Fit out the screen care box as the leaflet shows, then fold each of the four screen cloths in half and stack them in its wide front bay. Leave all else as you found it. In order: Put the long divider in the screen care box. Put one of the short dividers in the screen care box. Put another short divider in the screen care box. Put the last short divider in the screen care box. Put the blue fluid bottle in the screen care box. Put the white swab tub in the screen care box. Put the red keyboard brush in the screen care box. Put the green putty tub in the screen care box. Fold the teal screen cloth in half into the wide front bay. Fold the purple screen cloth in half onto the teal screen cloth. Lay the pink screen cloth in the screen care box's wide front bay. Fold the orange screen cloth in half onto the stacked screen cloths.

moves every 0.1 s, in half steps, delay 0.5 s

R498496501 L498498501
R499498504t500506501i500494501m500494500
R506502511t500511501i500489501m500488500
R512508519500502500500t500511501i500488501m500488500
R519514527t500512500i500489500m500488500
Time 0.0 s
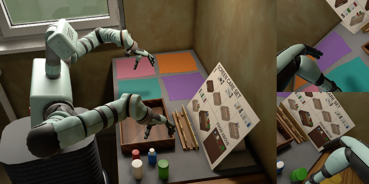C536 R506679430500600500597500525081t513490603i518589604m503590605e427624377 L496683559500600500403500474080t513510603i518411604m503410605e434659613

R526518536500504500500t500511500i500489500m500488500 L498496501
R530518541499504498500t500512500i500490500m500488500
R532520540499504498500t500512500i500489500m500488500
R532522542499504498500t500501500i500499500m500499500
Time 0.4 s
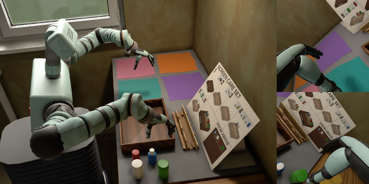C536 R508680433499600500597501525067t513499605i518578606m503579605e431626376 L496683559500600500403500474080t513510603i518411604m503410605e434659613

R532522547499504498500t501509499i500494499m500497499
R530520547499504498500t500501500i500496500m500497500
R530518547499504498500t500504500
R531520545499504498500t500507499i500495499m500497500
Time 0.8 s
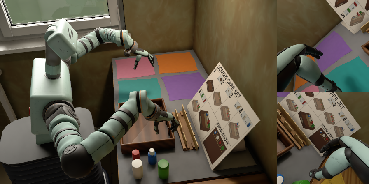C536 R516686442499600500598501522036t513514605i518564606m503563605e451650374 L496683558500600500403500474080t513510603i518411604m503410605e434659613

R533522544t501519495i500488497m500494498
R533522544502504499500t499500500i500501500m500499500
R531520543t499494501
R531520543499504498500
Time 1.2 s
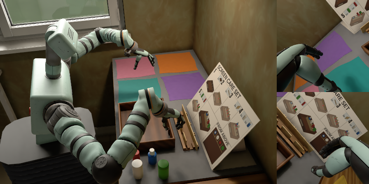C536 R524691452500600500598501518030t513518605i518560606m503561605e466663382 L496683559500600500403500474080t513510603i518411604m503410605e434659613

R533520544499504498500t500496501
R533520544499504498500
R532522542499504498500
R532522542501504497500
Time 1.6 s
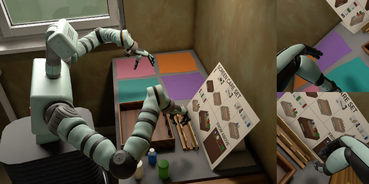C536 R531696461499600500599501516022t512523604i518558605m503559605e476670392 L496683559500600500403500474080t513510603i518411604m503410605e434659613

R530522541501504497500
R529522539501504497500
R522526531
R511534515500502500500
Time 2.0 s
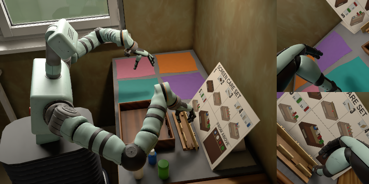C536 R539701471499600499599501513028t512519605i518560605m503559605e483675403 L496683559500600500403500474080t513510603i518411604m503410605e434659613

R503532503
R500524500
R497512499
R497502499
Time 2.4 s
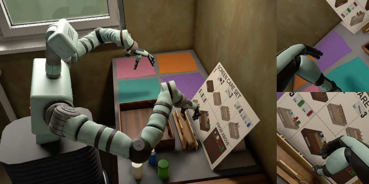C536 R545707480500600500599500510028t512519605i518560605m503559605e487680413 L496683559500600500403500474080t513510603i518411604m503410605e434659613

R497498499
hold
hold
hold
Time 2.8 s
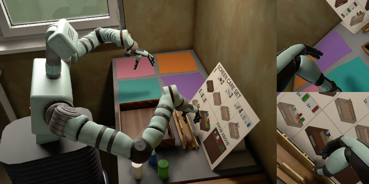C536 R546713480500600500600500510028t512519605i518560605m503559605e486683414 L496683559500600500403500474080t513510603i518411604m503410605e434659613

hold
R497494499
R496492499
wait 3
R500512500
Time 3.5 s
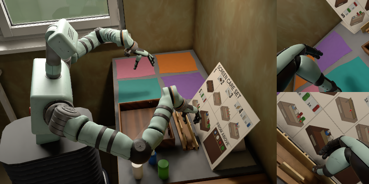C536 R546713480500600500600500510028t512519605i518560605m503559605e486683414 L496683559500600500403500474080t513510603i518411604m503410605e434659613

R500528500
R499532498
R500532500
R500532500
R500528500501498497500
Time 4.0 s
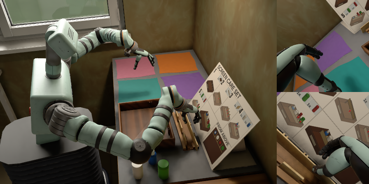C536 R546713480500600500600500509028t512519605i518560605m503559605e486683414 L496683559500600500403500474080t513510603i518411604m503410605e434659613

R497516499
hold
hold
R498496501
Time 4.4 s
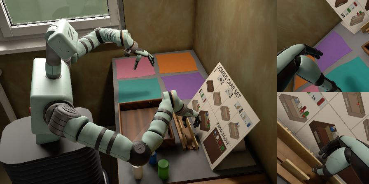C536 R546721480500600500600500509028t512519605i518560605m503559605e485687414 L496683559500600500403500474080t513510603i518411604m503410605e434659613

Rt500504500i500497500m500497500
Rt500506500i500495500m500495500
Rt500506500i500495500m500495500
Rt500505500i500495500m500495500
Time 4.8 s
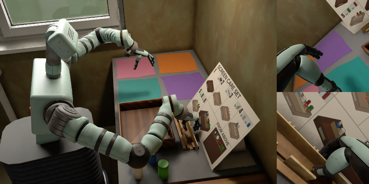C536 R546725480501600500599499510028t512519605i518560605m503559605e484689413 L496683559500600500403500474080t513510603i518411604m503410605e434659613

Rt500505500i500495500m500495500
Rt500505500i500495500m500495500
Rt500505500i500495500m500495500
Rt500505500i500494500m500495500
Rt500505500i500494500m500495500
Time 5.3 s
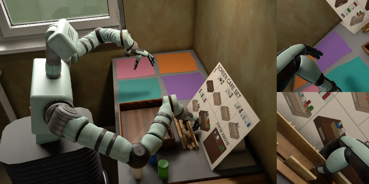C536 R546725480501600500599499510016t512525605i518554605m503554605e484689413 L496683559500600500403500474080t513510603i518411604m503410605e434659613

Rt500505500i500494500m500495500
Rt501506498i500496498m500498499
Rt502518492i499489494m500495496
Rt504528485i498483490m501492494
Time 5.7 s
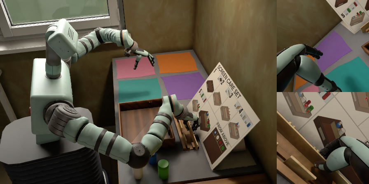C536 R546725480501600500599499510004t513531605i518548606m503548605e484689413 L496683559500600500403500474080t513510603i518411604m503410605e434659613

Rt504529483i498482490m501490494
Rt504528484i498481490
Rt503527485
hold
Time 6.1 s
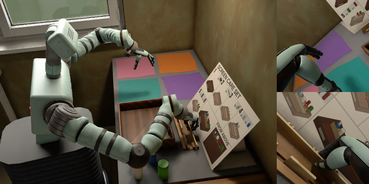C536 R546725480501600500599499510000t513533605i518545605m503546605e484689413 L496683559500600500403500474080t513510603i518411604m503410605e434659613

hold
hold
hold
R497488499
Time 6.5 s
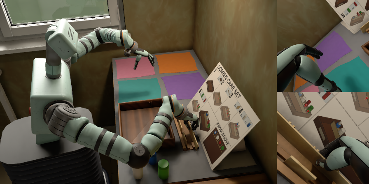C536 R546725480501600500599499510000t513535604i518545605m504546605e484689413 L496683559500600500403500474080t513510603i518411604m503410605e434659613

R497480499
R498470501
R498460501
R497452499
R497446499
R496448501
R490452503
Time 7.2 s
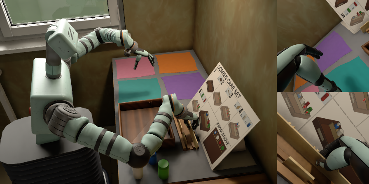C536 R546722480501600500599499510000t513535604i518545605m504546605e485687413 L496683559500600500403500474080t513510603i518411604m503410605e434659613

R480464502
R468476506
R457486510501502502500
R451492510
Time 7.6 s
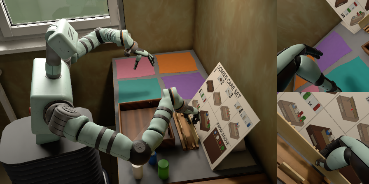C536 R546711480501600500599499510000t513535604i518545605m504546605e486682414 L496683559500600500403500474080t513510603i518411604m503410605e434659613

R449496510
R449498510
R447498511
R447496511
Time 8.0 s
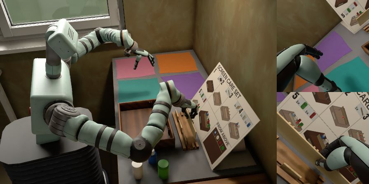C536 R541706482501600500599499510000t513535604i518545605m504546605e486679412 L496683559500600500403500474080t513510603i518411604m503410605e434659613

R449496510
R449496512
R447496513
R449496510
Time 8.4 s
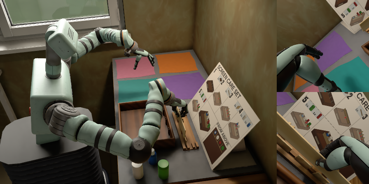C536 R530705484500600501600500509000t513535604i518545605m504546605e486678411 L496683559500600500403500474080t513510603i518411604m503410605e434659613

R449496510
R451496510
R461504508499500503500
R471510507
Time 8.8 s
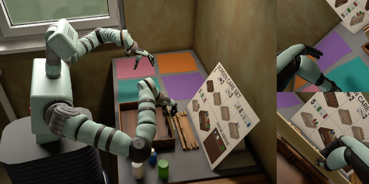C536 R517705487500600501600500509000t513535604i518545605m504546605e486676411 L496683559500600500403500474080t513510603i518411604m503410605e434659613

R484512503
R494512500
R497508499
hold
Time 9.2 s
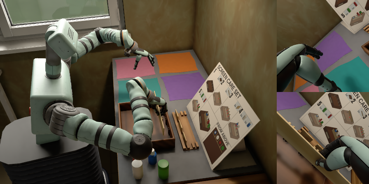C536 R508705489500600500600500509000t513535604i518545605m504546605e487674412 L496683559500600500403500474080t513510603i518411604m503410605e434659613

hold
hold
hold
R497496499501500497500
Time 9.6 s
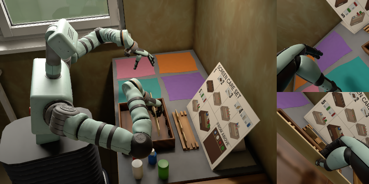C536 R506709489499600500600501509000t513535604i518545605m504546605e487675413 L496683559500600500403500474080t513510603i518411604m503410605e434659613

R497498499503500495500
R496500499503500495500
R496500499502500493500
R496498499502500493500
R496500499503500495500
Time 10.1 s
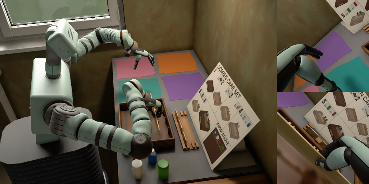C536 R506709489500600500600500509000t513535604i518545605m504546605e487675413 L496683559500600500403500474080t513510603i518411604m503410605e434659613

R497502499503500495500
R497504499
R497506499
R497508499
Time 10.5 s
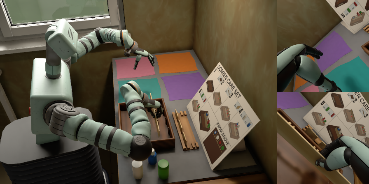C536 R505710489505600502599495509000t513535604i518545605m504546605e487677412 L496683559500600500403500474080t513510603i518411604m503410605e434659613

R497506499e496518501
R498504501
R498502501499500498500
hold
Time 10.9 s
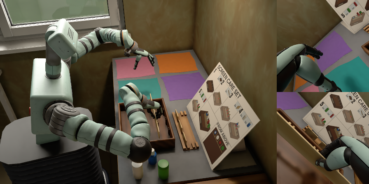C536 R505711489507600503599493509000t513535604i518545605m504546605e486678411 L496683559500600500403500474080t513510603i518411604m503410605e434659613

hold
hold
hold
R497498499
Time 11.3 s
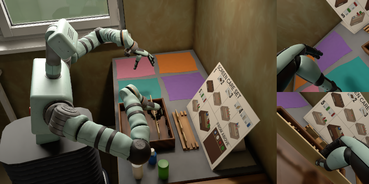C536 R505713489507600503599492509000t513535604i518545605m504546605e486681411 L496683559500600500403500474080t513510603i518411604m503410605e434659613

R497502499
R497502499
R498504501
R497506499
R497504499t505527486
R497504499
R497506499
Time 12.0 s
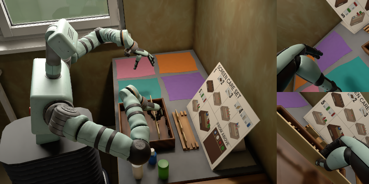C536 R505714489508600503599492509000t513535604i518545605m504546605e486681411 L496683559500600500403500474080t513510603i518411604m503410605e434659613

R498506501
R497506499
R497504499
R497504499
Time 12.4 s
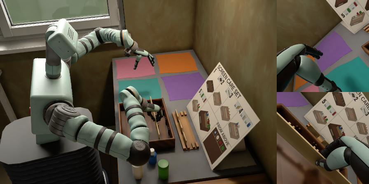C536 R505715489508600503599492509000t513535604i518545605m504546605e485683411 L496683559500600500403500474080t513510603i518411604m503410605e434659613

R497506499
R498506501
R497506499
R497504499
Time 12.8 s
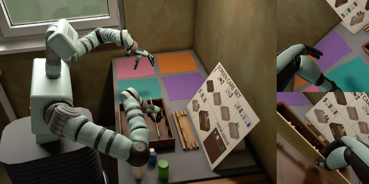C536 R505717489508600503599492510000t513535604i518545605m504546605e485684411 L496683559500600500403500474080t513510603i518411604m503410605e434659613

R497504499
R498504501
R498504501
R497506499
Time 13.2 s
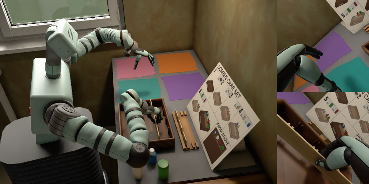C536 R505719489508600503599492509000t513535604i518545605m504546605e484686411 L496683559500600500403500474080t513510603i518411604m503410605e434659613

R497506499
R497504499
R497504499
R497506499
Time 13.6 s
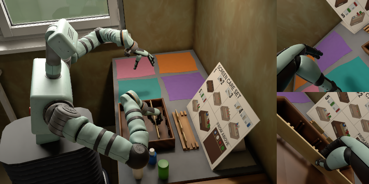C536 R505721489508600503599492509000t513535604i518545605m504546605e484687411 L496683559500600500403500474080t513510603i518411604m503410605e434659613

R497506499
R497504499
R498504501
hold
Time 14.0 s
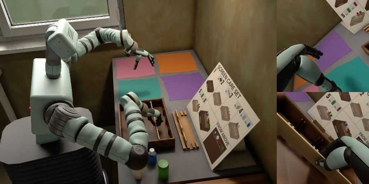C536 R505723489508600503599492510000t513535604i518545605m504546605e483688411 L496683559500600500403500474080t513510603i518411604m503410605e434659613

R498496501
hold
hold
R497498499
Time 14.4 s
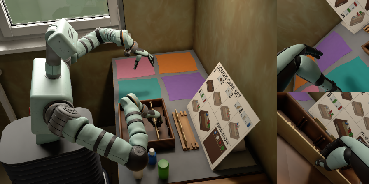C536 R505725489508600503599492509000t513535604i518545605m504546605e483689411 L496683559500600500403500474080t513510603i518411604m503410605e434659613

hold
hold
Rt503525487i498482491
Rt501513495i499491496m500495498
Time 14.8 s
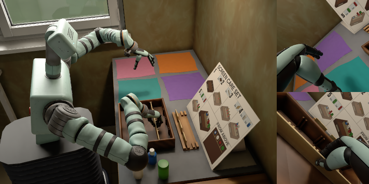C536 R505724489508600503599492509000t513535604i518545605m504546605e483689411 L496683559500600500403500474080t513510603i518411604m503410605e434659613

Rt500499500i499500500m500501500
Ri499501500
Rt500499500i500501500m500502500
Rt500499500i500502500m500502500
Rt500497500i500503500m500503500
Rt500489500i500509500m500509500
Rt500489500i500509500
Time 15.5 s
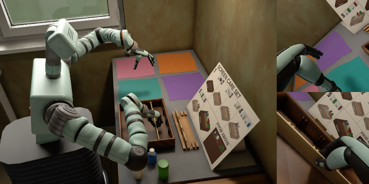C536 R505724489508600503599492509001t513533604i517546605m504547605e483689411 L496683559500600500403500474080t513510603i518411604m503410605e434659613

Rm499506500
Rm499503500
hold
hold
hold
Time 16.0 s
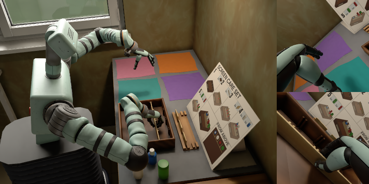C536 R505725489508600503599492509014t513527604i518553605m504553605e483689411 L496683559500600500403500474080t513510603i518411604m503410605e434659613

R497496499
R497488499
R498480501
R498470501
R498460501
R498454501
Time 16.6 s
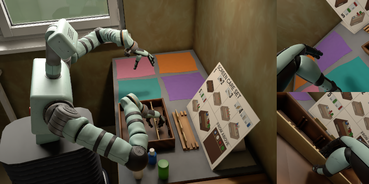C536 R505725489508600503599492509024t513521604i517557605m504558605e483689411 L496683559500600500403500474080t513510603i518411604m503410605e434659613

R503452501
R513462508501500502500
R522474516
R532486521499500503500
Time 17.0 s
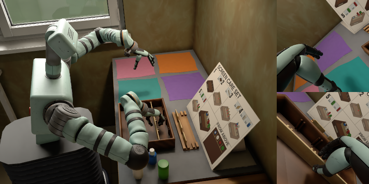C536 R505719489508600503599492509024t513521604i517558605m503558605e484685411 L496683559500600500403500474080t513510603i518411604m503410605e434659613

R540494525499498503500
R542496526499498503500
R541496524499500503500
R540496527
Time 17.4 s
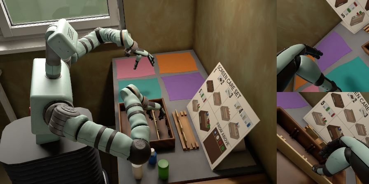C536 R508711491507600503599493509024t513521604i517558605m503558605e487680413 L496683559500600500403500474080t513510603i518411604m503410605e434659613

R540496527501500502500
R542498526499500503500
R541498524499500503500
R539500523
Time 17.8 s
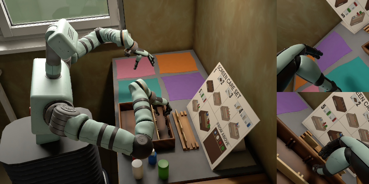C536 R517711496504600501599496510024t513521604i517558605m503558605e489681420 L496683559500600500403500474080t513510603i518411604m503410605e434659613

R535506522500500500500
R521516514500500500500
R510524505
R500522500
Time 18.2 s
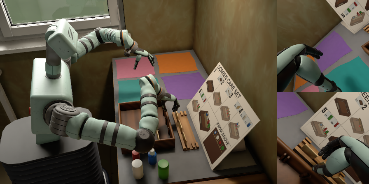C536 R527711502501600500599499510024t513521604i517558605m503558605e490681427 L496683559500600500403500474080t513510603i518411604m503410605e434659613

R497516499
R497508499
hold
hold
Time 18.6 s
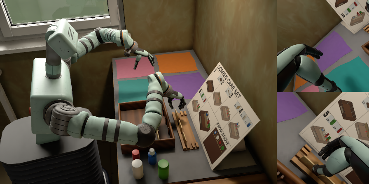C536 R533714506499600500600501510024t513521604i517558605m503558605e491683432 L496683559500600500403500474080t513510603i518411604m503410605e434659613

R497506499501500497500
R497516499500500494500
R497518499500500494500
R497520499500500494500
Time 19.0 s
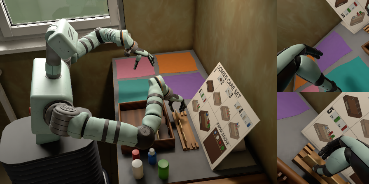C536 R533717506500600500599500510024t513521604i517558605m503558605e490684432 L496683559500600500403500474080t513510603i518411604m503410605e434659613

R497520499500500494500
R497518499502500493500
hold
R497500499
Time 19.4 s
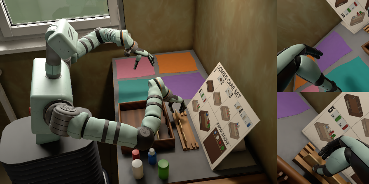C536 R533720506503600500599497510024t513521604i517558605m503558605e489686431 L496683559500600500403500474080t513510603i518411604m503410605e434659613

hold
hold
Rt500503500i500497500m500498500
Rt500505500i500495500m500495500
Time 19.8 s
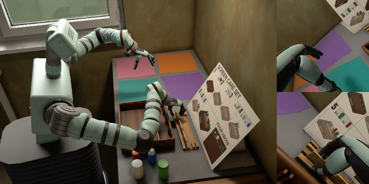C536 R533725506507600501599493510024t513521604i517558605m503558605e488689430 L496683559500600500403500474080t513510603i518411604m503410605e434659613

Ri500495500
Rt500504500i500494500m500495500
Rt500504500i500494500m500495500
Rt500504500i500494500m500495500
Rt500504500i500494500m500495500
Rt500504500i500494500m500495500
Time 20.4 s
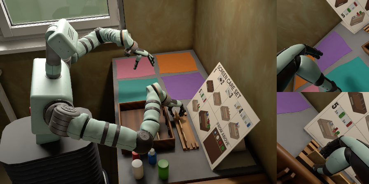C536 R533725506507600501599493510018t513524604i517554605m504555605e488689430 L496683559500600500403500474080t513510603i518411604m503410605e434659613

Rt500504500m500495500
Rm500495500
Rt501510496i499491496m500498498
Rt502521490i499484492m500495496
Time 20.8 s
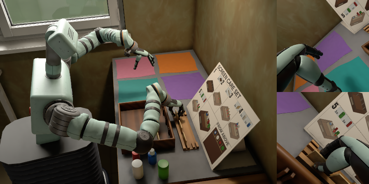C536 R533725506507600501599493510007t513529604i517547606m504549605e488689430 L496683559500600500403500474080t513510603i518411604m503410605e434659613

Rt504529484i498480489m501492494
Rt504528485
Rt504527486i499479489
hold
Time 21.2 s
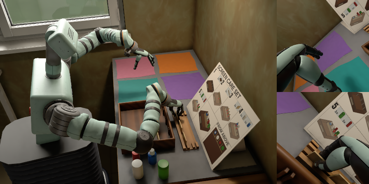C536 R533725506507600501599492510001t513530605i518544606m503544606e488689430 L496683559500600500403500474080t513510603i518411604m503410605e434659613

hold
R497488499
R497478499
R497466499
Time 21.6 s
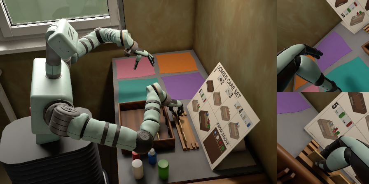C536 R533725506507600501599493510000t513533604i518543605m505544604e488689430 L496683559500600500403500474080t513510603i518411604m503410605e434659613

R497456499
R497448499
R497444499
R496450499500496500500
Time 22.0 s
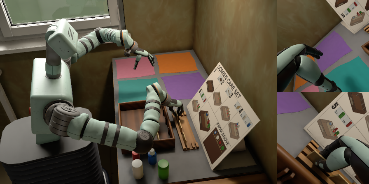C536 R533723506508600501599492510000t513533604i518543605m505544604e489688430 L496683559500600500403500474080t513510603i518411604m503410605e434659613

R494460500500492500500
R490476501500484500500
R488490502500478500500
R486496502500474500500
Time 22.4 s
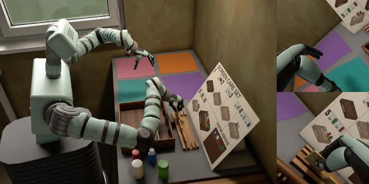C536 R533714506508600501599492510000t513533604i518543605m505544604e490683431 L496683559500600500403500474080t513510603i518411604m503410605e434659613

R484498503500474500500
R486498502500474500500
R487496504500474500500
R485496505500476500500
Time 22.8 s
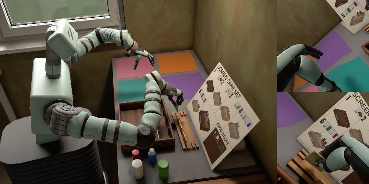C536 R532707507507600502598492519000t513533604i518543605m505544604e490681429 L496683559500600500403500474080t513510603i518411604m503410605e434659613

R484498503500476500500
R486498502500474500500
R486496502500474500500
R484496503500474500500
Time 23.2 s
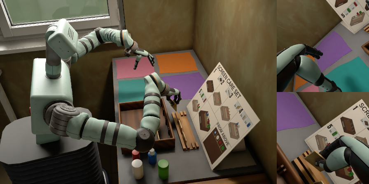C536 R529707508507600503592492539000t513533604i518543605m505544604e490682425 L496683559500600500403500474080t513510603i518411604m503410605e434659613

R484498503500474500500
R487498504500474500500
R487496504500476500500
R486496502501476502500
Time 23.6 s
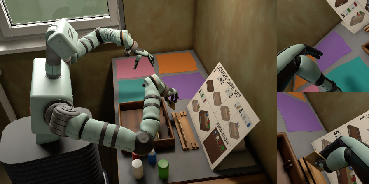C536 R526707509507600504583492556000t513533604i518543605m505544604e489683422 L496683559500600500403500474080t513510603i518411604m503410605e434659613

R486496502501474502500
R486498502500474500500
R486498502500474500500
R485496505500474500500t505527486m499492496
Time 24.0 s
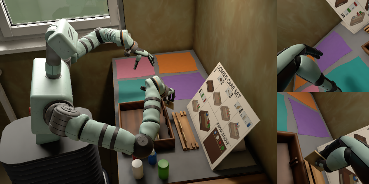C536 R523707510506600505570492571000t513533604i518543605m505544604e488684421 L496683559500600500403500474080t513510603i518411604m503410605e434659613

R485496505500476500500
R485496505500476500500
R486498502500474500500
R486498502501474502500
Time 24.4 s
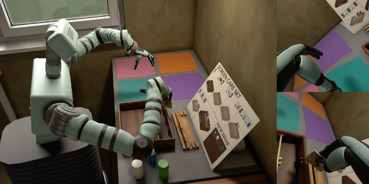C536 R521707511504600506554493584000t513533604i518543605m505544604e487685419 L496683559500600500403500474080t513510603i518411604m503410605e434659613

R487496504501474502500
R485496505500474500500
R484498503500476500500
R484498503500476500500
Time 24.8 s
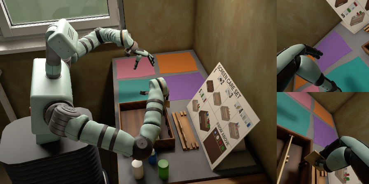C536 R517707512503600507534493594000t514533604i518543606m504544604e487685420 L496683559500600500403500474080t513510603i518411604m503410605e434659613

R487496504500474500500
R487496504500474500500
R486498502500476500500
R488508502500482500500
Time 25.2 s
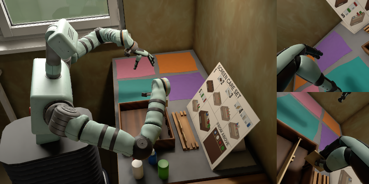C536 R515707513501600507517493598000t514533604i518543606m504544604e487686421 L496683559500600500403500474080t513510603i518411604m503410605e434659613

R492516502500490500500
R496518499500496500500
R497516499
R497510499
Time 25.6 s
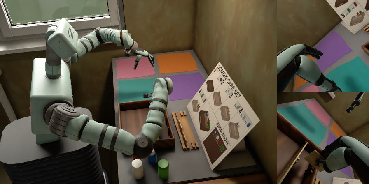C536 R512707514500600507498493600000t514533604i518543606m504544604e488686423 L496683559500600500403500474080t513510603i518411604m503410605e434659613

hold
hold
hold
R499498498504500501500
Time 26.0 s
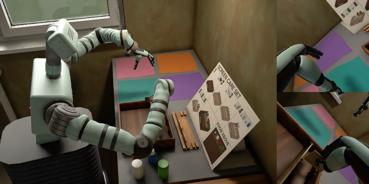C536 R511711514499600507491493599000t514533604i518543606m504544604e487689424 L496683559500600500403500474080t513510603i518411604m503410605e434659613

R499500498507500502500
R499500498507502502500
R499500498507502502500
R499500498507502502500
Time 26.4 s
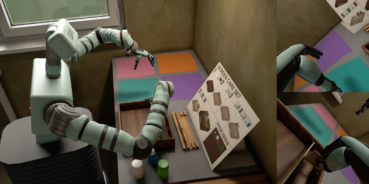C536 R511712514499600507491493599000t514533604i518543606m504544604e487690424 L496683559500600500403500474080t513510603i518411604m503410605e434659613

R499500498505502503500
R499500498503500501500
hold
hold
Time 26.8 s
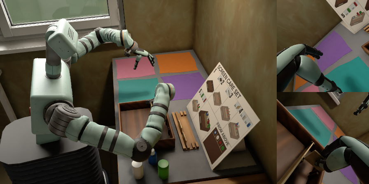C536 R511713514498599513492487599000t514533604i518543606m504544604e486692422 L496683559500600500403500474080t513510603i518411604m503410605e434659613

hold
hold
hold
R498498501502498499500
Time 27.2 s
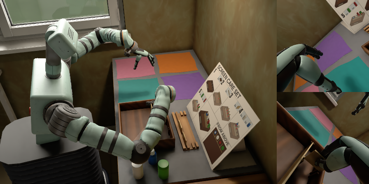C536 R511713514497599515493485599000t514533604i518543606m504544605e485693422 L496683559500600500403500474080t513510603i518411604m503410605e434659613

hold
R496500499500498500500
hold
R498502501500498500500
R498504501
R497506499
R499510498
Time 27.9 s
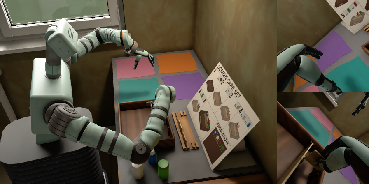C536 R511714514497599516491484598000t514533604i518543606m504544604e485694422 L496683559500600500403500474080t513510603i518411604m503410605e434659613

R500498500
R502494499
hold
hold
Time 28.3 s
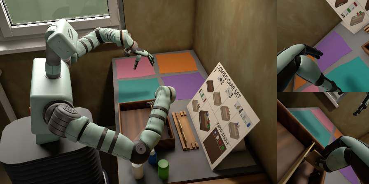C536 R511715514496599516490484598000t514533604i518543606m504544604e485694422 L496682559500600500403500474080t513510603i518411604m503410605e434659613

hold
hold
hold
R499498498500502500500
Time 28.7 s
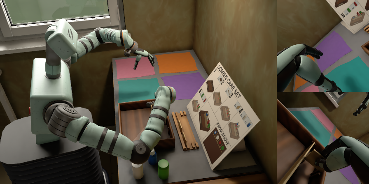C536 R511714514496599516490484598000t514533604i518543606m504544604e485694422 L496683559500600500403500474080t513510603i518411604m503410605e434659613

R501496497500504500500
R501496497499502504500
R502498499499500509500
R500500500
R499502498
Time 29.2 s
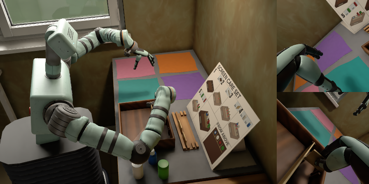C536 R511714514496599516491484598000t514533604i518543606m504544605e485694422 L496683559500600500403500474080t513510603i518411604m503410605e434659613

R499504498
R500496500
R500496500t503526486m500493496
hold
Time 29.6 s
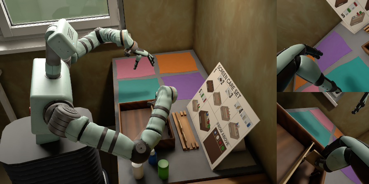C536 R511714514492599515492484598000t514533604i518543606m504544605e485693423 L496683559500600500403500474080t513510603i518411604m503410605e434659613

hold
hold
hold
R499498498
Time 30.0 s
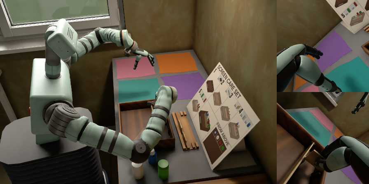C536 R511714514492599515493484598000t514533604i518543606m504544605e485693423 L496683559500600500403500474080t513510603i518411604m503410605e434659613

R499498498500502500500
R499498496
R499498496500502500500
R499498498
R500500500
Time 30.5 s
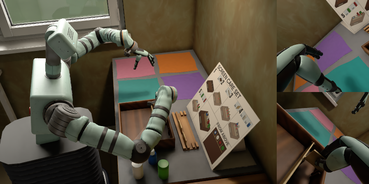C536 R511714514493599515493484598000t514533603i518543606m504545605e485693423 L496683559500600500403500474080t513510603i518411604m503410605e434659613

hold
R499502498
R499506498
R500508500
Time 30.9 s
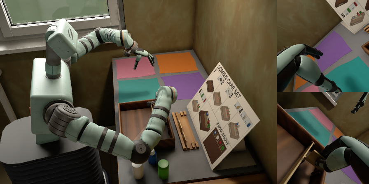C536 R511714514493599515494484599000t514533603i518543606m504545605e485693422 L496683559500600500403500474080t513510603i518411604m503410605e434659613

R499498498
R501496497
hold
hold
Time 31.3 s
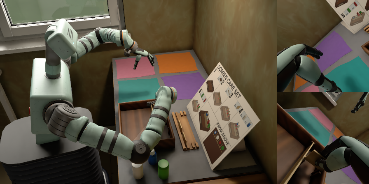C536 R511715514493599515494484599000t514534603i518543606m504545605e485694422 L496682559500600500403500474080t513510603i518411604m503410605e434659613

hold
hold
hold
R498498501
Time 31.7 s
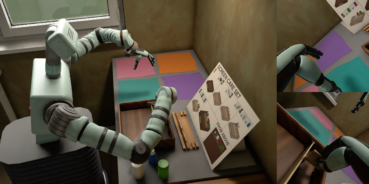C536 R511715514492599515494484599000t514534603i518543606m504545605e485693422 L496683559500600500403500474080t513510603i518411604m503410605e434659613

hold
R498500501t503525487i497478488m500492496
R498502501500498500500
R499502498
R499504498
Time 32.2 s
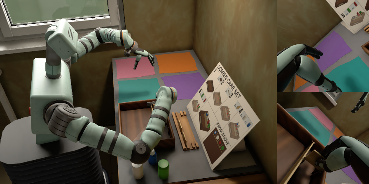C536 R511715514493599515494484599000t514534603i518543606m504545605e485693422 L496683559500600500403500474080t513510603i518411604m503410605e434659613

R498504501
R498504501
R499506498
R499506498
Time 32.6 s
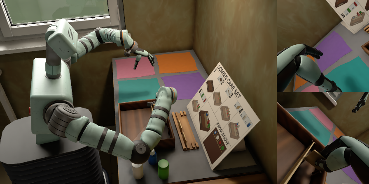C536 R511715514492599515493484599000t514533603i518543606m503545605e485694422 L496683559500600500403500474080t513510603i518411604m503410605e434659613

R497504499
R497504499
R500506500
R500506500
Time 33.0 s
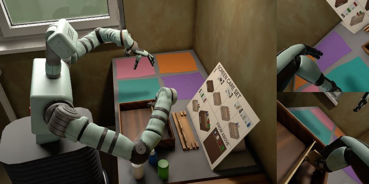C536 R511717514492599515493484599000t514533603i518543606m503545605e485695422 L496683559500600500403500474080t513510603i518411604m503410605e434659613

R497504499
R497504499
R499504498
R499506498
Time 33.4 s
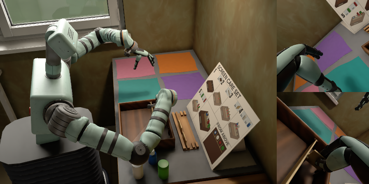C536 R511719514492599515493484599000t514533603i518543606m503545605e484696422 L496683559500600500403500474080t513510603i518411604m503410605e434659613

R497506499
R497506499
R499504498
R499504498
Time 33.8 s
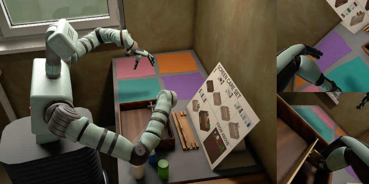C536 R511720514492599515493484599000t514533603i518543606m503545605e484697422 L496683559500600500403500474080t513510603i518411604m503410605e434659613

R497504499
R498506501
R498506501
R497504499
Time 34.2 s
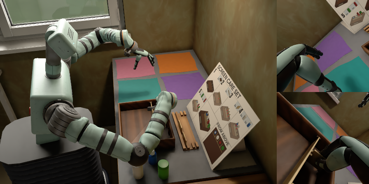C536 R511722514492599515493485599000t514534603i518543606m503545605e483698422 L496683559500600500403500474080t513510603i518411604m503410605e434659613

R499504498
R499506498
hold
hold
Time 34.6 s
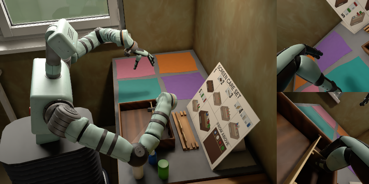C536 R511724514492599515493485599000t514533603i518543606m503545605e483699423 L496683559500600500403500474080t513510603i518411604m503410605e434659613

R499498498
hold
hold
hold
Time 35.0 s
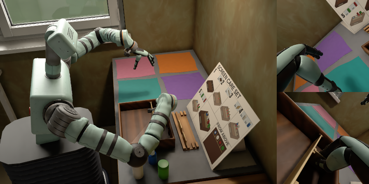C536 R511725514492599515493484599000t513534603i518543606m503545605e483699423 L496682559500600500403500474080t513510603i518411604m503410605e434659613

hold
hold
Rt501513495i498488495m500496498
Rt500501500i500499500m500499500
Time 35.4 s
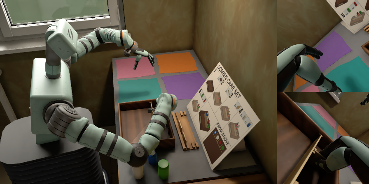C536 R511725514492599515493484599000t514534603i518543606m503545605e483699423 L496683559500600500403500474080t513510603i518411604m503410605e434659613

Rt500499500i501501500m500501500
Rt500499500i501501500m500502500
Rt500498499i500504500m500502499
R497498499t500498500i500503500m500503500
Rt500491500i500508498m500508500
Rt500490500i500516497m500509500
Rt500493501i500512498
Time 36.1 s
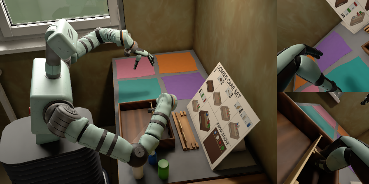C536 R511725514492599515493484599002t513531604i519545606m503547605e483699423 L496683559500600500403500474080t513510603i518411604m503410605e434659613

Ri500506500
hold
hold
hold
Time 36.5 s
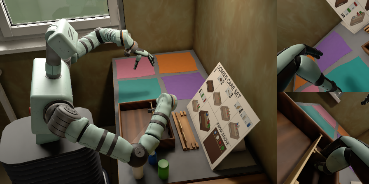C536 R511725514492599515493485599016t513524604i518551605m503554605e483699423 L496683559500600500403500474080t513510603i518411604m503410605e434659613

hold
R498486501
R498474501
R497462499
R497454499500502500500
R501450496500504500500
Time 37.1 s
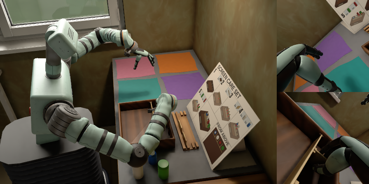C536 R511725514492599515493484599023t513521605i518557605m503557605e483699423 L496683559500600500403500474080t513510603i518411604m503410605e434659613

R502452493500508500500
R507470489500516500500
R512488484499524498500
R513496481497528499500
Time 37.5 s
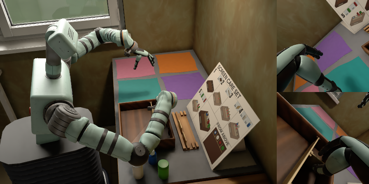C536 R511718514493599515494485599023t513521605i518557605m503557605e485695422 L496683559500600500403500474080t513510603i518411604m503410605e434659613

R513496481498530501500
R513496481500530500500
R513498481499530498500
R513498481497530499500
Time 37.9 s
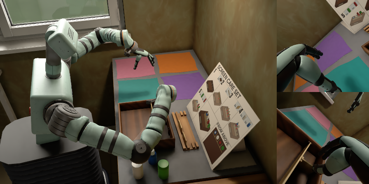C536 R513711512494599515503485599023t513521605i518557605m503557605e485691419 L496683559500600500403500474080t513510603i518411604m503410605e434659613

R513496481497528499500
R513496481499528498500
R513498481500530500500
R513498481498530501500
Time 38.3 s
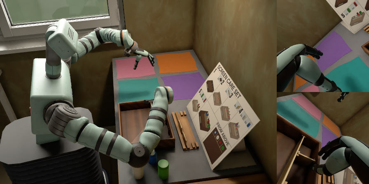C536 R516711508498599515526486596023t513521605i518557605m503557605e484690413 L496683559500600500403500474080t513510603i518411604m503410605e434659613

R513498481497528499500
R513496483497528499500
R513496481497530499500
R513496481499530498500
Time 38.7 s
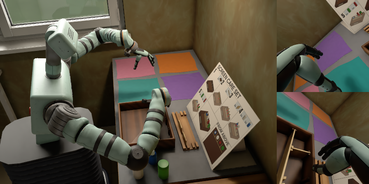C536 R520711504502599514547486587023t513521605i518557605m503557605e483688410 L496683559500600500403500474080t513510603i518411604m503410605e434659613

R513496481499530498500
R513498481497530499500
R513498483497528499500
R513496483497528499500
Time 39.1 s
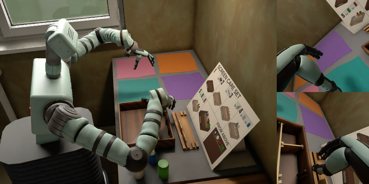C536 R524711500505599512565488575023t513521605i518557605m503557605e483687408 L496683559500600500403500474080t513510603i518411604m503410605e434659613

R512496484497530499500
R511496482497530499500
R513496481500528500500
R513498483499528498500
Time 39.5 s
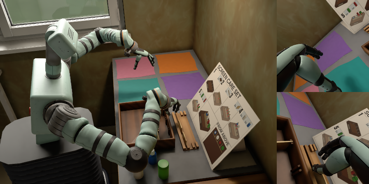C536 R527711495508599510581488558023t513521605i518557605m503557605e483686408 L496683559500600500403500474080t513510603i518411604m503410605e434659613

R513498483497530499500
R513496481497530499500
R513498483497528499500
R509510489498520501500
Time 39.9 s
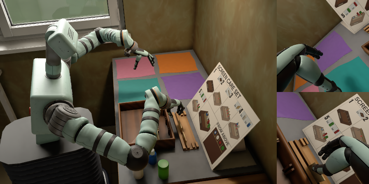C536 R530711491510599506592488538023t513521605i518557605m503557605e483686409 L496683559500600500403500474080t513510603i518411604m503410605e434659613

R502522493498510501500
R501524496499506498500
R499520498
R497510499500500500500
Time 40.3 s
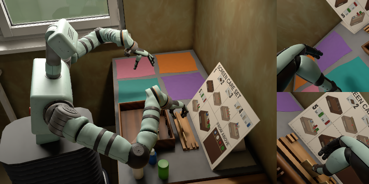C536 R534711487512599503598488517023t513521605i518557605m503557605e485685412 L496683559500600500403500474080t513510603i518411604m503410605e434659613

hold
hold
R496506501
R498516501500498500500
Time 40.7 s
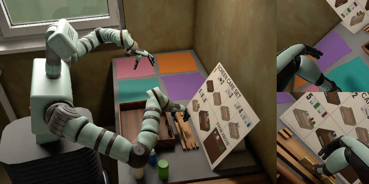C536 R535716486512599501599488509023t513521605i518557605m503557605e484688412 L496683559500600500403500474080t513510603i518411604m503410605e434659613

R498518501
R497518499
R497520499
R498518501
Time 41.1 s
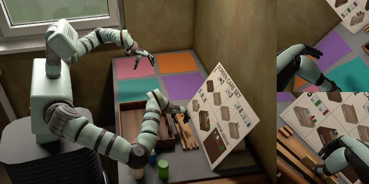C536 R535718486512599501599488509023t513521605i518557605m503557605e484689412 L496683559500600500403500474080t513510603i518411604m503410605e434659613

hold
R497500499
hold
hold
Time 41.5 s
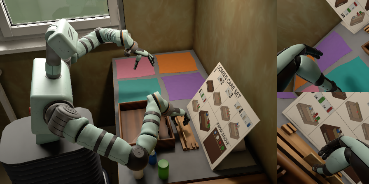C536 R535723486512599501599488510023t513521605i518557605m503557605e483691412 L496683559500600500403500474080t513510603i518411604m503410605e434659613

Rt499504499i500498500m500498500
Rt499506499i500496500m500496500
Rt500505500i500496500
Ri500496500m500496500
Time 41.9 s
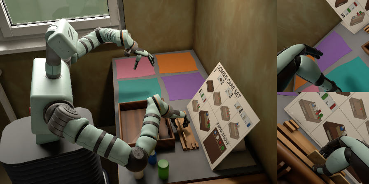C536 R535725486512599501599488510023t513521605i518557605m503557605e482692412 L496683559500600500403500474080t513510603i518411604m503410605e434659613

Rt500503500i500496500m500496500
Rt500504500i500495500m500496500
Rt500504500i500495500m500496500
Rt500504500i500495500m500496500
Rt500504500i500495500m500496500
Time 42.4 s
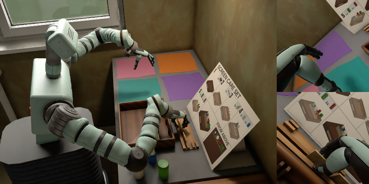C536 R535725486512599501599488510013t513527604i518553605m503552605e482692412 L496683559500600500403500474080t513510603i518411604m503410605e434659613

Rt500504500i500495500m500495500
Rt500499500i500498500m500495500
Rt500506498i499496498m501499499
Rt502518492i498489494m501497497
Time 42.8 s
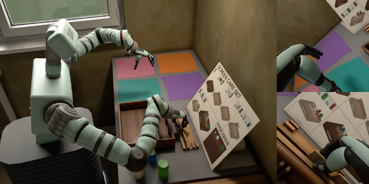C536 R535725486512599501599488510004t513531604i518547605m503548605e482692412 L496683559500600500403500474080t513510603i518411604m503410605e434659613

Rt504529486i498483492m501494496
Rt504529484i499482490m500491495
Rt504528485i499481490
hold
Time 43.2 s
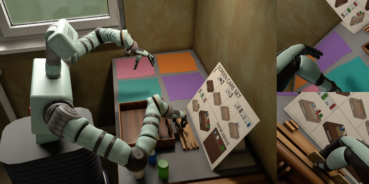C536 R535725486512599501599488510001t513531605i518544606m503544605e482692412 L496683559500600500403500474080t513510603i518411604m503410605e434659613

hold
hold
R498488501
R498476501
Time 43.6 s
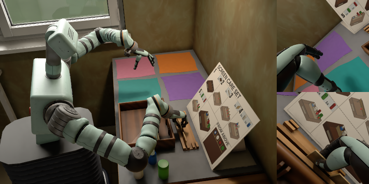C536 R535725486512599501599488510000t513534604i517544605m502545605e482692412 L496683559500600500403500474080t513510603i518411604m503410605e434659613

R499466498
R499458498
R498448501
R498444501500498500500
R496448501500496500500
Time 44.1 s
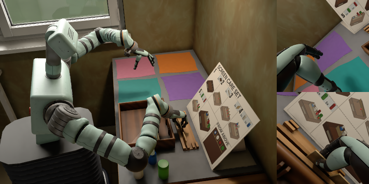C536 R535723486512599501599488510000t513534604i518544605m502545605e483691412 L496683559500600500403500474080t513510603i518411604m503410605e434659613

R492460501500492500500
R490476501500484500500
R487490504500476500500
R485496505500474500500
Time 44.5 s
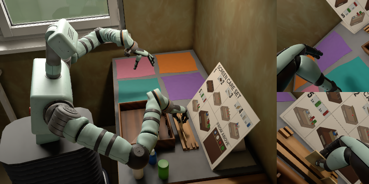C536 R535714486512599501599488510000t513534604i518544605m502545605e485686412 L496683559500600500403500474080t513510603i518411604m503410605e434659613

R487496504502476499500
R485498505503476501500
R485498505500474500500
R487496504500474500500
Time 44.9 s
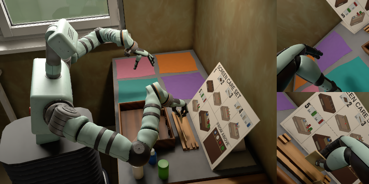C536 R534707487512599502597488519000t513534604i518544605m502545604e484684410 L496683559500600500403500474080t513510603i518411604m503410605e434659613

R485496505501474502500
R485498505502474499500
R487496504502476499500
R487496504500476500500
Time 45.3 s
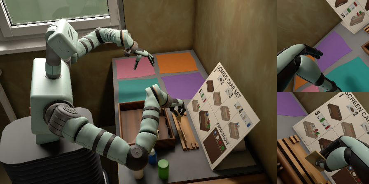C536 R531707488511599505592488538000t513534604i518544605m502545604e483684407 L496683559500600500403500474080t513510603i518411604m503410605e434659613

R485498505500474500500
R485498507503474501500t503527486
R485496507503474501500
R485496505500474500500
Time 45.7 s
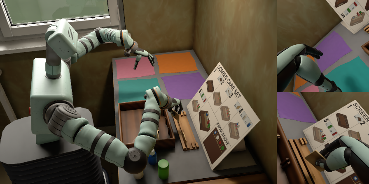C536 R528707489510599508582487555000t513534604i518544605m502545604e481685404 L496683559500600500403500474080t513510603i518411604m503410605e434659613

R485498505500476500500
R487498504500476500500
R487496504500474500500
R485496505503474501500
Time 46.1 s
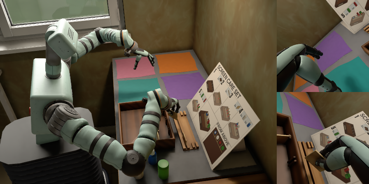C536 R525707491508599510570487571000t512534604i518544605m502545605e480685402 L496683559500600500403500474080t513510603i518411604m503410605e434659613

R485496505503476501500
R485498505500474500500
R485498507500474500500
R487496506500476500500
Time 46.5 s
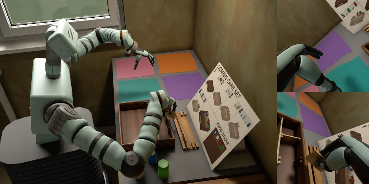C536 R523707492506599512555487583000t512534604i518544605m502545605e479685401 L496683559500600500403500474080t513510603i518411604m503410605e434659613

R485496505500474500500
R485496505502474499500
R485496507502476499500
R485498507500476500500
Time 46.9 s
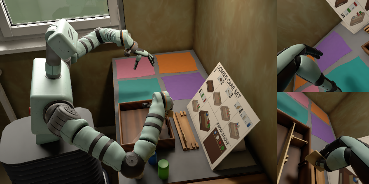C536 R519707493503599513537486592000t512534604i518544605m502545605e480686402 L496683559500600500403500474080t513510603i518411604m503410605e434659613

R487498504501474502500
R487498504501474502500m502490495
R487498504500476500500
R489506504500482500500
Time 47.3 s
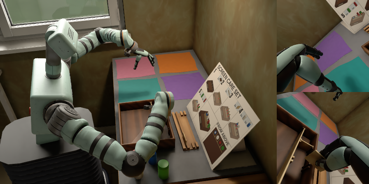C536 R517707494501599515518486597000t512534604i518544605m502545605e480687404 L496683559500600500403500474080t513510603i518411604m503410605e434659613

R492516502500490500500
R494520502
R496518501
R497508499
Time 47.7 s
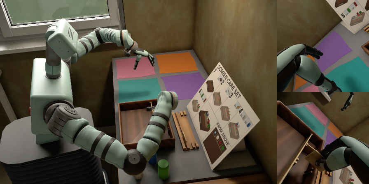C536 R514707495497599515499485599000t512534604i518544605m502545605e482688407 L496683559500600500403500474080t513510603i518411604m503410605e434659613

hold
R500500500
R500500500500500500500
hold
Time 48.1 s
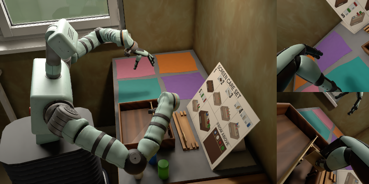C536 R513711496496599514492485599000t512534604i518544605m502545605e481690407 L496683559500600500403500474080t513510603i518411604m503410605e434659613

R500500500
R500500500499500503500
R500500500497500505500
R501500502498500507500
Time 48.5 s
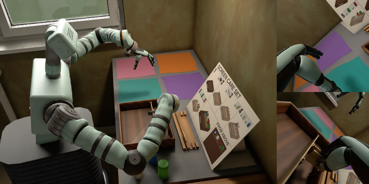C536 R513712496496599515492485599000t512534604i518544605m502545604e481690407 L496683559500600500403500474080t513510603i518411604m503410605e434659613

R501502502498500507500
R502502499498500507500
R502502499497500505500
R500504500497500505500
R502504499498500507500
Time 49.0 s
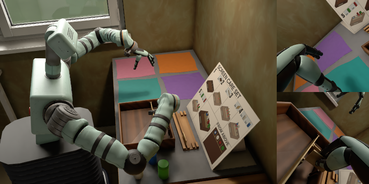C536 R513712496493599514492486599000t512534604i518544605m502545604e482690408 L496683559500600500403500474080t513510603i518411604m503410605e434659613

R502506499497500505500
R502508499499500503500
R502508499
hold
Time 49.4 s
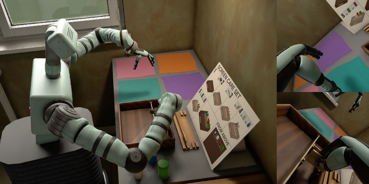C536 R513712496490599512492487599000t513534604i518544605m502545604e482689410 L496682559500600500403500474080t513510603i518411604m503410605e434659613

hold
hold
hold
R497496499
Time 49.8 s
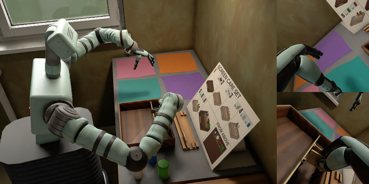C536 R513713496487598511492487599000t513534604i518544605m502545604e483690410 L496683559500600500403500474080t513510603i518411604m503410605e434659613

R497490499
R500484500499500503500
R498480501499500504500
R497484499501498508500
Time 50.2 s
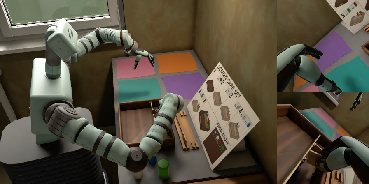C536 R513714496487598511492488599000t513534604i518544605m502545604e483690410 L496683559500600500403500474080t513510603i518411604m503410605e434659613

R499492498500498513500
R500496500499498515500
R501496502499498515500
R501496502499498515500t502526486i498480490m502490494
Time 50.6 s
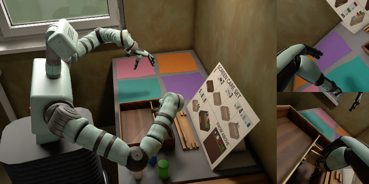C536 R513712496486598511493488599000t513534604i518544605m502545605e483688411 L496683559500600500403500474080t513510603i518411604m503410605e434659613

R500498500499498515500
R499498498499498515500
R499496498499500515500
R500498500499500515500
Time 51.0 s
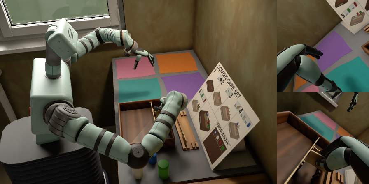C536 R513710496476596510492488599000t513534604i518544605m502545605e485687413 L496683559500600500403500474080t513510603i518411604m503410605e434659613

R500498500499498515500
R500498500500498513500
R500498500499498511500
R498500501
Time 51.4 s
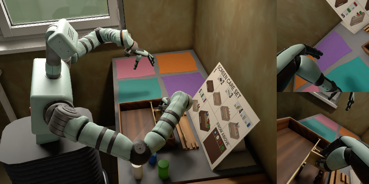C536 R513710496464593509492488599000t512534604i518544605m502545605e486686416 L496683559500600500403500474080t513510603i518411604m503410605e434659613

R497502499499500503500
hold
hold
R498498501
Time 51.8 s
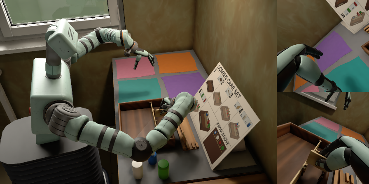C536 R513710496454588508492487599000t512534604i518544605m502545605e487685419 L496683559500600500403500474080t513510603i518411604m503410605e434659613

hold
hold
hold
hold
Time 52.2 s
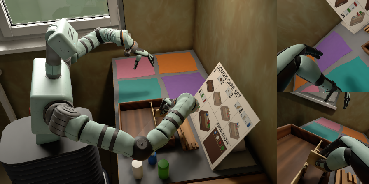C536 R513711496452587507492488599000t512534604i518544605m502545605e487686420 L496683559500600500403500474080t513510603i518411604m503410605e434659613

hold
R496496499501502496500
R495496497500502494500
R495496497500502494500
R496496499502502493500
R496496499502502493500i498480489m502489494
R496496499500502494500
R496496499501502496500
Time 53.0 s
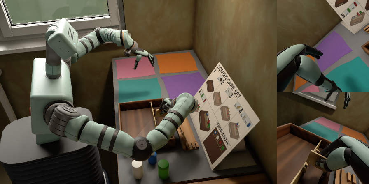C536 R513711496454588507493488599000t512534604i518544605m502545605e487686418 L496683559500600500403500474080t513510603i518411604m503410605e434659613

R496498499501502496500m503489493
hold
hold
R498498501m497492496
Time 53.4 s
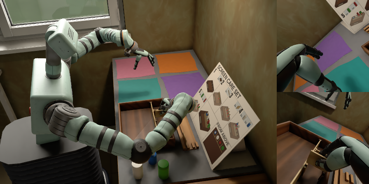C536 R513711496459591509494488599000t512534604i518544605m501544605e486686416 L496683559500600500403500474080t513510603i518411604m503410605e434659613

R498502501
R498506501t505527486i498483490m498491494
R497508499m500489493
R497508499
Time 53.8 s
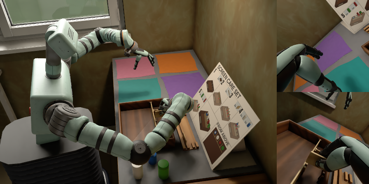C536 R513711496460591509495488599000t511533604i518542605m508545604e486686416 L496683559500600500403500474080t513510603i518411604m503410605e434659613

R497506499
R497504499
Rt507527486i498483491m502488494
hold
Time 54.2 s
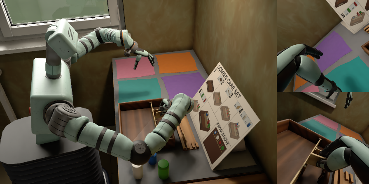C536 R513713496460591509495488599000t510534604i518542604m504546604e485687416 L496683559500600500403500474080t513510603i518411604m503410605e434659613

R498498501
hold
hold
R496498499499502498500t508527486m500489494
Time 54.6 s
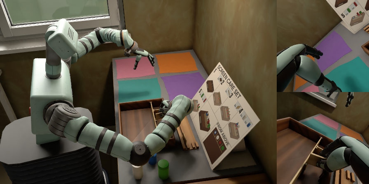C536 R513714496461591509495488599000t510533604i518542604m503546604e485688416 L496683559500600500403500474080t513510603i518411604m503410605e434659613

R496498501497504499500
R498498501496504501500
R497498499496504501500
R497498499496506499500
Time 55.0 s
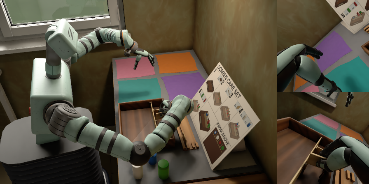C536 R513714496461591509495488599000t510533604i518543605m504546604e485688416 L496683559500600500403500474080t513510603i518411604m503410605e434659613

R498498501496506499500
R498498501496506499500
R498498501496506499500
R496498501496506499500
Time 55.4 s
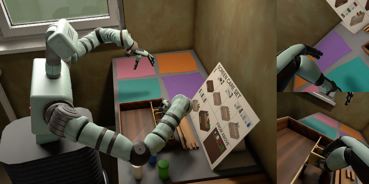C536 R513714496461592508498490599000t511533604i518543605m501545604e485688415 L496683559500600500403500474080t513510603i518411604m503410605e434659613

R496496501496508499500
R497496499496508499500
R497498499497506499500
R497498499498504501500
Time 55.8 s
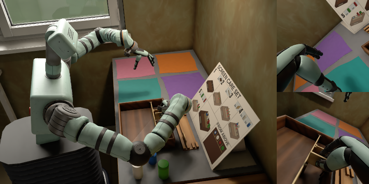C536 R513714497462592507502494600000t512533604i518543605m501545604e485687415 L496683559500600500403500474080t513510603i518411604m503410605e434659613

R497498499496504501500
hold
hold
R497496499500502500500
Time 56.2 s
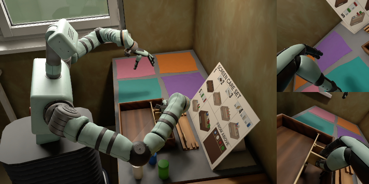C536 R513714497462592506508497600000t512533604i518543605m501545604e485686414 L496683559500600500403500474080t513510603i518411604m503410605e434659613

hold
R497498499i498482490m503488494
hold
R497496499499498498500
R498496501497496499500m499490495
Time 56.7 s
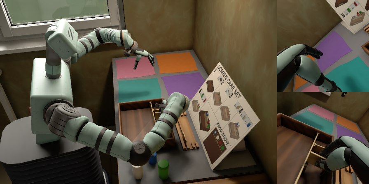C536 R513714497462592505509498600000t511533604i518543605m501545604e485686414 L496683559500600500403500474080t513510603i518411604m503410605e434659613

R498496501497494499500
R497496499497492499500
R497496499497492499500
R498496501497492499500t508528485m501489493
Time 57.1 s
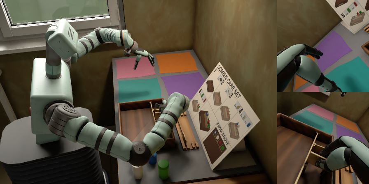C536 R513714497462592505510498600000t512533604i518543605m506545605e485685413 L496683559500600500403500474080t513510603i518411604m503410605e434659613

hold
R497496499
hold
hold
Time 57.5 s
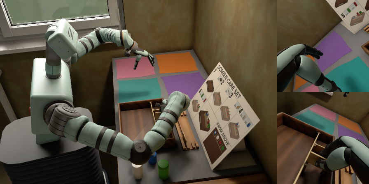C536 R513714497463593501504500600000t511533604i518543605m503545605e486685415 L496683559500600500403500474080t513510603i518411604m503410605e434659613

R499498498499496498500
R499498498499494496500
R497496499501494496500
R497496499501494497500
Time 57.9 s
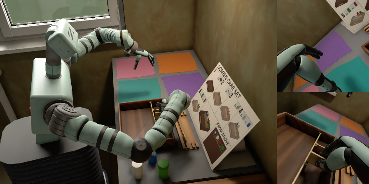C536 R513714497463593500502501600000t512533604i518543605m501544604e487684416 L496683559500600500403500474080t513510603i518411604m503410605e434659613

hold
hold
hold
hold
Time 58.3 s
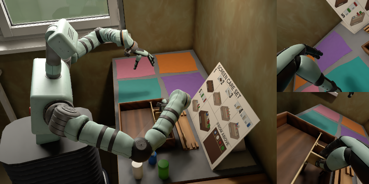C536 R513714497465594499499501600000t512533604i518543605m501544604e487684417 L496683559500600500403500474080t513510603i518411604m503410605e434659613

hold
hold
hold
Rt505528485i498481489m503492495
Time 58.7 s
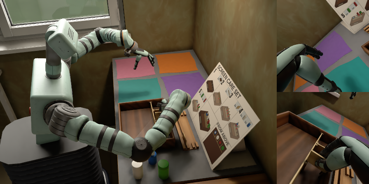C536 R513714496465594498497500600000t513533604i518543605m501543603e487684417 L496683559500600500403500474080t513510603i518411604m503410605e434659613

hold
hold
Rm500493496
hold
hold
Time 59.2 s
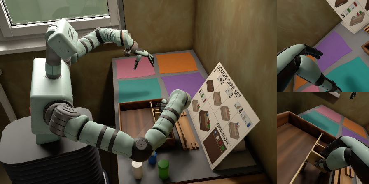C536 R513714496465594498497501600000t513533604i518543605m502543603e487684417 L496683559500600500403500474080t513510603i518411604m503410605e434659613

Rt504523489i498484492m499494497
Rt504519492i498486494m499495498
Rt503517493i498488494m500496498
Rt503515494i499489495m500496498
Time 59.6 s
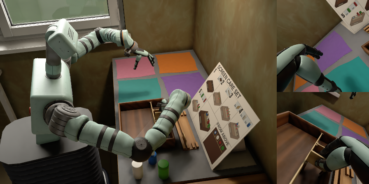C536 R513714496465594498497501600000t513533604i518543605m505544604e487684417 L496683559500600500403500474080t513510603i518411604m503410605e434659613

Rt503514495i500491496
Rt503512496i502492497m500497499
Rt502512496i499491496m500498499
hold
Rt501511496i499492497
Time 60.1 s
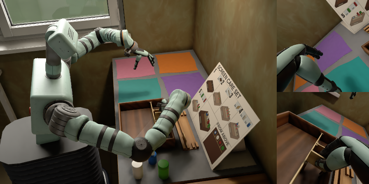C536 R513714496465594498497501600000t513533604i515544605m504544604e487684417 L496683559500600500403500474080t513510603i518411604m503410605e434659613

hold
hold
Ri500492497
hold
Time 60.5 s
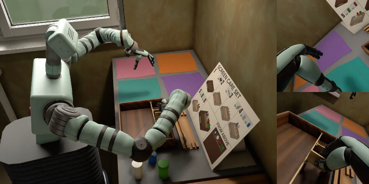C536 R513714496465594498497501600000t514532604i517544605m504544604e487684417 L496683559500600500403500474080t513510603i518411604m503410605e434659613

hold
hold
hold
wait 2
R498496501500498500500
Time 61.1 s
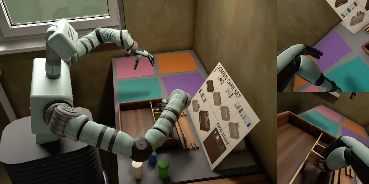C536 R513714496465594498497501600000t514533604i517545605m503545604e487684417 L496683559500600500403500474080t513510603i518411604m503410605e434659613

R498496501502496499500
R497498499502496499500t500510497
R497498499502496499500
R500496500504496501500
R500496500504494501500
R497498499504494499500
R497498499504494499500
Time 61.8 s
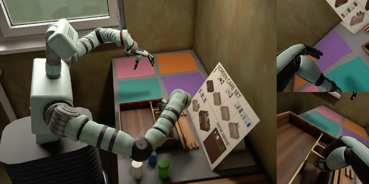C536 R513714496465594498494500600000t513532604i517545605m503545604e487684417 L496683559500600500403500474080t513510603i518411604m503410605e434659613

R497496499503494501500t501511496i500493497m500498500
R498496501503496501500
R498498501504496499500
hold
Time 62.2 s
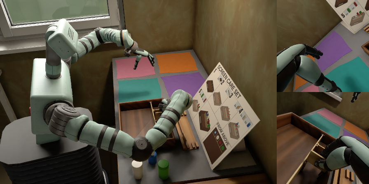C536 R513714497466594500490496599000t513532605i517544605m503545604e487685418 L496683559500600500403500474080t513510603i518411604m503410605e434659613

hold
hold
R500496500502502499500
R500496500502504499500
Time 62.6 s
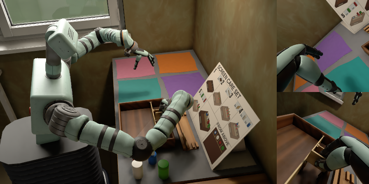C536 R513714497465594501486494599000t513533604i518545605m503545605e487686419 L496683559500600500403500474080t513510603i518411604m503410605e434659613

R497496499503504497500
R496496499504502492500
hold
R497498499501500497500
hold
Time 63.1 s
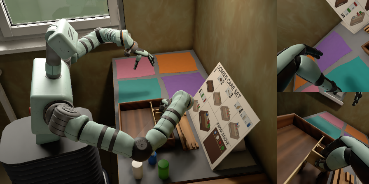C536 R513714497466594502487493599000t513533604i518545605m503545605e487686418 L496683559500600500403500474080t513510603i518411604m503410605e434659613

R497500499t500510496m500497498
hold
R498500501
R498502501
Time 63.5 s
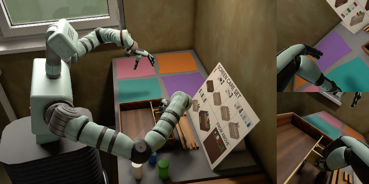C536 R513714497469595504488492599000t513533604i518545605m503545605e486687417 L496683559500600500403500474080t513510603i518411604m503410605e434659613

R497502499
R497502499
R498502501
R498504501
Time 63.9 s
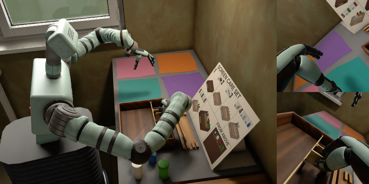C536 R513715497469595504488492599000t513533604i518545605m503545605e486687417 L496683559500600500403500474080t513510603i518411604m503410605e434659613

R498504501
R498504501
R497506499
R497506499
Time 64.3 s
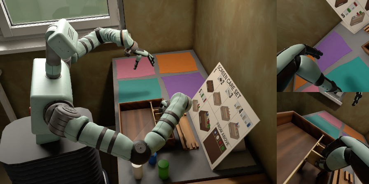C536 R513716496469595504488492599000t513533604i518545605m503545605e486688417 L496683559500600500403500474080t513510603i518411604m503410605e434659613

R498504501
R498504501
R497504499
R497506499
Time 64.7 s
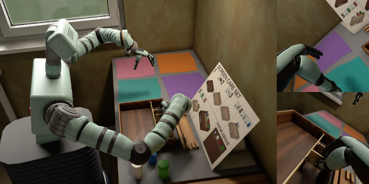C536 R513717497469595504488492599000t513533604i518545605m503545605e485689417 L496683559500600500403500474080t513510603i518411604m503410605e434659613

R498506501
R498504501
R499504498
R499504498t499510496m501498499
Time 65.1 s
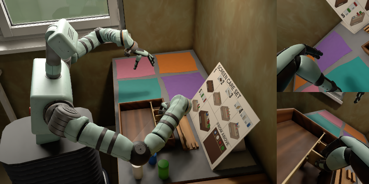C536 R513719497469595504488492599000t513533604i518545605m503545605e485690417 L496683559500600500403500474080t513510603i518411604m503410605e434659613

R498504501
R498504501
R499506498
R497506499
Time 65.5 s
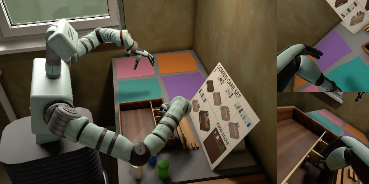C536 R513721497469595504488492599000t513533604i518545605m503545605e485691417 L496683559500600500403500474080t513510603i518411604m503410605e434659613

R498506501
R498504501
R498504501
R498504501
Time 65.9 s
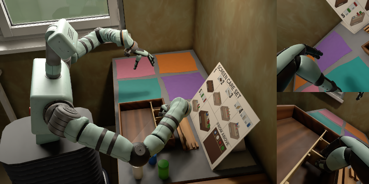C536 R513723497469595504488492599000t513532604i518545605m504545605e484692417 L496683559500600500403500474080t513510603i518411604m503410605e434659613

R498504501
R499504498
hold
R498502501
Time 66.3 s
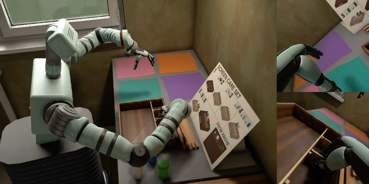C536 R513724497469595504488492599000t513532604i518544605m504545605e484692418 L496683559500600500403500474080t513510603i518411604m503410605e434659613

hold
R499498498
hold
hold
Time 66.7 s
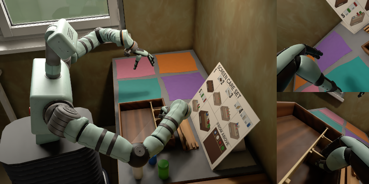C536 R513725497469595504488492599000t513533604i518545605m504545605e484693418 L496683559500600500403500474080t513510603i518411604m503410605e434659613

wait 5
Rt499509497
Rt500504499i500497499m500499500
Rt500499500i500501500m500501500
hold
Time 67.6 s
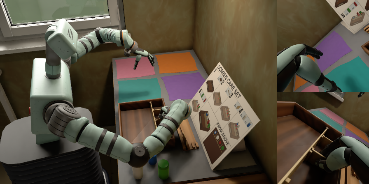C536 R513725496469595504488492599001t513532604i518546606m504546605e484693418 L496683559500600500403500474080t513510603i518411604m503410605e434659613

Rt500498500i500501500m500502500
Rt500498500i500502500m500502500
Rt500497500i500503500m500504500
Rt500491500i500510500m500509500
Rt500493500
Rt500494500
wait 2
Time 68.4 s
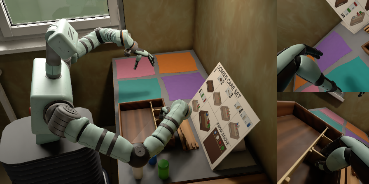C536 R514725496469595504488492599006t513530604i518548605m504548605e484693418 L496683559500600500403500474080t513510603i518411604m503410605e434659613

hold
hold
R497494499
R496488501m499501500
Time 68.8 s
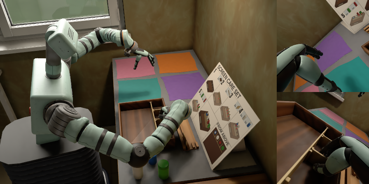C536 R514725496469595504488492599022t513522604i518557606m504556605e484693418 L496683559500600500403500474080t513510603i518411604m503410605e434659613

R496480501
R496466499
R497452499
R499446498500502500500
R499448496500504500500
R505466488497514499500
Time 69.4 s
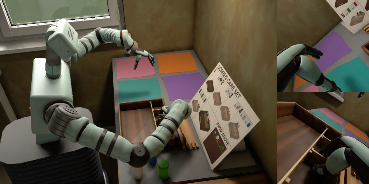C536 R513724497469595504488492599023t513522604i518557606m503557605e484692417 L496683559500600500403500474080t513510603i518411604m503410605e434659613

R509484482497524497500
R510494480496528495500
R512496479496528495500
R512498479496530495500
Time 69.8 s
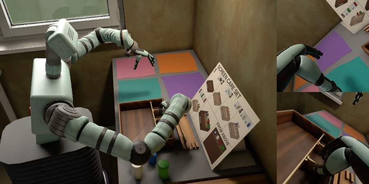C536 R513714496469595505489492599023t513522604i518557606m503557605e486686416 L496683559500600500403500474080t513510603i518411604m503410605e434659613

R513498481496530495500
R513496481496528495500
R510496480496528495500
R510496480496528495500
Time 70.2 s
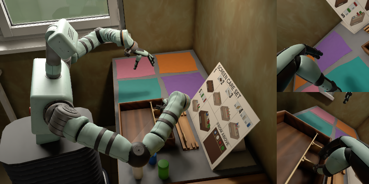C536 R516711493473596507507494600023t513522604i518557606m503557605e484684409 L496683559500600500403500474080t513510603i518411604m503410605e434659613

R513496481496528495500
R513498481496528495500
R511498482496528495500
R510496480496528495500
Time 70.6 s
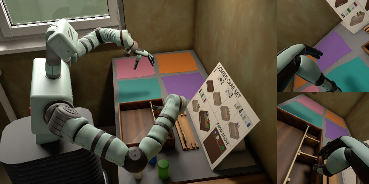C536 R519711488479597510529497596023t513522604i518557606m503557605e481682403 L496683559500600500403500474080t513510603i518411604m503410605e434659613

R513496481496528495500
R513498481496530495500
R511496482496528495500
R513496481496528495500
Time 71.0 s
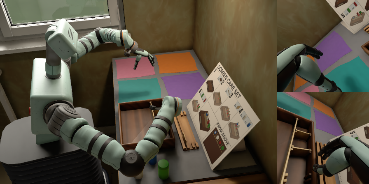C536 R523711484485598511549498587023t513522604i518557606m503557605e479680398 L496683559500600500403500474080t513510603i518411604m503410605e434659613

R513496481496528495500
R511496482494528496500
R511496482494528496500
R511496482496530495500
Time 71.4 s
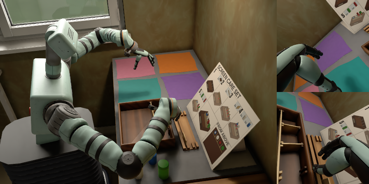C536 R526711480491599511568498574023t513522604i518557606m503557605e477677394 L496683559500600500403500474080t513510603i518411604m503410605e434659613

R511498482496530495500
R513498481496528495500
R513496481496528495500
R511496482494528496500
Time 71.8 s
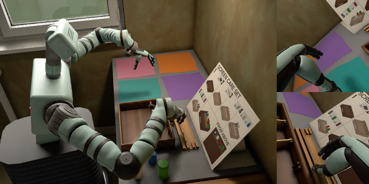C536 R530711476496600509582498557023t513522604i518557606m503557605e476675393 L496683559500600500403500474080t513510603i518411604m503410605e434659613

R511496482494528496500
R512498484496528495500
R512500484496526495500
R507512489497518497500
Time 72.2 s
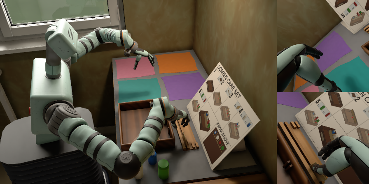C536 R533711471502600507593496537023t513522604i518557606m503557605e476674393 L496683559500600500403500474080t513510603i518411604m503410605e434659613

R503524495497510497500
R499526498
R497520499
R497510499500500500500
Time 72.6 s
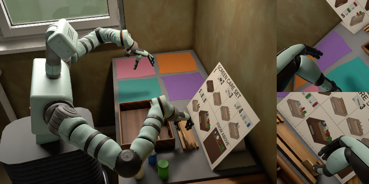C536 R536711467506600503598494517023t513522604i518557606m503557605e477674395 L496683559500600500403500474080t513510603i518411604m503410605e434659613

hold
hold
hold
R498506501
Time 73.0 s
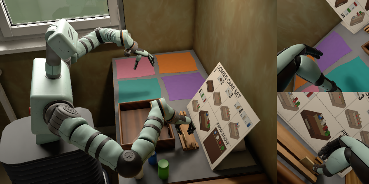C536 R537717466508600501599492510023t513522604i518557606m503557605e477677395 L496683559500600500403500474080t513510603i518411604m503410605e434659613

R498514501
R498518501
R498518501
R498516501
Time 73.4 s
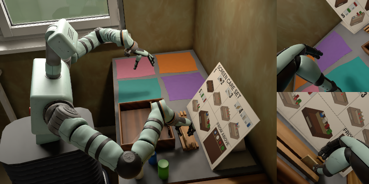C536 R537718466508600501599492510023t513522604i518557606m503557605e477677395 L496683559500600500403500474080t513510603i518411604m503410605e434659613

R497516499
R497508499
hold
hold
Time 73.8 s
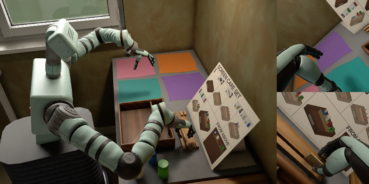C536 R537722466508600501599492510023t513522604i518557606m503557605e477680396 L496683559500600500403500474080t513510603i518411604m503410605e434659613

hold
Rt500502500i500496499m500498500
Rt500504500i500494499m500495500
Ri500495500
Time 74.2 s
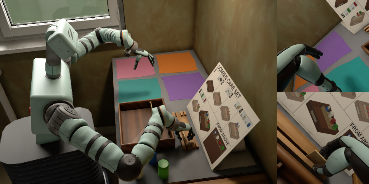C536 R537725466508600501599492510023t513522604i518557606m503557605e477681396 L496683559500600500403500474080t513510603i518411604m503410605e434659613

Rt500503500i500497500m500495500
Rt500503500i500496500m500495500
Rt500503500i500496500m500495500
Rt500503500i500496500m500495500
Rt500503500i500496500m500495500
Rt499503500i500495500m500495500
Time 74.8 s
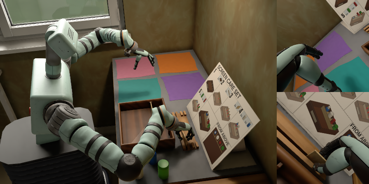C536 R537725466508600501599492510014t513525604i518551605m503552605e477681396 L496683559500600500403500474080t513510603i518411604m503410605e434659613

Rt499504500i500495500m500496500
hold
Rt500503499i499498499m501499499
Rt501508497i499496497m501497498
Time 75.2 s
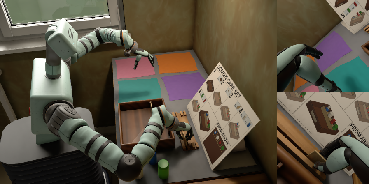C536 R537725466508600501599492510004t513529604i518546605m503545605e477681396 L496683559500600500403500474080t513510603i518411604m503410605e434659613

Rt502512495i499493496m501496497
Rm500496498
Rt501511496
hold
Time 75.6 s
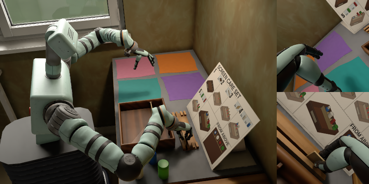C536 R537725466508600501599492510001t513530605i518544606m503544606e477681396 L496683559500600500403500474080t513510603i518411604m503410605e434659613

Rt501510497m500495498
hold
R498496501
R498488501
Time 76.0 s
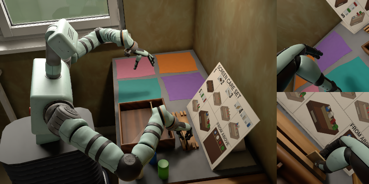C536 R537725466508600501599492510000t513531604i518543605m503544605e477681396 L496683559500600500403500474080t513510603i518411604m503410605e434659613

R498478501
R498466501
R497454499
R497446499
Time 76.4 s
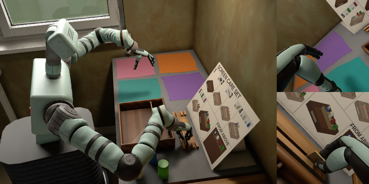C536 R537725466508600501599492510000t513531604i518543605m503543605e477681396 L496683559500600500403500474080t513510603i518411604m503410605e434659613

R498442501
R496448501500496500500
R492460502500490500500
R489476506500482500500
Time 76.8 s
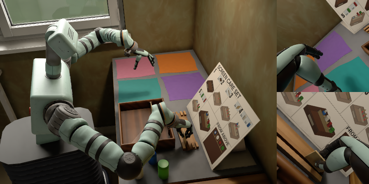C536 R537717466508600501599492510000t513531604i518543605m503543605e477678395 L496683559500600500403500474080t513510603i518411604m503410605e434659613

R485490507500476500500
R485496507500474500500
R483498507500474500500
R483496507500474500500
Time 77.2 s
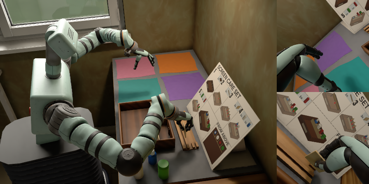C536 R537707466508600501598492515000t513531604i518543605m503543605e478673395 L496683559500600500403500474080t513510603i518411604m503410605e434659613

R485496507500474500500
R486498509500474500500
R484498509500474500500
R483496507500474500500
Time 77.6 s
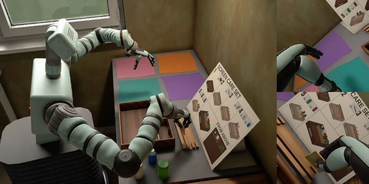C536 R533707468507600502593492535000t513531604i518543605m503543605e476672392 L496683559500600500403500474080t513510603i518411604m503410605e434659613

R483496507501474502500
R485496507501474502500
R485496507502474499500
R483498507502474499500
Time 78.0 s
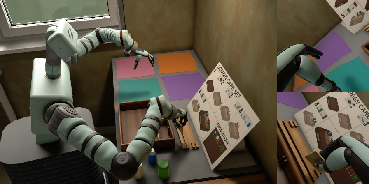C536 R531707470507600503586492551000t513531604i518543605m503543605e474672390 L496683559500600500403500474080t513510603i518411604m503410605e434659613

R483498507500472500500
R486496509500472500500t501511496i500494498
R486496509500474500500
R483498507500474500500
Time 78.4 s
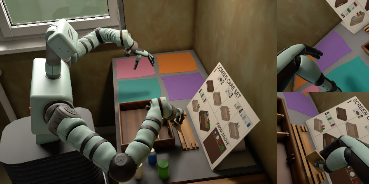C536 R528707471506600505574492567000t513531604i518543605m503543605e473672388 L496683559500600500403500474080t513510603i518411604m503410605e434659613

R483498507500474500500
R485498507500474500500
R485496507500474500500
R484496509500474500500
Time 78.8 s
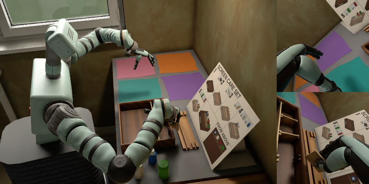C536 R525707473505600507556492583000t513531604i518544605m503543605e472673388 L496683559500600500403500474080t513510603i518411604m503410605e434659613

R484496509500474500500
R485496507500474500500
R485498507501474502500
R484498509501474502500
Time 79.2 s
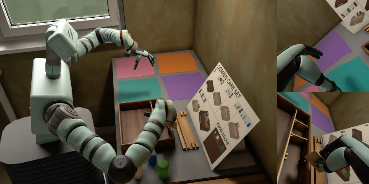C536 R522707474504600507540492591000t513531604i518544605m503543605e473674389 L496683559500600500403500474080t513510603i518411604m503410605e434659613

R484496509500474500500
R483496507500474500500
R483498507500474500500
R487498506500476500500
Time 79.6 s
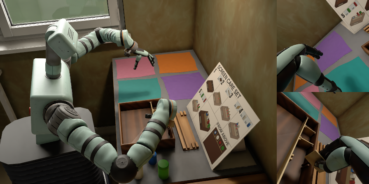C536 R519707476502600508521492597000t513531604i518544605m503543605e474676391 L496683559500600500403500474080t513510603i518411604m503410605e434659613

R489500506498480501500
R493506504498488501500
R496510501
R496506499
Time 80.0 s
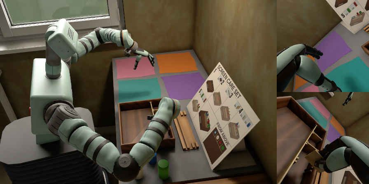C536 R516707478500600508500492600000t513531604i518544605m503543605e476678393 L496683559500600500403500474080t513510603i518411604m503410605e434659613

hold
R498498501
hold
hold
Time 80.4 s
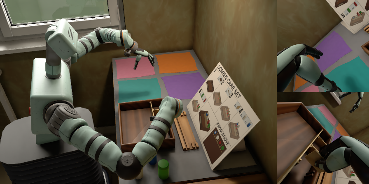C536 R514709479499600508490492599000t513531604i518544605m503543605e477679395 L496683559500600500403500474080t513510603i518411604m503410605e434659613

hold
R498496501501498497500
R498496501501496497500
R497498499499494498500
R498498501499492498500
R498498501500492500500
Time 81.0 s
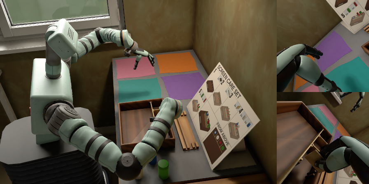C536 R514709479499600508491492599000t513531604i518544605m503543605e477680395 L496683559500600500403500474080t513510603i518411604m503410605e434659613

R496498501500492500500
R496498501499494498500
hold
R497500499
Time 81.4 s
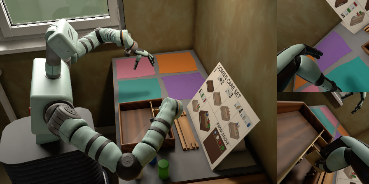C536 R514709479500600508486492599000t513531604i518544605m503543605e477680396 L496683559500600500403500474080t513510603i518411604m503410605e434659613

R497504499
R498506501
R498508501
R498508501
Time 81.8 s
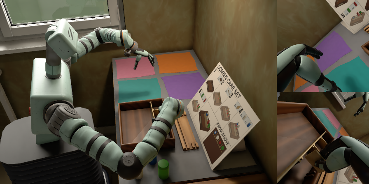C536 R514709479500600508482492598000t513531604i518544605m503543605e478680396 L496683559500600500403500474080t513510603i518411604m503410605e434659613

R498508501
R497504499
R497500499
hold
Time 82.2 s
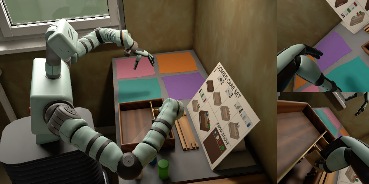C536 R514711479500600508482493598000t513531604i518544605m503543605e477681396 L496683559500600500403500474080t513510603i518411604m503410605e434659613

hold
hold
R498498501500498500500
hold
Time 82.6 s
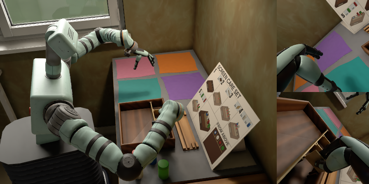C536 R514713479500600508482492598000t513531604i518544605m503543605e477682396 L496683559500600500403500474080t513510603i518411604m503410605e434659613

R498500501
hold
R498500501
R498500501
R498500501
R498502501
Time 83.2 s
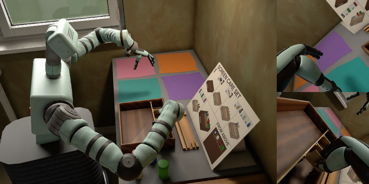C536 R514713479500600508481492598000t513531604i518544605m503543605e477682397 L496683559500600500403500474080t513510603i518411604m503410605e434659613

hold
R500502500
R500506500
R498498501
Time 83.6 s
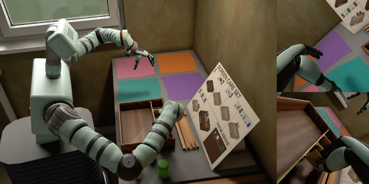C536 R514714479500600508481492598000t513531604i518544605m503543605e477683397 L496682559500600500403500474080t513510603i518411604m503410605e434659613

hold
R500494500
hold
hold
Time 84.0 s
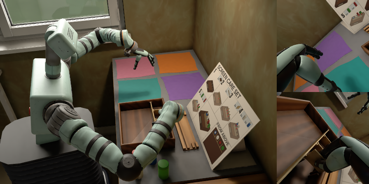C536 R514715479500600508481492598000t514532604i519544605m503543605e477683397 L496682559500600500403500474080t513510603i518411604m503410605e434659613

hold
Rt499510496m501495497
R497496499
R497496499500502500500
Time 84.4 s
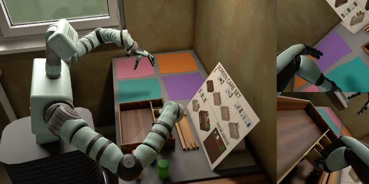C536 R514715479500600508481492598000t514532604i519544605m503543605e477683397 L496683559500600500403500474080t513510603i518411604m503410605e434659613

R497496499
hold
R500498500501500502500
R500498500499500504500
R500498500500500506500
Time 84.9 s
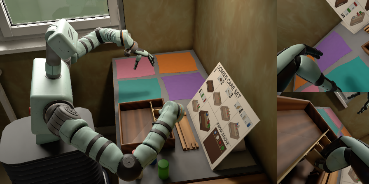C536 R514714479500600508482492598000t514532604i519544605m503543605e477683397 L496683559500600500403500474080t513510603i518411604m503410605e434659613

R500500500501500508500
R500502500
R500502500
R498502501
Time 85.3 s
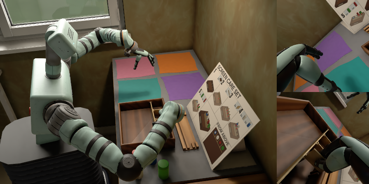C536 R514714479498600508482492598000t514532604i519544605m503543605e477683397 L496683559500600500403500474080t513510603i518411604m503410605e434659613

R498504501
R498506501
R497506499
R497504499
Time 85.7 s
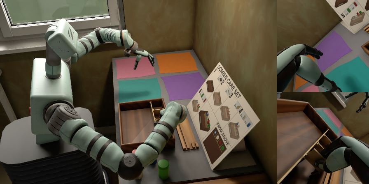C536 R515715479494600508482491598000t514532604i519544605m503543605e478683398 L496683559500600500403500474080t513510603i518411604m503410605e434659613

R498504501
R498504501t498510497
R498504501
R498504501
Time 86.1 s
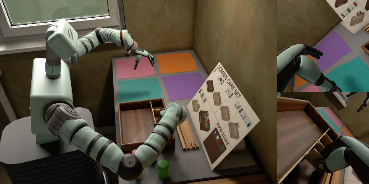C536 R515717479494600508482491598000t514532604i519544605m503543605e477684398 L496683559500600500403500474080t513510603i518411604m503410605e434659613

R498506501
R500506500
R500504500
R497504499
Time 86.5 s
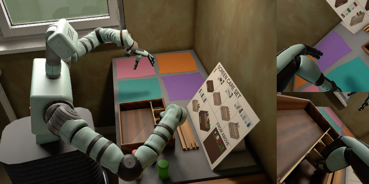C536 R515719479494600508482491598000t514531604i519544605m503543605e477685398 L496683559500600500403500474080t513510603i518411604m503410605e434659613

R497506499
R498506501
R498504501
R498504501
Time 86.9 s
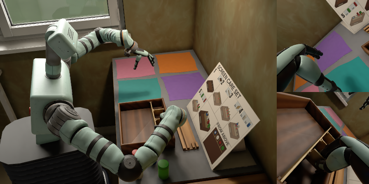C536 R515720479494600508482491598000t513531604i519544605m503543605e477686398 L496683559500600500403500474080t513510603i518411604m503410605e434659613

R498504501
R498504501
R497506499
R497506499
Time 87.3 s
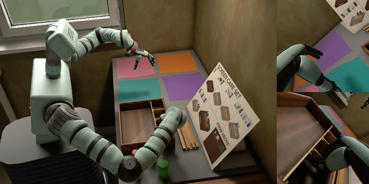C536 R515722479494600508482491598000t513531604i519544605m503543605e477687398 L496683559500600500403500474080t513510603i518411604m503410605e434659613

R500504500
R498502501
R498500501498500501500
hold
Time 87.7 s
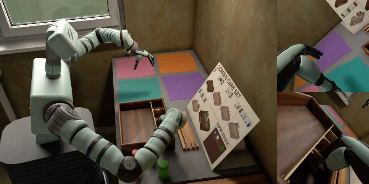C536 R515724479494600508482491598000t513531604i519544605m503543605e476688398 L496683559500600500403500474080t513510603i518411604m503410605e434659613

hold
R497500499t499507498i499496499m500497499
Rt500502500i500499500m500499500
Rt500499500i500501500m500501500
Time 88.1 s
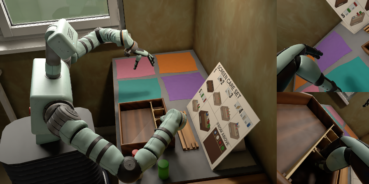C536 R515725479494600507482492598000t513531604i519544605m503543605e477688399 L496683559500600500403500474080t513510603i518411604m503410605e434659613

Rt500499500i500501500m500501500
Rt500498499i500502499m500502499
Rt500498500i500503500m500503500
Rt500493500i500509500m500510500
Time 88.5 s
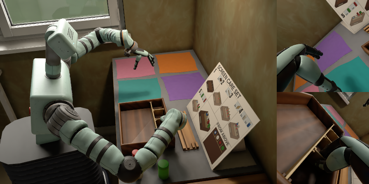C536 R515725479494600507482492598000t513531604i518544606m503543605e477688399 L496683559500600500403500474080t513510603i518411604m503410605e434659613

Rt500492500i500510500m500511500
Rt500494500m500509500
hold
Ri499502500
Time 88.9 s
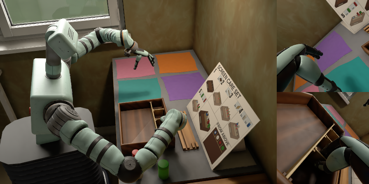C536 R515725479494600507482492598006t513528604i518547605m503546605e477688399 L496683559500600500403500474080t513510603i518411604m503410605e434659613

hold
hold
hold
R498488501t500496500i500504500m500504500
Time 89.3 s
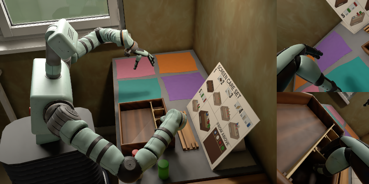C536 R515725479494600507482492598022t513522604i518556605m503557605e477688399 L496683559500600500403500474080t513510603i518411604m503410605e434659613

R498476501
R498464501m500504500
R498452501i500502500
R497442499
R497438499
R494450494500506500500
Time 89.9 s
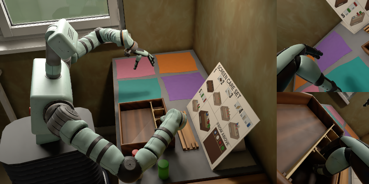C536 R515723479494600507482492598028t513519604i518560605m503560605e477687399 L496683559500600500403500474080t513510603i518411604m503410605e434659613

R491466484500514500500
R488478476500522500500
R485490473498526501500
R484496471498528501500
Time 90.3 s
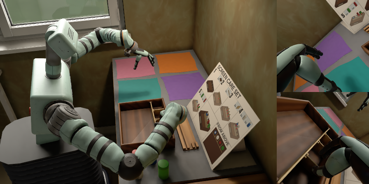C536 R515713479494600507482492598031t513518604i518562605m503562605e478681398 L496683559500600500403500474080t513510603i518411604m503410605e434659613

R484496471498528501500
R486496469497528499500
R486494469497528499500
R484494471498528501500
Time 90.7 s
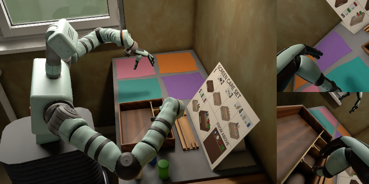C536 R513707475495600507495493600032t513518604i518562605m503562605e474676391 L496683559500600500403500474080t513510603i518411604m503410605e434659613

R484496471498528501500
R484494471498528501500
R484494471498528501500
R484496471496528501500
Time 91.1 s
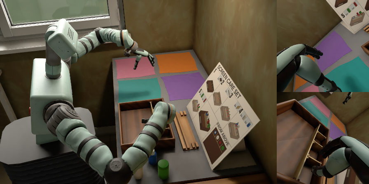C536 R510706468497600506517494598032t513518604i518562605m503562605e466671382 L496683559500600500403500474080t513510603i518411604m503410605e434659613

R484496471496528501500
R484494471497526499500
R484494471497526499500
R484496471498528501500
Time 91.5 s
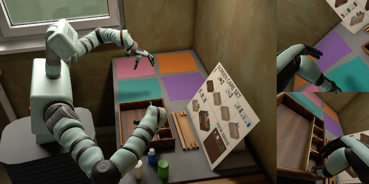C536 R507706462498600505539496592032t513517604i518562605m503562605e458663376 L496683559500600500403500474080t513510603i518411604m503410605e434659613

R486496469498528501500
R484494469498528501500
R484494471497528499500
R484494471496528499500
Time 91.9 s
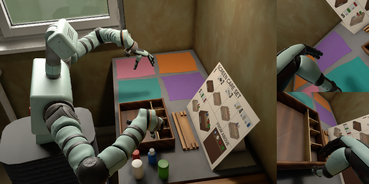C536 R504705455499600504557497582032t513517604i518562605m503562605e451652373 L496683559500600500403500474080t513510603i518411604m503410605e434659613

R484496471496528501500
R488504476498522501500
R491512484498514501500
R493516492500508500500
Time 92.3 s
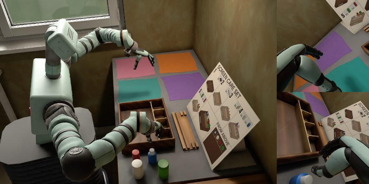C536 R501705448500600502574498567032t513517604i518562605m503562605e443640373 L496683559500600500403500474080t513510603i518411604m503410605e434659613

R497516497
R498508501
hold
hold
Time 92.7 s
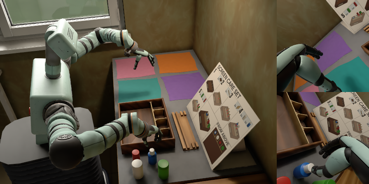C536 R499706443500600501585500552032t513517604i518562605m503562605e439633375 L496683559500600500403500474080t513510603i518411604m503410605e434659613

R496506499
R497516499
R497520499498500501500
R497520499
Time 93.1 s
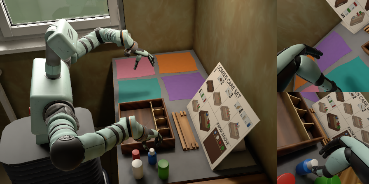C536 R499709442500600501586500550032t513517604i518562605m503562605e440635374 L496683559500600500403500474080t513510603i518411604m503410605e434659613

R498518501
R498516501499498498500
R497510499
hold
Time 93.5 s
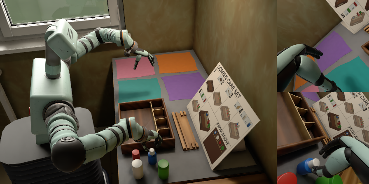C536 R499713442500600500586500551032t513517604i518562605m503562605e442638374 L496683559500600500403500474080t513510603i518411604m503410605e434659613

hold
R496496501
Rt500502500i500498500m500497500
Rt500504500i500496500m500495500
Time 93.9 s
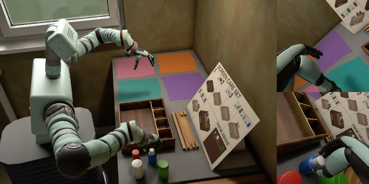C536 R499716442500600500586500551032t513517604i518562605m503562605e443641373 L496683559500600500403500474080t513510603i518411604m503410605e434659613

Rt500504500i500496500m500495500
Rt500504500i500496500m500495500
Rt500503500i500496500m500495500
Rt500503500i500496500m500495500
Rt500503500i500496500m500495500
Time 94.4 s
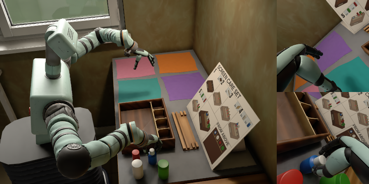C536 R499717442500600500586500551028t513519604i518560605m503559605e443641373 L496683559500600500403500474080t513510603i518411604m503410605e434659613

Rt500499500i500496500m501500500
Ri500495500
Rt500503499i500499499m500497499
Rt501511498i500496499m500495499
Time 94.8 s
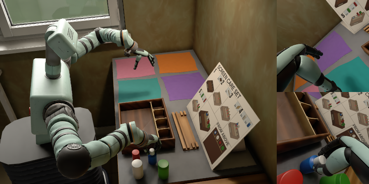C536 R499717442500600500586500551019t513523604i518555605m503554605e443641373 L496683559500600500403500474080t513510603i518411604m503410605e434659613

hold
Rt501511497i500495498m500496498
Rt500511497i499494498m500495498
Rt500512497i499493498m500494498
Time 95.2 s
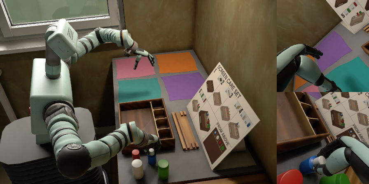C536 R499717442500600500586500551018t513522604i518552605m504553605e443641373 L496683559500600500403500474080t513510603i518411604m503410605e434659613

hold
hold
R498488501
R498476501
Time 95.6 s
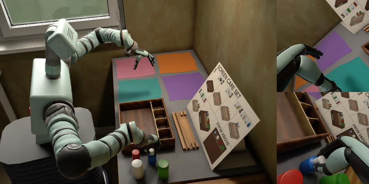C536 R499717442500600500586500551015t513524604i518552605m503552605e443641373 L496683559500600500403500474080t513510603i518411604m503410605e434659613

R497464499
R496454501
R496444501t500513496m501493497
R498438501t501515495i500492497
R499440504t501516495i500491497m501492497
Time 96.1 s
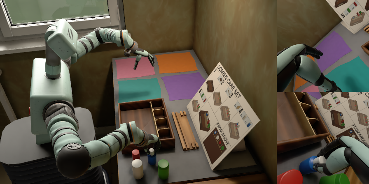C536 R499715442500600500586500551015t513524604i517551605m503552606e442639373 L496683559500600500403500474080t513510603i518411604m503410605e434659613

R500448513
R502468533500496500500
R505488549501494502500
R507496554500494500500e588646478
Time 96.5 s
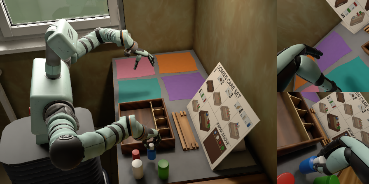C536 R499705442500600500586500551015t513524604i517551605m503552606e437630376 L496683559500600500403500474080t513510603i518411604m503410605e434659613

R508496556500494500500e592636506
R508496563500492500500
R504496564499492498500
R504494564499492498500
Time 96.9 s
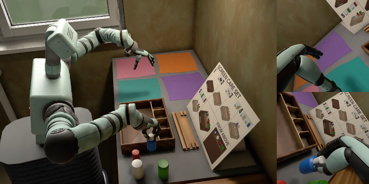C536 R500696449500600499585501553014t513525604i518551605m504552606e443639374 L496683559500600500403500474080t513510603i518411604m503410605e434659613

R505496561500492500500
R507498561500492500500
R507498561501492497500
R504496560501492497500
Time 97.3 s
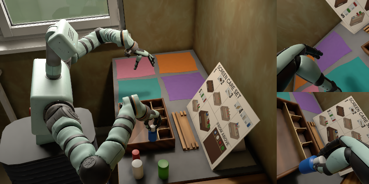C536 R502696462500600499582501558014t513525604i518551605m504552606e461662378 L496683559500600500403500474080t513510603i518411604m503410605e434659613

R506496559500494500500
R507496561500494500500
R505496561502492499500
R504498560502492499500
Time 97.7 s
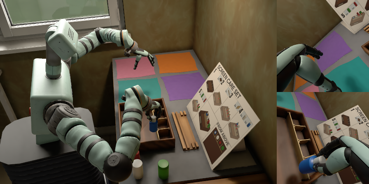C536 R504696476500600499578501563014t513525604i518551605m504552606e474669390 L496683559500600500403500474080t513510603i518411604m503410605e434659613

R506496559502492499500
R507496561502492499500
R506498559501494497500e520518561
R506496559501494497500
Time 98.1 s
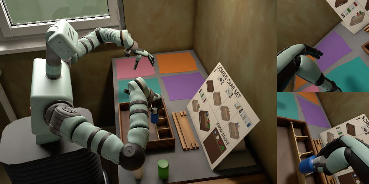C536 R505696488500600499575501566014t513525604i518551605m504552606e483672403 L496683559500600500403500474080t513510603i518411604m503410605e434659613

R504496560502492499500
R504498560500492500500
R506496559500492500500
R506498551502494499500
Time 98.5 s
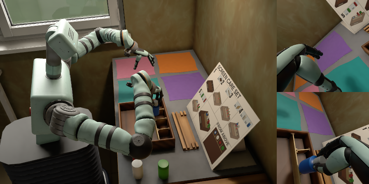C536 R507696502499600499571501571014t513525604i518551605m504552606e489674416 L496683559500600500403500474080t513510603i518411604m503410605e434659613

R505500541502496499500
R501506523
R500510506501498497500
R497506499m500491496
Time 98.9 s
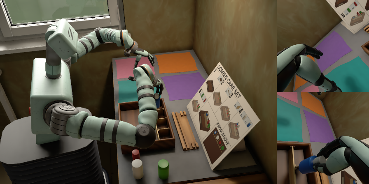C536 R509696516499600499566502575014t513525604i518551605m504552606e492675429 L496683559500600500403500474080t513510603i518411604m503410605e434659613

R497500499502500499500
hold
hold
R499504498
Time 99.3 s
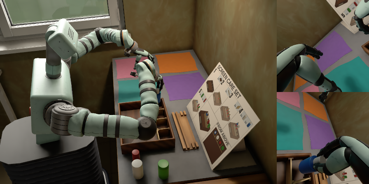C536 R510698523499600499564501577014t513525604i518551605m504552606e492676435 L496683559500600500403500474080t513510603i518411604m503410605e434659613

R499510496
R499518496
R499524498
R497528499
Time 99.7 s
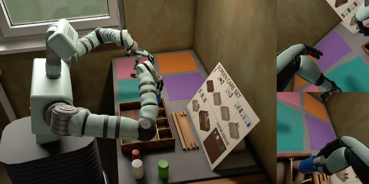C536 R510699524500600500564500577014t513525604i518551605m503552606e492677435 L496683559500600500403500474080t513510603i518411604m503410605e434659613

R497528499
R497528499
R497528499
R497522499
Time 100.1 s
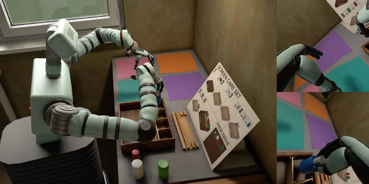C536 R510703523500600500564500577014t513525604i518551605m503552606e491680434 L496683559500600500403500474080t513510603i518411604m503410605e434659613

R497514499
hold
hold
hold
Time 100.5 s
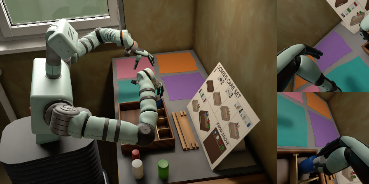C536 R510710523500600500564500577014t513525604i518551605m503552606e490684433 L496683559500600500403500474080t513510603i518411604m503410605e434659613

R497498499
R497502499
R497504499
R499504498
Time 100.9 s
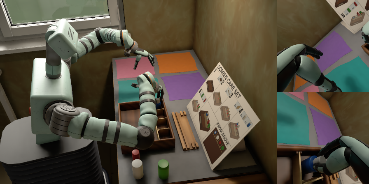C536 R510713523500600500564500577014t513525604i518551605m503552606e490686433 L496683559500600500403500474080t513510603i518411604m503410605e434659613

R499504498
R497504499501498497500
R497504499
R499504498500500500500
R499498498
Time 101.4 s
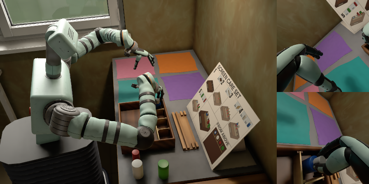C536 R510714523500600500564500577014t513525604i518551605m503552606e490687433 L496683559500600500403500474080t513510603i518411604m503410605e434659613

hold
hold
hold
hold
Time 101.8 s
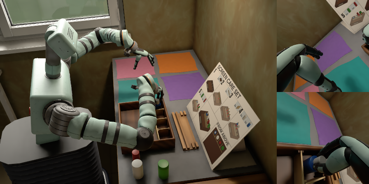C536 R510715523501600500563499578014t513524604i518551605m503551605e489687433 L496682559500600500403500474080t513510603i518411604m503410605e434659613

hold
R500498500t500510498i499495499m500495498
Rt500502500i500499500m500499500
Rt500499500i500501500m500501500
Rt500499500i500502500m500502500
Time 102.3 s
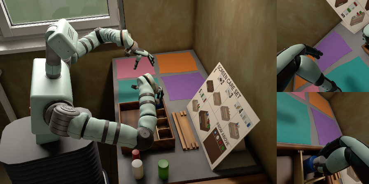C536 R510715523501600500563499577014t513524604i518551605m503551605e489687433 L496683559500600500403500474080t513510603i518411604m503410605e434659613

Rt500499500i500502500m500502500
Rt500498500i500503500m500503500
Rt500493500i500508500m500509500
Rm500508500
Rt499497500
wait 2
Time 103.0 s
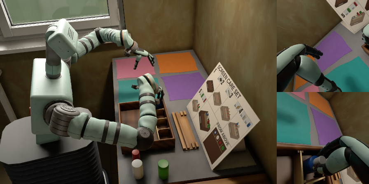C536 R510715523500600500563500577019t513522605i518553605m503554606e489687433 L496683559500600500403500474080t513510603i518411604m503410605e434659613

hold
hold
hold
R497486499t500498500i500503500m500502500
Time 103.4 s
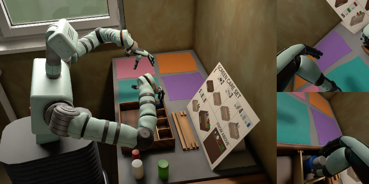C536 R510715523500600500563500577032t513517605i518561605m503562606e489687433 L496683559500600500403500474080t513510603i518411604m503410605e434659613

R497474499t500492500i500509500m500508500
R499460498t500488500i500513500m500512500
R496450495
R492454482
R488466464500498500500
R485480448
R481492435500496500500
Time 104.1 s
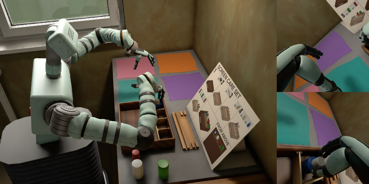C536 R510711523500600500563500577042t512512605i518567606m503567606e490684433 L496683559500600500403500474080t513510603i518411604m503410605e434659613

R478496431
R478498431499496503500
R478498431
R480498431498496501500
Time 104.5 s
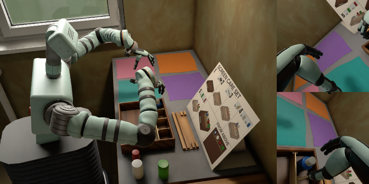C536 R509703518501600500563499578057t512505605i518574606m503574606e490679426 L496683559500600500403500474080t513510603i518411604m503410605e434659613

R480498431
R477498430499496503500e462498434
R478498431
R480498431498496501500
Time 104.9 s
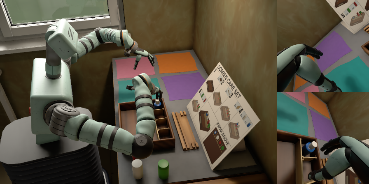C536 R504703501501600501560499580057t512504605i518574606m503574606e486678410 L496683559500600500403500474080t513510603i518411604m503410605e434659613

R480498431
R478498431500496500500
R478498431
R479498429499496503500
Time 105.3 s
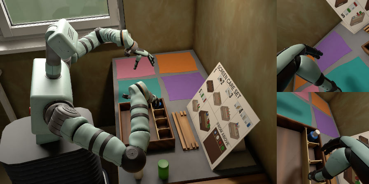C536 R500702488500600500558500581057t512504605i518574606m503574606e477677395 L496683559500600500403500474080t513510603i518411604m503410605e434659613

R479498429
R480498433e419426459
R482498445500498500500e427408475
R485498459498496501500e451456484
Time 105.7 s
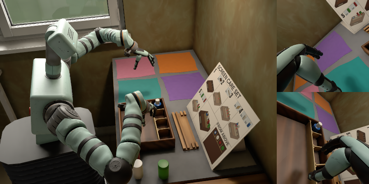C536 R496702472501600501556499583057t512504605i518574606m503574606e464670380 L496683559500600500403500474080t513510603i518411604m503410605e434659613

R486498463498496501500e466538479
R484498451e455580470
R480498437500498500500e445586473
R478496431498496501500e441578479
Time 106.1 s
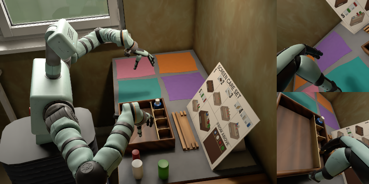C536 R491702456500600501554499584057t512504605i518574606m503574606e446652371 L496682558500600500403500474080t513510603i518411604m503410605e434659613

R475498430e439560486
R477498434498498501500e443546493
R479498435498496501500
R483508447
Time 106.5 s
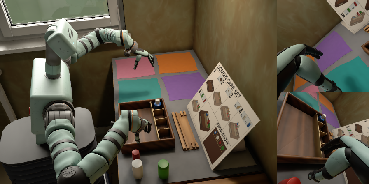C536 R489702448500600501553499585057t512504605i518574606m503574606e435666365 L496683559500600500403500474080t513510603i518411604m503410605e434659613

R489522466
R493528485
R495526497
R498518501498498501500
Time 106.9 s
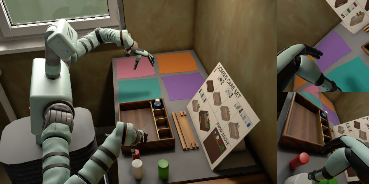C536 R484702430501600501550499587057t512504605i518574606m503574606e421679363 L496683559500600500403500474080t513510603i518411604m503410605e434659613

hold
hold
R496496501
hold
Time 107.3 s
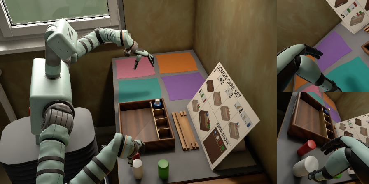C536 R483708425500600501550499587057t512504605i518574606m503574606e416684363 L496683559500600500403500474080t513510603i518411604m503410605e434659613

hold
R498506501
R498516501
R498518501
R498518501500502500500
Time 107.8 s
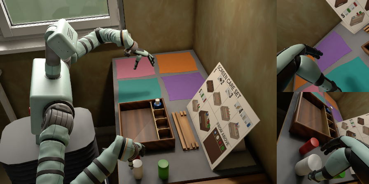C536 R483709425500600500549500587057t512504605i518574606m503574606e416684364 L496683559500600500403500474080t513510603i518411604m503410605e434659613

R498518501
R497516503
hold
R498500501
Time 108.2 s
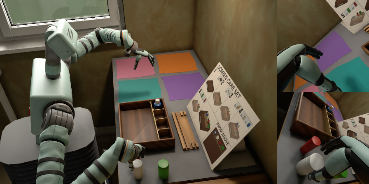C536 R483713425500600500549500587057t512504605i518574606m503574606e415686364 L496683559500600500403500474080t513510603i518411604m503410605e434659613

hold
hold
Rt500501500i500498500m500497500
Rt500503500i500496500m500495500
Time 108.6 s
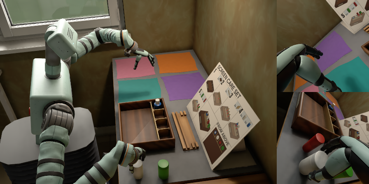C536 R483717426500600500550500587057t512504605i518574606m503574606e414688365 L496683559500600500403500474080t513510603i518411604m503410605e434659613

Ri500496500
Rt500503500i500496500m500494500
Rt500503500i500496500m500495500
Rt500503500i500495500m500494500
Rt500503500i500495500m500494500
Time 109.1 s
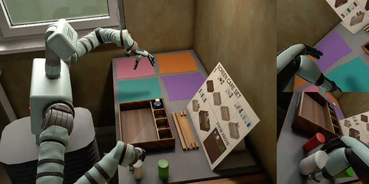C536 R483717426500600500550500587054t513505605i518573606m503572606e414688365 L496683559500600500403500474080t513510603i518411604m503410605e434659613

Rt500504500i500495500m500494500
Ri500494500m500494500
Rt500499500i500494500m500499499
Ri500497500
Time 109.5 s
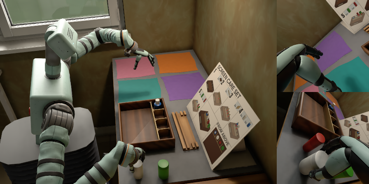C536 R483717426500600500550500587045t513509605i518567606m503565606e414688365 L496683559500600500403500474080t513510603i518411604m503410605e434659613

Rt500508499i499497499m500496498
Rt501517497i499493498m500493498
Rt501517498
Ri500492498m501493499
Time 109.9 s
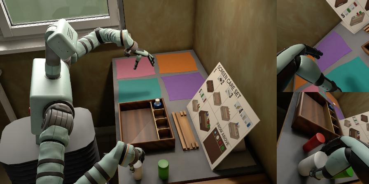C536 R483717426500600500550500587040t513509605i518562606m503561606e414688365 L496683559500600500403500474080t513510603i518411604m503410605e434659613

hold
hold
hold
Re504524507
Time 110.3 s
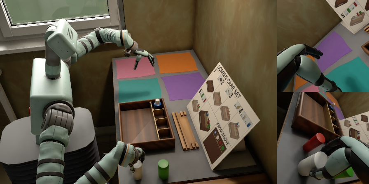C536 R483717426500600500550500587037t513511604i517561605m503561605e414688365 L496683559500600500403500474080t513510603i518411604m503410605e434659613

Re507548517
Re512558524
R498496501e515558527
R498488501e515530514
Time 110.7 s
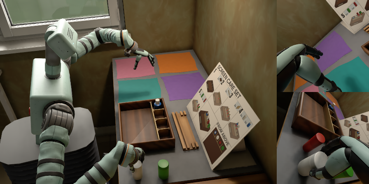C536 R483717426500600500550500587037t513510605i518561605m504560606e414688365 L496683559500600500403500474080t513510603i518411604m503410605e434659613

R498478501e513498500
R496466501
R498454501
R498444501
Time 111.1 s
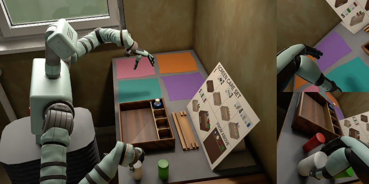C536 R483717426500600500550500587037t513510605i518561605m504560606e416700369 L496683559500600500403500474080t513510603i518411604m503410605e434659613

R498438501
R498436501t500517497i499491498m500492497
R499438503t500519497i499490498e524460490
R503452516t501521496i500489497m500491497
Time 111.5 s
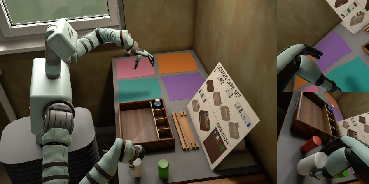C536 R483710425500600500550500587037t513510605i518561605m504560606e418696368 L496682559500600500403500474080t513510603i518411604m503410605e434659613

R509470533500502500500
R515486548
R518494555502504499500i499489498
R517498560502504499500
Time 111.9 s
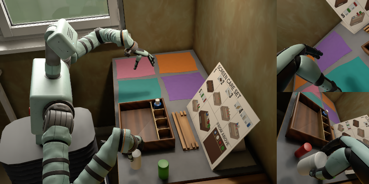C536 R483695426500600500550500587037t513511604i518560605m503560605e422686365 L496683559500600500403500474080t513510603i518411604m503410605e434659613

R517498560502504499500
R519498559e550454513
R519498559501502497500e552450519
R519498559501504497500
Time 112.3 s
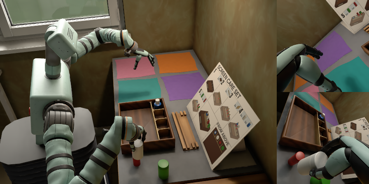C536 R486693435499600500551501586037t513511604i518560605m503560605e432678365 L496683559500600500403500474080t513510603i518411604m503410605e434659613

R519498559e548432525
R518498557502504499500e558472530
R518498557504504499500
R522498560504504499500
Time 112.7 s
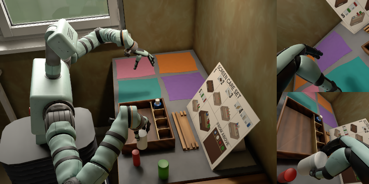C536 R491693448499600499553501585037t513511604i518560605m503560605e443666368 L496683559500600500403500474080t513510603i518411604m503410605e434659613

R520496561501504497500
R517498560
R517498560501502497500
R517498560500504500500
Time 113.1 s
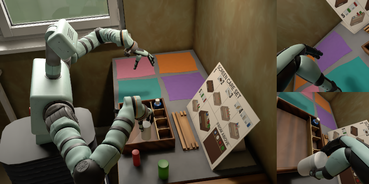C536 R495694461499600500556501583037t513511604i518560605m503560605e455660374 L496683559500600500403500474080t513510603i518411604m503410605e434660613

R517498560500504500500
R520498561
R519498559501504497500t500520496
R518498557
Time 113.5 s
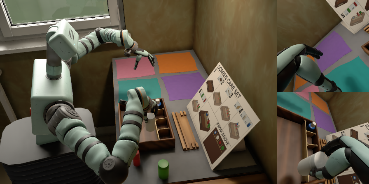C536 R501694474500600500558500581037t513511604i518560605m503560605e470668385 L496683559500600500403500474080t513510603i518411604m503410605e434659613

R517498560502504499500
R517498560
R518500557501502497500
R515504548501502497500
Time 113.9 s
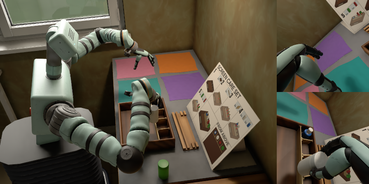C536 R505694487499600500561501579037t513511604i518560605m503560605e481671399 L496683559500600500403500474080t513510603i518411604m503410605e434659613

R512508536
R505510522502502499500e502520527
R500514506
R497510499
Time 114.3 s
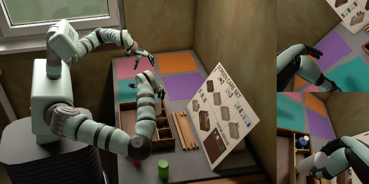C536 R510694501500600500562500578037t513511604i518560605m503560605e488672412 L496683559500600500403500474080t513510603i518411604m503410605e434659613

hold
R498496501499500498500
R498496501
hold
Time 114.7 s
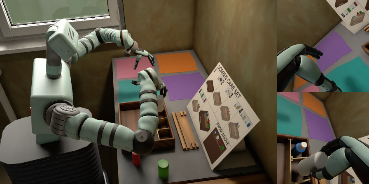C536 R512697506500600500563500577037t513511604i518560605m503560605e489675417 L496682559500600500403500474080t513510603i518411604m503410605e434659613

R499502498
R502510499
R501518502
R500526500
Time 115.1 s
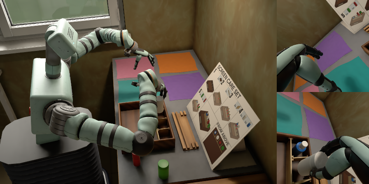C536 R512698506500600500564500577037t513511604i518560605m503560605e489676417 L496683559500600500403500474080t513510603i518411604m503410605e434659613

R497532499
R497532499
R497530499
R497528499
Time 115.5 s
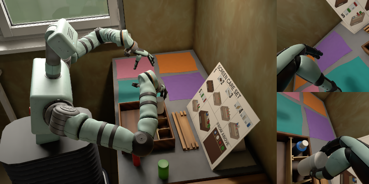C536 R512701506500600500564500577037t513511604i518560605m503560605e488678417 L496683559500600500403500474080t513510603i518411604m503410605e434659613

R497522499
R497516499
hold
R498500501
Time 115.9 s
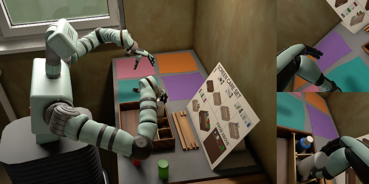C536 R512709506500600500563500577037t513511604i518560605m503560605e487683416 L496683559500600500403500474080t513510603i518411604m503410605e434659613

hold
hold
hold
R497498499
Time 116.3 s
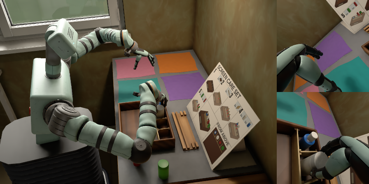C536 R512713506500600500564500577037t513511604i518560605m503560605e486685416 L496683559500600500403500474080t513510603i518411604m503410605e434659613

R497502499
R499504498
R500504500
R498504501501500502500
R497506499
Rt500520497m501490497
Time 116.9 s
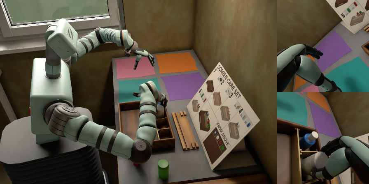C536 R512714506500600500564500577037t513511604i518560605m503560605e486686416 L496683559500600500403500474080t513510603i518411604m503410605e434659613

hold
R497498499
hold
R499498498
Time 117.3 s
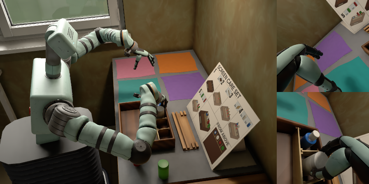C536 R512715506500600501563500577037t513511604i518560605m503560605e486687416 L496683559500600500403500474080t513510603i518411604m503410605e434659613

hold
hold
hold
Rt500511499i500495499m500495498
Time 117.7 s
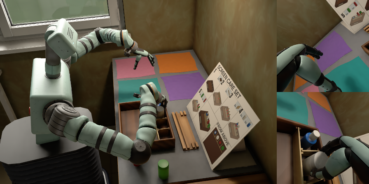C536 R512715506499600500563500577037t512510604i518560605m503560605e486687416 L496683559500600500403500474080t513510603i518411604m503410605e434659613

Rt500499500i500499500m500499500
Ri500501500m500501500
Rt500499500i500502500m500502500
Rt500499500i500503500m500503500
Rt500498500i500503500m500503500
Rt500494500i500509500m500510500
Rt500497500
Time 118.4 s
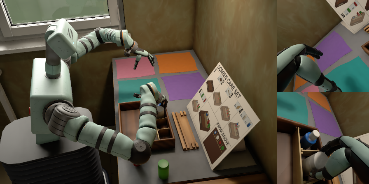C536 R513715506499600500563500577041t512508604i518561605m503561605e486687416 L496683559500600500403500474080t513510603i518411604m503410605e434659613

Rt500501500m500506500
Ri499502500
hold
hold
R498486501t500501500m500499500
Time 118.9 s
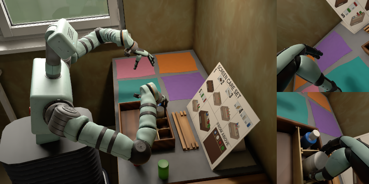C536 R513715506499600500563500577054t512504604i518570606m503571605e486687416 L496683559500600500403500474080t513510603i518411604m503410605e434659613

R497474499t500506500i500497500m500498500
R497462499t500503500i500499500
R495454497t500504500i500498500m500498500
R491456486500498500500t501511499i500493499m500495499
R484464471500494500500t500502500i500499500m500499500
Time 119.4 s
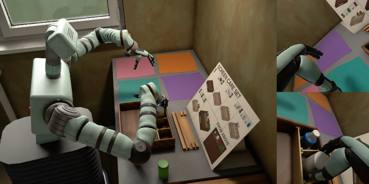C536 R513714506499600501563500577052t513506604i517571606m503571605e486686416 L496683559500600500403500474080t513510603i518411604m503410605e434659613

R477480455500492500500t500497500
R471492444500490500500
R470496440500490500500t500497500
R470498440500490500500
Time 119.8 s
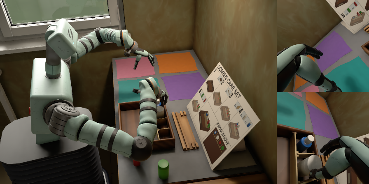C536 R512706505500600500563500578043t513513604i517568605m503568605e487680415 L496683559500600500403500474080t513510603i518411604m503410605e434659613

R470498440498490501500
R470498440498490501500
R470498440498488501500
R470498440498488501500e453488444
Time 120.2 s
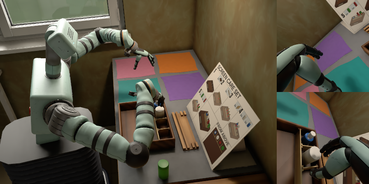C536 R506703493500600501557499582045t513511604i517568606m503568605e482678403 L496683559500600500403500474080t513510603i518411604m503410605e434659613

R470498440501490502500
R470498440501490502500
R470498438498490501500
R470498438498490501500
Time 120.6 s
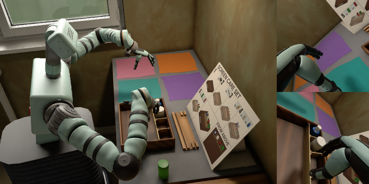C536 R500703480501600500551499586045t513510604i517568606m503568605e473674389 L496683559500600500403500474080t513510603i518411604m503410605e434659613

R470498438498490501500
R470498440500490500500e428436471
R472500446500490500500e438474478
R473500450499490503500e450534476
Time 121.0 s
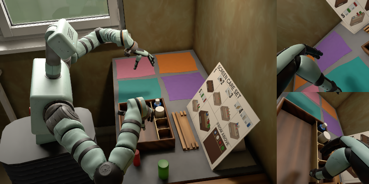C536 R494703467501600501544499590045t513510604i517568606m503568605e459667377 L496683559500600500403500474080t513510603i518411604m503410605e434659613

R475498447499490503500
R473496442498490501500
R473504448498492501500
R481518466
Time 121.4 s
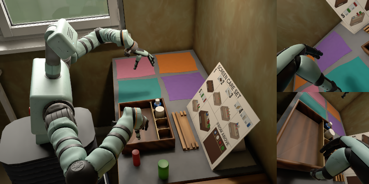C536 R488703454501600501536499593045t513510604i517568606m503568605e443656369 L496682559500600500403500474080t513510603i518411604m503410605e434659613

R491524484498498501500
R496522495
R497516499
hold
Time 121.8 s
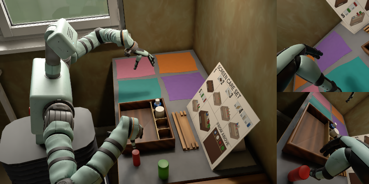C536 R482704442500600501530499596045t513510604i517569606m503568605e431671364 L496683559500600500403500474080t513510603i518411604m503410605e434659613

hold
hold
R498506501
R498514501
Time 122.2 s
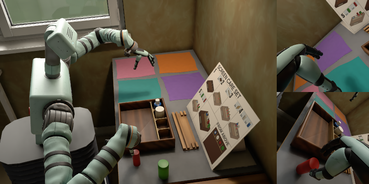C536 R481709440500600500529500596045t513510604i517569606m503568605e428675364 L496683559500600500403500474080t513510603i518411604m503410605e434659613

R498516501
R498516501
R498516501499498498500
R498516501
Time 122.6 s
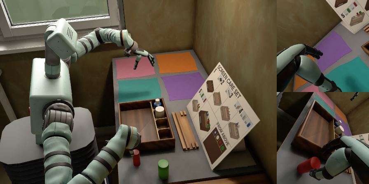C536 R481710440500600500529500596045t513510604i517569606m503568605e428675364 L496682559500600500403500474080t513510603i518411604m503410605e434659613

R498508501
hold
hold
Rt500503500i500497500m500497500
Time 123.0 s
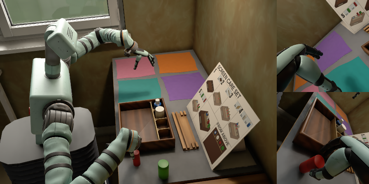C536 R481715440500600500528500596045t513510604i517569606m503568605e428678364 L496683559500600500403500474080t513510603i518411604m503410605e434659613

Rt500505500i500495500m500495500
Rt500505500m500495500
Rt500505500i500495500m500495500
Rt500504500i500494500m500495500
Rt500504500i500494500m500495500
Rt500504500i500494500m500494500
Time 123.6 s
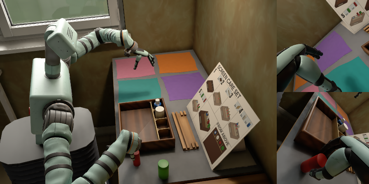C536 R481716440501600500528500596041t513513604i517566606m503566606e428678364 L496683559500600500403500474080t513510603i518411604m503410605e434659613

Rt500501500i500494500m500494500
Ri500498500m500499500
Rt500508499i500495499m500499499
Rt501516496i500493497m500498498
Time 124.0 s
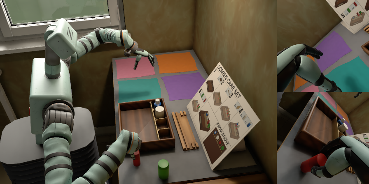C536 R481716440501600500528500596031t513517604i517560606m503560605e428678364 L496683559500600500403500474080t513510603i518411604m503410605e434659613

Rt501519496i500490497m500495498
Rt501517496
Rt501512498i499491498
Ri499491498
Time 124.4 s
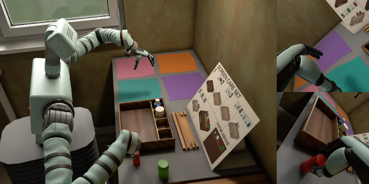C536 R481716440501600500528500596027t513517605i518557606m503557606e428678364 L496683559500600500403500474080t513510603i518411604m503410605e434659613

hold
Ri500492498
hold
hold
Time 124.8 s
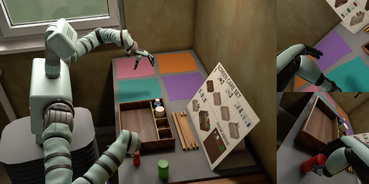C536 R481716440501600500528500596025t513519604i518557606m503558605e428678364 L496683559500600500403500474080t513510603i518411604m503410605e434659613

R498488501
R498478501
R496466501
R496454501
R498446501
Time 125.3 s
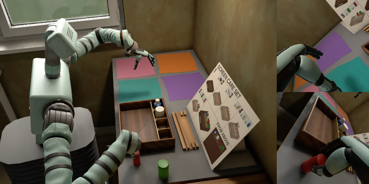C536 R481716440501600500528500596025t513519605i518556606m503557605e428678364 L496683559500600500403500474080t513510603i518411604m503410605e434659613

R498440501t501514497i499491498
R499440503t502515496i499490497
R502446506500502500500t502517496i499489497m501494499
R513464521500506500500t502515496i500490497m501495498
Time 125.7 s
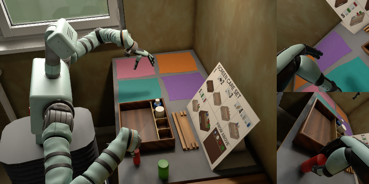C536 R481711440501600500528500596025t513519605i518556606m503557605e428675364 L496683559500600500403500474080t513510603i518411604m503410605e434659613

R523482539500510500500t501512497i500492498m501496499
R528492548500512500500t501513497
R531496551502512499500t501515496i499491497m500495498
R531496551502512499500t501517496i499490497m500494498
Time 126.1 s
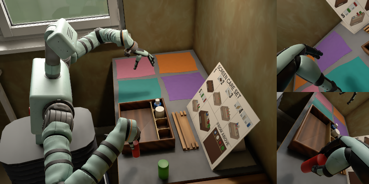C536 R482699441501600500528500596025t513519605i518556606m503557605e431668364 L496683559500600500403500474080t513510603i518411604m503410605e434659613

R530496549502512499500i499489497
R530496547501512497500t501517495e530372581
R532498548501514497500
R530498549502512499500
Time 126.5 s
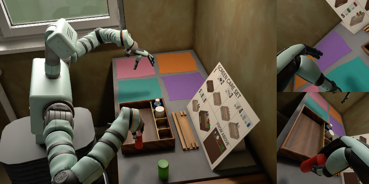C536 R487695449500600499535501594025t513519605i518556606m504557606e440652368 L496683559500600500403500474080t513510603i518411604m503410605e434659613

R532498548501512497500
R532498548501512497500e537466570
R531498551502512499500e538484559
R531498551502512499500e537492555
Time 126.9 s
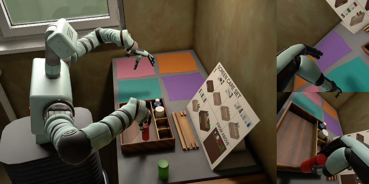C536 R495695460500600499544501590025t513519604i518556606m504557605e447625385 L496683559500600500403500474080t513510603i518411604m503410605e434659613

R530498549501512497500e536498554
R530498549501512497500e536506545
R530498547502512499500e541528531
R527502539502512499500e544544513
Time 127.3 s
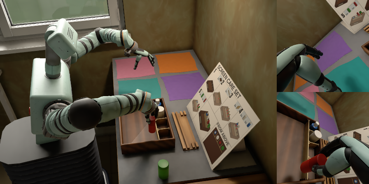C536 R503695471500600499552501585025t513519604i518556606m504557605e455617400 L496682559500600500403500474080t513510603i518411604m503410605e434659613

R522506529501510497500e539546504
R511510515e526534502
R501514504e515522501
R497508499t501514497i499490497m500495498e508514499
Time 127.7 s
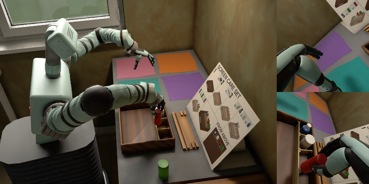C536 R510695483499600499559501580025t513519604i518556606m504557605e463619409 L496683559500600500403500474080t513510603i518411604m503410605e434659613

Rt501512498i500492498e504506501
hold
Rm500496499
R498500501i499492498
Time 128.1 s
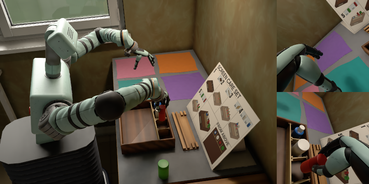C536 R514698488500600500564500577025t513519604i518556606m504557605e468626409 L496683559500600500403500474080t513510603i518411604m503410605e434659613

R498504501
R497510499
R497518499e513522500
R497526499e516530499
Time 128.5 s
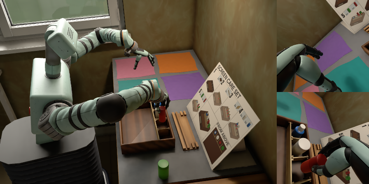C536 R514698488500600500564500577025t513519605i518556606m503557605e468626409 L496683559500600500403500474080t513510603i518411604m503410605e434659613

R497530499e515526501
R496528499e515528501
R496528499e515530500
R497528499e515534500
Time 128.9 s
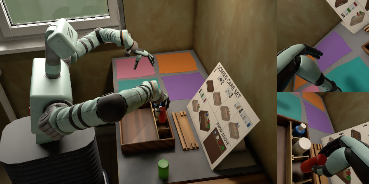C536 R514701488500600500564500577025t513519605i517556606m503557605e469628409 L496683559500600500403500474080t513510603i518411604m503410605e434659613

R498522501e513530500
R498514501e508520499
R497504499
hold
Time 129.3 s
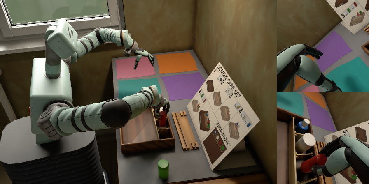C536 R514708488500600500564500577025t513519605i517556606m503557605e472634408 L496683559500600500403500474080t513510603i518411604m503410605e434659613

hold
hold
R498498501
R498500501
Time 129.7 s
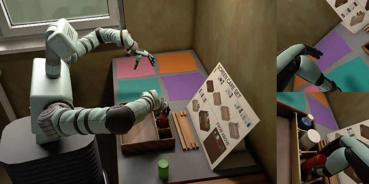C536 R514713488500600500564500577025t513519605i517556606m503557605e474638408 L496683559500600500403500474080t513510603i518411604m503410605e434659613

R496504501
R496506501t500513497e506512500
R497504499e504518499
R497504499e504514501
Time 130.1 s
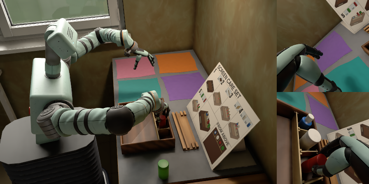C536 R514713488500600500564500577025t513519605i517556606m503557605e474638408 L496683559500600500403500474080t513510603i518411604m503410605e434659613

R498504501e505512503
R497496499t500514496i500491497m501495498e503498503
Rt501515496i500490497e499498504
hold
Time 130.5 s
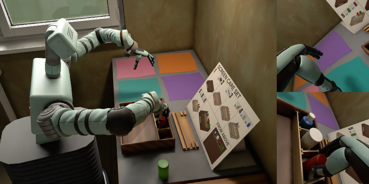C536 R514714488500600500564500577025t513519605i517556606m503557606e474640407 L496683559500600500403500474080t513510603i518411604m503410605e434659613

hold
hold
hold
Rt501511498i499494498m500496499
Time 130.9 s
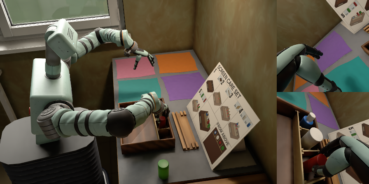C536 R514714488500600500564500577025t512519604i518556605m504557605e474640407 L496683559500600500403500474080t513510603i518411604m503410605e434659613

R498498501t500503500i500498500m500499500
Rt500499500i500501500m500501500
Rt500499500i500501500m500502500
Rt500498500i500502500m500502500
Rt500498500i500502500m500503500
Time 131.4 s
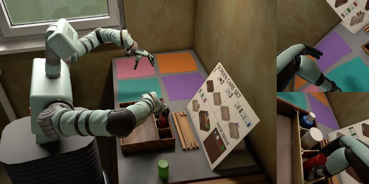C536 R514714488500600500564500577025t513519604i518556605m504557605e474640407 L496683559500600500403500474080t513510603i518411604m503410605e434659613

Rt500494500i500508500m500507500
Rt500496500
Rt500498500
hold
hold
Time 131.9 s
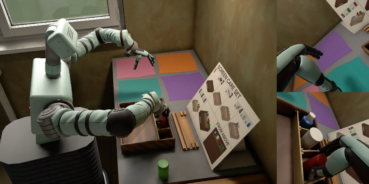C536 R514715488500600500564500577030t512516605i518558606m504560606e474640407 L496683559500600500403500474080t513510603i518411604m503410605e434659613

hold
R497488499t500498500i500502500m500502500
R497476499t500492500i500508500m500508500e496484506
R496464501i500508500m500508500e494476506
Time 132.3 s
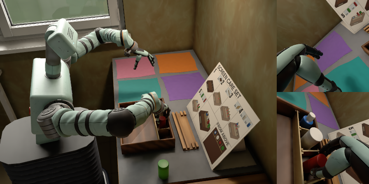C536 R514715488500600500564500577041t512512605i518566606m504566606e474640407 L496683559500600500403500474080t513510603i518411604m503410605e434659613

R496458499e490474503
R496458489e489484491
R497462478
R496476461e478486471
R495492445e476494466
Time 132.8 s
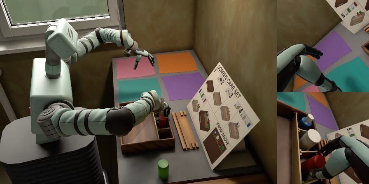C536 R514710488500600500564500577053t512507605i518572606m504572606e473637407 L496682559500600500403500474080t513510603i518411604m503410605e434659613

R494496441e475500462
R494498441e473498462
R493500439
R493498439
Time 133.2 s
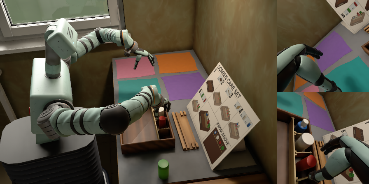C536 R513703482500600500564500577057t512505605i518574606m504574606e469633402 L496683559500600500403500474080t513510603i518411604m503410605e434659613

R494498441e470504466
R494498441
R494496441
R494496441
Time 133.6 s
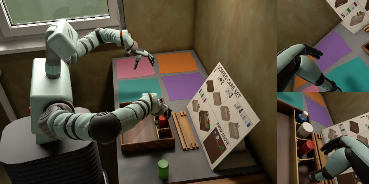C536 R512703470501600500564499577057t512505605i518574606m504574606e462633392 L496683559500600500403500474080t513510603i518411604m503410605e434659613

R494498441
R494498441
R494498441
R494498441
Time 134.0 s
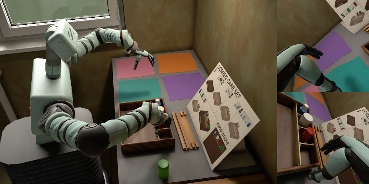C536 R511703456500600501564499577057t512505605i518574606m503574606e454636383 L496683559500600500403500474080t513510603i518411604m503410605e434660613

R494498441
R494498441
R494498443
R494500447e477508488
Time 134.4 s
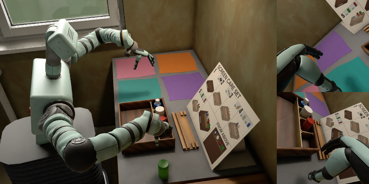C536 R510704441500600500564499577057t512505605i518574606m504574606e445641375 L496683559500600500403500474080t513510603i518411604m503410605e434660613

R494510462e487504494
R496522480e499504498
R498522492
R497518499
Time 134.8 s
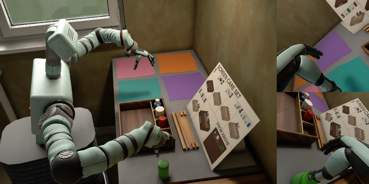C536 R509704428500600500564499577057t512505605i518574606m504574606e437646369 L496683559500600500403500474080t513510603i518411604m503410605e434660613

hold
R496500501
hold
hold
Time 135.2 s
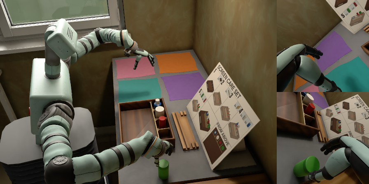C536 R509708424500600500564500577057t512505605i518574606m504574606e435647368 L496683559500600500403500474080t513510603i518411604m503410605e434660613

hold
hold
R499496503
R497496505
hold
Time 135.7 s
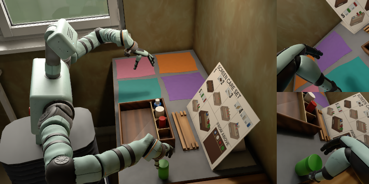C536 R509710424500600500564500577057t512505605i518574606m504574606e435647368 L496683559500600500403500474080t513510603i518411604m503410605e434659613

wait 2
R497504499
R497514499
R498516501
R498516501
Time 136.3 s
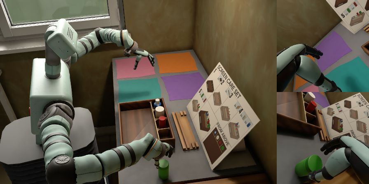C536 R509710424500600500564500577057t512505605i518574606m504574606e435647368 L496683559500600500403500474080t513510603i518411604m503410605e434659613

R498516501
R496516499
R496508499500500500500
hold
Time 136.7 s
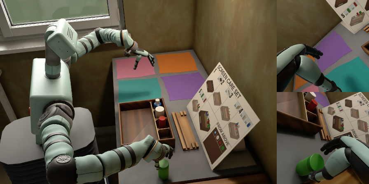C536 R509713424500600500564500577057t512505605i518574606m504574606e436647368 L496683559500600500403500474080t513510603i518411604m503410605e434659613

hold
Rt500502500i500498500m500497500
Rt500504500i500496500m500495500
Rt500504500
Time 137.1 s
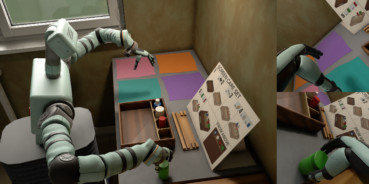C536 R509717424500600500564500577057t512505605i518574606m504574606e437646369 L496683559500600500403500474080t513510603i518411604m503410605e434659613

Rt500504500i500496500m500495500
Rt500504500i500496500m500495500
Rt500504500i500495500m500495500
Rt500504500i500495500m500494500
Rt500504500i500495500m500494500
Rt500499500i500494500m500499500
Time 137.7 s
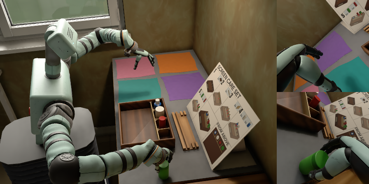C536 R509717424500600500564500577050t512508605i518571606m504570606e437646369 L496683559500600500403500474080t513510603i518411604m503410605e434659613

Rt500501500i500499500m500499500
Rt501508499i499496499m500497499
Rt501516497i499492498m500494498
Rt501515498
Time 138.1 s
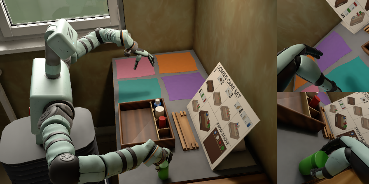C536 R509717424500600500564500577040t513511605i518564606m504563606e437646369 L496683559500600500403500474080t513510603i518411604m503410605e434659613

Rt501515498i500491499m500493499
hold
hold
Rt500514498m501494498
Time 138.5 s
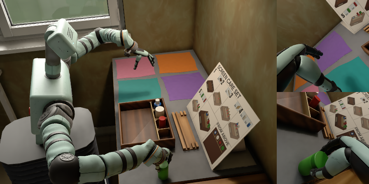C536 R509717424500600500564500577038t513512604i518563605m503563605e437646369 L496683559500600500403500474080t513510603i518411604m503410605e434659613

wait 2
R499488503
R499476503
R496464501
R496456501
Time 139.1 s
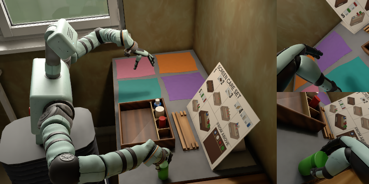C536 R509717424500600500564500577037t513512604i518562606m503562606e437646369 L496683559500600500403500474080t513510603i518411604m503410605e434659613

R496448501t500517497i499490498m500493498
R499440503t501519497i499489498
R499440503t501521496i499488497m500492498
R497444505
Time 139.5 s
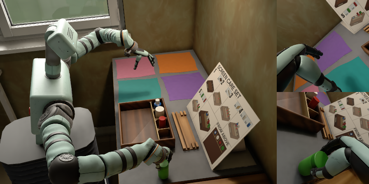C536 R509713424500600500564500577038t513512604i518562606m504563606e436647368 L496683559500600500403500474080t513510603i518411604m503410605e434659613

R501460523t501520496
R503476541
R504488551
R505494555
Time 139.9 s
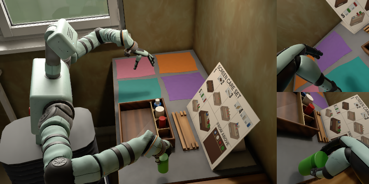C536 R509702424500600500564500577037t512513605i518562606m503563606e434648367 L496682559500600500403500474080t513510603i518411604m503410605e434659613

R506496557500500500500
R504496558
R504496558
R504496558
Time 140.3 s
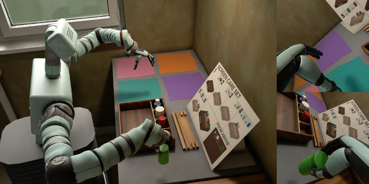C536 R510696430500600500564500577037t512513605i518562605m503562606e438645369 L496683559500600500403500474080t513510603i518411604m503410605e434659613

R504496558e539478536
R506496557
R506496557
R504496558
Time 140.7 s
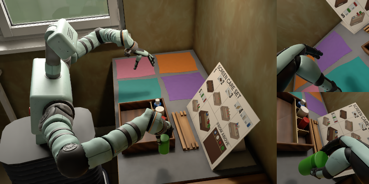C536 R512696442499600500564501577037t512513605i518562605m503562606e446639376 L496683559500600500403500474080t513510603i518411604m503410605e434659613

R503496556
R505496553
R505500547
R503506535
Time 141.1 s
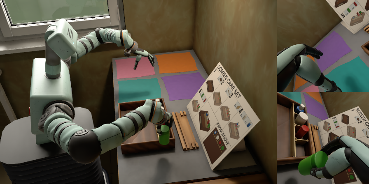C536 R514696455499600500564501577037t512513605i518562605m503562606e454634384 L496683559500600500403500474080t513510603i518411604m503410605e434659613

R500510519
R496512506
R496506499
hold
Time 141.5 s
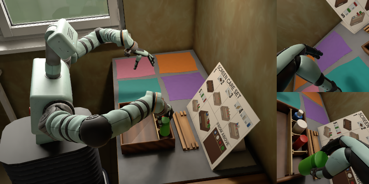C536 R515696467499600499564501577037t512513605i518562605m503562606e460629393 L496683559500600500403500474080t513510603i518411604m503410605e434659613

hold
hold
hold
R497498499
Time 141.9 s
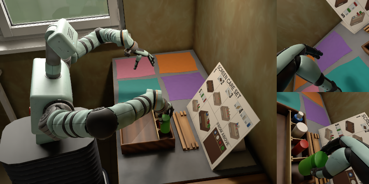C536 R515699471500600500564501577037t512513605i518562605m503562606e462629396 L496683559500600500403500474080t513510603i518411604m503410605e434659613

hold
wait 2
R497502499
R497510499
R496518501
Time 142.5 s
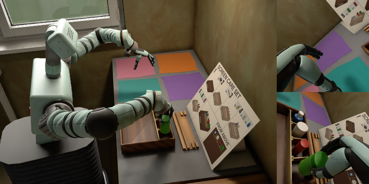C536 R516699471500600500564500577037t512513605i518562605m503562606e462629396 L496683559500600500403500474080t513510603i518411604m503410605e434659613

R496524501
R497528499
R497528499
R498528501
R496526501
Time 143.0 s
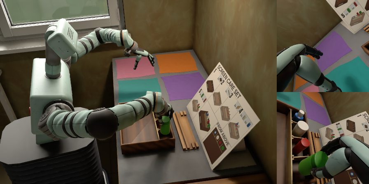C536 R516701471500600500564500577037t512513605i518562605m503562606e463629396 L496683559500600500403500474080t513510603i518411604m503410605e434659613

R496520499
R496512499e509514503
R498504501e507510502
hold
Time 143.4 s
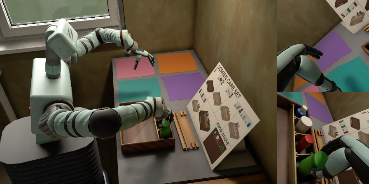C536 R516708471500600500564500577037t512513605i518562605m503562606e465631398 L496683559500600500403500474080t513510603i518411604m503410605e434659613

hold
hold
R496498501
R496502501
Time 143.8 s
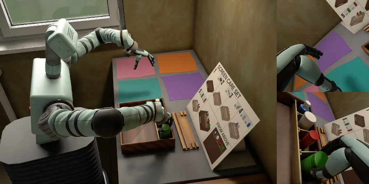C536 R515713471500600500564500577037t512513605i518562605m503562606e466632399 L496683559500600500403500474080t513510603i518411604m503410605e434659613

R496504499
R497504499
R498504501
R496506501
R496504501
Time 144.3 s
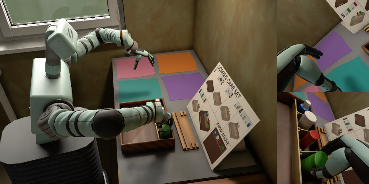C536 R516713471500600500564500577037t512513605i518562605m503562606e466632399 L496683559500600500403500474080t513510603i518411604m503410605e434659613

R498496501
R497496499
hold
hold
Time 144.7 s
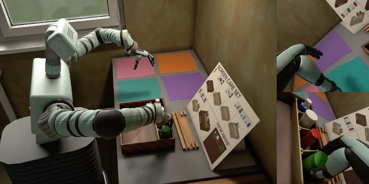C536 R516715471500600500564500577037t512513605i518562605m503562606e467633400 L496683559500600500403500474080t513510603i518411604m503410605e434659613

hold
hold
hold
Rt500509499i500495499m500496499
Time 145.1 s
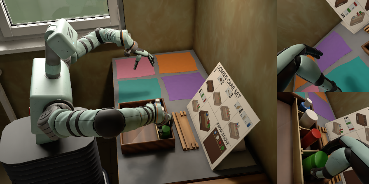C536 R516715471500600500564500577037t512513604i518562605m503562606e467632399 L496683559500600500403500474080t513510603i518411604m503410605e434659613

Rt500499500i500501500m500501500
hold
Rt500499500i500501500m500502500
Rt500498500i500502500m500502500
Rt500497500i500503500m500503500
Rt500495500i500507500m500507500
Rt500497500
R496498501t501499500
Ri500501500
hold
Rt500501500
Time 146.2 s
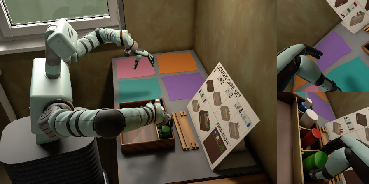C536 R516715471500600500564500577047t512508605i518567605m503568606e467632399 L496683559500600500403500474080t513510603i518411604m503410605e434659613

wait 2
R498488501m500499500
R498478501
R497468499500498500500
R496458499
R496454501
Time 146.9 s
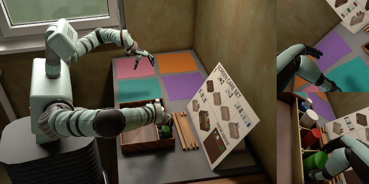C536 R515715471500600500564500577051t513507605i518571605m503572606e467632400 L496683559500600500403500474080t513510603i518411604m503410605e434659613

R498454501
R498454501
R498458501
R498466501
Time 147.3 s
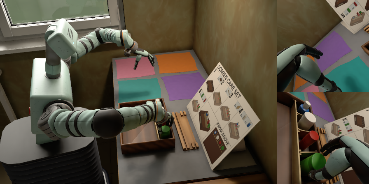C536 R515710470499600500563500578051t513507605i518571605m503571606e465631398 L496683559500600500403500474080t513510603i518411604m503410605e434659613

R497476499
R497484499
hold
hold
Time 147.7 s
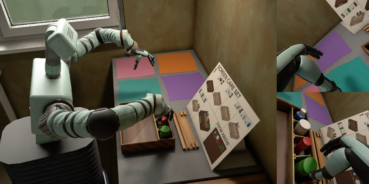C536 R515699471500600500563500578051t513507605i518571605m503571606e462629396 L496683559500600500403500474080t513510603i518411604m503410605e434659613

hold
B498503498
B492512492
B484524483
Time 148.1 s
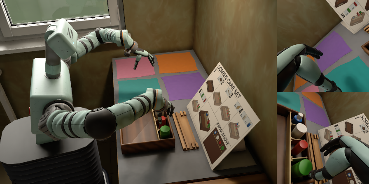C536 R515696471499600500563500578051t513507605i518571605m503571606e461629395 L496683559500600500403500474080t513510603i518411604m503410605e434659613

B477535476
B472542472
B470546469
B471546469
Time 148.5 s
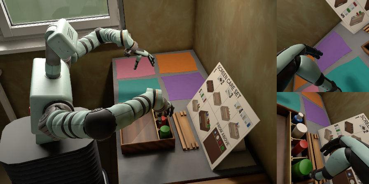C536 R514697470499600500564500577051t513507605i518571605m503571606e458629396 L496683558499600500403499475080t513510603i518411604m503410605e433659614

R504502499 B474541472
B479532478
B486521485
hold
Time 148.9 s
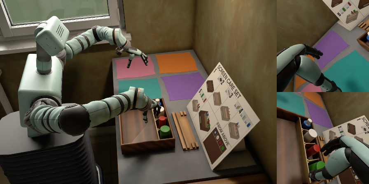C536 R495695474500600500570500571051t513507605i518571605m503571606e434628404 L484682564500600500401500484080t513510603i518411604m503410605e428659624

hold
hold
hold
hold
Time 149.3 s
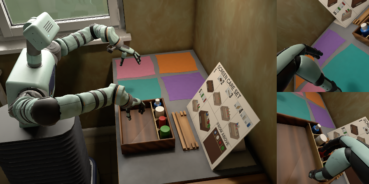C536 R481696479500600500575501566051t513507605i518571605m503571606e416629412 L476682569500600500400500491080t513510603i518411604m503410605e425660631

hold
hold
hold
hold
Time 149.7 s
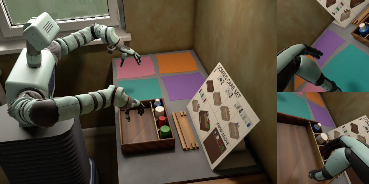C536 R482696477499600500575500566051t513507605i518571605m503571606e415629412 L477683567500600500400500491080t513510603i518411604m503410605e425660631

hold
hold
R497494499500502500500
R499488490500504500500
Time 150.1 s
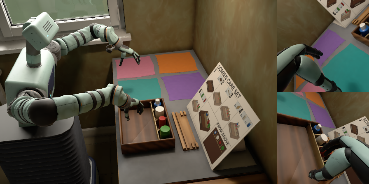C536 R481696478499600500575500566051t513507605i518571605m503571606e415629412 L477683568500600500400500491080t513510603i518411604m503410605e425659632

R500478479502510499500
R498468469504516499500
R496462461504520499500e471494482
R494454456506522500500e466496479
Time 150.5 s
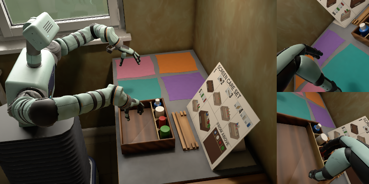C536 R481696477499600500575500566051t513507605i518571605m503571606e415628412 L477683568500600500400500491080t513510603i518411604m503410605e425659632

R492450450511526501500e459504471
R487450447513530502500e455512466
R483452447518532503500e457522465
R482456449521532506500e459534463
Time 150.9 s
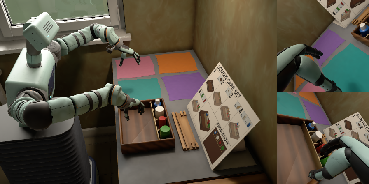C536 R482690471500600503582499557051t513507605i518571605m503571606e410628408 L477683567500600500400500491080t513510603i518411604m503410605e425659632

R481466454524532509500e466544465
R485482459526532510500e474554466
R489498466525530513500e486564471
R498514475524526515500e506570479
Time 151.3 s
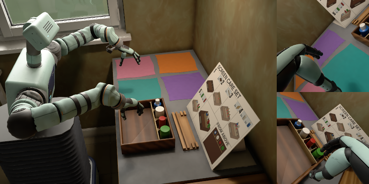C536 R479680460501599514593494537051t513507605i518571605m503571606e399632399 L477683568500600500400500491080t513510603i518411604m503410605e425659632

R507528489522522516500e522570489
R512538511519518519500e541576497
R517542534515514520500e560572510 Le501500497
R519540559509508520500e577562524
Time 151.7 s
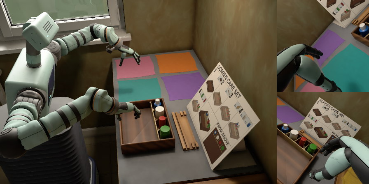C536 R477676450498593536599498510051t513507605i518571605m503571606e393646391 L477682567500600500400500491080t513510603i518411604m503410605e425660632

R520534582504500518500e589554536
R517524599499496515500e598540548
R514516609494494513500e599524559
R508508615487492506500e598506569
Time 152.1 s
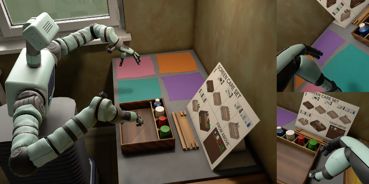C536 R480684453491587548599511499051t513507605i518571605m503571606e401662390 L477683567500600500400500491080t513510603i518411604m503410605e425659631

R501498615482490502500e591490574
R497490608478490497500e585476580
R494486599474492492500e574466581
R493482588474494485500e561458579
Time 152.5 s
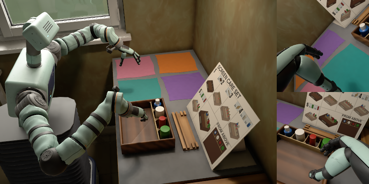C536 R484691474478586547597524500051t513507605i518571605m503571606e422671401 L477683567500600500400500491080t513510603i518411604m503410605e425659632

R491480576476494483500e547452575
R491478564476494483500e537452570
R491478551477496482500e527454563
R492480540481498481500e519462553
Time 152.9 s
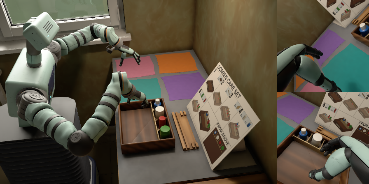C536 R484691497477593530597523503051t513507605i518571605m503571606e440665418 L477683568500600500400500491080t513510603i518411604m503410605e425659632

R493482532484498482500e513466546
R497486522487498487500e509476533
R498486513493500492500
R496492506498500494500
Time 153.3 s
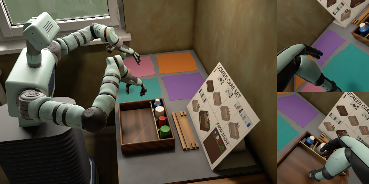C536 R483687511489599510599511503051t513507605i518571605m503571606e449653433 L477683568500600500400500491080t513510603i518411604m503410605e424659632

hold
R497498499500500500500
R497498499
hold
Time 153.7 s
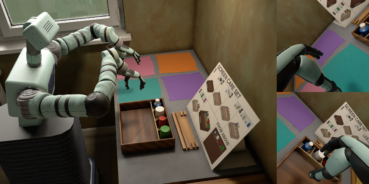C536 R483684517499600500600501503051t513507605i518571605m503571606e451647441 L477683568500600500400500491080t513510603i518411604m503410605e425659632

R498498501m500499499 L498500501t500497501i500503501m500504500
R499504509t500505500i500497500m500498499 L500506506t500491501i500509501m500509500
R500510519t500503500 L502512514t500488501i500511501m500512500
R502518531t500505500i500497500m500498500 L505522522500502500500t500488500i500512500m500512500
R501524542t500499500i500499500m500499500 L505532530t500489500i500510500m500512500
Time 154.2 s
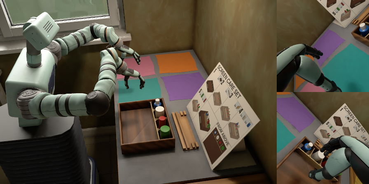C536 R483684517500600500600500503051t513507605i518571605m503571606e451647441 L477683568500600500400500491080t513510603i518411604m503410605e424659632

R501530550t500499500 L507538535500502500500t500499500i500501500m500501500
R503534556 L510540539t500493500i500504500m500503500
R503536556 L510544539502502499500t500496500m500503500
R503534554 L508544537501504497500m500505500
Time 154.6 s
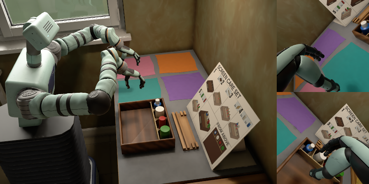C536 R483687521500600500600500503045t513511605i518568605m503569605e452648445 L478686571500600500400500491063t513498605i518423606m503423605e423662634

R503534554 L508542539i500501500m500501500
R503536554 L510542539500502500500t500493500i500504500m500502500e475538512
R501538550 L510544537500502500500t500501500i500500499m500501500
R503540541 L509544535500502500500t500501500i500501500
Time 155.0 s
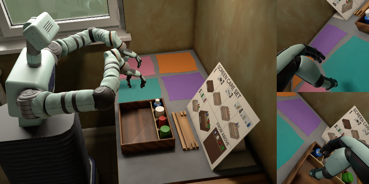C536 R484695533499600500600501503045t513510605i518568605m503568605e455653457 L480696579499600500400499493050t513491605i518429606m504428605e417670638

R500548527 L508544531500502500500
R500556513 L506548525
R499562503 L502552514
R497562499 L499554504
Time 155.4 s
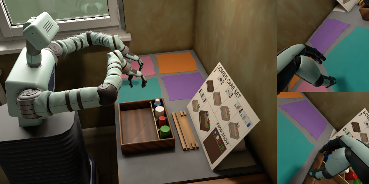C536 R485704545499600499600501503045t513510605i518568605m503568605e455658469 L483707588500600500400500495043t513488605i518432605m504431605e410677642

R497556499 L498550501
R497546497 L497542499
R497532497 L497528499
R497520499 L497518499
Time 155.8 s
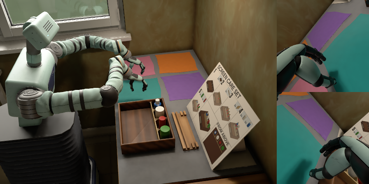C536 R486717550500600500600500503045t513510605i518568605m503568605e455667474 L484718594500600500400500496045t513490605i518432606m504431605e406683644

hold
R497500497
hold
hold
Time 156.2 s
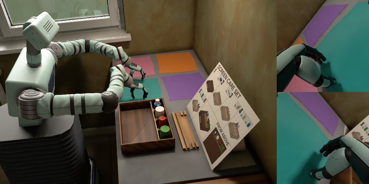C536 R486728550500600500600500503045t513510605i518568605m503568605e454673474 L484728595500600500400500496045t513490605i518432606m504431605e404688643

R499496498
hold
hold
L497494497
hold
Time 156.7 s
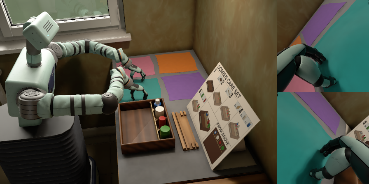C536 R486729550500600500600500503045t513510605i518568605m503568605e454674474 L484729595500600500400500496045t513490605i518432606m504431605e404689643

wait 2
R497500499 L499500498
R497508499 L499506498
R497510499 L497508499
R499506496 L497504499
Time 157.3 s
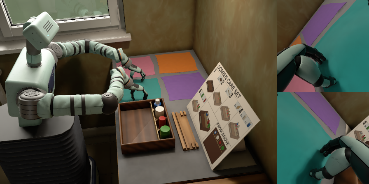C536 R486729550500600500600500503045t513510605i518568605m503568605e454674474 L484729595500600500400500496045t513490605i518432606m504431605e404689643

R499504496 L497502497
Ri500501500 L499504496
L499504498500502500500
R499506498
Rm501501501 Li500499500
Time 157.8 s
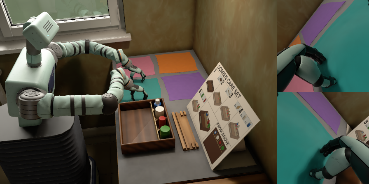C536 R486731550500600500600500503046t513510605i518568605m503568605e454676475 L484731595500600500400500496045t513490605i518432606m504431605e404690642

hold
hold
Rt500504500i500497500m500497501 Lt500497500i500503500m500503500
Rt500505500i500495500m500495500 Lt500495500i500505500m500505500
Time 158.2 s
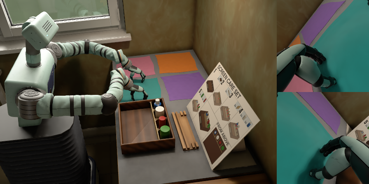C536 R486731550500600500600500503046t513510605i518568605m503568605e453676475 L484731595500600500400500497046t513490605i518432606m503431605e404690642

R497504499
R497504497t500505500i500495500m500495500 Li500505500m500505500
Rt500505500i500495500m500495500 Lt500495500i500506500m500505500
Ri500495500m500495500 L497502499m500505500
R499504498t500505500i500495500m500495500 Lt500495500i500506500m500505500
Rt500505500i500495500m500495500 L499502498t500495500i500506500m500505500
Rt500505500i500495500m500495500 Lt500495500i500506500m500505500
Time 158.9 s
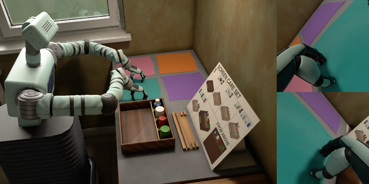C536 R486731550500600500600500503040t512512605i518565605m504564605e454676475 L484731595500600500400500497040t513488605i517435606m503435605e404690642

Rt500506500i500494500m500495500 Lt500494499i500506499m500505500
Rt500506500i500494500m500495500 Lt500494499i500507499m500505500
Rt500506500i500494500m500495500 Lt500494500i500506500m500505500
R499504496t501507500i500494500m500495500 Lm500504500
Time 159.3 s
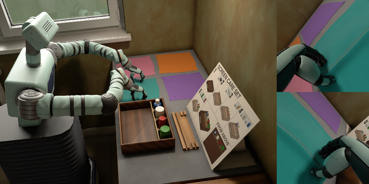C536 R486731550500600500600500503032t512515605i518560605m504559605e454676475 L484731595500600500400500497031t513485605i517441606m503441605e404690642

Rt501507500i500493500m500495500 Lt500496500i500504500m500504500
Rt500506500i500493500m500495500 L497504499t500494500i500506500m500505500
Rt500506500i500493500m500495500 Lt500494500m500505500
Rt500507500i500492499m500495500 Lt500494500i500506500m500505500
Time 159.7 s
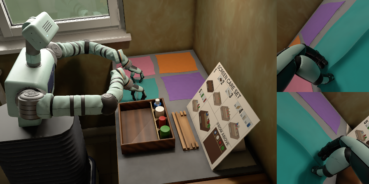C536 R486731550500600500600500503021t512519605i518553606m504552605e454676475 L484731594500600500400500497018t513479604i517449605m503448605e404690642

Rt500507500i500492498m500494500 Lt500493500i500507499m500505500
Rt500508499i500493498m500494500 L499504498t500492499i500507498m500505500
Rt500505499i499496499 Lt500497499i500507498m500505500
Rt500513496i498492497m500497498 Lt500493498i500504499m500501499
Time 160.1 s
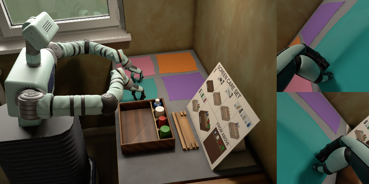C536 R486731550500600500600500503009t513526605i518547606m504547606e454676475 L484731594500600500400500497010t513476605i517453606m503453605e404690642

Rt501519493i498488495m500495496 Lt501486496i499508497m500503498
Rt502524492i498486494m500494496 Lt502479493i498511495m500504497
R499504498 Lt502477492i498513494m501506497
hold
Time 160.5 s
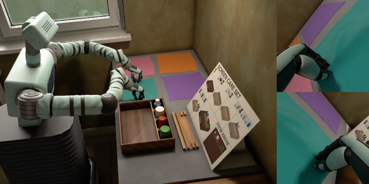C536 R486731550500600500600500503002t513528606i519543606m504541606e454676475 L484731594500600500400500497004t513474606i518456606m503458606e404690642

Rt502521492
Rt502521492 L500504500
hold
hold
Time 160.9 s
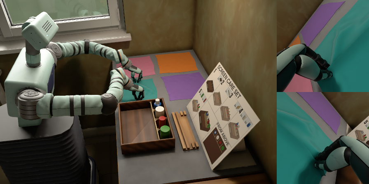C536 R485731550500600500600500503000t513530605i519539605m503539604e454676475 L484731594500600500400500497002t513473605i516458605m503458605e404690642

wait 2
R501504496
L500506500
hold
L499504498
hold
R501506497
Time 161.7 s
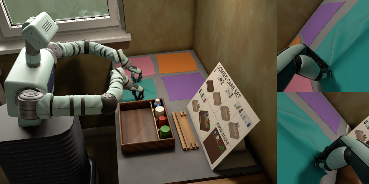C536 R485731550500600500600500503000t513531605i519540605m502539604e454676475 L484731594500600500400500497000t513472605i514458605m504459605e404690642

hold
R499504496
hold
R501504497 L500506500
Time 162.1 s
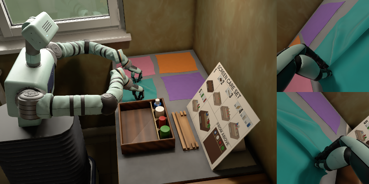C536 R486731550500600500600500503000t513531605i519540605m502539604e454676475 L484731594500600500400500497000t513472605i514458605m504459605e404690642

hold
L499504498
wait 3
R501498496 L499500498
R501492496 L499492498
R501480497 L499480498
R499468498 L497470499t501481493
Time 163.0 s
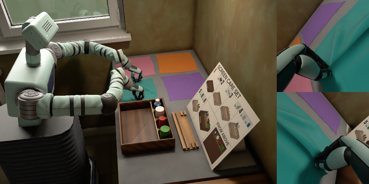C536 R486731550500600500600500503000t513531605i519540605m502539604e454676475 L484731594500600500400500497000t513471605i514458605m504459605e404690642

R495462497 L496462499
R495460497 L497458499502498499500
R499460496 L497458497
R501460496498498501500 L497458497500498500500
R501460497 L497458499
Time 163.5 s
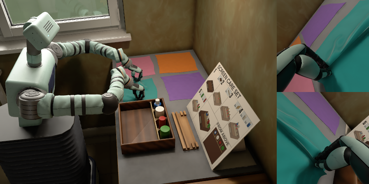C536 R486727549500600500600500503000t512531605i519540605m502539604e454673474 L484728594500600500400500497000t513470605i514458605m504460605e404688643

R500458500500498500500 L497458499500498500500
R499458498 L497458499500496500500
R499458498500498500500 L497458499
R501460497500496500500 L495458497500498500500
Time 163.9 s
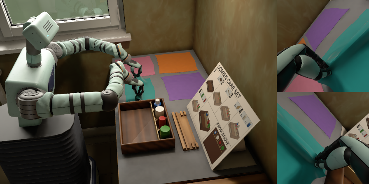C536 R486719549500600500600500504000t512531605i519540605m502539604e455669473 L484719594500600500400500496000t513470605i514458605m504460605e406683644

R501460497 L495458497500498500500
R499458498500498500500 L497458499500498500500
R499460498500498500500 L497458499500498500500
R499464498500498500500 L497462499500498500500
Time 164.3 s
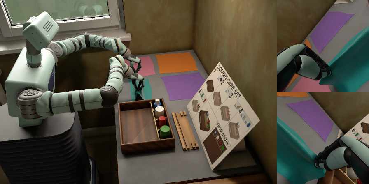C536 R487709549500600499600500506000t512531605i519540605m502539604e455663473 L484709594500600500400500493000t513470605i514458605m504460605e407678644

R501468497500498500500 L497468499500498500500
R499474498 L497474499
R499482496 L497482499500498500500
R499490496 L497490499
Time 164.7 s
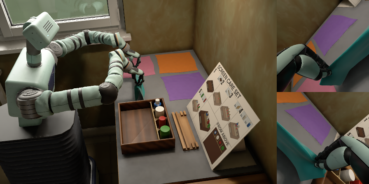C536 R487700550500600499600500508000t512531605i519540605m502539604e455659473 L483700594500600500400500492000t513470605i514458605m504460605e408673644

hold
hold
hold
hold
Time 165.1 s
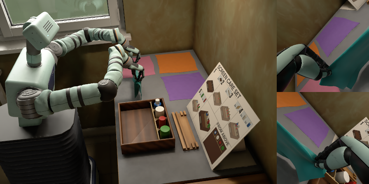C536 R487696549500600499600500509000t512531605i519540605m502539604e455656473 L483696595500600500400500491000t513470605i514458605m504460605e409670644

hold
hold
R496498495
hold
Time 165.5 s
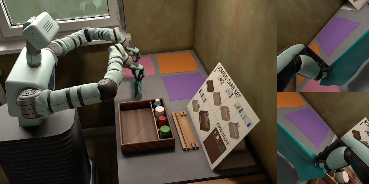C536 R488696549500600499600500508000t512531605i519540605m502539604e455656473 L483696595500600500400500490000t513470605i514458605m504460605e409670644

R499496496
hold
hold
hold
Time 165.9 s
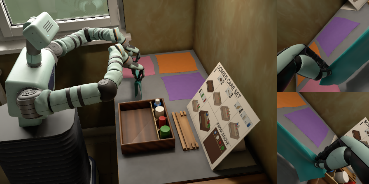C536 R487696549500600499600500508000t512531605i519540605m502539604e455656473 L483696595500600500400500490000t513470605i514458605m504460605e409670644

hold
hold
hold
hold
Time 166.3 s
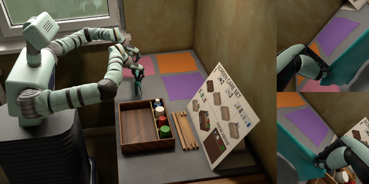C536 R488696549500600499600500508000t512531605i519540605m502539604e455656472 L483696595500600500400500490000t513470605i514458605m504460605e409670644

hold
hold
hold
hold
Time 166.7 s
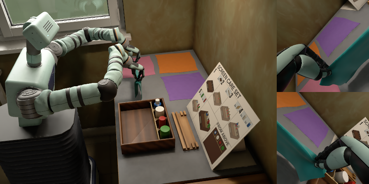C536 R488696549500600499600500508000t512531605i519540605m502539604e455656472 L483696595500600500400500490000t513470605i514458605m504460605e409670644

R496490493 L496488493
R494482487502498499500 L494480487
R489474480 L491472480
R490468474 L491466471
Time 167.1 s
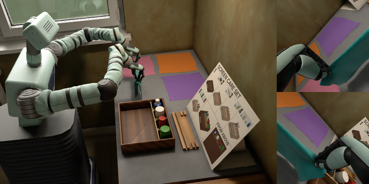C536 R488696549500600499600500508000t512531605i519540605m502539604e455656472 L483696595500600500400500490000t513470605i514458605m504460605e409670644

R487468466 L488466464
R487472460 L486472456
R487482452500500500500 L488482449
R487490445 L489490445501502502500
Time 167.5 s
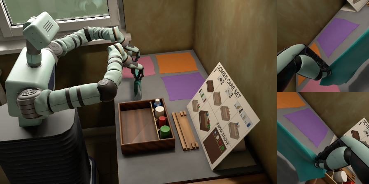C536 R486692546500600500600500509000t512531605i519540605m502539604e455654470 L482692591500600500400500490000t513470605i514458605m504460605e410668644

R488496443 L486494444
R488498443 L485496442
R488496443 L485498442
R486496444 L486496444e535502466
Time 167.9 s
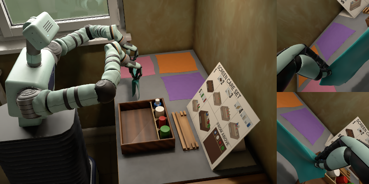C536 R484688537501600501600499510000t512531605i519540605m502539604e455650461 L480688582500600500400500491000t513470605i514458605m504460605e415664640

R486498444 L488496443
R488498443 L488498443
R488496443 L486496444
R486498444 L486496444
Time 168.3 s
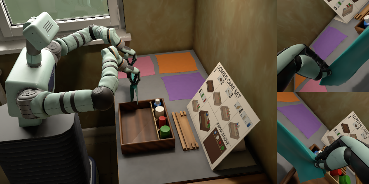C536 R482688526501600501600499510000t512531605i519540605m502539604e453649449 L478688571500600501400500491000t513470605i514458605m504460605e423662634

R487498445 L486496444
R489496445 L487498445
R489496445 L487498445
R487498445 L486496444e525496452
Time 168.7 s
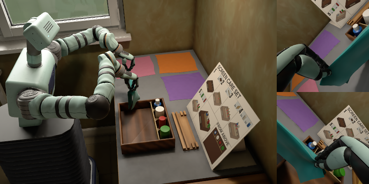C536 R479688512501600501600499510000t512531605i519540605m502539604e449649436 L475688557500600501400500491000t513470605i514458605m504460605e430660625

R487498445 L487496445e523498448
R486498444 L487498445
R487496445 L487496445
R487496445 L487496445
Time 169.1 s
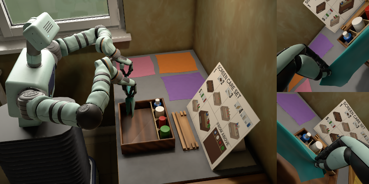C536 R477688501500600501600500509000t512531605i519540605m502539604e443649424 L473688546499600501400500491000t513470605i514458605m504460605e436656616

R489498445 L485498446
R487500447 L485500446
R488506451 L488506451e512508452
R490516457 L488516458e509518457
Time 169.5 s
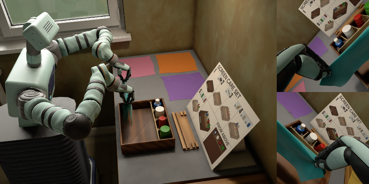C536 R474688487500600501600500510000t512531605i519540605m502539604e434649413 L470688531499600501400499491000t513470605i514458605m504460605e440654605

R493528466 L491530467e508526466
R494538475 L492540475e507534475
R496542487 L496542487e504538486
R496536495 L497538497e503534495
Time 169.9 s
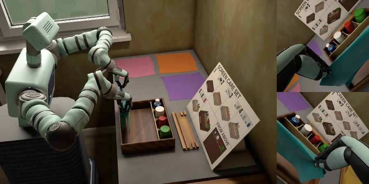C536 R472689476500600501600500510000t512531605i519540605m502539604e423649403 L468689521499600501400499491000t513470605i514458605m504460605e443652593

R496528501 L496528501e502528499
R497520503 L496518501e500522500
R498508501 L498506501499500498500
hold
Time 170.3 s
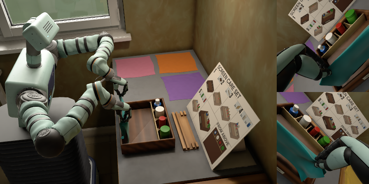C536 R471698470500600501600500510000t512531605i519540605m502539604e417650399 L467698514499600501400499491000t513470605i514458605m504460605e444657587

L497498503
hold
hold
hold
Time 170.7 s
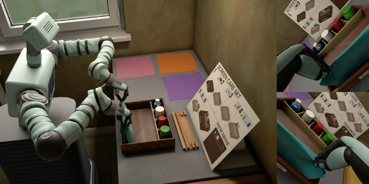C536 R471703470500600500600500509000t512531605i519540605m502539604e417652399 L467702514500600500400500491000t513470605i514458605m504460605e445661587

hold
hold
R497496503
R497496505 L497498505
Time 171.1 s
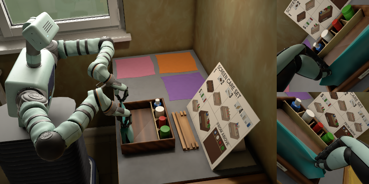C536 R471703470500600500600500509000t512531605i519540605m502539604e417652399 L467703514500600500400500491000t513470605i514458605m504460605e445661587

hold
R499496504
hold
hold
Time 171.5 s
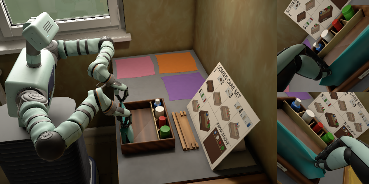C536 R471703470500600501600500509000t512531605i519540605m502539604e418652399 L467702514500600500400500491000t513470605i514458605m504460605e445661587

hold
hold
hold
R501498502 L501500502
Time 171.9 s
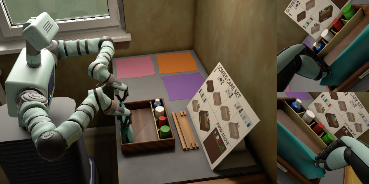C536 R471703470500600500600500509000t512531605i519540605m502539604e418653399 L467703515500600500400500491000t513470605i514458605m504460605e444661588

R507502502 L507502502
R513506502 L514506504
R518510503 L518510505
R520512504 L522512503
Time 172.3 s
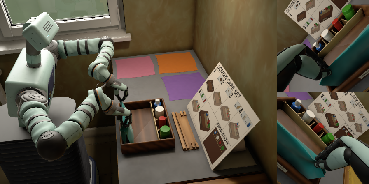C536 R471703470500600500600500509000t512531605i519540605m502539604e418653399 L467703515500600500400500491000t513470605i514458605m504460605e444661588

R523514505 L524514503
R524518503 L524518503
R522520503 L523520505
R522520503 L523520505
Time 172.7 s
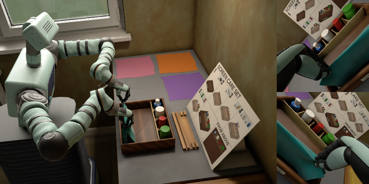C536 R474705471500600500600500509000t512531605i519540605m502539604e420655400 L470705515500600500400500491000t513470605i514458605m504460605e444664588

R520520504499500498500 L520520504
R520522504 L520522502
R520522504 L520522504
R520522504 L520522504
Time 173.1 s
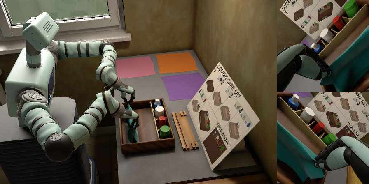C536 R480709471500600500600500509000t512531605i519540605m502539604e423658402 L476709516500600501400500491000t513470605i514458605m504460605e444669588

R520522504 L520522504
R520522504 L520522504
R520520502 L520522504
R520522502 L520522504
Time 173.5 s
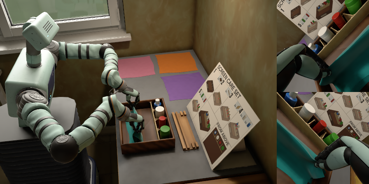C536 R485715472500600500600500509000t512531605i519540605m502539604e426663404 L481715516500600501400500491000t513470605i514458605m504460605e444674588

R520522504 L518522505
R518520505 L516520503
R515516501 L514516504
R511510503 L511512503
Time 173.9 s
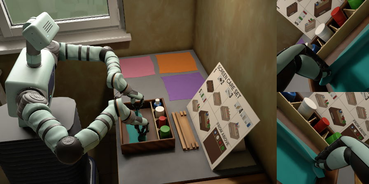C536 R490721472500600500600500509000t512531605i519540605m502539604e429667406 L486721517500600501400500491000t513470605i514458605m504460605e443678587

R507506502 L507506502
L501502502
L499498503
hold
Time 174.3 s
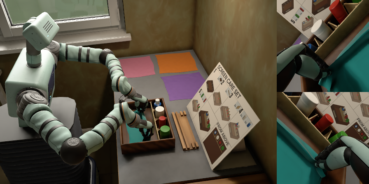C536 R495726472500600500600500509000t512531605i519539605m502539604e431671408 L491726517500600500400500491000t513470605i514458605m504460605e442680586

hold
hold
Rt502519493i497491496m501497498 Lt501483494i502510496m500502498
Rt501509496i499501500m500504500 Lt500492497i503503499m500496500
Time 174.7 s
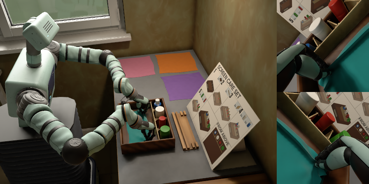C536 R496727472500600500600500509000t512531605i519540605m502539604e431672408 L492727517500600500400500491000t513470605i514458605m504460605e442681586

Rt501498499i500510501m501511501 Lt499502499i502492500m499489500
Rt502494499i502513501m501511500 Lt498505500i501487501m499488501
Rt502492500i501514500m501511500 Lt498507500i501488500m499491501
Rt501495500i500508499m500506500 Lt499505501i501494500
Ri500502500m500503501 Lt500502500m500497500
Ri500499500 Li500501500
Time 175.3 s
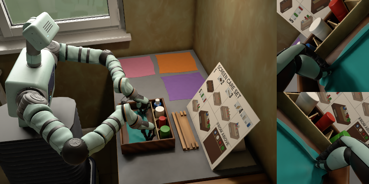C536 R496727472500600500600500509000t511532604i517543606m503544605e431672408 L492727517500600500400500491001t514469604i517456605m504456604e442681586

Rm500502501
Lm500497501
hold
Lm500497501
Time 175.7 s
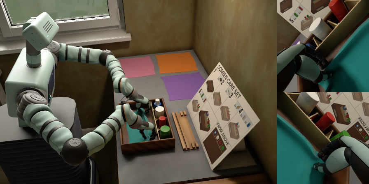C536 R496727472501600500600499509016t513525604i518554605m503553605e431672408 L492727517500600500400500491015t513475604i518446605m503448605e442681586

Rm500502500
hold
R499492503 L498492501
R499484503498500501500 L498484501
R499474503 L499474503m500498500
R496462501 L497462503m500501500
R496454501m500499500 L494454502
R496454501 L494454500
R494454502 L496454501
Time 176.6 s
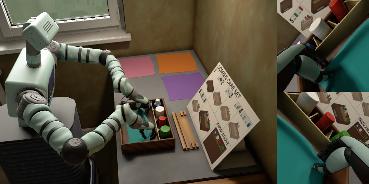C536 R496726473501600500600499509016t513525604i518554605m503554605e431671408 L492726517500600500400500491016t513475604i518447605m503445606e442681586

R494454502 L494454502
R496454501 L494454502
R496454501 L494456502
R494460502 L496460501
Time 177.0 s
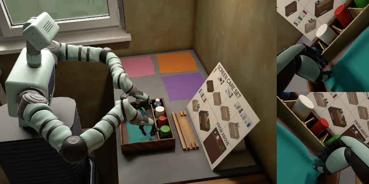C536 R496718473500600500600500509016t513525604i518554605m503554605e431667408 L492718517500600500400500491016t513475604i518447605m503446606e443676586

R494468502 L496470501
R496480501 L496480501
hold
hold
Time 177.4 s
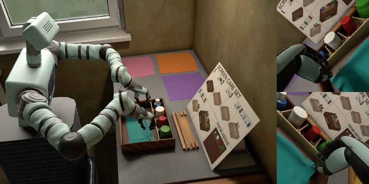C536 R495709473500600500600500509016t513525604i518554605m503554605e431662407 L491709517500600500400500491016t513475604i518447605m503446606e444671586

hold
L495502504
L491506505
L487512504498498501500
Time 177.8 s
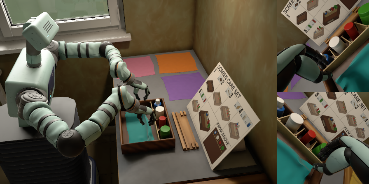C536 R495704472500600500600500509016t513525604i518554605m503554605e430660407 L491704517500600500400500491016t513475604i518447605m503446606e444668586

L484516503
L483520506
L481524506
L481526506
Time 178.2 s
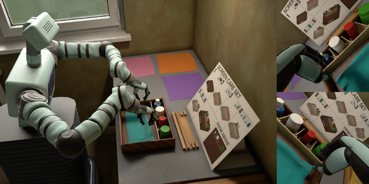C536 R495704472500600500600500509016t513525604i518554605m503554605e430660407 L490705517500600500400500491016t513475604i518447605m503446606e444669587

L479526507
L479528507
L481526506
L483526506
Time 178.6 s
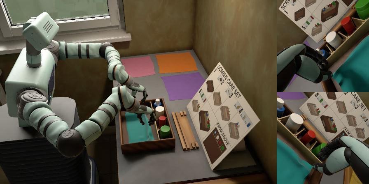C536 R495704472500600500600500509016t513525604i518554605m503554605e430660407 L487710518500600500400500490016t513475604i518447605m503446606e444672589

L485528505
L489528504
L492528502
L499526503499500498500
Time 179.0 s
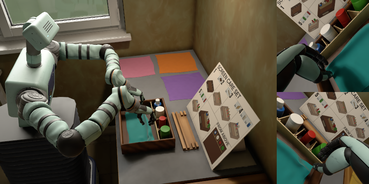C536 R495704472500600500600500509016t513525604i518554605m503554605e430660407 L483717519500600500400500490016t513475604i518447605m503446606e443676591

L507520502501500496500
L518510503501500491500
L524502503500500487500
L525498505500500487500
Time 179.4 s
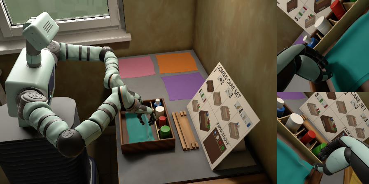C536 R495704472500600500600500509016t513525604i518554605m503554605e430660407 L481724520500600500400500490016t513475604i518447605m503446606e442680591

L525496505501500485500
L520496504501500485500
L518496503501500485500
L516494503501500483500
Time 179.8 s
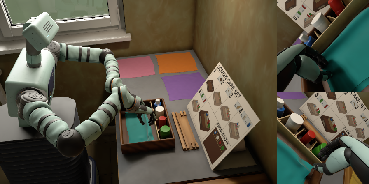C536 R495704472500600500600500509016t513525604i518554605m503554605e430660407 L485727520506600500401506490016t513475604i518447605m503446606e441682591

L513490502501500485500
L507482502
L503472501498500501500
L498466501499500504500
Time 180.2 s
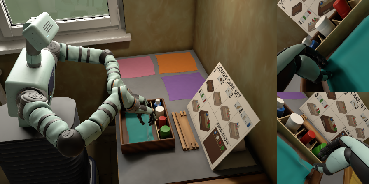C536 R495704472500600500600500509016t513525604i518554605m503554605e430660407 L491727520517599502402517490016t513475604i518447605m503446606e441683590

L495462497500500506500
L494462496499500509500
L495462497499500511500
L495462497498500513500
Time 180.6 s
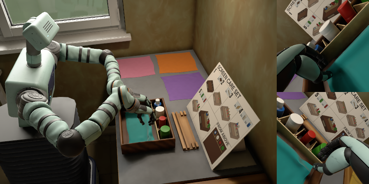C536 R495704472500600500600500509016t513525604i518554605m503554605e430660407 L493724521522598502403522490016t513475604i518447605m503446606e441682590

L494462496498500513500
L494462496499500511500
L494464496499500511500
L495466497499500511500
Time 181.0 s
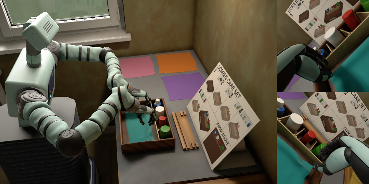C536 R495704472500600500600500509016t513525604i518554605m503554605e430660407 L493716520516599501402516490016t513475604i518447605m503446606e443678590

L496470499499500511500
L496476499498500507500
L496482499499500504500
hold
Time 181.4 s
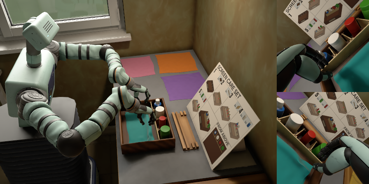C536 R495704472500600500600500509016t513525604i518554605m503554605e430660407 L492709518506600500401506490016t513475604i518447605m503446606e444673588

hold
hold
B503502500
B511509500
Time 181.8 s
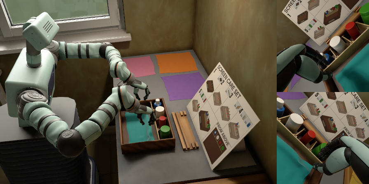C536 R495704472500600500600500509016t513525604i518554605m503554605e430660407 L491704518500600500400500490016t513475604i518447605m503446606e444669587

B522518500
B532526500
B539532501
L501498504498500501500 B543535501
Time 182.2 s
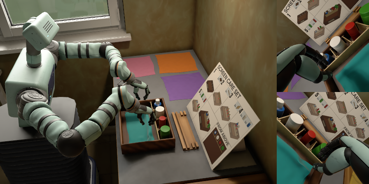C536 R495704473500600500600500509016t513525604i518554605m503554605e431660408 L491704518500600500400500490016t513475604i518447605m503446606e445669587

B543534500
B538531500
L492494496 B531525500
B521517500
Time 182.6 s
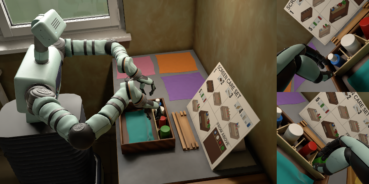C536 R510704488500600499600500510016t513525604i518554605m503554605e444660420 L506704533500600500400500490016t513475604i518447605m503446606e457670599

B509508501
hold
hold
hold
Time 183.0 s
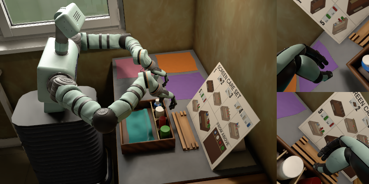C536 R525704502500600499600500509016t513525604i518554605m503554605e458660435 L521704547500600499400500490016t513475604i518447605m503446606e472669614

hold
hold
hold
R496494501500500500500
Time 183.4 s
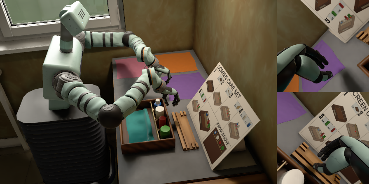C536 R525703502501600500600499510016t513525604i518554605m503554605e461660437 L520703547500600500400500490016t513475604i518447605m503446606e474669617

hold
hold
R502498512t499497500i500503500m500503500 L500498513t500502500i500497500m500498500
R503498522t499492500i500508500m500508500 L503498522t500508500i500492500m500492500
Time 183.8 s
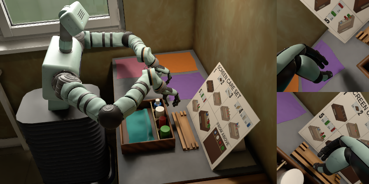C536 R526704503500600499600500510016t513525604i518554605m503554605e461660437 L521704548500600499401500490016t513475604i518447605m503446606e474669617

R507496534t500487500i500513500m500513500 L506498532t500513500i500487500m500487500
R510496543t500488500i500512500m500511500 L507498542t500512500i500488500m500488500
R510498551m500507500 L510498551t500508500
R512500557500498500500 L513498559500498500500
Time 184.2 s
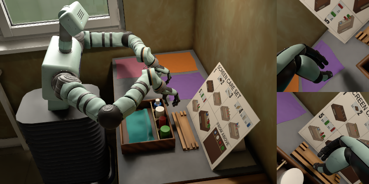C536 R526704503500600500600500510017t513524604i518554605m503554605e462660438 L521704548500600500401500490017t513475604i518446605m503446606e474670617

R513498561 L511498561
R513498561 L511498560
R513498561 L513498561
R513498561 L513498561
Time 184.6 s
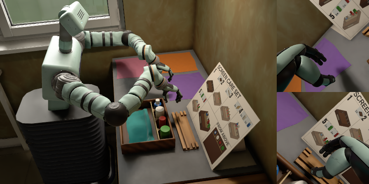C536 R528704514500600499600500510044t513511604i518568605m503568605e468662444 L524704559500600499401500490044t513489604i518432605m503432606e473670625

R515498558501498497500 L511498560502498499500
R515498558 L513498559
R515498558 L513500559
R514500556 L514500556
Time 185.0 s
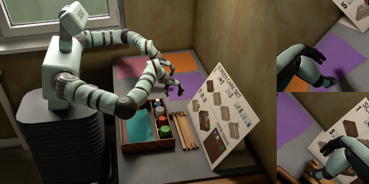C536 R532705526499600499599501510045t513510604i518569605m503568605e476664456 L527704570500600499401500489045t513490604i518432605m503431606e470672635

R520504550 L520504550
R528512541 L528510541
R538518532 L538518532
R544522526 L543524524
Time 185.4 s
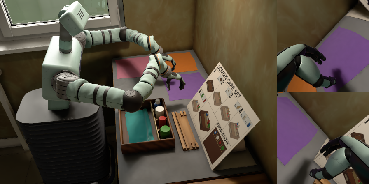C536 R536705539500600500599500511046t513510604i518569605m503568605e481665468 L530705584500600500401500489045t513490604i518432605m503431606e466672644

R547524521 L547524523
R546526519 L547524521
R546526519 L544526519
R543528518 L542528518
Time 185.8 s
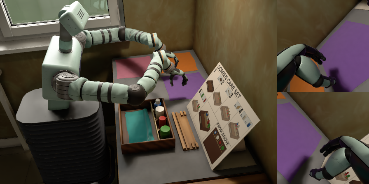C536 R544709550499600500599501511046t513510604i518569605m503568605e484668479 L538709594499600500401499489045t513490604i518432605m503431606e464674647

R532534515 L533534512
R521540508 L521542508
R511544501 L509544503
R502542499 L500540500
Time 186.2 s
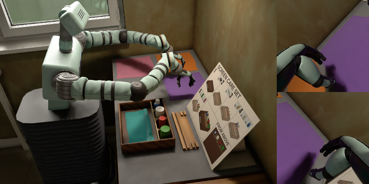C536 R553714554499600500599501511046t513510604i518569605m503568605e485671491 L548714599499600500401499489045t513490604i518432605m503431606e466677642

R497532499 L497530497
R497520497 L497520499
R495508497500498500500 L497508499
R496500499
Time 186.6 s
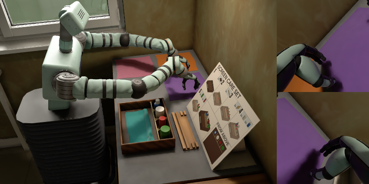C536 R559724556500600500599500511046t513510604i518569605m503568605e485675498 L554724601499600500401499488045t513490604i518432605m503431606e467681638

hold
hold
hold
hold
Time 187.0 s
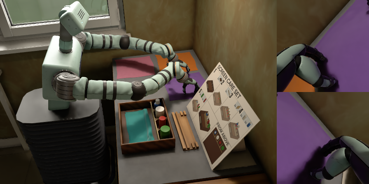C536 R559730556500600500599500512046t513510604i518569605m503568605e484678499 L554730601500600500401500489045t513490604i518432605m503431606e466684638

R497496497 L497496497
R496496495
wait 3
R496500499 L497500499
R496506499 L497506499
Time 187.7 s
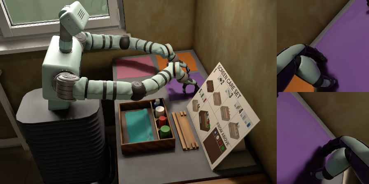C536 R559730556500600500599500512046t513510604i518569605m503568605e484678499 L554730601500600500401500488045t513490604i518432605m503431606e466684638

R497510497 L497508499
R497506497 L497504499
R497506497
R497504499 L497500499
L497502499
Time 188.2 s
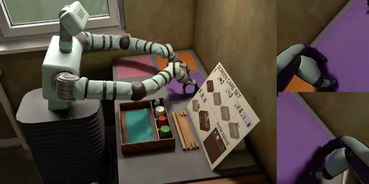C536 R559730556500600500599500512046t513510604i518569605m503568605e484679499 L554730601500600500401500488045t513490604i518432605m503431606e466684637

hold
Lm500501500
hold
hold
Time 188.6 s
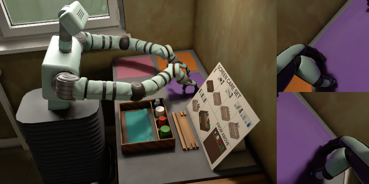C536 R559731556500600500599500512046t513510604i518569605m503568605e484679499 L554731601500600500401500489045t513490604i518432605m503431605e466685637

Rm500501501
Ri499499500
hold
Rt500500501
R497502497t500505500i500495500m500495500 L498502501t500495500i500505500m500505500
hold
Ri500495500m500495500 Lt500495500i500505500m500505500
R497502499t500504500i500495500m500495500 Lt500495500i500505500m500505500
Rt500504500i500495500m500495500 Li500505500m500505500
Rt500504500i500495500m500495500 Lt500496500i500506500m500505500
Rt500504500i500495500m500495500 L497500499t500496500i500506500m500505500
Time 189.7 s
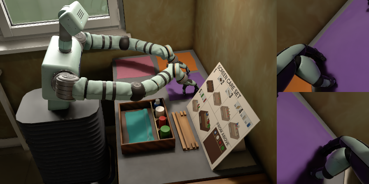C536 R559731556500600500599500512039t513513604i517565605m503565605e484679499 L554731601500600500401500489039t513487604i518435605m503435605e466685637

Rt500504500i500495500m500495500 Lt500495500i500506500m500505500
Rt500504500i500494500m500495500 L498502501t500495500i500506500m500505500
Rt500505500i500494500m500495500 L498502501t500495500i500506500m500505500
Rt500505500i500494500m500495500 Lt500495500i500506500m500505500
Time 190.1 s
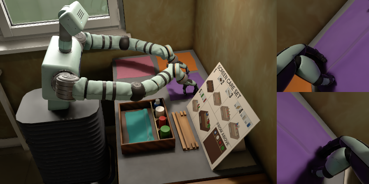C536 R559731556500600500599500512031t513516604i517561605m503559605e484679499 L554731601500600500401500489031t513484605i518440606m503440605e466685637

Rt500505500i500494500m500495500 Lt500495500i500507500m500505500
Rt500505500i500494500m500495500 Lt500495500i500507500m500505500
Rt500505500i500494500m500495500 Lt500495500i500507499m500505500
Rt500505500i500493500m500495500 L497502499t500494500i500508499m500505500
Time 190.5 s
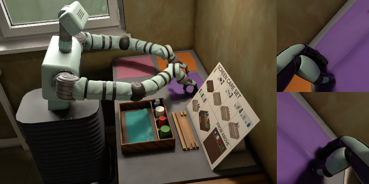C536 R559731556500600500599500512023t513520605i517556606m503554605e484679499 L554731601500600500401500489021t513480605i518446606m503445605e466685637

Rt500506500i500493500m500494500 Lt500494500i500507499m500505500
Rt500506500i500492499m500494500 Lt500493499i499507498m500505500
Rt499507499i500492498m500494499 L498502501t500497499i499507498m500506500
Ri500496499m500497499 Li499503499m500506499
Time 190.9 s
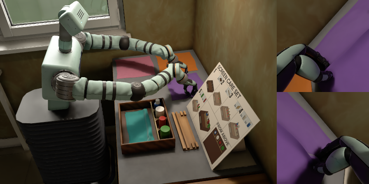C536 R559731556500600500599500512011t513525605i517548606m503548606e484679499 L554731601500600500401500488008t513474605i518454606m503452605e466685637

Rt500513496i499493497m500495497 L498502501t500494499m500502499
R497502499t501519493i499489495m501493496 Lt501487497i499506498m501502498
Rt502521492i499487494 Lt501481494i499510496m501504497
Rt502519493 Lt502478492i499513494m501506496
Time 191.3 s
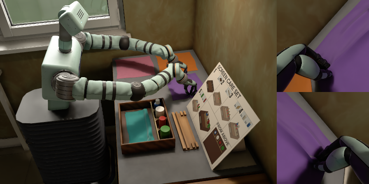C536 R559731556500600500599500512003t513527606i518542605m503544606e484679499 L554731601500600500401500489004t513474606i518457606m503457606e466685637

R499502496
Lm500506497
R497504499i502487495 Lt502480493i495508497m500506498
L498502501
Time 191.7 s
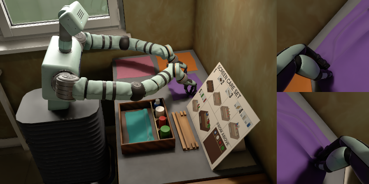C536 R559731556500600500599500512000t513530605i519542605m504543605e484679500 L554731601500600500401500489003t513473605i518457606m504457606e466685637

Li496509496
Li498511495
R499502496 Lm500506497
Lt502480493
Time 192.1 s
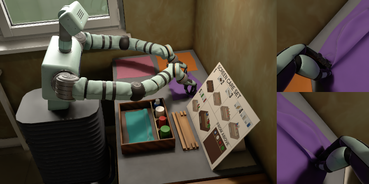C536 R559731556500600500599500512000t512530605i514542605m504542605e484679500 L554731601500600500401500489000t513470605i521460605m504458605e466685637

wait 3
Lm500507497
hold
Lt502480492
hold
Li497512495
hold
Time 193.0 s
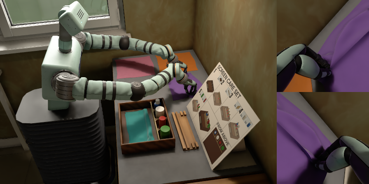C536 R559731556500600500599500512000t512529605i514542605m504542605e484679500 L554730601500600500401500489000t513470605i519459605m503458605e466685637

hold
Lt502479492
hold
L498502501
R497496497 L498496501
R497486497 L498488501
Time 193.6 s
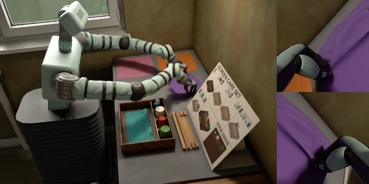C536 R559731556500600500599500512000t512529605i514542605m504542605e484679500 L554730600500600500401500489000t512470605i518460605m503460605e466685637

R497474499 L498476501
R496464499500502500500 L496464501
R493458498 L494456500
R493454498 L493454498
R493454498 L493456498
R491456497 L493456498
R488456495500502500500 L491456497
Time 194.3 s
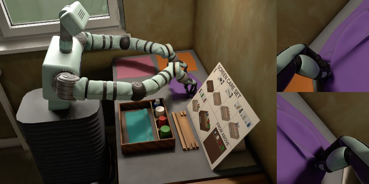C536 R559728556500600500599500512000t512529605i514541605m504542605e484677499 L554728600500600500401500488000t512470605i518460605m503460605e467683638

R486456496 L487456498
R486456496 L487456498
R486456494 L486456496
R484456497 L488456495
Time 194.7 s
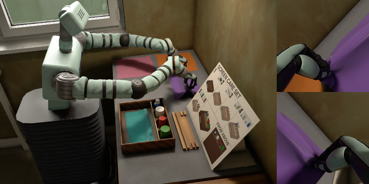C536 R558718556500600500599500511000t512529605i514541605m504542605e485673497 L553718600500600500401500488000t512470605i518460605m503460605e467679639

R484456497500502500500 L489456497500502500500
R486456496 L486456496
R486456496e501474497 L487458498
R486456496 L489456497
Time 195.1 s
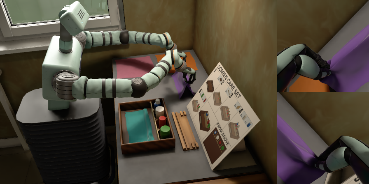C536 R556709556500600500599500511000t512529605i514541605m504542605e486669494 L551709600500600500401500488000t512470605i518460605m503460605e467675641

R486458496500502500500 L488456495
R488462495 L488460495501502502500
R488466495 L491466497
R491472497 L491476499
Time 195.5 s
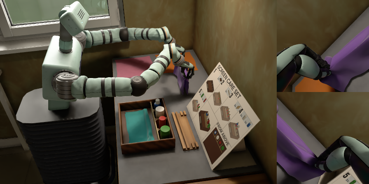C536 R553699555500600500600500510000t512529605i514541605m504542605e486664492 L549700599500600500401500489000t512470605i518460605m503460605e467671642

R493482498 L493482498
L496488499
hold
hold
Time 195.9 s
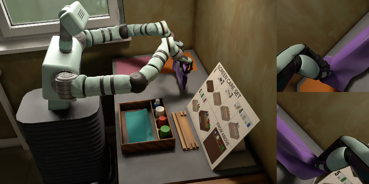C536 R551691554500600500600500509000t512529605i514541605m504542605e486660490 L547691598500600500400500490000t512470605i518460605m503460605e467666642

R496496499
hold
hold
hold
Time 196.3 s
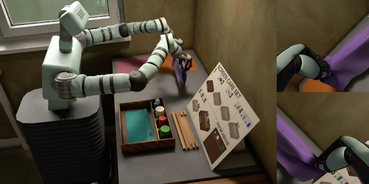C536 R550688554500600500600500509000t512529605i514541605m504542605e486659490 L546688598499600500400499490000t512470605i518460605m503460605e467665642

hold
hold
hold
hold
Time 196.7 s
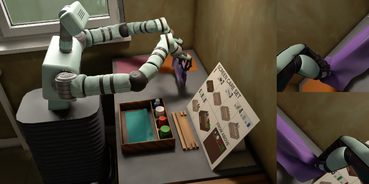C536 R550688554500600500600500509000t512529605i514541605m504542605e486659490 L546688598499600500400499490000t512470605i518460605m503460605e467665642

hold
hold
B497500500
B486500500
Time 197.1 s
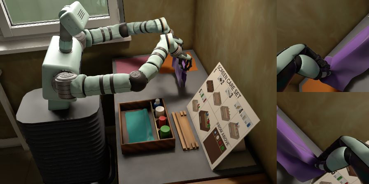C536 R550688554500600500600500509000t512529605i514541605m504542605e486659490 L546688598499600500400499490000t512470605i518460605m503460605e467665642

B472499500
B459498500
B449498500
B446497500
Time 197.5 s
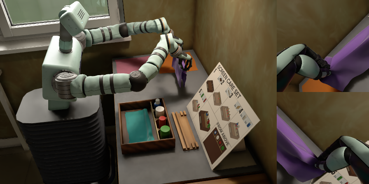C536 R550689554500600500600500509000t512529605i514541605m504542605e485659490 L546689598499600500400499490000t512470605i518460605m503460605e467665642

B448497499
L506504500500500500500 B456498499
B468499500
B483500500
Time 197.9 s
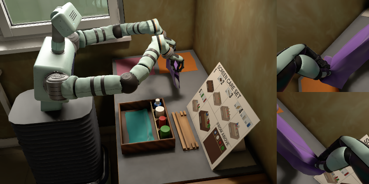C536 R532688552500600500600500509000t512529605i514541605m504542605e468658487 L528688596500600500400500490000t512470605i518460605m503460605e450665641

hold
hold
hold
hold
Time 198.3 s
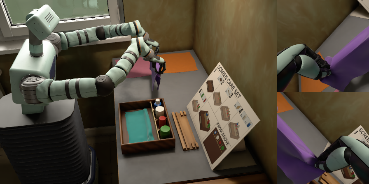C536 R511688549500600500600500509000t512529605i514541605m504542605e449659485 L508688593500600500400500490000t512470605i518460605m503460605e431666637

hold
hold
hold
hold
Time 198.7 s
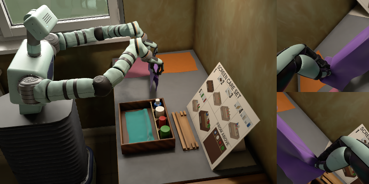C536 R513689549500600500600500509000t512529605i514541605m504542605e448659485 L509689593499600500400499490000t512470605i518460605m503460605e430666637

R499498498
hold
hold
R496496499
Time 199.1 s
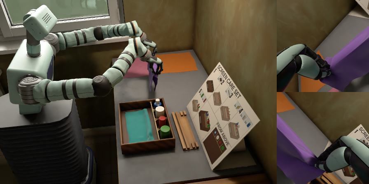C536 R512688549500600500600500509000t512529605i514541605m504542605e448659485 L508688593500600500400500491000t512470605i518460605m503460605e430665637

hold
hold
hold
hold
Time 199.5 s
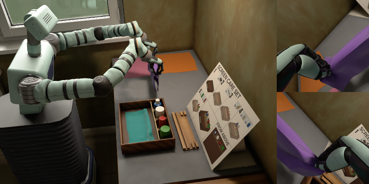C536 R512688549500600500600500509000t512529605i514541605m504542605e448659485 L508688593500600500400500491000t512470605i518460605m503460605e430665637

hold
hold
hold
hold
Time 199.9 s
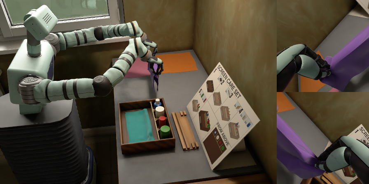C536 R512688549500600500600500509000t512529605i514541605m504542605e448659485 L508688593500600500400500491000t512470605i518460605m503460605e430665637

hold
hold
hold
hold
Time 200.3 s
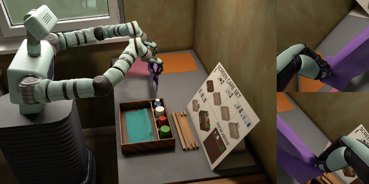C536 R512688549500600500600500509000t512529605i514541605m504542605e448659485 L508688593500600500400500491000t512470605i518460605m503460605e430665637

hold
hold
hold
hold
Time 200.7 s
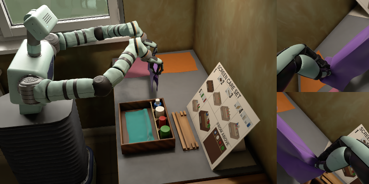C536 R512688549500600500600500509000t512529605i514541605m504542605e448659485 L508688593500600500400500491000t512470605i518460605m503460605e430665637

hold
hold
hold
hold
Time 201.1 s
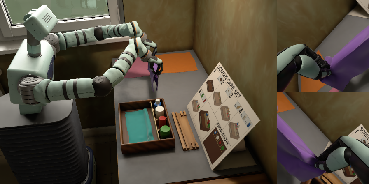C536 R512688549500600500600500509000t512529605i514541605m504542605e448659485 L508688593500600500400500491000t512470605i518460605m503460605e430665637

R489496493 L489496493
R481496485 L481498487
R474498477 L474496479
R466498473 L466496473
R460496467 L460496467
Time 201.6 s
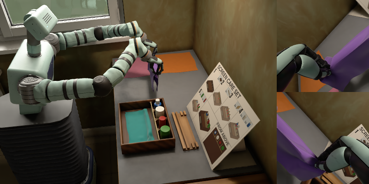C536 R512688549500600500600500509000t512529605i514541605m504542605e448659485 L508688593500600500400500491000t512470605i518460605m503460605e430665637

R457496463 L454496462
R454498460 L454496460
R452496461 L454496460
R452496463 L452498463
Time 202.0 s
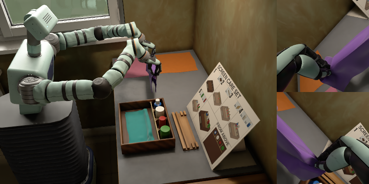C536 R508688546500600500600500509000t512529605i514541605m504542605e447659478 L504688590500600500400500491000t512470605i518460605m503460605e429665638

R454498462 L452498463
R454498462 L454496462
R454496462 L454496460
R452496463 L454496462
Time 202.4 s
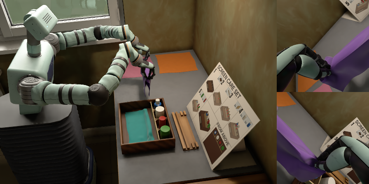C536 R498688537501600500600499509000t512529605i514541605m504542605e445658466 L495688581500600500400500490000t512470605i518460605m503460605e429664638

R454496462 L454496462
R457496459 L456498460
R461498456 L461498456
R464498455 L464498453
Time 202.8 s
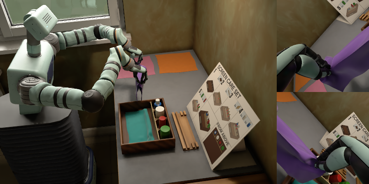C536 R488688529501600500600499509000t512529605i514541605m504542605e440657455 L485688573500600500400500490000t512470605i518460605m503460605e430662636

R468498452 L468498452
R471498448 L471498450
R471498448 L471498448e512496458
R471498448 L471498448
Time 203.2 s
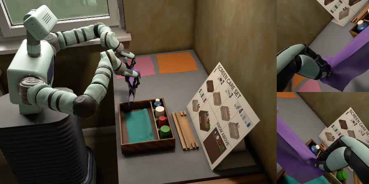C536 R479688520501600500600499509000t512529605i514541605m504542605e434655445 L475689564500600500400500490000t512470605i518460605m503460605e432658632

R471498450 L471498450
R471498450 L471498450
R471498450 L470498451
R471498450 L469498449
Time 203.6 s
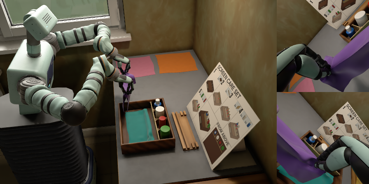C536 R472689509501600500600499509000t512529605i514541605m504542605e424653434 L469689553500600501400500490000t512470605i518460605m503460605e435655622

R471498450 L471498450
R471498448 L471498450e501500451
R471498448 L471498450
R471498450 L471498450
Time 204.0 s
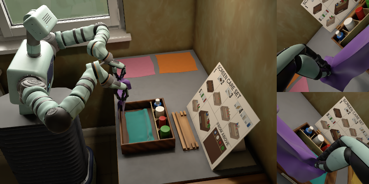C536 R466689497500600500600499509000t512529605i514541605m504542605e412650425 L463689541500600501400500490000t512470605i518460605m503460605e436651612

R471498450 L470500451
R475504454 L473506454
R481512460 L479512461
R486524469 L486522471
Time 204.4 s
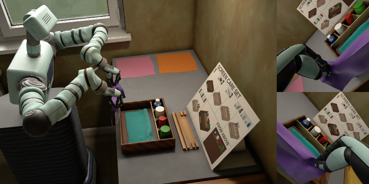C536 R459690484500600500600500509000t512529605i514541605m504542605e395643419 L456690527500600501400500490000t512470605i518460605m503460605e436648600

R493530479 L493530479e500534481
R496526487 L496526487
R495516491 L496518493
R497506497 L497508497
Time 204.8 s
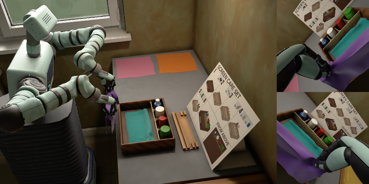C536 R455691474500600500600500509000t512530605i514541605m504542605e379635418 L451691518500600501400500490000t512470605i518460605m503460605e434647589

hold
hold
L497496503
hold
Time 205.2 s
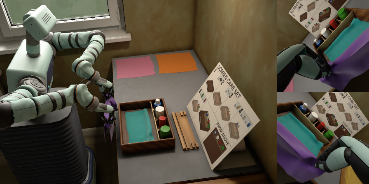C536 R453698469500600500600500509000t512530605i514541605m504542605e377633419 L450697513500600501400500490000t512470605i518460605m503460605e434652585

R497496503
R497496505
R499496504
hold
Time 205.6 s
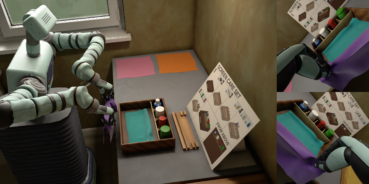C536 R453698469500600500600500509000t512530605i514541605m504542605e377633419 L450698513500600500400500490000t512470605i518460605m503460605e434652585

hold
hold
hold
hold
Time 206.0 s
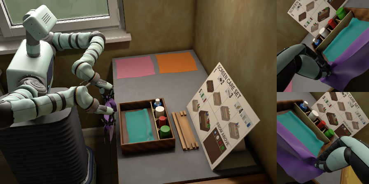C536 R453698469500600500600500509000t512530605i514541605m504542605e377634419 L450698513500600500400500491000t512470605i518460605m503460605e434652585

hold
hold
hold
hold
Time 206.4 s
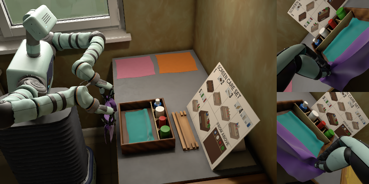C536 R454698469500600500600500509000t512530605i514541605m504542605e377634419 L450698513500600500400500491000t512470605i518460605m503460605e434652585

R501502502 L501502502
R503506503 L503506503
R509510503 L508510506499502498500
R513512502500498500500 L514514506
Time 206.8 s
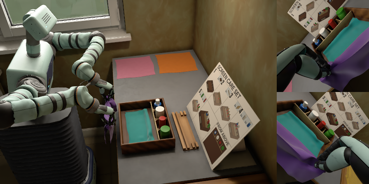C536 R454698469500600500600500509000t512530605i514541605m504542605e377634419 L450698513500600500400500491000t512470605i518460605m503460605e434652585

R520510504 L521510506
R527506504 L527506504
R531502505 L531504505
R531500505 L531500505
R531502505 L531502505
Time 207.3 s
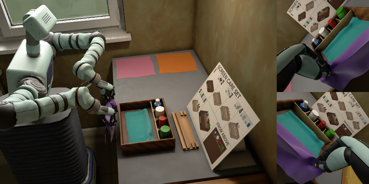C536 R455701470500600500600500509000t512530605i514541605m504542605e381636418 L451701513500600500400500491000t512470605i518460605m503460605e435655586

R531502505 L531504505
R531504505 L531504505
R531506505 L531506505
R530508503 L529510505
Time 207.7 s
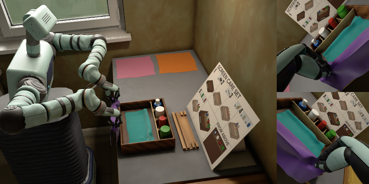C536 R462703470500600500600500509000t512530605i514541605m504542605e387641417 L458703514500600500400500491000t512470605i518460605m503460605e435658587

R528510503 L527510506
R527514506 L527512504
R525516505 L527516504
R524516503 L525516505
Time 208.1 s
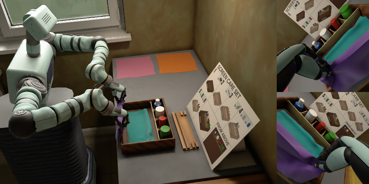C536 R470704471500600500600500509000t512530605i514541605m504542605e394646418 L466704514500600500400500491000t512470605i518460605m503460605e435661587

R525518505 L522518503
R523520505 L522520503
R522520503 L523520505
R522520503 L523520505
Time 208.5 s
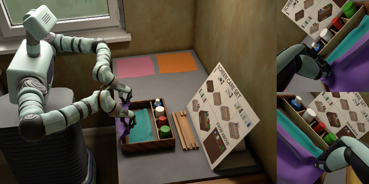C536 R477708472500600500600500509000t512530605i514541605m504542605e400652419 L473708515500600500400500491000t512470605i518460605m503460605e435665587

R522520503 L522522503
R520520504 L520522504
R520522504 L520520504
R522520503 L520520504
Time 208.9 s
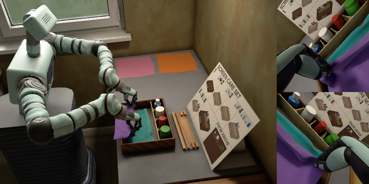C536 R482713472500600500600500509000t512530605i514541605m504542605e405657420 L479713516500600500400500491000t512470605i518460605m503460605e435668586

R522520503 L520520504
R518518505 L520518504
R516514503 L516514503
R511508503 L511508503
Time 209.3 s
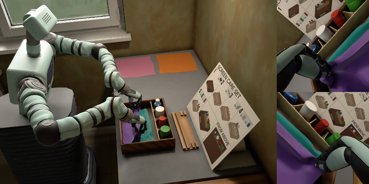C536 R488719473500600500600500509000t512530605i514541605m504542605e409662422 L485719516500600500400500491000t512470605i518460605m503460605e434671585

R508504504 L507506502
R503500503 L501502504
hold
hold
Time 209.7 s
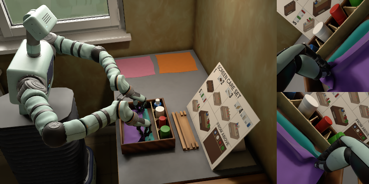C536 R493723473500600500600500509000t512530605i514541605m504542605e413666424 L489723516500600500400500491000t512470605i518460605m503460605e433674582

hold
hold
hold
L497496503
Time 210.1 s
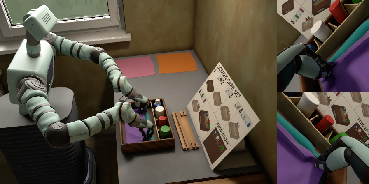C536 R495725473500600500600500509000t512530605i514541605m504542605e414667425 L491725517500600500400500491000t512470605i518460605m503460605e432674582

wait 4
R503496501 L501496504
R507496502 L506496504498500501500
R509496501 L508494504
R509496501497500499500 L506494504
L501496504500500500500
L499496503
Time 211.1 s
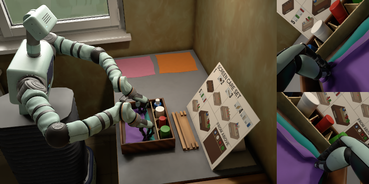C536 R495725473500600500600500509000t512530605i514541605m504542605e414667425 L491725517501600500400501491000t512470605i518460605m503460605e433674582

hold
hold
R499496503
Rt502516494i502490496m500497498 Lt502483494i498508497m501503498
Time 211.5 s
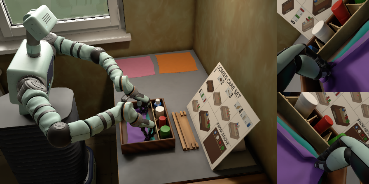C536 R497725473500600499600500509000t512530605i514541605m504542605e415668426 L493725517500600500400500491000t512470605i518460605m503460605e432674581

Rt501506497i503500499m500504499 Lt501493497i499498499m501495499
Rt500498499i503509500m499507499 Lt501503499i500490501m500489500
Rt500496500i502513502m499511501 Lt501506500i500490500m500488500
Rt499495500i501515500 Lt501508501i500488500m500490501
Ri500507500m500505501 Lt500504500i500493500m500495500
Li500497500m500499500
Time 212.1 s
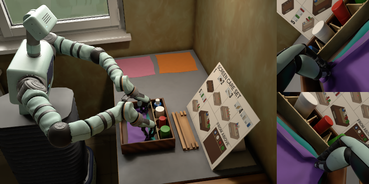C536 R497725473500600499600500509000t513529605i516541605m504543605e416668426 L493725517500600500400500491000t512469605i518459605m503458605e432674581

hold
Ri500499500
hold
hold
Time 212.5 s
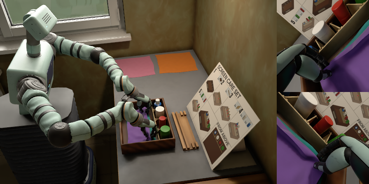C536 R497725473500600499600500509016t512525604i518555606m503553605e416668426 L493725517500600500400500491016t513475605i518446605m503446605e432674581

Lm501500500
R498490501 L497492503
R498482501501502502500 L497484503m501500501
R496472501e503484501 L497472503
R496464501 L496464501m499500500
R496460501502500499500 L494458502
R494458502 L494458502502498499500
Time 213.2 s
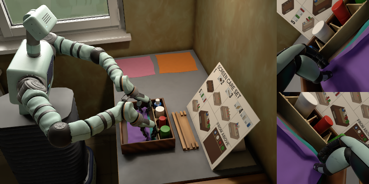C536 R497724473500600499600500509016t512525604i518554606m504554605e415668426 L493724517500600500400500491016t513475604i518446605m504447605e432674581

R492456502 L494458502
R494458502 L492458502500500500500
R494458500 L490458503
R492458502 L492458502
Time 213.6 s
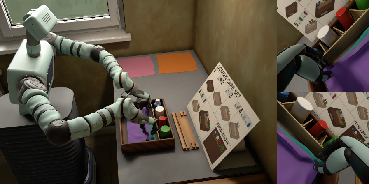C536 R497718473500600500600500508016t512525604i518554606m504554605e415663426 L493718517500600500400500491016t513475604i518446605m503447605e433671582

R494466502 L494466502
R496474501 L494474502
R496484501 L494484502
R496492501
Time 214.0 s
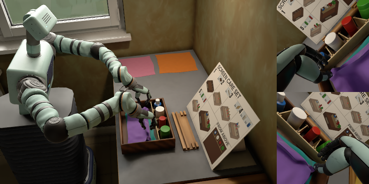C536 R496709473500600500600500508016t512525604i518554606m504554605e414659425 L492709517500600500400500491016t513475604i518446605m503447605e434666582

hold
hold
R494500502 L495500504
R490506501 L490506503
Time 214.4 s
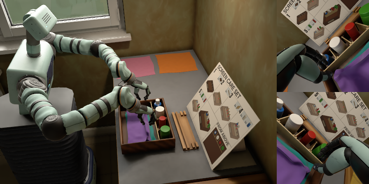C536 R495704473500600500600500508016t512525604i518554606m504554605e413657425 L491704517500600500400500491016t513475604i518446605m503447605e434664583

R487512500 L485512505
R485516499 L481516506
R480520498 L479520507
R478522497 L477522507
R478522497 L477524507
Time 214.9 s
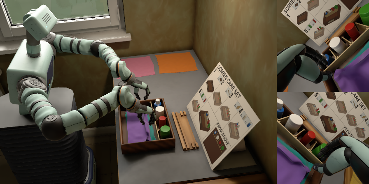C536 R495704473500600500600500508016t512525604i518554606m504554605e412657424 L491704517500600500400500491016t513475604i518446605m503447605e434664583

R477524499 L477526507
R477524499 L477524505
R479524499 L477524505
R482526497 L481526506
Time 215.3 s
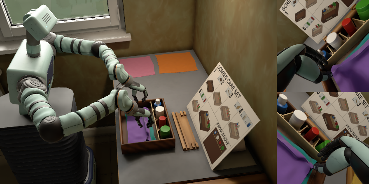C536 R492709472500600500600500508016t512525604i518554606m504554605e410658423 L487709518500600500400500491016t513475604i518446605m503447605e435668586

R485528499 L485528505
R488530502 L489528504
R494528502 L492528502
R504520501499498496500 L503522503501502497500e499508496
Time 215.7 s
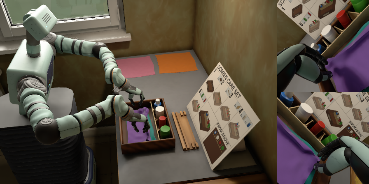C536 R487715471500600500600500508016t512525604i518554606m504554605e407659421 L483715519500600500400500491016t513475604i518446605m503447605e435672589

R513512502500498494500 L514512504500502494500
R520506504499500492500 L522504503499500492500
R527498506501500489500 L527498504501500489500
R527496504502500487500 L527496504502500487500
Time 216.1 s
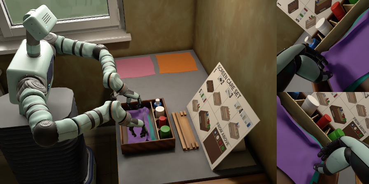C536 R484723471500600500600500508016t512525604i518554606m504554605e407661420 L480723520500600500400500491016t513475604i518446605m503447605e434676590

R524496503501500485500 L522496503501500485500
R522494503501500483500 L520496504500500485500
R518494503501502483500 L518494505500500485500
R516494503500500485500 L516492503501500485500
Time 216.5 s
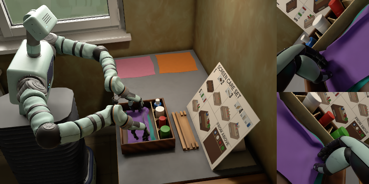C536 R489726471505600500599495509016t512525604i518554606m504554605e409665421 L484726520505600501400505491016t513475604i518446605m503447605e434676589

R512490505501500489500e505502503 L512490505502500487500
R507480502e505494503 L506482504
R501470502 L501470502
R495464504499500503500 L494464502499500504500
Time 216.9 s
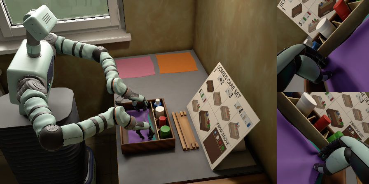C536 R495725472516599502598484509016t512525604i518554606m504554605e409668422 L490725520515599501402515492016t513475604i518446605m503447605e434676588

R492462502498500507500 L492462502498500507500
R490462503499500509500 L490462503499500509500
R487464506499500511500 L487464506499500511500
R487464506500500513500 L488464508499500511500
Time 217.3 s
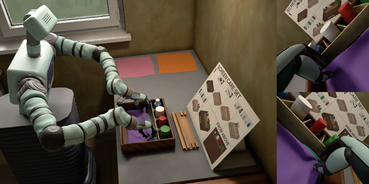C536 R498723472522598502597478508016t512525604i518554606m504554605e409667422 L493723521522597502403522492016t513475604i518446605m503447605e434675588

R487464506500500513500 L487464506498500513500e503476501
R487464506498500513500 L485464507498500513500
R487464506497500511500 L485464507500500513500
R489468506499500511500 L489468506499500511500
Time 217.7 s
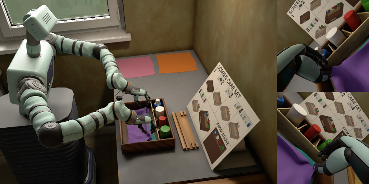C536 R496715472517599501598483509016t512525604i518554606m504554605e410662422 L492715521517599502402517492016t513475604i518446605m503447605e435671590

R491472505499500511500 L489472506499500509500
R491476505 L491478505500500506500
R493482504499500504500 L493484504499500504500
hold
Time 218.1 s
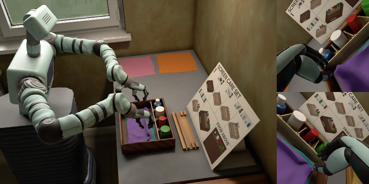C536 R493707473506600500599494509016t512525604i518554606m504554605e410658423 L489707522506600501401506492016t513475604i518446605m503447605e436666591

hold
hold
R496502501 L496502501
R496506499 L494506502
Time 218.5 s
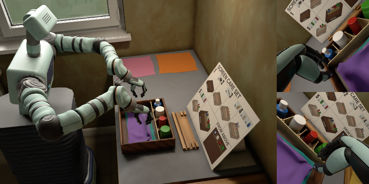C536 R491703474501600500600499509016t512525604i518554606m504554605e411656423 L487703523501600500400501492016t513475604i518446605m503447605e436664591

R493512498 L492512502501498502500
R492518496 L492518501
R492524494 L489524499500500500500
R489528493 L490528501
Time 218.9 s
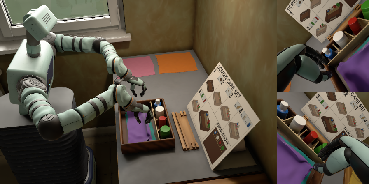C536 R491703474500600500600500509016t512525604i518554606m504554605e411656423 L487703523500600500400500492016t513475604i518446605m503447605e436664591

R489526493 L490528501
R490526495 L487526500
R492528494 L488528502
R492528494 L490530501
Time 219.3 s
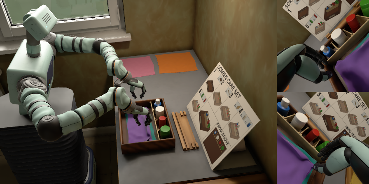C536 R490707473500600500600500509016t512525604i518554606m504554605e410657423 L486707523499600500400499491016t513475604i518446605m503447605e436666591

R493528498 L494528502
R496528501 L497528503
R503522501501498497500 L503520503501500496500
R511512503500498494500 L511512503500500494500
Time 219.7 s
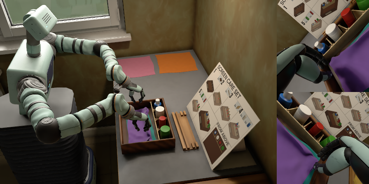C536 R489714471500600500600500509016t512525604i518554606m504554605e408659422 L484714522500600500400500491016t513475604i518446605m503447605e436671592

R520504504501500489500 L520506504501500491500
R527500504500502487500 L527500504500500487500
R529498505500500487500 L528498503500500487500
R529498505502500487500 L527498506500500487500
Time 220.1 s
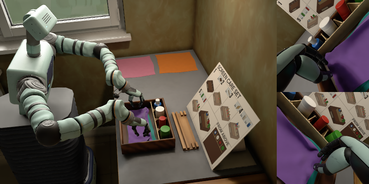C536 R488721471500600500600500509016t512525604i518554606m504554605e408662421 L483721523500600500400500491016t513475604i518446605m503447605e435674592

R520502504501500491500 L518502505501500489500
R509508503500500494500 L509508503
R503510501 L503510503
R501508502 L501508502499500498500
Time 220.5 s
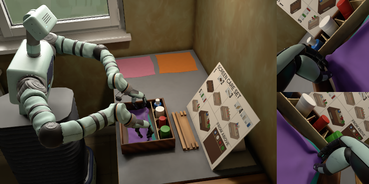C536 R494723471508600501599492509016t512525604i518554606m504554605e411665423 L489722523507600501401507491016t513475604i518446605m503447605e435675590

hold
hold
R498498501 Lm501499500
hold
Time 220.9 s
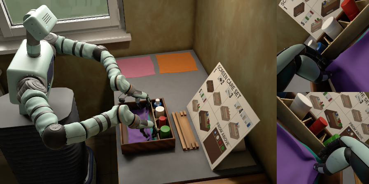C536 R498724472514599502599486509016t512525604i518554606m504554605e412668423 L493724523513599502401513491016t513475604i518446605m503447605e434676590

hold
Lm500498501
hold
hold
R494488508 L494490496
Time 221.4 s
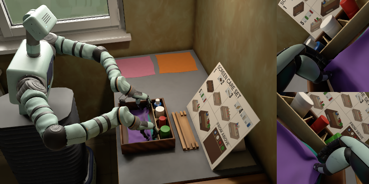C536 R498725471514599501599486509016t512525604i518554606m504553605e412669424 L494725523514599502401514491015t513475604i518446605m504447605e434677589

R490478514499500503500m500501500 L491478490
R487464513499500504500e505476503 L489464491499500504500e503478491
R486452509499500509500 L488452495498500507500
R488446508499500511500 L487448500499500509500m500501499
R489446510499500511500 L487450506499500511500
R488452514499500509500 L488452516499500511500
R486458523498500507500 L487456525499500509500
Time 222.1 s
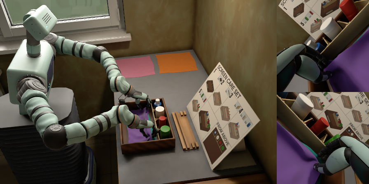C536 R497723473513599501599487509016t512525604i518554606m504554605e412665423 L493723522513599502401513491016t513475604i518446605m504446606e434674588

R486460530500500506500 L483460531500500506500
R485462532500500506500 L483464533500500506500
R486470528499500504500 L487472525
R489480518499500504500 L489480518499500503500
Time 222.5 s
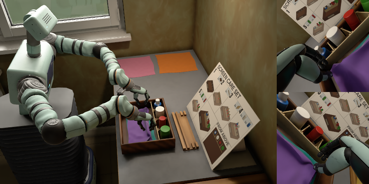C536 R494711475505600500599495509016t512525604i518554606m504554605e413660424 L490711523505600501401505491016t513475604i518446605m504447605e436669590

R494488508 L493488511501500502500
L497494503501500502500
hold
hold
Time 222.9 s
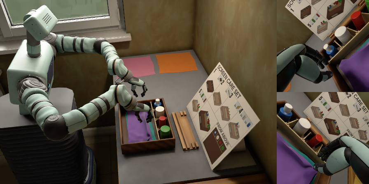C536 R492704481501600500600499509016t512525604i518554606m504554605e415657426 L487704528501600500400501491016t513475604i518446605m504447605e437665597

R497496503
B500499506
B501497516
B501495526
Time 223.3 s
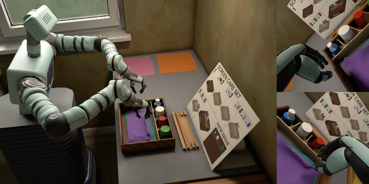C536 R491703482499600500600501509016t512525604i518554606m504554605e416657426 L487703530500600500400500491016t513475604i518446605m504447605e437665598

L499498503 B502494536
B503492546
B503490555
B503489562
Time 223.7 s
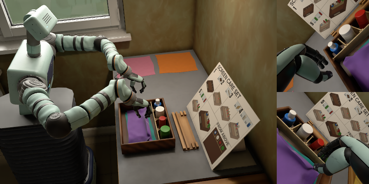C536 R493702487499600500599501512016t512525604i518554606m504554605e419657427 L487703534500600500401500488016t513475604i518446605m504447605e436665600

B504488568
B504487572
B504487575
B505487577
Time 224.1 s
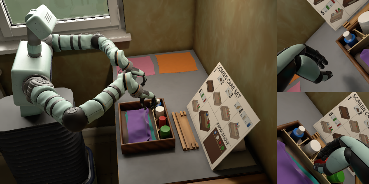C536 R501703504499600500597501525016t512525604i518554606m504554605e435657436 L489703550500600500403500475016t513475604i518446605m504447605e429665609

B505487576
B504487574
B504487571
B504488565
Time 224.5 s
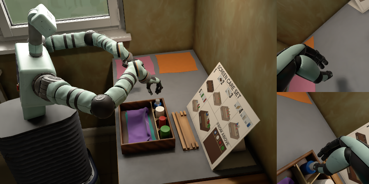C536 R508703535499600500589501546016t512525604i518554606m504554605e459657455 L486703577500600500411500454016t513475604i518446605m504447605e415665622

B503490558
B502491550
B502493541
B502495532
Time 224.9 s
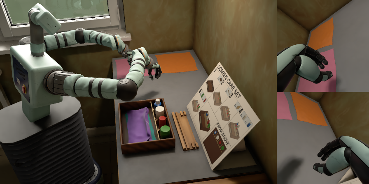C536 R508703568500600499576501565016t512525604i518554606m504554605e479657479 L477703604500600500424500435016t513475604i518446605m504447605e397665632

B501496521
B500498510
hold
hold
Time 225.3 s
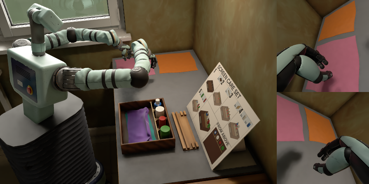C536 R504702592500600499564501577016t512525604i518554606m504554605e490657498 L467703623500600500436500423016t513475604i518446605m504447605e384665636

hold
hold
hold
hold
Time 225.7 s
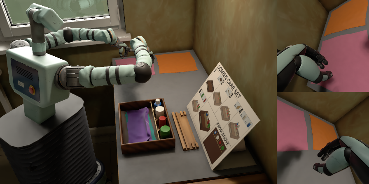C536 R502702596500600499562501579016t512525604i518554606m504554605e492657503 L465703625500600500438500421016t513475604i518446605m504447605e381665637

R498498507500496500500t500499500i500502499m500501500 L494498502500496500500t500502500i500498500m500497500
R499502517500492500500t500493500i500507499m500507500 L491502505500492500500t500508500i500493500m500492500
R499506530500488500500t500488500i500513500m500512500 L489506510500488500500t500513500i500487500m500487500
R500508540500484500500t501488500i500512500m500512500 L488510514500482500500t500512500m500489500
R500512546502478499500 L485512518500478500500i500493500
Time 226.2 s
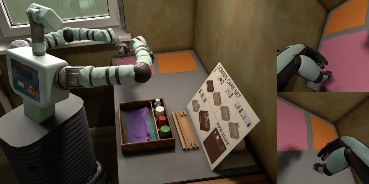C536 R502703596500600499562501579016t512525604i518554606m504554605e492657503 L465703626500600500438500421016t513475604i518446605m504447605e381665636

R500514552501476497500i500503500m500503500 L485512518500476500500
R501512554501476497500 L485512518502476499500
R499512555502476499500 L485514518502476499500
R497514556502476499500 L487514517500476500500
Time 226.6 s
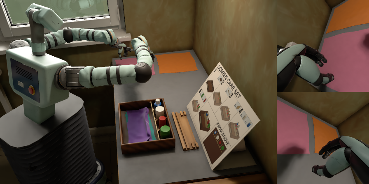C536 R503705604499600499552501585040t513514604i518566605m504566605e492660509 L463705628500600500448499414040t513487604i518434605m504434605e381665637

R497514556502476499500 L488514516500476500500
R495512556502476499500 L489514518500476500500
R495512556501476497500 L489514518500476500500
R493514557501476497500 L489512518500476500500
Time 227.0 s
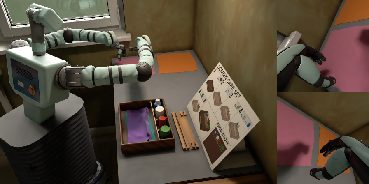C536 R504709616499600499535501594044t513511604i518568605m503568605e492666519 L460709633500600500465500406044t513489604i518433605m504433605e381666637

R492514555502474499500 L491514518500476500500
R494516552502476499500 L492516513502476499500
R493520549502478499500 L493520511502476499500
R492528540501478497500 L496528506500478500500
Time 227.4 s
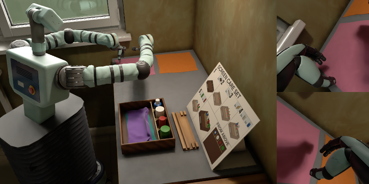C536 R503712628500600499519501598044t513511604i518568605m503568605e490671532 L459713636500600500481500402044t513489604i518433605m504433605e382667635

R495536529501482497500 L496536499500482500500
R495538516500488500500 L496538499500488500500
R496538506 L496538499
R496530501501498497500 L497530497501498497500
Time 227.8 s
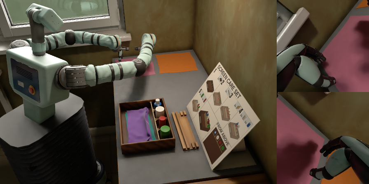C536 R502717640499600500500500600044t513511604i518568605m503568605e485675546 L458717640500600500500500400044t513489604i518433605m504433605e384668633

R496518499501500497500 L495520497
R495506497 L496506499500500500500
hold
hold
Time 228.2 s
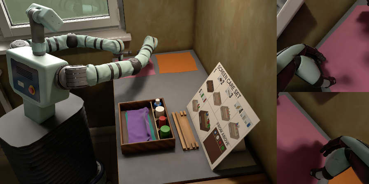C536 R502726644499600499490500600044t513511604i518568605m503568605e479680553 L458726640499600500509500400044t513489604i518433605m504433605e386673629

hold
hold
hold
R495496497
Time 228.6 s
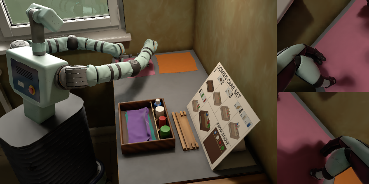C536 R502729644500600500490500600044t513511604i518568605m503568605e479681554 L458729640500600500510500400044t513489604i518433605m504433605e386675628

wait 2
L496498499
R497502497 L496504499
R495508497 L496508499
R496508499 L497506499
R497502499 L497502499
R497502497 L496502499
L496504499
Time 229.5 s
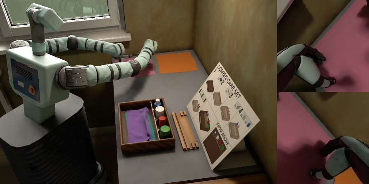C536 R502730644500600500490500600044t513511604i518568605m503568605e479682553 L458730640500600500510500400044t513489604i518433605m504433605e386675628

Lm500500501
Rt500500501
Rm500501501 L496502501
Lt500500501
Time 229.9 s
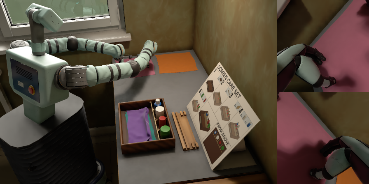C536 R502731644500600501490499600044t513511604i518568605m503567605e478682554 L458731640500600500510500400044t513489604i518432605m504433605e386676628

Rt500499500 Lm499499501
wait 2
Rt500505500i500495500m500495500 L496502499t500495500i500505500m500505500
R497500497
Ri500495500m500495500 Li500505500m500505500
R499502498t500505500i500495500m500495500 Lt500495499i500505500m500505500
Rt500505500i500495500m500495500 L498500501i500505500m500505500
Ri500495500m500495500 Lt500495500i500505500m500505500
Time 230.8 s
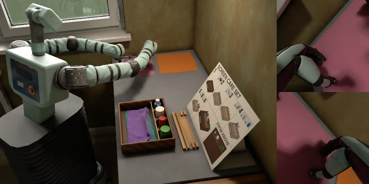C536 R502731644500600500490500600043t513511605i518568605m503567605e478682554 L458731640500600500510500400043t513489605i518433605m503433605e386676628

Rt500506500i500495500m500495500 Lt500496500i500505500m500505500
Ri500495500m500495500 L496502499t500496500i500505500m500505500
Rt500507499i500495500m500495500 L496502499t500495500i500505500m500505500
R497500499t500507499i500495500m500495500 Li500505500m500505500
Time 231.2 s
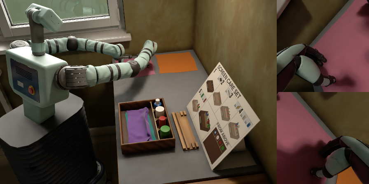C536 R502731644500600500490500600034t513515605i518561605m503561605e478682554 L457731640500600500510500400034t513485605i518439605m503439605e386676628

Rt500507500i500495500m500495500 Lt499495500i500505500m500505500
R499502498t500505500i500494500m500495500 Lt500495500i500505500m500505500
R499502496t500504500i500494500m500495500 Lt500494500i500505500m500505500
Rt500506500i500494500m500495500 Lt500494500i500505500m500505500
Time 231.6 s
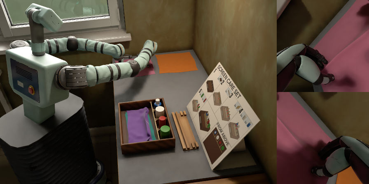C536 R502731644500600500490500600025t512518605i518555605m503555605e478682554 L458731640500600500510500400024t513481605i518445605m503445605e386676628

Rt500506500i500493500m500495500 Lt500494500i500506500m500505500
Rt500506500i500493499m500495500 Lt500493500i500506500m500505500
Rt500507499i500493498m500494499 Lt500493499i500506499m500505500
Rt500508499i500494498m500494500 Lt499497499i500507498m500506500
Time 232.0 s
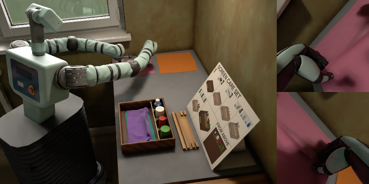C536 R502731644500600500490500600013t513524605i518550606m503549605e478682554 L458731640500600500510500400013t513477605i518450605m503451605e386676628

R497504499t500505498i500497499m500499499 L496502501t500495498i500503499m500501499
Rt500510497i499495498m500499499 Lt500490497i499505498m500502498
Rt501514496i499492497m501497498 Lt501485496i499507497m500502498
Rt501514496
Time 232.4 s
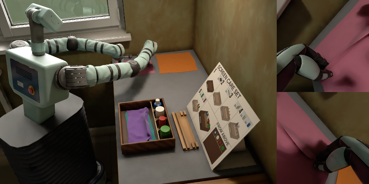C536 R502731644500600500490500600002t513528605i518544606m503543606e478682554 L458731640500600500510500400003t513473605i518456606m503457606e386676628

hold
Ri498492497 L498502501t501486496
hold
R499502498m500496498 Lm501502500
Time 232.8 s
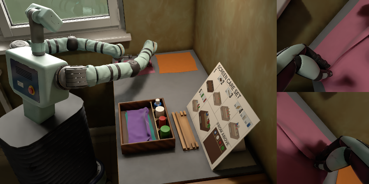C536 R501731644500600500490500600000t513529605i518542605m503541605e478682554 L457731640500600500510500400000t513472605i518459605m503459604e386676628

hold
R499504498 Lt501486496
Li498506498m500502499
hold
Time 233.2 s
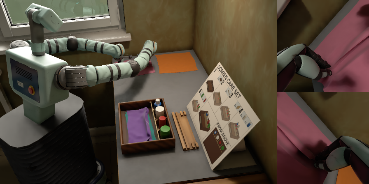C536 R501731644500600500490500600000t513530605i518541605m504541606e478682554 L458731640500600500510500400000t513471605i519460605m503460604e386676628

Li498507497m500503499
Li499508497
hold
R499502498
hold
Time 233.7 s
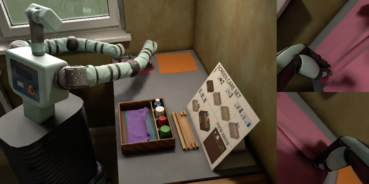C536 R501731644500600500490500600000t513530605i518541605m504541606e478682554 L458731640500600500510500400000t513470605i518459605m504460605e386676628

R499504498
hold
hold
R499498498 L496496501
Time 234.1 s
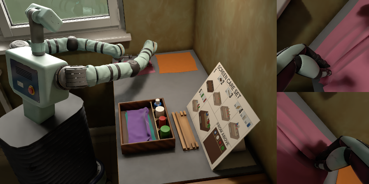C536 R501731644500600500490500600000t513530605i518541605m504541606e478682554 L458731640500600500510500400000t513470605i518459605m504460605e386676628

R499490498 L496488499
R499476496 L497476499
R496464495 L495466497
R494462496 L494462496
R497462497 L495462497
R497462497 L496464499
R497464497 L496464499
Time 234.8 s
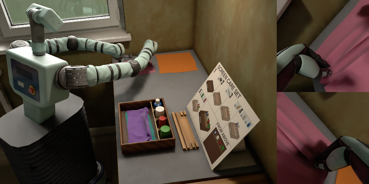C536 R502729644500600500490500600000t513530605i518541605m504541605e479681553 L458729640500600500510500400000t513470605i518459605m504460605e386675628

R497464497 L496464499
R497466497 L496466499
R497472499 L496472499
R496480499 L495480497
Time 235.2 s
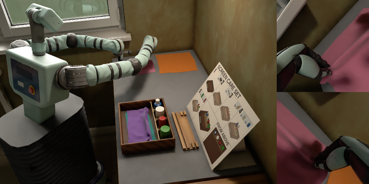C536 R502721644500600500490500600000t513530605i518541605m504541605e481678552 L458721640500600500510500400000t513470605i518459605m504460605e386671630

R496488499 L496488499
hold
hold
hold
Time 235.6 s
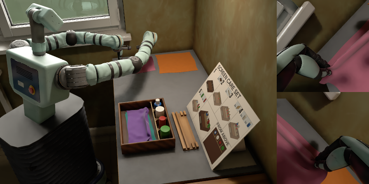C536 R502714644500600500490500600000t513530605i518541605m504541605e481675552 L458714640500600500510500400000t513470605i518459605m504460605e386667630

R496490495 L497490497
R496480493500502500500 L495480497500502500500
R496470493 L495470497500504500500
R495462491500504500500 L495464497500504500500
R494456487500506500500 L494458496500506500500
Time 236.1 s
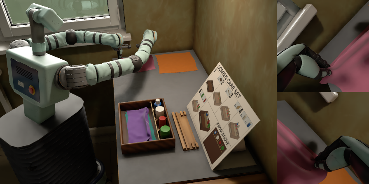C536 R502713644500600500490500600000t513530605i518541605m504541605e481674552 L458713640500600500510500400000t513470605i518459605m504460605e386666630

R494456483500508500500 L494454496502508499500
R494460475500512500500 L492460494500512500500
R492464469500516500500 L489466491500516500500
R490470461500518500500 L488470489500518500500
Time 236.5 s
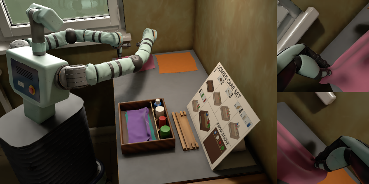C536 R502709643500600500492500600000t513530605i518541605m504541605e483672550 L458709639500600500508500400000t513470605i518459605m504460605e385663631

R488476456498522501500e517478455 L488474489500522500500
R485478454498522501500 L490478489500522500500
R485478454500522500500 L489478491500522500500
R485480454500522500500 L490478489498524501500
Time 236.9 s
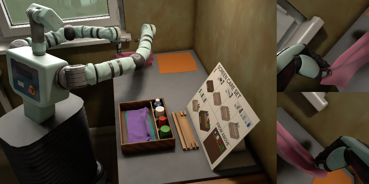C536 R501700638500600500500500600000t513530605i518541605m504541605e487668543 L457701638500600500500500400000t513470605i518459605m504460605e383659634

R483478455498522501500 L493478490498524501500
R483478455498524501500 L493478490500522500500
R483478455498524501500 L492480488500522500500
R481476456501522502500 L494478487500522500500
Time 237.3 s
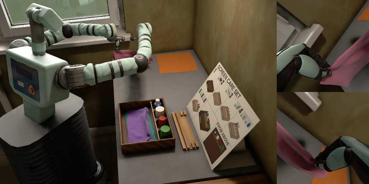C536 R499695629501600500516500599000t513530605i518541605m504541605e490663532 L455696636500600501484501401000t513470605i518459605m504460605e380657638

R480476456501522502500 L494478489500522500500
R480478456498522501500 L494478487500524500500
R480478458498522501500 L496478487500522500500
R481478462498522501500 L496480489500520500500
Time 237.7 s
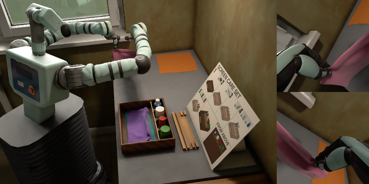C536 R496691619501600500534500594000t513530605i518541605m504541605e492658522 L454691634500600501466500406000t513469605i518459605m504460605e377657641

R483480466498518501500 L497482490500518500500
R486486475498512501500 L498486492500514500500
R489490485500508500500 L498490494498508501500
R493492492500504500500 L497494497497504499500
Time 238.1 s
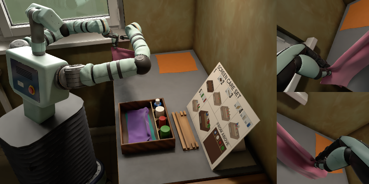C536 R492687609500600501550499587000t513530605i518541605m504541605e492653514 L453687631500600501450501414000t513469605i518459605m504460605e375657642

hold
hold
hold
hold
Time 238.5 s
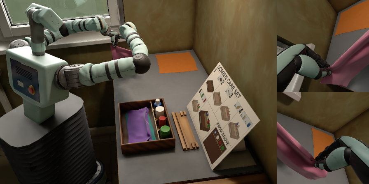C536 R489684602500600500560500580000t513530605i518541605m504541605e491649511 L454684629500600501439500420000t513469605i518459605m504460605e374658643

hold
R498498501
hold
hold
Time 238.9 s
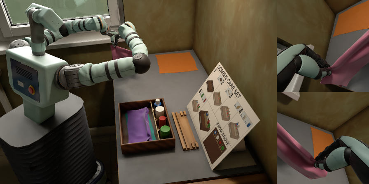C536 R489684602500600500561500579000t513530605i518541605m504541605e491649510 L454684629500600500439500421000t513469605i518459605m504460605e374658643

hold
hold
hold
hold
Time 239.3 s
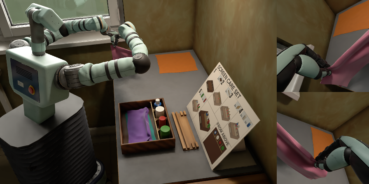C536 R489684602500600500561500579000t513530605i518541605m504541605e491649510 L454684629500600500439500421000t513469605i518459605m504460605e374658643

hold
hold
hold
hold
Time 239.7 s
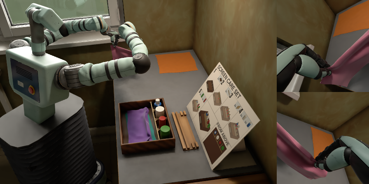C536 R489684602500600500561500579000t513530605i518541605m504541605e491649510 L454684629500600500439500421000t513469605i518459605m504460605e374658643

hold
B500500497
B499499489
B498498478
B498497467
B497496457
B496495448
B495495441
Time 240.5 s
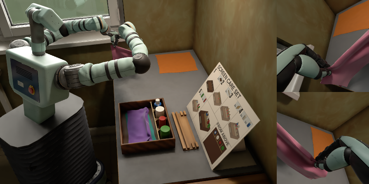C536 R489684601500600500562500579000t513530605i518541605m504541605e491649508 L454684628500600500438500422000t513469605i518459605m504460605e376658643

B494495434
B494494429
B494494426
B494494423
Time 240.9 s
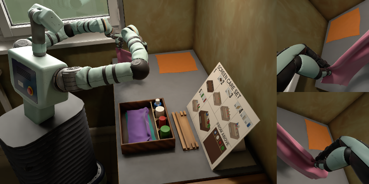C536 R497684583500600500570500571000t513530605i518541605m504541605e488649488 L466684614500600500429500429000t513469605i518459605m504460605e391658637

B494493423
B494493426
B494494429
B495495433
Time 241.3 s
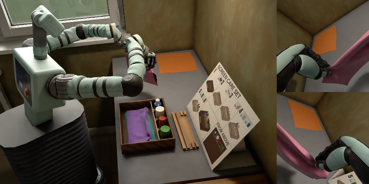C536 R506684548500600500583500555000t513530605i518541605m504541605e476649457 L481684585500600500416500445000t513469605i518459605m504460605e413658623

B495495440
B495495448
B497496456
B498497466
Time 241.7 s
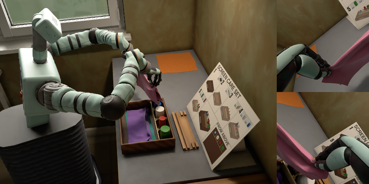C536 R507684508500600500594500534000t513530605i518541605m504541605e457649427 L492684550500600500406500466000t513469605i518459605m504460605e434658603

B498498477
B499499488
hold
hold
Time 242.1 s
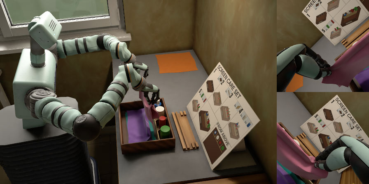C536 R500684476500600500599500515000t513530605i518541605m504541605e439649408 L493684520500600500401500485000t513469605i518459605m504460605e446658586

hold
hold
hold
hold
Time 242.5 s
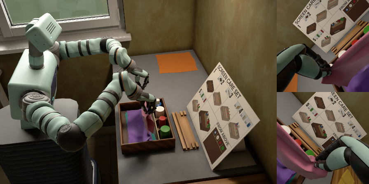C536 R498684469500600500599500511000t513530605i518541605m504541605e434649404 L493684513500600500401500490000t513469605i518459605m504460605e448658581

hold
hold
hold
hold
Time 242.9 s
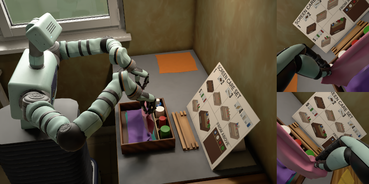C536 R498684469500600500599500511000t513530605i518541605m504541605e434649404 L493684513500600500401500490000t513469605i518459605m504460605e448658581

hold
hold
hold
hold
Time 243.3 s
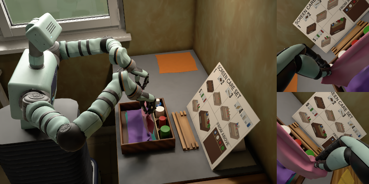C536 R498684469500600500599500511000t513530605i518541605m504541605e434649404 L493684513500600500401500490000t513469605i518459605m504460605e448658581

hold
R501500504 L501500504
R506502506 L506502506
R512506511 L512506511
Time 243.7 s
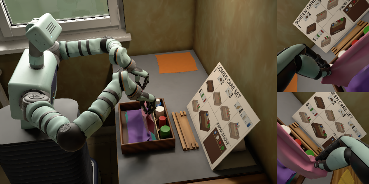C536 R498684469500600500599500511000t513530605i518541605m504541605e434649404 L493684513500600500401500490000t513469605i518459605m504460605e448658581

R514510512 L517510513
R517512513500502500500 L519514515
R520514517 L520516517
R519516515 L519516515
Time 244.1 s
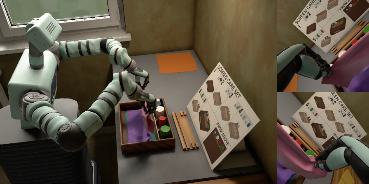C536 R499685470500600500599500511000t513530605i518541605m504541605e435650405 L494685514500600500401500490000t513469605i518459605m504460605e448659581

R514520512 L516520512
R509524508 L509524508
R503528503 L504526505
R494528502 L495528504
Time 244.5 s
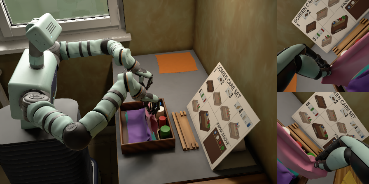C536 R503688472499600500599501510000t513530605i518541605m504541605e439652408 L499688516500600500401500490000t513469605i518459605m504460605e448662582

R486526502 L488528502500502500500
R479524500 L479524500
R475522500 L475522500
R472520498 L473522500
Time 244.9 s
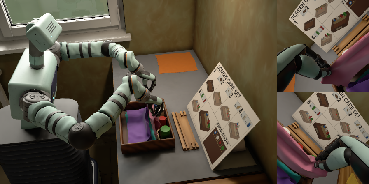C536 R506694474499600500599500510000t513530605i518541605m504541605e441656409 L502694518500600500401500490000t513469605i518459605m504460605e448666583

R472520498 L470522499
R470520499 L470518499
R470520499 L470518499
R472520498 L470520499
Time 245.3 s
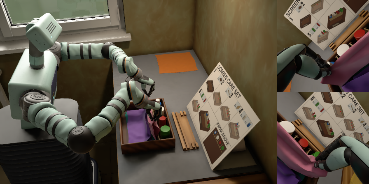C536 R502701474500600500599500510000t513530605i518541605m504541605e439658408 L498700518500600500400500491000t513469605i518459605m504460605e448670585

R472518498 L470520499
R470520499 L470520499
R470520499 L470520499
R470518499 L470518499
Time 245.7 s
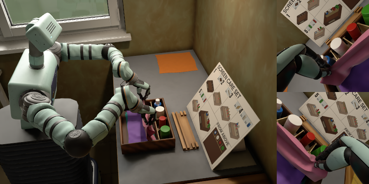C536 R496707473500600500599500510000t513530605i518541605m504541605e436659405 L491707517500600500400500491000t513469605i518459605m504460605e447673586

R470518499 L470518499
R470518499 L470520499
R470518499 L470518499
R470518497 L468518500
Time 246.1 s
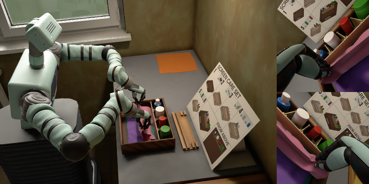C536 R490712472500600500599500510000t513530605i518541605m504541605e434661403 L485712516500600500400500491000t513469605i518459605m504460605e446676587

R470518497 L468518500
R473516500 L472516498
R475514502 L477514499
R481510500 L481508500
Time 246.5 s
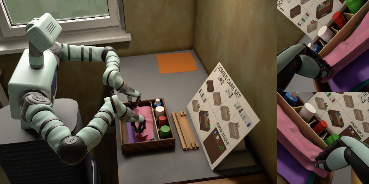C536 R483717472500600500599500510000t513530605i518541605m504541605e432662401 L479717516500600500400500491000t513469605i518459605m504460605e446678588

R487504500 L485504500
R492500501 L492502501
hold
hold
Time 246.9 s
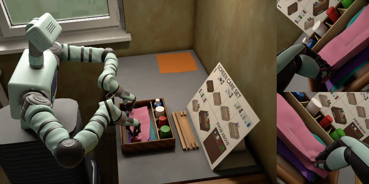C536 R478720471500600500599500510000t513530605i518541605m504541605e430663399 L474720515500600500400500491000t513469605i518459605m504460605e445680588

hold
hold
hold
R498496501
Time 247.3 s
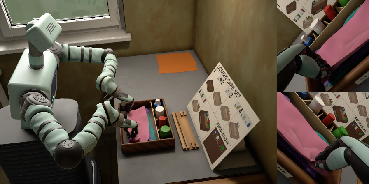C536 R477721471500600500599500510000t513530605i518541605m504541605e429664399 L473722515500600500400500491000t513469605i518459605m504460605e445681588

hold
R498498501
hold
R498496501
hold
Rt501509497i500497499m499500499 Lt501491497i500503499m500499499
Rt500501499i500508502m499508500 Lt500499499i500492501m500491500
Rt500496499i500511500m500511500 Lt500505499i500489500m500490499
Rt500494499i500513500m500511500 Lt500507499i500487500m500488500
Ri500511500 Lt500506500i500489500m500493501
Rt500497500i500504499 Li500496500m500496501
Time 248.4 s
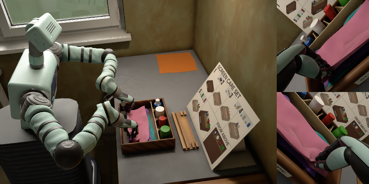C536 R477721471500600500599500510000t513530605i518541605m504541605e429664399 L473721515500600500400500491000t513469605i518459605m504460605e445681588

hold
hold
hold
hold
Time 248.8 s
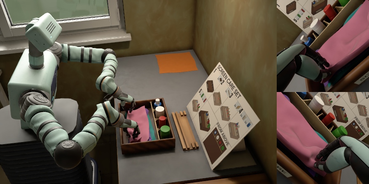C536 R477721471500600500599500510013t513527604i518552606m503552605e429664399 L473721515500600500400500491012t513473604i518448606m504448605e445681588

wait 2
R499490503 L498490501
R499482503499502498500 L498482501
R498472501 L499472503
R499464503 L499464503
R503462503 L501462502e503484497
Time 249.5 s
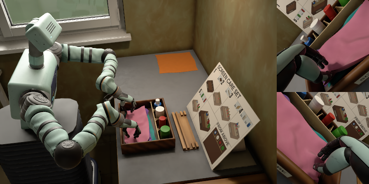C536 R477721471500600500599500510016t513525604i518554605m503554605e429664399 L473721515500600500400500491016t513475604i518446606m504446605e445681588

R505462503 L505462503500498500500e503484497
R505462503 L508462504e504480499
R507464502 L507462502
R507462502 L505462503
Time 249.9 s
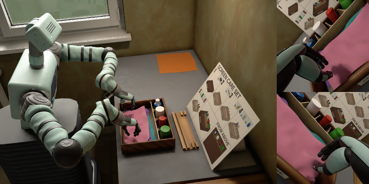C536 R477715471501600500600499509016t513525604i518554605m503554605e429661399 L473715515500600500400500491016t513475604i518446606m504446605e446677588

R505464503 L505464503
R505470503 L503470501
R503478501 L501480502
L501488502
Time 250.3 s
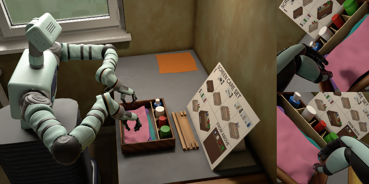C536 R479709471500600500600500509016t513525604i518554605m503554605e429657399 L475708515500600500401500490016t513475604i518446606m504446605e447672588

R499494503
hold
hold
L502498514t500502500i500498500m500497500
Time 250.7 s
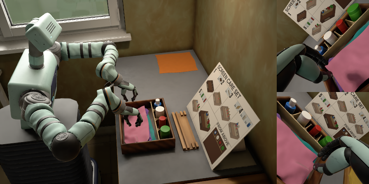C536 R480703471500600500600500509016t513525604i518554605m503554605e429655399 L476703516500600500401500490016t513475604i518446606m504446605e447668588

L509498527t500508500i500492500m500492500
L515498539t500513500i500487500m500487500
L519500553m500489500
L525500564t500507500e483528552
L529500571
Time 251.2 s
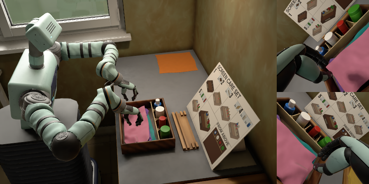C536 R481702471500600500600500509016t513525604i518554605m503554605e429654399 L476702516500600500401500490016t513475604i518446606m504446605e447668589

L530502572
L530502572
L530500574501500497500
L528500575
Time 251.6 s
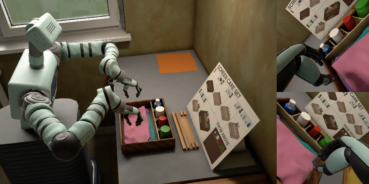C536 R481702471500600500600500509016t513525604i518554605m503554605e429654399 L480703526500600500401500490040t513487604i518434606m504434606e445671598

L528502573
L530500572500500500500
L530500574
L530500574
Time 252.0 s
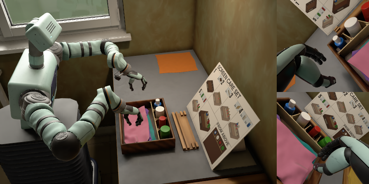C536 R480702471500600500600500509016t513525604i518554605m503554605e429654399 L488704542500600500401500490043t513489604i518433606m504432605e439675610

L530500572
L530500572
L530502572
L530502572
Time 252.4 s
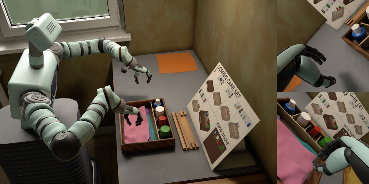C536 R480702471500600500600500509016t513525604i518554605m503554605e429654399 L495704558500600500400500490043t513489604i518433606m504432605e433677620

L532502572
L533504569
L532512567
L534516567
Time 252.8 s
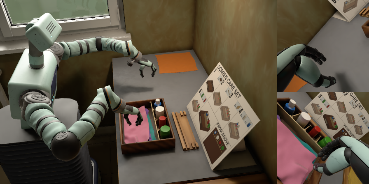C536 R480702471500600500600500509016t513525604i518554605m503554605e429654399 L502705574500600500400500490043t513489604i518433606m504432605e428677626

L535518564
L537520564
L537520564
L537520564
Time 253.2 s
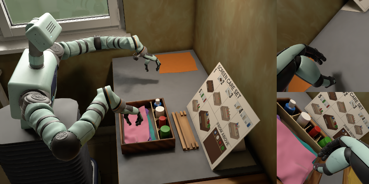C536 R480702471500600500600500509016t513525604i518554605m503554605e429654399 L510707590500600500400500490043t513489604i518433606m504432605e425678629

L535520564
L537520562
L536522560
L532526553
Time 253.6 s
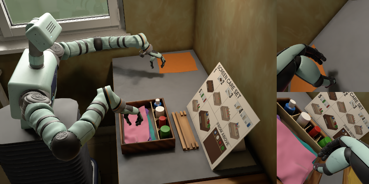C536 R480702471500600500600500509016t513525604i518554605m503554605e429654399 L519712607500600500400500490043t513489604i518433606m504432605e426679627

L519536534
L506542513
L501536502
L497526499
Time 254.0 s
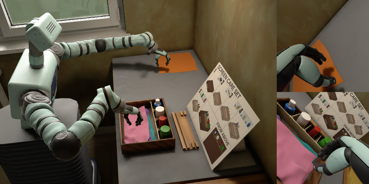C536 R480702472500600500600500509016t513525604i518554605m503554605e429654399 L527717620500600499400500490044t513489604i518433606m504432605e431679621

L495512497
hold
hold
hold
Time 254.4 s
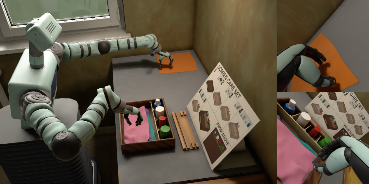C536 R481702471500600500600500509016t513525604i518554605m503554605e429654399 L531726627500600500400500490044t513489604i518433606m504432605e435680615

hold
L497496497
L496496495
hold
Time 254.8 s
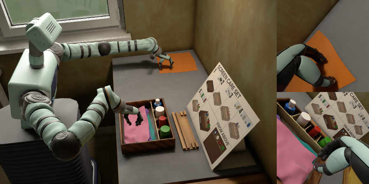C536 R480702471500600500600500509016t513525604i518554605m503554605e429654399 L531729627500600500400500490044t513489604i518433606m504432605e435681615

hold
hold
L495502497
L495508497
L496508499
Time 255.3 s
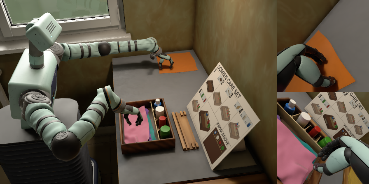C536 R480702471500600500600500509016t513525604i518554605m503554605e429654399 L532729626500600500400500490044t513489604i518433606m504432605e435681615

L496504499
L495502497
R498498501 Li500499499
hold
hold
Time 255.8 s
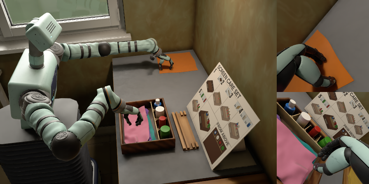C536 R480702471500600500600500509016t513525604i518554605m503554605e429654399 L531731626500600500400500490043t513489604i518433606m504432605e435682614

L492500494
L486500488t501500500
L479502480
L474502473
L468502466500502500500
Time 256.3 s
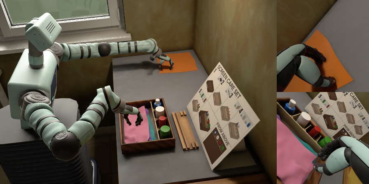C536 R480702471500600500600500509016t513525604i518554605m503554605e429654399 L531731626500600500400501490044t512489604i518433605m503432605e435682614

L464502461
L464502459t502502501m500501500
L464502459
L464502459
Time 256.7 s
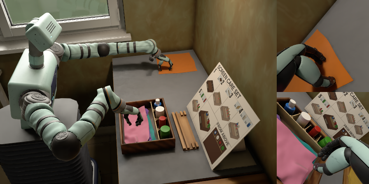C536 R480702471500600500600500509016t513525604i518554605m503554605e429654399 L529731623501600500400501490043t512488604i518432605m503432605e431685619

L464504459t502502500
L464504459
L464504459t502503500
L466502459
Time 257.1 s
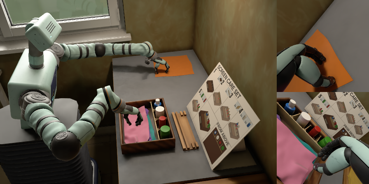C536 R480702471500600500600500509016t513525604i518554605m503554605e429654399 L522731614501600501400501491043t512488605i518432605m503432605e425688626

L465504457
L463504457
L464502459m500499500
L464502459t503503500
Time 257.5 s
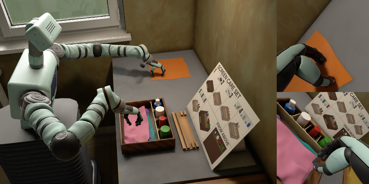C536 R480702471500600500600500509016t513525604i518554605m503554605e429655399 L515731605501600501400501491043t512488604i518432605m503433605e421690629

L464502459
L464502459
L466502459
L465502457
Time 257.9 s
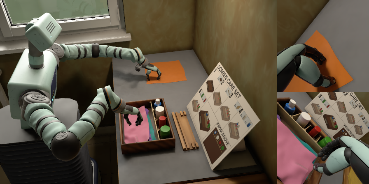C536 R480702471500600500600500509016t513525604i518554605m503554605e429655399 L507731596501600501400501491043t512489604i518432605m503433605e418691630

L463504457
L464504459t501502500
L464502459
L464502459
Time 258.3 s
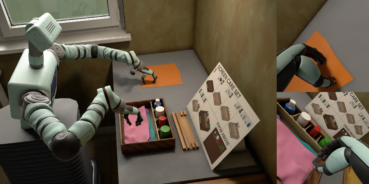C536 R480702471500600500600500509016t513525604i518554605m503554605e429655399 L499731586501600501400501491044t513489604i518432605m503432605e417693630

L466502459
L466504459t501502501
L464502459
L464502459
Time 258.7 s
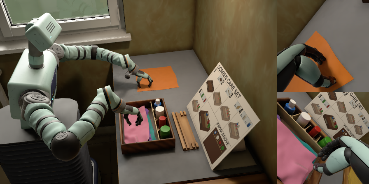C536 R480702471500600500600500509016t513525604i518554605m503554605e429655399 L493731578501600501400501491044t513489604i518432605m503432605e417695629

L463504457
L463504457
L463504457t502502500
L464502459
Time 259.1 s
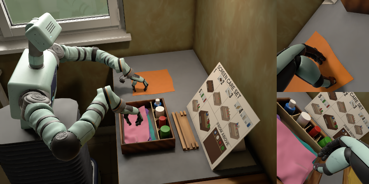C536 R480702471500600500600500509016t513525604i518554605m503554605e429655399 L486731569501600501400501491044t513489604i518432605m503432605e418697627

L464502459
L467502462
L471502467
L477502474t503501500
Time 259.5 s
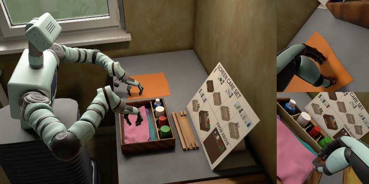C536 R480702471500600500600500509016t513525604i518554605m503554605e429655399 L478731559500600500400500491044t512489605i518432605m503432605e420700623

L483502480m500501500
L488502489
hold
hold
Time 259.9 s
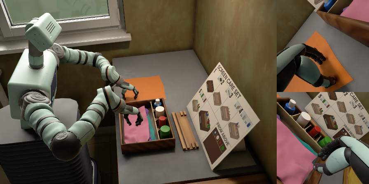C536 R480702471500600500600500509016t513525604i518554605m503554605e429655399 L472731552500600501400500491044t512489605i518432605m503432605e422703618

R499498511t500498500i500503500m500503500 L496494501
R499498523t500492500i500508500m500508500 L497486503
R502498537t500487500i500513500m500513500 L500476506t500501500
R504500551 L499468511t498499500
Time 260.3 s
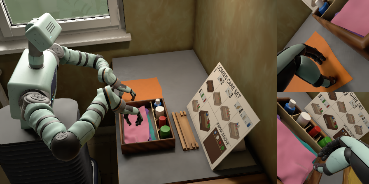C536 R480702471500600500600500509016t513525604i518554605m503554605e429655399 L469731548500600500400500491044t513489604i518432605m503432605e423704616

R503502562 L501466516m500499500
R503500568 L505468522498500501500
R506500572 L508476531
R506502572 L510488537
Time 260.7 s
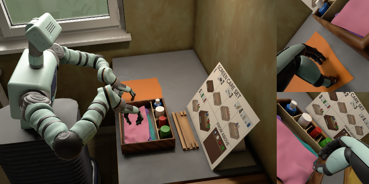C536 R481703475500600500600500509026t513520604i518559605m503559605e433656403 L469729549500600500400500491044t515490605i518432605m503433605e424703616

R504502570 L512494542
R504500570 L514496544
R504500570 L514496544
R504502570 L513496542
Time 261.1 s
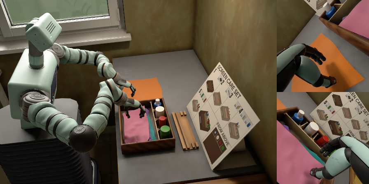C536 R482703489500600500600500509043t513512604i518567605m503567605e445659415 L470723553500600500400500491044t513489605i518432605m503432605e424698620

R504502570 L513498542
R506500570 L512498544
R505500568 L512496544
R505500568 L513496542
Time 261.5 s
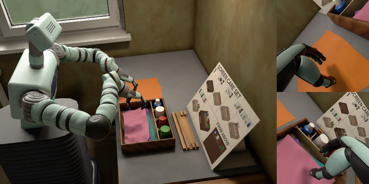C536 R484704505500600500600500509043t513511604i518567605m503567605e454660430 L473722562500600499400500491044t513489605i518432605m503432605e419697627

R505502568 L513496542
R505504568 L514496544
R504512564 L513496542
R504520560 L513496542
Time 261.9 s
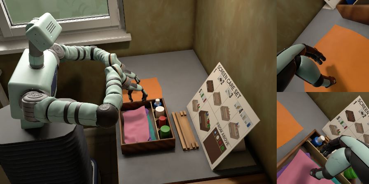C536 R485705521500600499600500509043t513511604i518567605m503567605e459661445 L477722572500600500400500491044t513489605i518432605m503432605e413695632

R507530554 L513496542
R507538548 L513496540
R505548534 L511506534
R502556520 L509512527
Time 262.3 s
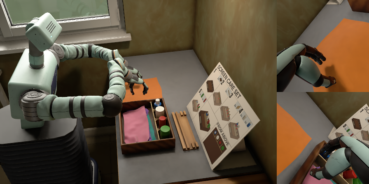C536 R487707536500600499600500509043t513511604i518567605m503567605e460662461 L480722582500600499400500491044t513489605i518432605m503432605e409693637

R501554508 L504520513
R497550499 L501526502
R499538496 L499520498
R497524497 L497514499
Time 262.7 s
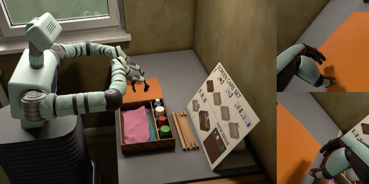C536 R489715548500600499600500509043t513511604i518567605m503567605e459669472 L484722592500600499400500491044t513489605i518432605m503432605e405691639

R497510497500500500500 L497506499
hold
hold
hold
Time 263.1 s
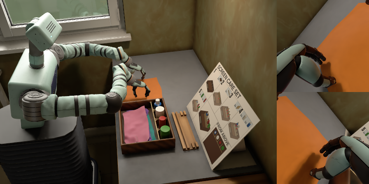C536 R489728550500600500600500509043t513511604i518567605m503567605e458676474 L485728595500600499400500491044t513489605i518432605m503432605e404694639

hold
R499498496 L499496498
L501496497
R499496496
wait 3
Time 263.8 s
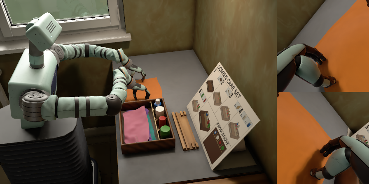C536 R489730550500600500600500509043t513511604i518567605m503567605e458677474 L485729595500600500400500491044t513489605i518432605m503432605e403694639

R497500497 L496500499
R493506498 L493504498
R493506498 L495504497
R495504497 L497504497
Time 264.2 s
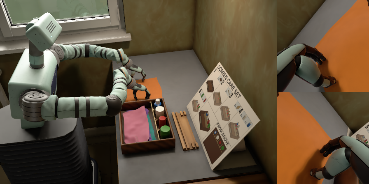C536 R489730550500600500600500509043t513511604i518567605m503567605e458677473 L485729595500600500400500491044t513489605i518432605m503432605e404694639

R497504497 L497502497
L497502499
Lm500501500
Rt500499500
hold
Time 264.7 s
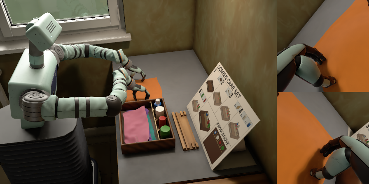C536 R489731550500600500600500509043t513512604i518567605m503568605e458678473 L485731595500600500400500491044t513489605i518432605m503432605e403695639

Rt499498501
hold
hold
Rt500504500i500495500m500495500 Lt500495500i500505500m500505500
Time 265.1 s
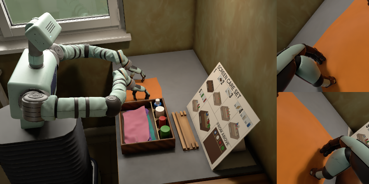C536 R488731550500600500600500509043t513512605i518567605m503568605e457678473 L484731595500600500400500491044t513489605i518432605m503432605e403695639

R499502498
Rt500505499m500495500 Lm500505500
R499500498i500496500m500495500 L499500498t500496500i500504500m500505500
Rt500505500i500496500m500496500 Lt500496500i500504500m500505500
R499502498t500504500m500496500 Lt500495500i500504501
Rt500504500i500496500m500496500 Li500504501m500504501
Rt500504500m500496500 Lt500495500i500504500m500504500
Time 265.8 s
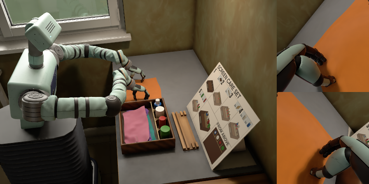C536 R488731550500600500600500509035t513515604i518562605m503563605e457678473 L484731595500600500400500491037t513486605i518437605m503437605e403695639

Rt500504500i500497500m500496500 Lt500495500i500507500m500505500
Rt500505500i500497500m500496500 Lt500495500i500507500m500505500
Rt500505500i500497500m500496500 Lt500494500i500506500m500505500
Rt500505500i500497500m500496500 Lt500494500i500508500m500505500
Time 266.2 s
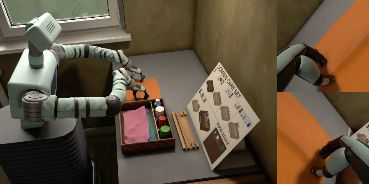C536 R488731550500600500600500509029t513517604i518559605m503558605e457678473 L484731595500600500400500491030t513483605i518441606m503441605e403695639

Rt500506500i500497500m500496500 Lt500494500i500507500m500505500
Rt500506500i500497500m500495500 Lt500494500i500508499m500505500
Rt500506499i500497500m500495500 Lt500494500i500509499m500505500
Rt500507499i500497500m500495500 Lt500494500i500508499m500505500
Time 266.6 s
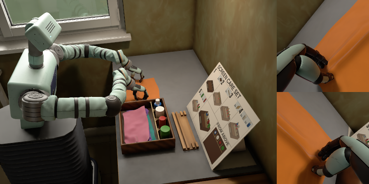C536 R488731550500600500600500509022t513519605i518555605m503554605e457678473 L484731594500600500400500491019t513478605i518447606m503447605e403695639

R499502496t500506500i500496501m500495500 Lt500493499m500506499
Rm500495500 Lt500497499i499506498m500506500
Rt500505500i500495500m500495500 Li499503499m500506500
R499502498t500506500i500493500m500495500 Lm500506500
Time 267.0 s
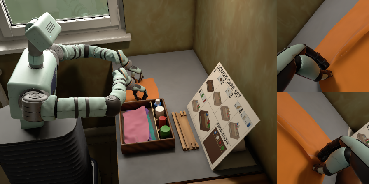C536 R488731550500600500600500509012t512524605i518551605m503548605e457678473 L484731594500600500400500491005t513473605i518456606m503453606e403695639

Rt500507500i500493499m500495500 Lt500490498i500504499m500501499
Rt500502499i500494498 L497500499t500485496i499507497m500501497
Rt500505499i500496499m500498499 Lt501483495i499508497m501502497
R499502498t501511497i499495498m501496498 L499502498
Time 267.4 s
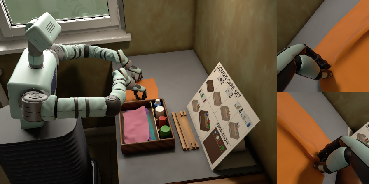C536 R488731550500600500600500509003t513529605i518546606m503542606e458678473 L485731595500600500400500491002t513474606i518459605m503459606e403695639

Rt501515496i499493498m501496498
Rt501516495i499492497m501495497
hold
hold
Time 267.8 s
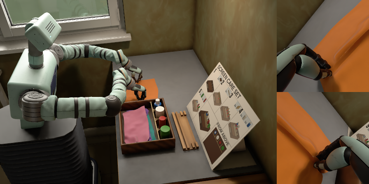C536 R488731550500600500600500509001t513528606i518543606m503540606e458678473 L484731595500600500400500491000t513471605i518459605m503459605e403695639

hold
hold
hold
L499500498
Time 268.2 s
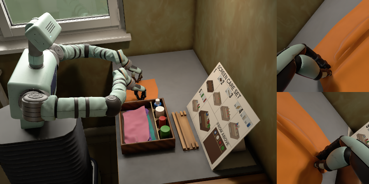C536 R488731550500600500600500509000t513530606i518543606m504540606e458678473 L484731594500600500400500491000t513471605i518459605m504459605e403695639

hold
hold
hold
L500502500
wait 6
L499492498t500488496i499506497m500501499
L499488498t500496498i500497500m499494500
Lt500504499i500488500m499488500
R499502496 L502494499t500508500i500486500m500486501
L504496499i500487500m500490501
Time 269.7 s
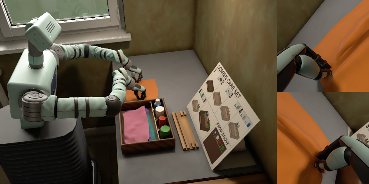C536 R488731550500600500600500509000t513530606i519543606m504540606e457678473 L484731594500600499400500491000t513471605i518460605m504459605e403695639

L506496498i500494500
hold
hold
hold
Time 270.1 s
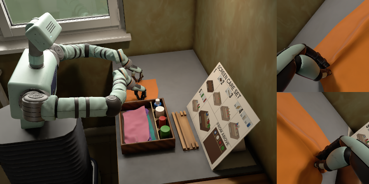C536 R488731550500600500600500509000t513530605i519543606m504540606e458678473 L485730595500600499400500491011t513473604i518450605m503449605e403694639

hold
hold
hold
hold
L499498498
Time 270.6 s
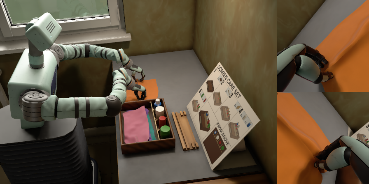C536 R488731550500600500600500509000t513530605i519543606m504540606e458678473 L486730595500600500400500491021t513478605i518444605m503444605e404695639

hold
hold
L499498498
L500502500
L502508499
L501506497
L501502497
L499502498
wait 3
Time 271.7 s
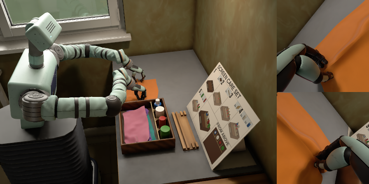C536 R488731550500600500600500509000t513530605i519543606m504540606e458678473 L486731595500600500400500491021t513478605i518444605m503444605e404695638

hold
Lt500499499
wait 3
Lt500499501i500502501m500502501
Lt500497501i500504501m500504501
Li500505500m500504500
Lt500495500i500507500m500505500
Lt500494500i500507500m500505500
Lt500494500i500507500m500505500
Lt500494500i500508499m500506500
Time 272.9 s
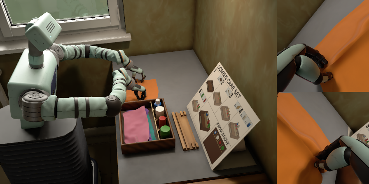C536 R488731550500600500600500509000t513530605i519543606m504540606e458678473 L486731595501600500400501491019t513477604i518445606m503445605e404696638

Lt500493500i500508499m500506500
Lt500493499i500508498m500506500
Lt500495499m500506500
L500502500t500495499i499504499m500502500
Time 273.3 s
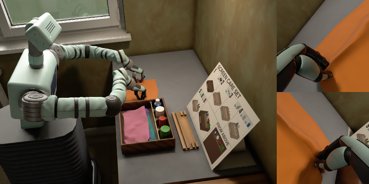C536 R488731550500600500600500509000t513530605i519543606m504540606e458678473 L486731595501600499400501491007t513472605i518452606m503451605e404695638

Lt501490497i498506497m500502498
Lt501485495i498509496m500503497
Lt501484495i499509496
hold
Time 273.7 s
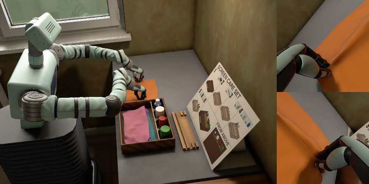C536 R488731550500600500600500509000t513530605i519543606m504541606e458678473 L486731594500600499400500491000t512469606i519457606m503457606e404695638

hold
hold
hold
hold
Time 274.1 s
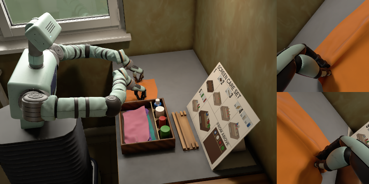C536 R488731550500600500600500509000t513530605i519543606m504540606e458678473 L486731595500600499400500491000t512469606i518459605m503459605e404695638

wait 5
R499496498 L497496499
R499490498500502500500 L497490499
R499478498 L500478500500502500500
R497468497500504500500 L499468498502504499500
R495462497 L497462497502504499500
R497458499500504500500 L497456497500504500500
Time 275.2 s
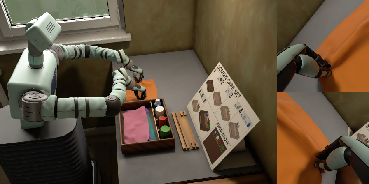C536 R488731550500600500600500509000t513531605i519543606m504540606e458678473 L486731595500600500400500491000t513469606i519459605m503459605e404695638

R499458498 L497456499
R499458496500502500500 L499458498501502502500
R501456496 L499458496
R500458494 L498458494
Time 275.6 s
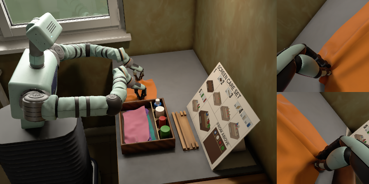C536 R488726550500600500600500507000t513531605i519543606m504540606e458674473 L487726595500600500400500493000t513469606i519459605m503459605e405692639

R500458494 L496458493
R500460494500498500500 L496458495500498500500
R500460494 L498460494t501485495
R500458494500498500500 L498460494
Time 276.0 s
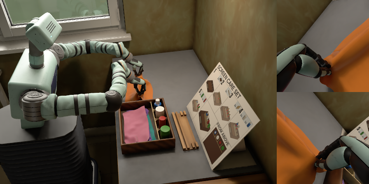C536 R489717550500600500600500505000t513531605i519543606m504540606e459669473 L486717595500600500400500495000t513469606i519459605m503459605e407687640

R501458496 L498458494500498500500
R501458496500498500500 L498458494
R500460494 L498458494500498500500
R500460494500498500500 L498458494
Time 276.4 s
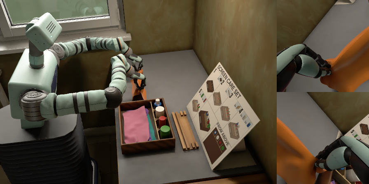C536 R489708549500600500600500506000t513531605i519543606m504540606e459664472 L486708594500600500400500494000t513469606i519459605m503459605e409682640

R500458494 L498458494500498500500
R498460494500498500500 L496460493
R498464494 L496464495502498499500
R500468494 L498468494
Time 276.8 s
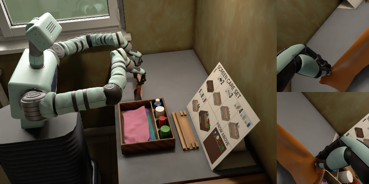C536 R490700548500600499600500507000t513531605i519543606m504540606e459659471 L486700593499600500400499493000t513469606i519459605m503459605e411676640

R501474496 L498474494
R499482496502498499500 L497480497
L497488499
R497494497500500500500
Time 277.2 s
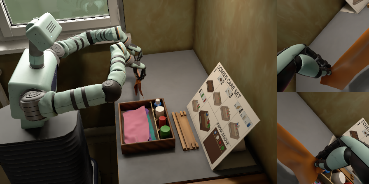C536 R490692547500600499600500509000t513531605i519543606m504540606e459654471 L486692592500600500400500491000t513469606i519459605m503459605e413671640

R497496499
hold
hold
hold
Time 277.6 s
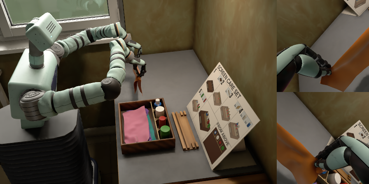C536 R490687547500600500600500510000t513531605i519543606m504540606e459652470 L486687592500600501400500491000t513469606i519459605m503459605e414669640

hold
hold
hold
hold
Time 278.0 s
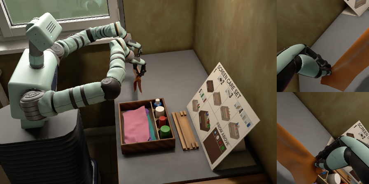C536 R490687547500600500600500509000t513531605i519543606m504540606e459652470 L486687592500600501400500491000t513469606i519459605m503459605e414669640

hold
hold
hold
R498496488 L499496490
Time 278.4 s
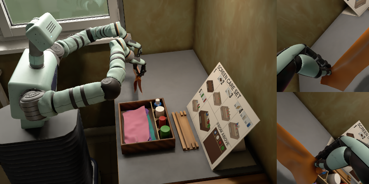C536 R490687547500600500600500509000t513531605i519543606m504540606e459652470 L486687592500600501400500491000t513469606i519459605m503459605e414669640

R499496477 L500496479
R502498466 L502496466e525510481
R505498456 L503496457
R505496450 L504496448
R505494444 L505496444
R504496440 L506494441497498499500
R504496442 L506494441
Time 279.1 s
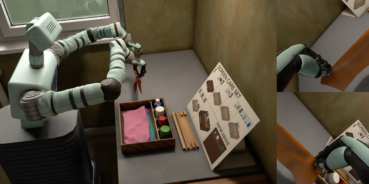C536 R491687543500600500600500510000t513531605i519543606m504540606e460652466 L486687588500600501400500491000t513469606i519459605m503459605e417669637

R506496441 L504494442
R506496441 L504494442
R504496442 L504496442
R504496442 L504496442e533504454
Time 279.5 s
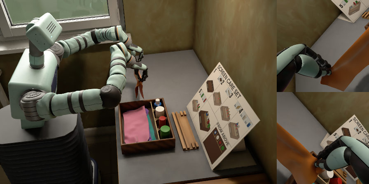C536 R492687531500600500600500510000t513531605i519543606m504540606e460653454 L488687576500600500401500490000t513469606i519459605m503459605e425668631

R504496442 L506494441
R506496441 L506496441
R507496443 L507498443
R508498445 L507496443
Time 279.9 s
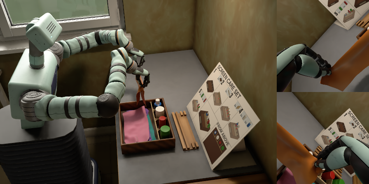C536 R494687517500600500600500510000t513531605i519543606m504540606e458654442 L490686561500600500401500490000t513469606i519459605m503459605e432667623

R509498444 L507496443
R509498444 L508496445
R509498443e479516461 L508498445
R509496443 L508498445
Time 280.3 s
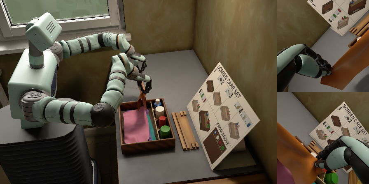C536 R496686505500600500600500510000t513531605i519543606m504540606e454655431 L492686550500600500401500490000t513469606i519459605m503459605e439666612

R508498445 L508498445e516506446
R508498447 L508498445e514508445
R511502448 L511500448
R514504451 L514506453
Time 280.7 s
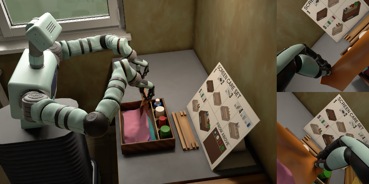C536 R498687493500600500600500510000t513531605i519543606m504540606e449656421 L494686537500600500401500490000t513469606i519459605m503459605e444664601

R521516462 L520518464
R526528475 L523526474
R519534488 L519534488
R509534495 L510534497
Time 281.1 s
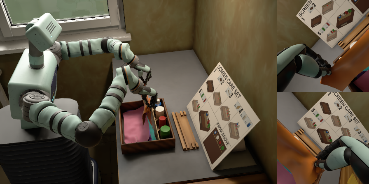C536 R502688479500600500600500510000t513531605i519543606m504540606e443658412 L498687523500600500401500490000t513469606i519459605m503459605e447664589

R502526499 L502528499
R499518503 L499518503
R497508503 L497508503
hold
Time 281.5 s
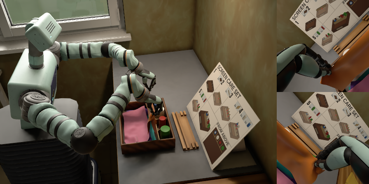C536 R506694473500600500600500510000t513531605i519543606m504540606e441661410 L502693518499600500401499490000t513469606i519459605m503459605e448667582

hold
hold
hold
hold
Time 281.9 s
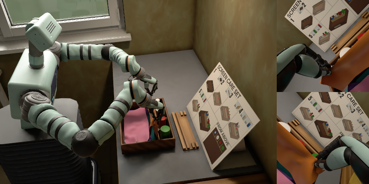C536 R507699473500600500600500509000t513531605i519543606m504540606e441664410 L503698518500600500401500490000t513469606i519459605m503459605e448670582

R497496505 L496496506
R496494508
hold
hold
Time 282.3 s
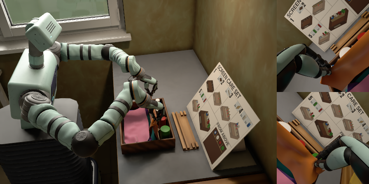C536 R507699473500600500600500509000t513531605i519543606m504540606e441664410 L503698518500600500401500490000t513469606i519459605m503459605e448670582

hold
R498498501 L496496501
R494500500 L492498502
R487502500 L488502502
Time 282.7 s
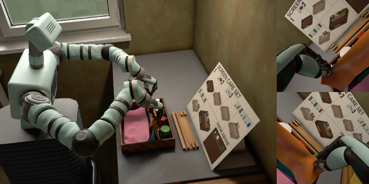C536 R507698474500600500600500509000t513531605i519543606m504540606e441664410 L503698518500600500401500490000t513469606i519459605m503459605e448670582

R481504500 L481506500
R479506499 L475508500
R474510498 L470512499
R470514499 L468516500
R470516499 L468516500
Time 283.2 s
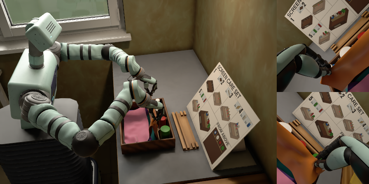C536 R506699474500600500600500509000t513531605i519543606m504540606e441664409 L502698518500600500401500490000t513469606i519459605m503459605e447671583

R470516497 L468516500
R470518497 L470518499
R470518499 L470518499
R470518499 L470518499
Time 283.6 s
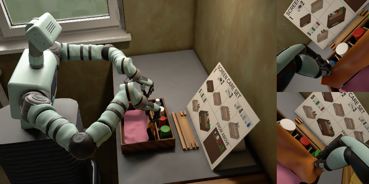C536 R500702473500600500600500509000t513531605i519543606m504540606e438665407 L496702518500600500401500490000t513469606i519459605m503459605e447673585

R468516500 L470518499
R468518500 L468518500
R470518499 L468518500
R470518497 L470518497
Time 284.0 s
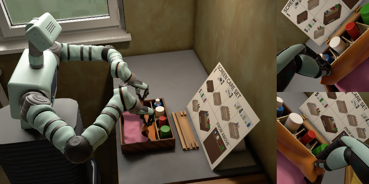C536 R495706472500600500600500509000t513531605i519543606m504540606e435666404 L490706517500600500401500490000t513469606i519459605m503459605e446675586

R470518499 L470518497
R470516499 L470518499
R470516499 L470518499
R472516498 L472514498
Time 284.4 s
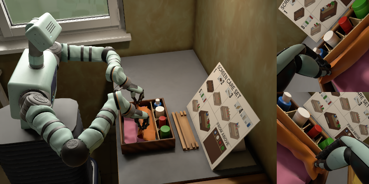C536 R488712472500600500600500509000t513531605i519543606m504540606e432667401 L483711516500600500401500490000t513469606i519459605m503459605e446678587

R477512499501498502500 L475512500
R483508499 L482510502
R485506500 L488504502
L492500501
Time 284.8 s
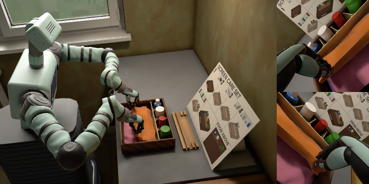C536 R482716471500600500600500509000t513531605i519543606m504540606e430668399 L478716516500600500401500490000t513469606i519459605m503459605e445680588

hold
hold
hold
R503490501 L501490502
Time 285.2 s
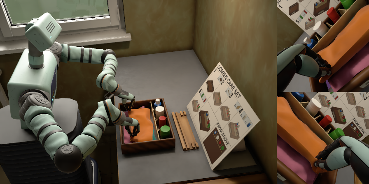C536 R478719471500600501599500510000t513531605i519543606m504540606e428668398 L473719515500600500401500490000t513469606i519459605m503459605e445682588

R505484503499500498500 L505484503500502500500
R509476503 L509476503
R514468504 L514470504
R518462505 L518464503
R520458504499502498500 L520460504e503488497
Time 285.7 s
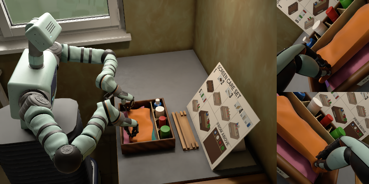C536 R477719471499600500599501510000t513531605i519543606m504540606e428668398 L473719515500600500401500490000t513469606i519459605m503459605e445681588

R516458503 L516458505
R512456505 L513456502
R508454504 L507454502
R501452502 L501454502
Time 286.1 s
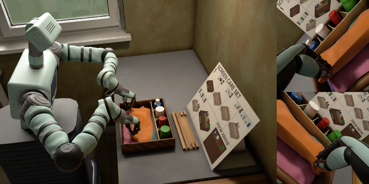C536 R481713471500600500599500510000t513531605i519543606m504540606e429666399 L477713516500600500400500491000t513469606i519459605m503459605e446678588

R496454501 L494456502
R490458501 L490458501
R481464500498500501500 L481464500
R471472501 L470472499
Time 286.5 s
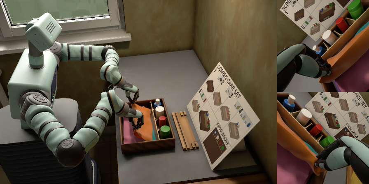C536 R484705472501600500600499509000t513531605i519543606m504540606e431662400 L480705516500600500400500491000t513469606i519459605m503459605e447672587

R462482500 L462482500
R460488498 L460488498e501484502
R468500498 L466500498e501498497
R479512499 L477512499
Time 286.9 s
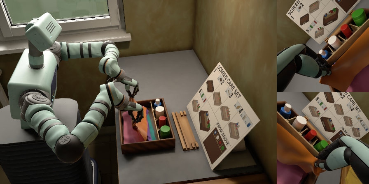C536 R483696472501600500600499509000t513531605i519543606m504540606e430657400 L479696516500600500400500491000t513469606i519459605m503459605e447665587

R488516502 L490514501
R494512502 L494512502
R496506501
L496500501
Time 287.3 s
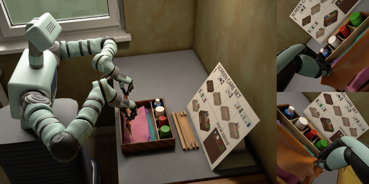C536 R476693471501600499600499509000t513531605i519543606m504540606e427654398 L471693515500600500400500491000t513469606i519459605m503459605e448661587

hold
hold
hold
hold
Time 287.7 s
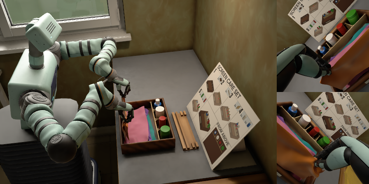C536 R474697471500600499600500509000t513531605i519543606m504540606e426655397 L469697515500600500400500491000t513469606i519459605m503459605e448662587

hold
hold
hold
hold
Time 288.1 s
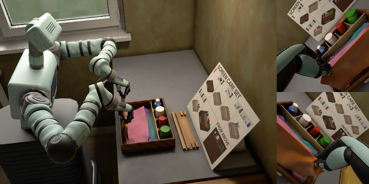C536 R474697471500600499600500509000t513531605i519543606m504540606e426655397 L469697515500600500400500491000t513469606i519459605m503459605e448662587

hold
R497500503 L496500501
R496506501 L496506501
R501512502 L501512502
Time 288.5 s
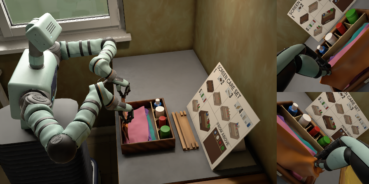C536 R474697471500600499600500509000t513531605i519543606m504540606e426655397 L469697515500600500400500491000t513469606i519459605m503459605e448662587

R507514502502500499500 L505514503
R516514503 L516514503
R524512503500500500500 L523512505
R527512504 L525512507
R525512505 L525512505e497532497
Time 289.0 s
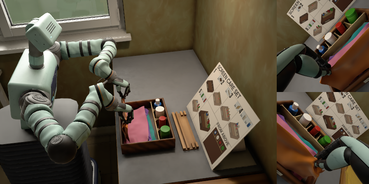C536 R474699471500600500600500510000t513531605i519543606m504540606e427656397 L470699515500600500400500491000t513469606i519459605m503459605e448664587

R523514505 L524514503e497532497
R524514503 L522516503e497530497
R524516503 L523516505e495528497
R522516503 L523516505
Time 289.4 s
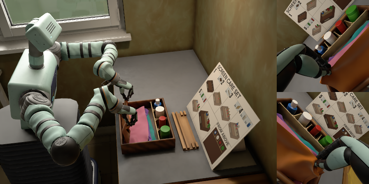C536 R479702471500600500600500510000t513531605i518542606m504540606e429659399 L474702516500600500400500491000t513469606i519459605m503459605e447669588

R523516505 L523518505
R523516505 L522518503
R522516503 L522516503
R522518503 L522516503
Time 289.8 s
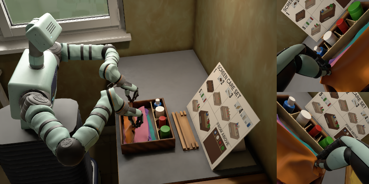C536 R485707472500600500600500510000t513531605i518542606m504540606e431663400 L480706516499600500400499491000t513469606i519459605m503459605e446675587

R522518503 L520518504
R520518504 L521518506
R518514505 L518516505
R516512503 L516512503
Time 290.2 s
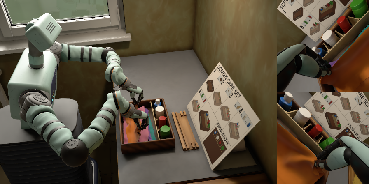C536 R490711472500600500600500510000t513531605i518542606m504540606e434667403 L486711517500600500400500491000t513469606i519459605m503459605e446679587

R511508503 L511508503
R507504502 L507506502
R503500501
hold
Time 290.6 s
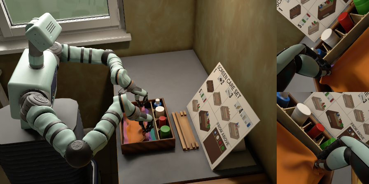C536 R496716473500600500600500510000t513531605i518542606m504540606e436671405 L491716517500600500400500491000t513469606i519459605m503459605e445682586

hold
hold
R494492500 L494492502
R490488501 L490488501
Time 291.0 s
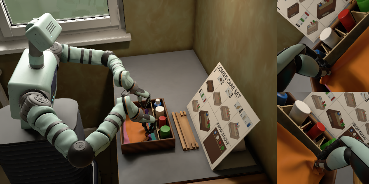C536 R498718473500600500600500510000t513531605i518542606m504540606e437672406 L494718517500600500400500491000t513469606i519459605m503459605e445683586

R485482500 L485482500
R481478500 L482478502
R479474500 L479474500500498500500
R477470499 L477472499
R477470499 L475470500
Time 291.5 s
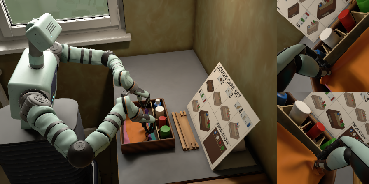C536 R497717473500600500600500510000t513531605i518542606m504540606e436672405 L493717517500600500400500491000t513469606i519459605m503459605e445682586

R477470499 L475470500
R477470499 L477470499
R475470500 L477470499
R475470500 L475470500
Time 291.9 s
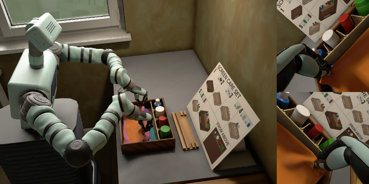C536 R492711473501600500600499510000t513531605i518542606m504540606e435668403 L488711517500600500401500490000t513469606i519459605m503459605e446680586

R477470499 L475470500
R477470499 L477470499
R475470500 L477470499
R477470499 L475470500
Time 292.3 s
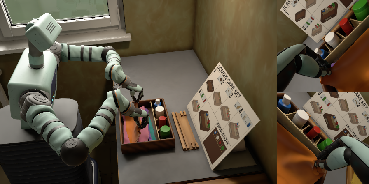C536 R488706472500600500600500510000t513531605i518542606m504540606e433664401 L484706516500600500401500490000t513469606i519459605m503459605e446675587

R477470499 L475470500
R475478500 L475478500
R473486500 L473488500
R479502500 L479502499e501504497
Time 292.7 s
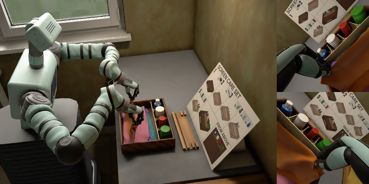C536 R483700472500600500600500510000t513531605i518542606m504540606e430659400 L479700516500600500401500490000t513469606i519459605m503459605e447669587

R487518500 L487516500e499522498
R503522501 L503522503
R514520504 L514522504
R520520504 L520520504
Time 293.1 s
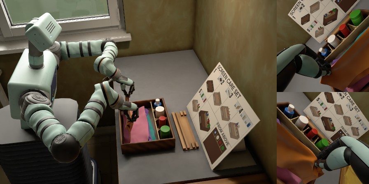C536 R478696471501600500600499510000t513531605i518542606m504540606e428656398 L473696515500600500401500490000t513469606i519459605m503459605e447663587

R524518503 L525516505
R525518505 L525518505
R525518505 L523520505
R522520503 L523520505
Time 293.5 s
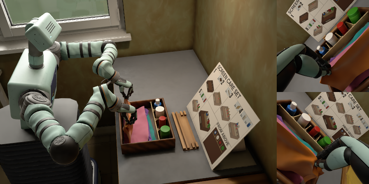C536 R478701471500600500600500510000t513531605i518542606m504540606e428658398 L474701515500600500401500490000t513469606i519459605m503459605e447668587

R522520503 L522520503
R522520503 L520520504
R522520503 L520522504
R520522504 L520522504
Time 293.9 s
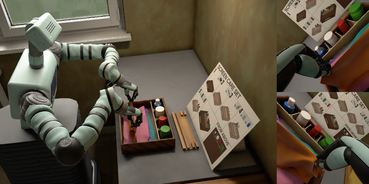C536 R484706472500600500600500510000t513531605i518542606m504540606e431663400 L480706516500600500401500490000t513469606i519459605m503459605e447674587

R518522503 L520522504
R516520503 L516520505
R514516504 L514516504
R509512503 L509512503
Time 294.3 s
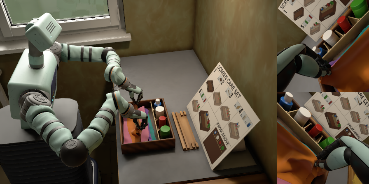C536 R490712472500600500600500510000t513531605i518542606m504540606e433667402 L486712517500600500401500490000t513469606i519459605m503459605e446679587

R507508502 L505508503
R503502501
hold
hold
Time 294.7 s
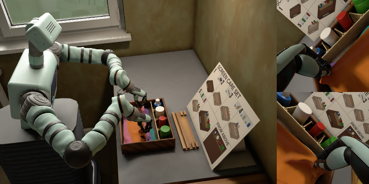C536 R494716473500600500600500510000t513531605i518542606m504540606e435671404 L490716517500600500401500490000t513469606i519459605m503459605e445682586

R501496502 L501496502
R505496503 L505498503
R507496502 L505498503
R505496503 L505496503
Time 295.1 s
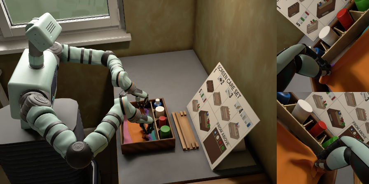C536 R495718473500600500600500510000t513531605i518542606m504540606e435672404 L491718517500600500401500490000t513469606i519459605m503459605e445683586

R505496503 L505496503
R504496501 L505498503
hold
hold
hold
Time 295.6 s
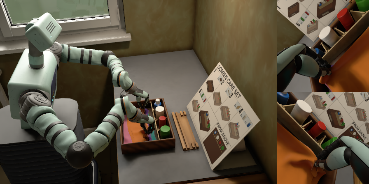C536 R497718473500600500600500510000t513531605i518542606m504540606e436672405 L492718517500600500401500490000t513469606i519459605m503459605e445683586

Rt501511496i499494498m499496498 Lt501487496i498506498m501501500
Rt500504498i499501499m499503499 Lt500495498i498499500m500496501
Rt500496499i499508500m500510499 Lt500503499i499492500m500490501
Rt500494499i499511500m500510499 Lt500507499i499490500m500489500
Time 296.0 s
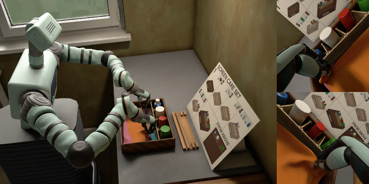C536 R498718473500600500600500510000t513531605i518542606m504540606e436672405 L493718517500600500401500490000t513469606i519459605m503459605e445683586

Rt500493500i500512500m500510500 Lt501508499i500487500m500491500
Ri500506499 Lt500505500i500493500
Li500498500m500498500
hold
hold
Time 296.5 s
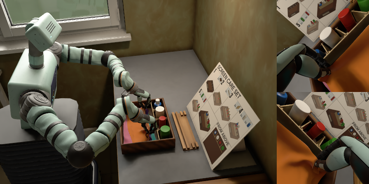C536 R498718473500600500600500510006t513529604i517548606m503548605e436672405 L493718517500600500401500490006t512470605i518453605m503451605e445683586

hold
hold
hold
R499494503 L498492501
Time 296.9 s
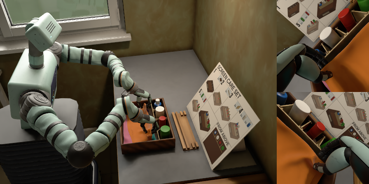C536 R498718473500600500600500510016t513525604i517554605m503554605e436672405 L493718517500600500401500490016t512475605i518446605m503446605e445683586

R499486503 L496486501
R496476501 L496476501
R494468502 L494466502502502499500
R494464502 L492462502
R492462502498500501500 L492462502
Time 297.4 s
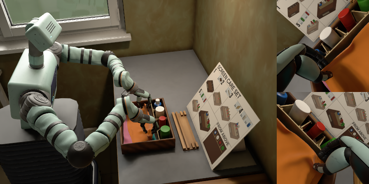C536 R498718473500600500600500510016t513525604i517554605m503554605e436672406 L493718517500600500401500490016t512475605i518446605m503446605e445683586

R492460502 L492462501
R492462501 L492462501
R494466500 L492466501
R494474502 L494474502
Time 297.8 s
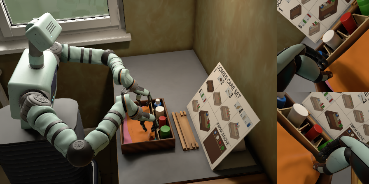C536 R497713473500600500600500509016t513525604i517554605m503554605e436669405 L493713517500600501400500491016t512475605i518446605m503446605e446679586

R495482504 L496482501
hold
R498496501
hold
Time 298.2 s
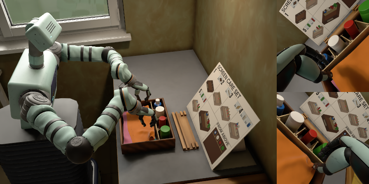C536 R496705473500600499600500509016t513525604i517554605m503554605e436665405 L492705517500600501400500491016t512475605i518446605m503446605e447675586

hold
R496492499t500494500i500506500m500507500 L496490506t500505500i500495500m500495500
R495486497t500488500i500512500m500512500 L492484509497500499500t500511500i500489500m500489500
R495480497t500484500i500516500m500515500 L489476512t500515500i500484500m500485500
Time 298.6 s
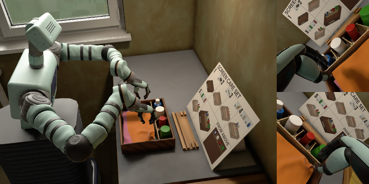C536 R496703473500600499600500510016t513525604i517554605m503554605e437664405 L491702517500600501400500491016t512475605i518446605m503446605e447673585

R494476496t500482500i500518500m500517500 L488468514t500517500i500483500m500484500
R493472492t500481500i500518500m500518500 L487464519t500518500i500483500m500483500
R493468490t500484500i500516500m500518500 L484464522t501516500i500483499m500482500e499486517
R492468488t500486499i500510500m500514500 L484468528t501515498m500485500e497490524
R493472485502498499500i500506499 L484474535i500493499e495490529
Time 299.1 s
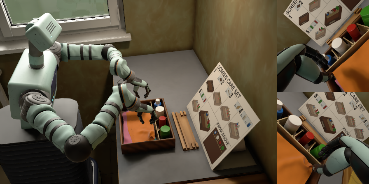C536 R495701472500600499600500509032t513517604i518562605m503562605e436663404 L491700518501600500400501491030t512482605i518439606m503439605e447672587

R494476483i500503499 L486480540i500496499e492494534
R493480479 L487486544
R495482477 L488490546
R494484475 L486490547
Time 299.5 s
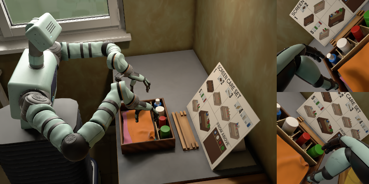C536 R494695470500600500600500509077t513495605i518585605m503584605e434659403 L488693522501600500400501491074t513503605i518417605m503417606e446668592

R493488473 L486490547
R495488470 L488490546
R497488470 L488490546
R495488470 L486490547e481506538
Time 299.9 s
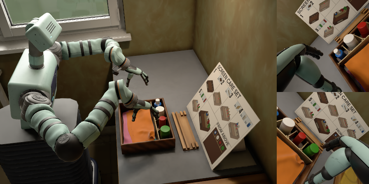C536 R493691465500600501599500510081t513490603i518587605m503590605e429656399 L485690531501600500400501491080t513510603i518412604m503411606e444666601

R495488470 L486490547e480508536
R495488470 L486490547e478504536
R495490470 L488490546e478502535
R495488470 L487490544e478502535
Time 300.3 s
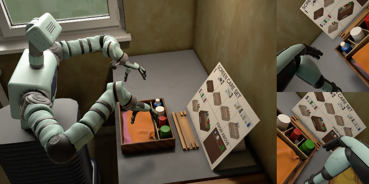C536 R493689459500600501599500510081t513490603i518587605m503590605e424654396 L483688541501600499400501491080t513510603i518411604m503411606e440665611

R496490474 L488492542e478502530
R497490478 L491492537e479504526
R496492482 L492492526
R496494487 L493494517500498500500
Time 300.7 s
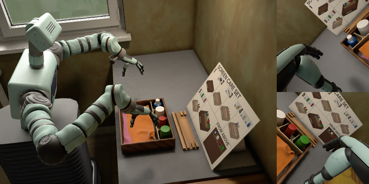C536 R492687452500600501599500510081t513490603i518588605m503590605e418651393 L480687552501600500400501491080t513510603i518411604m503411606e435666619

L495498510
hold
hold
L498496501
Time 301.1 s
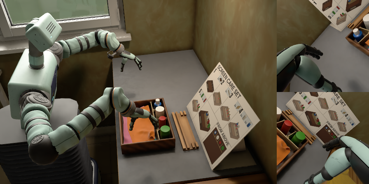C536 R492685446500600501599500510081t513490603i518588605m503590605e414648392 L478685560501600500400501491080t513510603i518411604m503411606e430666625

hold
hold
hold
hold
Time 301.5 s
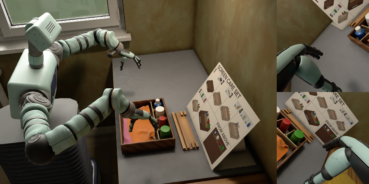C536 R492685445500600500599500510081t513490603i518588605m503590605e413648391 L478685562501600500400501490080t513510603i518411604m503411606e429666626

hold
hold
hold
hold
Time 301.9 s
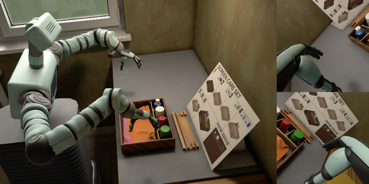C536 R492685445500600500599500510081t513490603i518588605m503590605e413648391 L478685562501600500400501490080t513510603i518411604m503411606e429665626

hold
hold
hold
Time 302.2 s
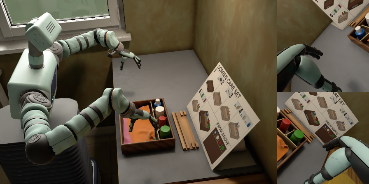C536 R492685445500600500599500510081t513490603i518588605m503590605e413648391 L478685562501600500400501490080t513510603i518411604m503411606e429665626

hold
hold
hold
hold
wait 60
done
